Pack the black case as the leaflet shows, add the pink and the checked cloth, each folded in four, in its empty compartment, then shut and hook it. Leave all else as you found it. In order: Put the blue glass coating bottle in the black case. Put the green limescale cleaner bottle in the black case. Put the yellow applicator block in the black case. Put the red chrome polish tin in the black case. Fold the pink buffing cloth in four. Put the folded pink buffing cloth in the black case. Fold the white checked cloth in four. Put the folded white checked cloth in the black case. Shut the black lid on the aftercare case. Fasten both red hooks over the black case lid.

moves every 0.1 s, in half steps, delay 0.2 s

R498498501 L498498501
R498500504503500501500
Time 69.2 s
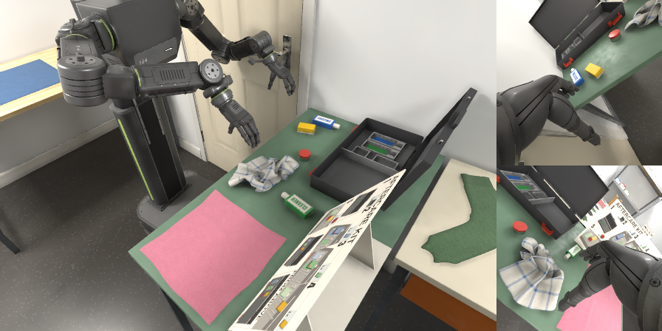C541 R486622429500600500582500443081t513490603i518589604m503590605r489590602l476588586e401561405 L520641530500600500418500557081t513510603i518411604m503410605r489410602l476412586e458623599

R494506516513504498500
R488516536534512497500
R482526564559522495500e483522492
R476528592586532496500e477530491
R473518616613546498500e466542489
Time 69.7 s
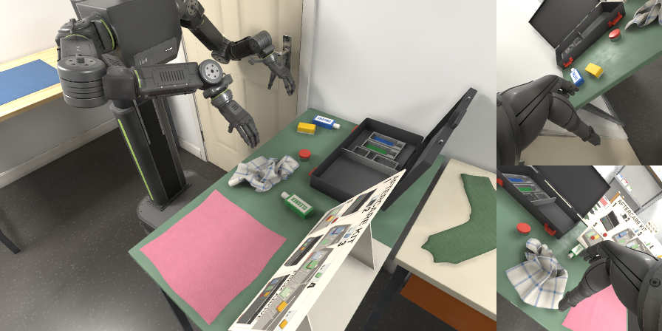C541 R485623432501600508581504441081t513490603i518589604m503590605r489590602l476588586e401563405 L520641530500600500418500557081t513510603i518411604m503410605r489410602l476412586e458623599

R470496629638564503500e455550486
R473466630659580513500e446558487
R479434611678596525500e439564490
R490408576695608540500e427564490 L497498499
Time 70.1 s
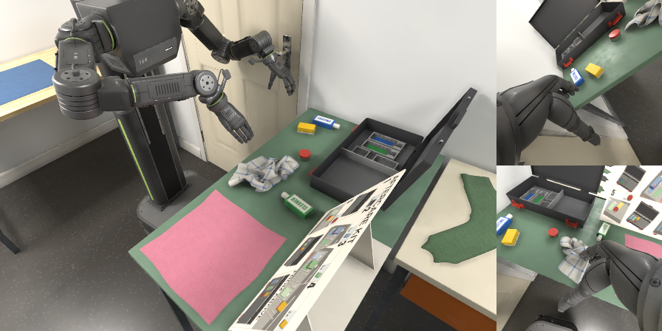C541 R482627448508584554569534436081t513490603i518589604m503590605r489590602l476588586e396569403 L520641530500600500418500557081t513510603i518411604m503410605r489410602l476412586e458623599

R499396524708618556500e420562495
R506402465717624569500
R503426410725624578500
R492466367728624583500
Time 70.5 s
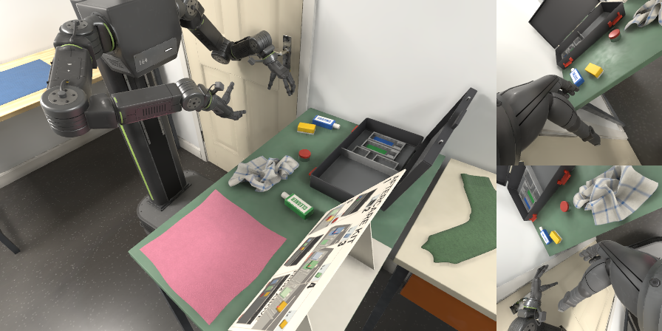C541 R481610468556493583523597493081t513490603i518589604m503590605r489590602l476588586e384579401 L520641530500600500418500557081t513510603i518411604m503410605r489410602l476412586e458623599

R473514341727624581500
R447562339720622578500e405528512
R417600351710624573500
R391620377693624565500
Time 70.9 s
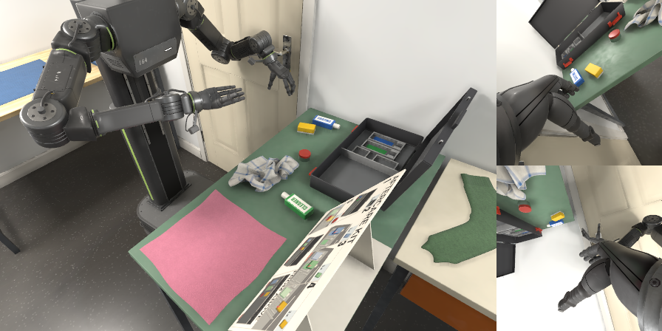C541 R482601445597481487520540589081t513490603i518589604m503590605r489590602l476588586e368586401 L520641530500600500418500557081t513510603i518411604m503410605r489410602l476412586e458623599

R372628409672624560500
R361624440649620556500
R358610466624612551500
R365592487600600547500
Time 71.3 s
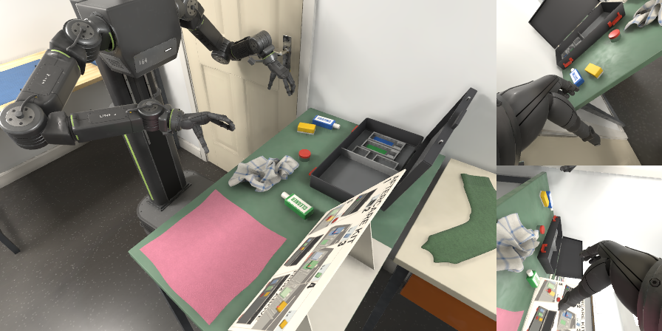C541 R468619423566555449573468560081t513490603i518589604m503590605r489590602l476588586e353588404 L520641530500600500418500557081t513510603i518411604m503410605r489410602l476412586e458623599

R380570499577584541500
R402550507556568535500e471490507
R429532508538548525500
R456518510521528517500
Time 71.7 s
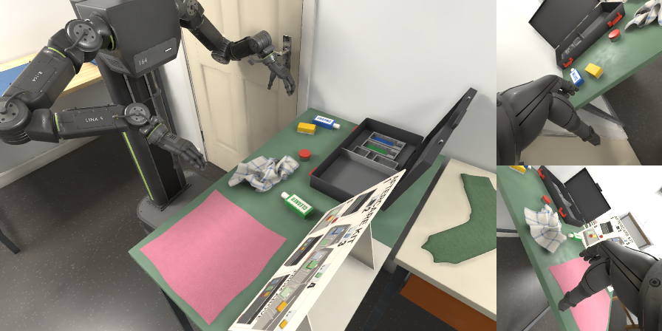C541 R441641418514598484595482473081t513490603i518589604m503590605r489590602l476588586e344585405 L520641530500600500418500557081t513510603i518411604m503410605r489410602l476412586e458623599

R479508504510514508500
hold
hold
hold
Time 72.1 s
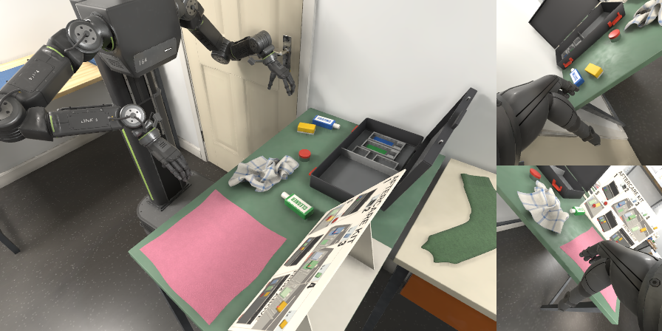C541 R431645420500600500587500451081t513490603i518589604m503590605r489590602l476588586e341584406 L520641530500600500418500557081t513510603i518411604m503410605r489410602l476412586e458623599

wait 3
R498498504
hold
hold
R498498501
hold
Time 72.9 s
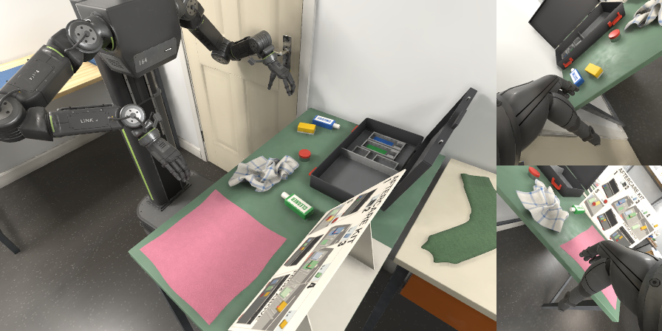C541 R431645420500600500587500450081t513490603i518589604m503590605r489590602l476588586e341584406 L520641530500600500418500557081t513510603i518411604m503410605r489410602l476412586e458623599

hold
R498496501 L498496501
R498486501e500488500 L498486501e500486500
R498474501e500478500 L498474501e500474500
R498470501e501472502 L499470503e500468500
R498478501e500480500 L499480503e499478498
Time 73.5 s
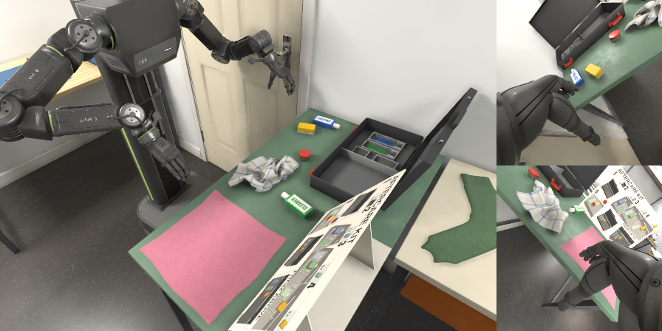C541 R431644420500600500587500450081t513490603i518589604m503590605r489590602l476588586e341583406 L520639530500600500418500557081t513510603i518411604m503410605r489410602l476412586e458623599

hold
hold
hold
hold
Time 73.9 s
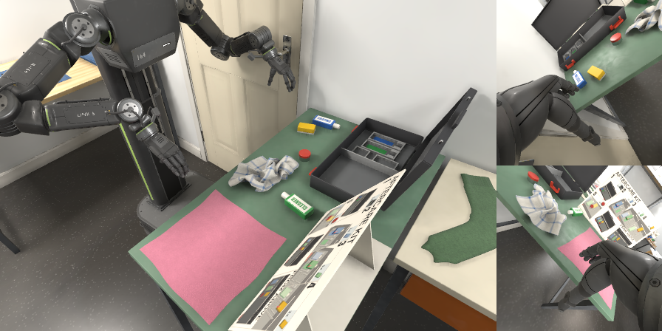C541 R431641420500600500587500450081t513490603i518589604m503590605r489590602l476588586e341579406 L520636530500600500418500557081t513510603i518411604m503410605r489410602l476412586e458619599

B504498499
B512493498
B522487496
B532481493
B540476491
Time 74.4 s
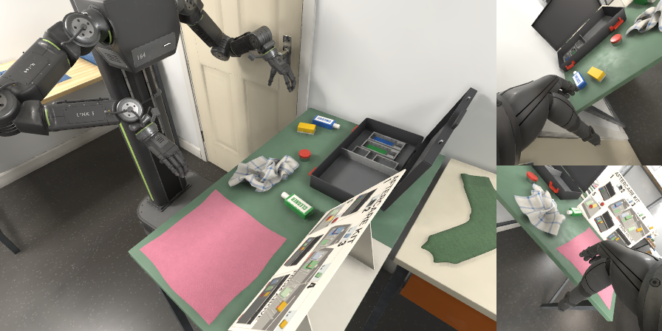C541 R431640418500600500587500450081t513490603i518589604m503590605r489590602l476588586e342579404 L521636528500600500418500557081t513510603i518411604m503410605r489410602l476412586e459619596

L500500493 B547472491
B551469490
B555467489
B556467488
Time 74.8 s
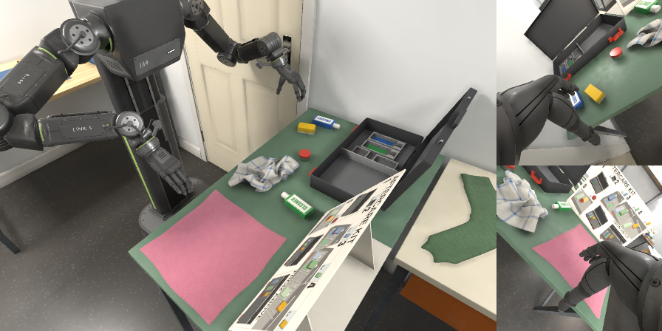C541 R437641399500600500585500448081t513490603i518589604m503590605r489590602l476588586e347579387 L529636507500600500419500559081t513510603i518411604m503410605r489410602l476412586e469619577

B556467489
B553468489
B549470490
B544474491
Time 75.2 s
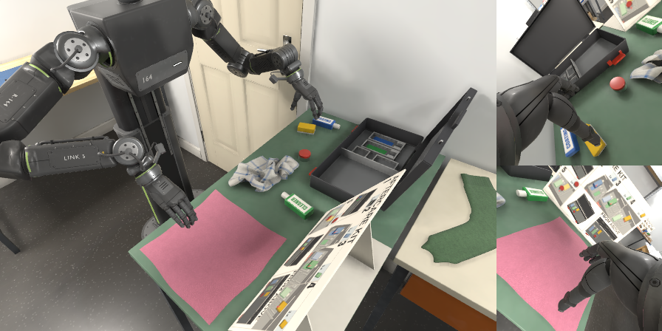C541 R444641371500600500584500445081t513490603i518589604m503590605r489590602l476588586e353579363 L540636475500600500421500562081t513510603i518411604m503410605r489410602l476412586e482619548

B537479493
B528484494
B518489496
B508495498
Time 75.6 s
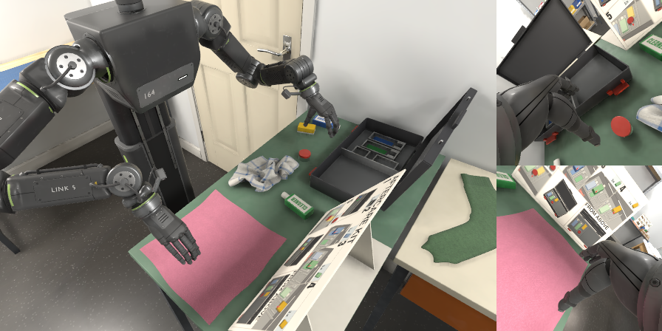C541 R449641350500600501582500443081t513490603i518589604m503590605r489590602l476588586e358579343 L546636452500600500423500564081t513510603i518411604m503410605r489410602l476412586e492619525

hold
hold
hold
hold
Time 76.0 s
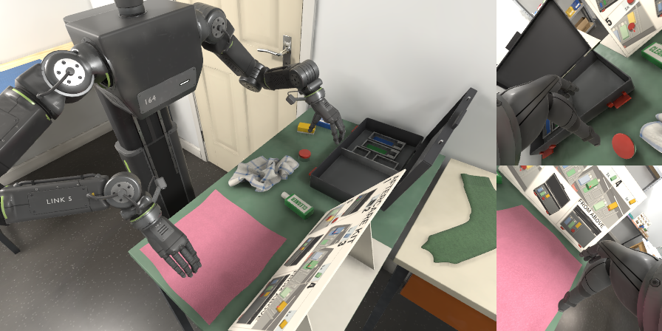C541 R450641343500600501582500442081t513490603i518589604m503590605r489590602l476588586e359579338 L549636444500600500424500564081t513510603i518411604m503410605r489410602l476412586e494619519

hold
hold
hold
hold
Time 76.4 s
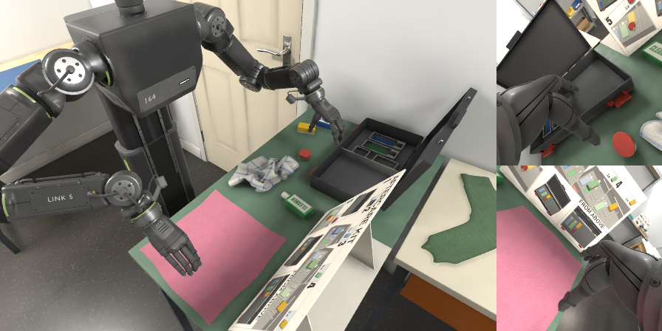C541 R450641344500600500582500442081t513490603i518589604m503590605r489590602l476588586e359579339 L549636445500600500423500564081t513510603i518411604m503410605r489410602l476412586e494619519

hold
hold
hold
E488511
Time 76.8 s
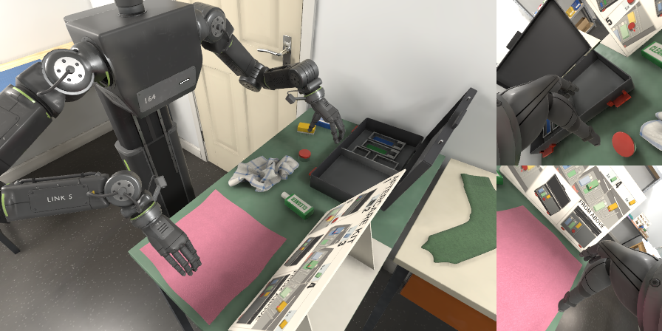C541 R450641344500600500582500442081t513490603i518589604m503590605r489590602l476588586e359579338 L549636445500600500424500564081t513510603i518411604m503410605r489410602l476412586e494619519

E470529
E456542
E460538
hold
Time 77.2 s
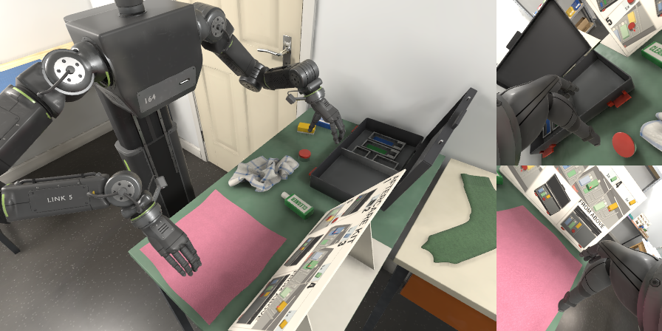C541 R450641344500600500582500442081t513490603i518589604m503590605r489590602l476588586e359579338 L549636444500600500424500564081t513510603i518411604m503410605r489410602l476412586e494619519

hold
hold
hold
hold
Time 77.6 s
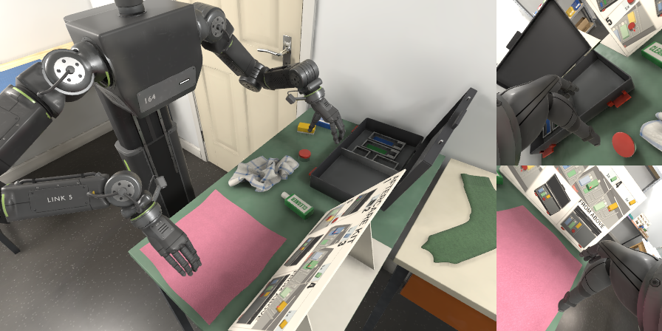C541 R450641344500600500582500442081t513490603i518589604m503590605r489590602l476588586e359579338 L549636444500600500424500564081t513510603i518411604m503410605r489410602l476412586e494619519

hold
L501500511497496497500m500501500r500501500
L506502558479472487500t500494501i500506501m500506500r500506500l500504502e442492558
L512504608462446477500t500489501i500511501m500512500r500512500l500509504e372502577
L514504637461424469500t500488501i500513501m500512500r500512500e334518552
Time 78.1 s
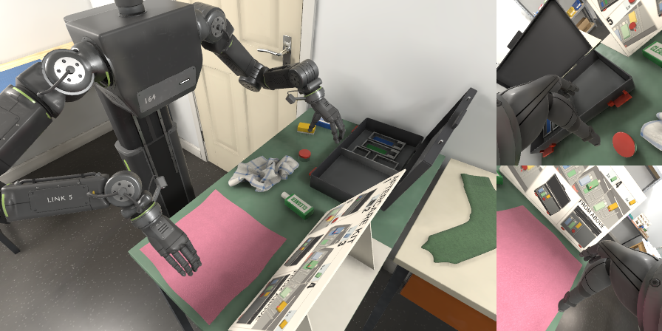C541 R450641344500600500582500442081t513490603i518589604m503590605r489590602l476588586e359579338 L549636445500600500423500564081t513510603i518411604m503411605r489410602l476412586e494619519

L514504639471414467500t500495501i500502500m500501500r500506500e332540495
L516508625487404470500t501480500i500509501m500504500r500504500l501504502e358556438
L519510609500398476500t500497500i500503500m500504500e395562396
L520514599506394487500t500489500i500506500e449552395
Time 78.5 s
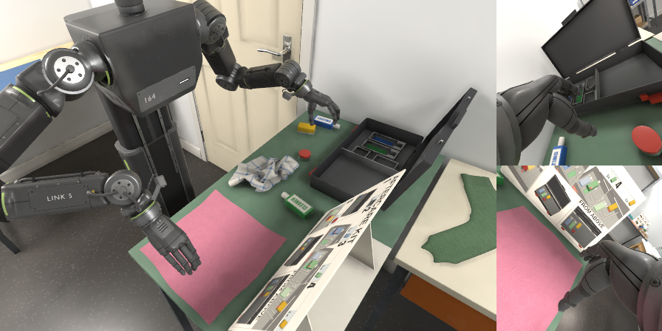C541 R450640344500600500582500442081t513490603i518589604m503590605r489590602l476588586e359579338 L552637464519597482407523529064t513499605i518423606m503422605r490423602l476421590e470621528

L522520596510396495500t499506499i500497499m500501500r500501500e494542400
L530526597509400505500i500498499m500501500e530536399
L535534600504404514500e546536349
L540546601495412527500e568526302
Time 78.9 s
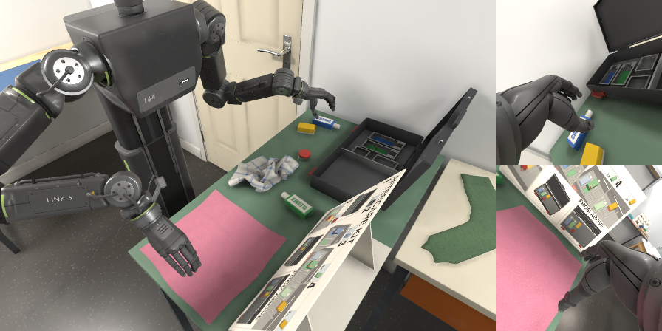C541 R450641343500600500582500442081t513490603i518589604m503590605r489590602l476588586e359579338 L557639484534594503412533466052t513491605i518427606m503425605r490425602l477424591e458630512

L536556592487424536500e590504292
L521548561488450532500e577490350
L508530528
hold
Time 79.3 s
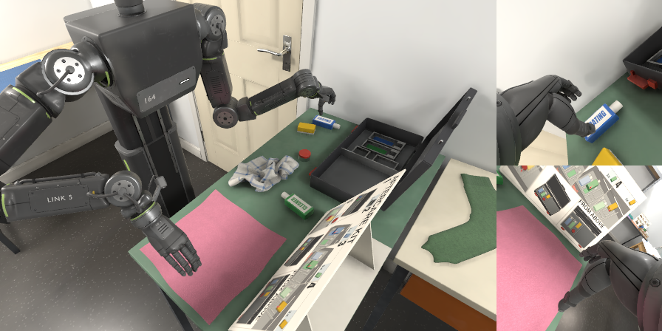C541 R450641343500600500582500442081t513490603i518589604m503590605r489590602l476588586e359579338 L564647502515598512435519426057t512495604i518426605m503426605r490425602l477424591e468635484

hold
hold
hold
L501530496500498500500e493504518
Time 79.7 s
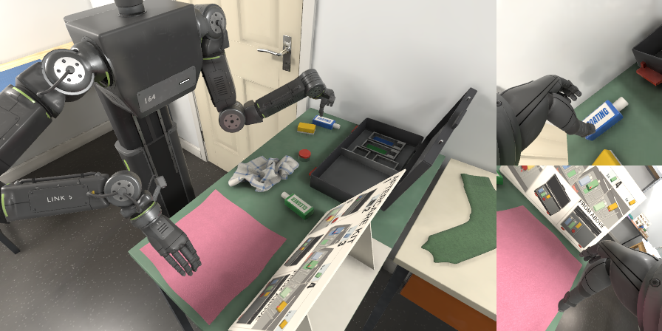C541 R450641344500600500582500442081t513490603i518589604m503590605r489590602l476588586e359579338 L564650504509599512439514422057t512495604i518426605m503426605r490425602l477424591e474633474

L501556496e485506535
L498570499e483506535
L499564502e486504522
L497542500e492502509
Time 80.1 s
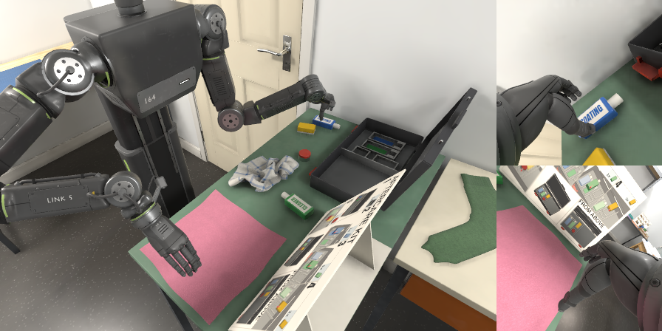C541 R450641343500600500582500442081t513490603i518589604m503590605r489590602l476588586e359579338 L564655503508599512440515421057t512495604i518426605m503426605r490425602l477424591e473634477

hold
hold
Lt500497500i500504500m500503500r500503500l500504500
L500500503t500495500i500506500m500505500r500505500l500506500
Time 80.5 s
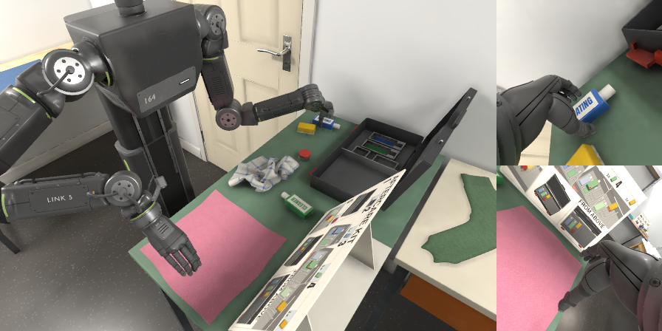C541 R450641344500600500582500442081t513490603i518589604m503590605r489590602l476588586e359579338 L564662503508599512440515421057t512495604i518426605m503426605r490425602l477424591e471635480

Lt500495500i500506500m500505500r500505500l500505500
Lt500495500i500506500m500505500r500505500l499505500
Lt500496500i500505500m500505500r500505500l500506500
Lt500496500i500505500m500505500r500505500l500506500
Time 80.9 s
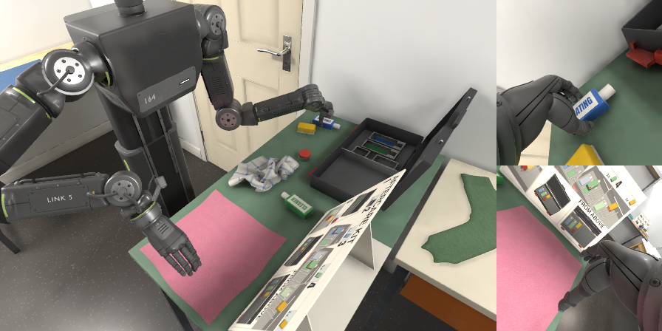C541 R450641344500600500582500442081t513490603i518589604m503590605r489590602l476588586e359579338 L564662503508599512440514421047t512491604i518432605m503431605r490430602l477430592e471635480

Lt500496500i500505500m500505500r500505500l500506500
Lt500496500i500501500m500505500r500505500l500506500
Lt500501500i500499500m500505500r500505500l500505500
Lt501496500i500502500m500501500r500505500l500502500
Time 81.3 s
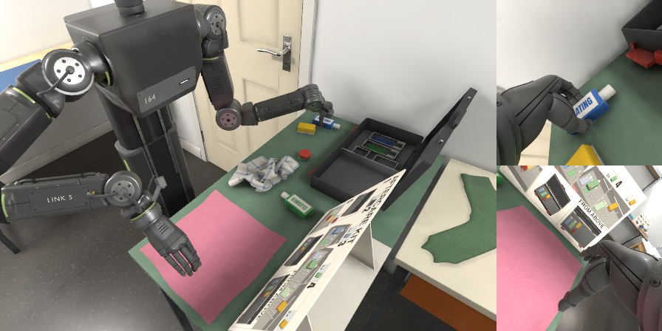C541 R450641344500600500582500442081t513490603i518589604m503590605r489590602l476588586e359579338 L564662503509599512440515421038t512487605i518437605m504437605r490436602l477438592e471635480

Lt501489499i500505500m500501499r500501500
Lt501483497i500508499m500502499r500501500
L499500502t500483497m500503499r500502499
Lt500483497i500510499m500506499l500501500
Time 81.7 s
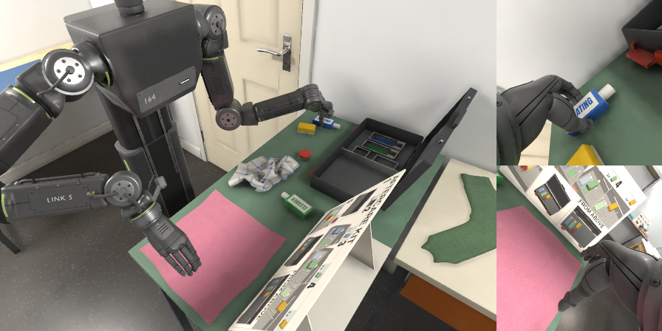C541 R450641344500600500582500442081t513490603i518589604m503590605r489590602l476588586e359579338 L564662503509599512440514421037t513487605i518437605m503438605r489439603l477441592e471635480

Lt499484497i500510498
hold
Lr500502500l500501500
hold
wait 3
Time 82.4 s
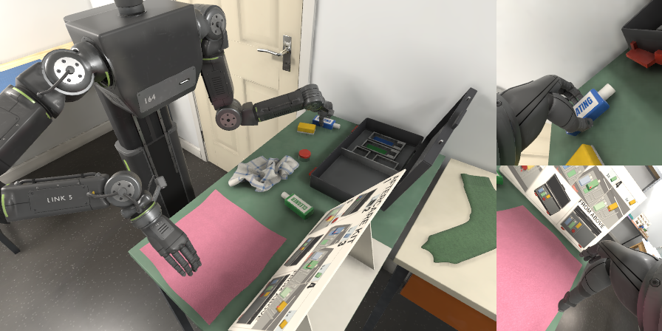C541 R450641344500600500582500442081t513490603i518589604m503590605r489590602l476588586e359579338 L564662503508599512440514421036t513486605i518438605m503438606r489438602l477442592e471635480

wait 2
L511456494501500496500
L530414481505502491500
L562394456513506485500e558484458
L592402434519510482500e578478456
L613430415520512483500e589470461
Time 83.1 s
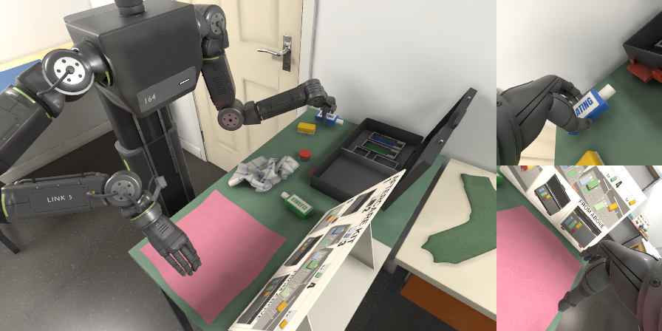C541 R450641344500600500582500442081t513490603i518589604m503590605r489590602l476588586e359579338 L566656502511599513440516422035t512486605i518438605m503438606r489438602l477442592e473634479

L621458409519512487500
L625482407517512493500
L627496406514510493500
L624508406512510492500
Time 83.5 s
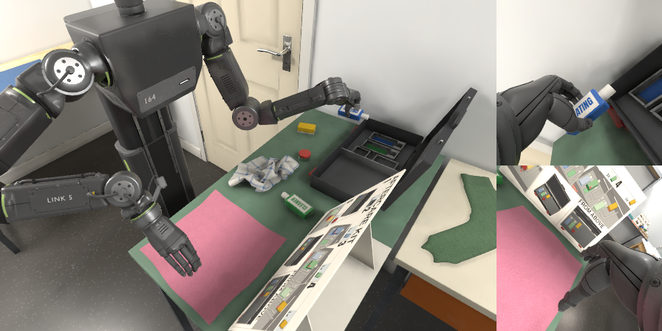C541 R450641343500600500582500442081t513490603i518589604m503590605r489590602l476588586e359579338 L586643487521595524437532429035t512486605i518438605m503438606r489438602l477442592e487629472

L614522414511510491500
L581550438508508491500
L544570467
L515560489
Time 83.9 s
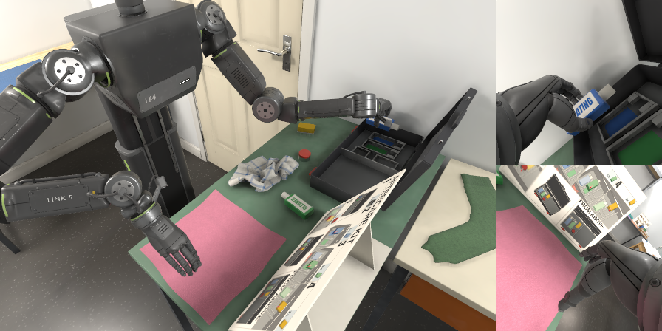C541 R450641343500600500582500442081t513490603i518589604m503590605r489590602l476588586e359579338 L606644473525592530435539434035t512486605i518438605m503438606r489438602l477442592e506618465

hold
L497512500
hold
hold
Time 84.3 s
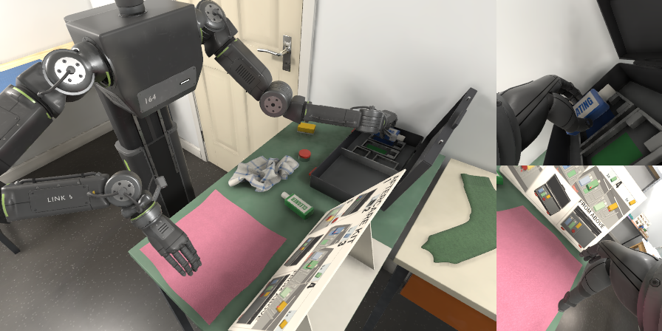C541 R450641344500600500582500442081t513490603i518589604m503590605r489590602l476588586e359579338 L612653469528591531435542436035t512486605i518438605m503438606r489438602l477442592e512612464

hold
L500508503493498505500
L500516503491496508500t499484497i499509499r501503499
L500520503491496508500
L499518502
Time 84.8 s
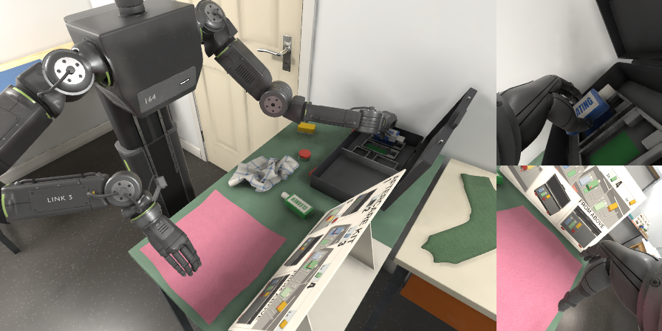C541 R450641344500600500582500442081t513490603i518589604m503590605r489590602l476588586e359579338 L612654469528591531435541436035t512486605i518438605m503438606r489438602l477442592e512612464

L497516503
L497514503
hold
hold
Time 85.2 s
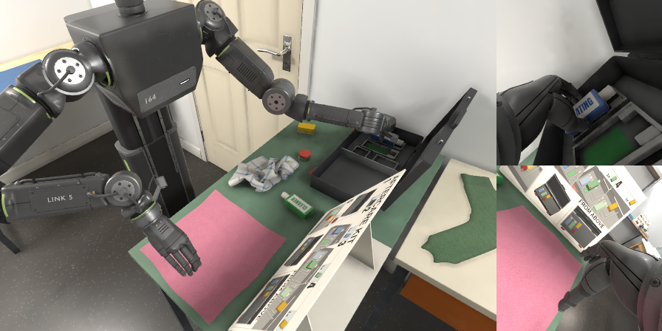C541 R450641344500600500582500442081t513490603i518589604m503590605r489590602l476588586e359579338 L612658469524593527435536433035t512486605i517438606m503438606r490438602l477442592e514610464

hold
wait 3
L497496500
hold
hold
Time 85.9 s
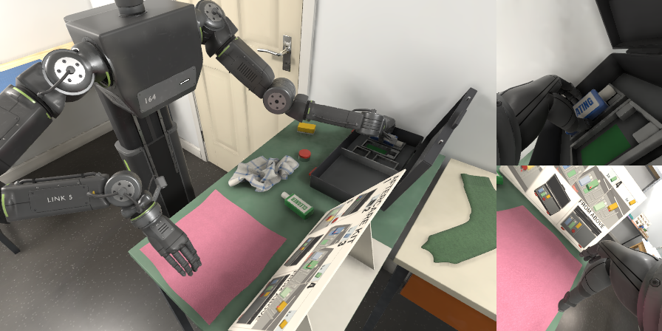C541 R450641344500600500582500442081t513490603i518589604m503590605r489590602l476588586e359579338 L612659469524593527435536433035t512486605i517438606m503438606r490439602l477442592e514610464

hold
Lt500488498i500507499m501504499r500501500
Lt500496500i500502500m500501500
Lt500501500i500499500m500499500r500499500l500499500
Lt500501500i500499500m500499500r500499500l500498500
Lt500502500i500498500m500498500r500498500l500497500
Lt500502500i500498500m500497500r500497500l500497500
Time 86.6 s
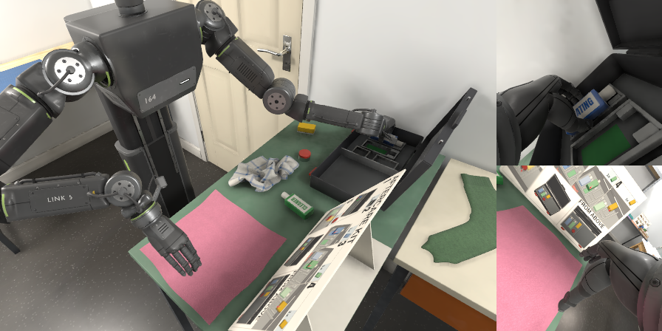C541 R450641344500600500582500442081t513490603i518589604m503590605r489590602l476588586e359579338 L612659469524593527435536433038t512488605i518436606m503437606r490438602l477442592e514610464

Lt500504500i500495500m500495500r500495500l500493500
Lt500502500l501492500
Li500498499m500498499r500497500
Ll500495500
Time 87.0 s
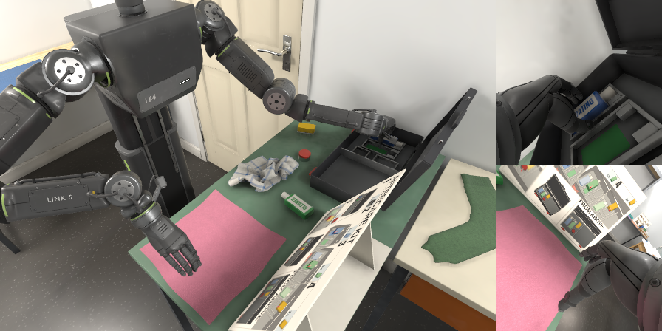C541 R450641344500600500582500442081t513490603i518589604m503590605r489590602l476588586e359579338 L612659469524593527435536433044t512489605i518433606m503433606r490434602l477436592e514610464

L497498500t501500500
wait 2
L497496500t501500499
L497494500
L496486499
L493474496t499503500i500498500m500497500r500497500l500497500
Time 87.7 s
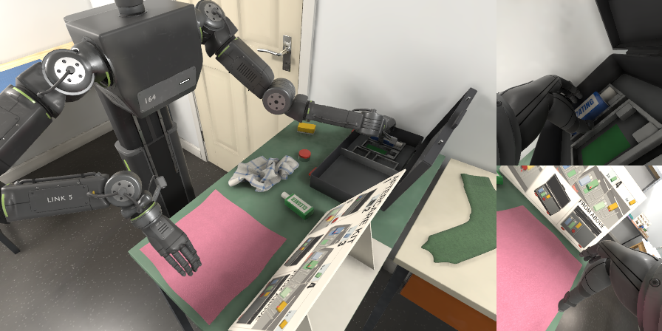C541 R450641344500600500582500442081t513490603i518589604m503590605r489590602l476588586e359579338 L611659469524593527435536433045t513489605i518432605m503432605r490432602l477430592e514610464

L479450482500508500500t499506500i500494500m500494500r500494500l501496500
L459428465497522500500
L435432449497550500500e404576512
L415446439494578500500l499498500e396588568
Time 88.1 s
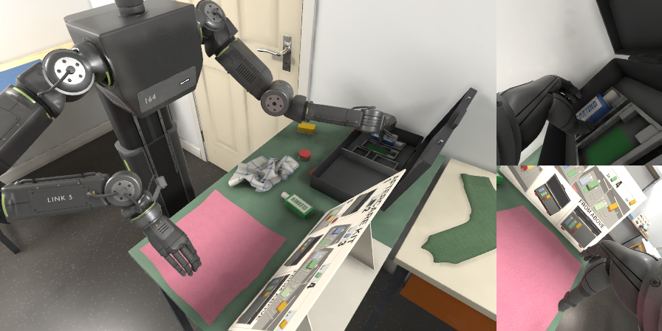C541 R450641344500600500582500442081t513490603i518589604m503590605r489590602l476588586e359579338 L610655467524593527434536434050t513492604i518429605m503429605r490429602l477427592e512612463

L401462430496604502500e410580634
L392472420495618506500e432554661
L392482417498622509500e456526655
L398488419499618510500l500499500
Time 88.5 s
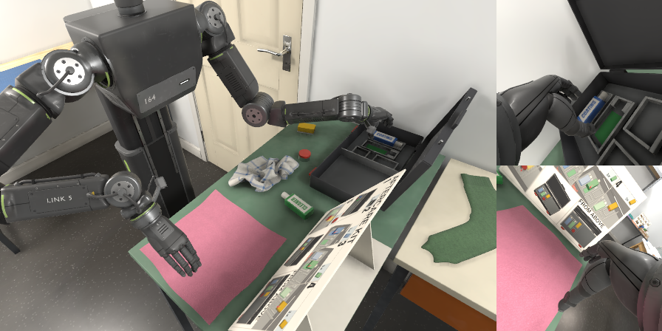C541 R450641343500600501582500442081t513490603i518589604m503590605r489590602l476588586e359579338 L598644457532594514414534463057t512495604i518426605m503426605r490426602l477424592e496626472

L405492423501614511500
L410494427502610510500
L410496430505610510500
L410498430506612508500
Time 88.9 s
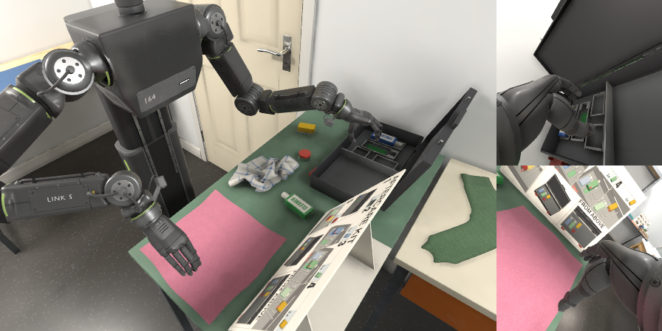C541 R450641344500600500582500442081t513490603i518589604m503590605r489590602l476588586e359579338 L581642443528596492408530527057t512495604i518426605m503426605r490426602l477424592e490629497

L408498429509614508500
L408500429510614506500e574444522
L410502427509610505500e569456488
L410504427510608504500e561470457
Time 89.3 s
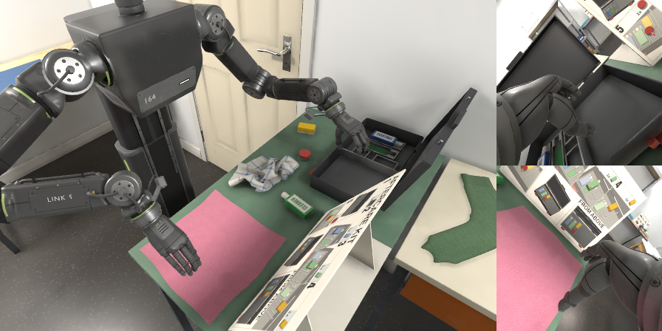C541 R450641344500600500582500442081t513490603i518589604m503590605r489590602l476588586e359579338 L565641429515597483444523579057t512495604i518426605m503426605r490426602l477424591e499620511

L410506424511606502500
L407510422513606501500e562472419
L402516418514604499500e569458411
L399522418517600496500e571446403
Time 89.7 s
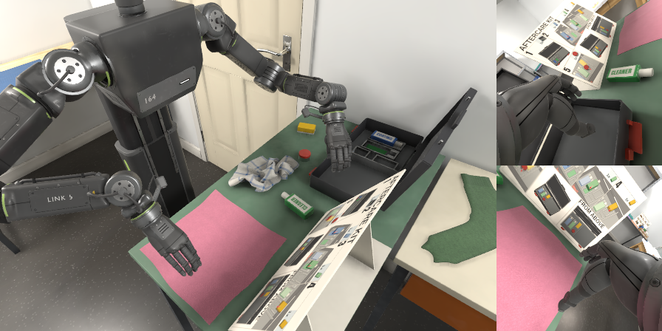C541 R450641344500600500582500442081t513490603i518589604m503590605r489590602l476588586e359579338 L551642418504599484495516599057t512495604i518426605m503426605r490426602l477424591e510614506

L401528419518596494500e560446388
L407530424517588493500e544452379
L434522448512562495500e525466408
hold
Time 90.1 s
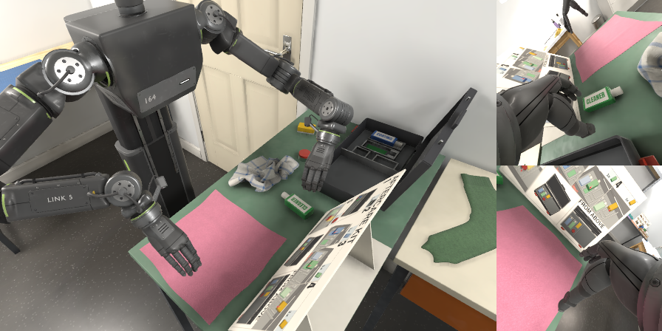C541 R450641344500600500582500442081t513490603i518589604m503590605r489590602l476588586e359579338 L532646402498600494559506580057t512495604i518426605m503426605r490426602l477424591e521607490

hold
hold
L500498503498500499500
hold
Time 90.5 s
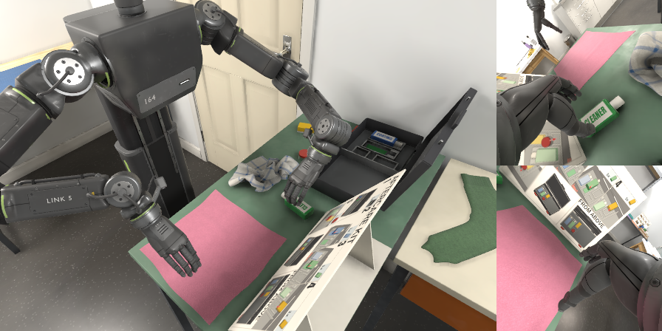C541 R450641343500600500582500442081t513490603i518589604m503590605r489590602l476588586e359579338 L524649395500600500579500562057t512495604i518426605m503426605r490426602l477424591e524602479

hold
hold
hold
hold
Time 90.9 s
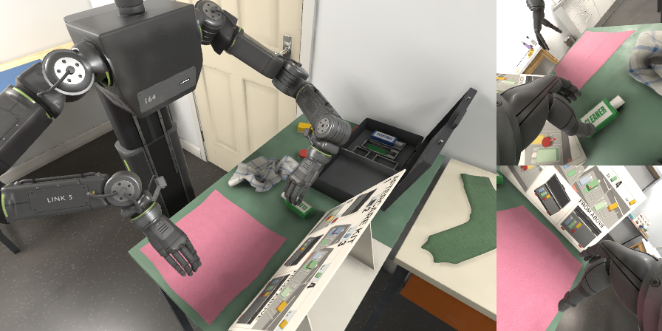C541 R450641343500600500582500442081t513490603i518589604m503590605r489590602l476588586e359579338 L524649395500600500579500562057t512495604i518426605m503426605r490426602l477424591e524602479

L500500503
L500502503
hold
hold
hold
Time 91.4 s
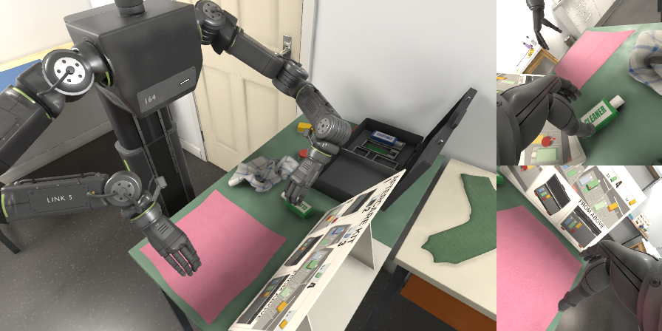C541 R450641343500600500582500442081t513490603i518589604m503590605r489590602l476588586e359579338 L524650395500600500579500562057t512495604i518426605m503426605r490426602l477424591e524602479

L500526503e502496494
L502554501500498500500e498502490
L502568501e492508488
L500562503
L500540503
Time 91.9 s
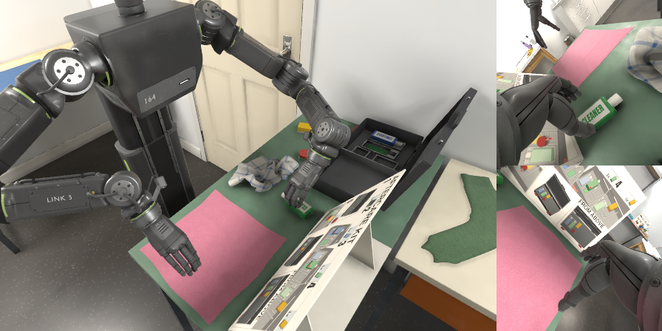C541 R450641343500600500582500442081t513490603i518589604m503590605r489590602l476588586e359579338 L524654395500600500578500562057t512495604i518426605m503426605r490426602l477424591e524602478

hold
hold
Lt500495500i500504500m500503500r500503500l500503500
Lt500493500i500506500m500505500r500505500l500505500
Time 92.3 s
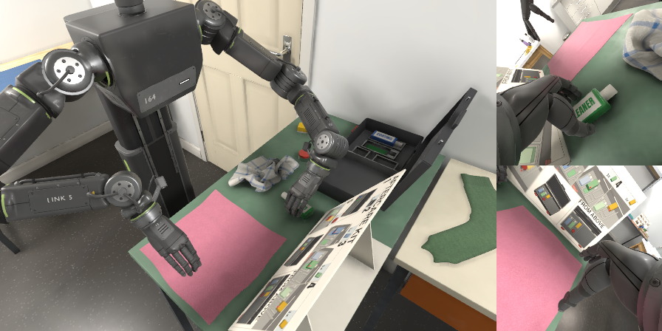C541 R450641343500600500582500442081t513490603i518589604m503590605r489590602l476588586e359579338 L525662395500600500578500563057t512495604i518426605m503426605r490426602l477424591e522604477

Li500506500m500505500r500505500l500505500
Lt500495500i500506500m500505500r500505500l500505500
Lt500496500i500505500m500505500r500505500l500506500
Lt500496500i500505500m500505500r500505500l500505500
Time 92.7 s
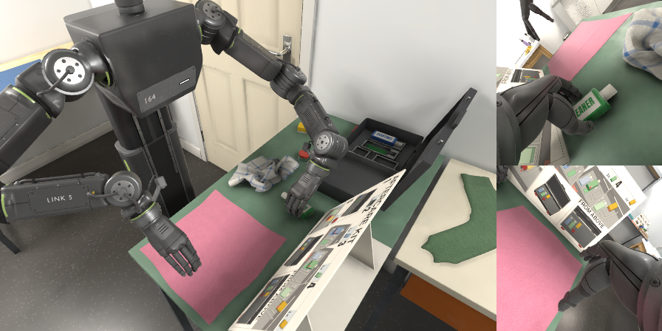C541 R450641343500600500582500442081t513490603i518589604m503590605r489590602l476588586e359579338 L525662395500600500578500563046t512489604i518431605m503430605r490430602l477429592e522604477

Li500505500m500505500r500505500l500505500
Lt500501500i500499500m500505500r500505500l500505500
Li500499500m500505500r500505500l500505500
Lt500495500i500502500m500499500l500503500
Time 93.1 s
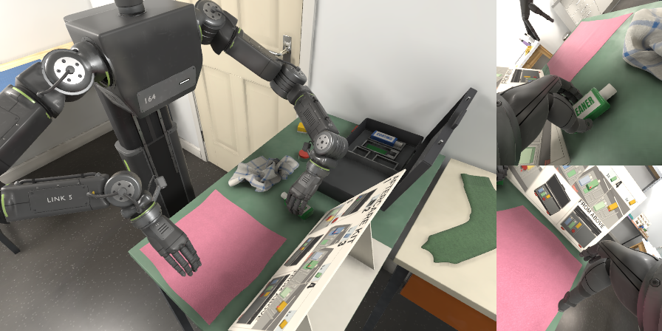C541 R450641343500600500582500442081t513490603i518589604m503590605r489590602l476588586e359579338 L525662395500600500578500563038t512487604i518436605m503436605r490436602l477436592e522604477

Lt501488499i500506500m500499500
Lt501482497i500508499m500501499
Lt501485498i500508499m500503499r500504499
Lt500485497i500510498m500505499l500501500
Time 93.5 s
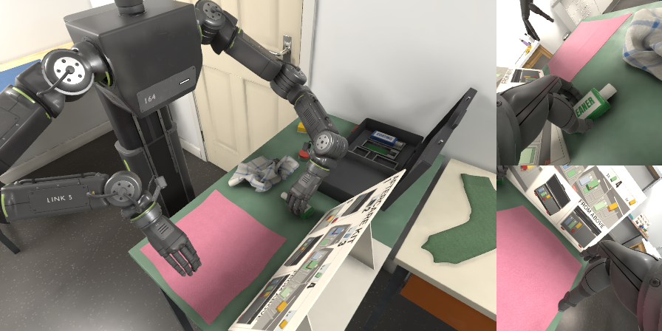C541 R450641343500600500582500442081t513490603i518589604m503590605r489590602l476588586e359579338 L525662395500600500578500563038t513488604i518437605m503437605r490439603l477440592e522604477

hold
hold
L514460512506500500500t500484497e520474504
L534422524513500501500e543438508
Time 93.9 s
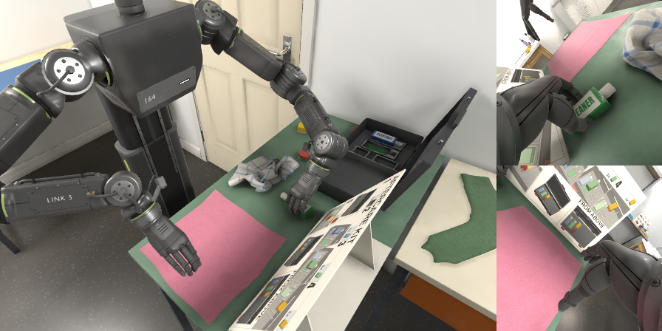C541 R450641343500600500582500442081t513490603i518589604m503590605r489590602l476588586e359579338 L525662395500600500578500563035t513486604i518437605m503438605r489439602l477441592e522604477

L569400549523496501500e560402510
L597406568531488503500e559386509
L615424581530464505500e550388528
L616442582524442503500e537406546
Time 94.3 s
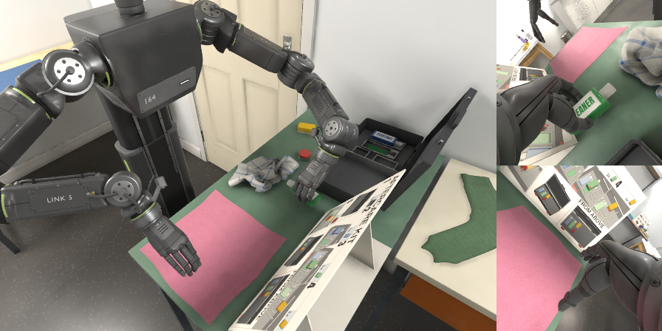C541 R450641343500600500582500442081t513490603i518589604m503590605r489590602l476588586e359579338 L532650400500600509577495563035t513486604i518438605m503438605r489439602l477441592e528596478

L605462578516424500500e522436567
L590476570508418499500
L578486565504410498500
L577492564502402494500
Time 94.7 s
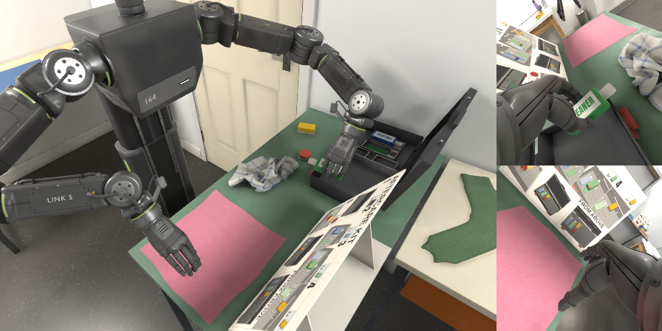C541 R450641343500600500582500442081t513490603i518589604m503590605r489590602l476588586e359579338 L551641414493598521552486584035t513486604i518438605m503438605r489439602l477441592e535579486

L578496565502392494500
L580498567502388491500t499484497
L580498567502386491500
L576498566502386491500
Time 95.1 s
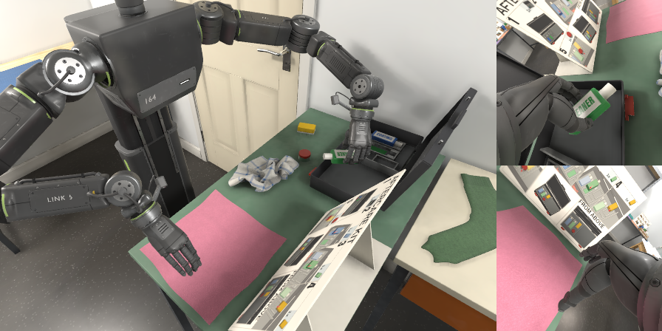C541 R450641344500600500582500442081t513490603i518589604m503590605r489590602l476588586e359579338 L564640425484597516495483598035t513486604i518438605m503438605r489439602l477441592e534576500

L573498563502388494500
L570498560504390493500
L570498560502390491500
L567500560505388488500
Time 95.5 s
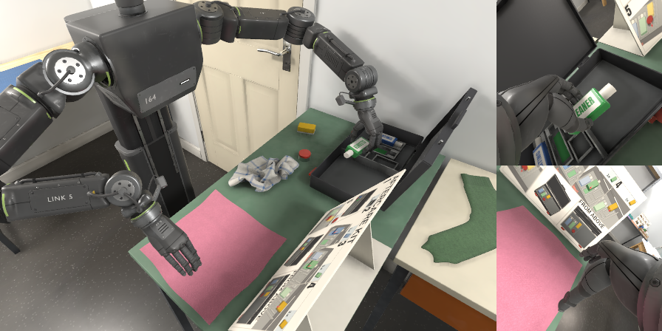C541 R450641344500600500582500442081t513490603i518589604m503590605r489590602l476588586e359579338 L578640436480598505434483573035t513486604i518438605m503438605r489439602l477441592e532572511

L564502563506382487500e504500490
L563502562507378482500e508502475
L558502561509380481500e515508455
L552504556511384481500e517512441
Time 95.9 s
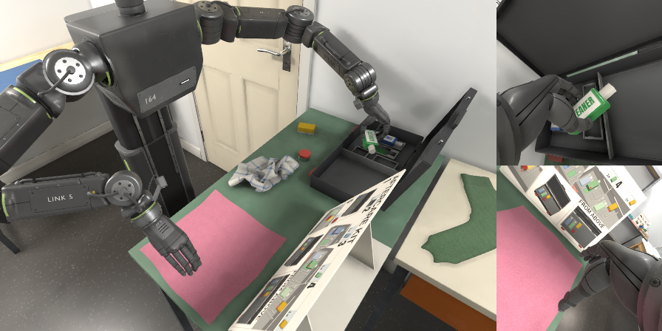C541 R450641344500600500582500442081t513490603i518589604m503590605r489590602l476588586e359579338 L590641447485599496402486514035t513486604i518438605m503438605r489439602l477441592e532572512

L545512549514396483500
L537526540516410488500e514520417
L525550529512434492500e511526417
L516570519510458495500e504532422
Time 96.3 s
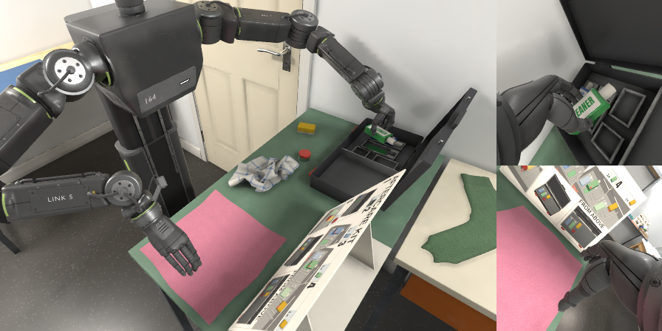C541 R450641344500600500582500442081t513490603i518589604m503590605r489590602l476588586e359579338 L599642456498600496414496450035t513486604i518438605m503438605r489439602l477441592e534573505

L506558511505478497500
hold
hold
hold
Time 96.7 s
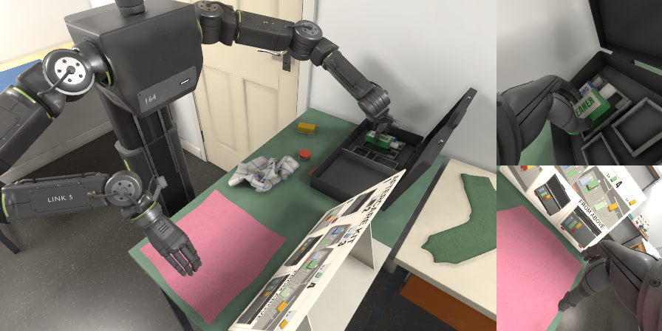C541 R450641344500600500582500442081t513490603i518589604m503590605r489590602l476588586e359579338 L602652459501600501428501430035t513486604i518438605m503438605r489439602l477441592e535578493

hold
hold
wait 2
L497498497
hold
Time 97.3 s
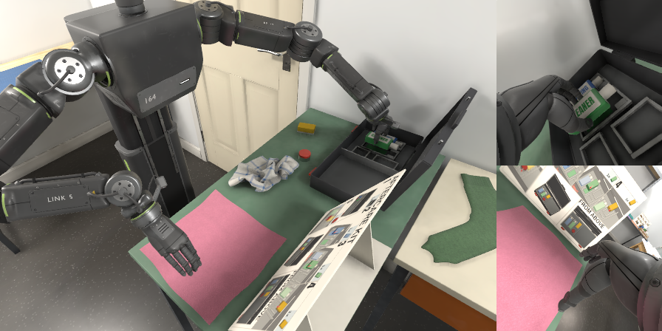C541 R450641344500600500582500442081t513490603i518589604m503590605r489590602l476588586e359579338 L602653459501600501429502430035t513486604i518438605m503438605r489439602l477441592e535579492

hold
hold
hold
L497510503500500497500
L497522503500498494500
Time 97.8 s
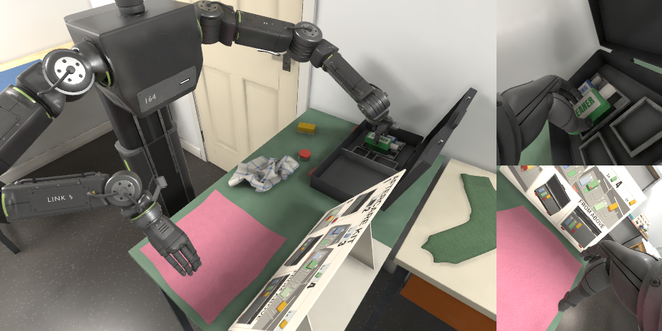C541 R450641344500600500582500442081t513490603i518589604m503590605r489590602l476588586e359579338 L602653459501600501429502430035t513486604i518438605m503438605r489439602l477441592e535579491

L497528503
L497526503
L497522503
L499520502
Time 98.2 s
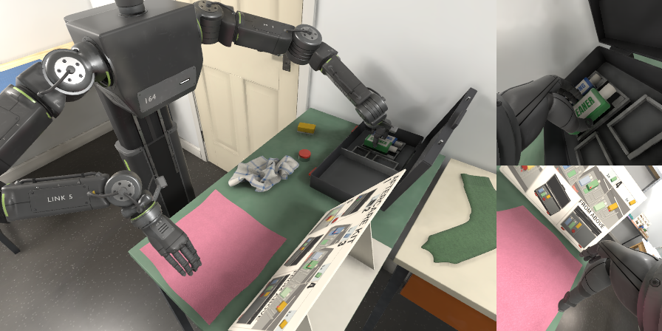C541 R450641344500600500582500442081t513490603i518589604m503590605r489590602l476588586e359579338 L602656459503600501430503429035t513486604i518438605m503438605r489439602l477441592e535581490

hold
L499504502
Lt498484497i499509498m501503499r501504499
hold
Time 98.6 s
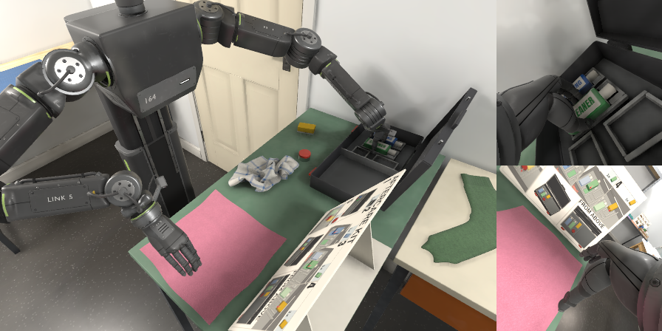C541 R450641344500600500582500442081t513490603i518589604m503590605r489590602l476588586e359579338 L602660459504600501430503429035t513486604i518438605m503438605r489439602l477441592e534583489

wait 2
Lt499488498i500506499m500502500r500503499
Lt500496500i500502500m500501500r500501500
Lt500501500i500499500m500499500r500499500l500499500
Lt500501500i500499500m500498500r500499500l500498500
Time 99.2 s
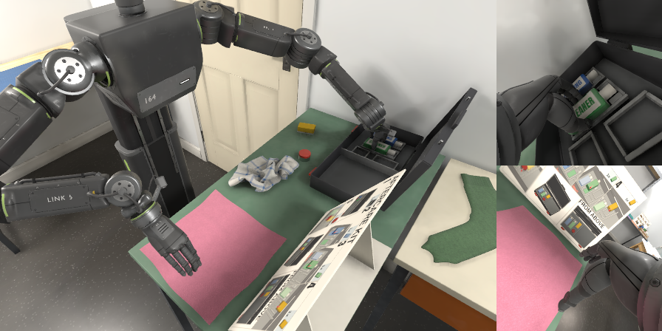C541 R450641344500600500582500442081t513490603i518589604m503590605r489590602l476588586e359579338 L602660459504600501430503429036t512486604i517438605m504438605r490439602l477441592e534583489

Lt500501500i500498500m500497500r500498500l500497500
Lt500502500i500497500m500497500r500497500l500497500
L499500502t500503500i500497500m500496500r500496500l500497500
Lm500496500
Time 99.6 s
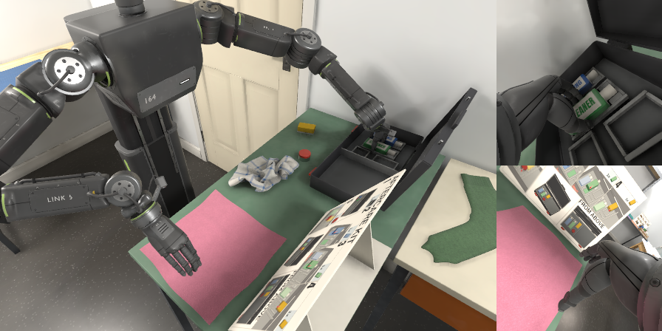C541 R450641344500600500582500442081t513490603i518589604m503590605r489590602l476588586e359579338 L602660459504600501430504429039t512488605i517436605m504437605r490438602l477439592e534583489

Lm500496500
Li500499500m500496500l500499500
L499492502
L497456503500502500500
L492418506499506502500t500502500i500497500m500494500r500495500l500495500
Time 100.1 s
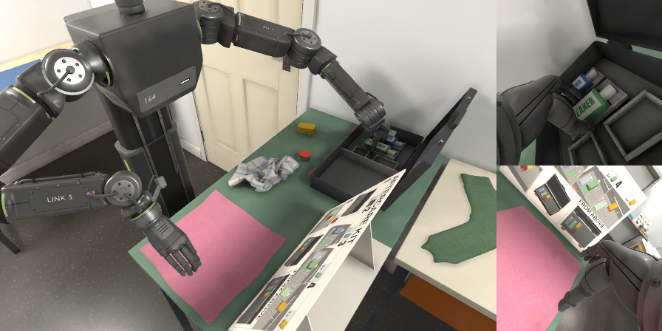C541 R450641344500600500582500442081t513490603i518589604m503590605r489590602l476588586e359579338 L602660459504600501430504429045t512491605i517433605m504434605r490434602l477436592e534583489

L469408521497520500500t500507500i500491500m500492500r500489500l500486499
L440422538496536502500t500512500i500486500m500488500r500485500l500483497
L412446556496554502500t500515499i500484499m500486500r500486500l500485495
L393462566497562503500r500490500l500491496
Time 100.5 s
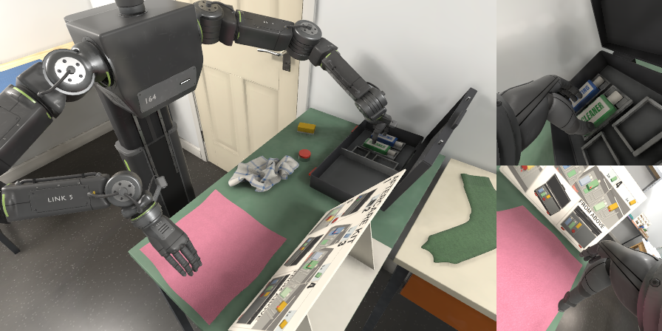C541 R450641344500600500582500442081t513490603i518589604m503590605r489590602l476588586e359579338 L601650460504600501427503432053t512494605i517429605m504427605r490429603l476429592e535577497

L387478566499564502500r500494499
L391488562500560500500i500498500m500498500
L392496560502558501500
L392500560502556501500r500499500
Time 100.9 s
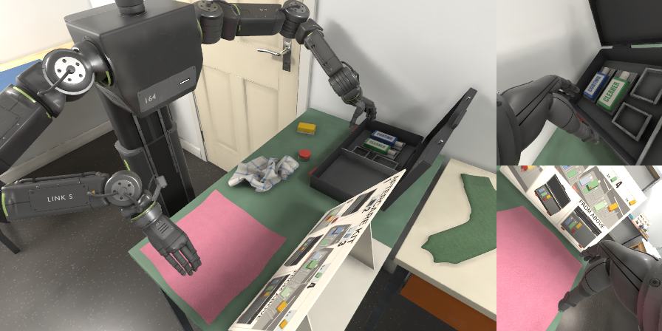C541 R450641344500600500582500442081t513490603i518589604m503590605r489590602l476588586e359579338 L587643469503600498411502455081t512508604i518414605m504414605r489415603l476415587e527569523

L391508562502558501500
L391514562502558501500e420456577
L398520557503554503500e428462562
L406526553502548504500e437466548
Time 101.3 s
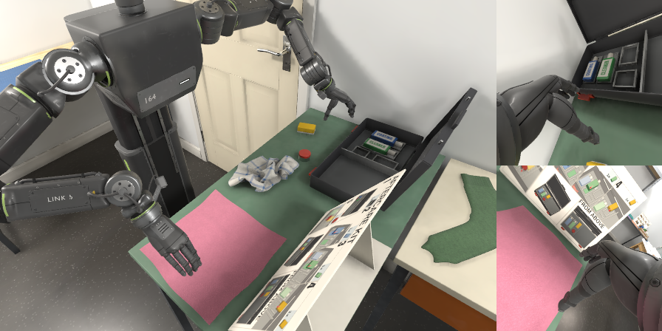C541 R450641344500600500582500442081t513490603i518589604m503590605r489590602l476588586e359579338 L567642480503600498400503492081t512508604i518413605m504413605r489412602l476414587e515562540

L413530549503546505500e444472537
L421532545503542505500
L443524532502530504500
hold
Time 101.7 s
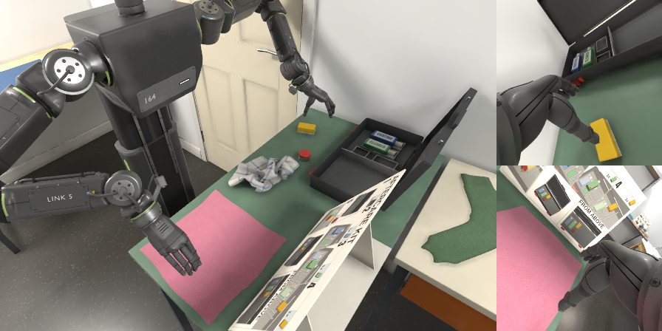C541 R450640344500600500582500442081t513490603i518589604m503590605r489590602l476588586e359579338 L551646490502600499403502523081t512508604i518413605m504413605r489412602l476414587e503555549

hold
hold
hold
hold
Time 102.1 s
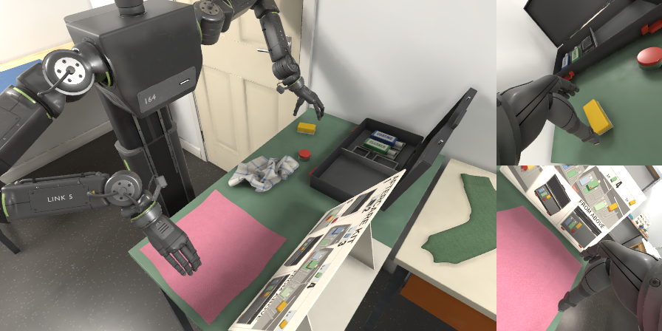C541 R450641344500600500582500442081t513490603i518589604m503590605r489590602l476588586e359580338 L544649494500600500406500535081t512508604i518413605m504413605r489412602l476414587e499553551

L500528500500498500500
L502558501
L502570501
L500564500
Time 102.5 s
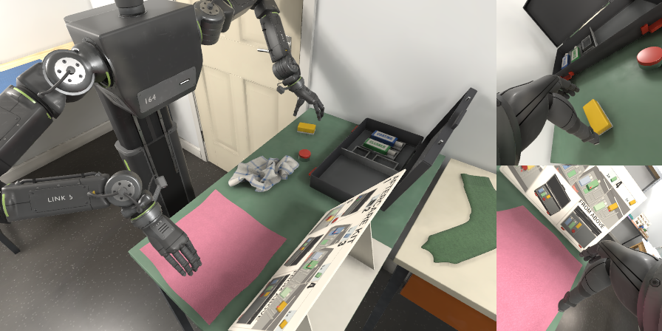C541 R450641344500600500582500442081t513490603i518589604m503590605r489590602l476588586e359580338 L544651494500600500406500535081t512508604i518413605m504413605r489412602l476414587e500554551

L497540500
L497518500
hold
Lt501494501i500505501m500503500r500503500l500502501
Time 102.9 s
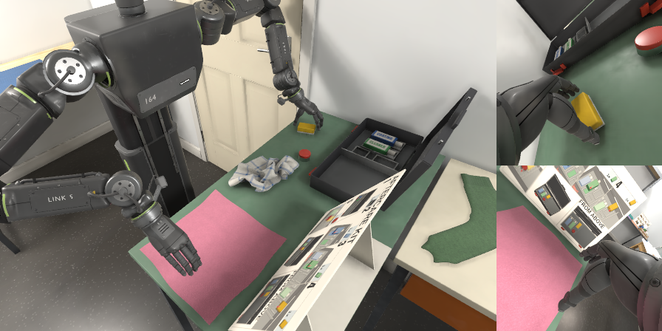C541 R451641344500600500582500442081t513490603i518589604m503590605r489590602l476588586e359580338 L545662494500600500406500535081t512508604i518413605m504413605r489412602l476414587e506560547

Lt501492501i500507501m500506500r500506500l501504502
hold
Lt500495500i500504500m500506500r500506500
Lt500496500i500503500m500506501r500506500l500502501
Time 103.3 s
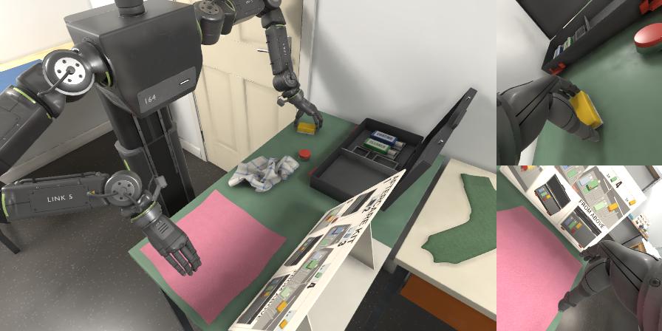C541 R450641344500600500582500442081t513490603i518589604m503590605r489590602l476588586e359580338 L544662494500600500406500534074t513503605i517417606m504416605r490415602l476416588e507560547

Lt500496500i500503500m500505501r500506500
Lt500495500i500503500m500505500r500506500l500502501
Lt499500500i500503500m500499500r500506500l500503501
Lt499496500i501500500m500500499r500501500l500505502
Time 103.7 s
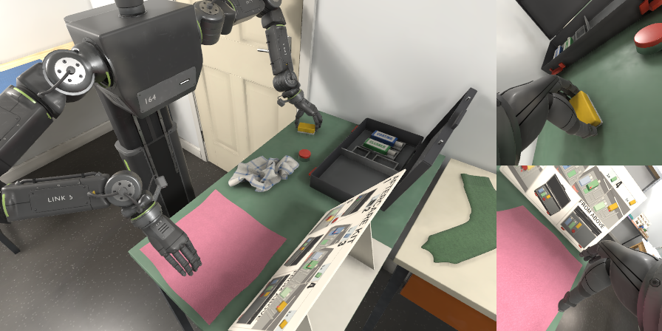C541 R450641344500600500582500442081t513490603i518589604m503590605r489590602l476588586e359580338 L544662494500600500406500534064t513499605i517422606m504422606r490423602l477418589e507560547

Lt500489500i500502500m500501499r500501500l500505502
Lt500482500i500505501m500504500r500501500
Li499507500
Lt500484499i499509500m500507500r501503500l500502500
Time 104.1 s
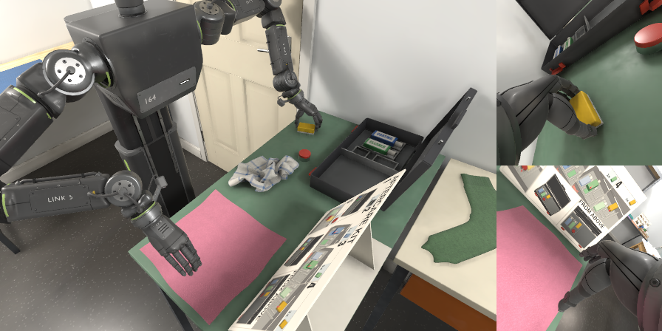C541 R450641344500600500582500442081t513490603i518589604m503590605r489590602l476588586e359580338 L544662494500600500406500534063t513498604i518423606m504422605r489424602l477423591e507560547

Li499510500
hold
hold
L508460491503500500500
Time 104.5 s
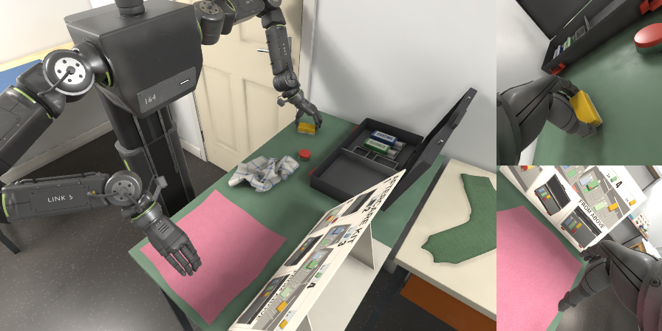C541 R450641344500600500582500442081t513490603i518589604m503590605r489590602l476588586e359580338 L544662494500600500406500534061t513496604i517423605m504422605r489425602l477427592e507560547

L522424477506504502500
L549404450510508504500
L572408423512514508500
L591426404511518509500
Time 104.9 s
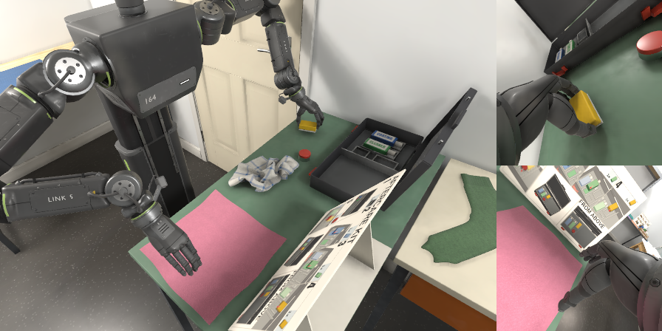C541 R450641344500600500582500442081t513490603i518589604m503590605r489590602l476588586e359580338 L546657492500600501406499535061t513497604i517423605m504422605r489425602l477426592e505558548

L602446398509520511500
L606466399504522511500
L608478400499522510500
L607488405496520507500e574534408
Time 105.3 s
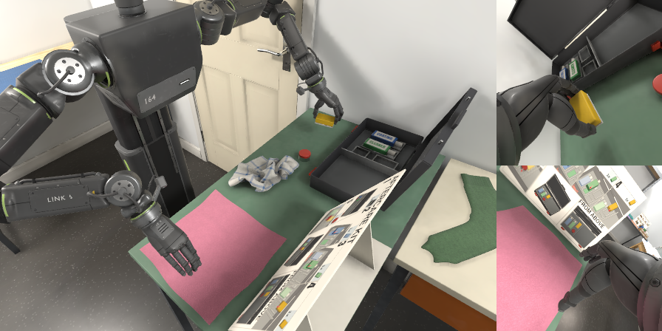C541 R450641344500600500582500442081t513490603i518589604m503590605r489590602l476588586e359580338 L561644478495600508410492543061t513497604i517423605m504422605r489425602l477426592e512560543

L608494403496520505500
L615498398493520499500
L616504394490520494500
L605516400488516487500
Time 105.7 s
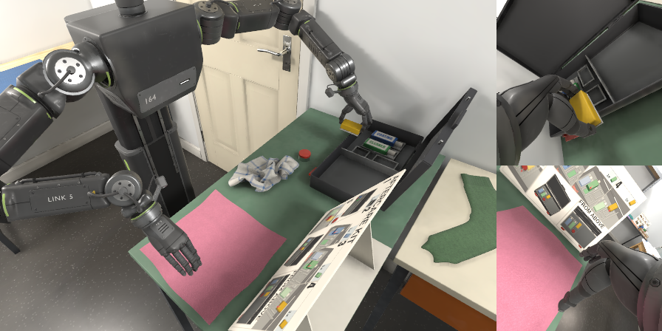C541 R450641344500600500582500442081t513490603i518589604m503590605r489590602l476588586e359579338 L579641461490599508417487554061t513497604i517423605m504422605r489425602l477426592e525567528

L586532416486512483500
L556558445490508484500
L531572471492504488500
L511560491
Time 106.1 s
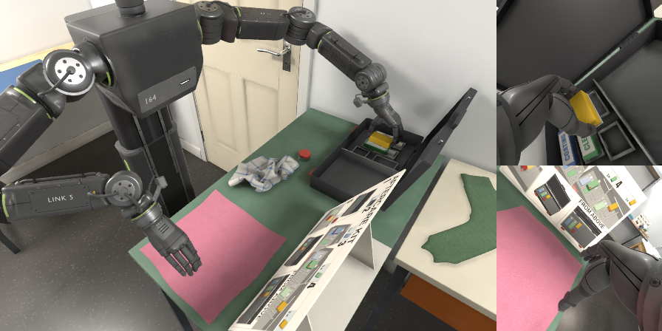C541 R450641344500600500582500442081t513490603i518589604m503590605r489590602l476588586e359579338 L598643443494600503423494563061t513497604i517423605m504422605r489425602l477426591e533573507

L502536501
L499512504
hold
L499500502501500498500
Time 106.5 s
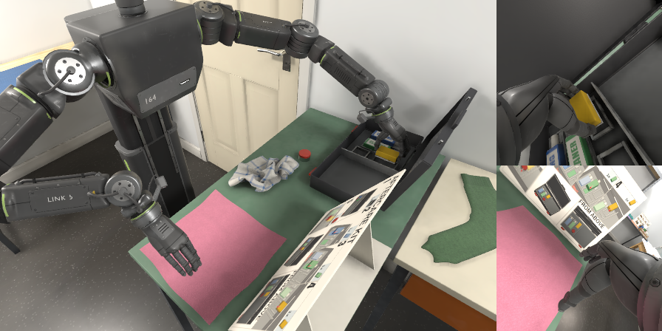C541 R450641344500600500582500442081t513490603i518589604m503590605r489590602l476588586e359579338 L602653439499600499424500565061t513497604i517423605m504422605r489425602l477426591e534580500

L499500502
hold
L499504502
L496516502
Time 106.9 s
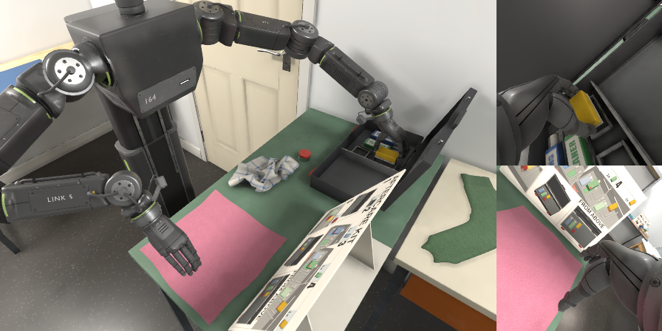C541 R450641344500600500582500442081t513490603i518589604m503590605r489590602l476588586e359579338 L602654439500600500424500565061t513497604i517423605m504422605r489425602l477426591e533580500

L496526502
L497528500
L499524502
L499520502
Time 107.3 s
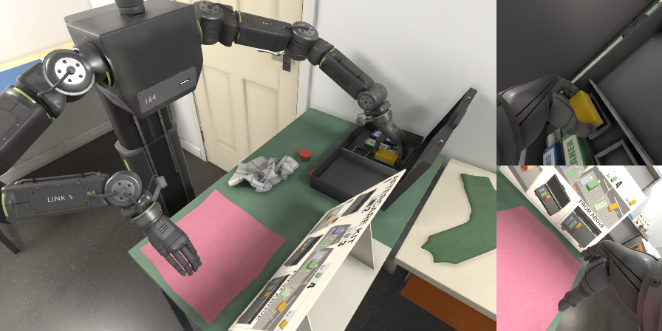C541 R450641344500600500582500442081t513490603i518589604m503590605r489590602l476588586e359579338 L602656439500600500424500565061t513497604i517423605m504422605r489425602l477426591e533581499

L497516500
hold
hold
hold
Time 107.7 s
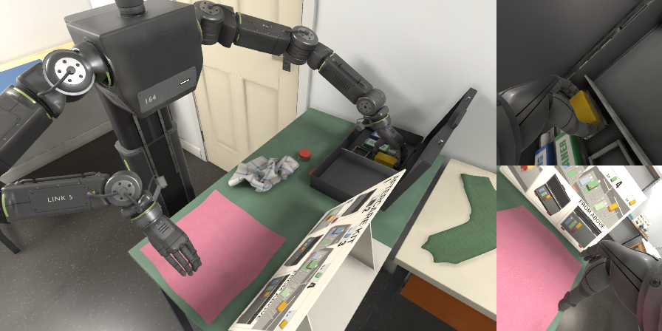C541 R450641344500600500582500442081t513490603i518589604m503590605r489590602l476588586e359579338 L602660439500600500424500565061t513497604i517423605m504422605r489425602l477426591e533584497

hold
Lt500492500i500504500m500503500r501501500
Lt499500500i500501500m500501500r500501500
Lt500501500i500499500m500499500r500499500l500499500
Lt500501500i500498500m500498500r500498500l500498500
Lt500501500i500497500m500497500r500497500l500497500
Lt500502500i500497500m500497500r500496500l500497499
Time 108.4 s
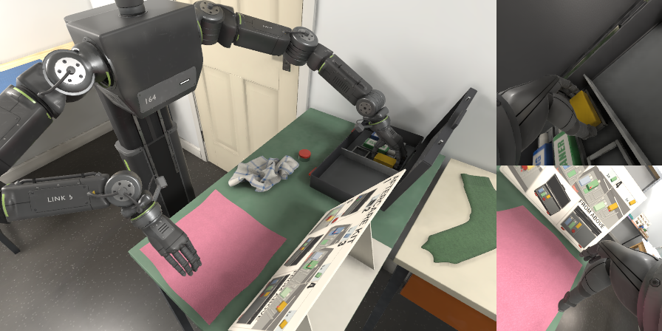C541 R450641344500600500582500442081t513490603i518589604m503590605r489590602l476588586e359579338 L602661439500600500424500565064t513499604i518422605m504422605r489425602l477426591e533584497

Lt500503500m500497500r500496500l500497499
Lt500503500m500499500r500496500l500494497
hold
Lm500501500
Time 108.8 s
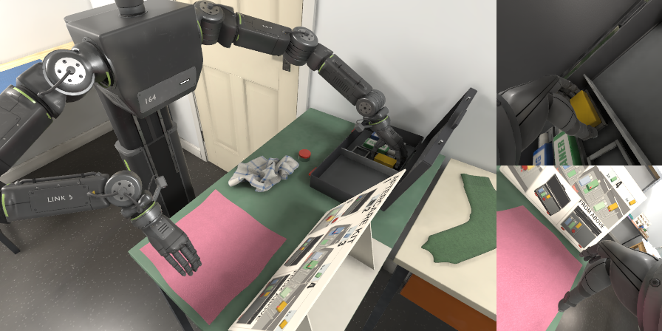C541 R450641344500600500582500442081t513490603i518589604m503590605r489590602l476588586e359579338 L602661439500600500424500565071t513502604i518419605m504418605r489420602l477422591e533584497

L496474502
L495432503e506458529
L468404507
L423406515
L377430526t500494500i500505500m500505500r501506500l499502501
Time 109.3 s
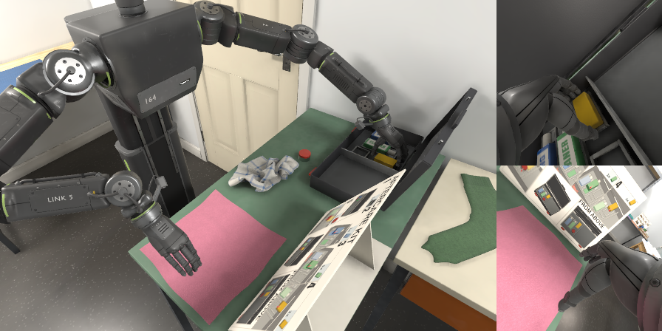C541 R450641344500600500582500442081t513490603i518589604m503590605r489590602l476588586e359579338 L602657439500600500424500565072t513503604i518419605m504419605r489418602l477421590e533582499

L349454533
L335476534i500505500m500505500
L330492535t500494500i500503500m500502500
L332504532500502503500t500499500i500501500
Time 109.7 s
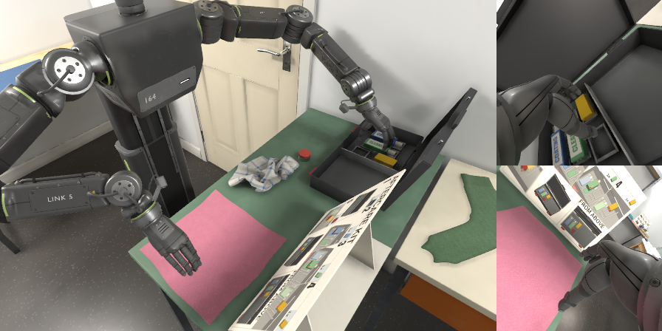C541 R450641344500600500582500442081t513490603i518589604m503590605r489590602l476588586e359579339 L589644442501600500424501565066t513500604i518421605m504421605r489422602l477422591e530572517

L338516531
L346526531
L358536530
L387532524
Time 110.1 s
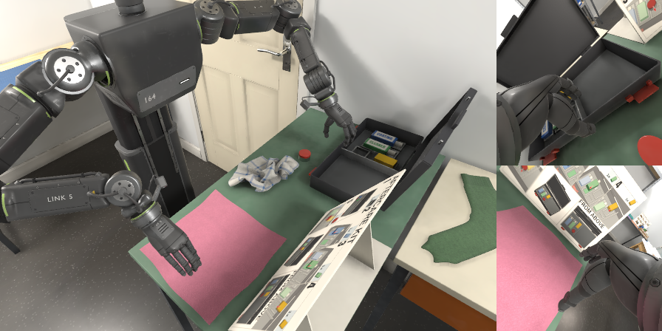C541 R450641344500600500582500442081t513490603i518589604m503590605r489590602l476588586e359579338 L558644448501600500424501565059t513496604i518425605m504424605r490424602l476423591e522568530

L432520515
hold
hold
L497500500
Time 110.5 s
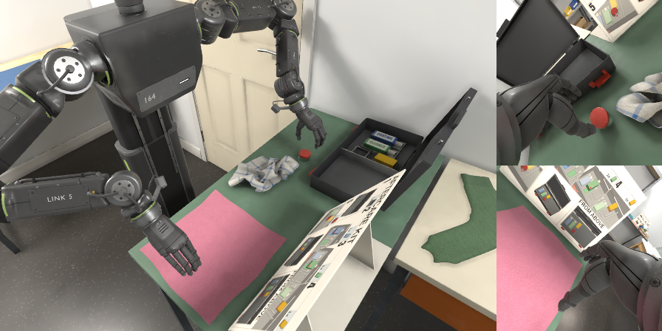C541 R450641344500600500582500442081t513490603i518589604m503590605r489590602l476588586e359579338 L538649453500600500424500565059t513496604i518425605m504424605r490424602l476423591e519568534

hold
L497504500
L498530499
L498556499
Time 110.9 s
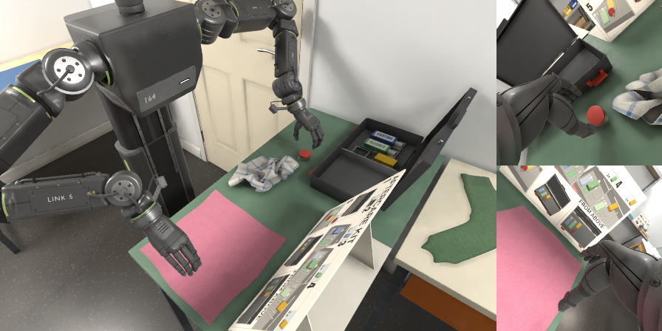C541 R450641344500600500582500442081t513490603i518589604m503590605r489590602l476588586e359579338 L537649453500600500424500565059t513496604i518425605m504424605r490424602l476423591e519568534

L500568500
L499562502e512528476
L499540502
L499518502
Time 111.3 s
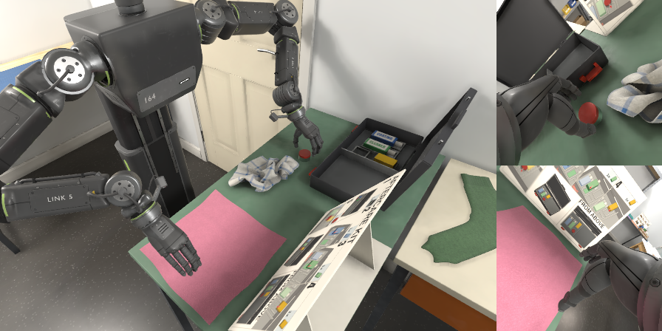C541 R450641344500600500582500442081t513490603i518589604m503590605r489590602l476588586e359579338 L537657452500600500424500565059t513496604i518425605m504424605r490424602l476423591e520572532

hold
Lt500496500i500503500m500503500r500503500l500503501
Lt500494500i500505500m500505500r500505500l500505501
Lt500494500i500505500m500505500r500505500
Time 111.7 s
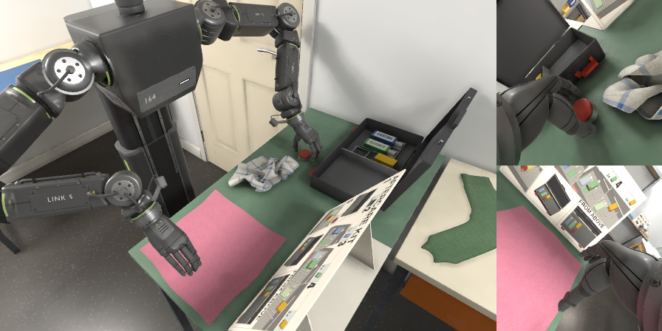C541 R450641344500600500582500442081t513490603i518589604m503590605r489590602l476588586e359579338 L537662453500600500424500565059t513496604i518425605m504424605r490424602l476423591e521574530

Lt500495500i500505500m500505500r500505500l500505500
Lt500495500i500505500m500505500r500505500l500504500
Li500505500m500505500r500505500l500504500
Lt500496500i500505500m500505500r500505500l500504500
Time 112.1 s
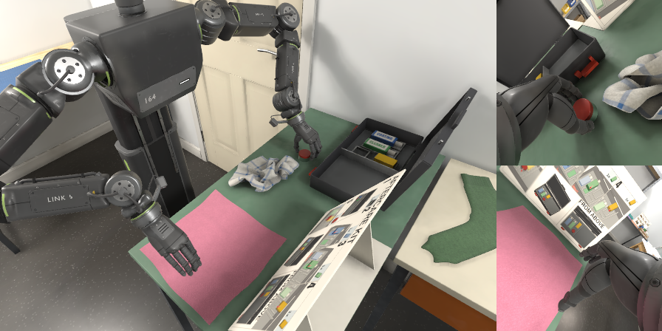C541 R450641344500600500582500442081t513490603i518589604m503590605r489590602l476588586e359579338 L537662453500600500424500565046t513489604i518431605m504431605r490431602l477430592e521574530

Lt500496500i500505500m500505500r500505500l500504500
Li500505500m500505500r500505500l500504500
Lt500498500i500501500m500501500r500505500l500505500
Lt500492499i500503499m500501499
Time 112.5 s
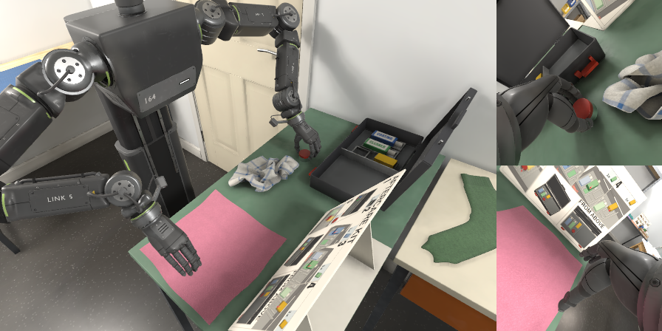C541 R450641344500600500582500442081t513490603i518589604m503590605r489590602l476588586e359579338 L537662453500600500424500565038t513486604i518436605m504436606r490437602l477435592e521574530

Lt501485498i500505499m500502499
Lt501485497i500507499m500504499
Lt501485497i500509499m500506499r500501500l500502500
Lr500502500
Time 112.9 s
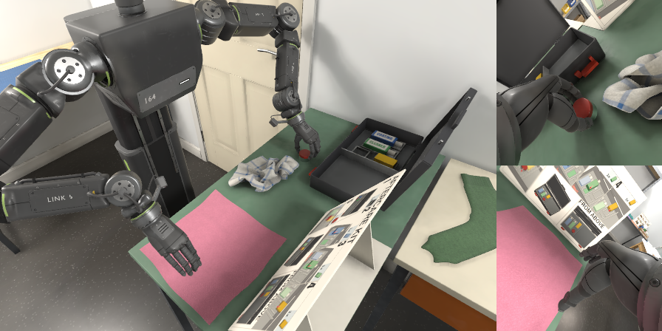C541 R450641344500600500582500442081t513490603i518589604m503590605r489590602l476588586e359579338 L537662453500600500424500565036t513484604i518436605m504436605r490441602l476439592e521574530

hold
hold
L510460501
L526422501
L561400503
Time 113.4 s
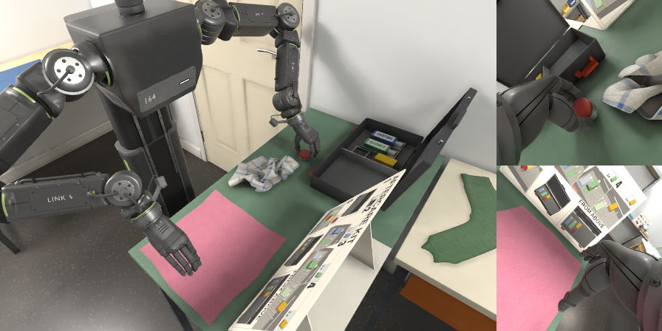C541 R450641344500600500582500442081t513490603i518589604m503590605r489590602l476588586e359579338 L537662453500600500424500565035t513484604i518437605m504436606r490443602l476441592e521574530

L592406503
L619430503
L631456502
L639478504
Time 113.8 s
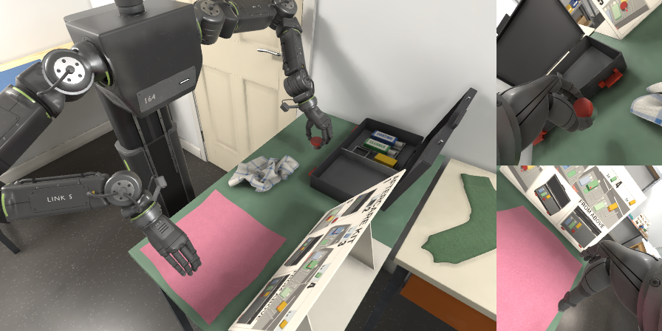C541 R450641344500600500582500442081t513490603i518589604m503590605r489590602l476588586e359579338 L546648453500600500424499565035t513484604i518437606m504436606r490443602l476441592e520568534

L639490504
L632504503
L616520503
L580546503e529522448
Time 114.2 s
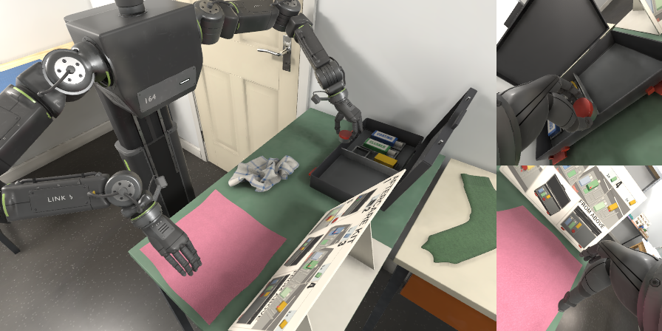C541 R450641344500600500582500442081t513490603i518589604m503590605r489590602l476588586e359579338 L572643453499600500424499565035t513484604i518437606m504436606r490443602l476441592e522567530

L541566504
L513554503
L500532503
hold
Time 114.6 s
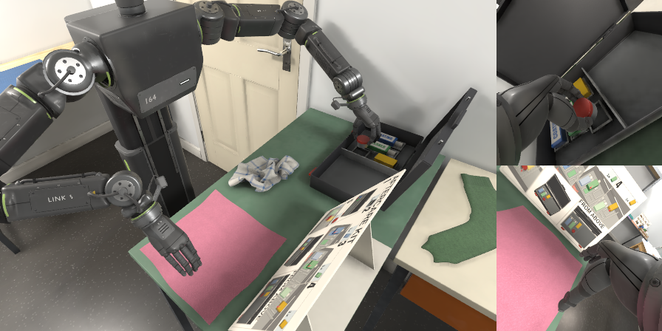C541 R450641344500600500582500442081t513490603i518589604m503590605r489590602l476588586e359579338 L586651454499600500424500565035t513484604i518437606m504436606r490443602l476441592e527571522

L497502500
hold
hold
L498510499
L498522499
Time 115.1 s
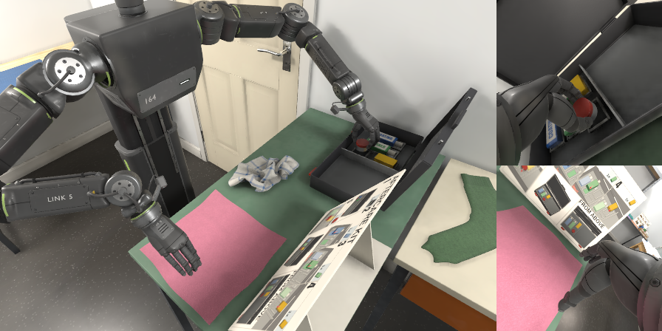C541 R450641344500600500582500442081t513490603i518589604m503590605r489590602l476588586e359579338 L586653454500600500424500565035t513484604i518437606m504436606r490443602l476441592e528573520

L498528499
L499526502
L497522500
L499520502
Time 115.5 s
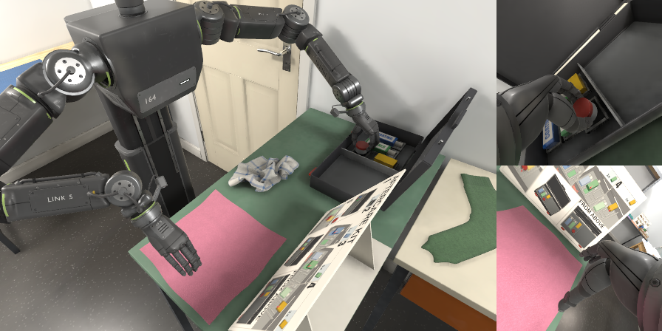C541 R450641344500600500582500442081t513490603i518589604m503590605r489590602l476588586e359579338 L586656453500600500424500565035t513484604i518437606m504436606r490443602l476441592e528574519

hold
L497506500
hold
hold
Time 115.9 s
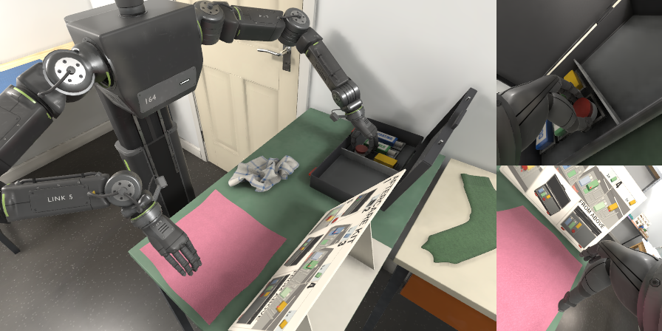C541 R450641344500600500582500442081t513490603i518589604m503590605r489590602l476588586e359579338 L586660454500600500424500565035t513484604i518437606m504436606r490443602l476441592e529576518

hold
Lt500493499i499505499m500503499
Lt500501500i500501500m500501500
Li500499500m500499500r500499500l500499500
Lt500501500i500498500m500498500r500498500l500498500
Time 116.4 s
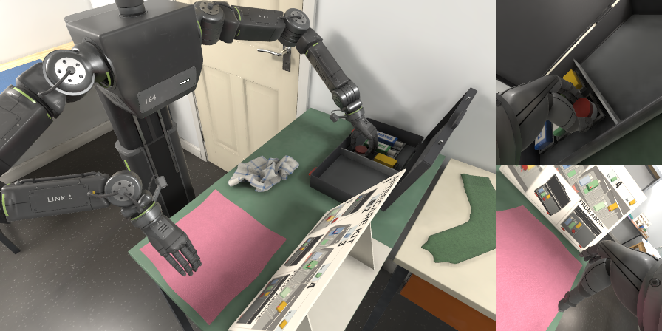C541 R450641344500600500582500442081t513490603i518589604m503590605r489590602l476588586e359579338 L586660453500600500424500565035t513484604i518437605m503436606r490443602l476441592e529576517

Lt500501500i500497500m500497500r500497500l500497500
Lt500502500i500497500m500497500r500496500l500496500
Lt500504500i500496500m500497500r500491500l500491500
Lr500491500l500491500
hold
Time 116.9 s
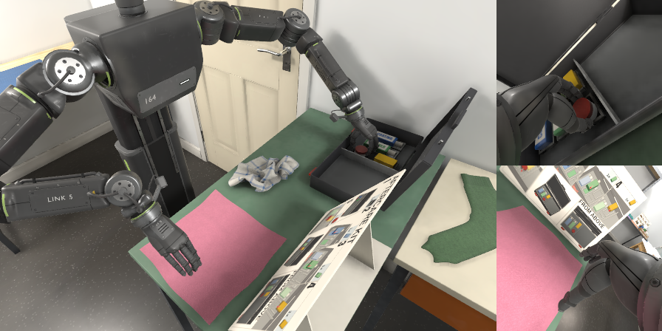C541 R450641344500600500582500442081t513490603i518589604m503590605r489590602l476588586e359579338 L586660453500600500424500565041t513487604i518434606m503433606r490441602l476438592e529576517

hold
L497474500
L494432498
R496502502t500505501i500495501m500494500r500494500l500496502 L472410484500502500500
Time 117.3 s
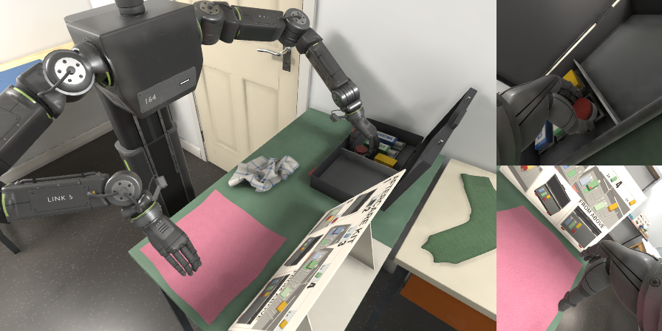C541 R450641344500600500582500442081t513490603i518589604m503590605r489590602l476588586e359579338 L586660453500600500424500565047t513490604i518431606m503431606r490431602l476429592e529576517

R492506501t500511501i500489501m500489500r500489500l500492504 L432418459500504500500
R489510501500502500500t500511501i500487501m500488500r500488500l500492504 L393442434
R489514501t500512500i500489500m500488500r500488500l500494503 L366460416500504500500
R490516499500502500500t500511500i500489500m500488500r500488500l501492502 L357472408500506500500t500495500i500505500m500505500r500505500l501504500
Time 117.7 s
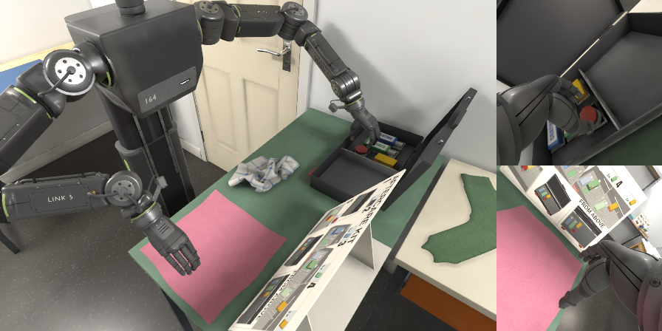C541 R450641344500600500582500442076t513495604i518583605m503584605r490584602l476584588e359579339 L582649451500600500425500566047t513490604i518431606m503431606r490431602l476429592e527571522

R490516499t500512500i500489500m500488500r500488500l501490502 L356482407e515516468
R487516499500502500500t500505500i500498500m500499500r500495500l500492501 L357490408499506502500i500505500l500504500
R487516499t501519497i500491499m500496499r500496500l500493500 L357494408499506502500t500495500
R487516502500502500500t500502500i500497500m500496500l500497500 L356496410499506502500t500499500
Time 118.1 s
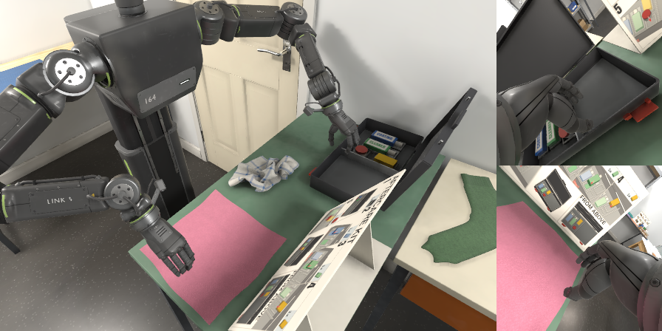C541 R448644344500600500581500441047t513509605i518568606m503568605r490568602l477573592e358580339 L559643436500600501427500568040t513487604i518434606m503435606r490435602l477432592e527572521

R487516502t500506499i500495499m500496499l500498500 L355498408500506500500e520550406
R489514501500502500500t499495501i500501500m500498500l500499500 L355500408500506500500e516554390
R489516501500502500500 L355504408500506500500e507560376
R489516501 L359510412499506502500e495564371
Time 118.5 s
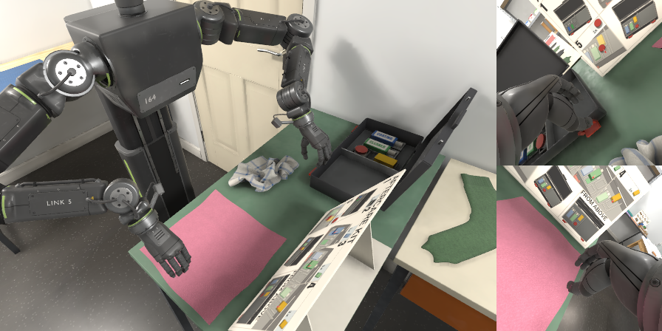C541 R447647343500600500580500441033t513518604i518562605m503564605r490565602l477567592e357579340 L534642420500600500429500570036t513484604i518436606m503436606r490436602l477434592e531580509

R489514501500502500500 L366516416e496536359
R490512502 L375522421499504502500e501484334
R492512501498502499500 L383528428500504500500e497446317
R492512501 L390534431e478440317
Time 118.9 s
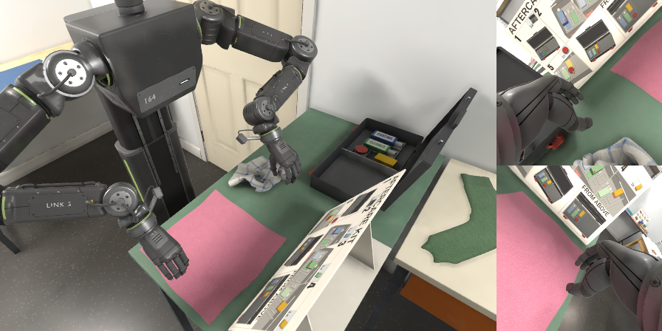C541 R445650343500600501580500440036t512515605i518563605m503564605r490565602l477566592e357580340 L510644404500600500431500572036t513485604i518436606m503436606r490436602l477434592e532589487

R490512502500502500500 L393538434500504500500e455452329
R492508503 L412530445e451472370
L445516468e465488425
hold
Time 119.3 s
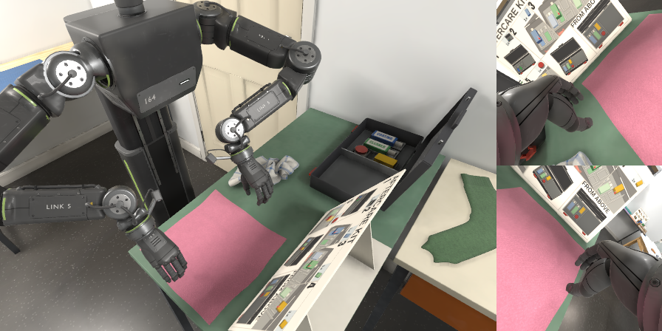C541 R443652343500600500579500439036t512515605i518563605m503564605r490565602l477566592e356580340 L490650391500600500432500574036t513485604i518436606m503436606r490436602l477434592e529581455

hold
hold
L500500503
hold
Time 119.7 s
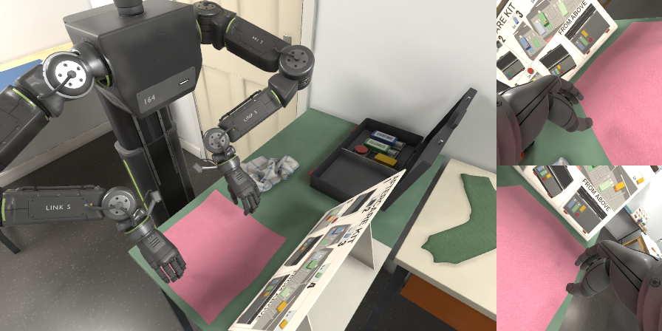C541 R443652343500600500579500439036t512515605i518563605m503564605r490565602l477566592e356580341 L483652387500600500433500574036t513485604i518436606m503436606r490436602l477434592e524580446

hold
hold
L502500504
hold
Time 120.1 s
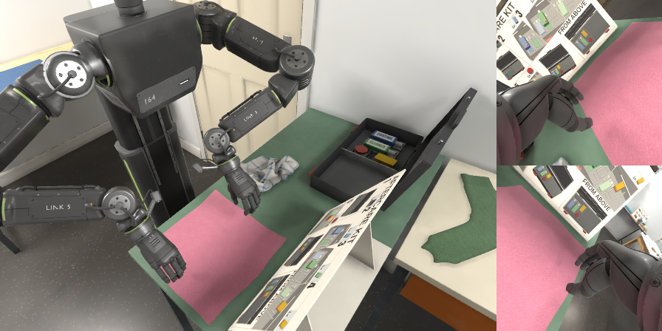C541 R443653343500600500579500439036t512515605i518563605m503564605r490565602l477566592e356580340 L483652387500600500433500574036t513485604i518436606m503436606r490436602l477434592e524580446

hold
hold
R500528503 L499530504
R503558503500498500500 L498558506500498500500
R503572503 L498572506e481542497
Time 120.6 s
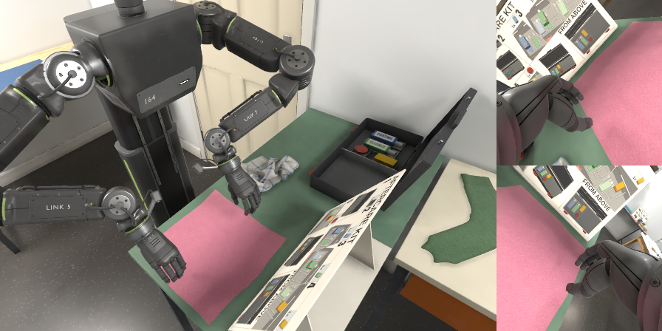C541 R443652343500600500579500439036t512515605i518563605m503564605r490565602l477566592e356580340 L483652387500600500433500574036t513485604i518436606m503436606r490436602l477434592e524580446

R502562501t500503500i500498500m500498500r500497500l500498500 L497562503t500498500i500504500m500503500r500502500l500502500
R497540503t500505500i500495500m500496500r500495500l500496500 L499540502t500495500i500506500m500506500r500505500l500504500
Rt500505500m500496500r500495500l500496500 L500518503498500499500i500506500
Rt500505500i500495500m500496500r500495500l500495500 Lt500496500i500506500m500506500r500505500l500504500
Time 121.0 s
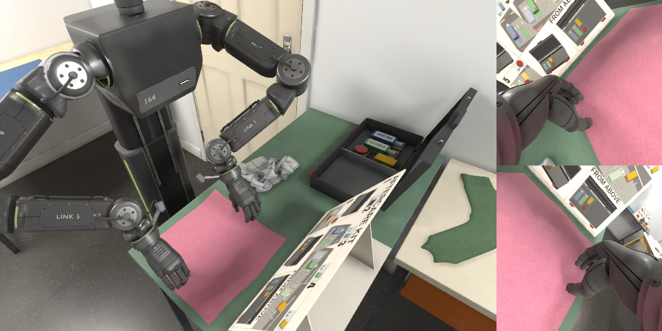C541 R443662343500600501579500439036t512515605i518563605m503564605r490564602l477566592e358586342 L483662387500600500432499574036t513485604i518437606m503436606r490436602l477434592e522586446

Rt500505500i500495500m500496500r500495500l500495500 Lt500496500i500506500m500505500r500505500l500504500
Rt500505500i500495500m500496500r500495500l500495500 Lt500496500i500506500m500505500l500504500
Rt500505500i500495500m500496500r500495500l500495500 Lt499496500i500506500m500505500r500505500l500505500
Rt500505500i500495500m500496500r500495500l500495500 Lt500495500i500506500m500505500r500505500l500506500
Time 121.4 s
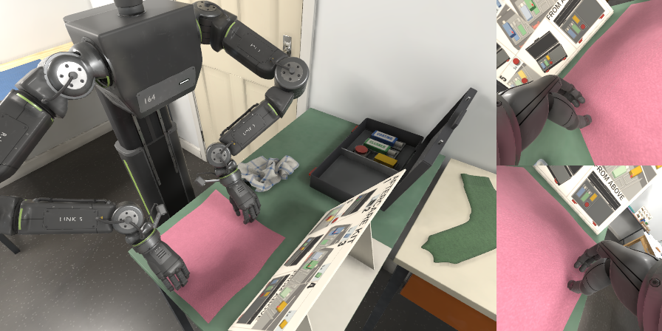C541 R443665344500600501579500439024t512521605i518557605m503558605r490557602l477559592e358587342 L483665387500600500432501574023t513480605i518445606m503444605r490443602l476439592e521587446

Rt500505500i500495500m500496501r500495500l500495500 Lt500495500i500506500m500505500l501506500
Rt500506500i500495500m500496501r500494500l500495500 Lt500495500i500507500m500505500r500505500l501506500
Rt500506500i500494500m500495500r500494500l500495500 Lt500495500i500507499m500505500r500505500l500506500
Rt500506500i500494500m500494500r500494500l500494500 Lt500495500i500508498m500505500r500505500l500506500
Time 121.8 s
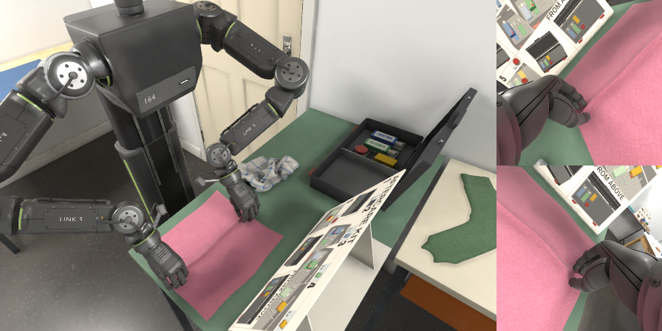C541 R443665343500600501579500439014t512526605i518551606m504553605r490551602l477553592e358587342 L483665387500600500432501574011t513475605i518452606m504450605r490448602l477446592e521587446

Rt500506500i500494500m500495500r500494500l500494500 Lt500495500m500505500r500505500l500506500
Rt500507500i500494499m500495500r500494500l500494500 Lt500494500m500505500r500505500l500506500
Rt500508499i500493498m500494500r500494499l501494500 Lm500506500r500505500l500506499
Rt500507499m500494499 Lt500495498i499504498m500501499r500506500l500505499
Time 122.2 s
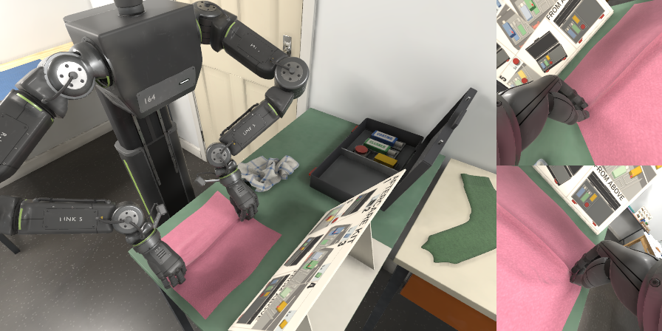C541 R443665343500600501579500439003t512531605i518545606m504547606r489544603l476546592e358587342 L483665387500600500432500574002t513471605i519458605m504456606r490454602l477453592e521587446

Rt500506498i500497499m500497499 Lt500488496i498508497m500503498
R499504502t501513496i499496498m500495498 Lt501482494i498510496m500504498
Rt501520493i499493497m500494497 Lt501480493i498512495m500505498
Rt502524492i498491497m501493497
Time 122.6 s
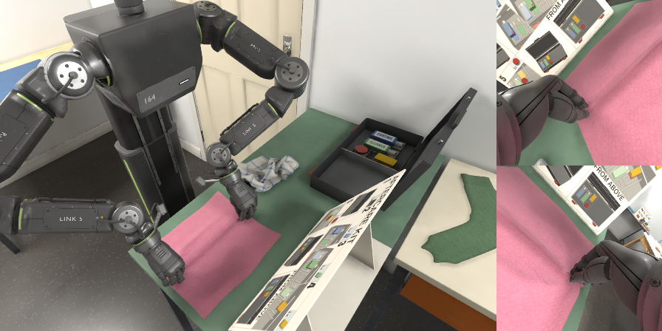C541 R443665343500600500580500439000t512531606i518541605m503544606r489538602l477540592e358587342 L483665387500600500432500574000t513470605i519458605m503459605r490461602l476460591e521587446

hold
hold
hold
hold
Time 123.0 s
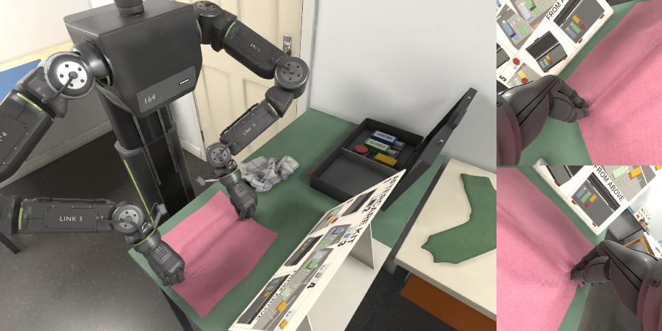C541 R443665343500600500580500439000t513535606i517540605m504545607r489538602l477540592e358587342 L483665387500600500432500574000t513469605i519459605m503460605r490462602l476460591e521587446

hold
R507458501 L507458501495500506500
R514414502 L514412499490500512500e537446527
R523376501i500492497 L518376497486500517500t501481493e548426539
R526368504 L523368498484500515500e549424548
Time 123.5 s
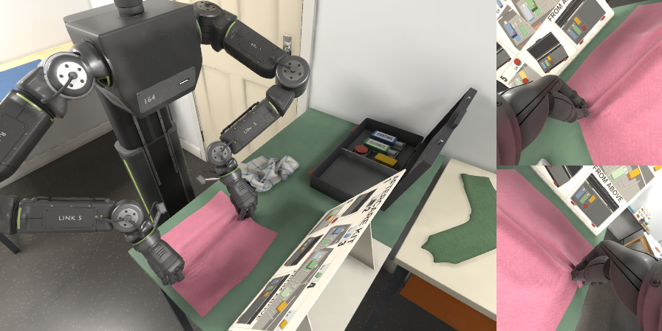C541 R444661343500600501579500439000t510536605i516540605m504543606r489538602l477540592e358587342 L484662387498600499432500574000t513469605i519459605m503460605r490462602l476460591e522587447

R541378498500496500500 L535376496485502514500e543422551
R559392493500492500500i500491496 L555390492491502511500
R584408486500488500500t503501499i501501500m499499499r500504500l500504500 L577406487495504506500
R595422482500486500500 L588422487497504503500
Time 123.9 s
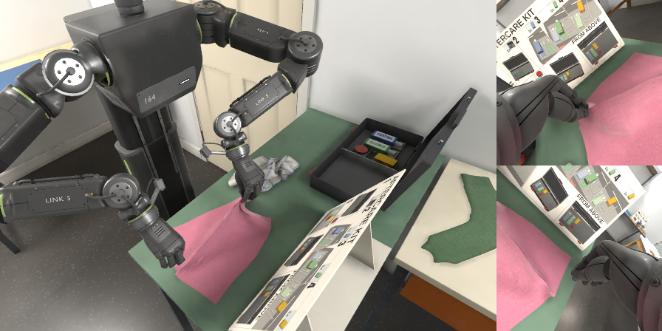C541 R449640343500600500580500440000t510536605i516541605m504543606r489538602l477540592e358579339 L488640386489599490433500574000t513469605i519459605m503460605r490462602l476460591e530574454

R573448489 L568448492
R539472497t502505498i500498499m500498499 L537474497
Rt502506498i500497499
Rt502506498
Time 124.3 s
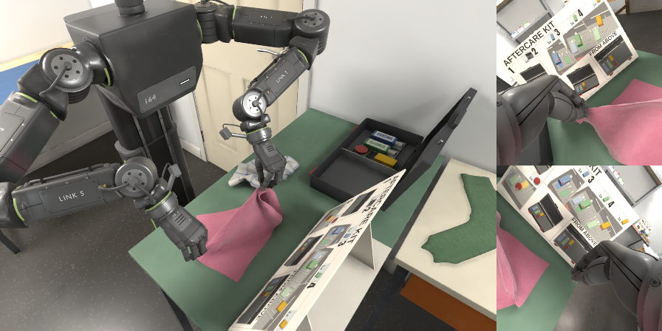C541 R463628340500600501584501445000t511535605i517542605m503542605r489542602l477544592e369583335 L501628383487598489434500575000t513469605i519459605m503460605r490462602l476460591e535563464

Rt502506498
L499500502
hold
hold
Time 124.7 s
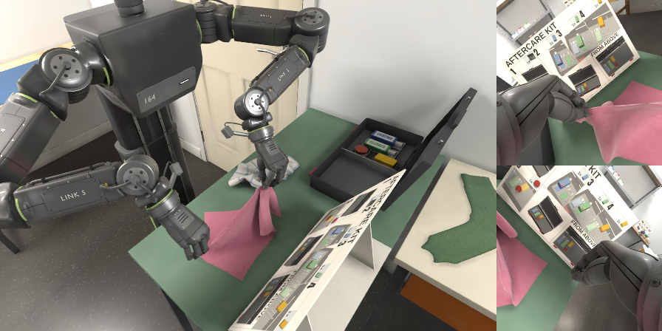C541 R464627340500600501584500446000t511536605i518542605m503542605r489542602l477544592e370583335 L502627383487598488434500575000t513469605i519459605m503460605r490462602l476460591e535562465

R500500503
hold
Rt501505498
hold
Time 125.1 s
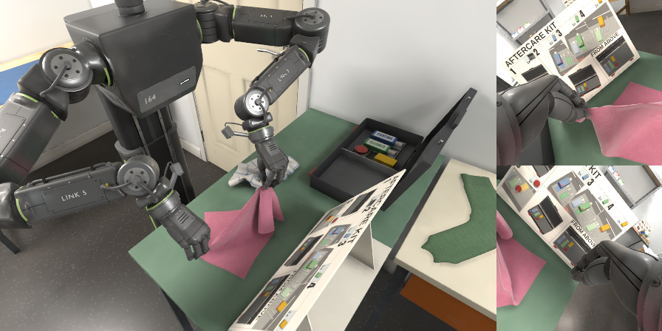C541 R464628340500600501584500446000t511536605i518542605m503542605r489542602l477544592e370583335 L502628383487598488434500575000t513469605i519459605m503460605r490462602l476460591e535562465

hold
hold
hold
hold
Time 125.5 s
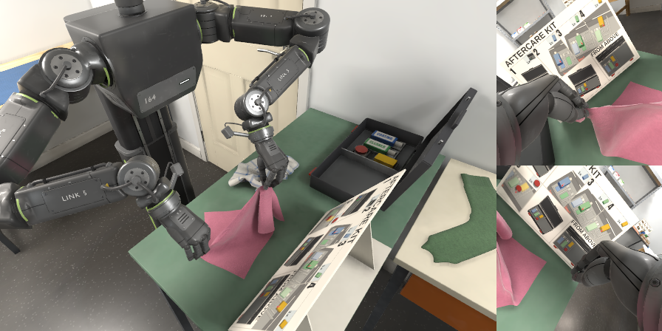C541 R464628340500600501584500446000t511535604i518542605m503542605r489542602l477544592e370583335 L502628383487598488434500575000t513469605i519459605m503460605r490462602l476460591e535562465

hold
hold
hold
hold
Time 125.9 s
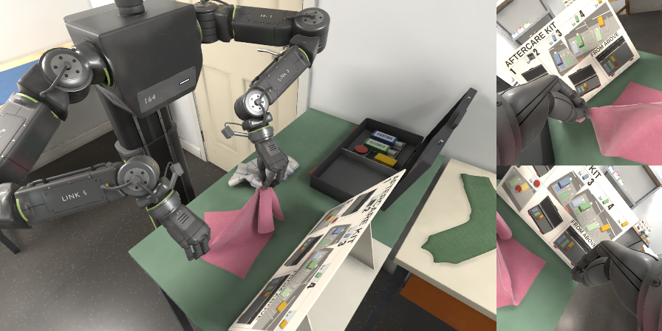C541 R464628340500600501584500446000t511535604i518542605m503542605r489542602l477544592e370583335 L502628383487598488434500575000t513469605i519459605m503460605r490462602l476460591e535562465

hold
hold
hold
hold
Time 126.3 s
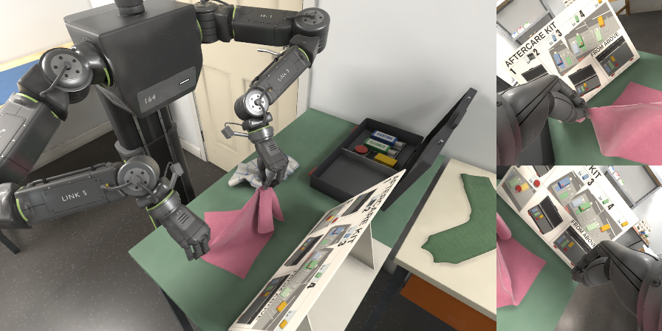C541 R464628340500600501584500446000t511535604i518542605m503542605r489542602l477544592e370583335 L502628383487598488434500575000t513469605i519459605m503460605r490462602l476460591e535562465

hold
Ri500498499
hold
hold
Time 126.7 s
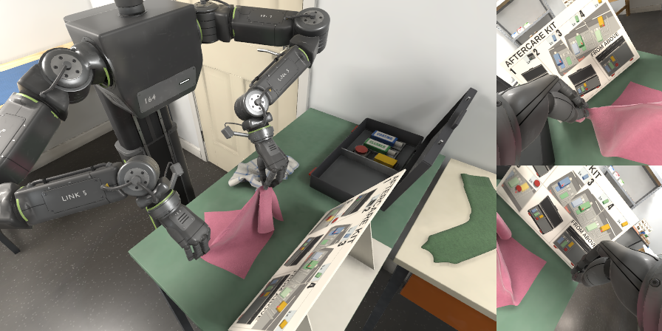C541 R464628340500600501584500446000t511535604i518542605m503542605r489542602l477544592e370583335 L502628383487598488434500575000t513469605i519459605m503460605r490462602l476460591e535562465

hold
hold
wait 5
R497520519500510500500
R497542537500520500500t501501499i500502501m500502500r500504501l499503500
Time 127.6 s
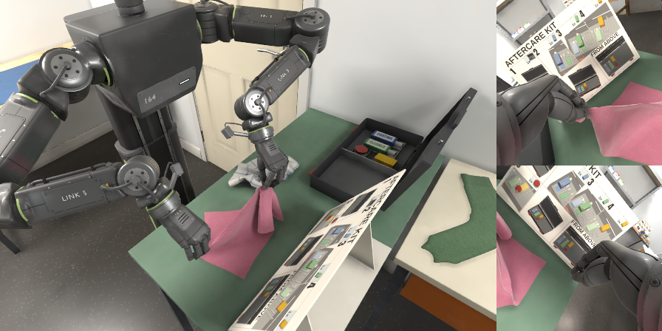C541 R464628340500600501584500446000t511536604i518542605m503542605r489542602l477544592e370583335 L502628383487598488434500575000t513469605i519459605m503460605r490462602l476460591e535562465

R495560551500526500500t501489501i501512502m500512501r500509501l498512501
R495562554498528499500t501479500i501519501m499523502r500518501l499520500
R494560553498526499500t501478500i500520499m500516499r500519500e528548516
R497556553500524500500m501512499l501510499e544514495
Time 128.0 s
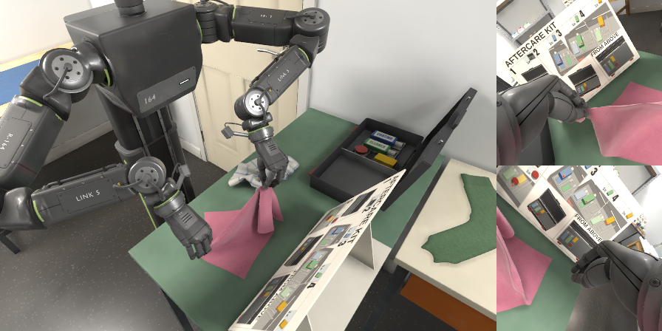C541 R464635345500600501577500437006t512530605i518549607m503549606r489548603l476552593e372588337 L502628383487598488434500575000t513469605i519459605m503460605r490462602l476460591e535562465

R498552551500524500500t500494500r500508499l501506499e571462467
R498552548500524500500t500499500e603420449
R494552540499522502500m500501500e624404451
R491558529500520503500e617422469
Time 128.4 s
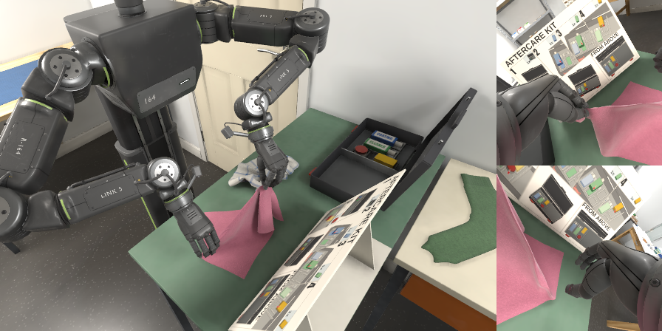C541 R463645355501600501567500426041t512513604i518566605m504565606r489565602l476566592e379592336 L502627383487599488434500575000t513469605i519459605m503460605r490462602l476460591e535562465

R489560519500516503500e596454488
R491562513e562492501
R493560508e536514507
R496554505
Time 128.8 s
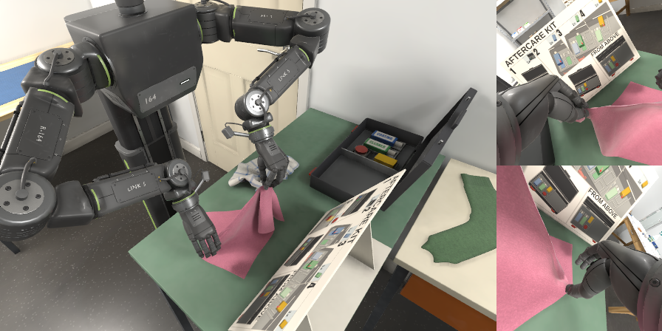C541 R463655360501600500558500419040t512513604i518566605m504566606r489566602l477568591e398579330 L502628383487598488434500575000t513469605i519459605m503460605r490462602l476460591e535562465

R497544503t500503500i499497500m500496500r500497500l500495500
R499526502t500505500i499495500m500495500r500495500l500494500
Rt500505500i500495500m500495500r500495500l500494500
Rt500504500i500495500m500494500r500495500l500494500
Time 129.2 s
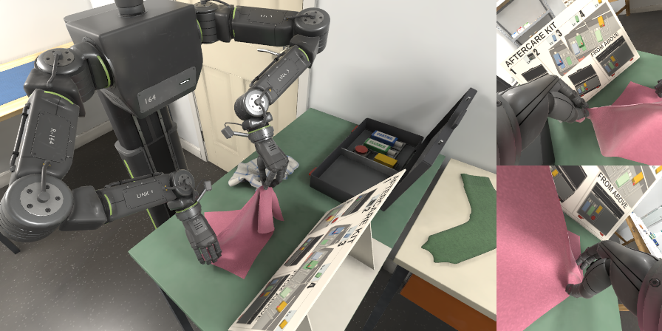C541 R462663360500600500558500418039t512514604i518565605m504565606r489566602l477566591e403582332 L502628383487598488434500575000t513469605i519459605m503460605r490462602l476460591e535562465

Rt500504500i500495500m500495500r500495500l500495500
Rt500504500i500495500m500495500r500495500l500495500
Rt500504500i500495500m500495500r500495500l501495500
Rt500504500i500495500m500495500r500495500l501495500
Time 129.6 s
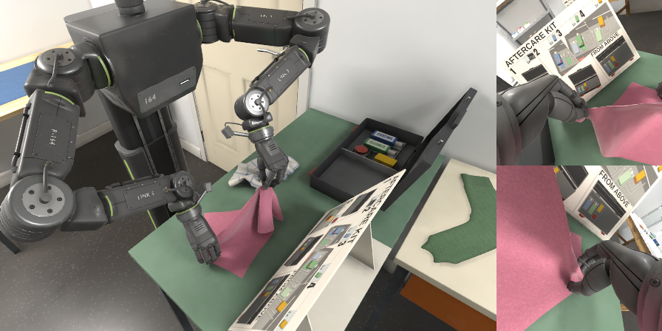C541 R462665360500600500558500418025t513520604i517558605m504557605r489558602l476558592e403583332 L502628383487598488434500575000t513469605i519459605m503460605r490462602l476460591e535562465

Rt500504500i500495500m500495500r500495500l500495500
Rt500504500i500495500m500495500r500495500l500496500
Rt500505500i500495500m500495500r500495500l500496500
Rt500505500i500495500m500495500r500495500l500495500
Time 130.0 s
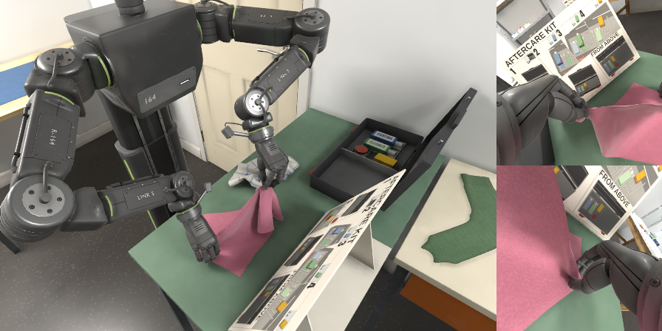C541 R462665360500600500558500418015t513524605i517552605m504551605r489552602l477551592e403583332 L502628383487598488434500575000t513469605i519459605m503460605r490462602l476460591e535562465

Rt500505500i500495500m500495500r500495500l500495500
Rt500505500i500494500m500495500r500495500l500495500
Rt500505500i500494500m500495500r500495500l500495500
Rt500506500i500494499m500495500r500495500l500495500
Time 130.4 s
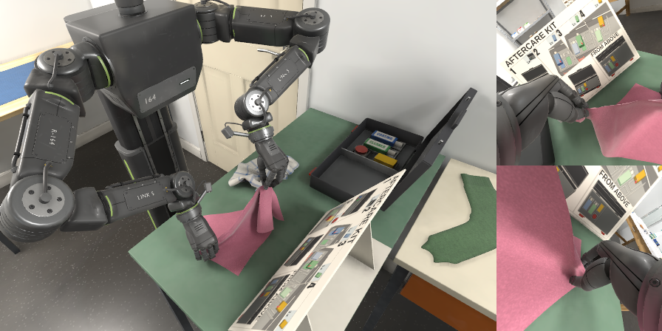C541 R462665360500600500558500418004t513529605i518546606m504544605r489546602l477546592e403583332 L502628383487598488434500575000t513469605i519459605m503460605r490462602l476460591e535562465

Rt500507499i500494498m500495500r500495500
Rt500506498i500497499m500498499
Rt501514496i499494498m500496498
Rt502520494i499491497m500494497
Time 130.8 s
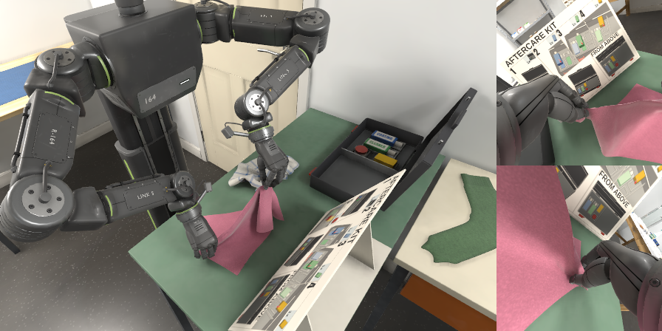C541 R462665360500600500558500418000t512529606i518542605m503541607r489540602l476540592e403583332 L502628383487598488434500575000t513469605i519459605m503460605r490462602l476460591e535562465

R500494500t502522492i499490496
R505460485
R511424469t502521492m502493496
R514398456500496500500e466428478
R511390451500488500500i497490496m501493497e456418480
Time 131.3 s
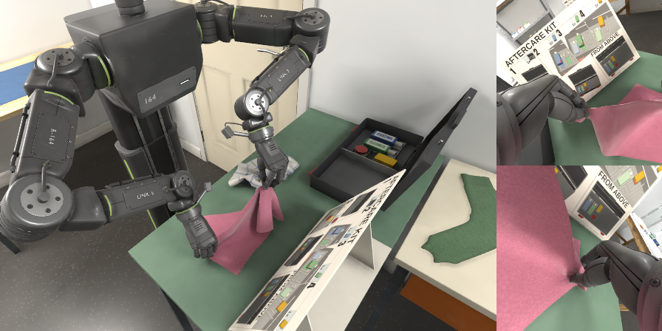C541 R463663359500600500558500418000t513531606i519542605m502541606r489539602l476540592e402582331 L502628383487598488434500575000t513469605i519459605m503460605r490462602l476460591e535562465

R506390447500472500500
R500392442500458500500
R497394436498448499500
R494402439498448499500
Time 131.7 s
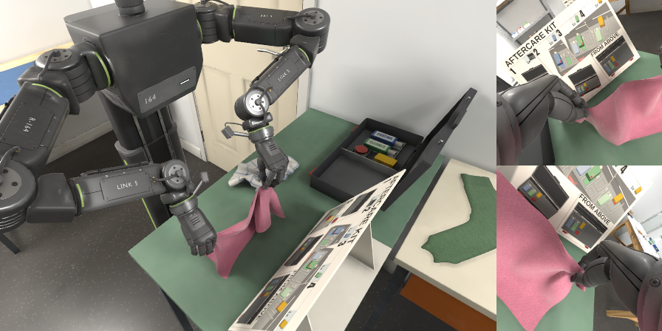C541 R465647352500600501561500421000t512532605i519541605m503541607r489539602l476540592e394569328 L502628383487598488434500575000t513469605i519459605m503460605r490462602l476460591e535562465

R496432459498462499500
hold
hold
R502498501
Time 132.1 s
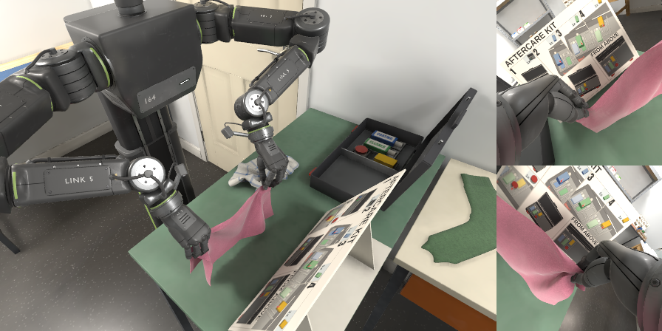C541 R464629341500600500582500443000t511532605i518542605m503541607r489539602l476540592e378558329 L501627383487598488434500575000t513469605i519459605m503460605r490462602l476460591e535562465

hold
hold
hold
hold
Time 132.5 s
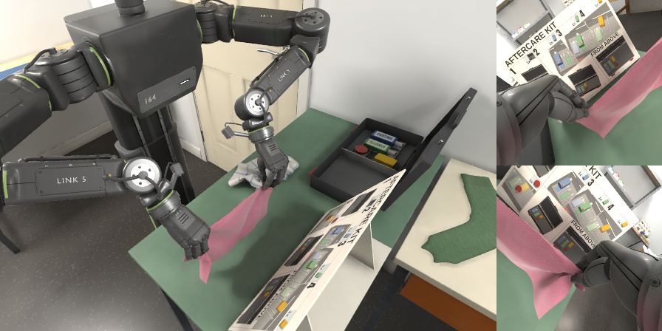C541 R464628340500600500584500446000t511532605i518542605m503541607r489539602l476540592e377558329 L502628383487598488434500575000t513469605i519459605m503460605r490462602l476460591e535562465

R497498503
hold
hold
hold
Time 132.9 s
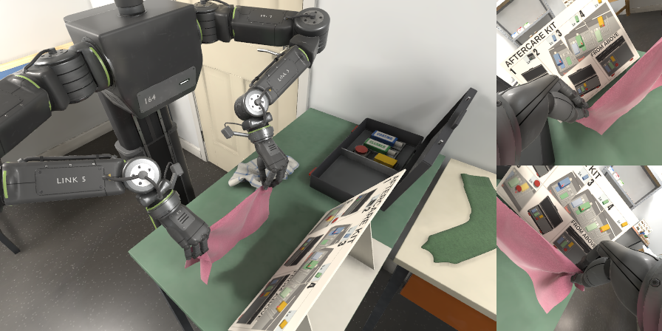C541 R464628340500600500584500446000t511532605i518542605m503541607r489539602l476540592e377558329 L502628383487598488434500575000t513469605i519459605m503460605r490462602l476460591e535562465

hold
hold
hold
hold
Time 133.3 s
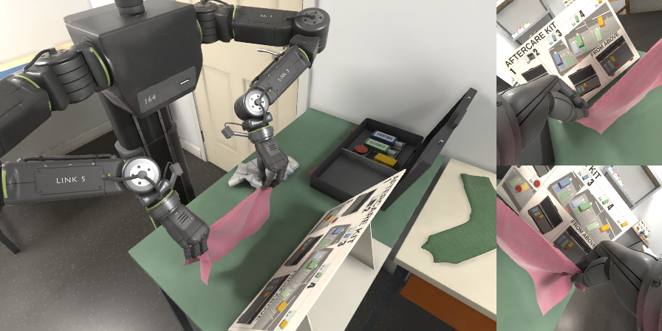C541 R464628340500600500584500446000t511532605i518542605m503541607r489539602l476540592e376558329 L502628383487598488434500575000t513469605i519459605m503460605r490462602l476460591e535562465

hold
hold
hold
hold
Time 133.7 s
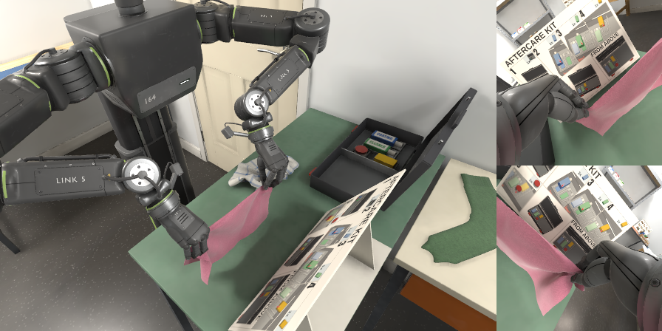C541 R464628340500600500584500446000t511532605i518542605m503541607r489539602l476540592e376558329 L502628383487598488434500575000t513469605i519459605m503460605r490462602l476460591e535562465

hold
hold
hold
hold
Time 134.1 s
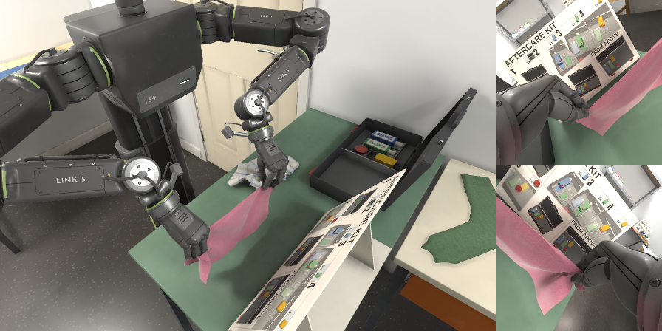C541 R464628340500600500584500446000t511532605i518542605m503541607r489539602l476540592e376558329 L502628383487598488434500575000t513469605i519459605m503460605r490462602l476460591e535562465

hold
hold
R488516511493472486500 L490518512489500491500
R476534522488450477500 L478536523480500483500e497542503
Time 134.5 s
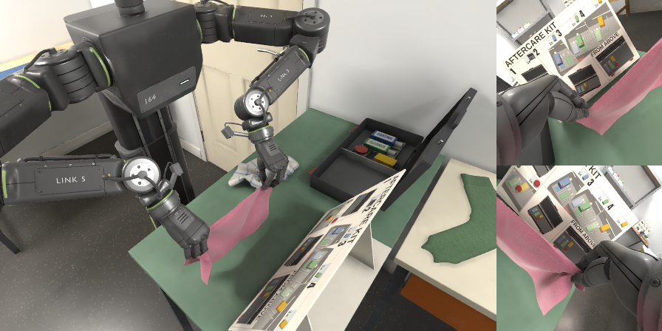C541 R464628340500600500584500446000t511532605i518542605m503541607r489539602l476540592e376558329 L502628383487598488434500575000t513469605i519459605m503460605r490462602l476460591e535562465

R453550539490448478500 L457552540482500484500e495558503
R439558553495466490500 L439556553491500492500e491558498
R429566563502488504500 L431566562503500503500e488558495
R430574566505504515500 L428574565512500510500e485556493
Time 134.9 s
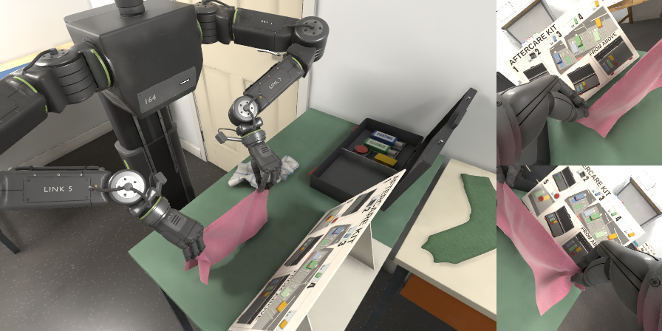C541 R460634343511599496594489467000t511532605i518541605m503541607r489539602l476540592e368561331 L497634387495598480435511575000t513469605i519459605m503460605r490462602l476460591e535568465

R431580564507514519500 L431580562515500516500e485556495
R433582561509520521500 L432582560518500516500e481558494
R437578557509522521500 L437578557517500514500e480556496
R443572554510522519500e521542500 L441572552515500513500e480552496
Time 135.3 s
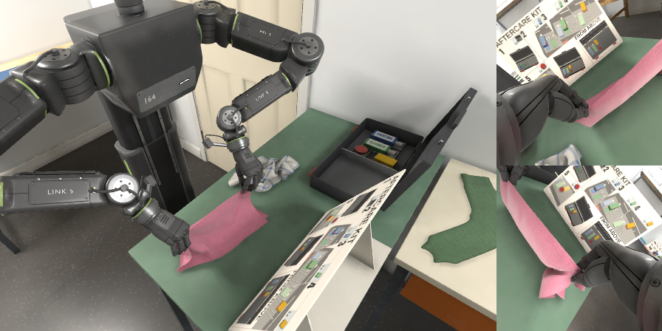C541 R447647354503600499594497465000t511532605i518541605m503541607r489539602l476540592e365566333 L485647398489598486434503575000t513469605i519459605m503460605r490462602l476460591e533578464

R447564549508522518500e515548505 L445566548514500512500
R452556543507520514500e509546508 L452558543512500510500
R468538531505514510500 L468538531
hold
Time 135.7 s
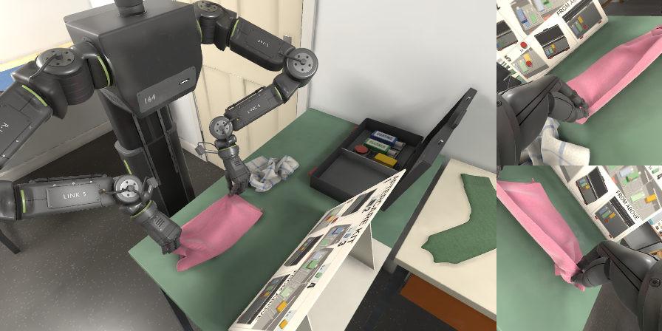C541 R438658362493600504589508454000t511532605i518541605m503541607r489539602l476540592e368573333 L476658406482598494434493575000t513469605i519459605m503460605r490462602l476460591e529588463

hold
hold
hold
hold
hold
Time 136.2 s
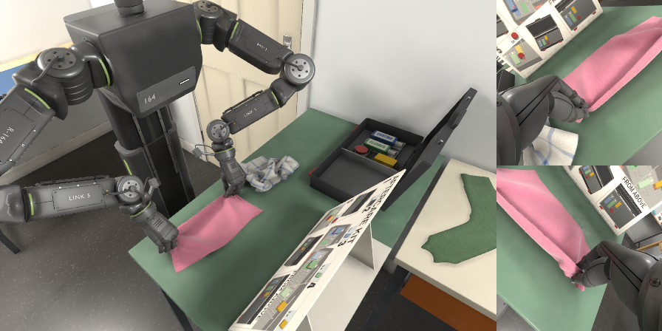C541 R434663366490599507585512449000t511532605i518542605m503541607r489539602l476540592e369577334 L472663409479598497434488575000t513469605i519459605m503460605r490462602l476460591e527591463

R502498501
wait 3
L499500502i497510495m501503498
Rt503513496i499496498m501499498r500504501l499504501 Lt501488495i498504498m501498499r499495501l499496501
Rt502499498i500509501m501509499r500510501l499511501 Lt501501498i500491501m500489500r499485502l499489501
Rt502490499i499514500m501513500r500517500l500518500 Lt501510500i501487500m500488500r499484500l499483501
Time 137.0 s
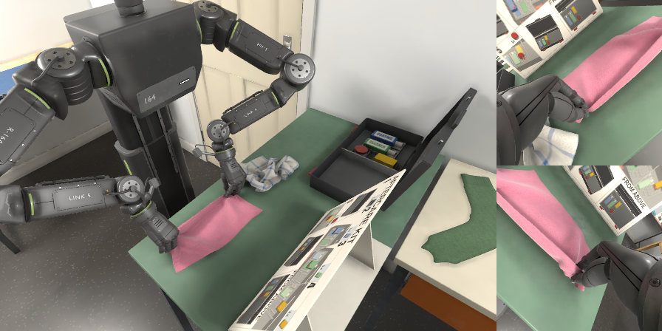C541 R434663366490599507585512449000t511532605i518542605m503541607r489539602l476540592e369577334 L472663409479598497434488575000t512469605i518458605m503460605r490462602l476460591e527591463

Rt502488499i500517500m500515499r500512499 Lt500512500i500484500m500486500r500489499l501484500
Rr501507499l501508499 Li500491499r501493499l501491499
Rt500496500i500506499m500505499r500505500l501504500 Lr501495500l501496499
Ri500501500m500501500l501502500 Lr500497500
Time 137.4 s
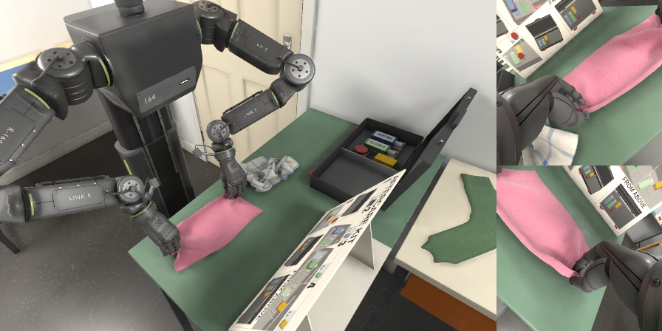C541 R434663366490599507585512449010t513528604i518550607m503551606r489551603l476554592e369577334 L472663409479598497434488575011t513472604i518448606m503449605r489448603l475447593e527592463

R500494500t500498500i500501500m500502500r500504500l500503500 L500494500502502501500t500502500i500498500m500498500r500496500l501497500
R504462493502494504500t500494500i500505500m500506500r500507500l500506500 L502464491505512504500t500508500i500492500m500492500r500492500l501492500
R507430480502490507500 L503436479507528504500t500510500i500491500m500491500r500490500l500490500
R508422457500496503500i500504500 L495434454505558494500i500493500l500493500e518416458
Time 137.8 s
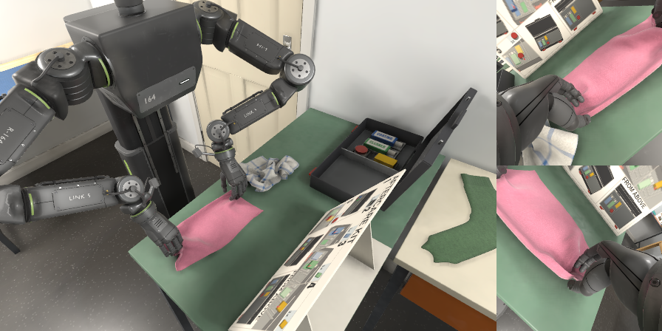C541 R434663366490599507585512449025t513521604i518558605m503558605r489558602l477560592e369577334 L472663409479598498434488575025t512479604i518442605m503442605r490442602l476440592e527591463

R506436439498506496500 L485452432501586487500e505408433
R502452430495514490500 L480472422494600482500e495414427
R502462430494518489500 L480482425492600482500e488418431
R502466433492518488500 L481486428488598484500
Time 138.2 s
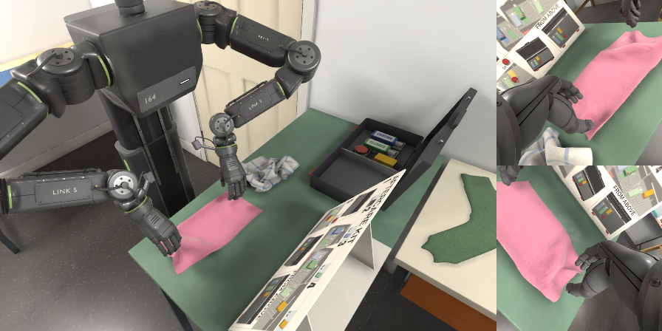C541 R435652359488599507586514451036t513515604i518563605m503564605r489564602l477565592e362569335 L471654402482598507459486590043t512489604i518433605m503433605r489432602l477431592e530579457

R502464430491518489500 L481486428486600485500e478440443
R503460423491520489500 L479484418482604487500e472456447
R503460420491520489500 L478484415481602491500e462454438
R501470440494514492500 L484486433483574496500e468462451
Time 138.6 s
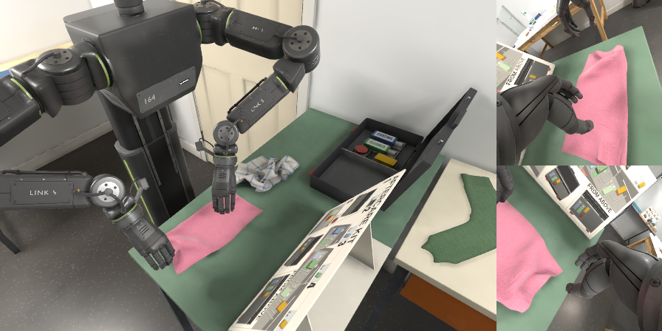C541 R436645347495600504581506442036t513515604i518564605m503564605r489564602l477565592e355565338 L468651389497600508516493598044t512489604i518433605m503433605r489432602l477430592e527567445

Le478476468
hold
hold
hold
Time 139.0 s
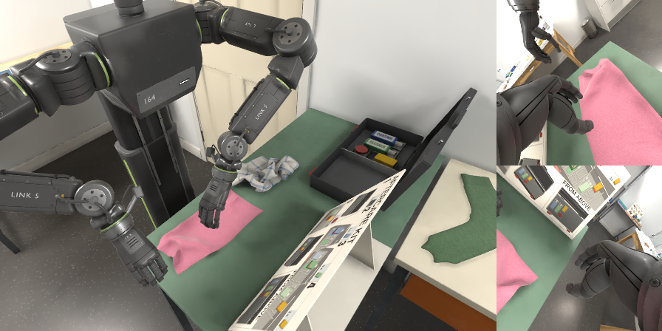C541 R437640335500600501576500435036t513515604i518564605m503564605r489564602l477565592e351563340 L465649377503600499559499581044t512489604i518433605m503433605r489432602l477430592e522560437

hold
L486524509502508501500e497526497
L474548517503514503500e494552498
L469564523503518505500e495570503
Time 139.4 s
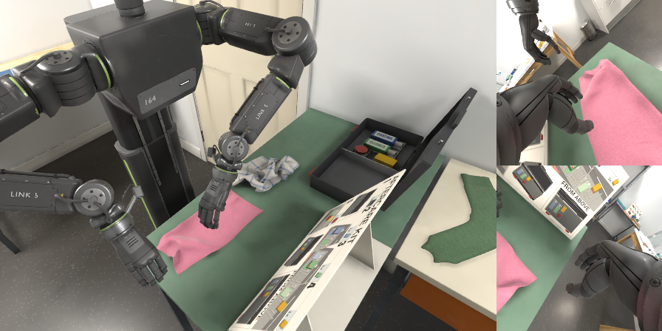C541 R437640335500600500576500435036t513515604i518564605m503564605r489564602l477565592e351564340 L466649377503600498560500580044t512489604i518433605m503433605r489432602l477430592e522560437

L472566523502516504500e490570502
L480562517500512503500e492570509
L488552511t500497500i500502500m500502500r500503500l500503500e491562508
L495534506t500495500i500505500m500504500r500505500l500505500e495542509
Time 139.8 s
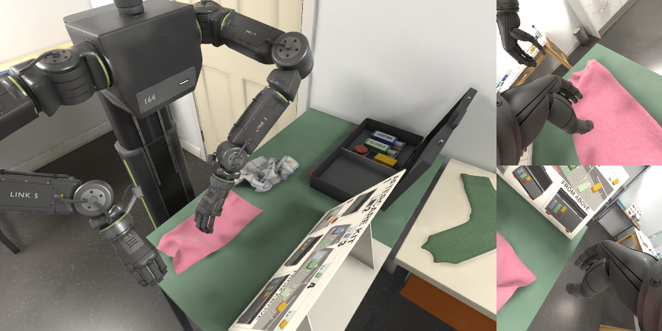C541 R437640335500600500576500435036t513515604i518564605m503564605r489564602l477565592e351563340 L461658379500600500567500575044t512489604i518433605m503433605r489432602l477430592e521569437

L499516504500500500500t500495500r500505500l500505500e498522506
Lt500495500i500505500m500504500r500506500l500505500e499508502
Li500504500m500504500r500506500l500505500
Li500504500m500504500r500506500l500505500
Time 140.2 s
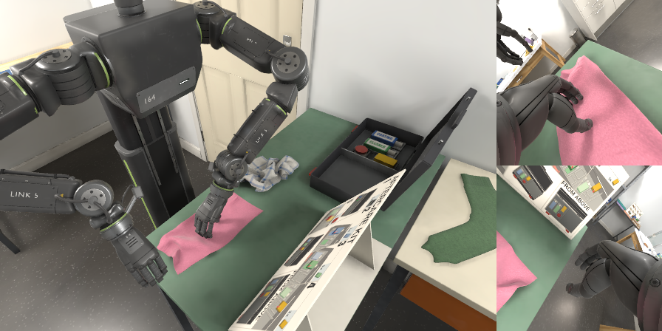C541 R437640335500600500576500435036t513515604i518564605m503564605r489564602l477565592e351563340 L459665380500600500569500573038t512486604i518436605m503436605r489436603l477435592e520577439

Lt500496500i500504500m500504500r500506500l500505500
Lt500496500i500504500m500504500r500506500l500505500
Lt500496500i500504500m500504500r500506500l500505500
Lt500495500i500504500m500504500r500506500l500505500
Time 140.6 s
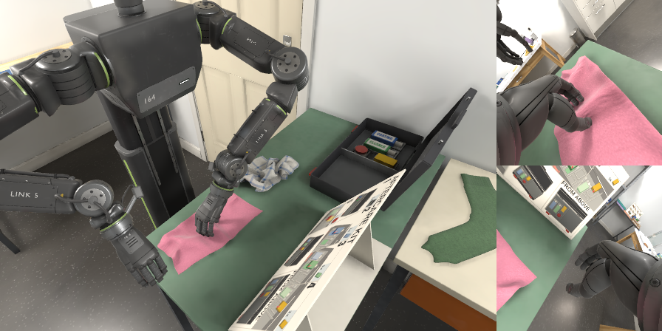C541 R437640335500600500576500435036t513515604i518564605m503564605r489564602l477565592e351563340 L460665380500600500569500573031t512484604i518441605m503440605r489443603l477441592e520578439

Li500504500m500504500r500506500l500505500
Lt501495500i500504500m500504500r500506500l500505500
Lt501495500i500504500m500504500r500506499l500505500
Lt501494500i500504500m500504500r500506499l500505500
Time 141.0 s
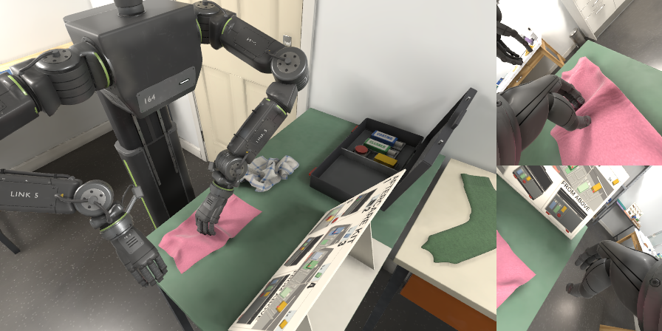C541 R437640335500600500576500435036t513515604i518564605m503564605r489564602l477565592e351563340 L460665381500600500569500573023t512481604i518445605m503445605r489451603l477447592e520578439

Lt500494500i500504500m500504500r500506500l500505500
Lt500494500i500504500m500504500r500505500l500506500
Lt500494500i500505500m500504500r500504500l500506500
Lt500493500i500505500m500504500
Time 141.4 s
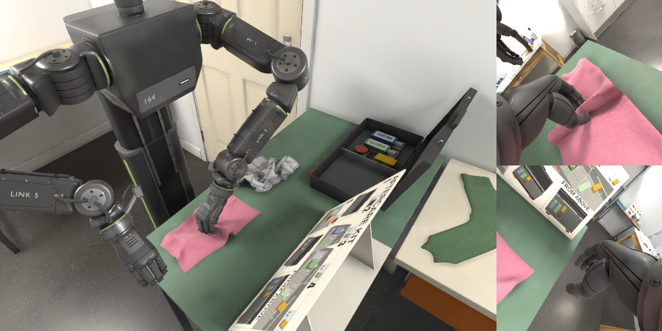C541 R437640335500600500576500435036t513515604i518564605m503564605r489564602l477565592e351563340 L460665381500600500569500573014t512476605i518450605m503450605r489458602l476454592e520578439

Li500505500m500505500
Lt500497499i500506499m500505500l501501500
Li500507499m500506500
Li500507499m500506500
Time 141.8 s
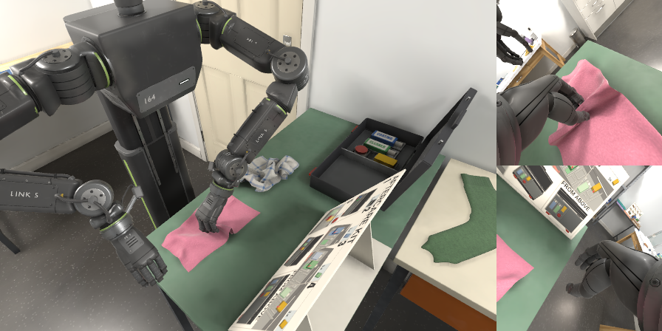C541 R437640335500600500576500435036t513515604i518564605m503564605r489564602l477565592e351563340 L460665381500600500569500573008t512474606i518454606m503454606r489461603l476459592e520577439

Lt500497499m500503499
Lt501489498i499503499
Lt501483496i499504498m501503498
Lt502479493i499507497m501505497
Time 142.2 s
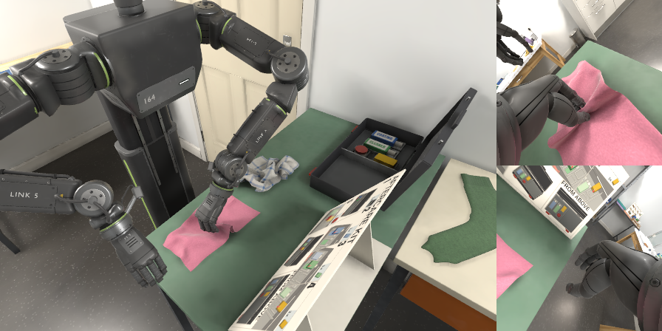C541 R437640335500600500576500435036t513515604i518564605m503564605r489564602l477565592e351563340 L459665380500600500569500573003t512475605i518460605m503459606r489462602l477460592e520578439

L500498503
L503462500t502480493e512486510
L504418498e526480528
L507382498m500505498e534466534
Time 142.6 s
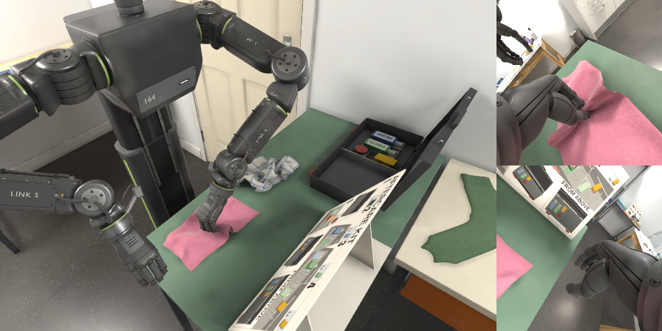C541 R437640335500600500576500435036t513515604i518564605m503564605r489564602l477565592e351563340 L460665380500600500569500573001t513472605i518460605m504458605r489462602l477460592e520577439

L506370500e532452530
R500498503 L510370501e524434518
L514376502500496500500e523426520
L529392512500484500500e528428535
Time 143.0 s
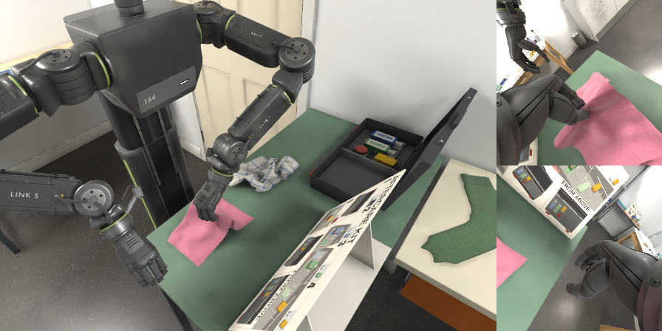C541 R437640335500600500576500435036t513515604i518564605m503564605r489564602l477565592e351563340 L460651380500600500568500573001t513472605i518459605m504458605r489462602l477460592e525573444

L550410525500472500500e532446554
L574432540502456501500e541462578
L594446550502446501500
L603458558500438500500
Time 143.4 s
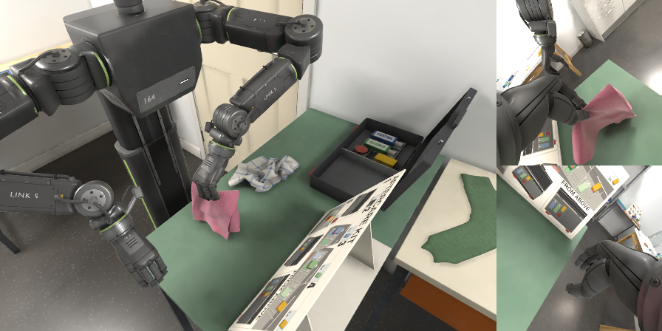C541 R437640335500600500576500435036t513515604i518564605m503564605r489564602l477565592e351563340 L465629381500600500563500578001t513472605i518460605m503458606r489462602l477460592e530561450

L609464560500436500500
L607470563500434500500
L605476568501436498500
L602482572501438498500e507496612
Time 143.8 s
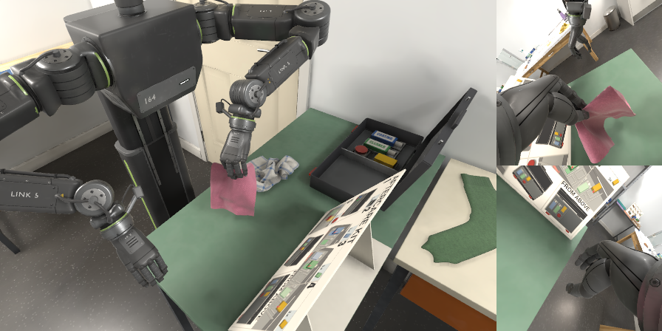C541 R437640335500600500576500435036t513515604i518564605m503564605r489564602l477565592e351563340 L480621388500600500537501593001t513472605i518460605m503458606r489462602l477460592e536558468

L599488578501442498500e500494613
L597496584500444500500
L593502588500446500500
L588508594501448498500m500506497
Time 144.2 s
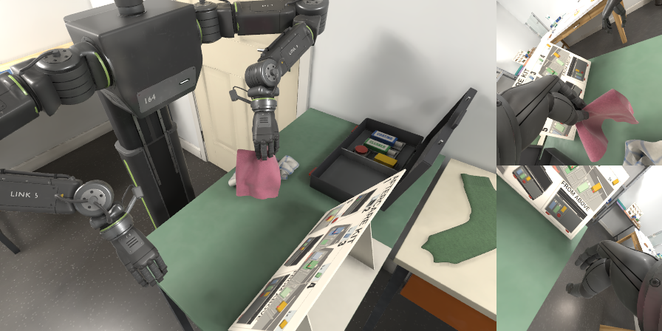C541 R437640335500600500576500435036t513515604i518564605m503564605r489564602l477565592e351563340 L500617401500600499496501600001t512472605i518460605m503458606r489462602l477460592e538557488

L586512599503450500500
L585516600503452500500
L585518600501452498500i499508497
L582518600501452498500
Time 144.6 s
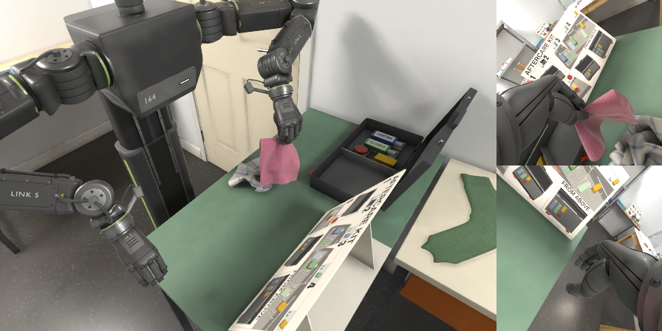C541 R437640335500600500576500435036t513515604i518564605m503564605r489564602l477565592e351563340 L516618417500600499465501594000t512472605i518460605m503458606r489462602l477460592e534559509

L582516600501452498500
L584516599501452498500
L579514595500454500500
L556510567500468500500
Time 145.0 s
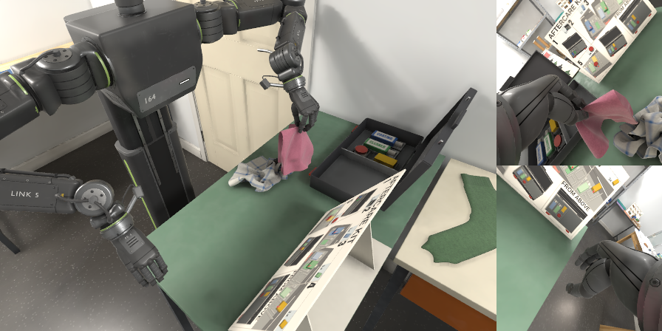C541 R437640335500600500576500435036t513515604i518564605m503564605r489564602l477565592e351563340 L529620432500600499443500582000t511471605i518459605m502458606r489462602l477460592e525561527

hold
hold
hold
hold
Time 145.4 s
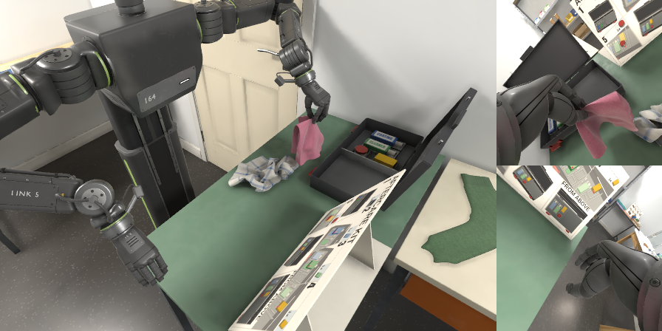C541 R437640335500600500576500435036t513515604i518564605m503564605r489564602l477565592e351563340 L541623446500600499425500566000t511471605i518459605m502458606r489462602l477460592e519561536

L499498502501500498500
hold
hold
hold
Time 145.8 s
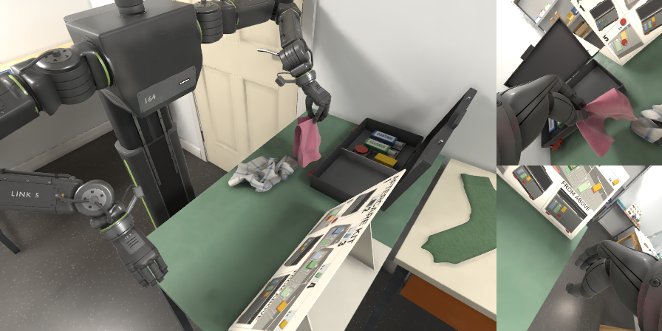C541 R437640335500600500576500435036t513515604i518564605m503564605r489564602l477565592e351563340 L542623446500600500425500566000t511471605i518459605m502458606r489462602l477460592e519561536

hold
hold
L497498500
hold
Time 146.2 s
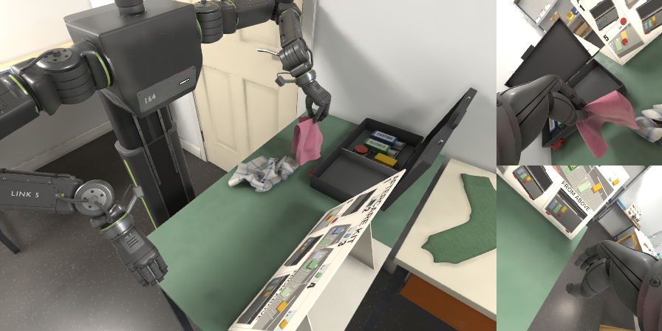C541 R437640335500600500576500435036t513515604i518564605m503564605r489564602l477565592e351563340 L542623446501600500425500566000t511471605i518459605m502458606r489462602l477460592e519561536

hold
hold
hold
hold
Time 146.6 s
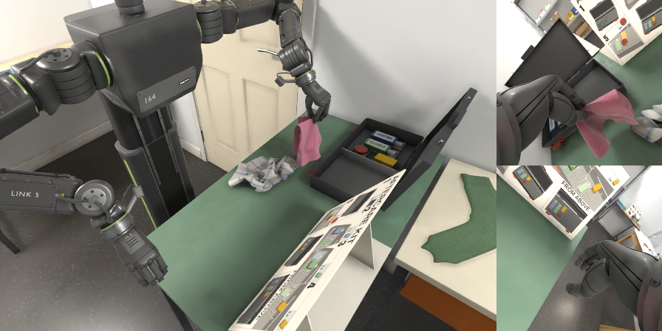C541 R437640335500600500576500435036t513515604i518564605m503564605r489564602l477565592e351563340 L541622446501600500425500566000t511471605i518459605m502458606r489462602l477460592e519561536

hold
hold
hold
hold
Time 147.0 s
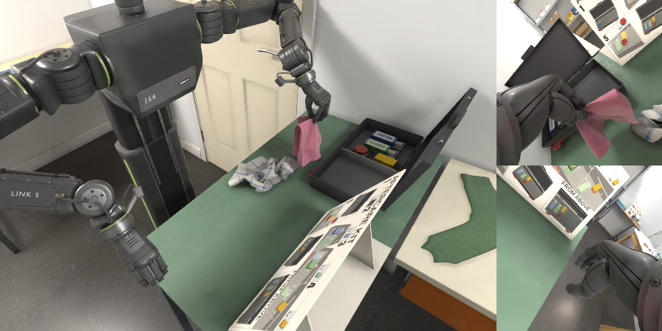C541 R437640335500600500576500435036t513515604i518564605m503564605r489564602l477565592e351563340 L541622446500600500425500566000t511471605i518459605m502458606r489462602l477460592e519561536

hold
hold
hold
hold
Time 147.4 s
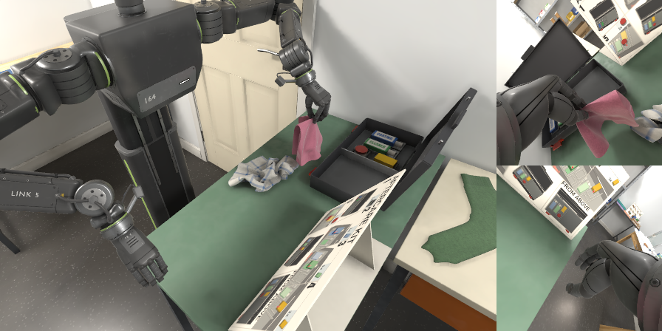C541 R437640335500600500576500435036t513515604i518564605m503564605r489564602l477565592e351563340 L541622446500600500425500566000t511471605i518459605m502458606r489462602l477460592e519561536

hold
hold
hold
hold
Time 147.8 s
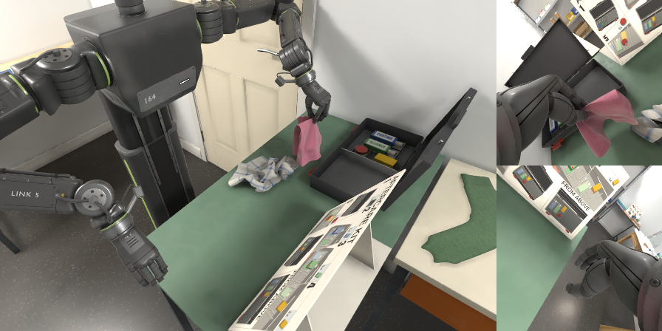C541 R437640335500600500576500435036t513515604i518564605m503564605r489564602l477565592e351563340 L541622446500600500425500566000t511471605i518459605m502458606r489462602l477460592e519561536

hold
hold
hold
hold
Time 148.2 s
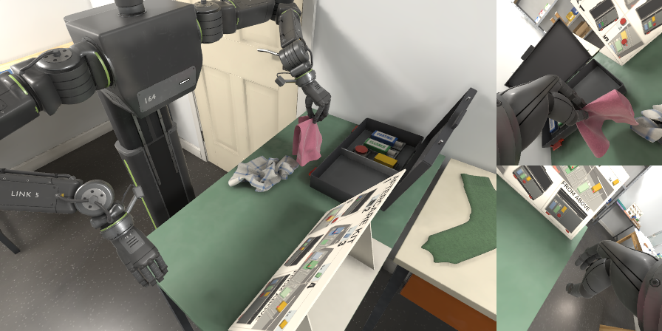C541 R437640335500600500576500435036t513515604i518564605m503564605r489564602l477565592e351563340 L541622446500600500425500566000t511471605i518459605m502458606r489462602l477460592e519561536

hold
hold
hold
hold
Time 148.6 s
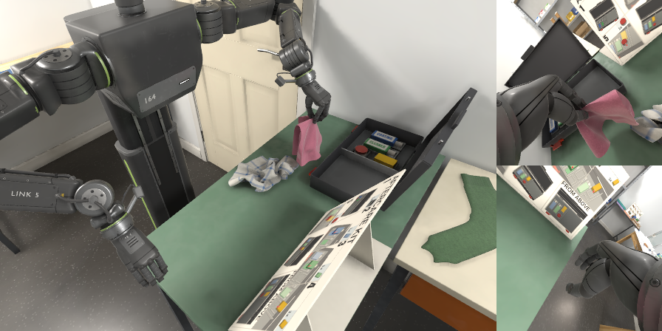C541 R437640335500600500576500435036t513515604i518564605m503564605r489564602l477565592e351563340 L541622446500600500425500566000t511471605i518459605m502458606r489462602l477460592e519561536

L503500497
L525508477
L549518455e543500447
L569526438e553500427
L576530434498500499500e551500423
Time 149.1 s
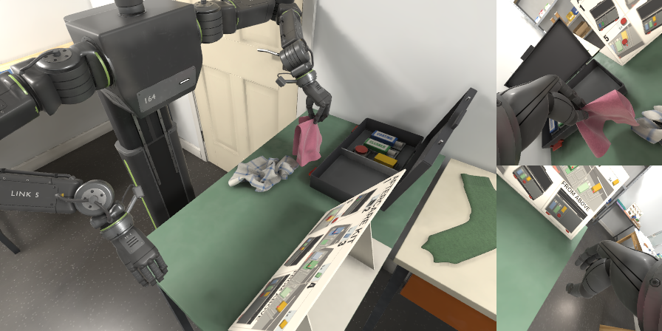C541 R437640335500600500576500435036t513515604i518564605m503564605r489564602l477565592e351563340 L543623445500600500425500566000t511471605i518459605m502458606r489462602l477460592e520561534

L575536435495500496500e545506420
L572540438494500492500
L571548440492500491500
L568552440491500489500
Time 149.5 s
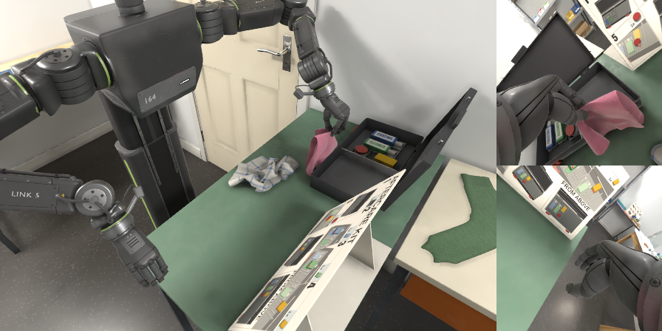C541 R437640335500600500576500435036t513515604i518564605m503564605r489564602l477565592e351563340 L555628434500600500425501566000t511471605i518459605m502458606r489462602l477460592e529561522

L567558441488500487500
L563564446486498485500
L558568452486498485500
L549570458488500487500
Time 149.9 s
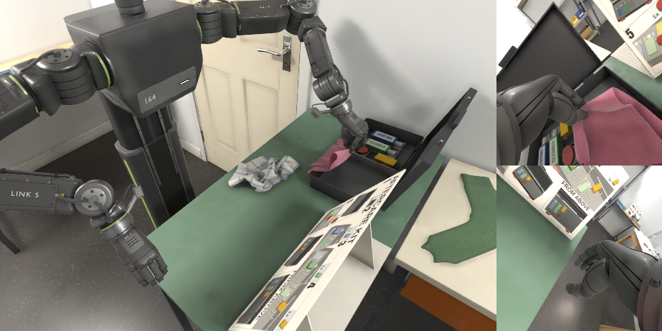C541 R437640335500600500576500435036t513515604i518564605m503564605r489564602l477565592e351563340 L568637423506600495425508566000t511471605i518459605m502458606r489462602l477460592e534565509

L541570464491500486500
L533570471491500486500
L531570474491500489500e491560452
L528568477491500489500e488558453
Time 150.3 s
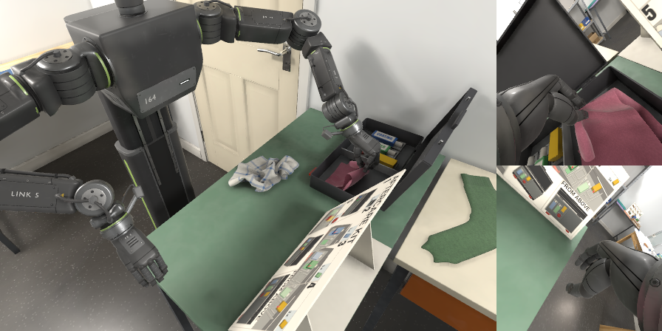C541 R437640335500600500576500435036t513515604i518564605m503564605r489564602l477565592e351563340 L577649415513598488426518565000t511471605i518459605m502458606r489462602l477460592e535574499

L519548484t502487496i499503498m501501498r500495500l499496500
Lt502499498i500491501m501492499r500490501l498490501
Lt501506499i500486500m501488499r499485501l499481501
Lt501508500i500485500m501487500r500486500l500485500
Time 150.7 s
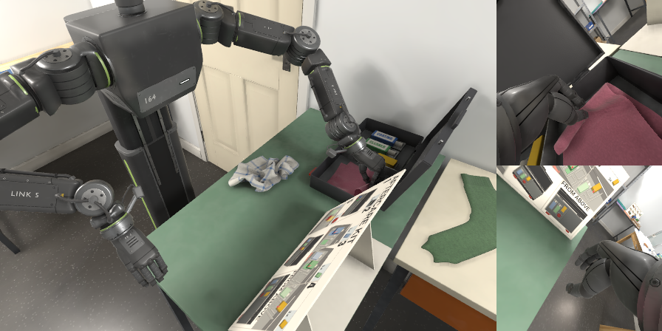C541 R437640335500600500576500435036t513515604i518564605m503564605r489564602l477565592e351563340 L583660410519597484427525564000t511471605i518459605m503457606r489461602l477459592e534583492

Lt500508501i500488498m500492500
Li500495499r501495499l501498499
Lt500501500
L497492503
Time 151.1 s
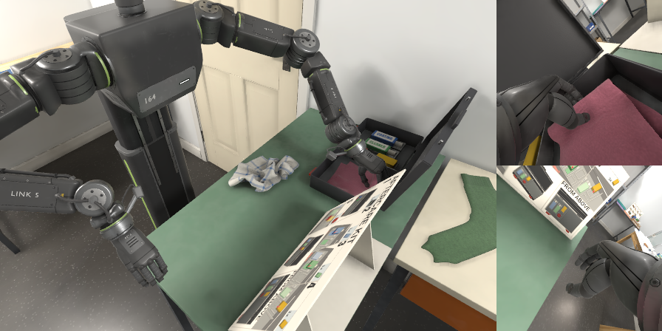C541 R437640335500600500576500435036t513515604i518564605m503564605r489564602l477565592e351563340 L583661410520597483427526564020t512477604i518444605m504444605r489445603l476442592e533584491

L495456506
R500498503 L490416512
R509498514500496500500 L481392518500502500500
R525498529500488503500 L474392527503504500500
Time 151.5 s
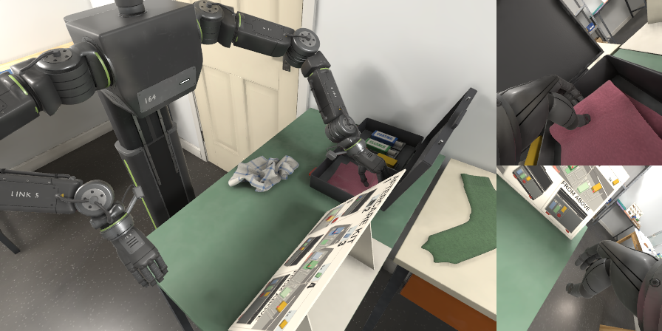C541 R437640335500600500576500435036t513515604i518564605m503564605r489564602l477565592e351563340 L583659410520597483427526563022t512478604i518443605m503443605r490443602l477442592e534583492

R555500561503474505500 L462408541506508500500
R583500590506462508500 L451426553510514498500e492442570
R599500612508458509500 L445442561513518498500
R602498623508458509500e647520453 L438452563511520496500
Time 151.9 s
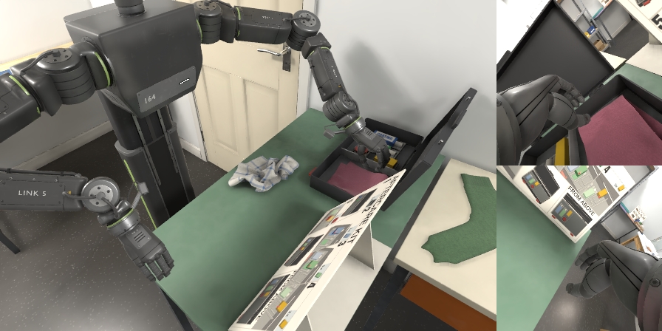C541 R441640340499600501580501440036t513515604i518564605m503564605r489564602l477565592e355564337 L579641414520597484429526565022t512478604i518443605m503443605r490443602l477442592e535572502

R596498631508464507500e655524465 L429466563508522494500
R588498634509470502500e656522479 L419480562504524493500
R578498639508478499500 L412500562501528490500
R571498641510484495500 L408512560498530487500
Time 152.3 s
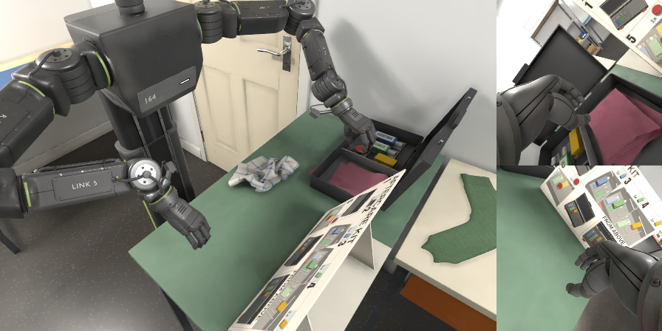C541 R456640357493600504591508459036t513515604i518564605m503564605r489564602l477565592e379568329 L570633423521597488436523573022t512478604i518443605m503443605r490443602l477442592e531565515

R567498643511490494500 L404520559493532486500
R566500644511492494500e642552541 L402522558492532488500
R564500646511494494500e643548555 L402524558492532488500
R563504647511496494500e652524569 L403526557492532488500
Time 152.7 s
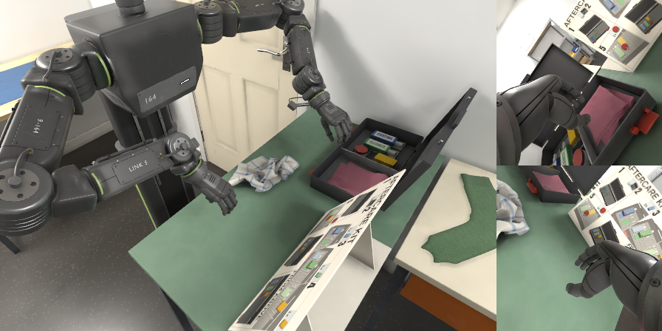C541 R471640384493599508595509472036t513515604i518564605m503564605r489564602l477565592e405575330 L554633435526595483452528583022t512478604i518443605m503443605r490443602l477442592e524565529

R558510643509502492500e659496582 L413532549491530489500
R555516638507506492500e650492596 L422538538491528489500
R550524628505512491500e624512605 L437540527491524492500
R544528620504516493500e596536609 L450540518492520493500
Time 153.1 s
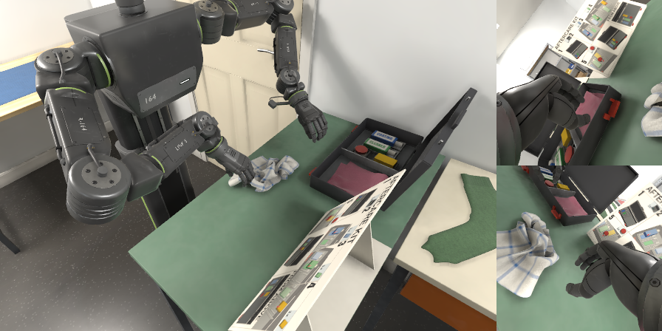C541 R483641409496599514596508474036t513515604i518564605m503564605r489564602l477565592e431580341 L539638444530592473470536588022t512478604i518443605m503443605r490443602l477442592e516564539

R541534615502520491500e591524621 L461540508491516495500
R538540612502524491500e595496635 L468542504491514495500
R538544612499526492500e593474652 L470544501491514495500
R535542607499526492500e575474652 L473542501492514493500
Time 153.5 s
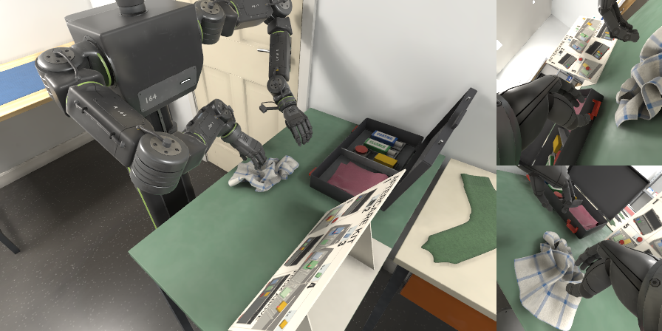C541 R492646431501599516594505466036t513515604i518564605m503564605r489564602l477565592e451583360 L530645447530588464483542589022t512478604i518443605m503443605r490443602l477442592e515565539

R522526575e545484610 L479530500494510495500
R510510538
R499500510500502497500
R497500500
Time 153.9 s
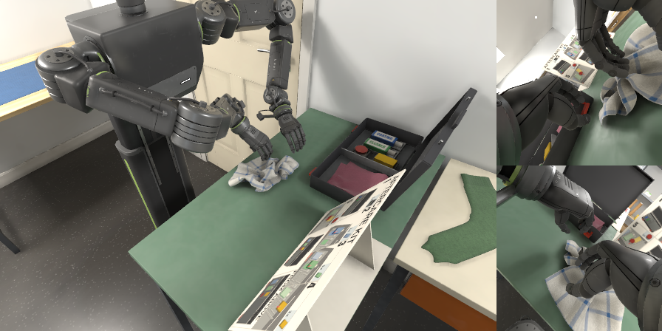C541 R499654449507599515588501453036t513515604i518564605m503564605r489564602l477565592e465580384 L526652447530586458491547588022t512478604i518443605m503443605r490443602l477442592e518570536

hold
hold
R497512500496500502500 L498520499
R496526499493500505500 L498540496
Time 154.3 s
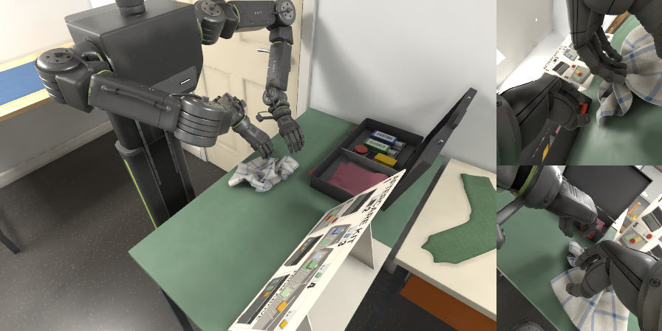C541 R499654450509598515588500452036t513515604i518564605m503564605r489564602l477565592e465580386 L525653447530585457492547588022t512478604i518443605m503443605r490443602l477442592e518570535

R497538497492500506500 L498552493
R498542499490500505500 L498550490
R497544500e487542515 L499534483
R496542502t500503500i500497500m500498500r500497500l500498500e481550507 L498518477t500498500i500501500m500502500r500502500l500503500
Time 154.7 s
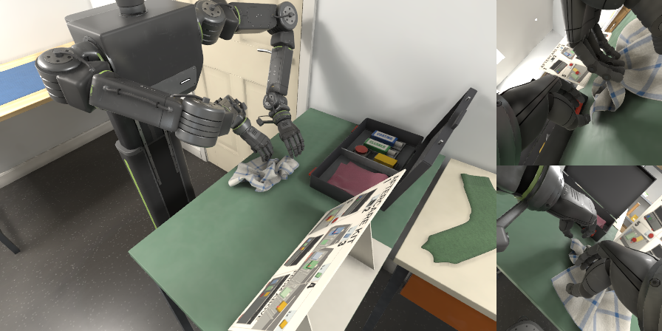C541 R499657450507599513588500452036t513515604i518564605m503564605r489564602l477565592e465582388 L525657447530585457492547588022t512478604i518443605m503443605r490443602l477442592e520574532

R496530499t500505500i500495500m500496500r500495500l500496500e483540501 L499504480t500496500i500503500m500504500r500505500l500505500
Ri500495500m500496500r500495500 Lt500496500i500503500m500504500l500506500
Rt500504500i500495500m500496500r500495500l500496500 Lt500496500i500503500m500504500r500505500l500506500
Rt500503500i500495500m500496501r500495500l500496500 Lt500497500i500504500m500504500r500505500l500506500
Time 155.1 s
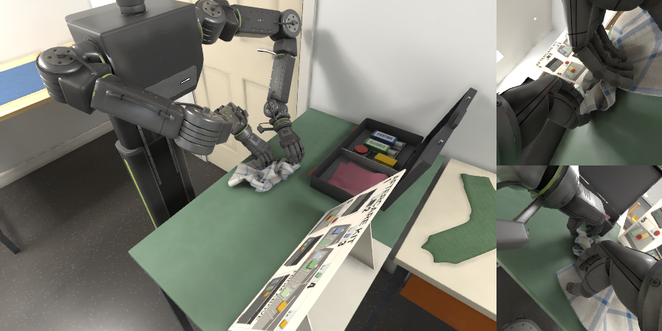C541 R499665450505599509588500452032t513517604i518561605m503562605r489561602l477563592e463589390 L525663444530585457492547588019t513476604i518444605m503445605r490445602l476444592e522577527

Rt500503500i500495500r500494500l500495500 Lt500497500m500504500r500505500l501506500
Rt500503500i500495500m500497501r500494500l500495500 Lt500497500i500504500m500505500r500505500l501506500
Rt500504500i500495500m500496501r500494500l500494500 Lt500496500i500504500m500505500r500505500l500506500
Ri500494500m500496501r500494500l500494500 Lt500496500i500504500m500505500r500505500l500506500
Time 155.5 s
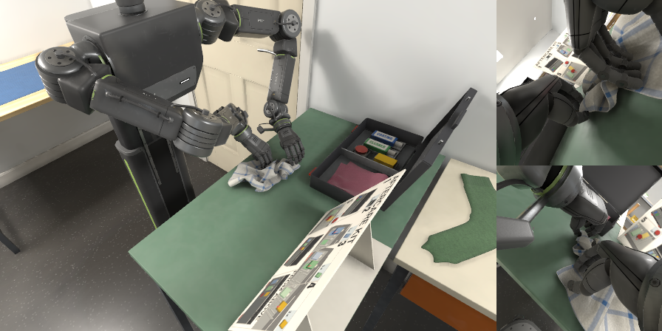C541 R499665450506599509588499452024t513520604i518556605m503557605r489556602l477559592e462589390 L525663443530585457492547588011t513472604i518448605m503449605r490450602l476451592e522578527

Rt499504500i500494500m500496501r500494500l500494500 Lt500496500i500504500m500505500r500505500
Rt499504500i500494500m500496501r500494500l501494500 Lt500496500i500504500m500505500r500505500
Rt500504500i500494499m500496500r500494500l501494500 Lt500495500i500505500m500505500r500505500
Rt500505500i500494499m500496500r500494500l500494500 Lt500495500i500505500m500505500
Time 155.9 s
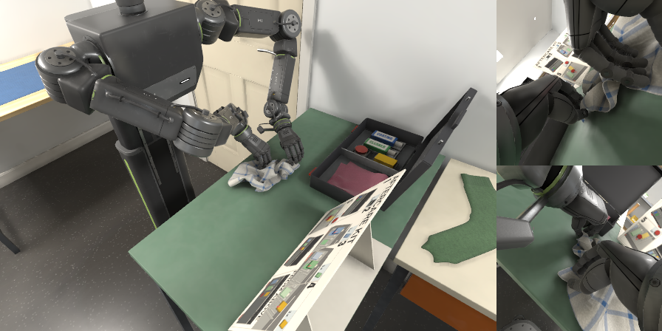C541 R499665450506599509588499452015t513523604i518549606m504552605r489548603l476552592e462589390 L525663443530585457492547588002t513469604i518453605m503455605r490456602l476458592e522578527

Rt500505500i500494499m500496501r500494499l500494500 Lt500493499i500506499
R497504500t500505500l500495499 Lt500493499i499507498
Rt500505500i500496499m500496501 Lt501489497i499506498m501505498
Rt500506500m500496500 Lt502482494i498508497m501506497
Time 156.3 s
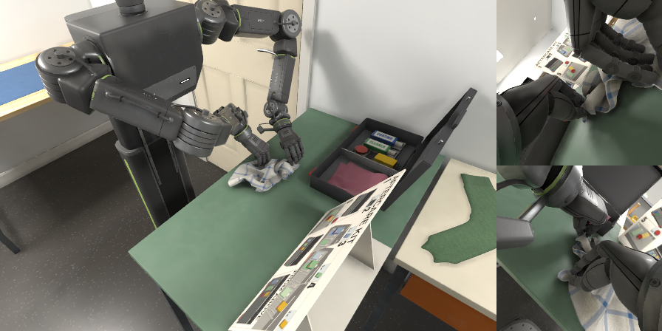C541 R499665450505599509588500452003t513528605i518542605m504545605r489540603l476543592e462589390 L525663443530585457492547588000t512468606i519456606m503459607r490462602l477460592e522578527

Rt500507499m500499500 Lt502478492i498511496m501508496
Rt500509497i499497498m500499499
Rt501514495i499494497m500497498
R497500495t501519493i499492496m500495498 L498494499502500501500
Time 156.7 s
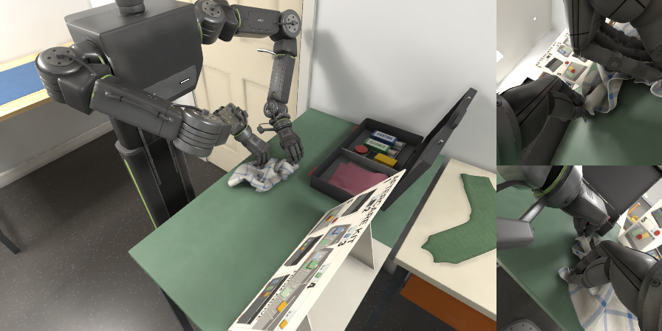C541 R499665450505599509588500452000t513530606i518539604m504542605r489538602l477540591e462589390 L525663443530585457492547588000t512468606i517457606m503459607r490462602l477460592e522578527

R490474475502492504500 L501468493513496506500
R481446452503486505500t502516494i497493497e492470421 L501436487526494509500
R475420434505480507500e480464392 L496412480535492515500
R474416430503478505500e468470390 L490406478534494516500
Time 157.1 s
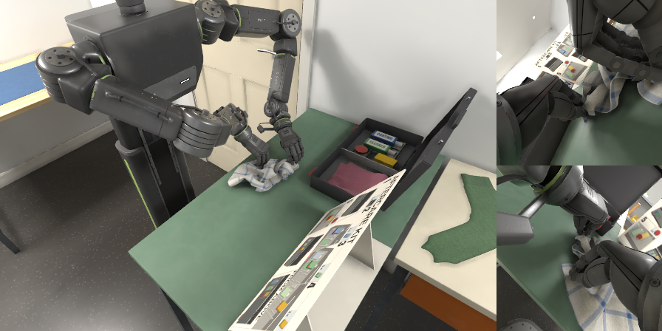C541 R498664449504599509588500453000t512535604i521537604m503542605r489538602l477540591e462588388 L526661443529586459491545589000t512468606i517457606m502459607r490462602l477460592e522576528

R481438449502484504500e473478424 L488432484525498514500
R490466475
Ri500490496 L494490500505500504500
hold
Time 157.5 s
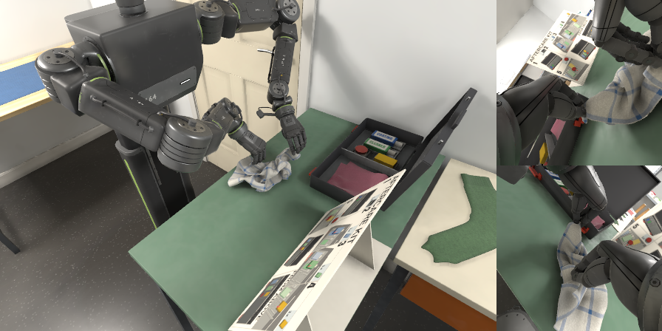C541 R495653439500599512592504462000t511535604i517540605m503542605r489538602l477540591e458583371 L526649440524594476484528595000t512468606i517457606m502459607r490462602l477460592e521568532

hold
hold
Ri497494497
R497500497
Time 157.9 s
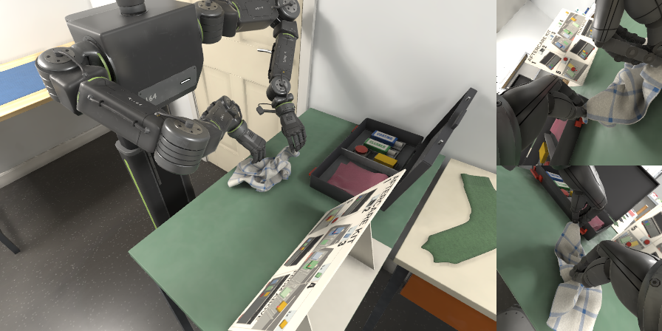C541 R494650437499599511593505464000t512535604i520537604m503543605r489538602l477540591e458582370 L525646440522595480483524596000t512468606i517457606m502459607r490462602l477460592e521567532

R495500496
L496500499
hold
L497498497
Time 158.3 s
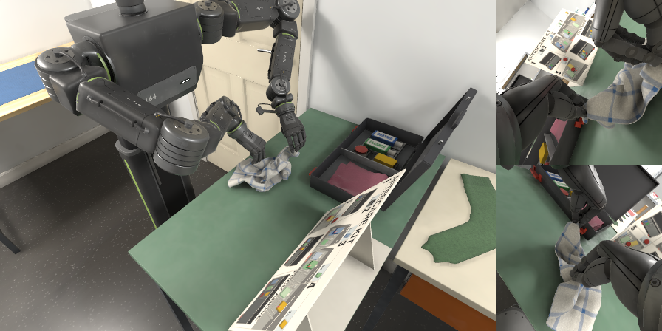C541 R494650437499599511593505464000t511535604i519537604m503543605r489538602l477540591e458582369 L525646440522595480484524596000t512468606i517457606m502459607r490462602l477460592e521567532

hold
hold
hold
R490466472499498502500e500460476 L500470479506498511500
R483432443495496503500e495422451 L500440457513496522500
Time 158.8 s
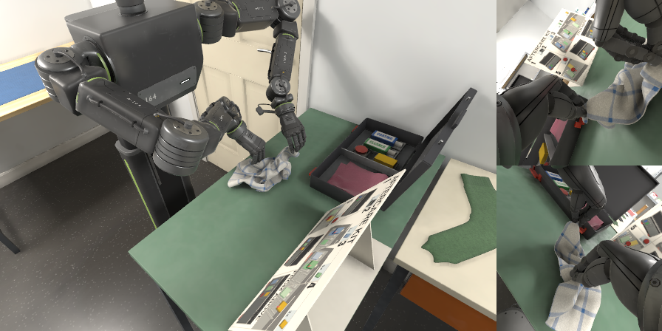C541 R494650437499599511593505464000t511535604i519537604m503543605r489538602l477540591e457582369 L525646440522595480483524596000t512468606i517457606m502459607r490462602l477460592e521567532

R479408421492494503500e493374441 L499416441518496531500
R477402414492494503500e483360440 L495412435520494535500
R477400414492496503500e467368440 L494410437517492536500e539458446
R477402414492496503500e449390437 L494412437514490533500
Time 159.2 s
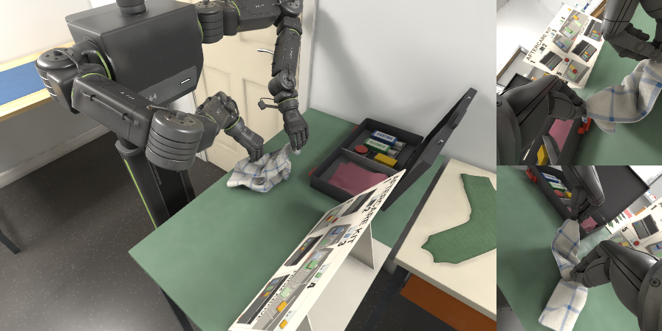C541 R493644431498599510594505465000t511535604i519537604m503543605r489538602l477540591e457572363 L525641436515598484480519596000t512468606i517457606m502459607r490462602l477460592e524564529

R479406411492494503500e431406433 L490416436512486529500
R483412403493494502500e417416434 L490420433510484525500
R487420396494494500500e403426432 L488426434507480519500
R491426391496494499500e393438437 L488432434504480514500
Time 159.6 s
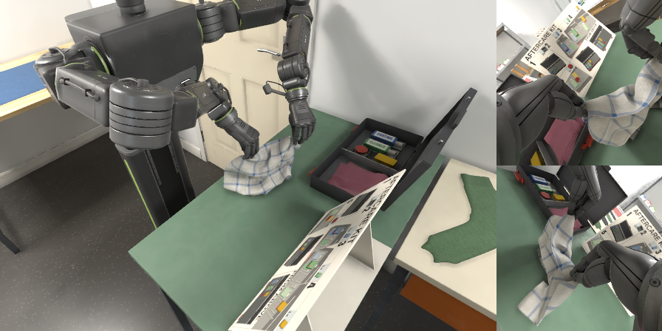C541 R489625414496600504595505469000t511535604i519537604m503543605r489538602l477540591e449551351 L524624424493600495472503596000t512468606i517457606m502459607r490462602l477460592e530556519

R493432388497494497500e384450439 L487436436501478508500
R496438385497492497500e380460446 L487440436498476506500
R499442382498492496500e379468456 L485442434496474502500
R500444381498492496500e383478464 L484444433496474499500
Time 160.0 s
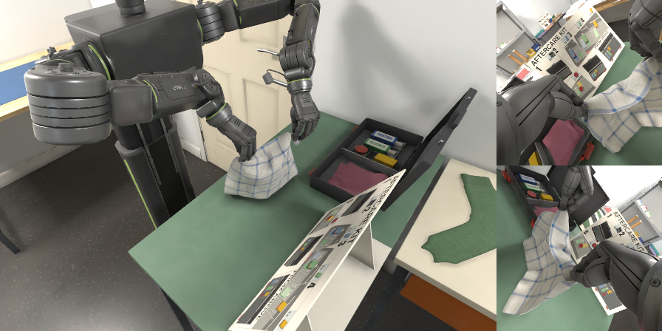C541 R488612395496600502596504472000t511535604i519537603m503543605r489538602l477540591e431540340 L522612412484599497461497592000t512468606i517457606m502459607r490462602l477460592e534550507

R500444381498492496500 L484444430497474497500
R500442381500492497500 L485442432497474497500
R499444380498492499500 L484444433497472497500
R499446388498494496500 L484446436496474499500
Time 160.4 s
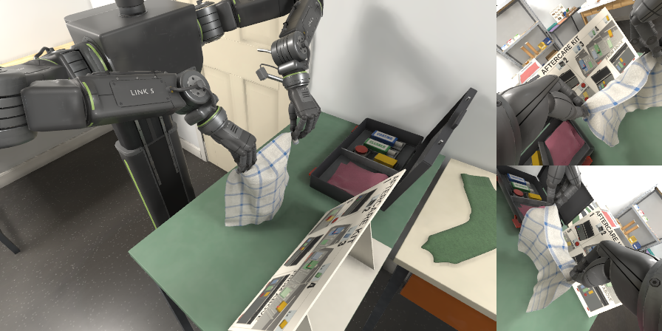C541 R488604378498600501597502476000t511535604i519537603m503543605r489538602l477540591e410535333 L521603402484598493449498586000t512468606i517457606m502459607r490462602l477460592e536544495

R499462422 L488462455497482497500
R499480462498498499500 L493480478
hold
R500496503
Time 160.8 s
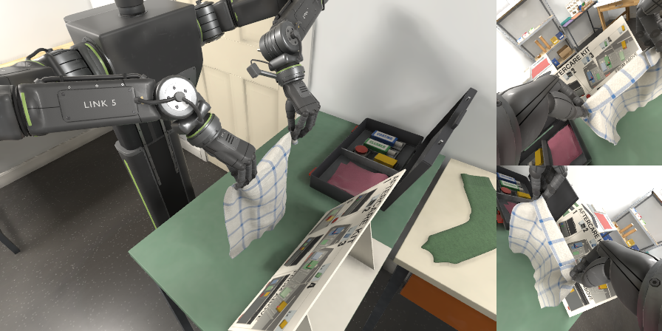C541 R488594356500600501598500480000t511535604i519537603m503543605r489538602l477540591e397535331 L518593389487598489435500576000t512468606i517457606m502459607r490462602l477460592e536539483

hold
hold
hold
hold
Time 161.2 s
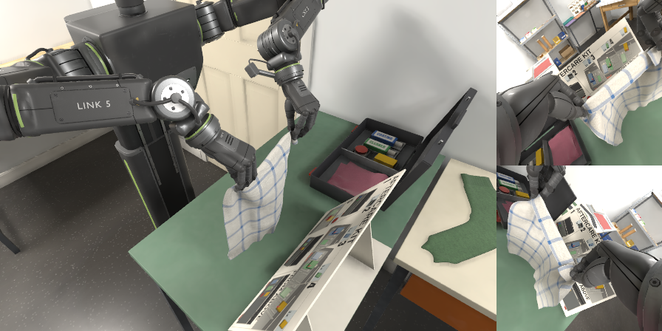C541 R488593354500600500598500481000t511535604i519537603m503543605r489538602l477540591e396535331 L518592388487599489434500575000t512468606i517457606m502459607r490462602l477460592e535539482

R499500504 L499500504
L500500506
hold
hold
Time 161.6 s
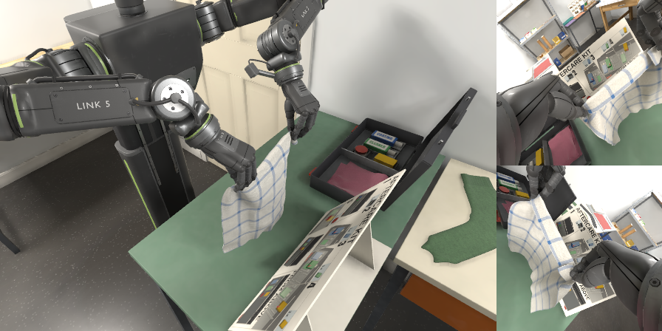C541 R488593354500600500598500481000t511535604i519537603m503543605r489538602l477540591e396535331 L518593388487599489434500575000t512468606i517457606m502459607r490462602l477460592e536539482

L499498502
hold
hold
hold
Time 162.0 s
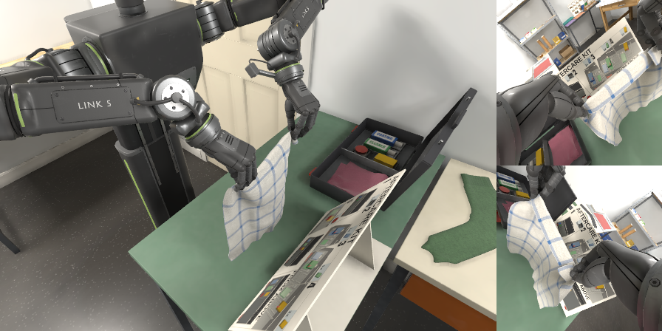C541 R488593355500600500598500481000t511535604i519537603m503543605r489538602l477540591e396535331 L518593389487599489434500575000t512468606i517457606m502459607r490462602l477460592e536539482

hold
hold
hold
hold
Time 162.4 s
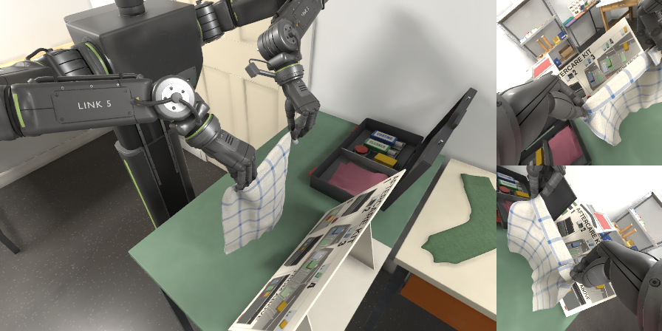C541 R488593355500600500598500481000t511535604i519537603m503543605r489538602l477540591e396535331 L518593389487599489434500575000t512468606i517457606m502459607r490462602l477460592e536539482

hold
hold
hold
hold
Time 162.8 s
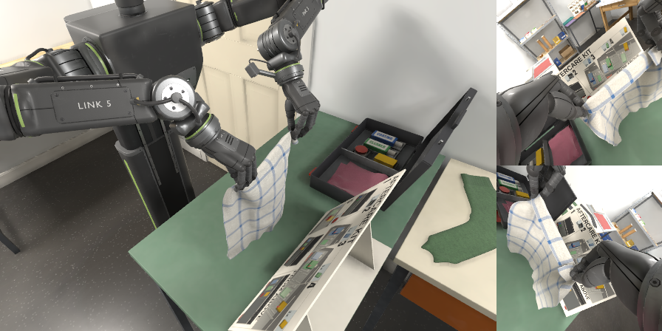C541 R488593355500600500598500481000t511535604i519537603m503543605r489538602l477540591e396535331 L518593389487599489434500575000t512468606i517457606m502459607r490462602l477460592e536539482

hold
hold
hold
hold
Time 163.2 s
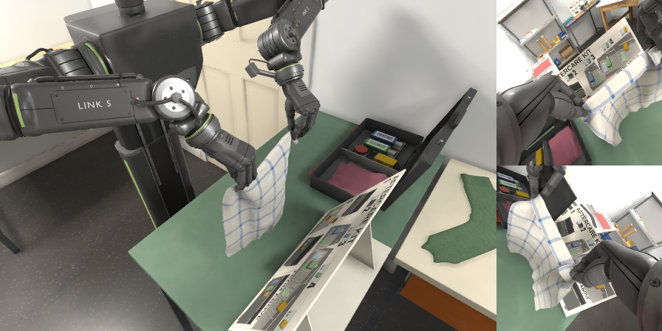C541 R488593355500600500598500481000t511535604i519537603m503543605r489538602l477540591e396535331 L518593389487599489434500575000t512468606i517457606m502459607r490462602l477460592e536539482

R504510498500490500500 L504508498500522500500e502506507
R508520494500482500500 L508520494500544500500e504514514
R511528491500476500500e508512497 L512528492500560500500
R512530489498474499500 L514530491499564502500
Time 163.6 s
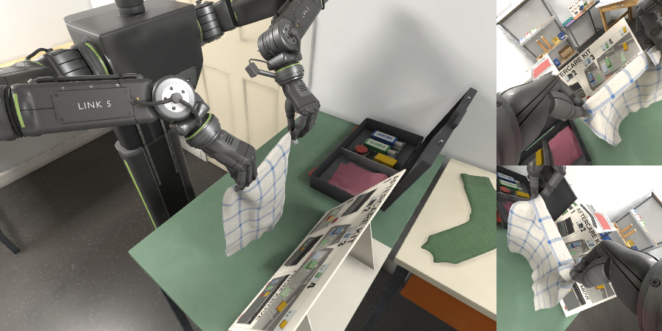C541 R488593354500600500598500482000t511535604i519537603m503543605r489538602l477540591e396535331 L518593388487599489437500577000t512468606i517457606m502459607r490462602l477460592e536539482

R512528489498472499500 L512528489499566502500
R511528491498474499500 L512526489499562502500
R507518495501482498500 L509516492497544500500
hold
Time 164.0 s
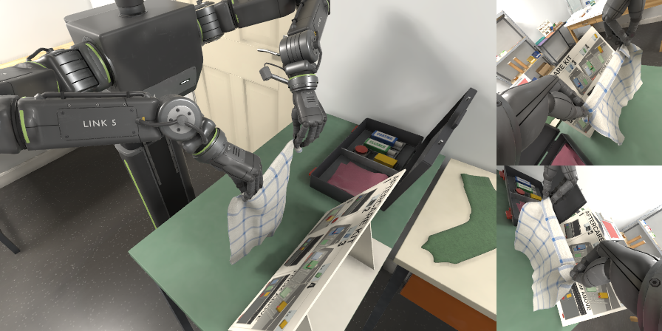C541 R490598353500600500600500495000t511535604i519536603m503543605r489538602l477540591e397538330 L520598387484599494464499593000t512468606i517457606m502459607r490462602l477460592e537543484

R499502502 L500502500
hold
hold
hold
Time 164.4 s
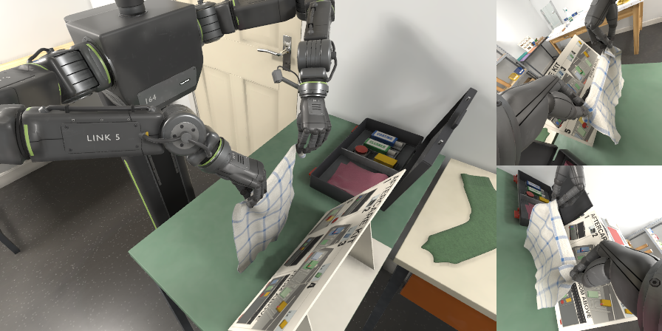C541 R492601352500600501600500505000t511535604i519536603m503543605r489538602l477540591e398540330 L522601386482598498487500599000t512468606i517457606m502459607r490462602l477460592e537546484

hold
hold
hold
L497498503
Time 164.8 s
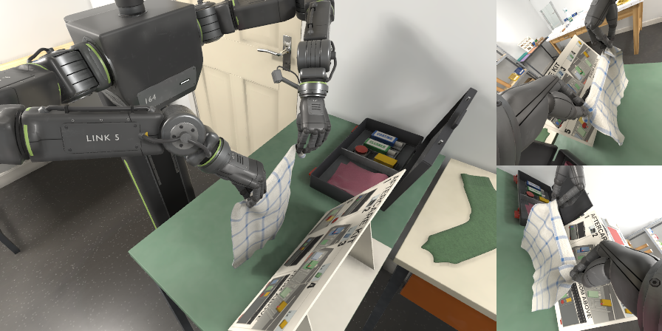C541 R492601352500600501600500505000t511535604i519536603m503543605r489538602l477540591e398540330 L522601386482598497488500599000t512468606i517457606m502459607r490462602l477460592e537546483

hold
hold
hold
hold
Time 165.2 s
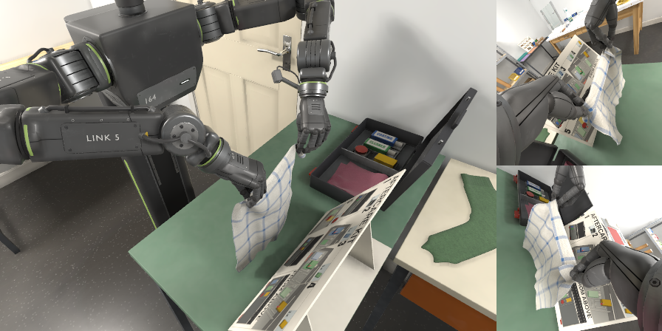C541 R492601352500600501600500505000t511535604i519536603m503543605r489538602l477540591e398540330 L522601386482598497488500599000t512468606i517457606m502459607r490462602l477460592e537546484

hold
hold
hold
hold
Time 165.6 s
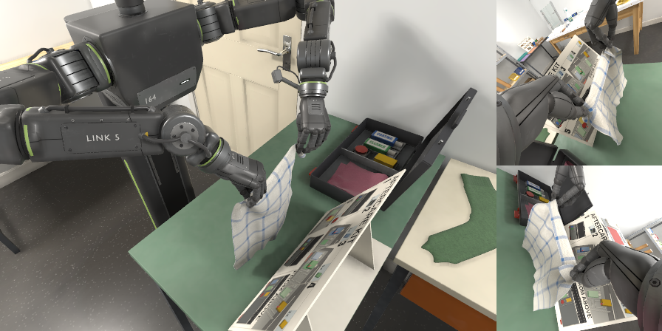C541 R492601352500600501600500505000t511535604i519536603m503543605r489538602l477540591e398540330 L522601386482598497488500599000t512468606i517457606m502459607r490462602l477460592e537546484

hold
hold
hold
hold
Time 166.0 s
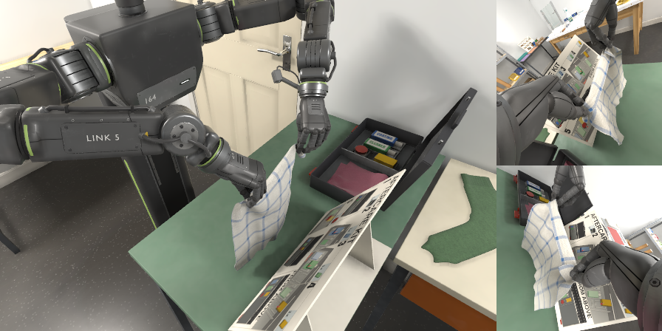C541 R492601352500600501600500505000t511535604i519536603m503543605r489538602l477540591e398540330 L522601386482598497488500599000t512468606i517457606m502459607r490462602l477460592e537546484

hold
hold
hold
hold
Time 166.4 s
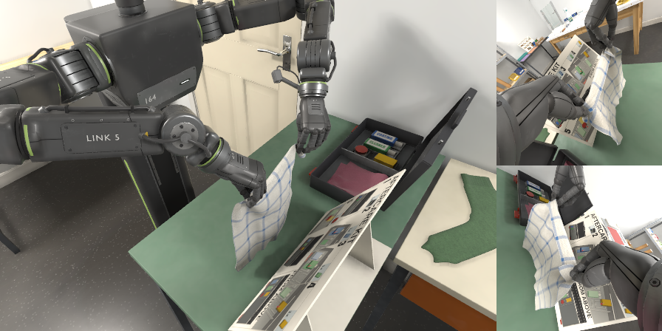C541 R492601352500600501600500505000t511535604i519536603m503543605r489538602l477540591e398540330 L522601386482598497488500599000t512468606i517457606m502459607r490462602l477460592e537546484

hold
hold
R480526517499500504500 L480526517506500500500
R464552532499500510500 L463554531510500501500
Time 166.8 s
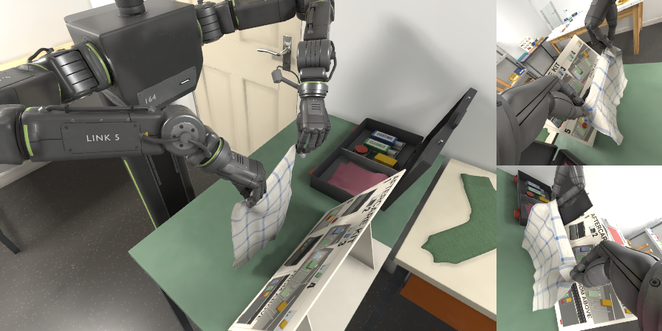C541 R492601352500600501600500505000t511535604i519536603m503543605r489538602l477540591e398540330 L522601386482598497488500599000t512468606i517457606m502459607r490462602l477460592e537546484

R448576548498500514500 L448576545513500501500
R443582554498500514500e507522495 L440584551514500502500e503520500
R439586555498500514500e505526494 L437586554514500502500
R437586557499500513500e510534495 L434586554514500502500
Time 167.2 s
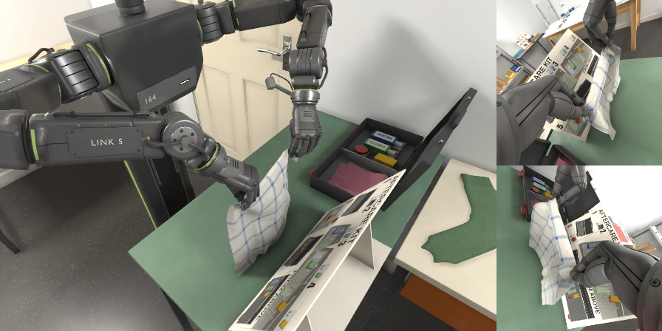C541 R487608356496600500600504505000t511535604i519536603m503543605r489538602l477540591e398542329 L517608390482598502488496599000t512468606i517457606m502459607r490462602l477460592e537548484

R437586557499500513500e512542495 L434586554514500502500
R436586558501500514500e517544496 L434584554514500502500
R435582560500500516500 L432582557514502502500
R432578560500500518500 L430578559516502503500
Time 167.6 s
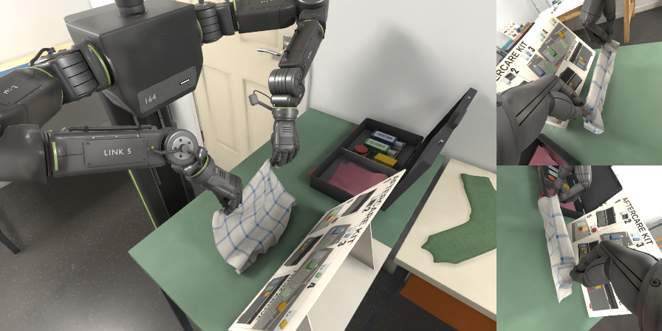C541 R476623365488599499599512505000t511535604i519536603m503543605r489538602l477540591e399547328 L506623399481598510487487598000t512468606i517457606m502459607r490462602l477460592e538553484

R429574563500498518500 L428574562519500503500
R432566563500498518500 L430568559519500503500
R451546545499500513500 L449546543
R475522523
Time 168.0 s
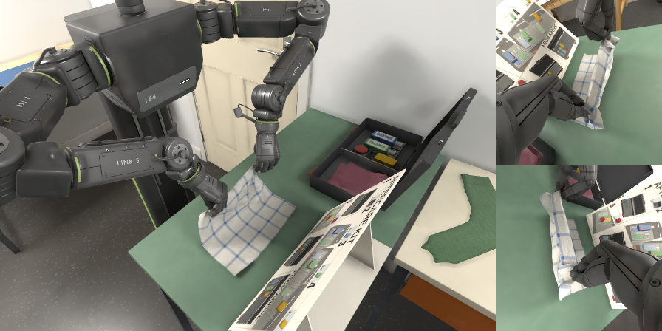C541 R465637375478598499597522505000t511535604i519536603m503543605r489538602l477540591e402556328 L494637409480596519488478597000t512467606i517457606m502459607r490462602l477460592e538561482

hold
hold
hold
hold
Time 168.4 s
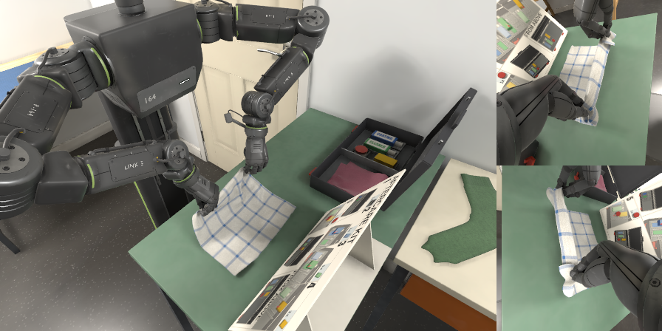C541 R458643381473596499596528505000t511535604i519536603m503543605r489538602l477540591e404561328 L488643415479595524488473596000t512467606i517457606m502459607r490462602l477460592e538566481

R522514474500492494500e486516498 L520514477496488499500
R544530446501486490500e484518500 L539530455490474496500e496526486
R563542425502480486500e492514501 L555540437485466495500e495538485
R567544420502480483500e504508501 L558544434483464496500e492544485
R566544427502480483500e510518504 L560546440483466496500e491548489
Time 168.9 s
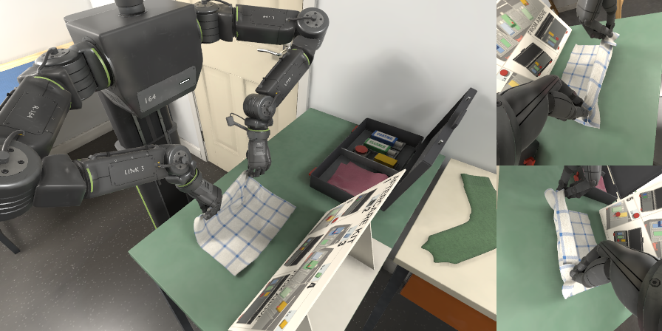C541 R462645377475597498596526509000t511535604i519536603m503543605r489538602l477540591e403562328 L491645411478595521482475595000t512467606i517457606m502459607r490462602l477460592e537568480

R561544439502480483500e517524504 L559546448484468494500e489548491
R556546451503482484500e526524507 L555546455482472493500e488548492
R549546458503484484500e530524508 L550548461484474491500
R540544469502490486500e522534508 L541546472485480493500
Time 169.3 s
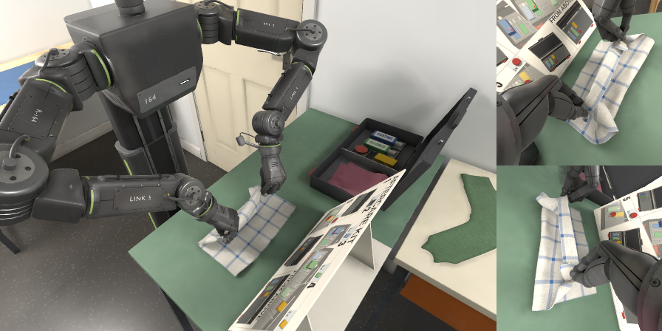C541 R473654364483599497596517521000t511535604i519536603m503543605r489538602l477540591e404565328 L501653400478597508463484592000t512467606i517457606m502459607r490462602l477460592e536575478

R527540478501494487500e512536508 L527542481490486494500m502507496r500499500
R515528489t503507497i499500500m501500499r500505501l499504501e506526505 L514528491493492496500t502486495i501505498m501501497r499495501l499496500
Rt502495500i499511502m501508500r500510501l499513501 Lt501501498i501494500m500489500r499489501l498486501
Rt502487500i500517502m500512499r499519501l500518501 Lt501510499i500487501m500486500r499483500l499484501
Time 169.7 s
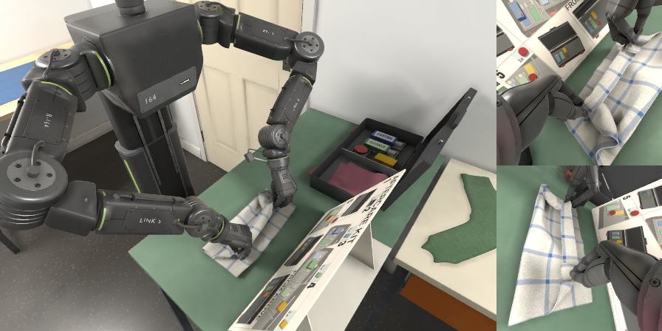C541 R481661358491600498596509528000t511535604i519536603m503543605r489538602l477540591e408570329 L509661394481598498451493587000t512467606i517457606m503459607r490462602l477460592e534582477

Rt502486501i500516502m500513500r500513500l501514500 Lt501513499i500486499m500487499r500488499l501485500
Ri500512499r501508499 Li500489499m500492499r501492499
Rt500496500i499507499r501504499l501503499 Lt500505500i500496499m500496499r501495500l501496499
Rm500501500
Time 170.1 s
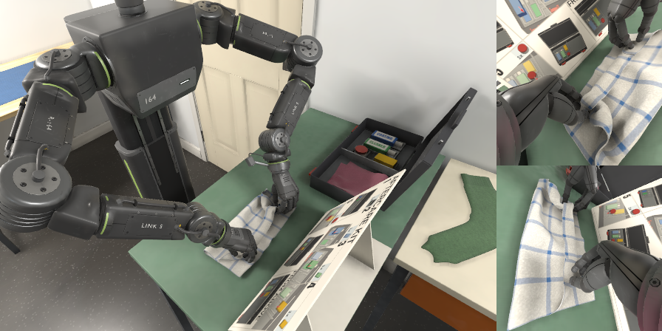C541 R482663357493600498596507528015t513525604i518550606m503554605r489554603l476557593e408572330 L510663393482598496450495586016t513474605i518446606m503446606r489447602l476444593e533584477

Ri500502500 Lr500498500l500500499
hold
R500498500 L503498500
R514492491 L515492489
R527482481e524482503 L527482478503502500500
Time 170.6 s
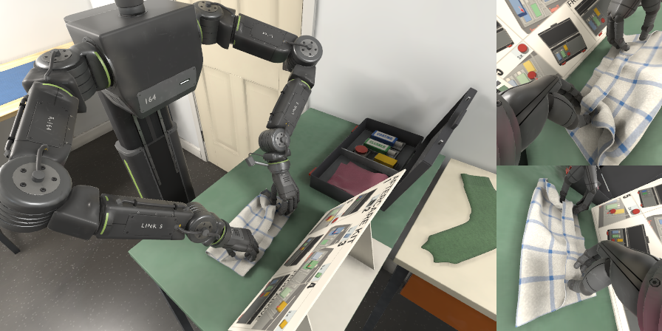C541 R482663357493600498596507528024t513521604i518557605m503558605r490558602l477560592e408572330 L510663393482598496450495586025t513479605i518442605m503442605r489442602l477440592e533584477

R531458479498500506500e527472502 L531460474513512506500
R526438491496496510500t500497500i500503500m500503500r500503500l500503500 L522438471523526510500t500502500i500498500m500497500r500497500l500497500
R506442527498486509500t500494500i500507500m500506500r500506500l500506500 L497436463529552509500t500506500i500494500m500494500r500494500l500494500
R486460565500474503500i500506500 L471450457526576504500
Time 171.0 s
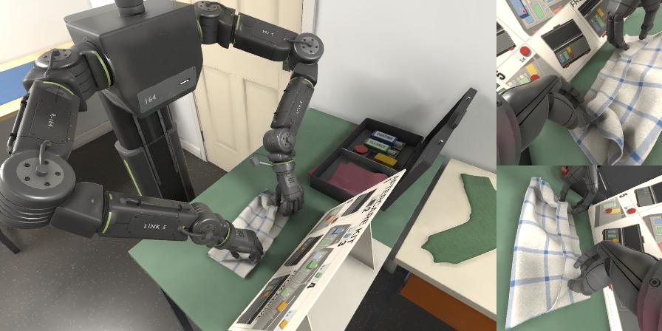C541 R485662355493600498596507528024t513521604i518557605m503558605r490558602l477560592e411569330 L512661391482598497451493587025t513479605i518442605m503442605r489442602l477440592e534580474

R478480584501468496500 L457468452511586499500
R476492585505468491500 L451484455497588497500
R477498588506470490500 L450494460484588500500
R480500594508470488500 L449502464475588502500
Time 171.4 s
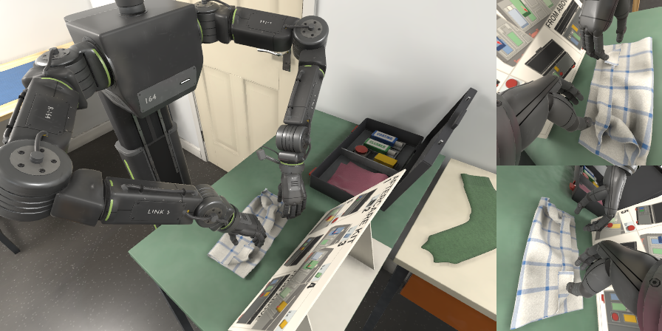C541 R485653362490599496591511540035t513516604i518563605m503564605r490564602l477565592e412564330 L511652384482596520487477597036t513485605i518437605m503437605r489436602l477435592e534566460

R480500602506470490500 L449506464466586505500
R482500601508474491500 L451506468465576507500
R485500575505482494500 L466506478473552506500
hold
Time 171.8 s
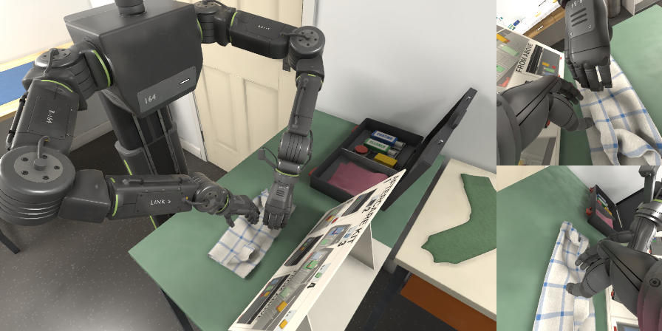C541 R482653377497600498583503556036t513516604i518564605m503564605r490564602l477565592e412568330 L503652377491598516538489592036t513485605i518436605m503436605r489436602l477434592e531573455

hold
hold
hold
hold
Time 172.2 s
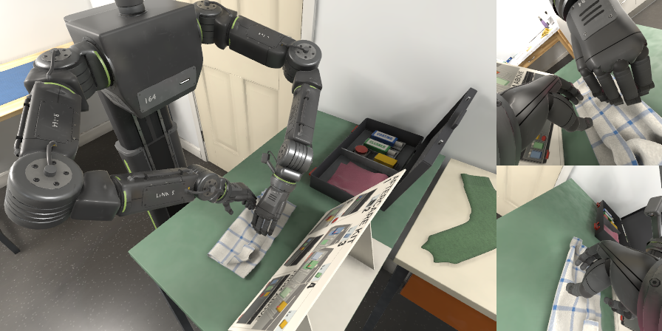C541 R481653386500600500578500562036t513516604i518564605m503564605r490564602l477565592e413571331 L498653373491599506558500582036t513485605i518436605m503436605r489436602l477434592e529580455

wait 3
L499498504
hold
hold
L499498502
hold
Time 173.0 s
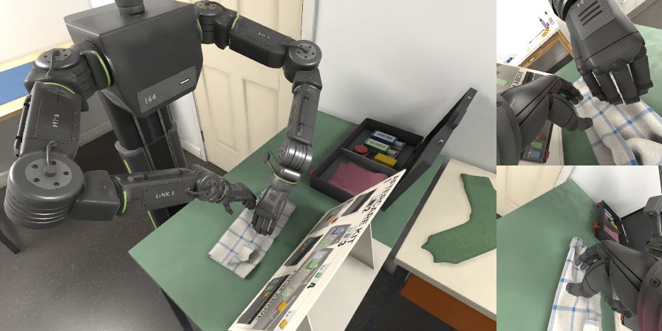C541 R481653387500600500578500562036t513516604i518564605m503564605r490564602l477565592e413571331 L498653374491599506558500582036t513485605i518436605m503436605r489436602l477434592e529580456

hold
R507528495500498500500e519504506 L500528497
R513554488e534514513 L501556493
R515568489 L501570493
R508560494t500503500i500497500m500497500r500498500l500497500 L501562496t500496500i500503500m500503500r500503500l500504500
R503538500t500505500i500495500m500495500r500495500l500495500 L500538500498498499500t500493500i500505500m500505500r500505500l500506500
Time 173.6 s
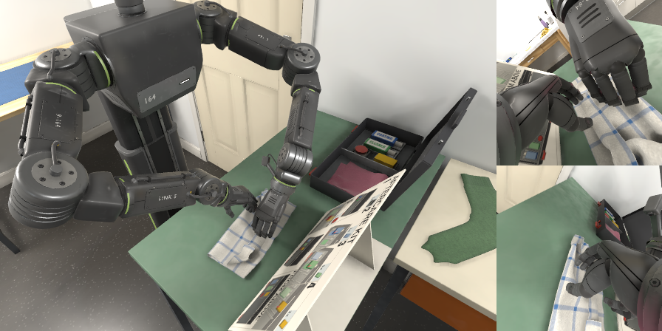C541 R482657386500600500578500563036t513516604i518564605m503564605r490564602l477565592e416572332 L499657373491599506558500582036t513485605i518436605m503436605r489436602l477434592e528583455

R499518502i500495500m500495500l500495500 L497516503m500505500r500505500l500506500
Rt500504500i500495500m500495500r500496500l500495500 Lt500495500i500505500m500505500r500505500l500505500
Rt500503500i500495500m500495500r500496500l500495500 Lt500495500i500505500m500505500r500505500l500505500
Rt500503500i500495500m500495500r500496500l500495500 Lt500495500i500505500m500505500r500505500l500505500
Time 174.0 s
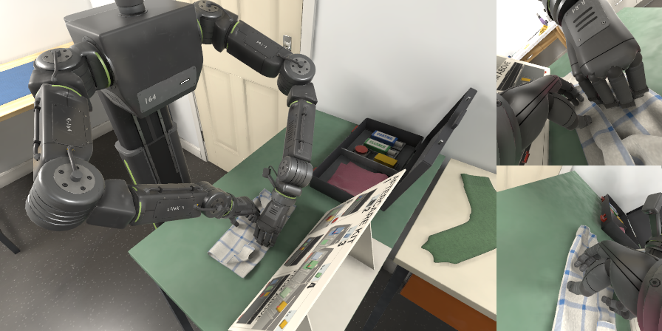C541 R483665385500600500578500563028t513519604i518560605m503560605r490560602l477561592e418576334 L499665372491599506557500582027t513480605i518440605m503440605r489440602l477440592e525588453

Rt500504500i500495500m500495500r500496500l500495500 Lt500495500i500505500m500504500r500505500l500505500
Rt500504500i500495500m500495500r500496500l500495500 Lt500495499i500505500m500504500r500505500l500505500
Rt500504500i500494500m500495500r500496500l500495500 L499502502t499494499i500505500m500504500r500505500l500505500
Rt500504500i500494500m500495500r500496500l500495500 Lt499495500i500505500m500504501r500505500l501505500
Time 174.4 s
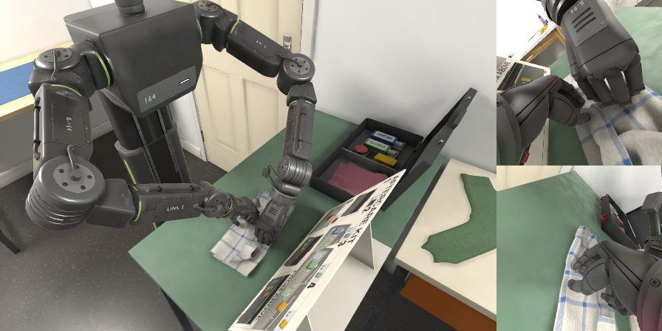C541 R483665385500600500578500563020t513522604i518555605m503554605r490556602l477556592e418576334 L499665372491599506557500582018t513476605i518445605m503446605r489446602l476445592e525588453

Rt500504500i500494500m500495500r500496500l500495500 Li500506500m500504500r500505500l501505500
Rt500505500i500494500m500495500r500496500l500495500 Lt499496500i500506499m500504500r500505500l500505500
Rt500505500i500493499m500495500r500496500l500495500 Lt499494499i500507499m500505500r500506500l500505500
Rt500506500i500492498m500495500r500495500l500495500 Lt499494499i500506499r500506500l500505500
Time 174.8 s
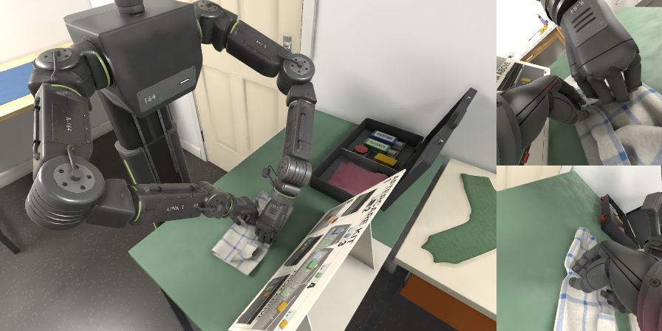C541 R483665385500600500578500563009t512526605i518548606m503548605r490550602l477549592e418576334 L499665372491599506557500582007t513471605i518451606m504451605r489453602l477452592e525588453

Rt500506500i500493498m500494500r500495500l500495500 Lt499498499i500506499m500505500r500506500l500505500
Rt500508499m500494499r500495500l501496500 Li500507498m500505500
Rt501508498i499498500m500497499r500493500 Lt499498499i500502499m500505500
Rt502514496i499494498m501496498 Lm500506499
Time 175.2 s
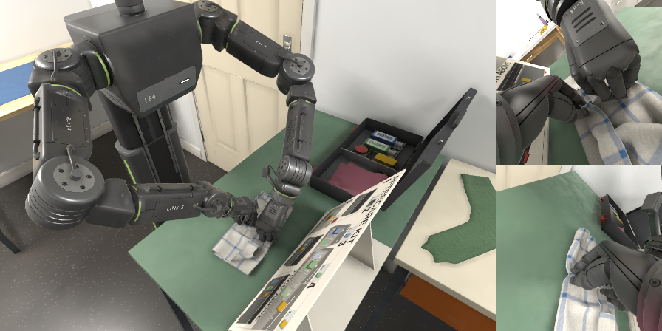C541 R483665385500600500578500563001t512529606i518541605m503543606r490545602l476542592e418576334 L499664372491599506557500582003t514470605i518455606m504454605r489459603l476458592e525588453

Rt502520493i498491496m501494497 Lt499491498i499504499m500501499
Rt502521492i499491496 Lt499485495i499507497m500502498
R496498502 L502496501t500481493i499510496m500503498
R496464502 L502464501i499510496e513472501
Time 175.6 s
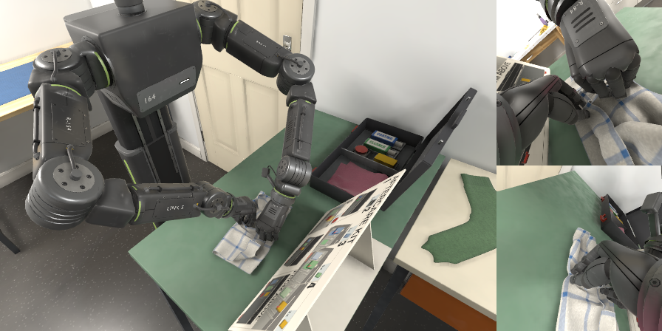C541 R483665384500600500578500563000t512530606i518541605m503542606r489540603l477540592e418576334 L498664372491599506557500582002t514472605i518456606m503458605r489462602l477460592e525588453

R497432500m501493497 L500432500
R497434503 L499432502
L499458504
R498486506
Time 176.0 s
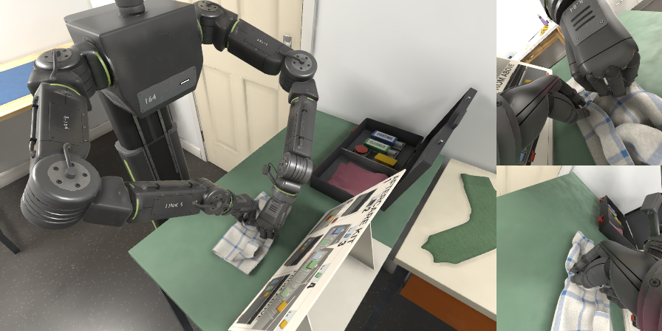C541 R483660384500600500578500563000t512532605i520540605m503542606r489540603l477540592e417573332 L499660372491599506557500582001t515470605i519456606m503457605r489462603l477460592e526585454

hold
hold
hold
hold
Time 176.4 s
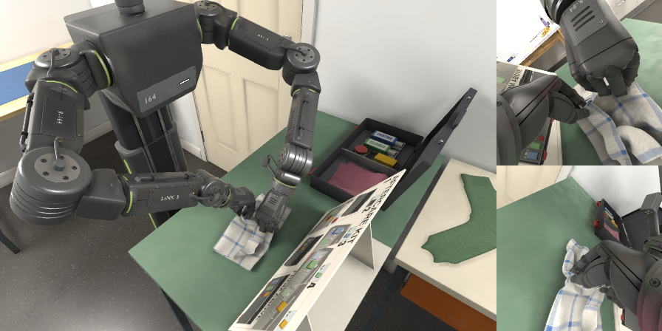C541 R483655384500600500578500563000t512532605i520540605m504542607r489539603l477540592e417569332 L499655372491599506557500582001t515470605i519456606m503457605r489462603l477460592e528581454

R499462504502506501500 L500460503500492500500
R502424507503514503500 L503424505500484500500
R508400509505520504500 L508398509500476500500e530420523
R510398516505522504500e490454494 L512396516500474500500e529416531
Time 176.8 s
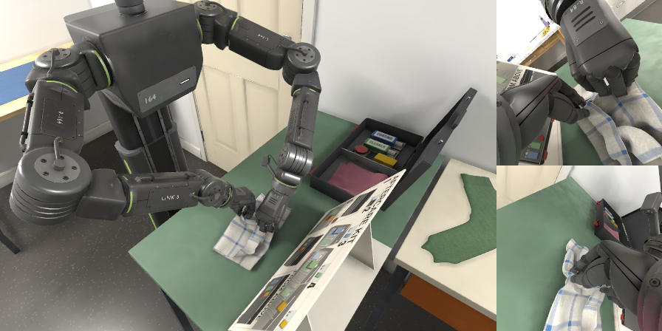C541 R483654384500600500578500562000t512532605i520540605m504542607r489539603l477540592e416569331 L499654372491599506556500583001t515470605i519456606m503457605r489462603l477460592e528580455

R522408527505524504500 L523404528500474500500e527422542
R535418539506528502500 L537416537500476500500e524436552
R552430553507530504500 L550428549500478500500e522448564
R563440562507532504500 L561438558502478501500e520458575
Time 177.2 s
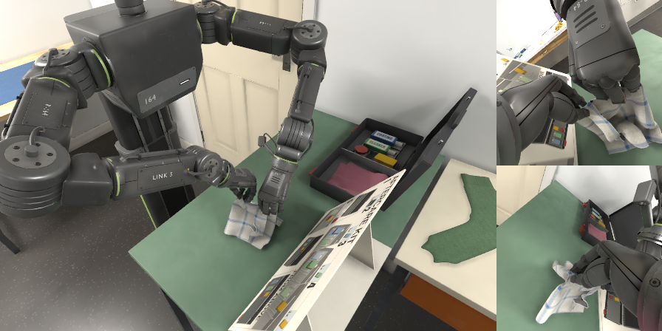C541 R485637386498600503585500552000t512532605i520540605m504542607r489540603l477540592e414561330 L501637374491599504544500590000t515469605i519456606m503457605r489462603l477460592e534567460

R569446567507532504500 L566444565502478501500e516466583
R566452568507532501500r501495498 L564448563500480500500e511472581
R545464549506524500500 L546464545500486500500
R522482527 L524480524
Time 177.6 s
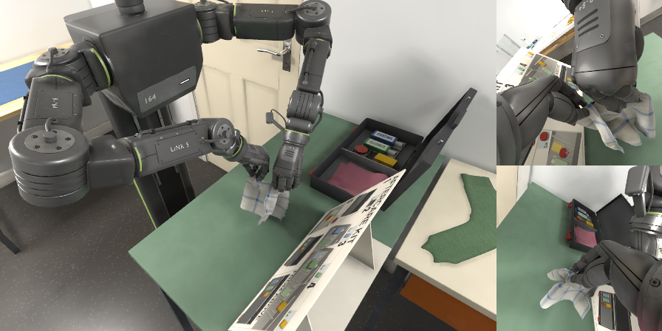C541 R494627394497600507593500538000t512532605i520540605m504542607r489541604l477540592e424560333 L509627382490599503533500594000t515469605i519456606m503457605r489462603l477460592e537558472

hold
hold
hold
hold
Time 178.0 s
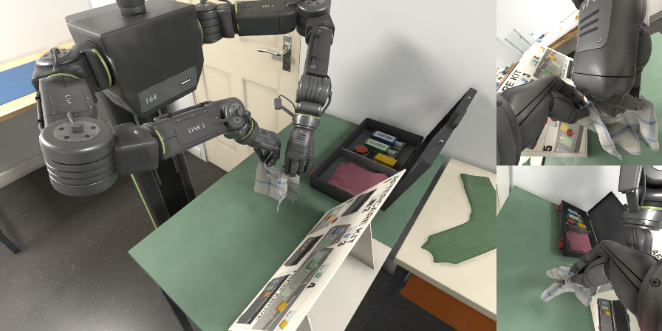C541 R502621402497599510597500526000t512532605i520540605m504542607r488542604l477540592e430560337 L516621389489599502526501597000t515469605i519456606m503457605r489462603l477460592e538556480

hold
hold
hold
hold
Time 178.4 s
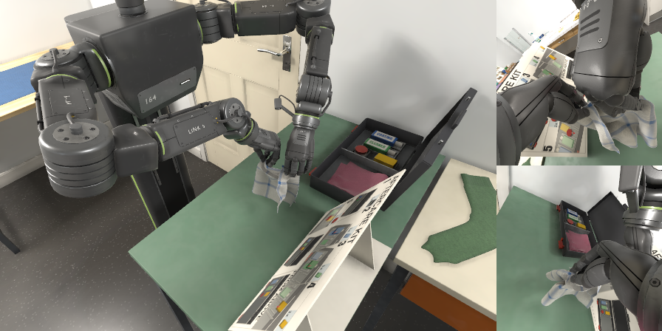C541 R502621402498599510597500526000t512532605i520540605m504542607r488542604l477540592e430560337 L516621389489599503526500597000t515469605i519456606m503457605r489462603l477460592e538556480

hold
hold
B506501508
B517502523
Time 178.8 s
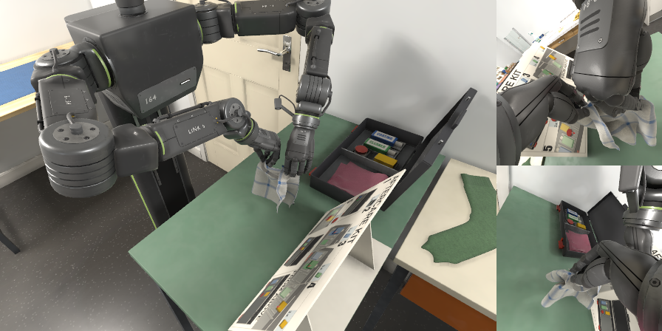C541 R502621402498599510597499526000t512532605i520540605m504542607r488542604l477540592e430560337 L516621389489599503526500597000t515469605i519456606m503457605r489462603l477460592e538556480

B529504538
R506506500 B535506546
B534506545
B525504534
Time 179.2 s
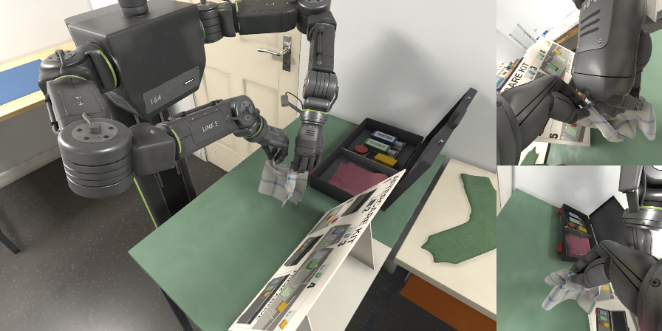C541 R509620404498600510595499532000t512532605i520540605m504542607r488542604l477540592e444560334 L525621392490599502520500598000t515469605i519456606m503457605r489462603l477460592e542556484

B512502516
hold
hold
hold
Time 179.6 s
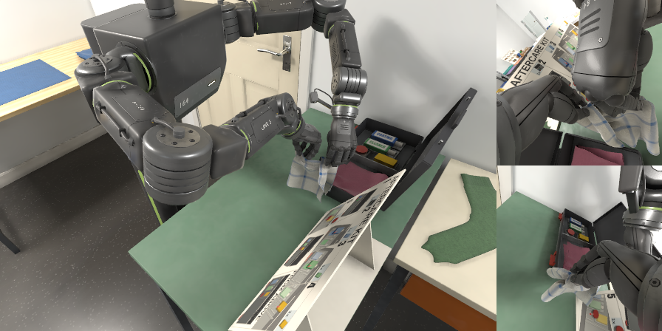C541 R527622408495599510591500541000t512532605i520540605m504542607r488542604l477540592e465560333 L543622398488599501510500600000t515469605i519456606m503457605r489462603l477460592e548556492

hold
hold
hold
hold
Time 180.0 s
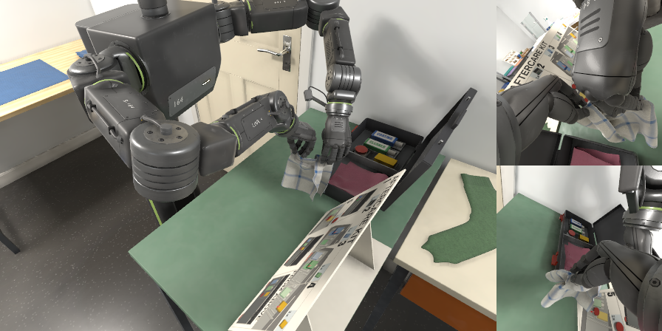C541 R523620409497599509591499541000t512532605i520540605m504542607r488542604l477540592e465560333 L540621398490599501510500599000t515469605i519456606m503457605r489462603l477460592e548556491

hold
hold
hold
hold
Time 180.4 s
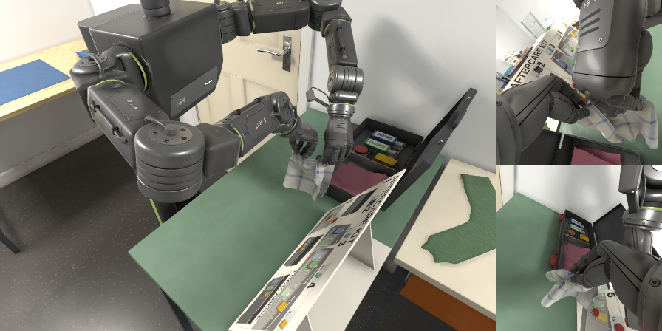C541 R524621408496599510591499541000t512532605i520540605m504542607r488542604l477540592e465560333 L541621398489599501510500600000t515469605i519456606m503457605r489462603l477460592e548556491

R498500501500500500500 L498500501
L496498501
R496498501
hold
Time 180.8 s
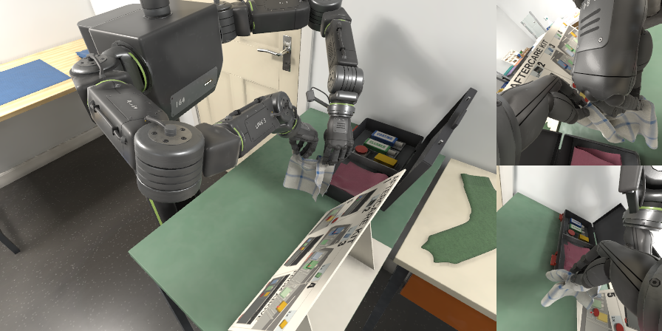C541 R525621408496599510591499541000t512532605i520540605m504542607r488541604l477540592e465560333 L541621398489599501510500600000t515469605i519456606m503457605r489462603l477460592e548556491

hold
hold
hold
hold
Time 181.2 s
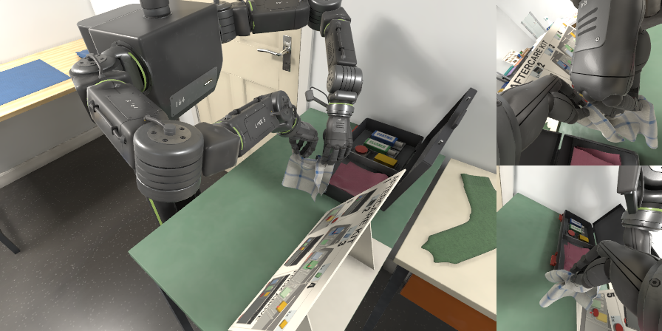C541 R524620408496599510591499541000t512532605i520540605m504542607r489541604l477540592e465560333 L541621398489599501510500600000t515469605i519456606m503457605r489462603l477460592e548556491

hold
hold
hold
hold
hold
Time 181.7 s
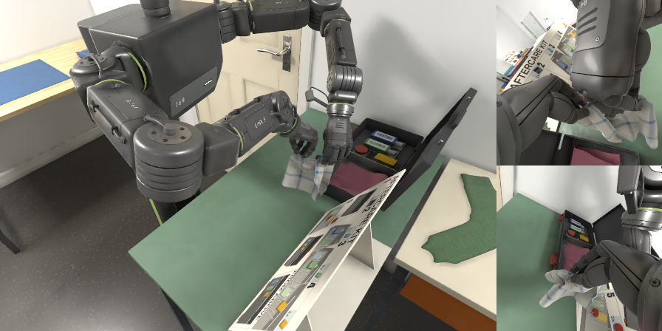C541 R524620408496599510591499541000t512532605i520540605m504542607r489541604l477540592e465560333 L541621398489599501510500600000t515469605i519456606m503457605r489462603l477460592e548556491

hold
hold
R531510497500508500500 L532506492500508500500
R565518493500516500500 L562514484500516500500
R590524493501522502500 L587520479500522500500
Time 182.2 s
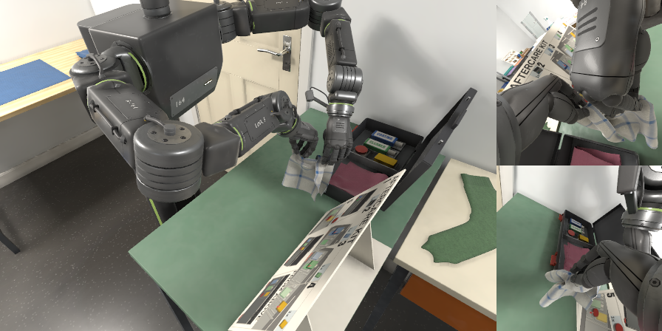C541 R524620408496599510591499541000t512532605i520540605m504542607r489541604l477540592e465560333 L541621398489599501510500600000t515469605i519456606m503457605r489462603l477460592e548556491

R597526497500524500500 L594522484500522500500
R592526514500518497500e549524553 L588522502499518498500
R582526533502512493500e554524562 L581522526499512498500
R575526549502506490500 L578524547
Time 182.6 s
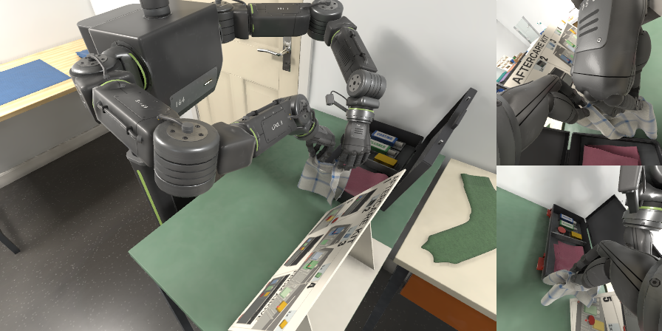C541 R536623407497599510594500533000t512532605i520540605m504542607r488541604l477540592e471563338 L551624395489599502519500598000t515469605i519456606m503457605r489462603l477460592e548563486

R571530560503504487500 L576528559e498524510
R567538564504502486500 L574534563
R562546565504500486500 L568542563
R554558562503500485500 L561554561
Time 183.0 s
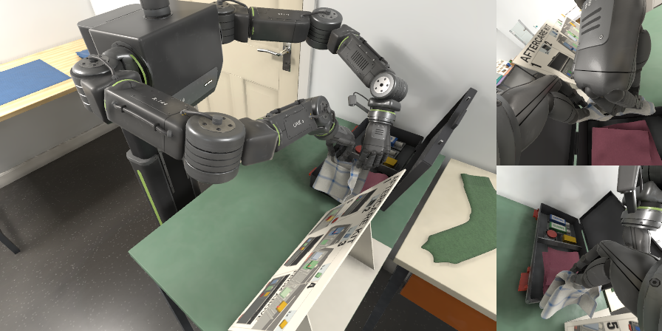C541 R551628412500599511596497527000t512532605i520540605m504542607r488541604l477540592e480567349 L565628400489599503526500597000t515469605i519456606m503458605r489462603l477460592e548568486

R550566560503500485500 L553562557
R542570556504500483500e507590575 L546568555
R538570552506500485500e496600576 L542568551
R531568547504502486500e487600578 L537566545
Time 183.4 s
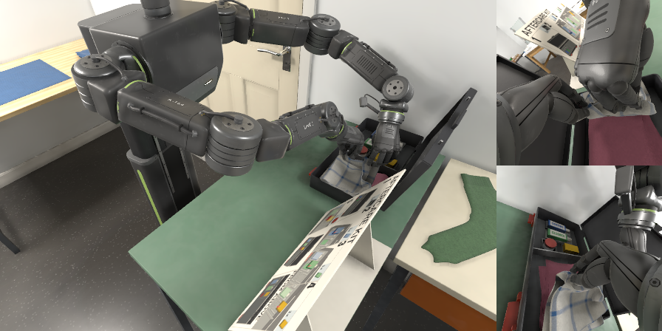C541 R563637424509599513596488526000t512532605i520540605m504542607r488541604l477540592e485576361 L578637412489599502526501597000t515469605i519456606m503458605r489462603l477460592e547573488

R528568539503502487500e489580580 L533564540
R524568538503502487500 L531562537
R521562535503500487500t503518493 L527558535m501503498
R513544525502500490500t502512496i498497499m500498498r501501498l498504501 L518540524t499490496i499505498m501499499r500495500l499496501
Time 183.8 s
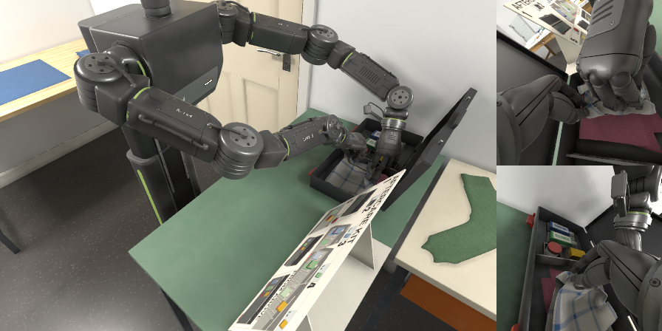C541 R570647432515598516595481526000t512532605i520540605m504542607r488541604l477540592e484591374 L585648419489599502526501597000t515469605i519456606m503458605r489462603l477460592e545580485

Rt501499499i498507501m499509500r500509499l498512501 Lt498501499i499494500m500491500r499484502l499488501
Rt501490499i498516500m499515500r500516499l499517500 Lt498509500i499485500m500487500r499480501l500484500
Rt501488499i499517500m500515499r501513499 Lt498511500i499487499m500487500r500488499l501486500
Rt501490500i499515500m500508499r501509499l501506499 Lm500492500r501494498l501493499
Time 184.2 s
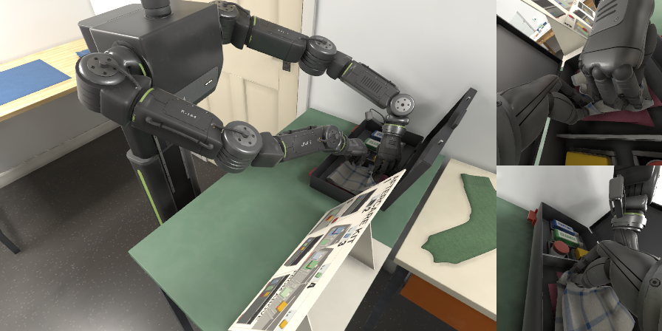C541 R574657437521596517594475525000t512532605i519542606m504544606r489545603l476544593e484596384 L590657425489599502526501597002t514469604i518454606m504454605r489456603l476456593e543585479

Ri500505499l501504499 Li500498499m500497500l501495499
Rt500499501r500501500 Lt500501500
R496492501 L494490499
R493454498 L493452495
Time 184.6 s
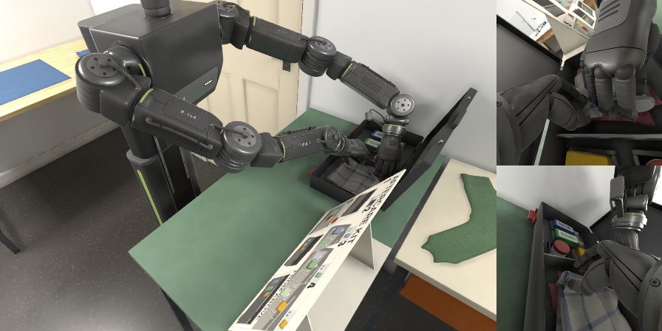C541 R574657437522596517593474525025t513521604i518559606m503558605r489558602l476557592e483597384 L590657424489599502526500597024t513479604i517442605m503442605r489443602l477442592e543586478

R483414496t500498500i500502500m500502500r500502500l500503500 L496406493500496500500t500497500i500501500m500502500r500502500l500503500e515444550
R460404492499504498500t500492500i500508501m500508500r500508500l501507500 L505370493497476497500t500498500i500499500m500501500r500504500l500505500e520422580
R432420494499510498500 L516354497496452498500t500493499i500502500m500501500r500504500e515416587
R410444492497516500500i500505500l500505500 L527348498492430496500t500499500i500503500m500502500r500501500l500501500e504414593
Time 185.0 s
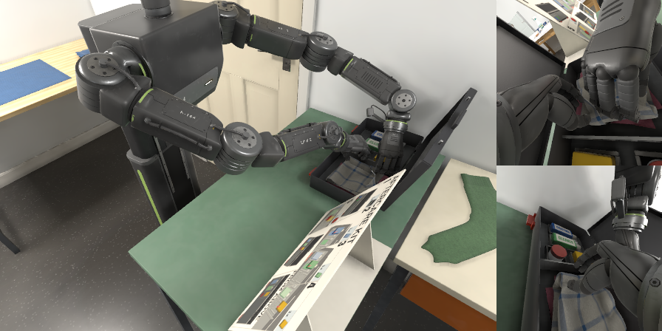C541 R574651437522596517593474525025t513521605i518558605m503558605r489559602l477560591e484595380 L590651424490599502525500597024t513479604i518442605m503442605r489443602l477441591e545582483

R397458492497516500500l500503500e467518439 L536346499491418495500t500497499i500501500m500501500r500502500l500501500e499414579
R391472492497514500500e464520444 L543352495489416493500t500502500m500501500r500499500l500499500e495414559
R390478490494508499500e465516449 L549358490489418493500t500499500i500501500e494416534
R390488487492500499500e463514450 L556366482491424489500t501493499i500504500m500502500e497418505
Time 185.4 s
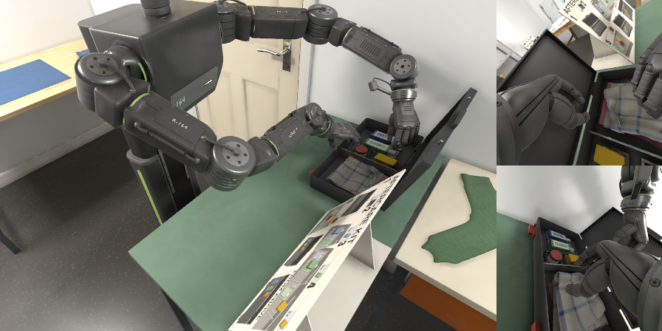C541 R561639436524596514595474518040t513513605i518565605m503566605r489566602l477567591e479596368 L595626423493600497490503599018t513475604i518445605m503444605r489446602l477445591e546566499

R391494484490494501500e463510450 L560376476493430488500t501487497i500506499m500503499l500499500e500424482
R394498482489488499500e463506450 L567390468496438485500t500502500i500499500m500500501
R398502478486486499500e465502451 L573410460497446487500t499507502i500498501m500499501
R409506475482484497500e467498454 L585444442499458490500
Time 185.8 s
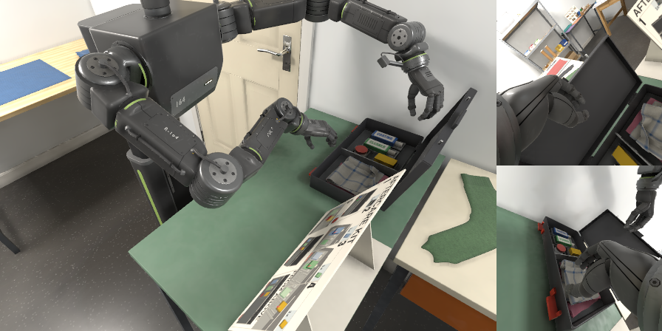C541 R543636434525596510595473517040t513513605i518565605m503566605r489566602l477568591e473599358 L605602421502599490447509584009t513469603i518448605m503446605r489445602l477444591e546551502

R422510472481484495500e471494459 L587478430501472494500
R450508477485488497500e480494473 L562500443500484497500
Re490496485 L530506467t500501500
hold
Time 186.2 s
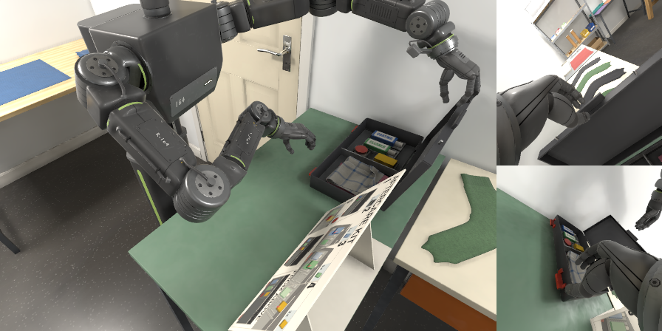C541 R527637430527596503592473528040t513513605i518565605m503566605r489566602l477568591e467599350 L619591412510599491427514567017t512475605i518445606m503445606r489445602l477443591e547546487

R494500502
L496500501500500500500
R497500500
hold
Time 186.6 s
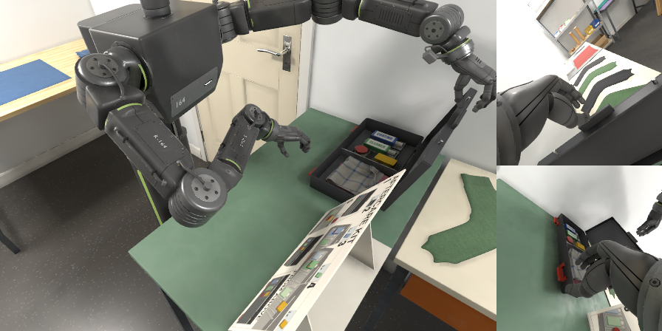C541 R524638428527596500591474531040t513513605i518565605m503566605r489566602l477568591e466599349 L624591408511599491425514565018t512476605i518446606m503445606r489445602l477443591e547547479

hold
L496498501
hold
L493496501
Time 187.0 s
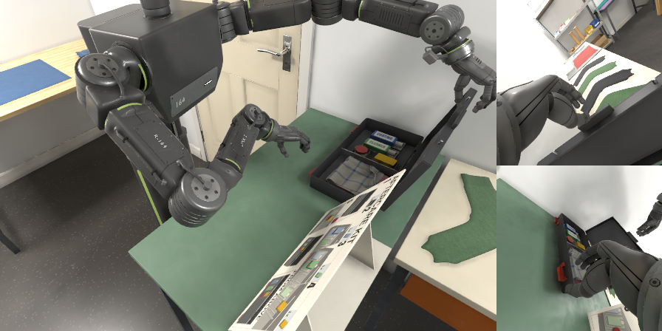C541 R524638428527596500591474531040t513513605i518565605m503566605r489566602l477568591e466599349 L624592408510599491425514565018t512476605i518446606m503445606r489445602l477443591e547548479

hold
hold
hold
hold
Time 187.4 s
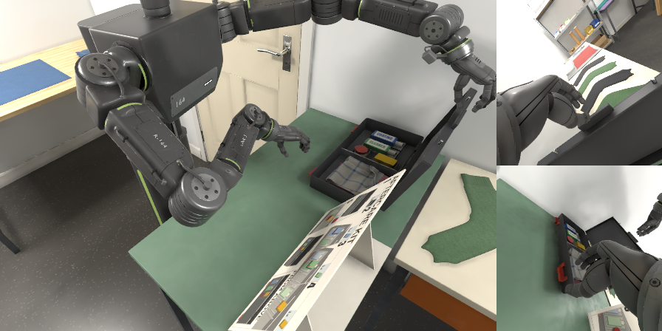C541 R524638428527596500591474531040t513513605i518565605m503566605r489566602l477568591e466599349 L623592408510599491425514565018t512476605i518446606m503445606r489445602l477443591e547548479

L493514504501500502500
L491528505504500505500
L490540506505500506500
L485538510505500506500
L463520528
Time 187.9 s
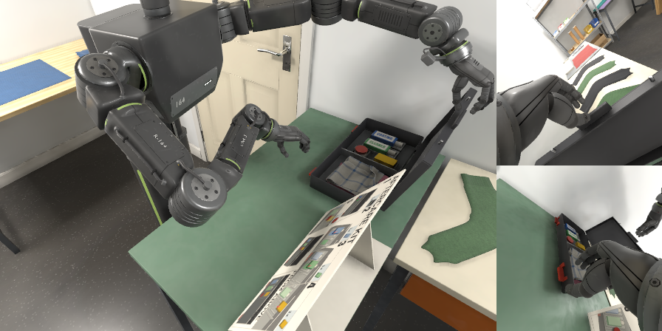C541 R524638428527596500591474531040t513513605i518565605m503566605r489566602l477568591e466599349 L623594408509599492425513565018t512476605i518446606m503445606r489445602l477443591e548548479

L439500551499500498500
L419490568496500495500m500500499e485464622
L409490576495500494500t500502500i500498500m500498500r500498500l500498500e478468623
L411498572494500492500t500504500i500496500m500496500r500496500l500496500e473484614
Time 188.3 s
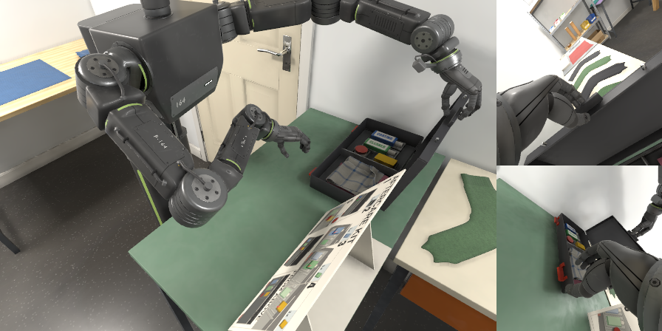C541 R524638428527596500591474531040t513513605i518565605m503566605r489566602l477568591e466599349 L620599411507600494425509565018t512476605i518445606m503445606r489445602l477443591e548548487

L419506565491500492500t500502500i500498500m500498500r500498500l500498500e469500607
L427516559488500489500t500506500i500494500m500494500r500494500l500494500
L430520556487500487500
L430528556487502485500
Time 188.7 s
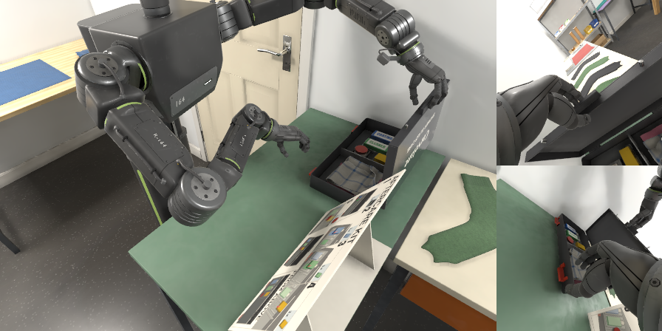C541 R524638428527596500591474531040t513513605i518565605m503566605r489566602l477568591e466599349 L604598425513599490425517564024t512479605i518442606m503442606r489442602l477440591e543544508

L428536557484502484500t500501500i500500499m500500499r500499500l500499500
L430546556484500484500t501505500i500496500m500496500r500496500l500495500
L431552555483500483500t501502500i500499500m500499500r500499500l500498500
L436560551485500482500t500506500i500495500m500495500r500495500l500496500
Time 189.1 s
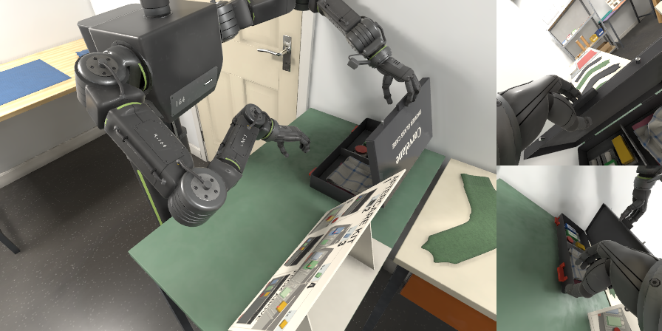C541 R524638428527596500591474531040t513513605i518565605m503566605r489566602l477568591e466599349 L593602435522596482428528563033t512483605i518438606m503437605r489437602l477436592e536551525

L439566548485500482500l500497500
L442576549485500482500t500503500
L443582545485502482500
L450590539485502482500
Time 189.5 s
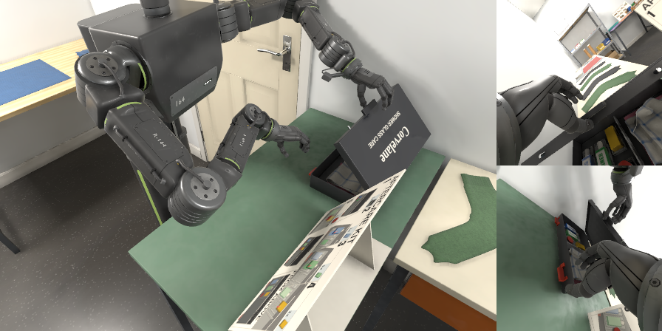C541 R524638428527596500591474531040t513513605i518565605m503566605r489566602l477568591e465599349 L584611443531591474431540560042t512488605i518434605m503434605r489433602l477432592e527560537

L456596534485502482500
L462596526486502483500
L467592520486502486500e520530478
L476578512488502489500t500498500
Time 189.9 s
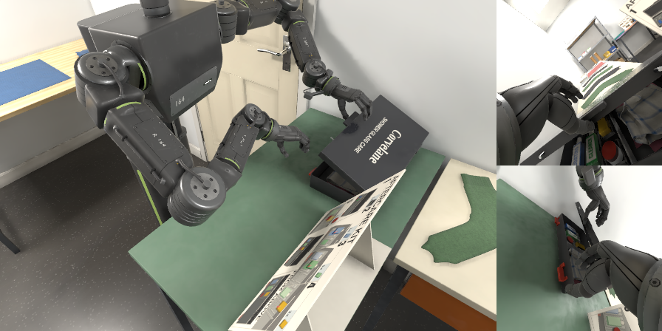C541 R524638428527596500591474531040t513513605i518565605m503566605r489566602l477568591e465599349 L574628451542584465436554555046t513491605i518432605m503432605r489431602l477430592e522565541

L482564507
L488556505496500495500t500497500
L488548507497500497500
L472518529
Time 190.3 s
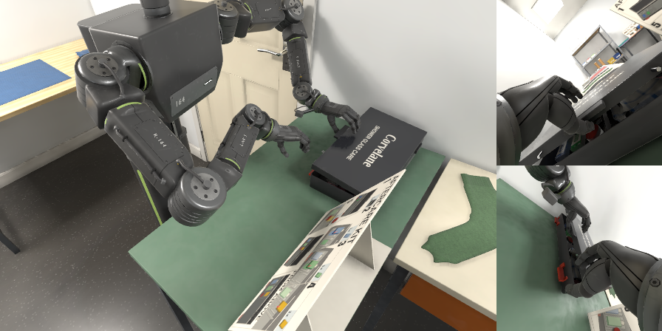C541 R524638428527596500591474531040t513513605i518565605m503566605r489566602l477568591e466599349 L571641454547578459441562551047t512491605i518432605m503432605r489431602l477430592e526571537

L456488547500500497500t501498500
L459478545
Lt500501500
hold
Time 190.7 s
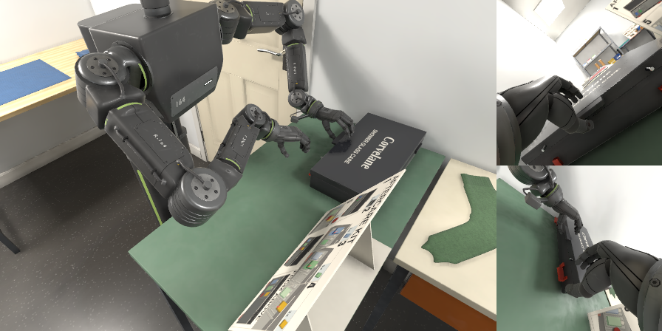C541 R524638428527596500591474531040t513513605i518565605m503566605r489566602l477568591e466599349 L567647458548577458442564550044t513489605i518432605m503432605r489431602l477430592e525572537

L499498498
L499498498
hold
Lt500501500i500499500
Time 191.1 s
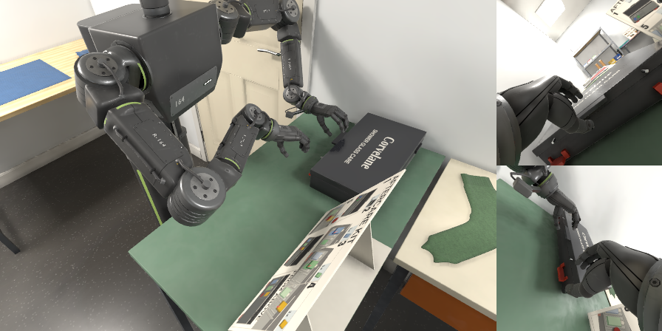C541 R524638428527596500591474531040t513513605i518565605m503566605r489566602l477568591e466599349 L564646461549577458442564550045t513489605i518432605m503432605r489431602l477430592e522571540

Lt500505501i499493501m500508498r500505499l500501500
Lt500512500i497486500m501525483r501522490l502514499
Lt500517499i496483499m501530466r502532473l505533486
Lt500516498i496486498m501520463r502527462l505535468
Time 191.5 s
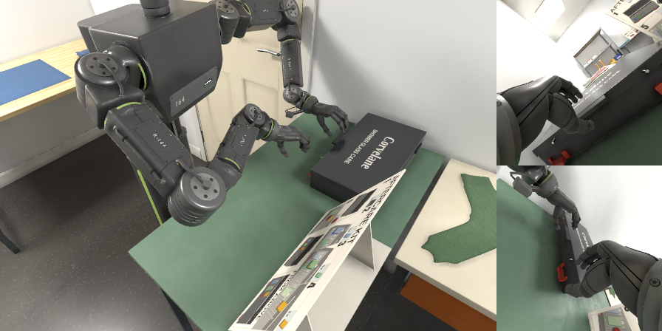C541 R524638428527596500591474531040t513513605i518565605m503566605r489566602l477568591e466599349 L564645461549577458442564550047t513491605i518430606m503434605r489432602l477430592e522571540

Li498493498m500507479r502512466l504520463
Li499498499m501502493l501505476
Lm501500496r500500493l500499489
hold
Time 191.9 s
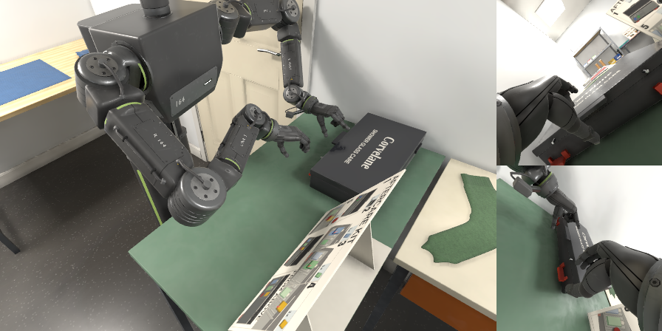C541 R524638428527596500591474531040t513513605i518565605m503566605r489566602l477568591e466599349 L564645461549577458442564550059t513510604i513413604m505463566r492466563l482468562e522571540

Rt500499500i500501500m500499500 Lr500500499
Rt500494500i499507501m500491496r500495499l500499500 Ll500500499
Rt500486501i497516501m501478483r501481490l502487498 Ll500500499
Rt500480499i495520499m502473467r502468470l505469485
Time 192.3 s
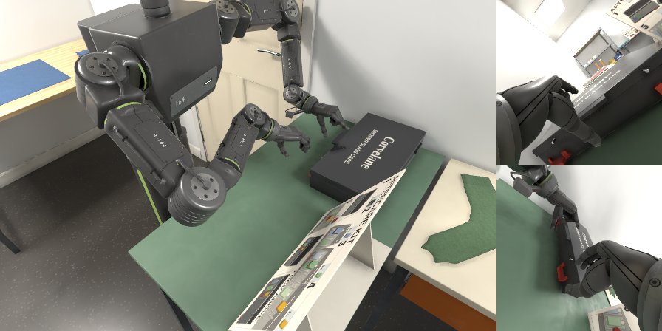C541 R524638428527596500591474531040t513513605i518566605m503566605r489566602l477568591e466599349 L564645461549577458442564550059t513511603i513414605m506463563r492466556l482467551e522571540

Rt500483498i496515497m501483468r502474462l505467467
Rm501493478r501489470l502481463
Rm500499490r501498485l500496477
Rm500499494l500500492
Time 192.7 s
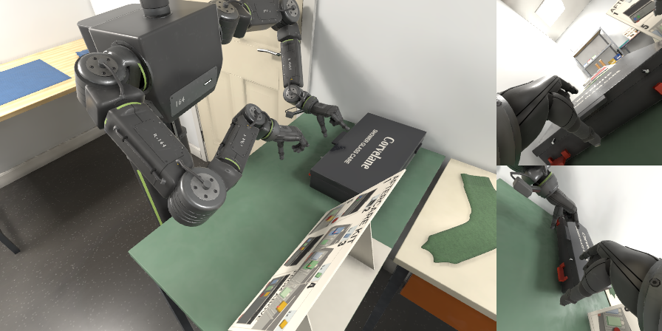C541 R524638428527596500591474531056t513494605i514586605m505538574r491535574l481537576e466599349 L564645461549577458442564550059t513511603i513414605m506463563r492466556l482467550e522571540

Rr500500495l501501497
Rr500501496
R500500503489488499500t500504501i500494501 L500488497515506493500t500495501i500504500
R505500509470468499500l500500499 L503470495542516478500
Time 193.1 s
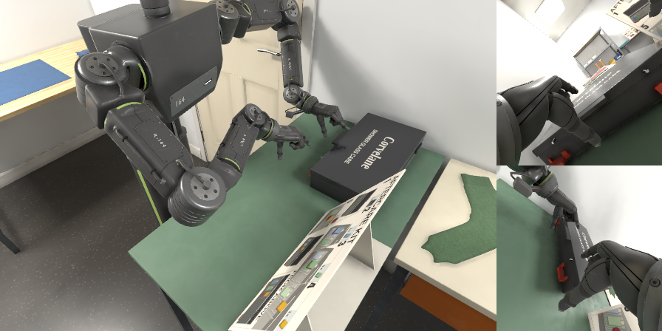C541 R524638428527596500591474531060t512490603i513589604m505536564r492533559l482532552e466599349 L564645461549577458442564550059t513511603i513414605m506463563r492466556l482467550e522571540

R509500514452452496500t500505501i500496501 L508456494565526462500t500494501
R508500516445442494500e558428517 L509450492574534451500t500494501i500501500m500500499r500500499
R507500515439436489500e560420522 L510452497576538444500t500498500i500496499m499500500
R509502514432428487500e561412530 L513456500582540439500t500496501i500497500
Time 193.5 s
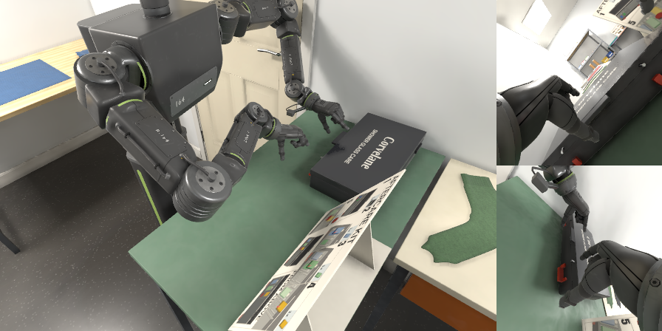C541 R525638429529595490585479548053t513494604i513583605m505536563r492534556l482533550e470594350 L565642461554578470453558566051t513505604i513421607m506463563r492466556l482467550e520568542

R509506514429424486500e558414538 L515466506585542437500t500491501i500503500m500500498r500500498l500500498
R510510512430426488500e553416545 L516476510588542440500t500501500i500497499m501500500r500500501l501500500
R508514509433428488500e545424548 L520488517587542445500t500497500i500501500m501500500r499500500l501500500
R508516506433430488500e530456540 L521496522588542450500t500506499i500496499m500500501r500500501l500500501
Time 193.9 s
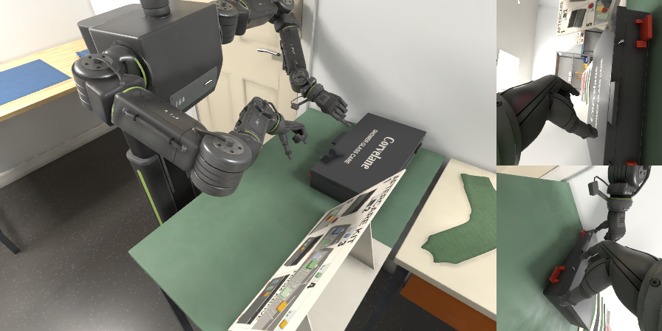C541 R527638431542586472562496579052t513496605i513583605m505536563r492534555l482533550e480580354 L568635461572568488483534592047t513501605i513420606m505463562r492466555l482467550e517565545

R507518505434432490500e516496531 L524506529591542453500
R508522504434432493500e505524522 L525518536593542459500
R507524502434432495500e501536520 L527526542595542465500
R508526501432430497500e500538521 L530536548597544469500
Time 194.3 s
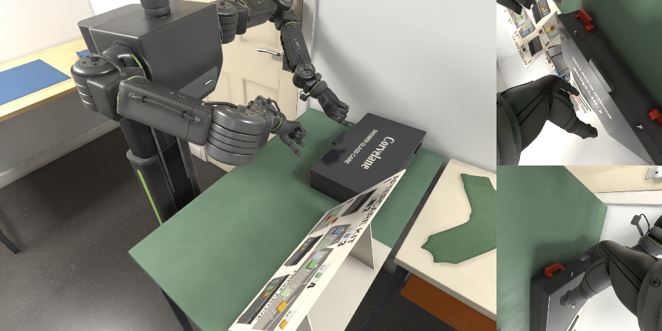C541 R530641433565566462520534592052t513496605i513583605m505536563r492534555l482533550e486571361 L573633466591542498513476596048t513502605i513419606m505463562r492466555l482467550e517564546

R508530501432428500500e499540524 L529542554596546477500
R509534498429424505500e499538524 L529546559593546490500
R509534495431428505500e499536527 L527548563592546501500
R507528496437436503500e498534525 L527548563594546507500
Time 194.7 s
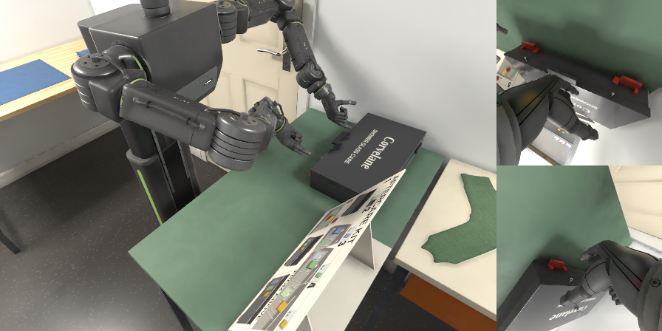C541 R532645433581550469486568572052t513496605i513583605m505536563r492534555l482533550e486578365 L578638474596526493525426563050t513503605i513418606m505463562r492466555l482467550e519564544

R506528495445446496500e494538521 L524552566594544497500
R505528496450450487500e486550514 L521556566587540477500e528522471
R505524496460458486500e484548508 L515548555567532468500e519530479
R500514497475474489500 L507528533
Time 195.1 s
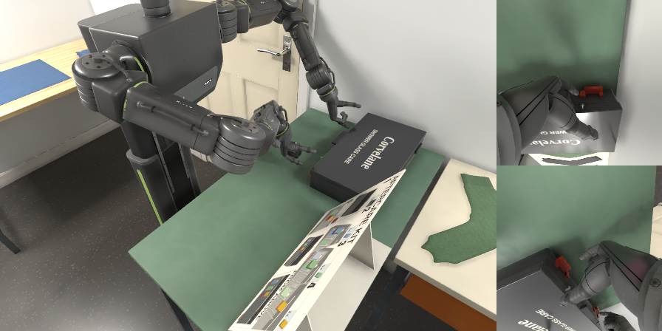C541 R535650433589542485464588531052t513496605i513583605m505536563r492534555l482533550e486584369 L584647484593533483534406506050t513503605i513418606m505463562r492466555l482467550e523564541

L500510513515508487500
hold
R497498500
hold
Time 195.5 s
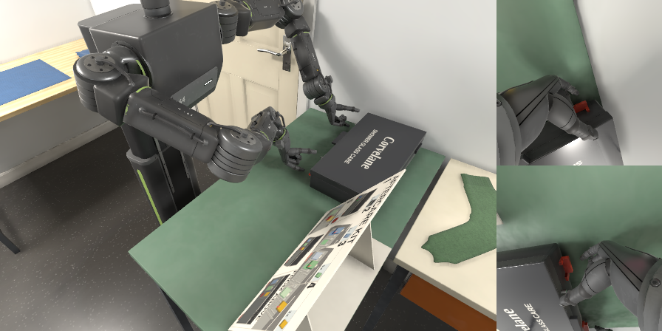C541 R536653433594535495466594508052t513496605i513583605m505536563r492534555l482533550e484590370 L586653491594525478520405475050t513503605i513418606m505463562r492466555l482467550e525568538

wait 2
L499498498
R499496498
hold
L499498498
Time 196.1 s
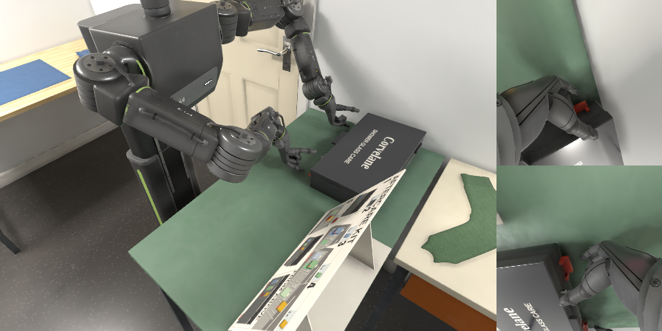C541 R535653433594535495466594508052t513496605i513583605m505536563r492534555l482533550e484590370 L586653491594525478519405474050t513503605i513418606m505463562r492466555l482467550e525568538

hold
hold
R507508489502500499500e489516493 L509506489
R519516479e480530488 L522512479498500501500
R531516469502502499500e476534484 L534512469
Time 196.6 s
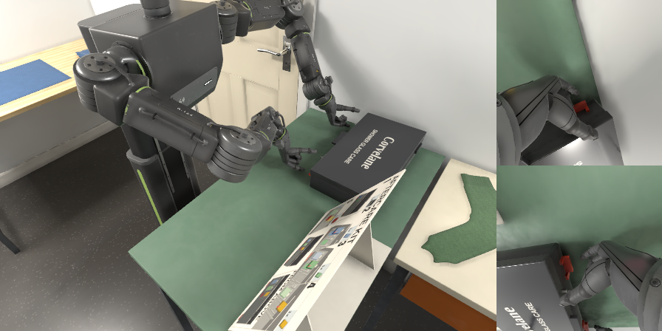C541 R536653433594535495466594508052t513496605i513583605m505536563r492534555l482533550e484590370 L586653491594525478519405474050t513503605i513418606m505463562r492466555l482467550e525568538

R534508466t500502500i500497500e479526484 L534506466t500497500i499502500
R524502475501500502500t500505501i500494501e485516489 L524502475503500503500t500495501i500504501
R510500487501500504500t500516502i500484502m500500498r500500498l500500498 L511500488504500505500t500484501i500515501m500500498r500500498l500500498
R500498497502500506500t500503499i500499500m500501500r499500500l500499500 L502498496507500505500t501470498i501530499m500500497l501500498
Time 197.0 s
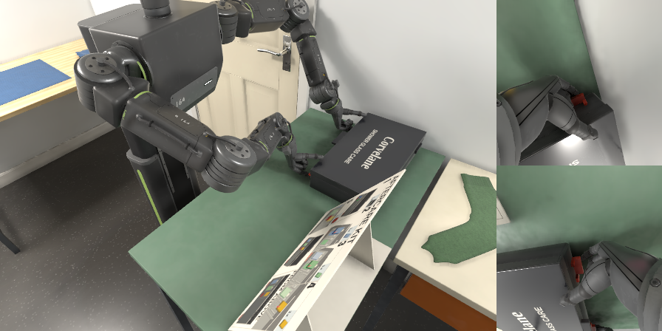C541 R541655428594534495466594509049t513497605i513581605m505536563r492534555l482533550e480594367 L592656486594526478520405475048t513502605i513419606m505463562r492466555l482467550e529569533

R500496497502500509500t500497499r500500501l500500501 L499496498507502505500t502467496i502534497r500500497l501500498
R502496499503500510500t501512500i501483500m500500499r500501500l501500500 L499496498508502506500t504455489i503537491m500500497l501500498
R502496499503502510500t502532498i503464497m500500497r500500498l500500498e498504501 L499500498506502508500t502466493i502518495
R500492500502502512500t503545491i504452490l501500498 L499498498508502509500t500490499i500499500m500500501r500500501l500500501
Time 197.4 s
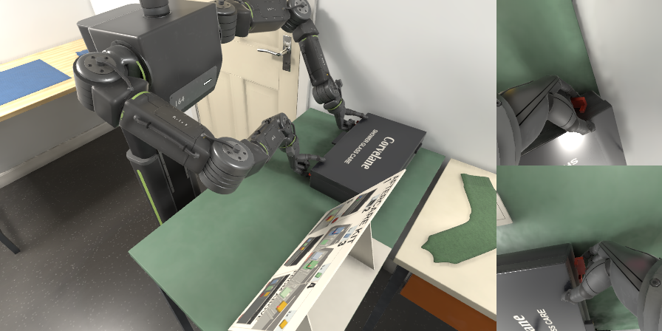C541 R542655427592538495462592510045t513501605i512581605m505537562r492534555l482533550e479595367 L593655486593529478522407471027t513492606i514443606m505463559r492466553l483467548e531569531

R500492500503502513500t503544490i503463491m500500497r500500498l500500498 L502498499508502509500t499502499i499489502
R500494500504502515500t504544483i501474487m501500497r500500498l501500498 L500496500509502511500t499503500i499488502
R502496499506502513500t503539486i499486493r500500498 L500492500507502512500t499498500i499496501
R497498500505502512500t502528491i500498498m500500497r500500498l500500498 L499490498507502512500t499498500i499499500
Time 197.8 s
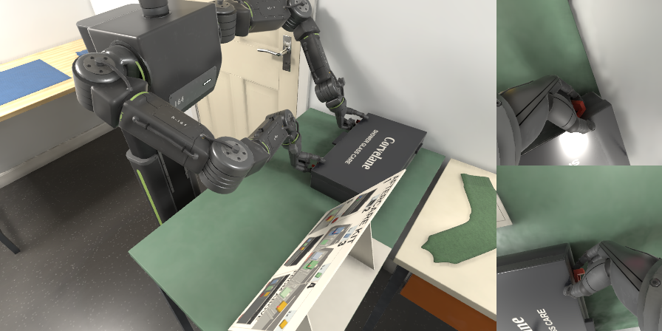C541 R542654427589544495456589512019t514511606i516549604m505537558r492534553l482533548e480595367 L593654485591535479527409467027t514493605i514443606m505463559r492466553l482467548e532568530

R497500500505502512500t502518496i499509503r500500498l500500498 L496490498506502510500t499498500
R497500500505502512500t502511498i499512504m500500498r500500498e498506504 L497490497506500510500t499498500
R496498501505502512500t502506499i499509503 L499490498505500512500t500499499i500498499m500500503r500500502l500500502
R497496500507504515500t500502500i500497499r500500501 L499488498507502515500t500494499
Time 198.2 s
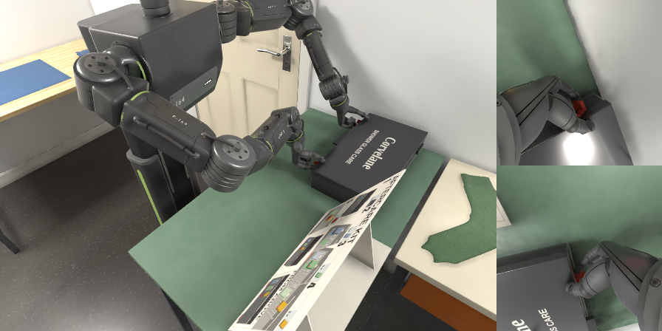C541 R543652427586550496451586516015t513516604i514549603m505537555r492533550l482533545e480593366 L593654485589542479532413463028t513492605i513440606m505463560r492466553l482467548e532567530

R498492501510506515500t500499500i501491497m500500501l500500501 L499486498507502518500t500497499m500500502
R500488500508506504500t500499500i501493497 L499482496499498511500t500498500
R503484500505504488500 L498478491490494501500t500501500i500497500
R504480502502500480500t500499500i500499499 L495476488485494492500i500497500
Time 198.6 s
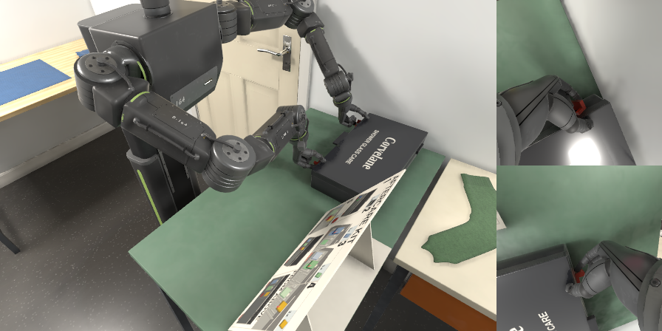C541 R543652427582557496445581521016t513515604i514549602m506537555r492533551l482533545e480594367 L593652485584550480540418460025t513488604i513437605m505463562r492466555l482467550e533565530

R505476506499498480500t500496500i500499499 L491476486487494487500t500502500i500497500
R508476509496498483500t500492500i499511502m500500503r500500502l500500501 L488478486490496488500t500502500i499497500
R510478512496498485500t500495500i498516502m500500505 L490480485491496489500t500502500
R510482512i498519502m500500505l500500501e503506513 L488482486494498492500
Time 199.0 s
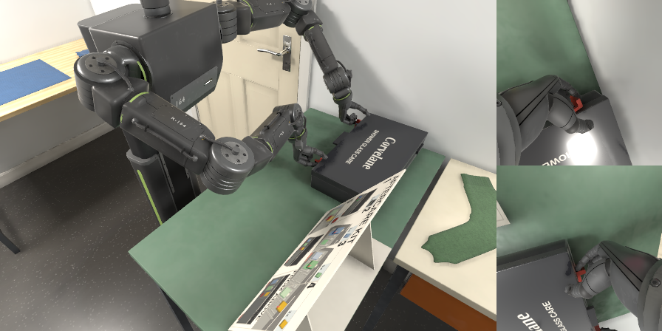C541 R544649428587549496453585521021t513512604i514553603m506537556r492533551l482533546e480594365 L592648484587546480538413467030t513489604i514430605m505463562r492466555l482467550e531564532

R512486514i498515500m500500504r500500502l500500501e500514516 L488486486i498503500
R509492514500500497500i497510499l500500501e497518518 L490492488
R507496512t500501500l500500501e496518517 L491496489i498504500
Ri497501500r500500501l500500501 Li498505499
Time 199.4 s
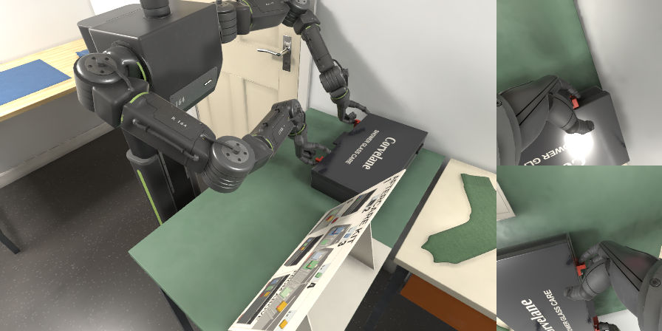C541 R546646429589545495456588519035t513508604i515575605m506537561r492533554l482533547e480594367 L591646482589541480535411470033t513490604i513427606m505463562r492466555l482467550e530564533

Ri496497500r500501501l501500502 Li497506499
Ri496496501 Li497507499
Ri496494501
Ri496493500l500500501 Li496507500
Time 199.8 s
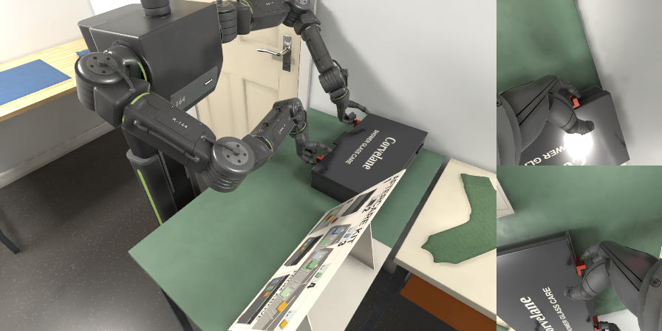C541 R546646430589545495456588519036t513509604i515578605m506537562r492534555l482533549e480596368 L591646481589541480534411470033t513491604i514428605m505463562r492466555l482467550e530564533

R500498503i496492500 Li496508500
Ri496491500
Ri497491500 Li496508499
Ri497490500 Li496509499
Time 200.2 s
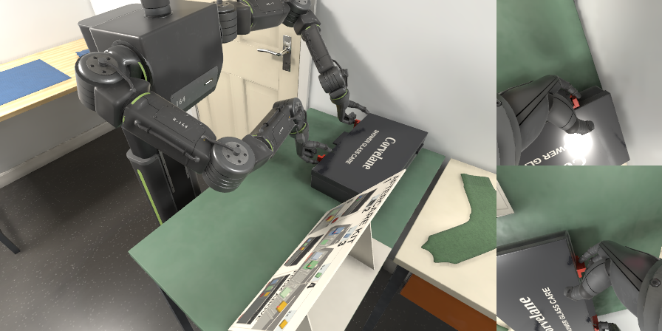C541 R546646430589545495456588519034t513509604i513575605m506537562r492534555l482533550e480596368 L591646481589541480534411470032t513491604i514429606m505463562r492466555l482467550e530564533

Ri497489499
Ri497489499
Ri498489499 Li496508499
Ri498489499
hold
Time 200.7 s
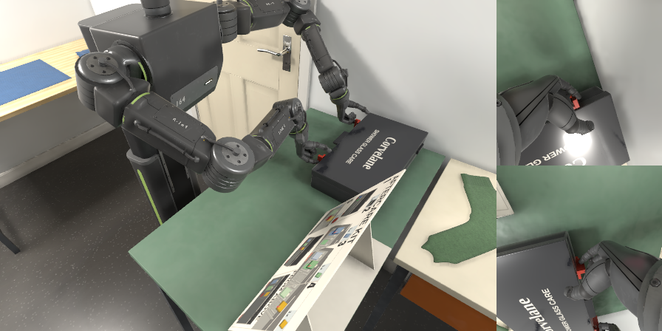C541 R546646430589545495456588519033t513509604i512572605m506537562r492534555l482533550e480596368 L591646482589541480534411469031t513491604i513431605m505463562r492466555l482467550e530564533

Li496506499
R502496506i498489500 L492496491
R504496507 L493496488
Li496505499
R506494508i498489499 L491498486
Li495505499
R505494506i498489499 Li495505499
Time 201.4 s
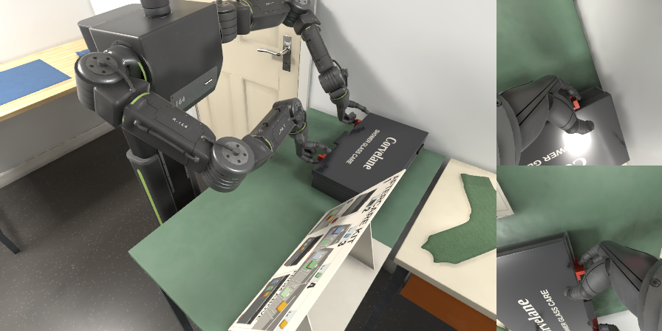C541 R546646430589546495456588518032t513509604i513570606m506537562r492534555l482533550e480596368 L591646481589541480534411469031t513491604i513432605m505463562r492466555l482467550e530564533

L491496489
Li495504499
hold
R501492507t500503500i498493499 L489494493t500499500i498503500
R488482510t501507500i499493500 L485484504t501491499i500509499m500500499r500500499l500500499
R473470515t501522496i500478496m500500498r500500498l500500498 L477470516t501481497i501520497m500500497r500500498l500500498
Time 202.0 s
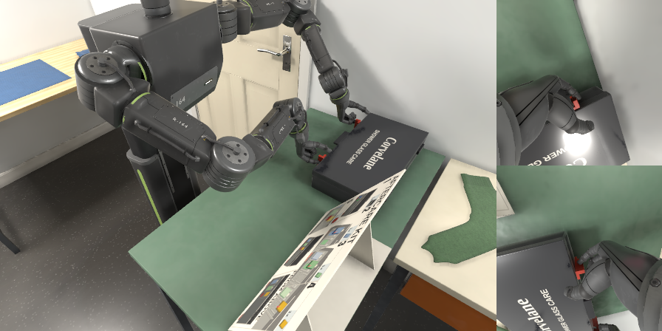C541 R546646430589546495456588518032t513509604i514571606m506537562r492534555l482533550e480596369 L591646481589541480534411469031t513491604i513431605m505463562r492466555l482467550e530564533

R465456524t503535489i502463489m500500497 L464454522t502471493i502531492r500500497
R458448522t503532487i503466487 L454446520t502476493i502526492
R442450499t501509497i501491497m500499500e504472471 L455450514t500495499i500504499m500500501r499500500
R429456471t499485505i499515505m500500502r500500501l500500501e502448443 L460458505t499516504i498483505m500500502r500500502l500500501
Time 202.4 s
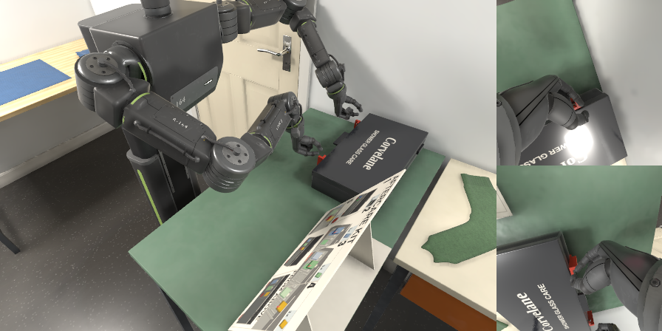C541 R542641433589545495457588519000t514536599i515544600m506537560r492534554l482533548e480595368 L587640484589541479534411470000t514468600i515455601m505463560r492466553l482467548e527563537

R427466454t498473505i498525505r500500502e502430433 L467468498t499524505i498475505r500500502
R432476450i498523504m500500502e500422435 L473476496t499521503m500500502r500500502l500500501
R436482452l500500501e499422446 L476480496l500500501
R439482452e497422453 L477482498
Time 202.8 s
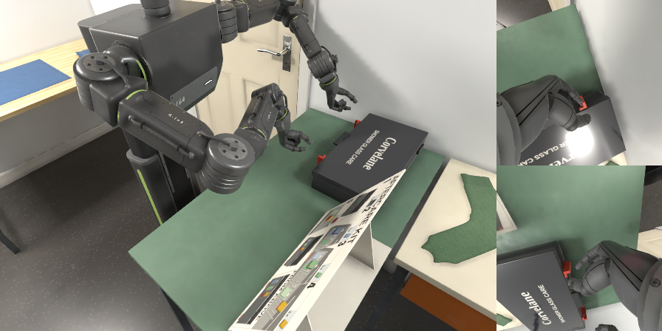C541 R531634429590544496458588520018t513519604i513562605m506537561r492534555l482533549e480588360 L580634485589541479535411470020t513483604i513437605m505463561r492466554l482467549e520562543

R440482453e495420457 L477482498
R441482451t500499501e491420458 L477482498
R441484451e483438457 L478482495
R444486455e481452464 L481484495
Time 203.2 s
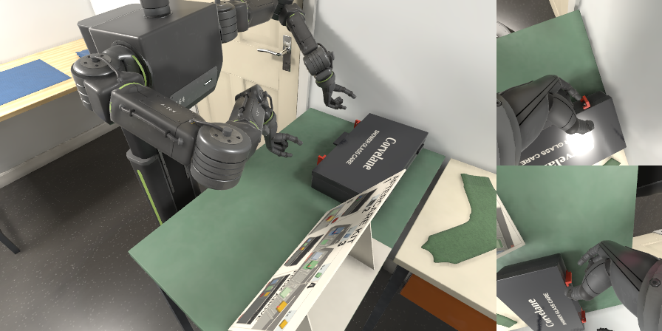C541 R521631421590544496458589519031t512509604i512569605m506536562r492534555l482533550e480575351 L577631484589541480535411470030t513490604i513432605m505463563r492467555l482467550e518562544

R462490470e486468477 L485488497
hold
hold
hold
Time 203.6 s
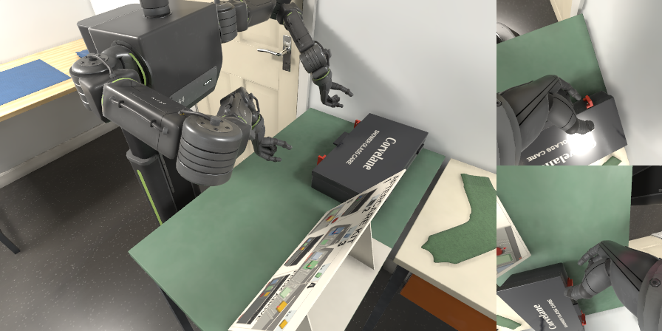C541 R513628414590544496457588520031t512509605i512569605m506536562r492534555l482533550e477566345 L574629484589541480535411470030t513490604i513432605m505463563r492467555l482467550e517562546

hold
hold
hold
hold
L499498498
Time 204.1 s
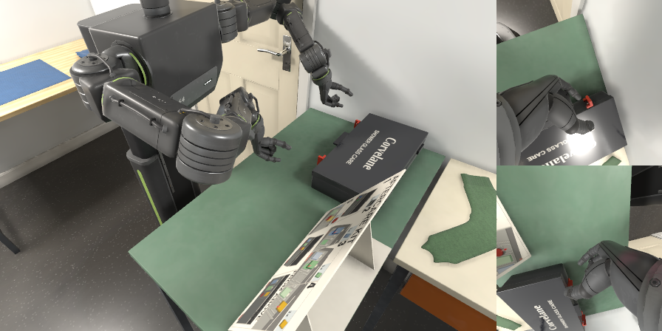C541 R513628414589544495457588519031t512509605i512569605m506536562r492534555l482533550e477565345 L574629484589541480535411470030t513490604i513432605m505463563r492467555l482467550e517562546

R496500498
hold
L496496498
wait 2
L497498500
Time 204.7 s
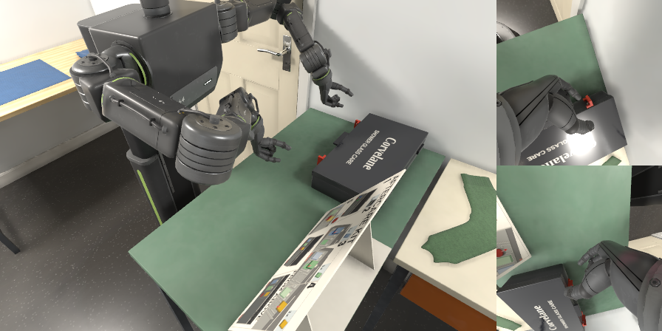C541 R513629414589544495457588519031t512509605i512569605m506536562r492534555l482533550e477565345 L574628484589541480535411470030t513490604i513432605m505463563r492467555l482467550e517562546

hold
hold
hold
hold
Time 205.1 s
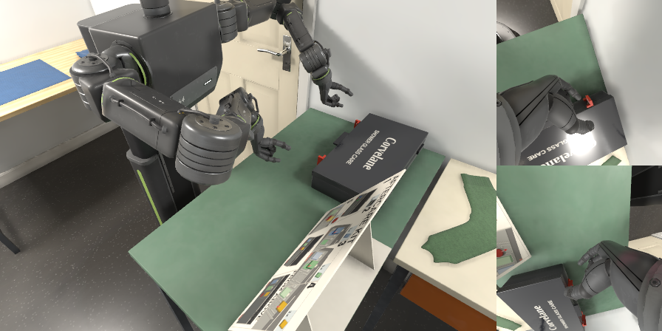C541 R513629414589544495457588519031t512509605i512569605m506536562r492534555l482533550e477565345 L574628484589541480535411470030t513490604i513432605m505463563r492467555l482467550e517562546

hold
hold
hold
hold
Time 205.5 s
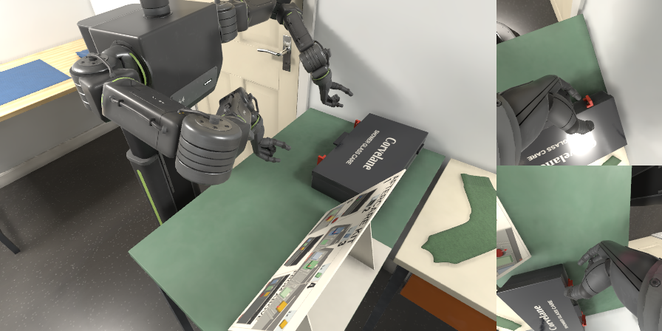C541 R513629414589544495457588519031t512509605i512569605m506536562r492534555l482533550e477565345 L574628484589541480535411470030t513490604i513432605m505463563r492467555l482467550e517562546

done
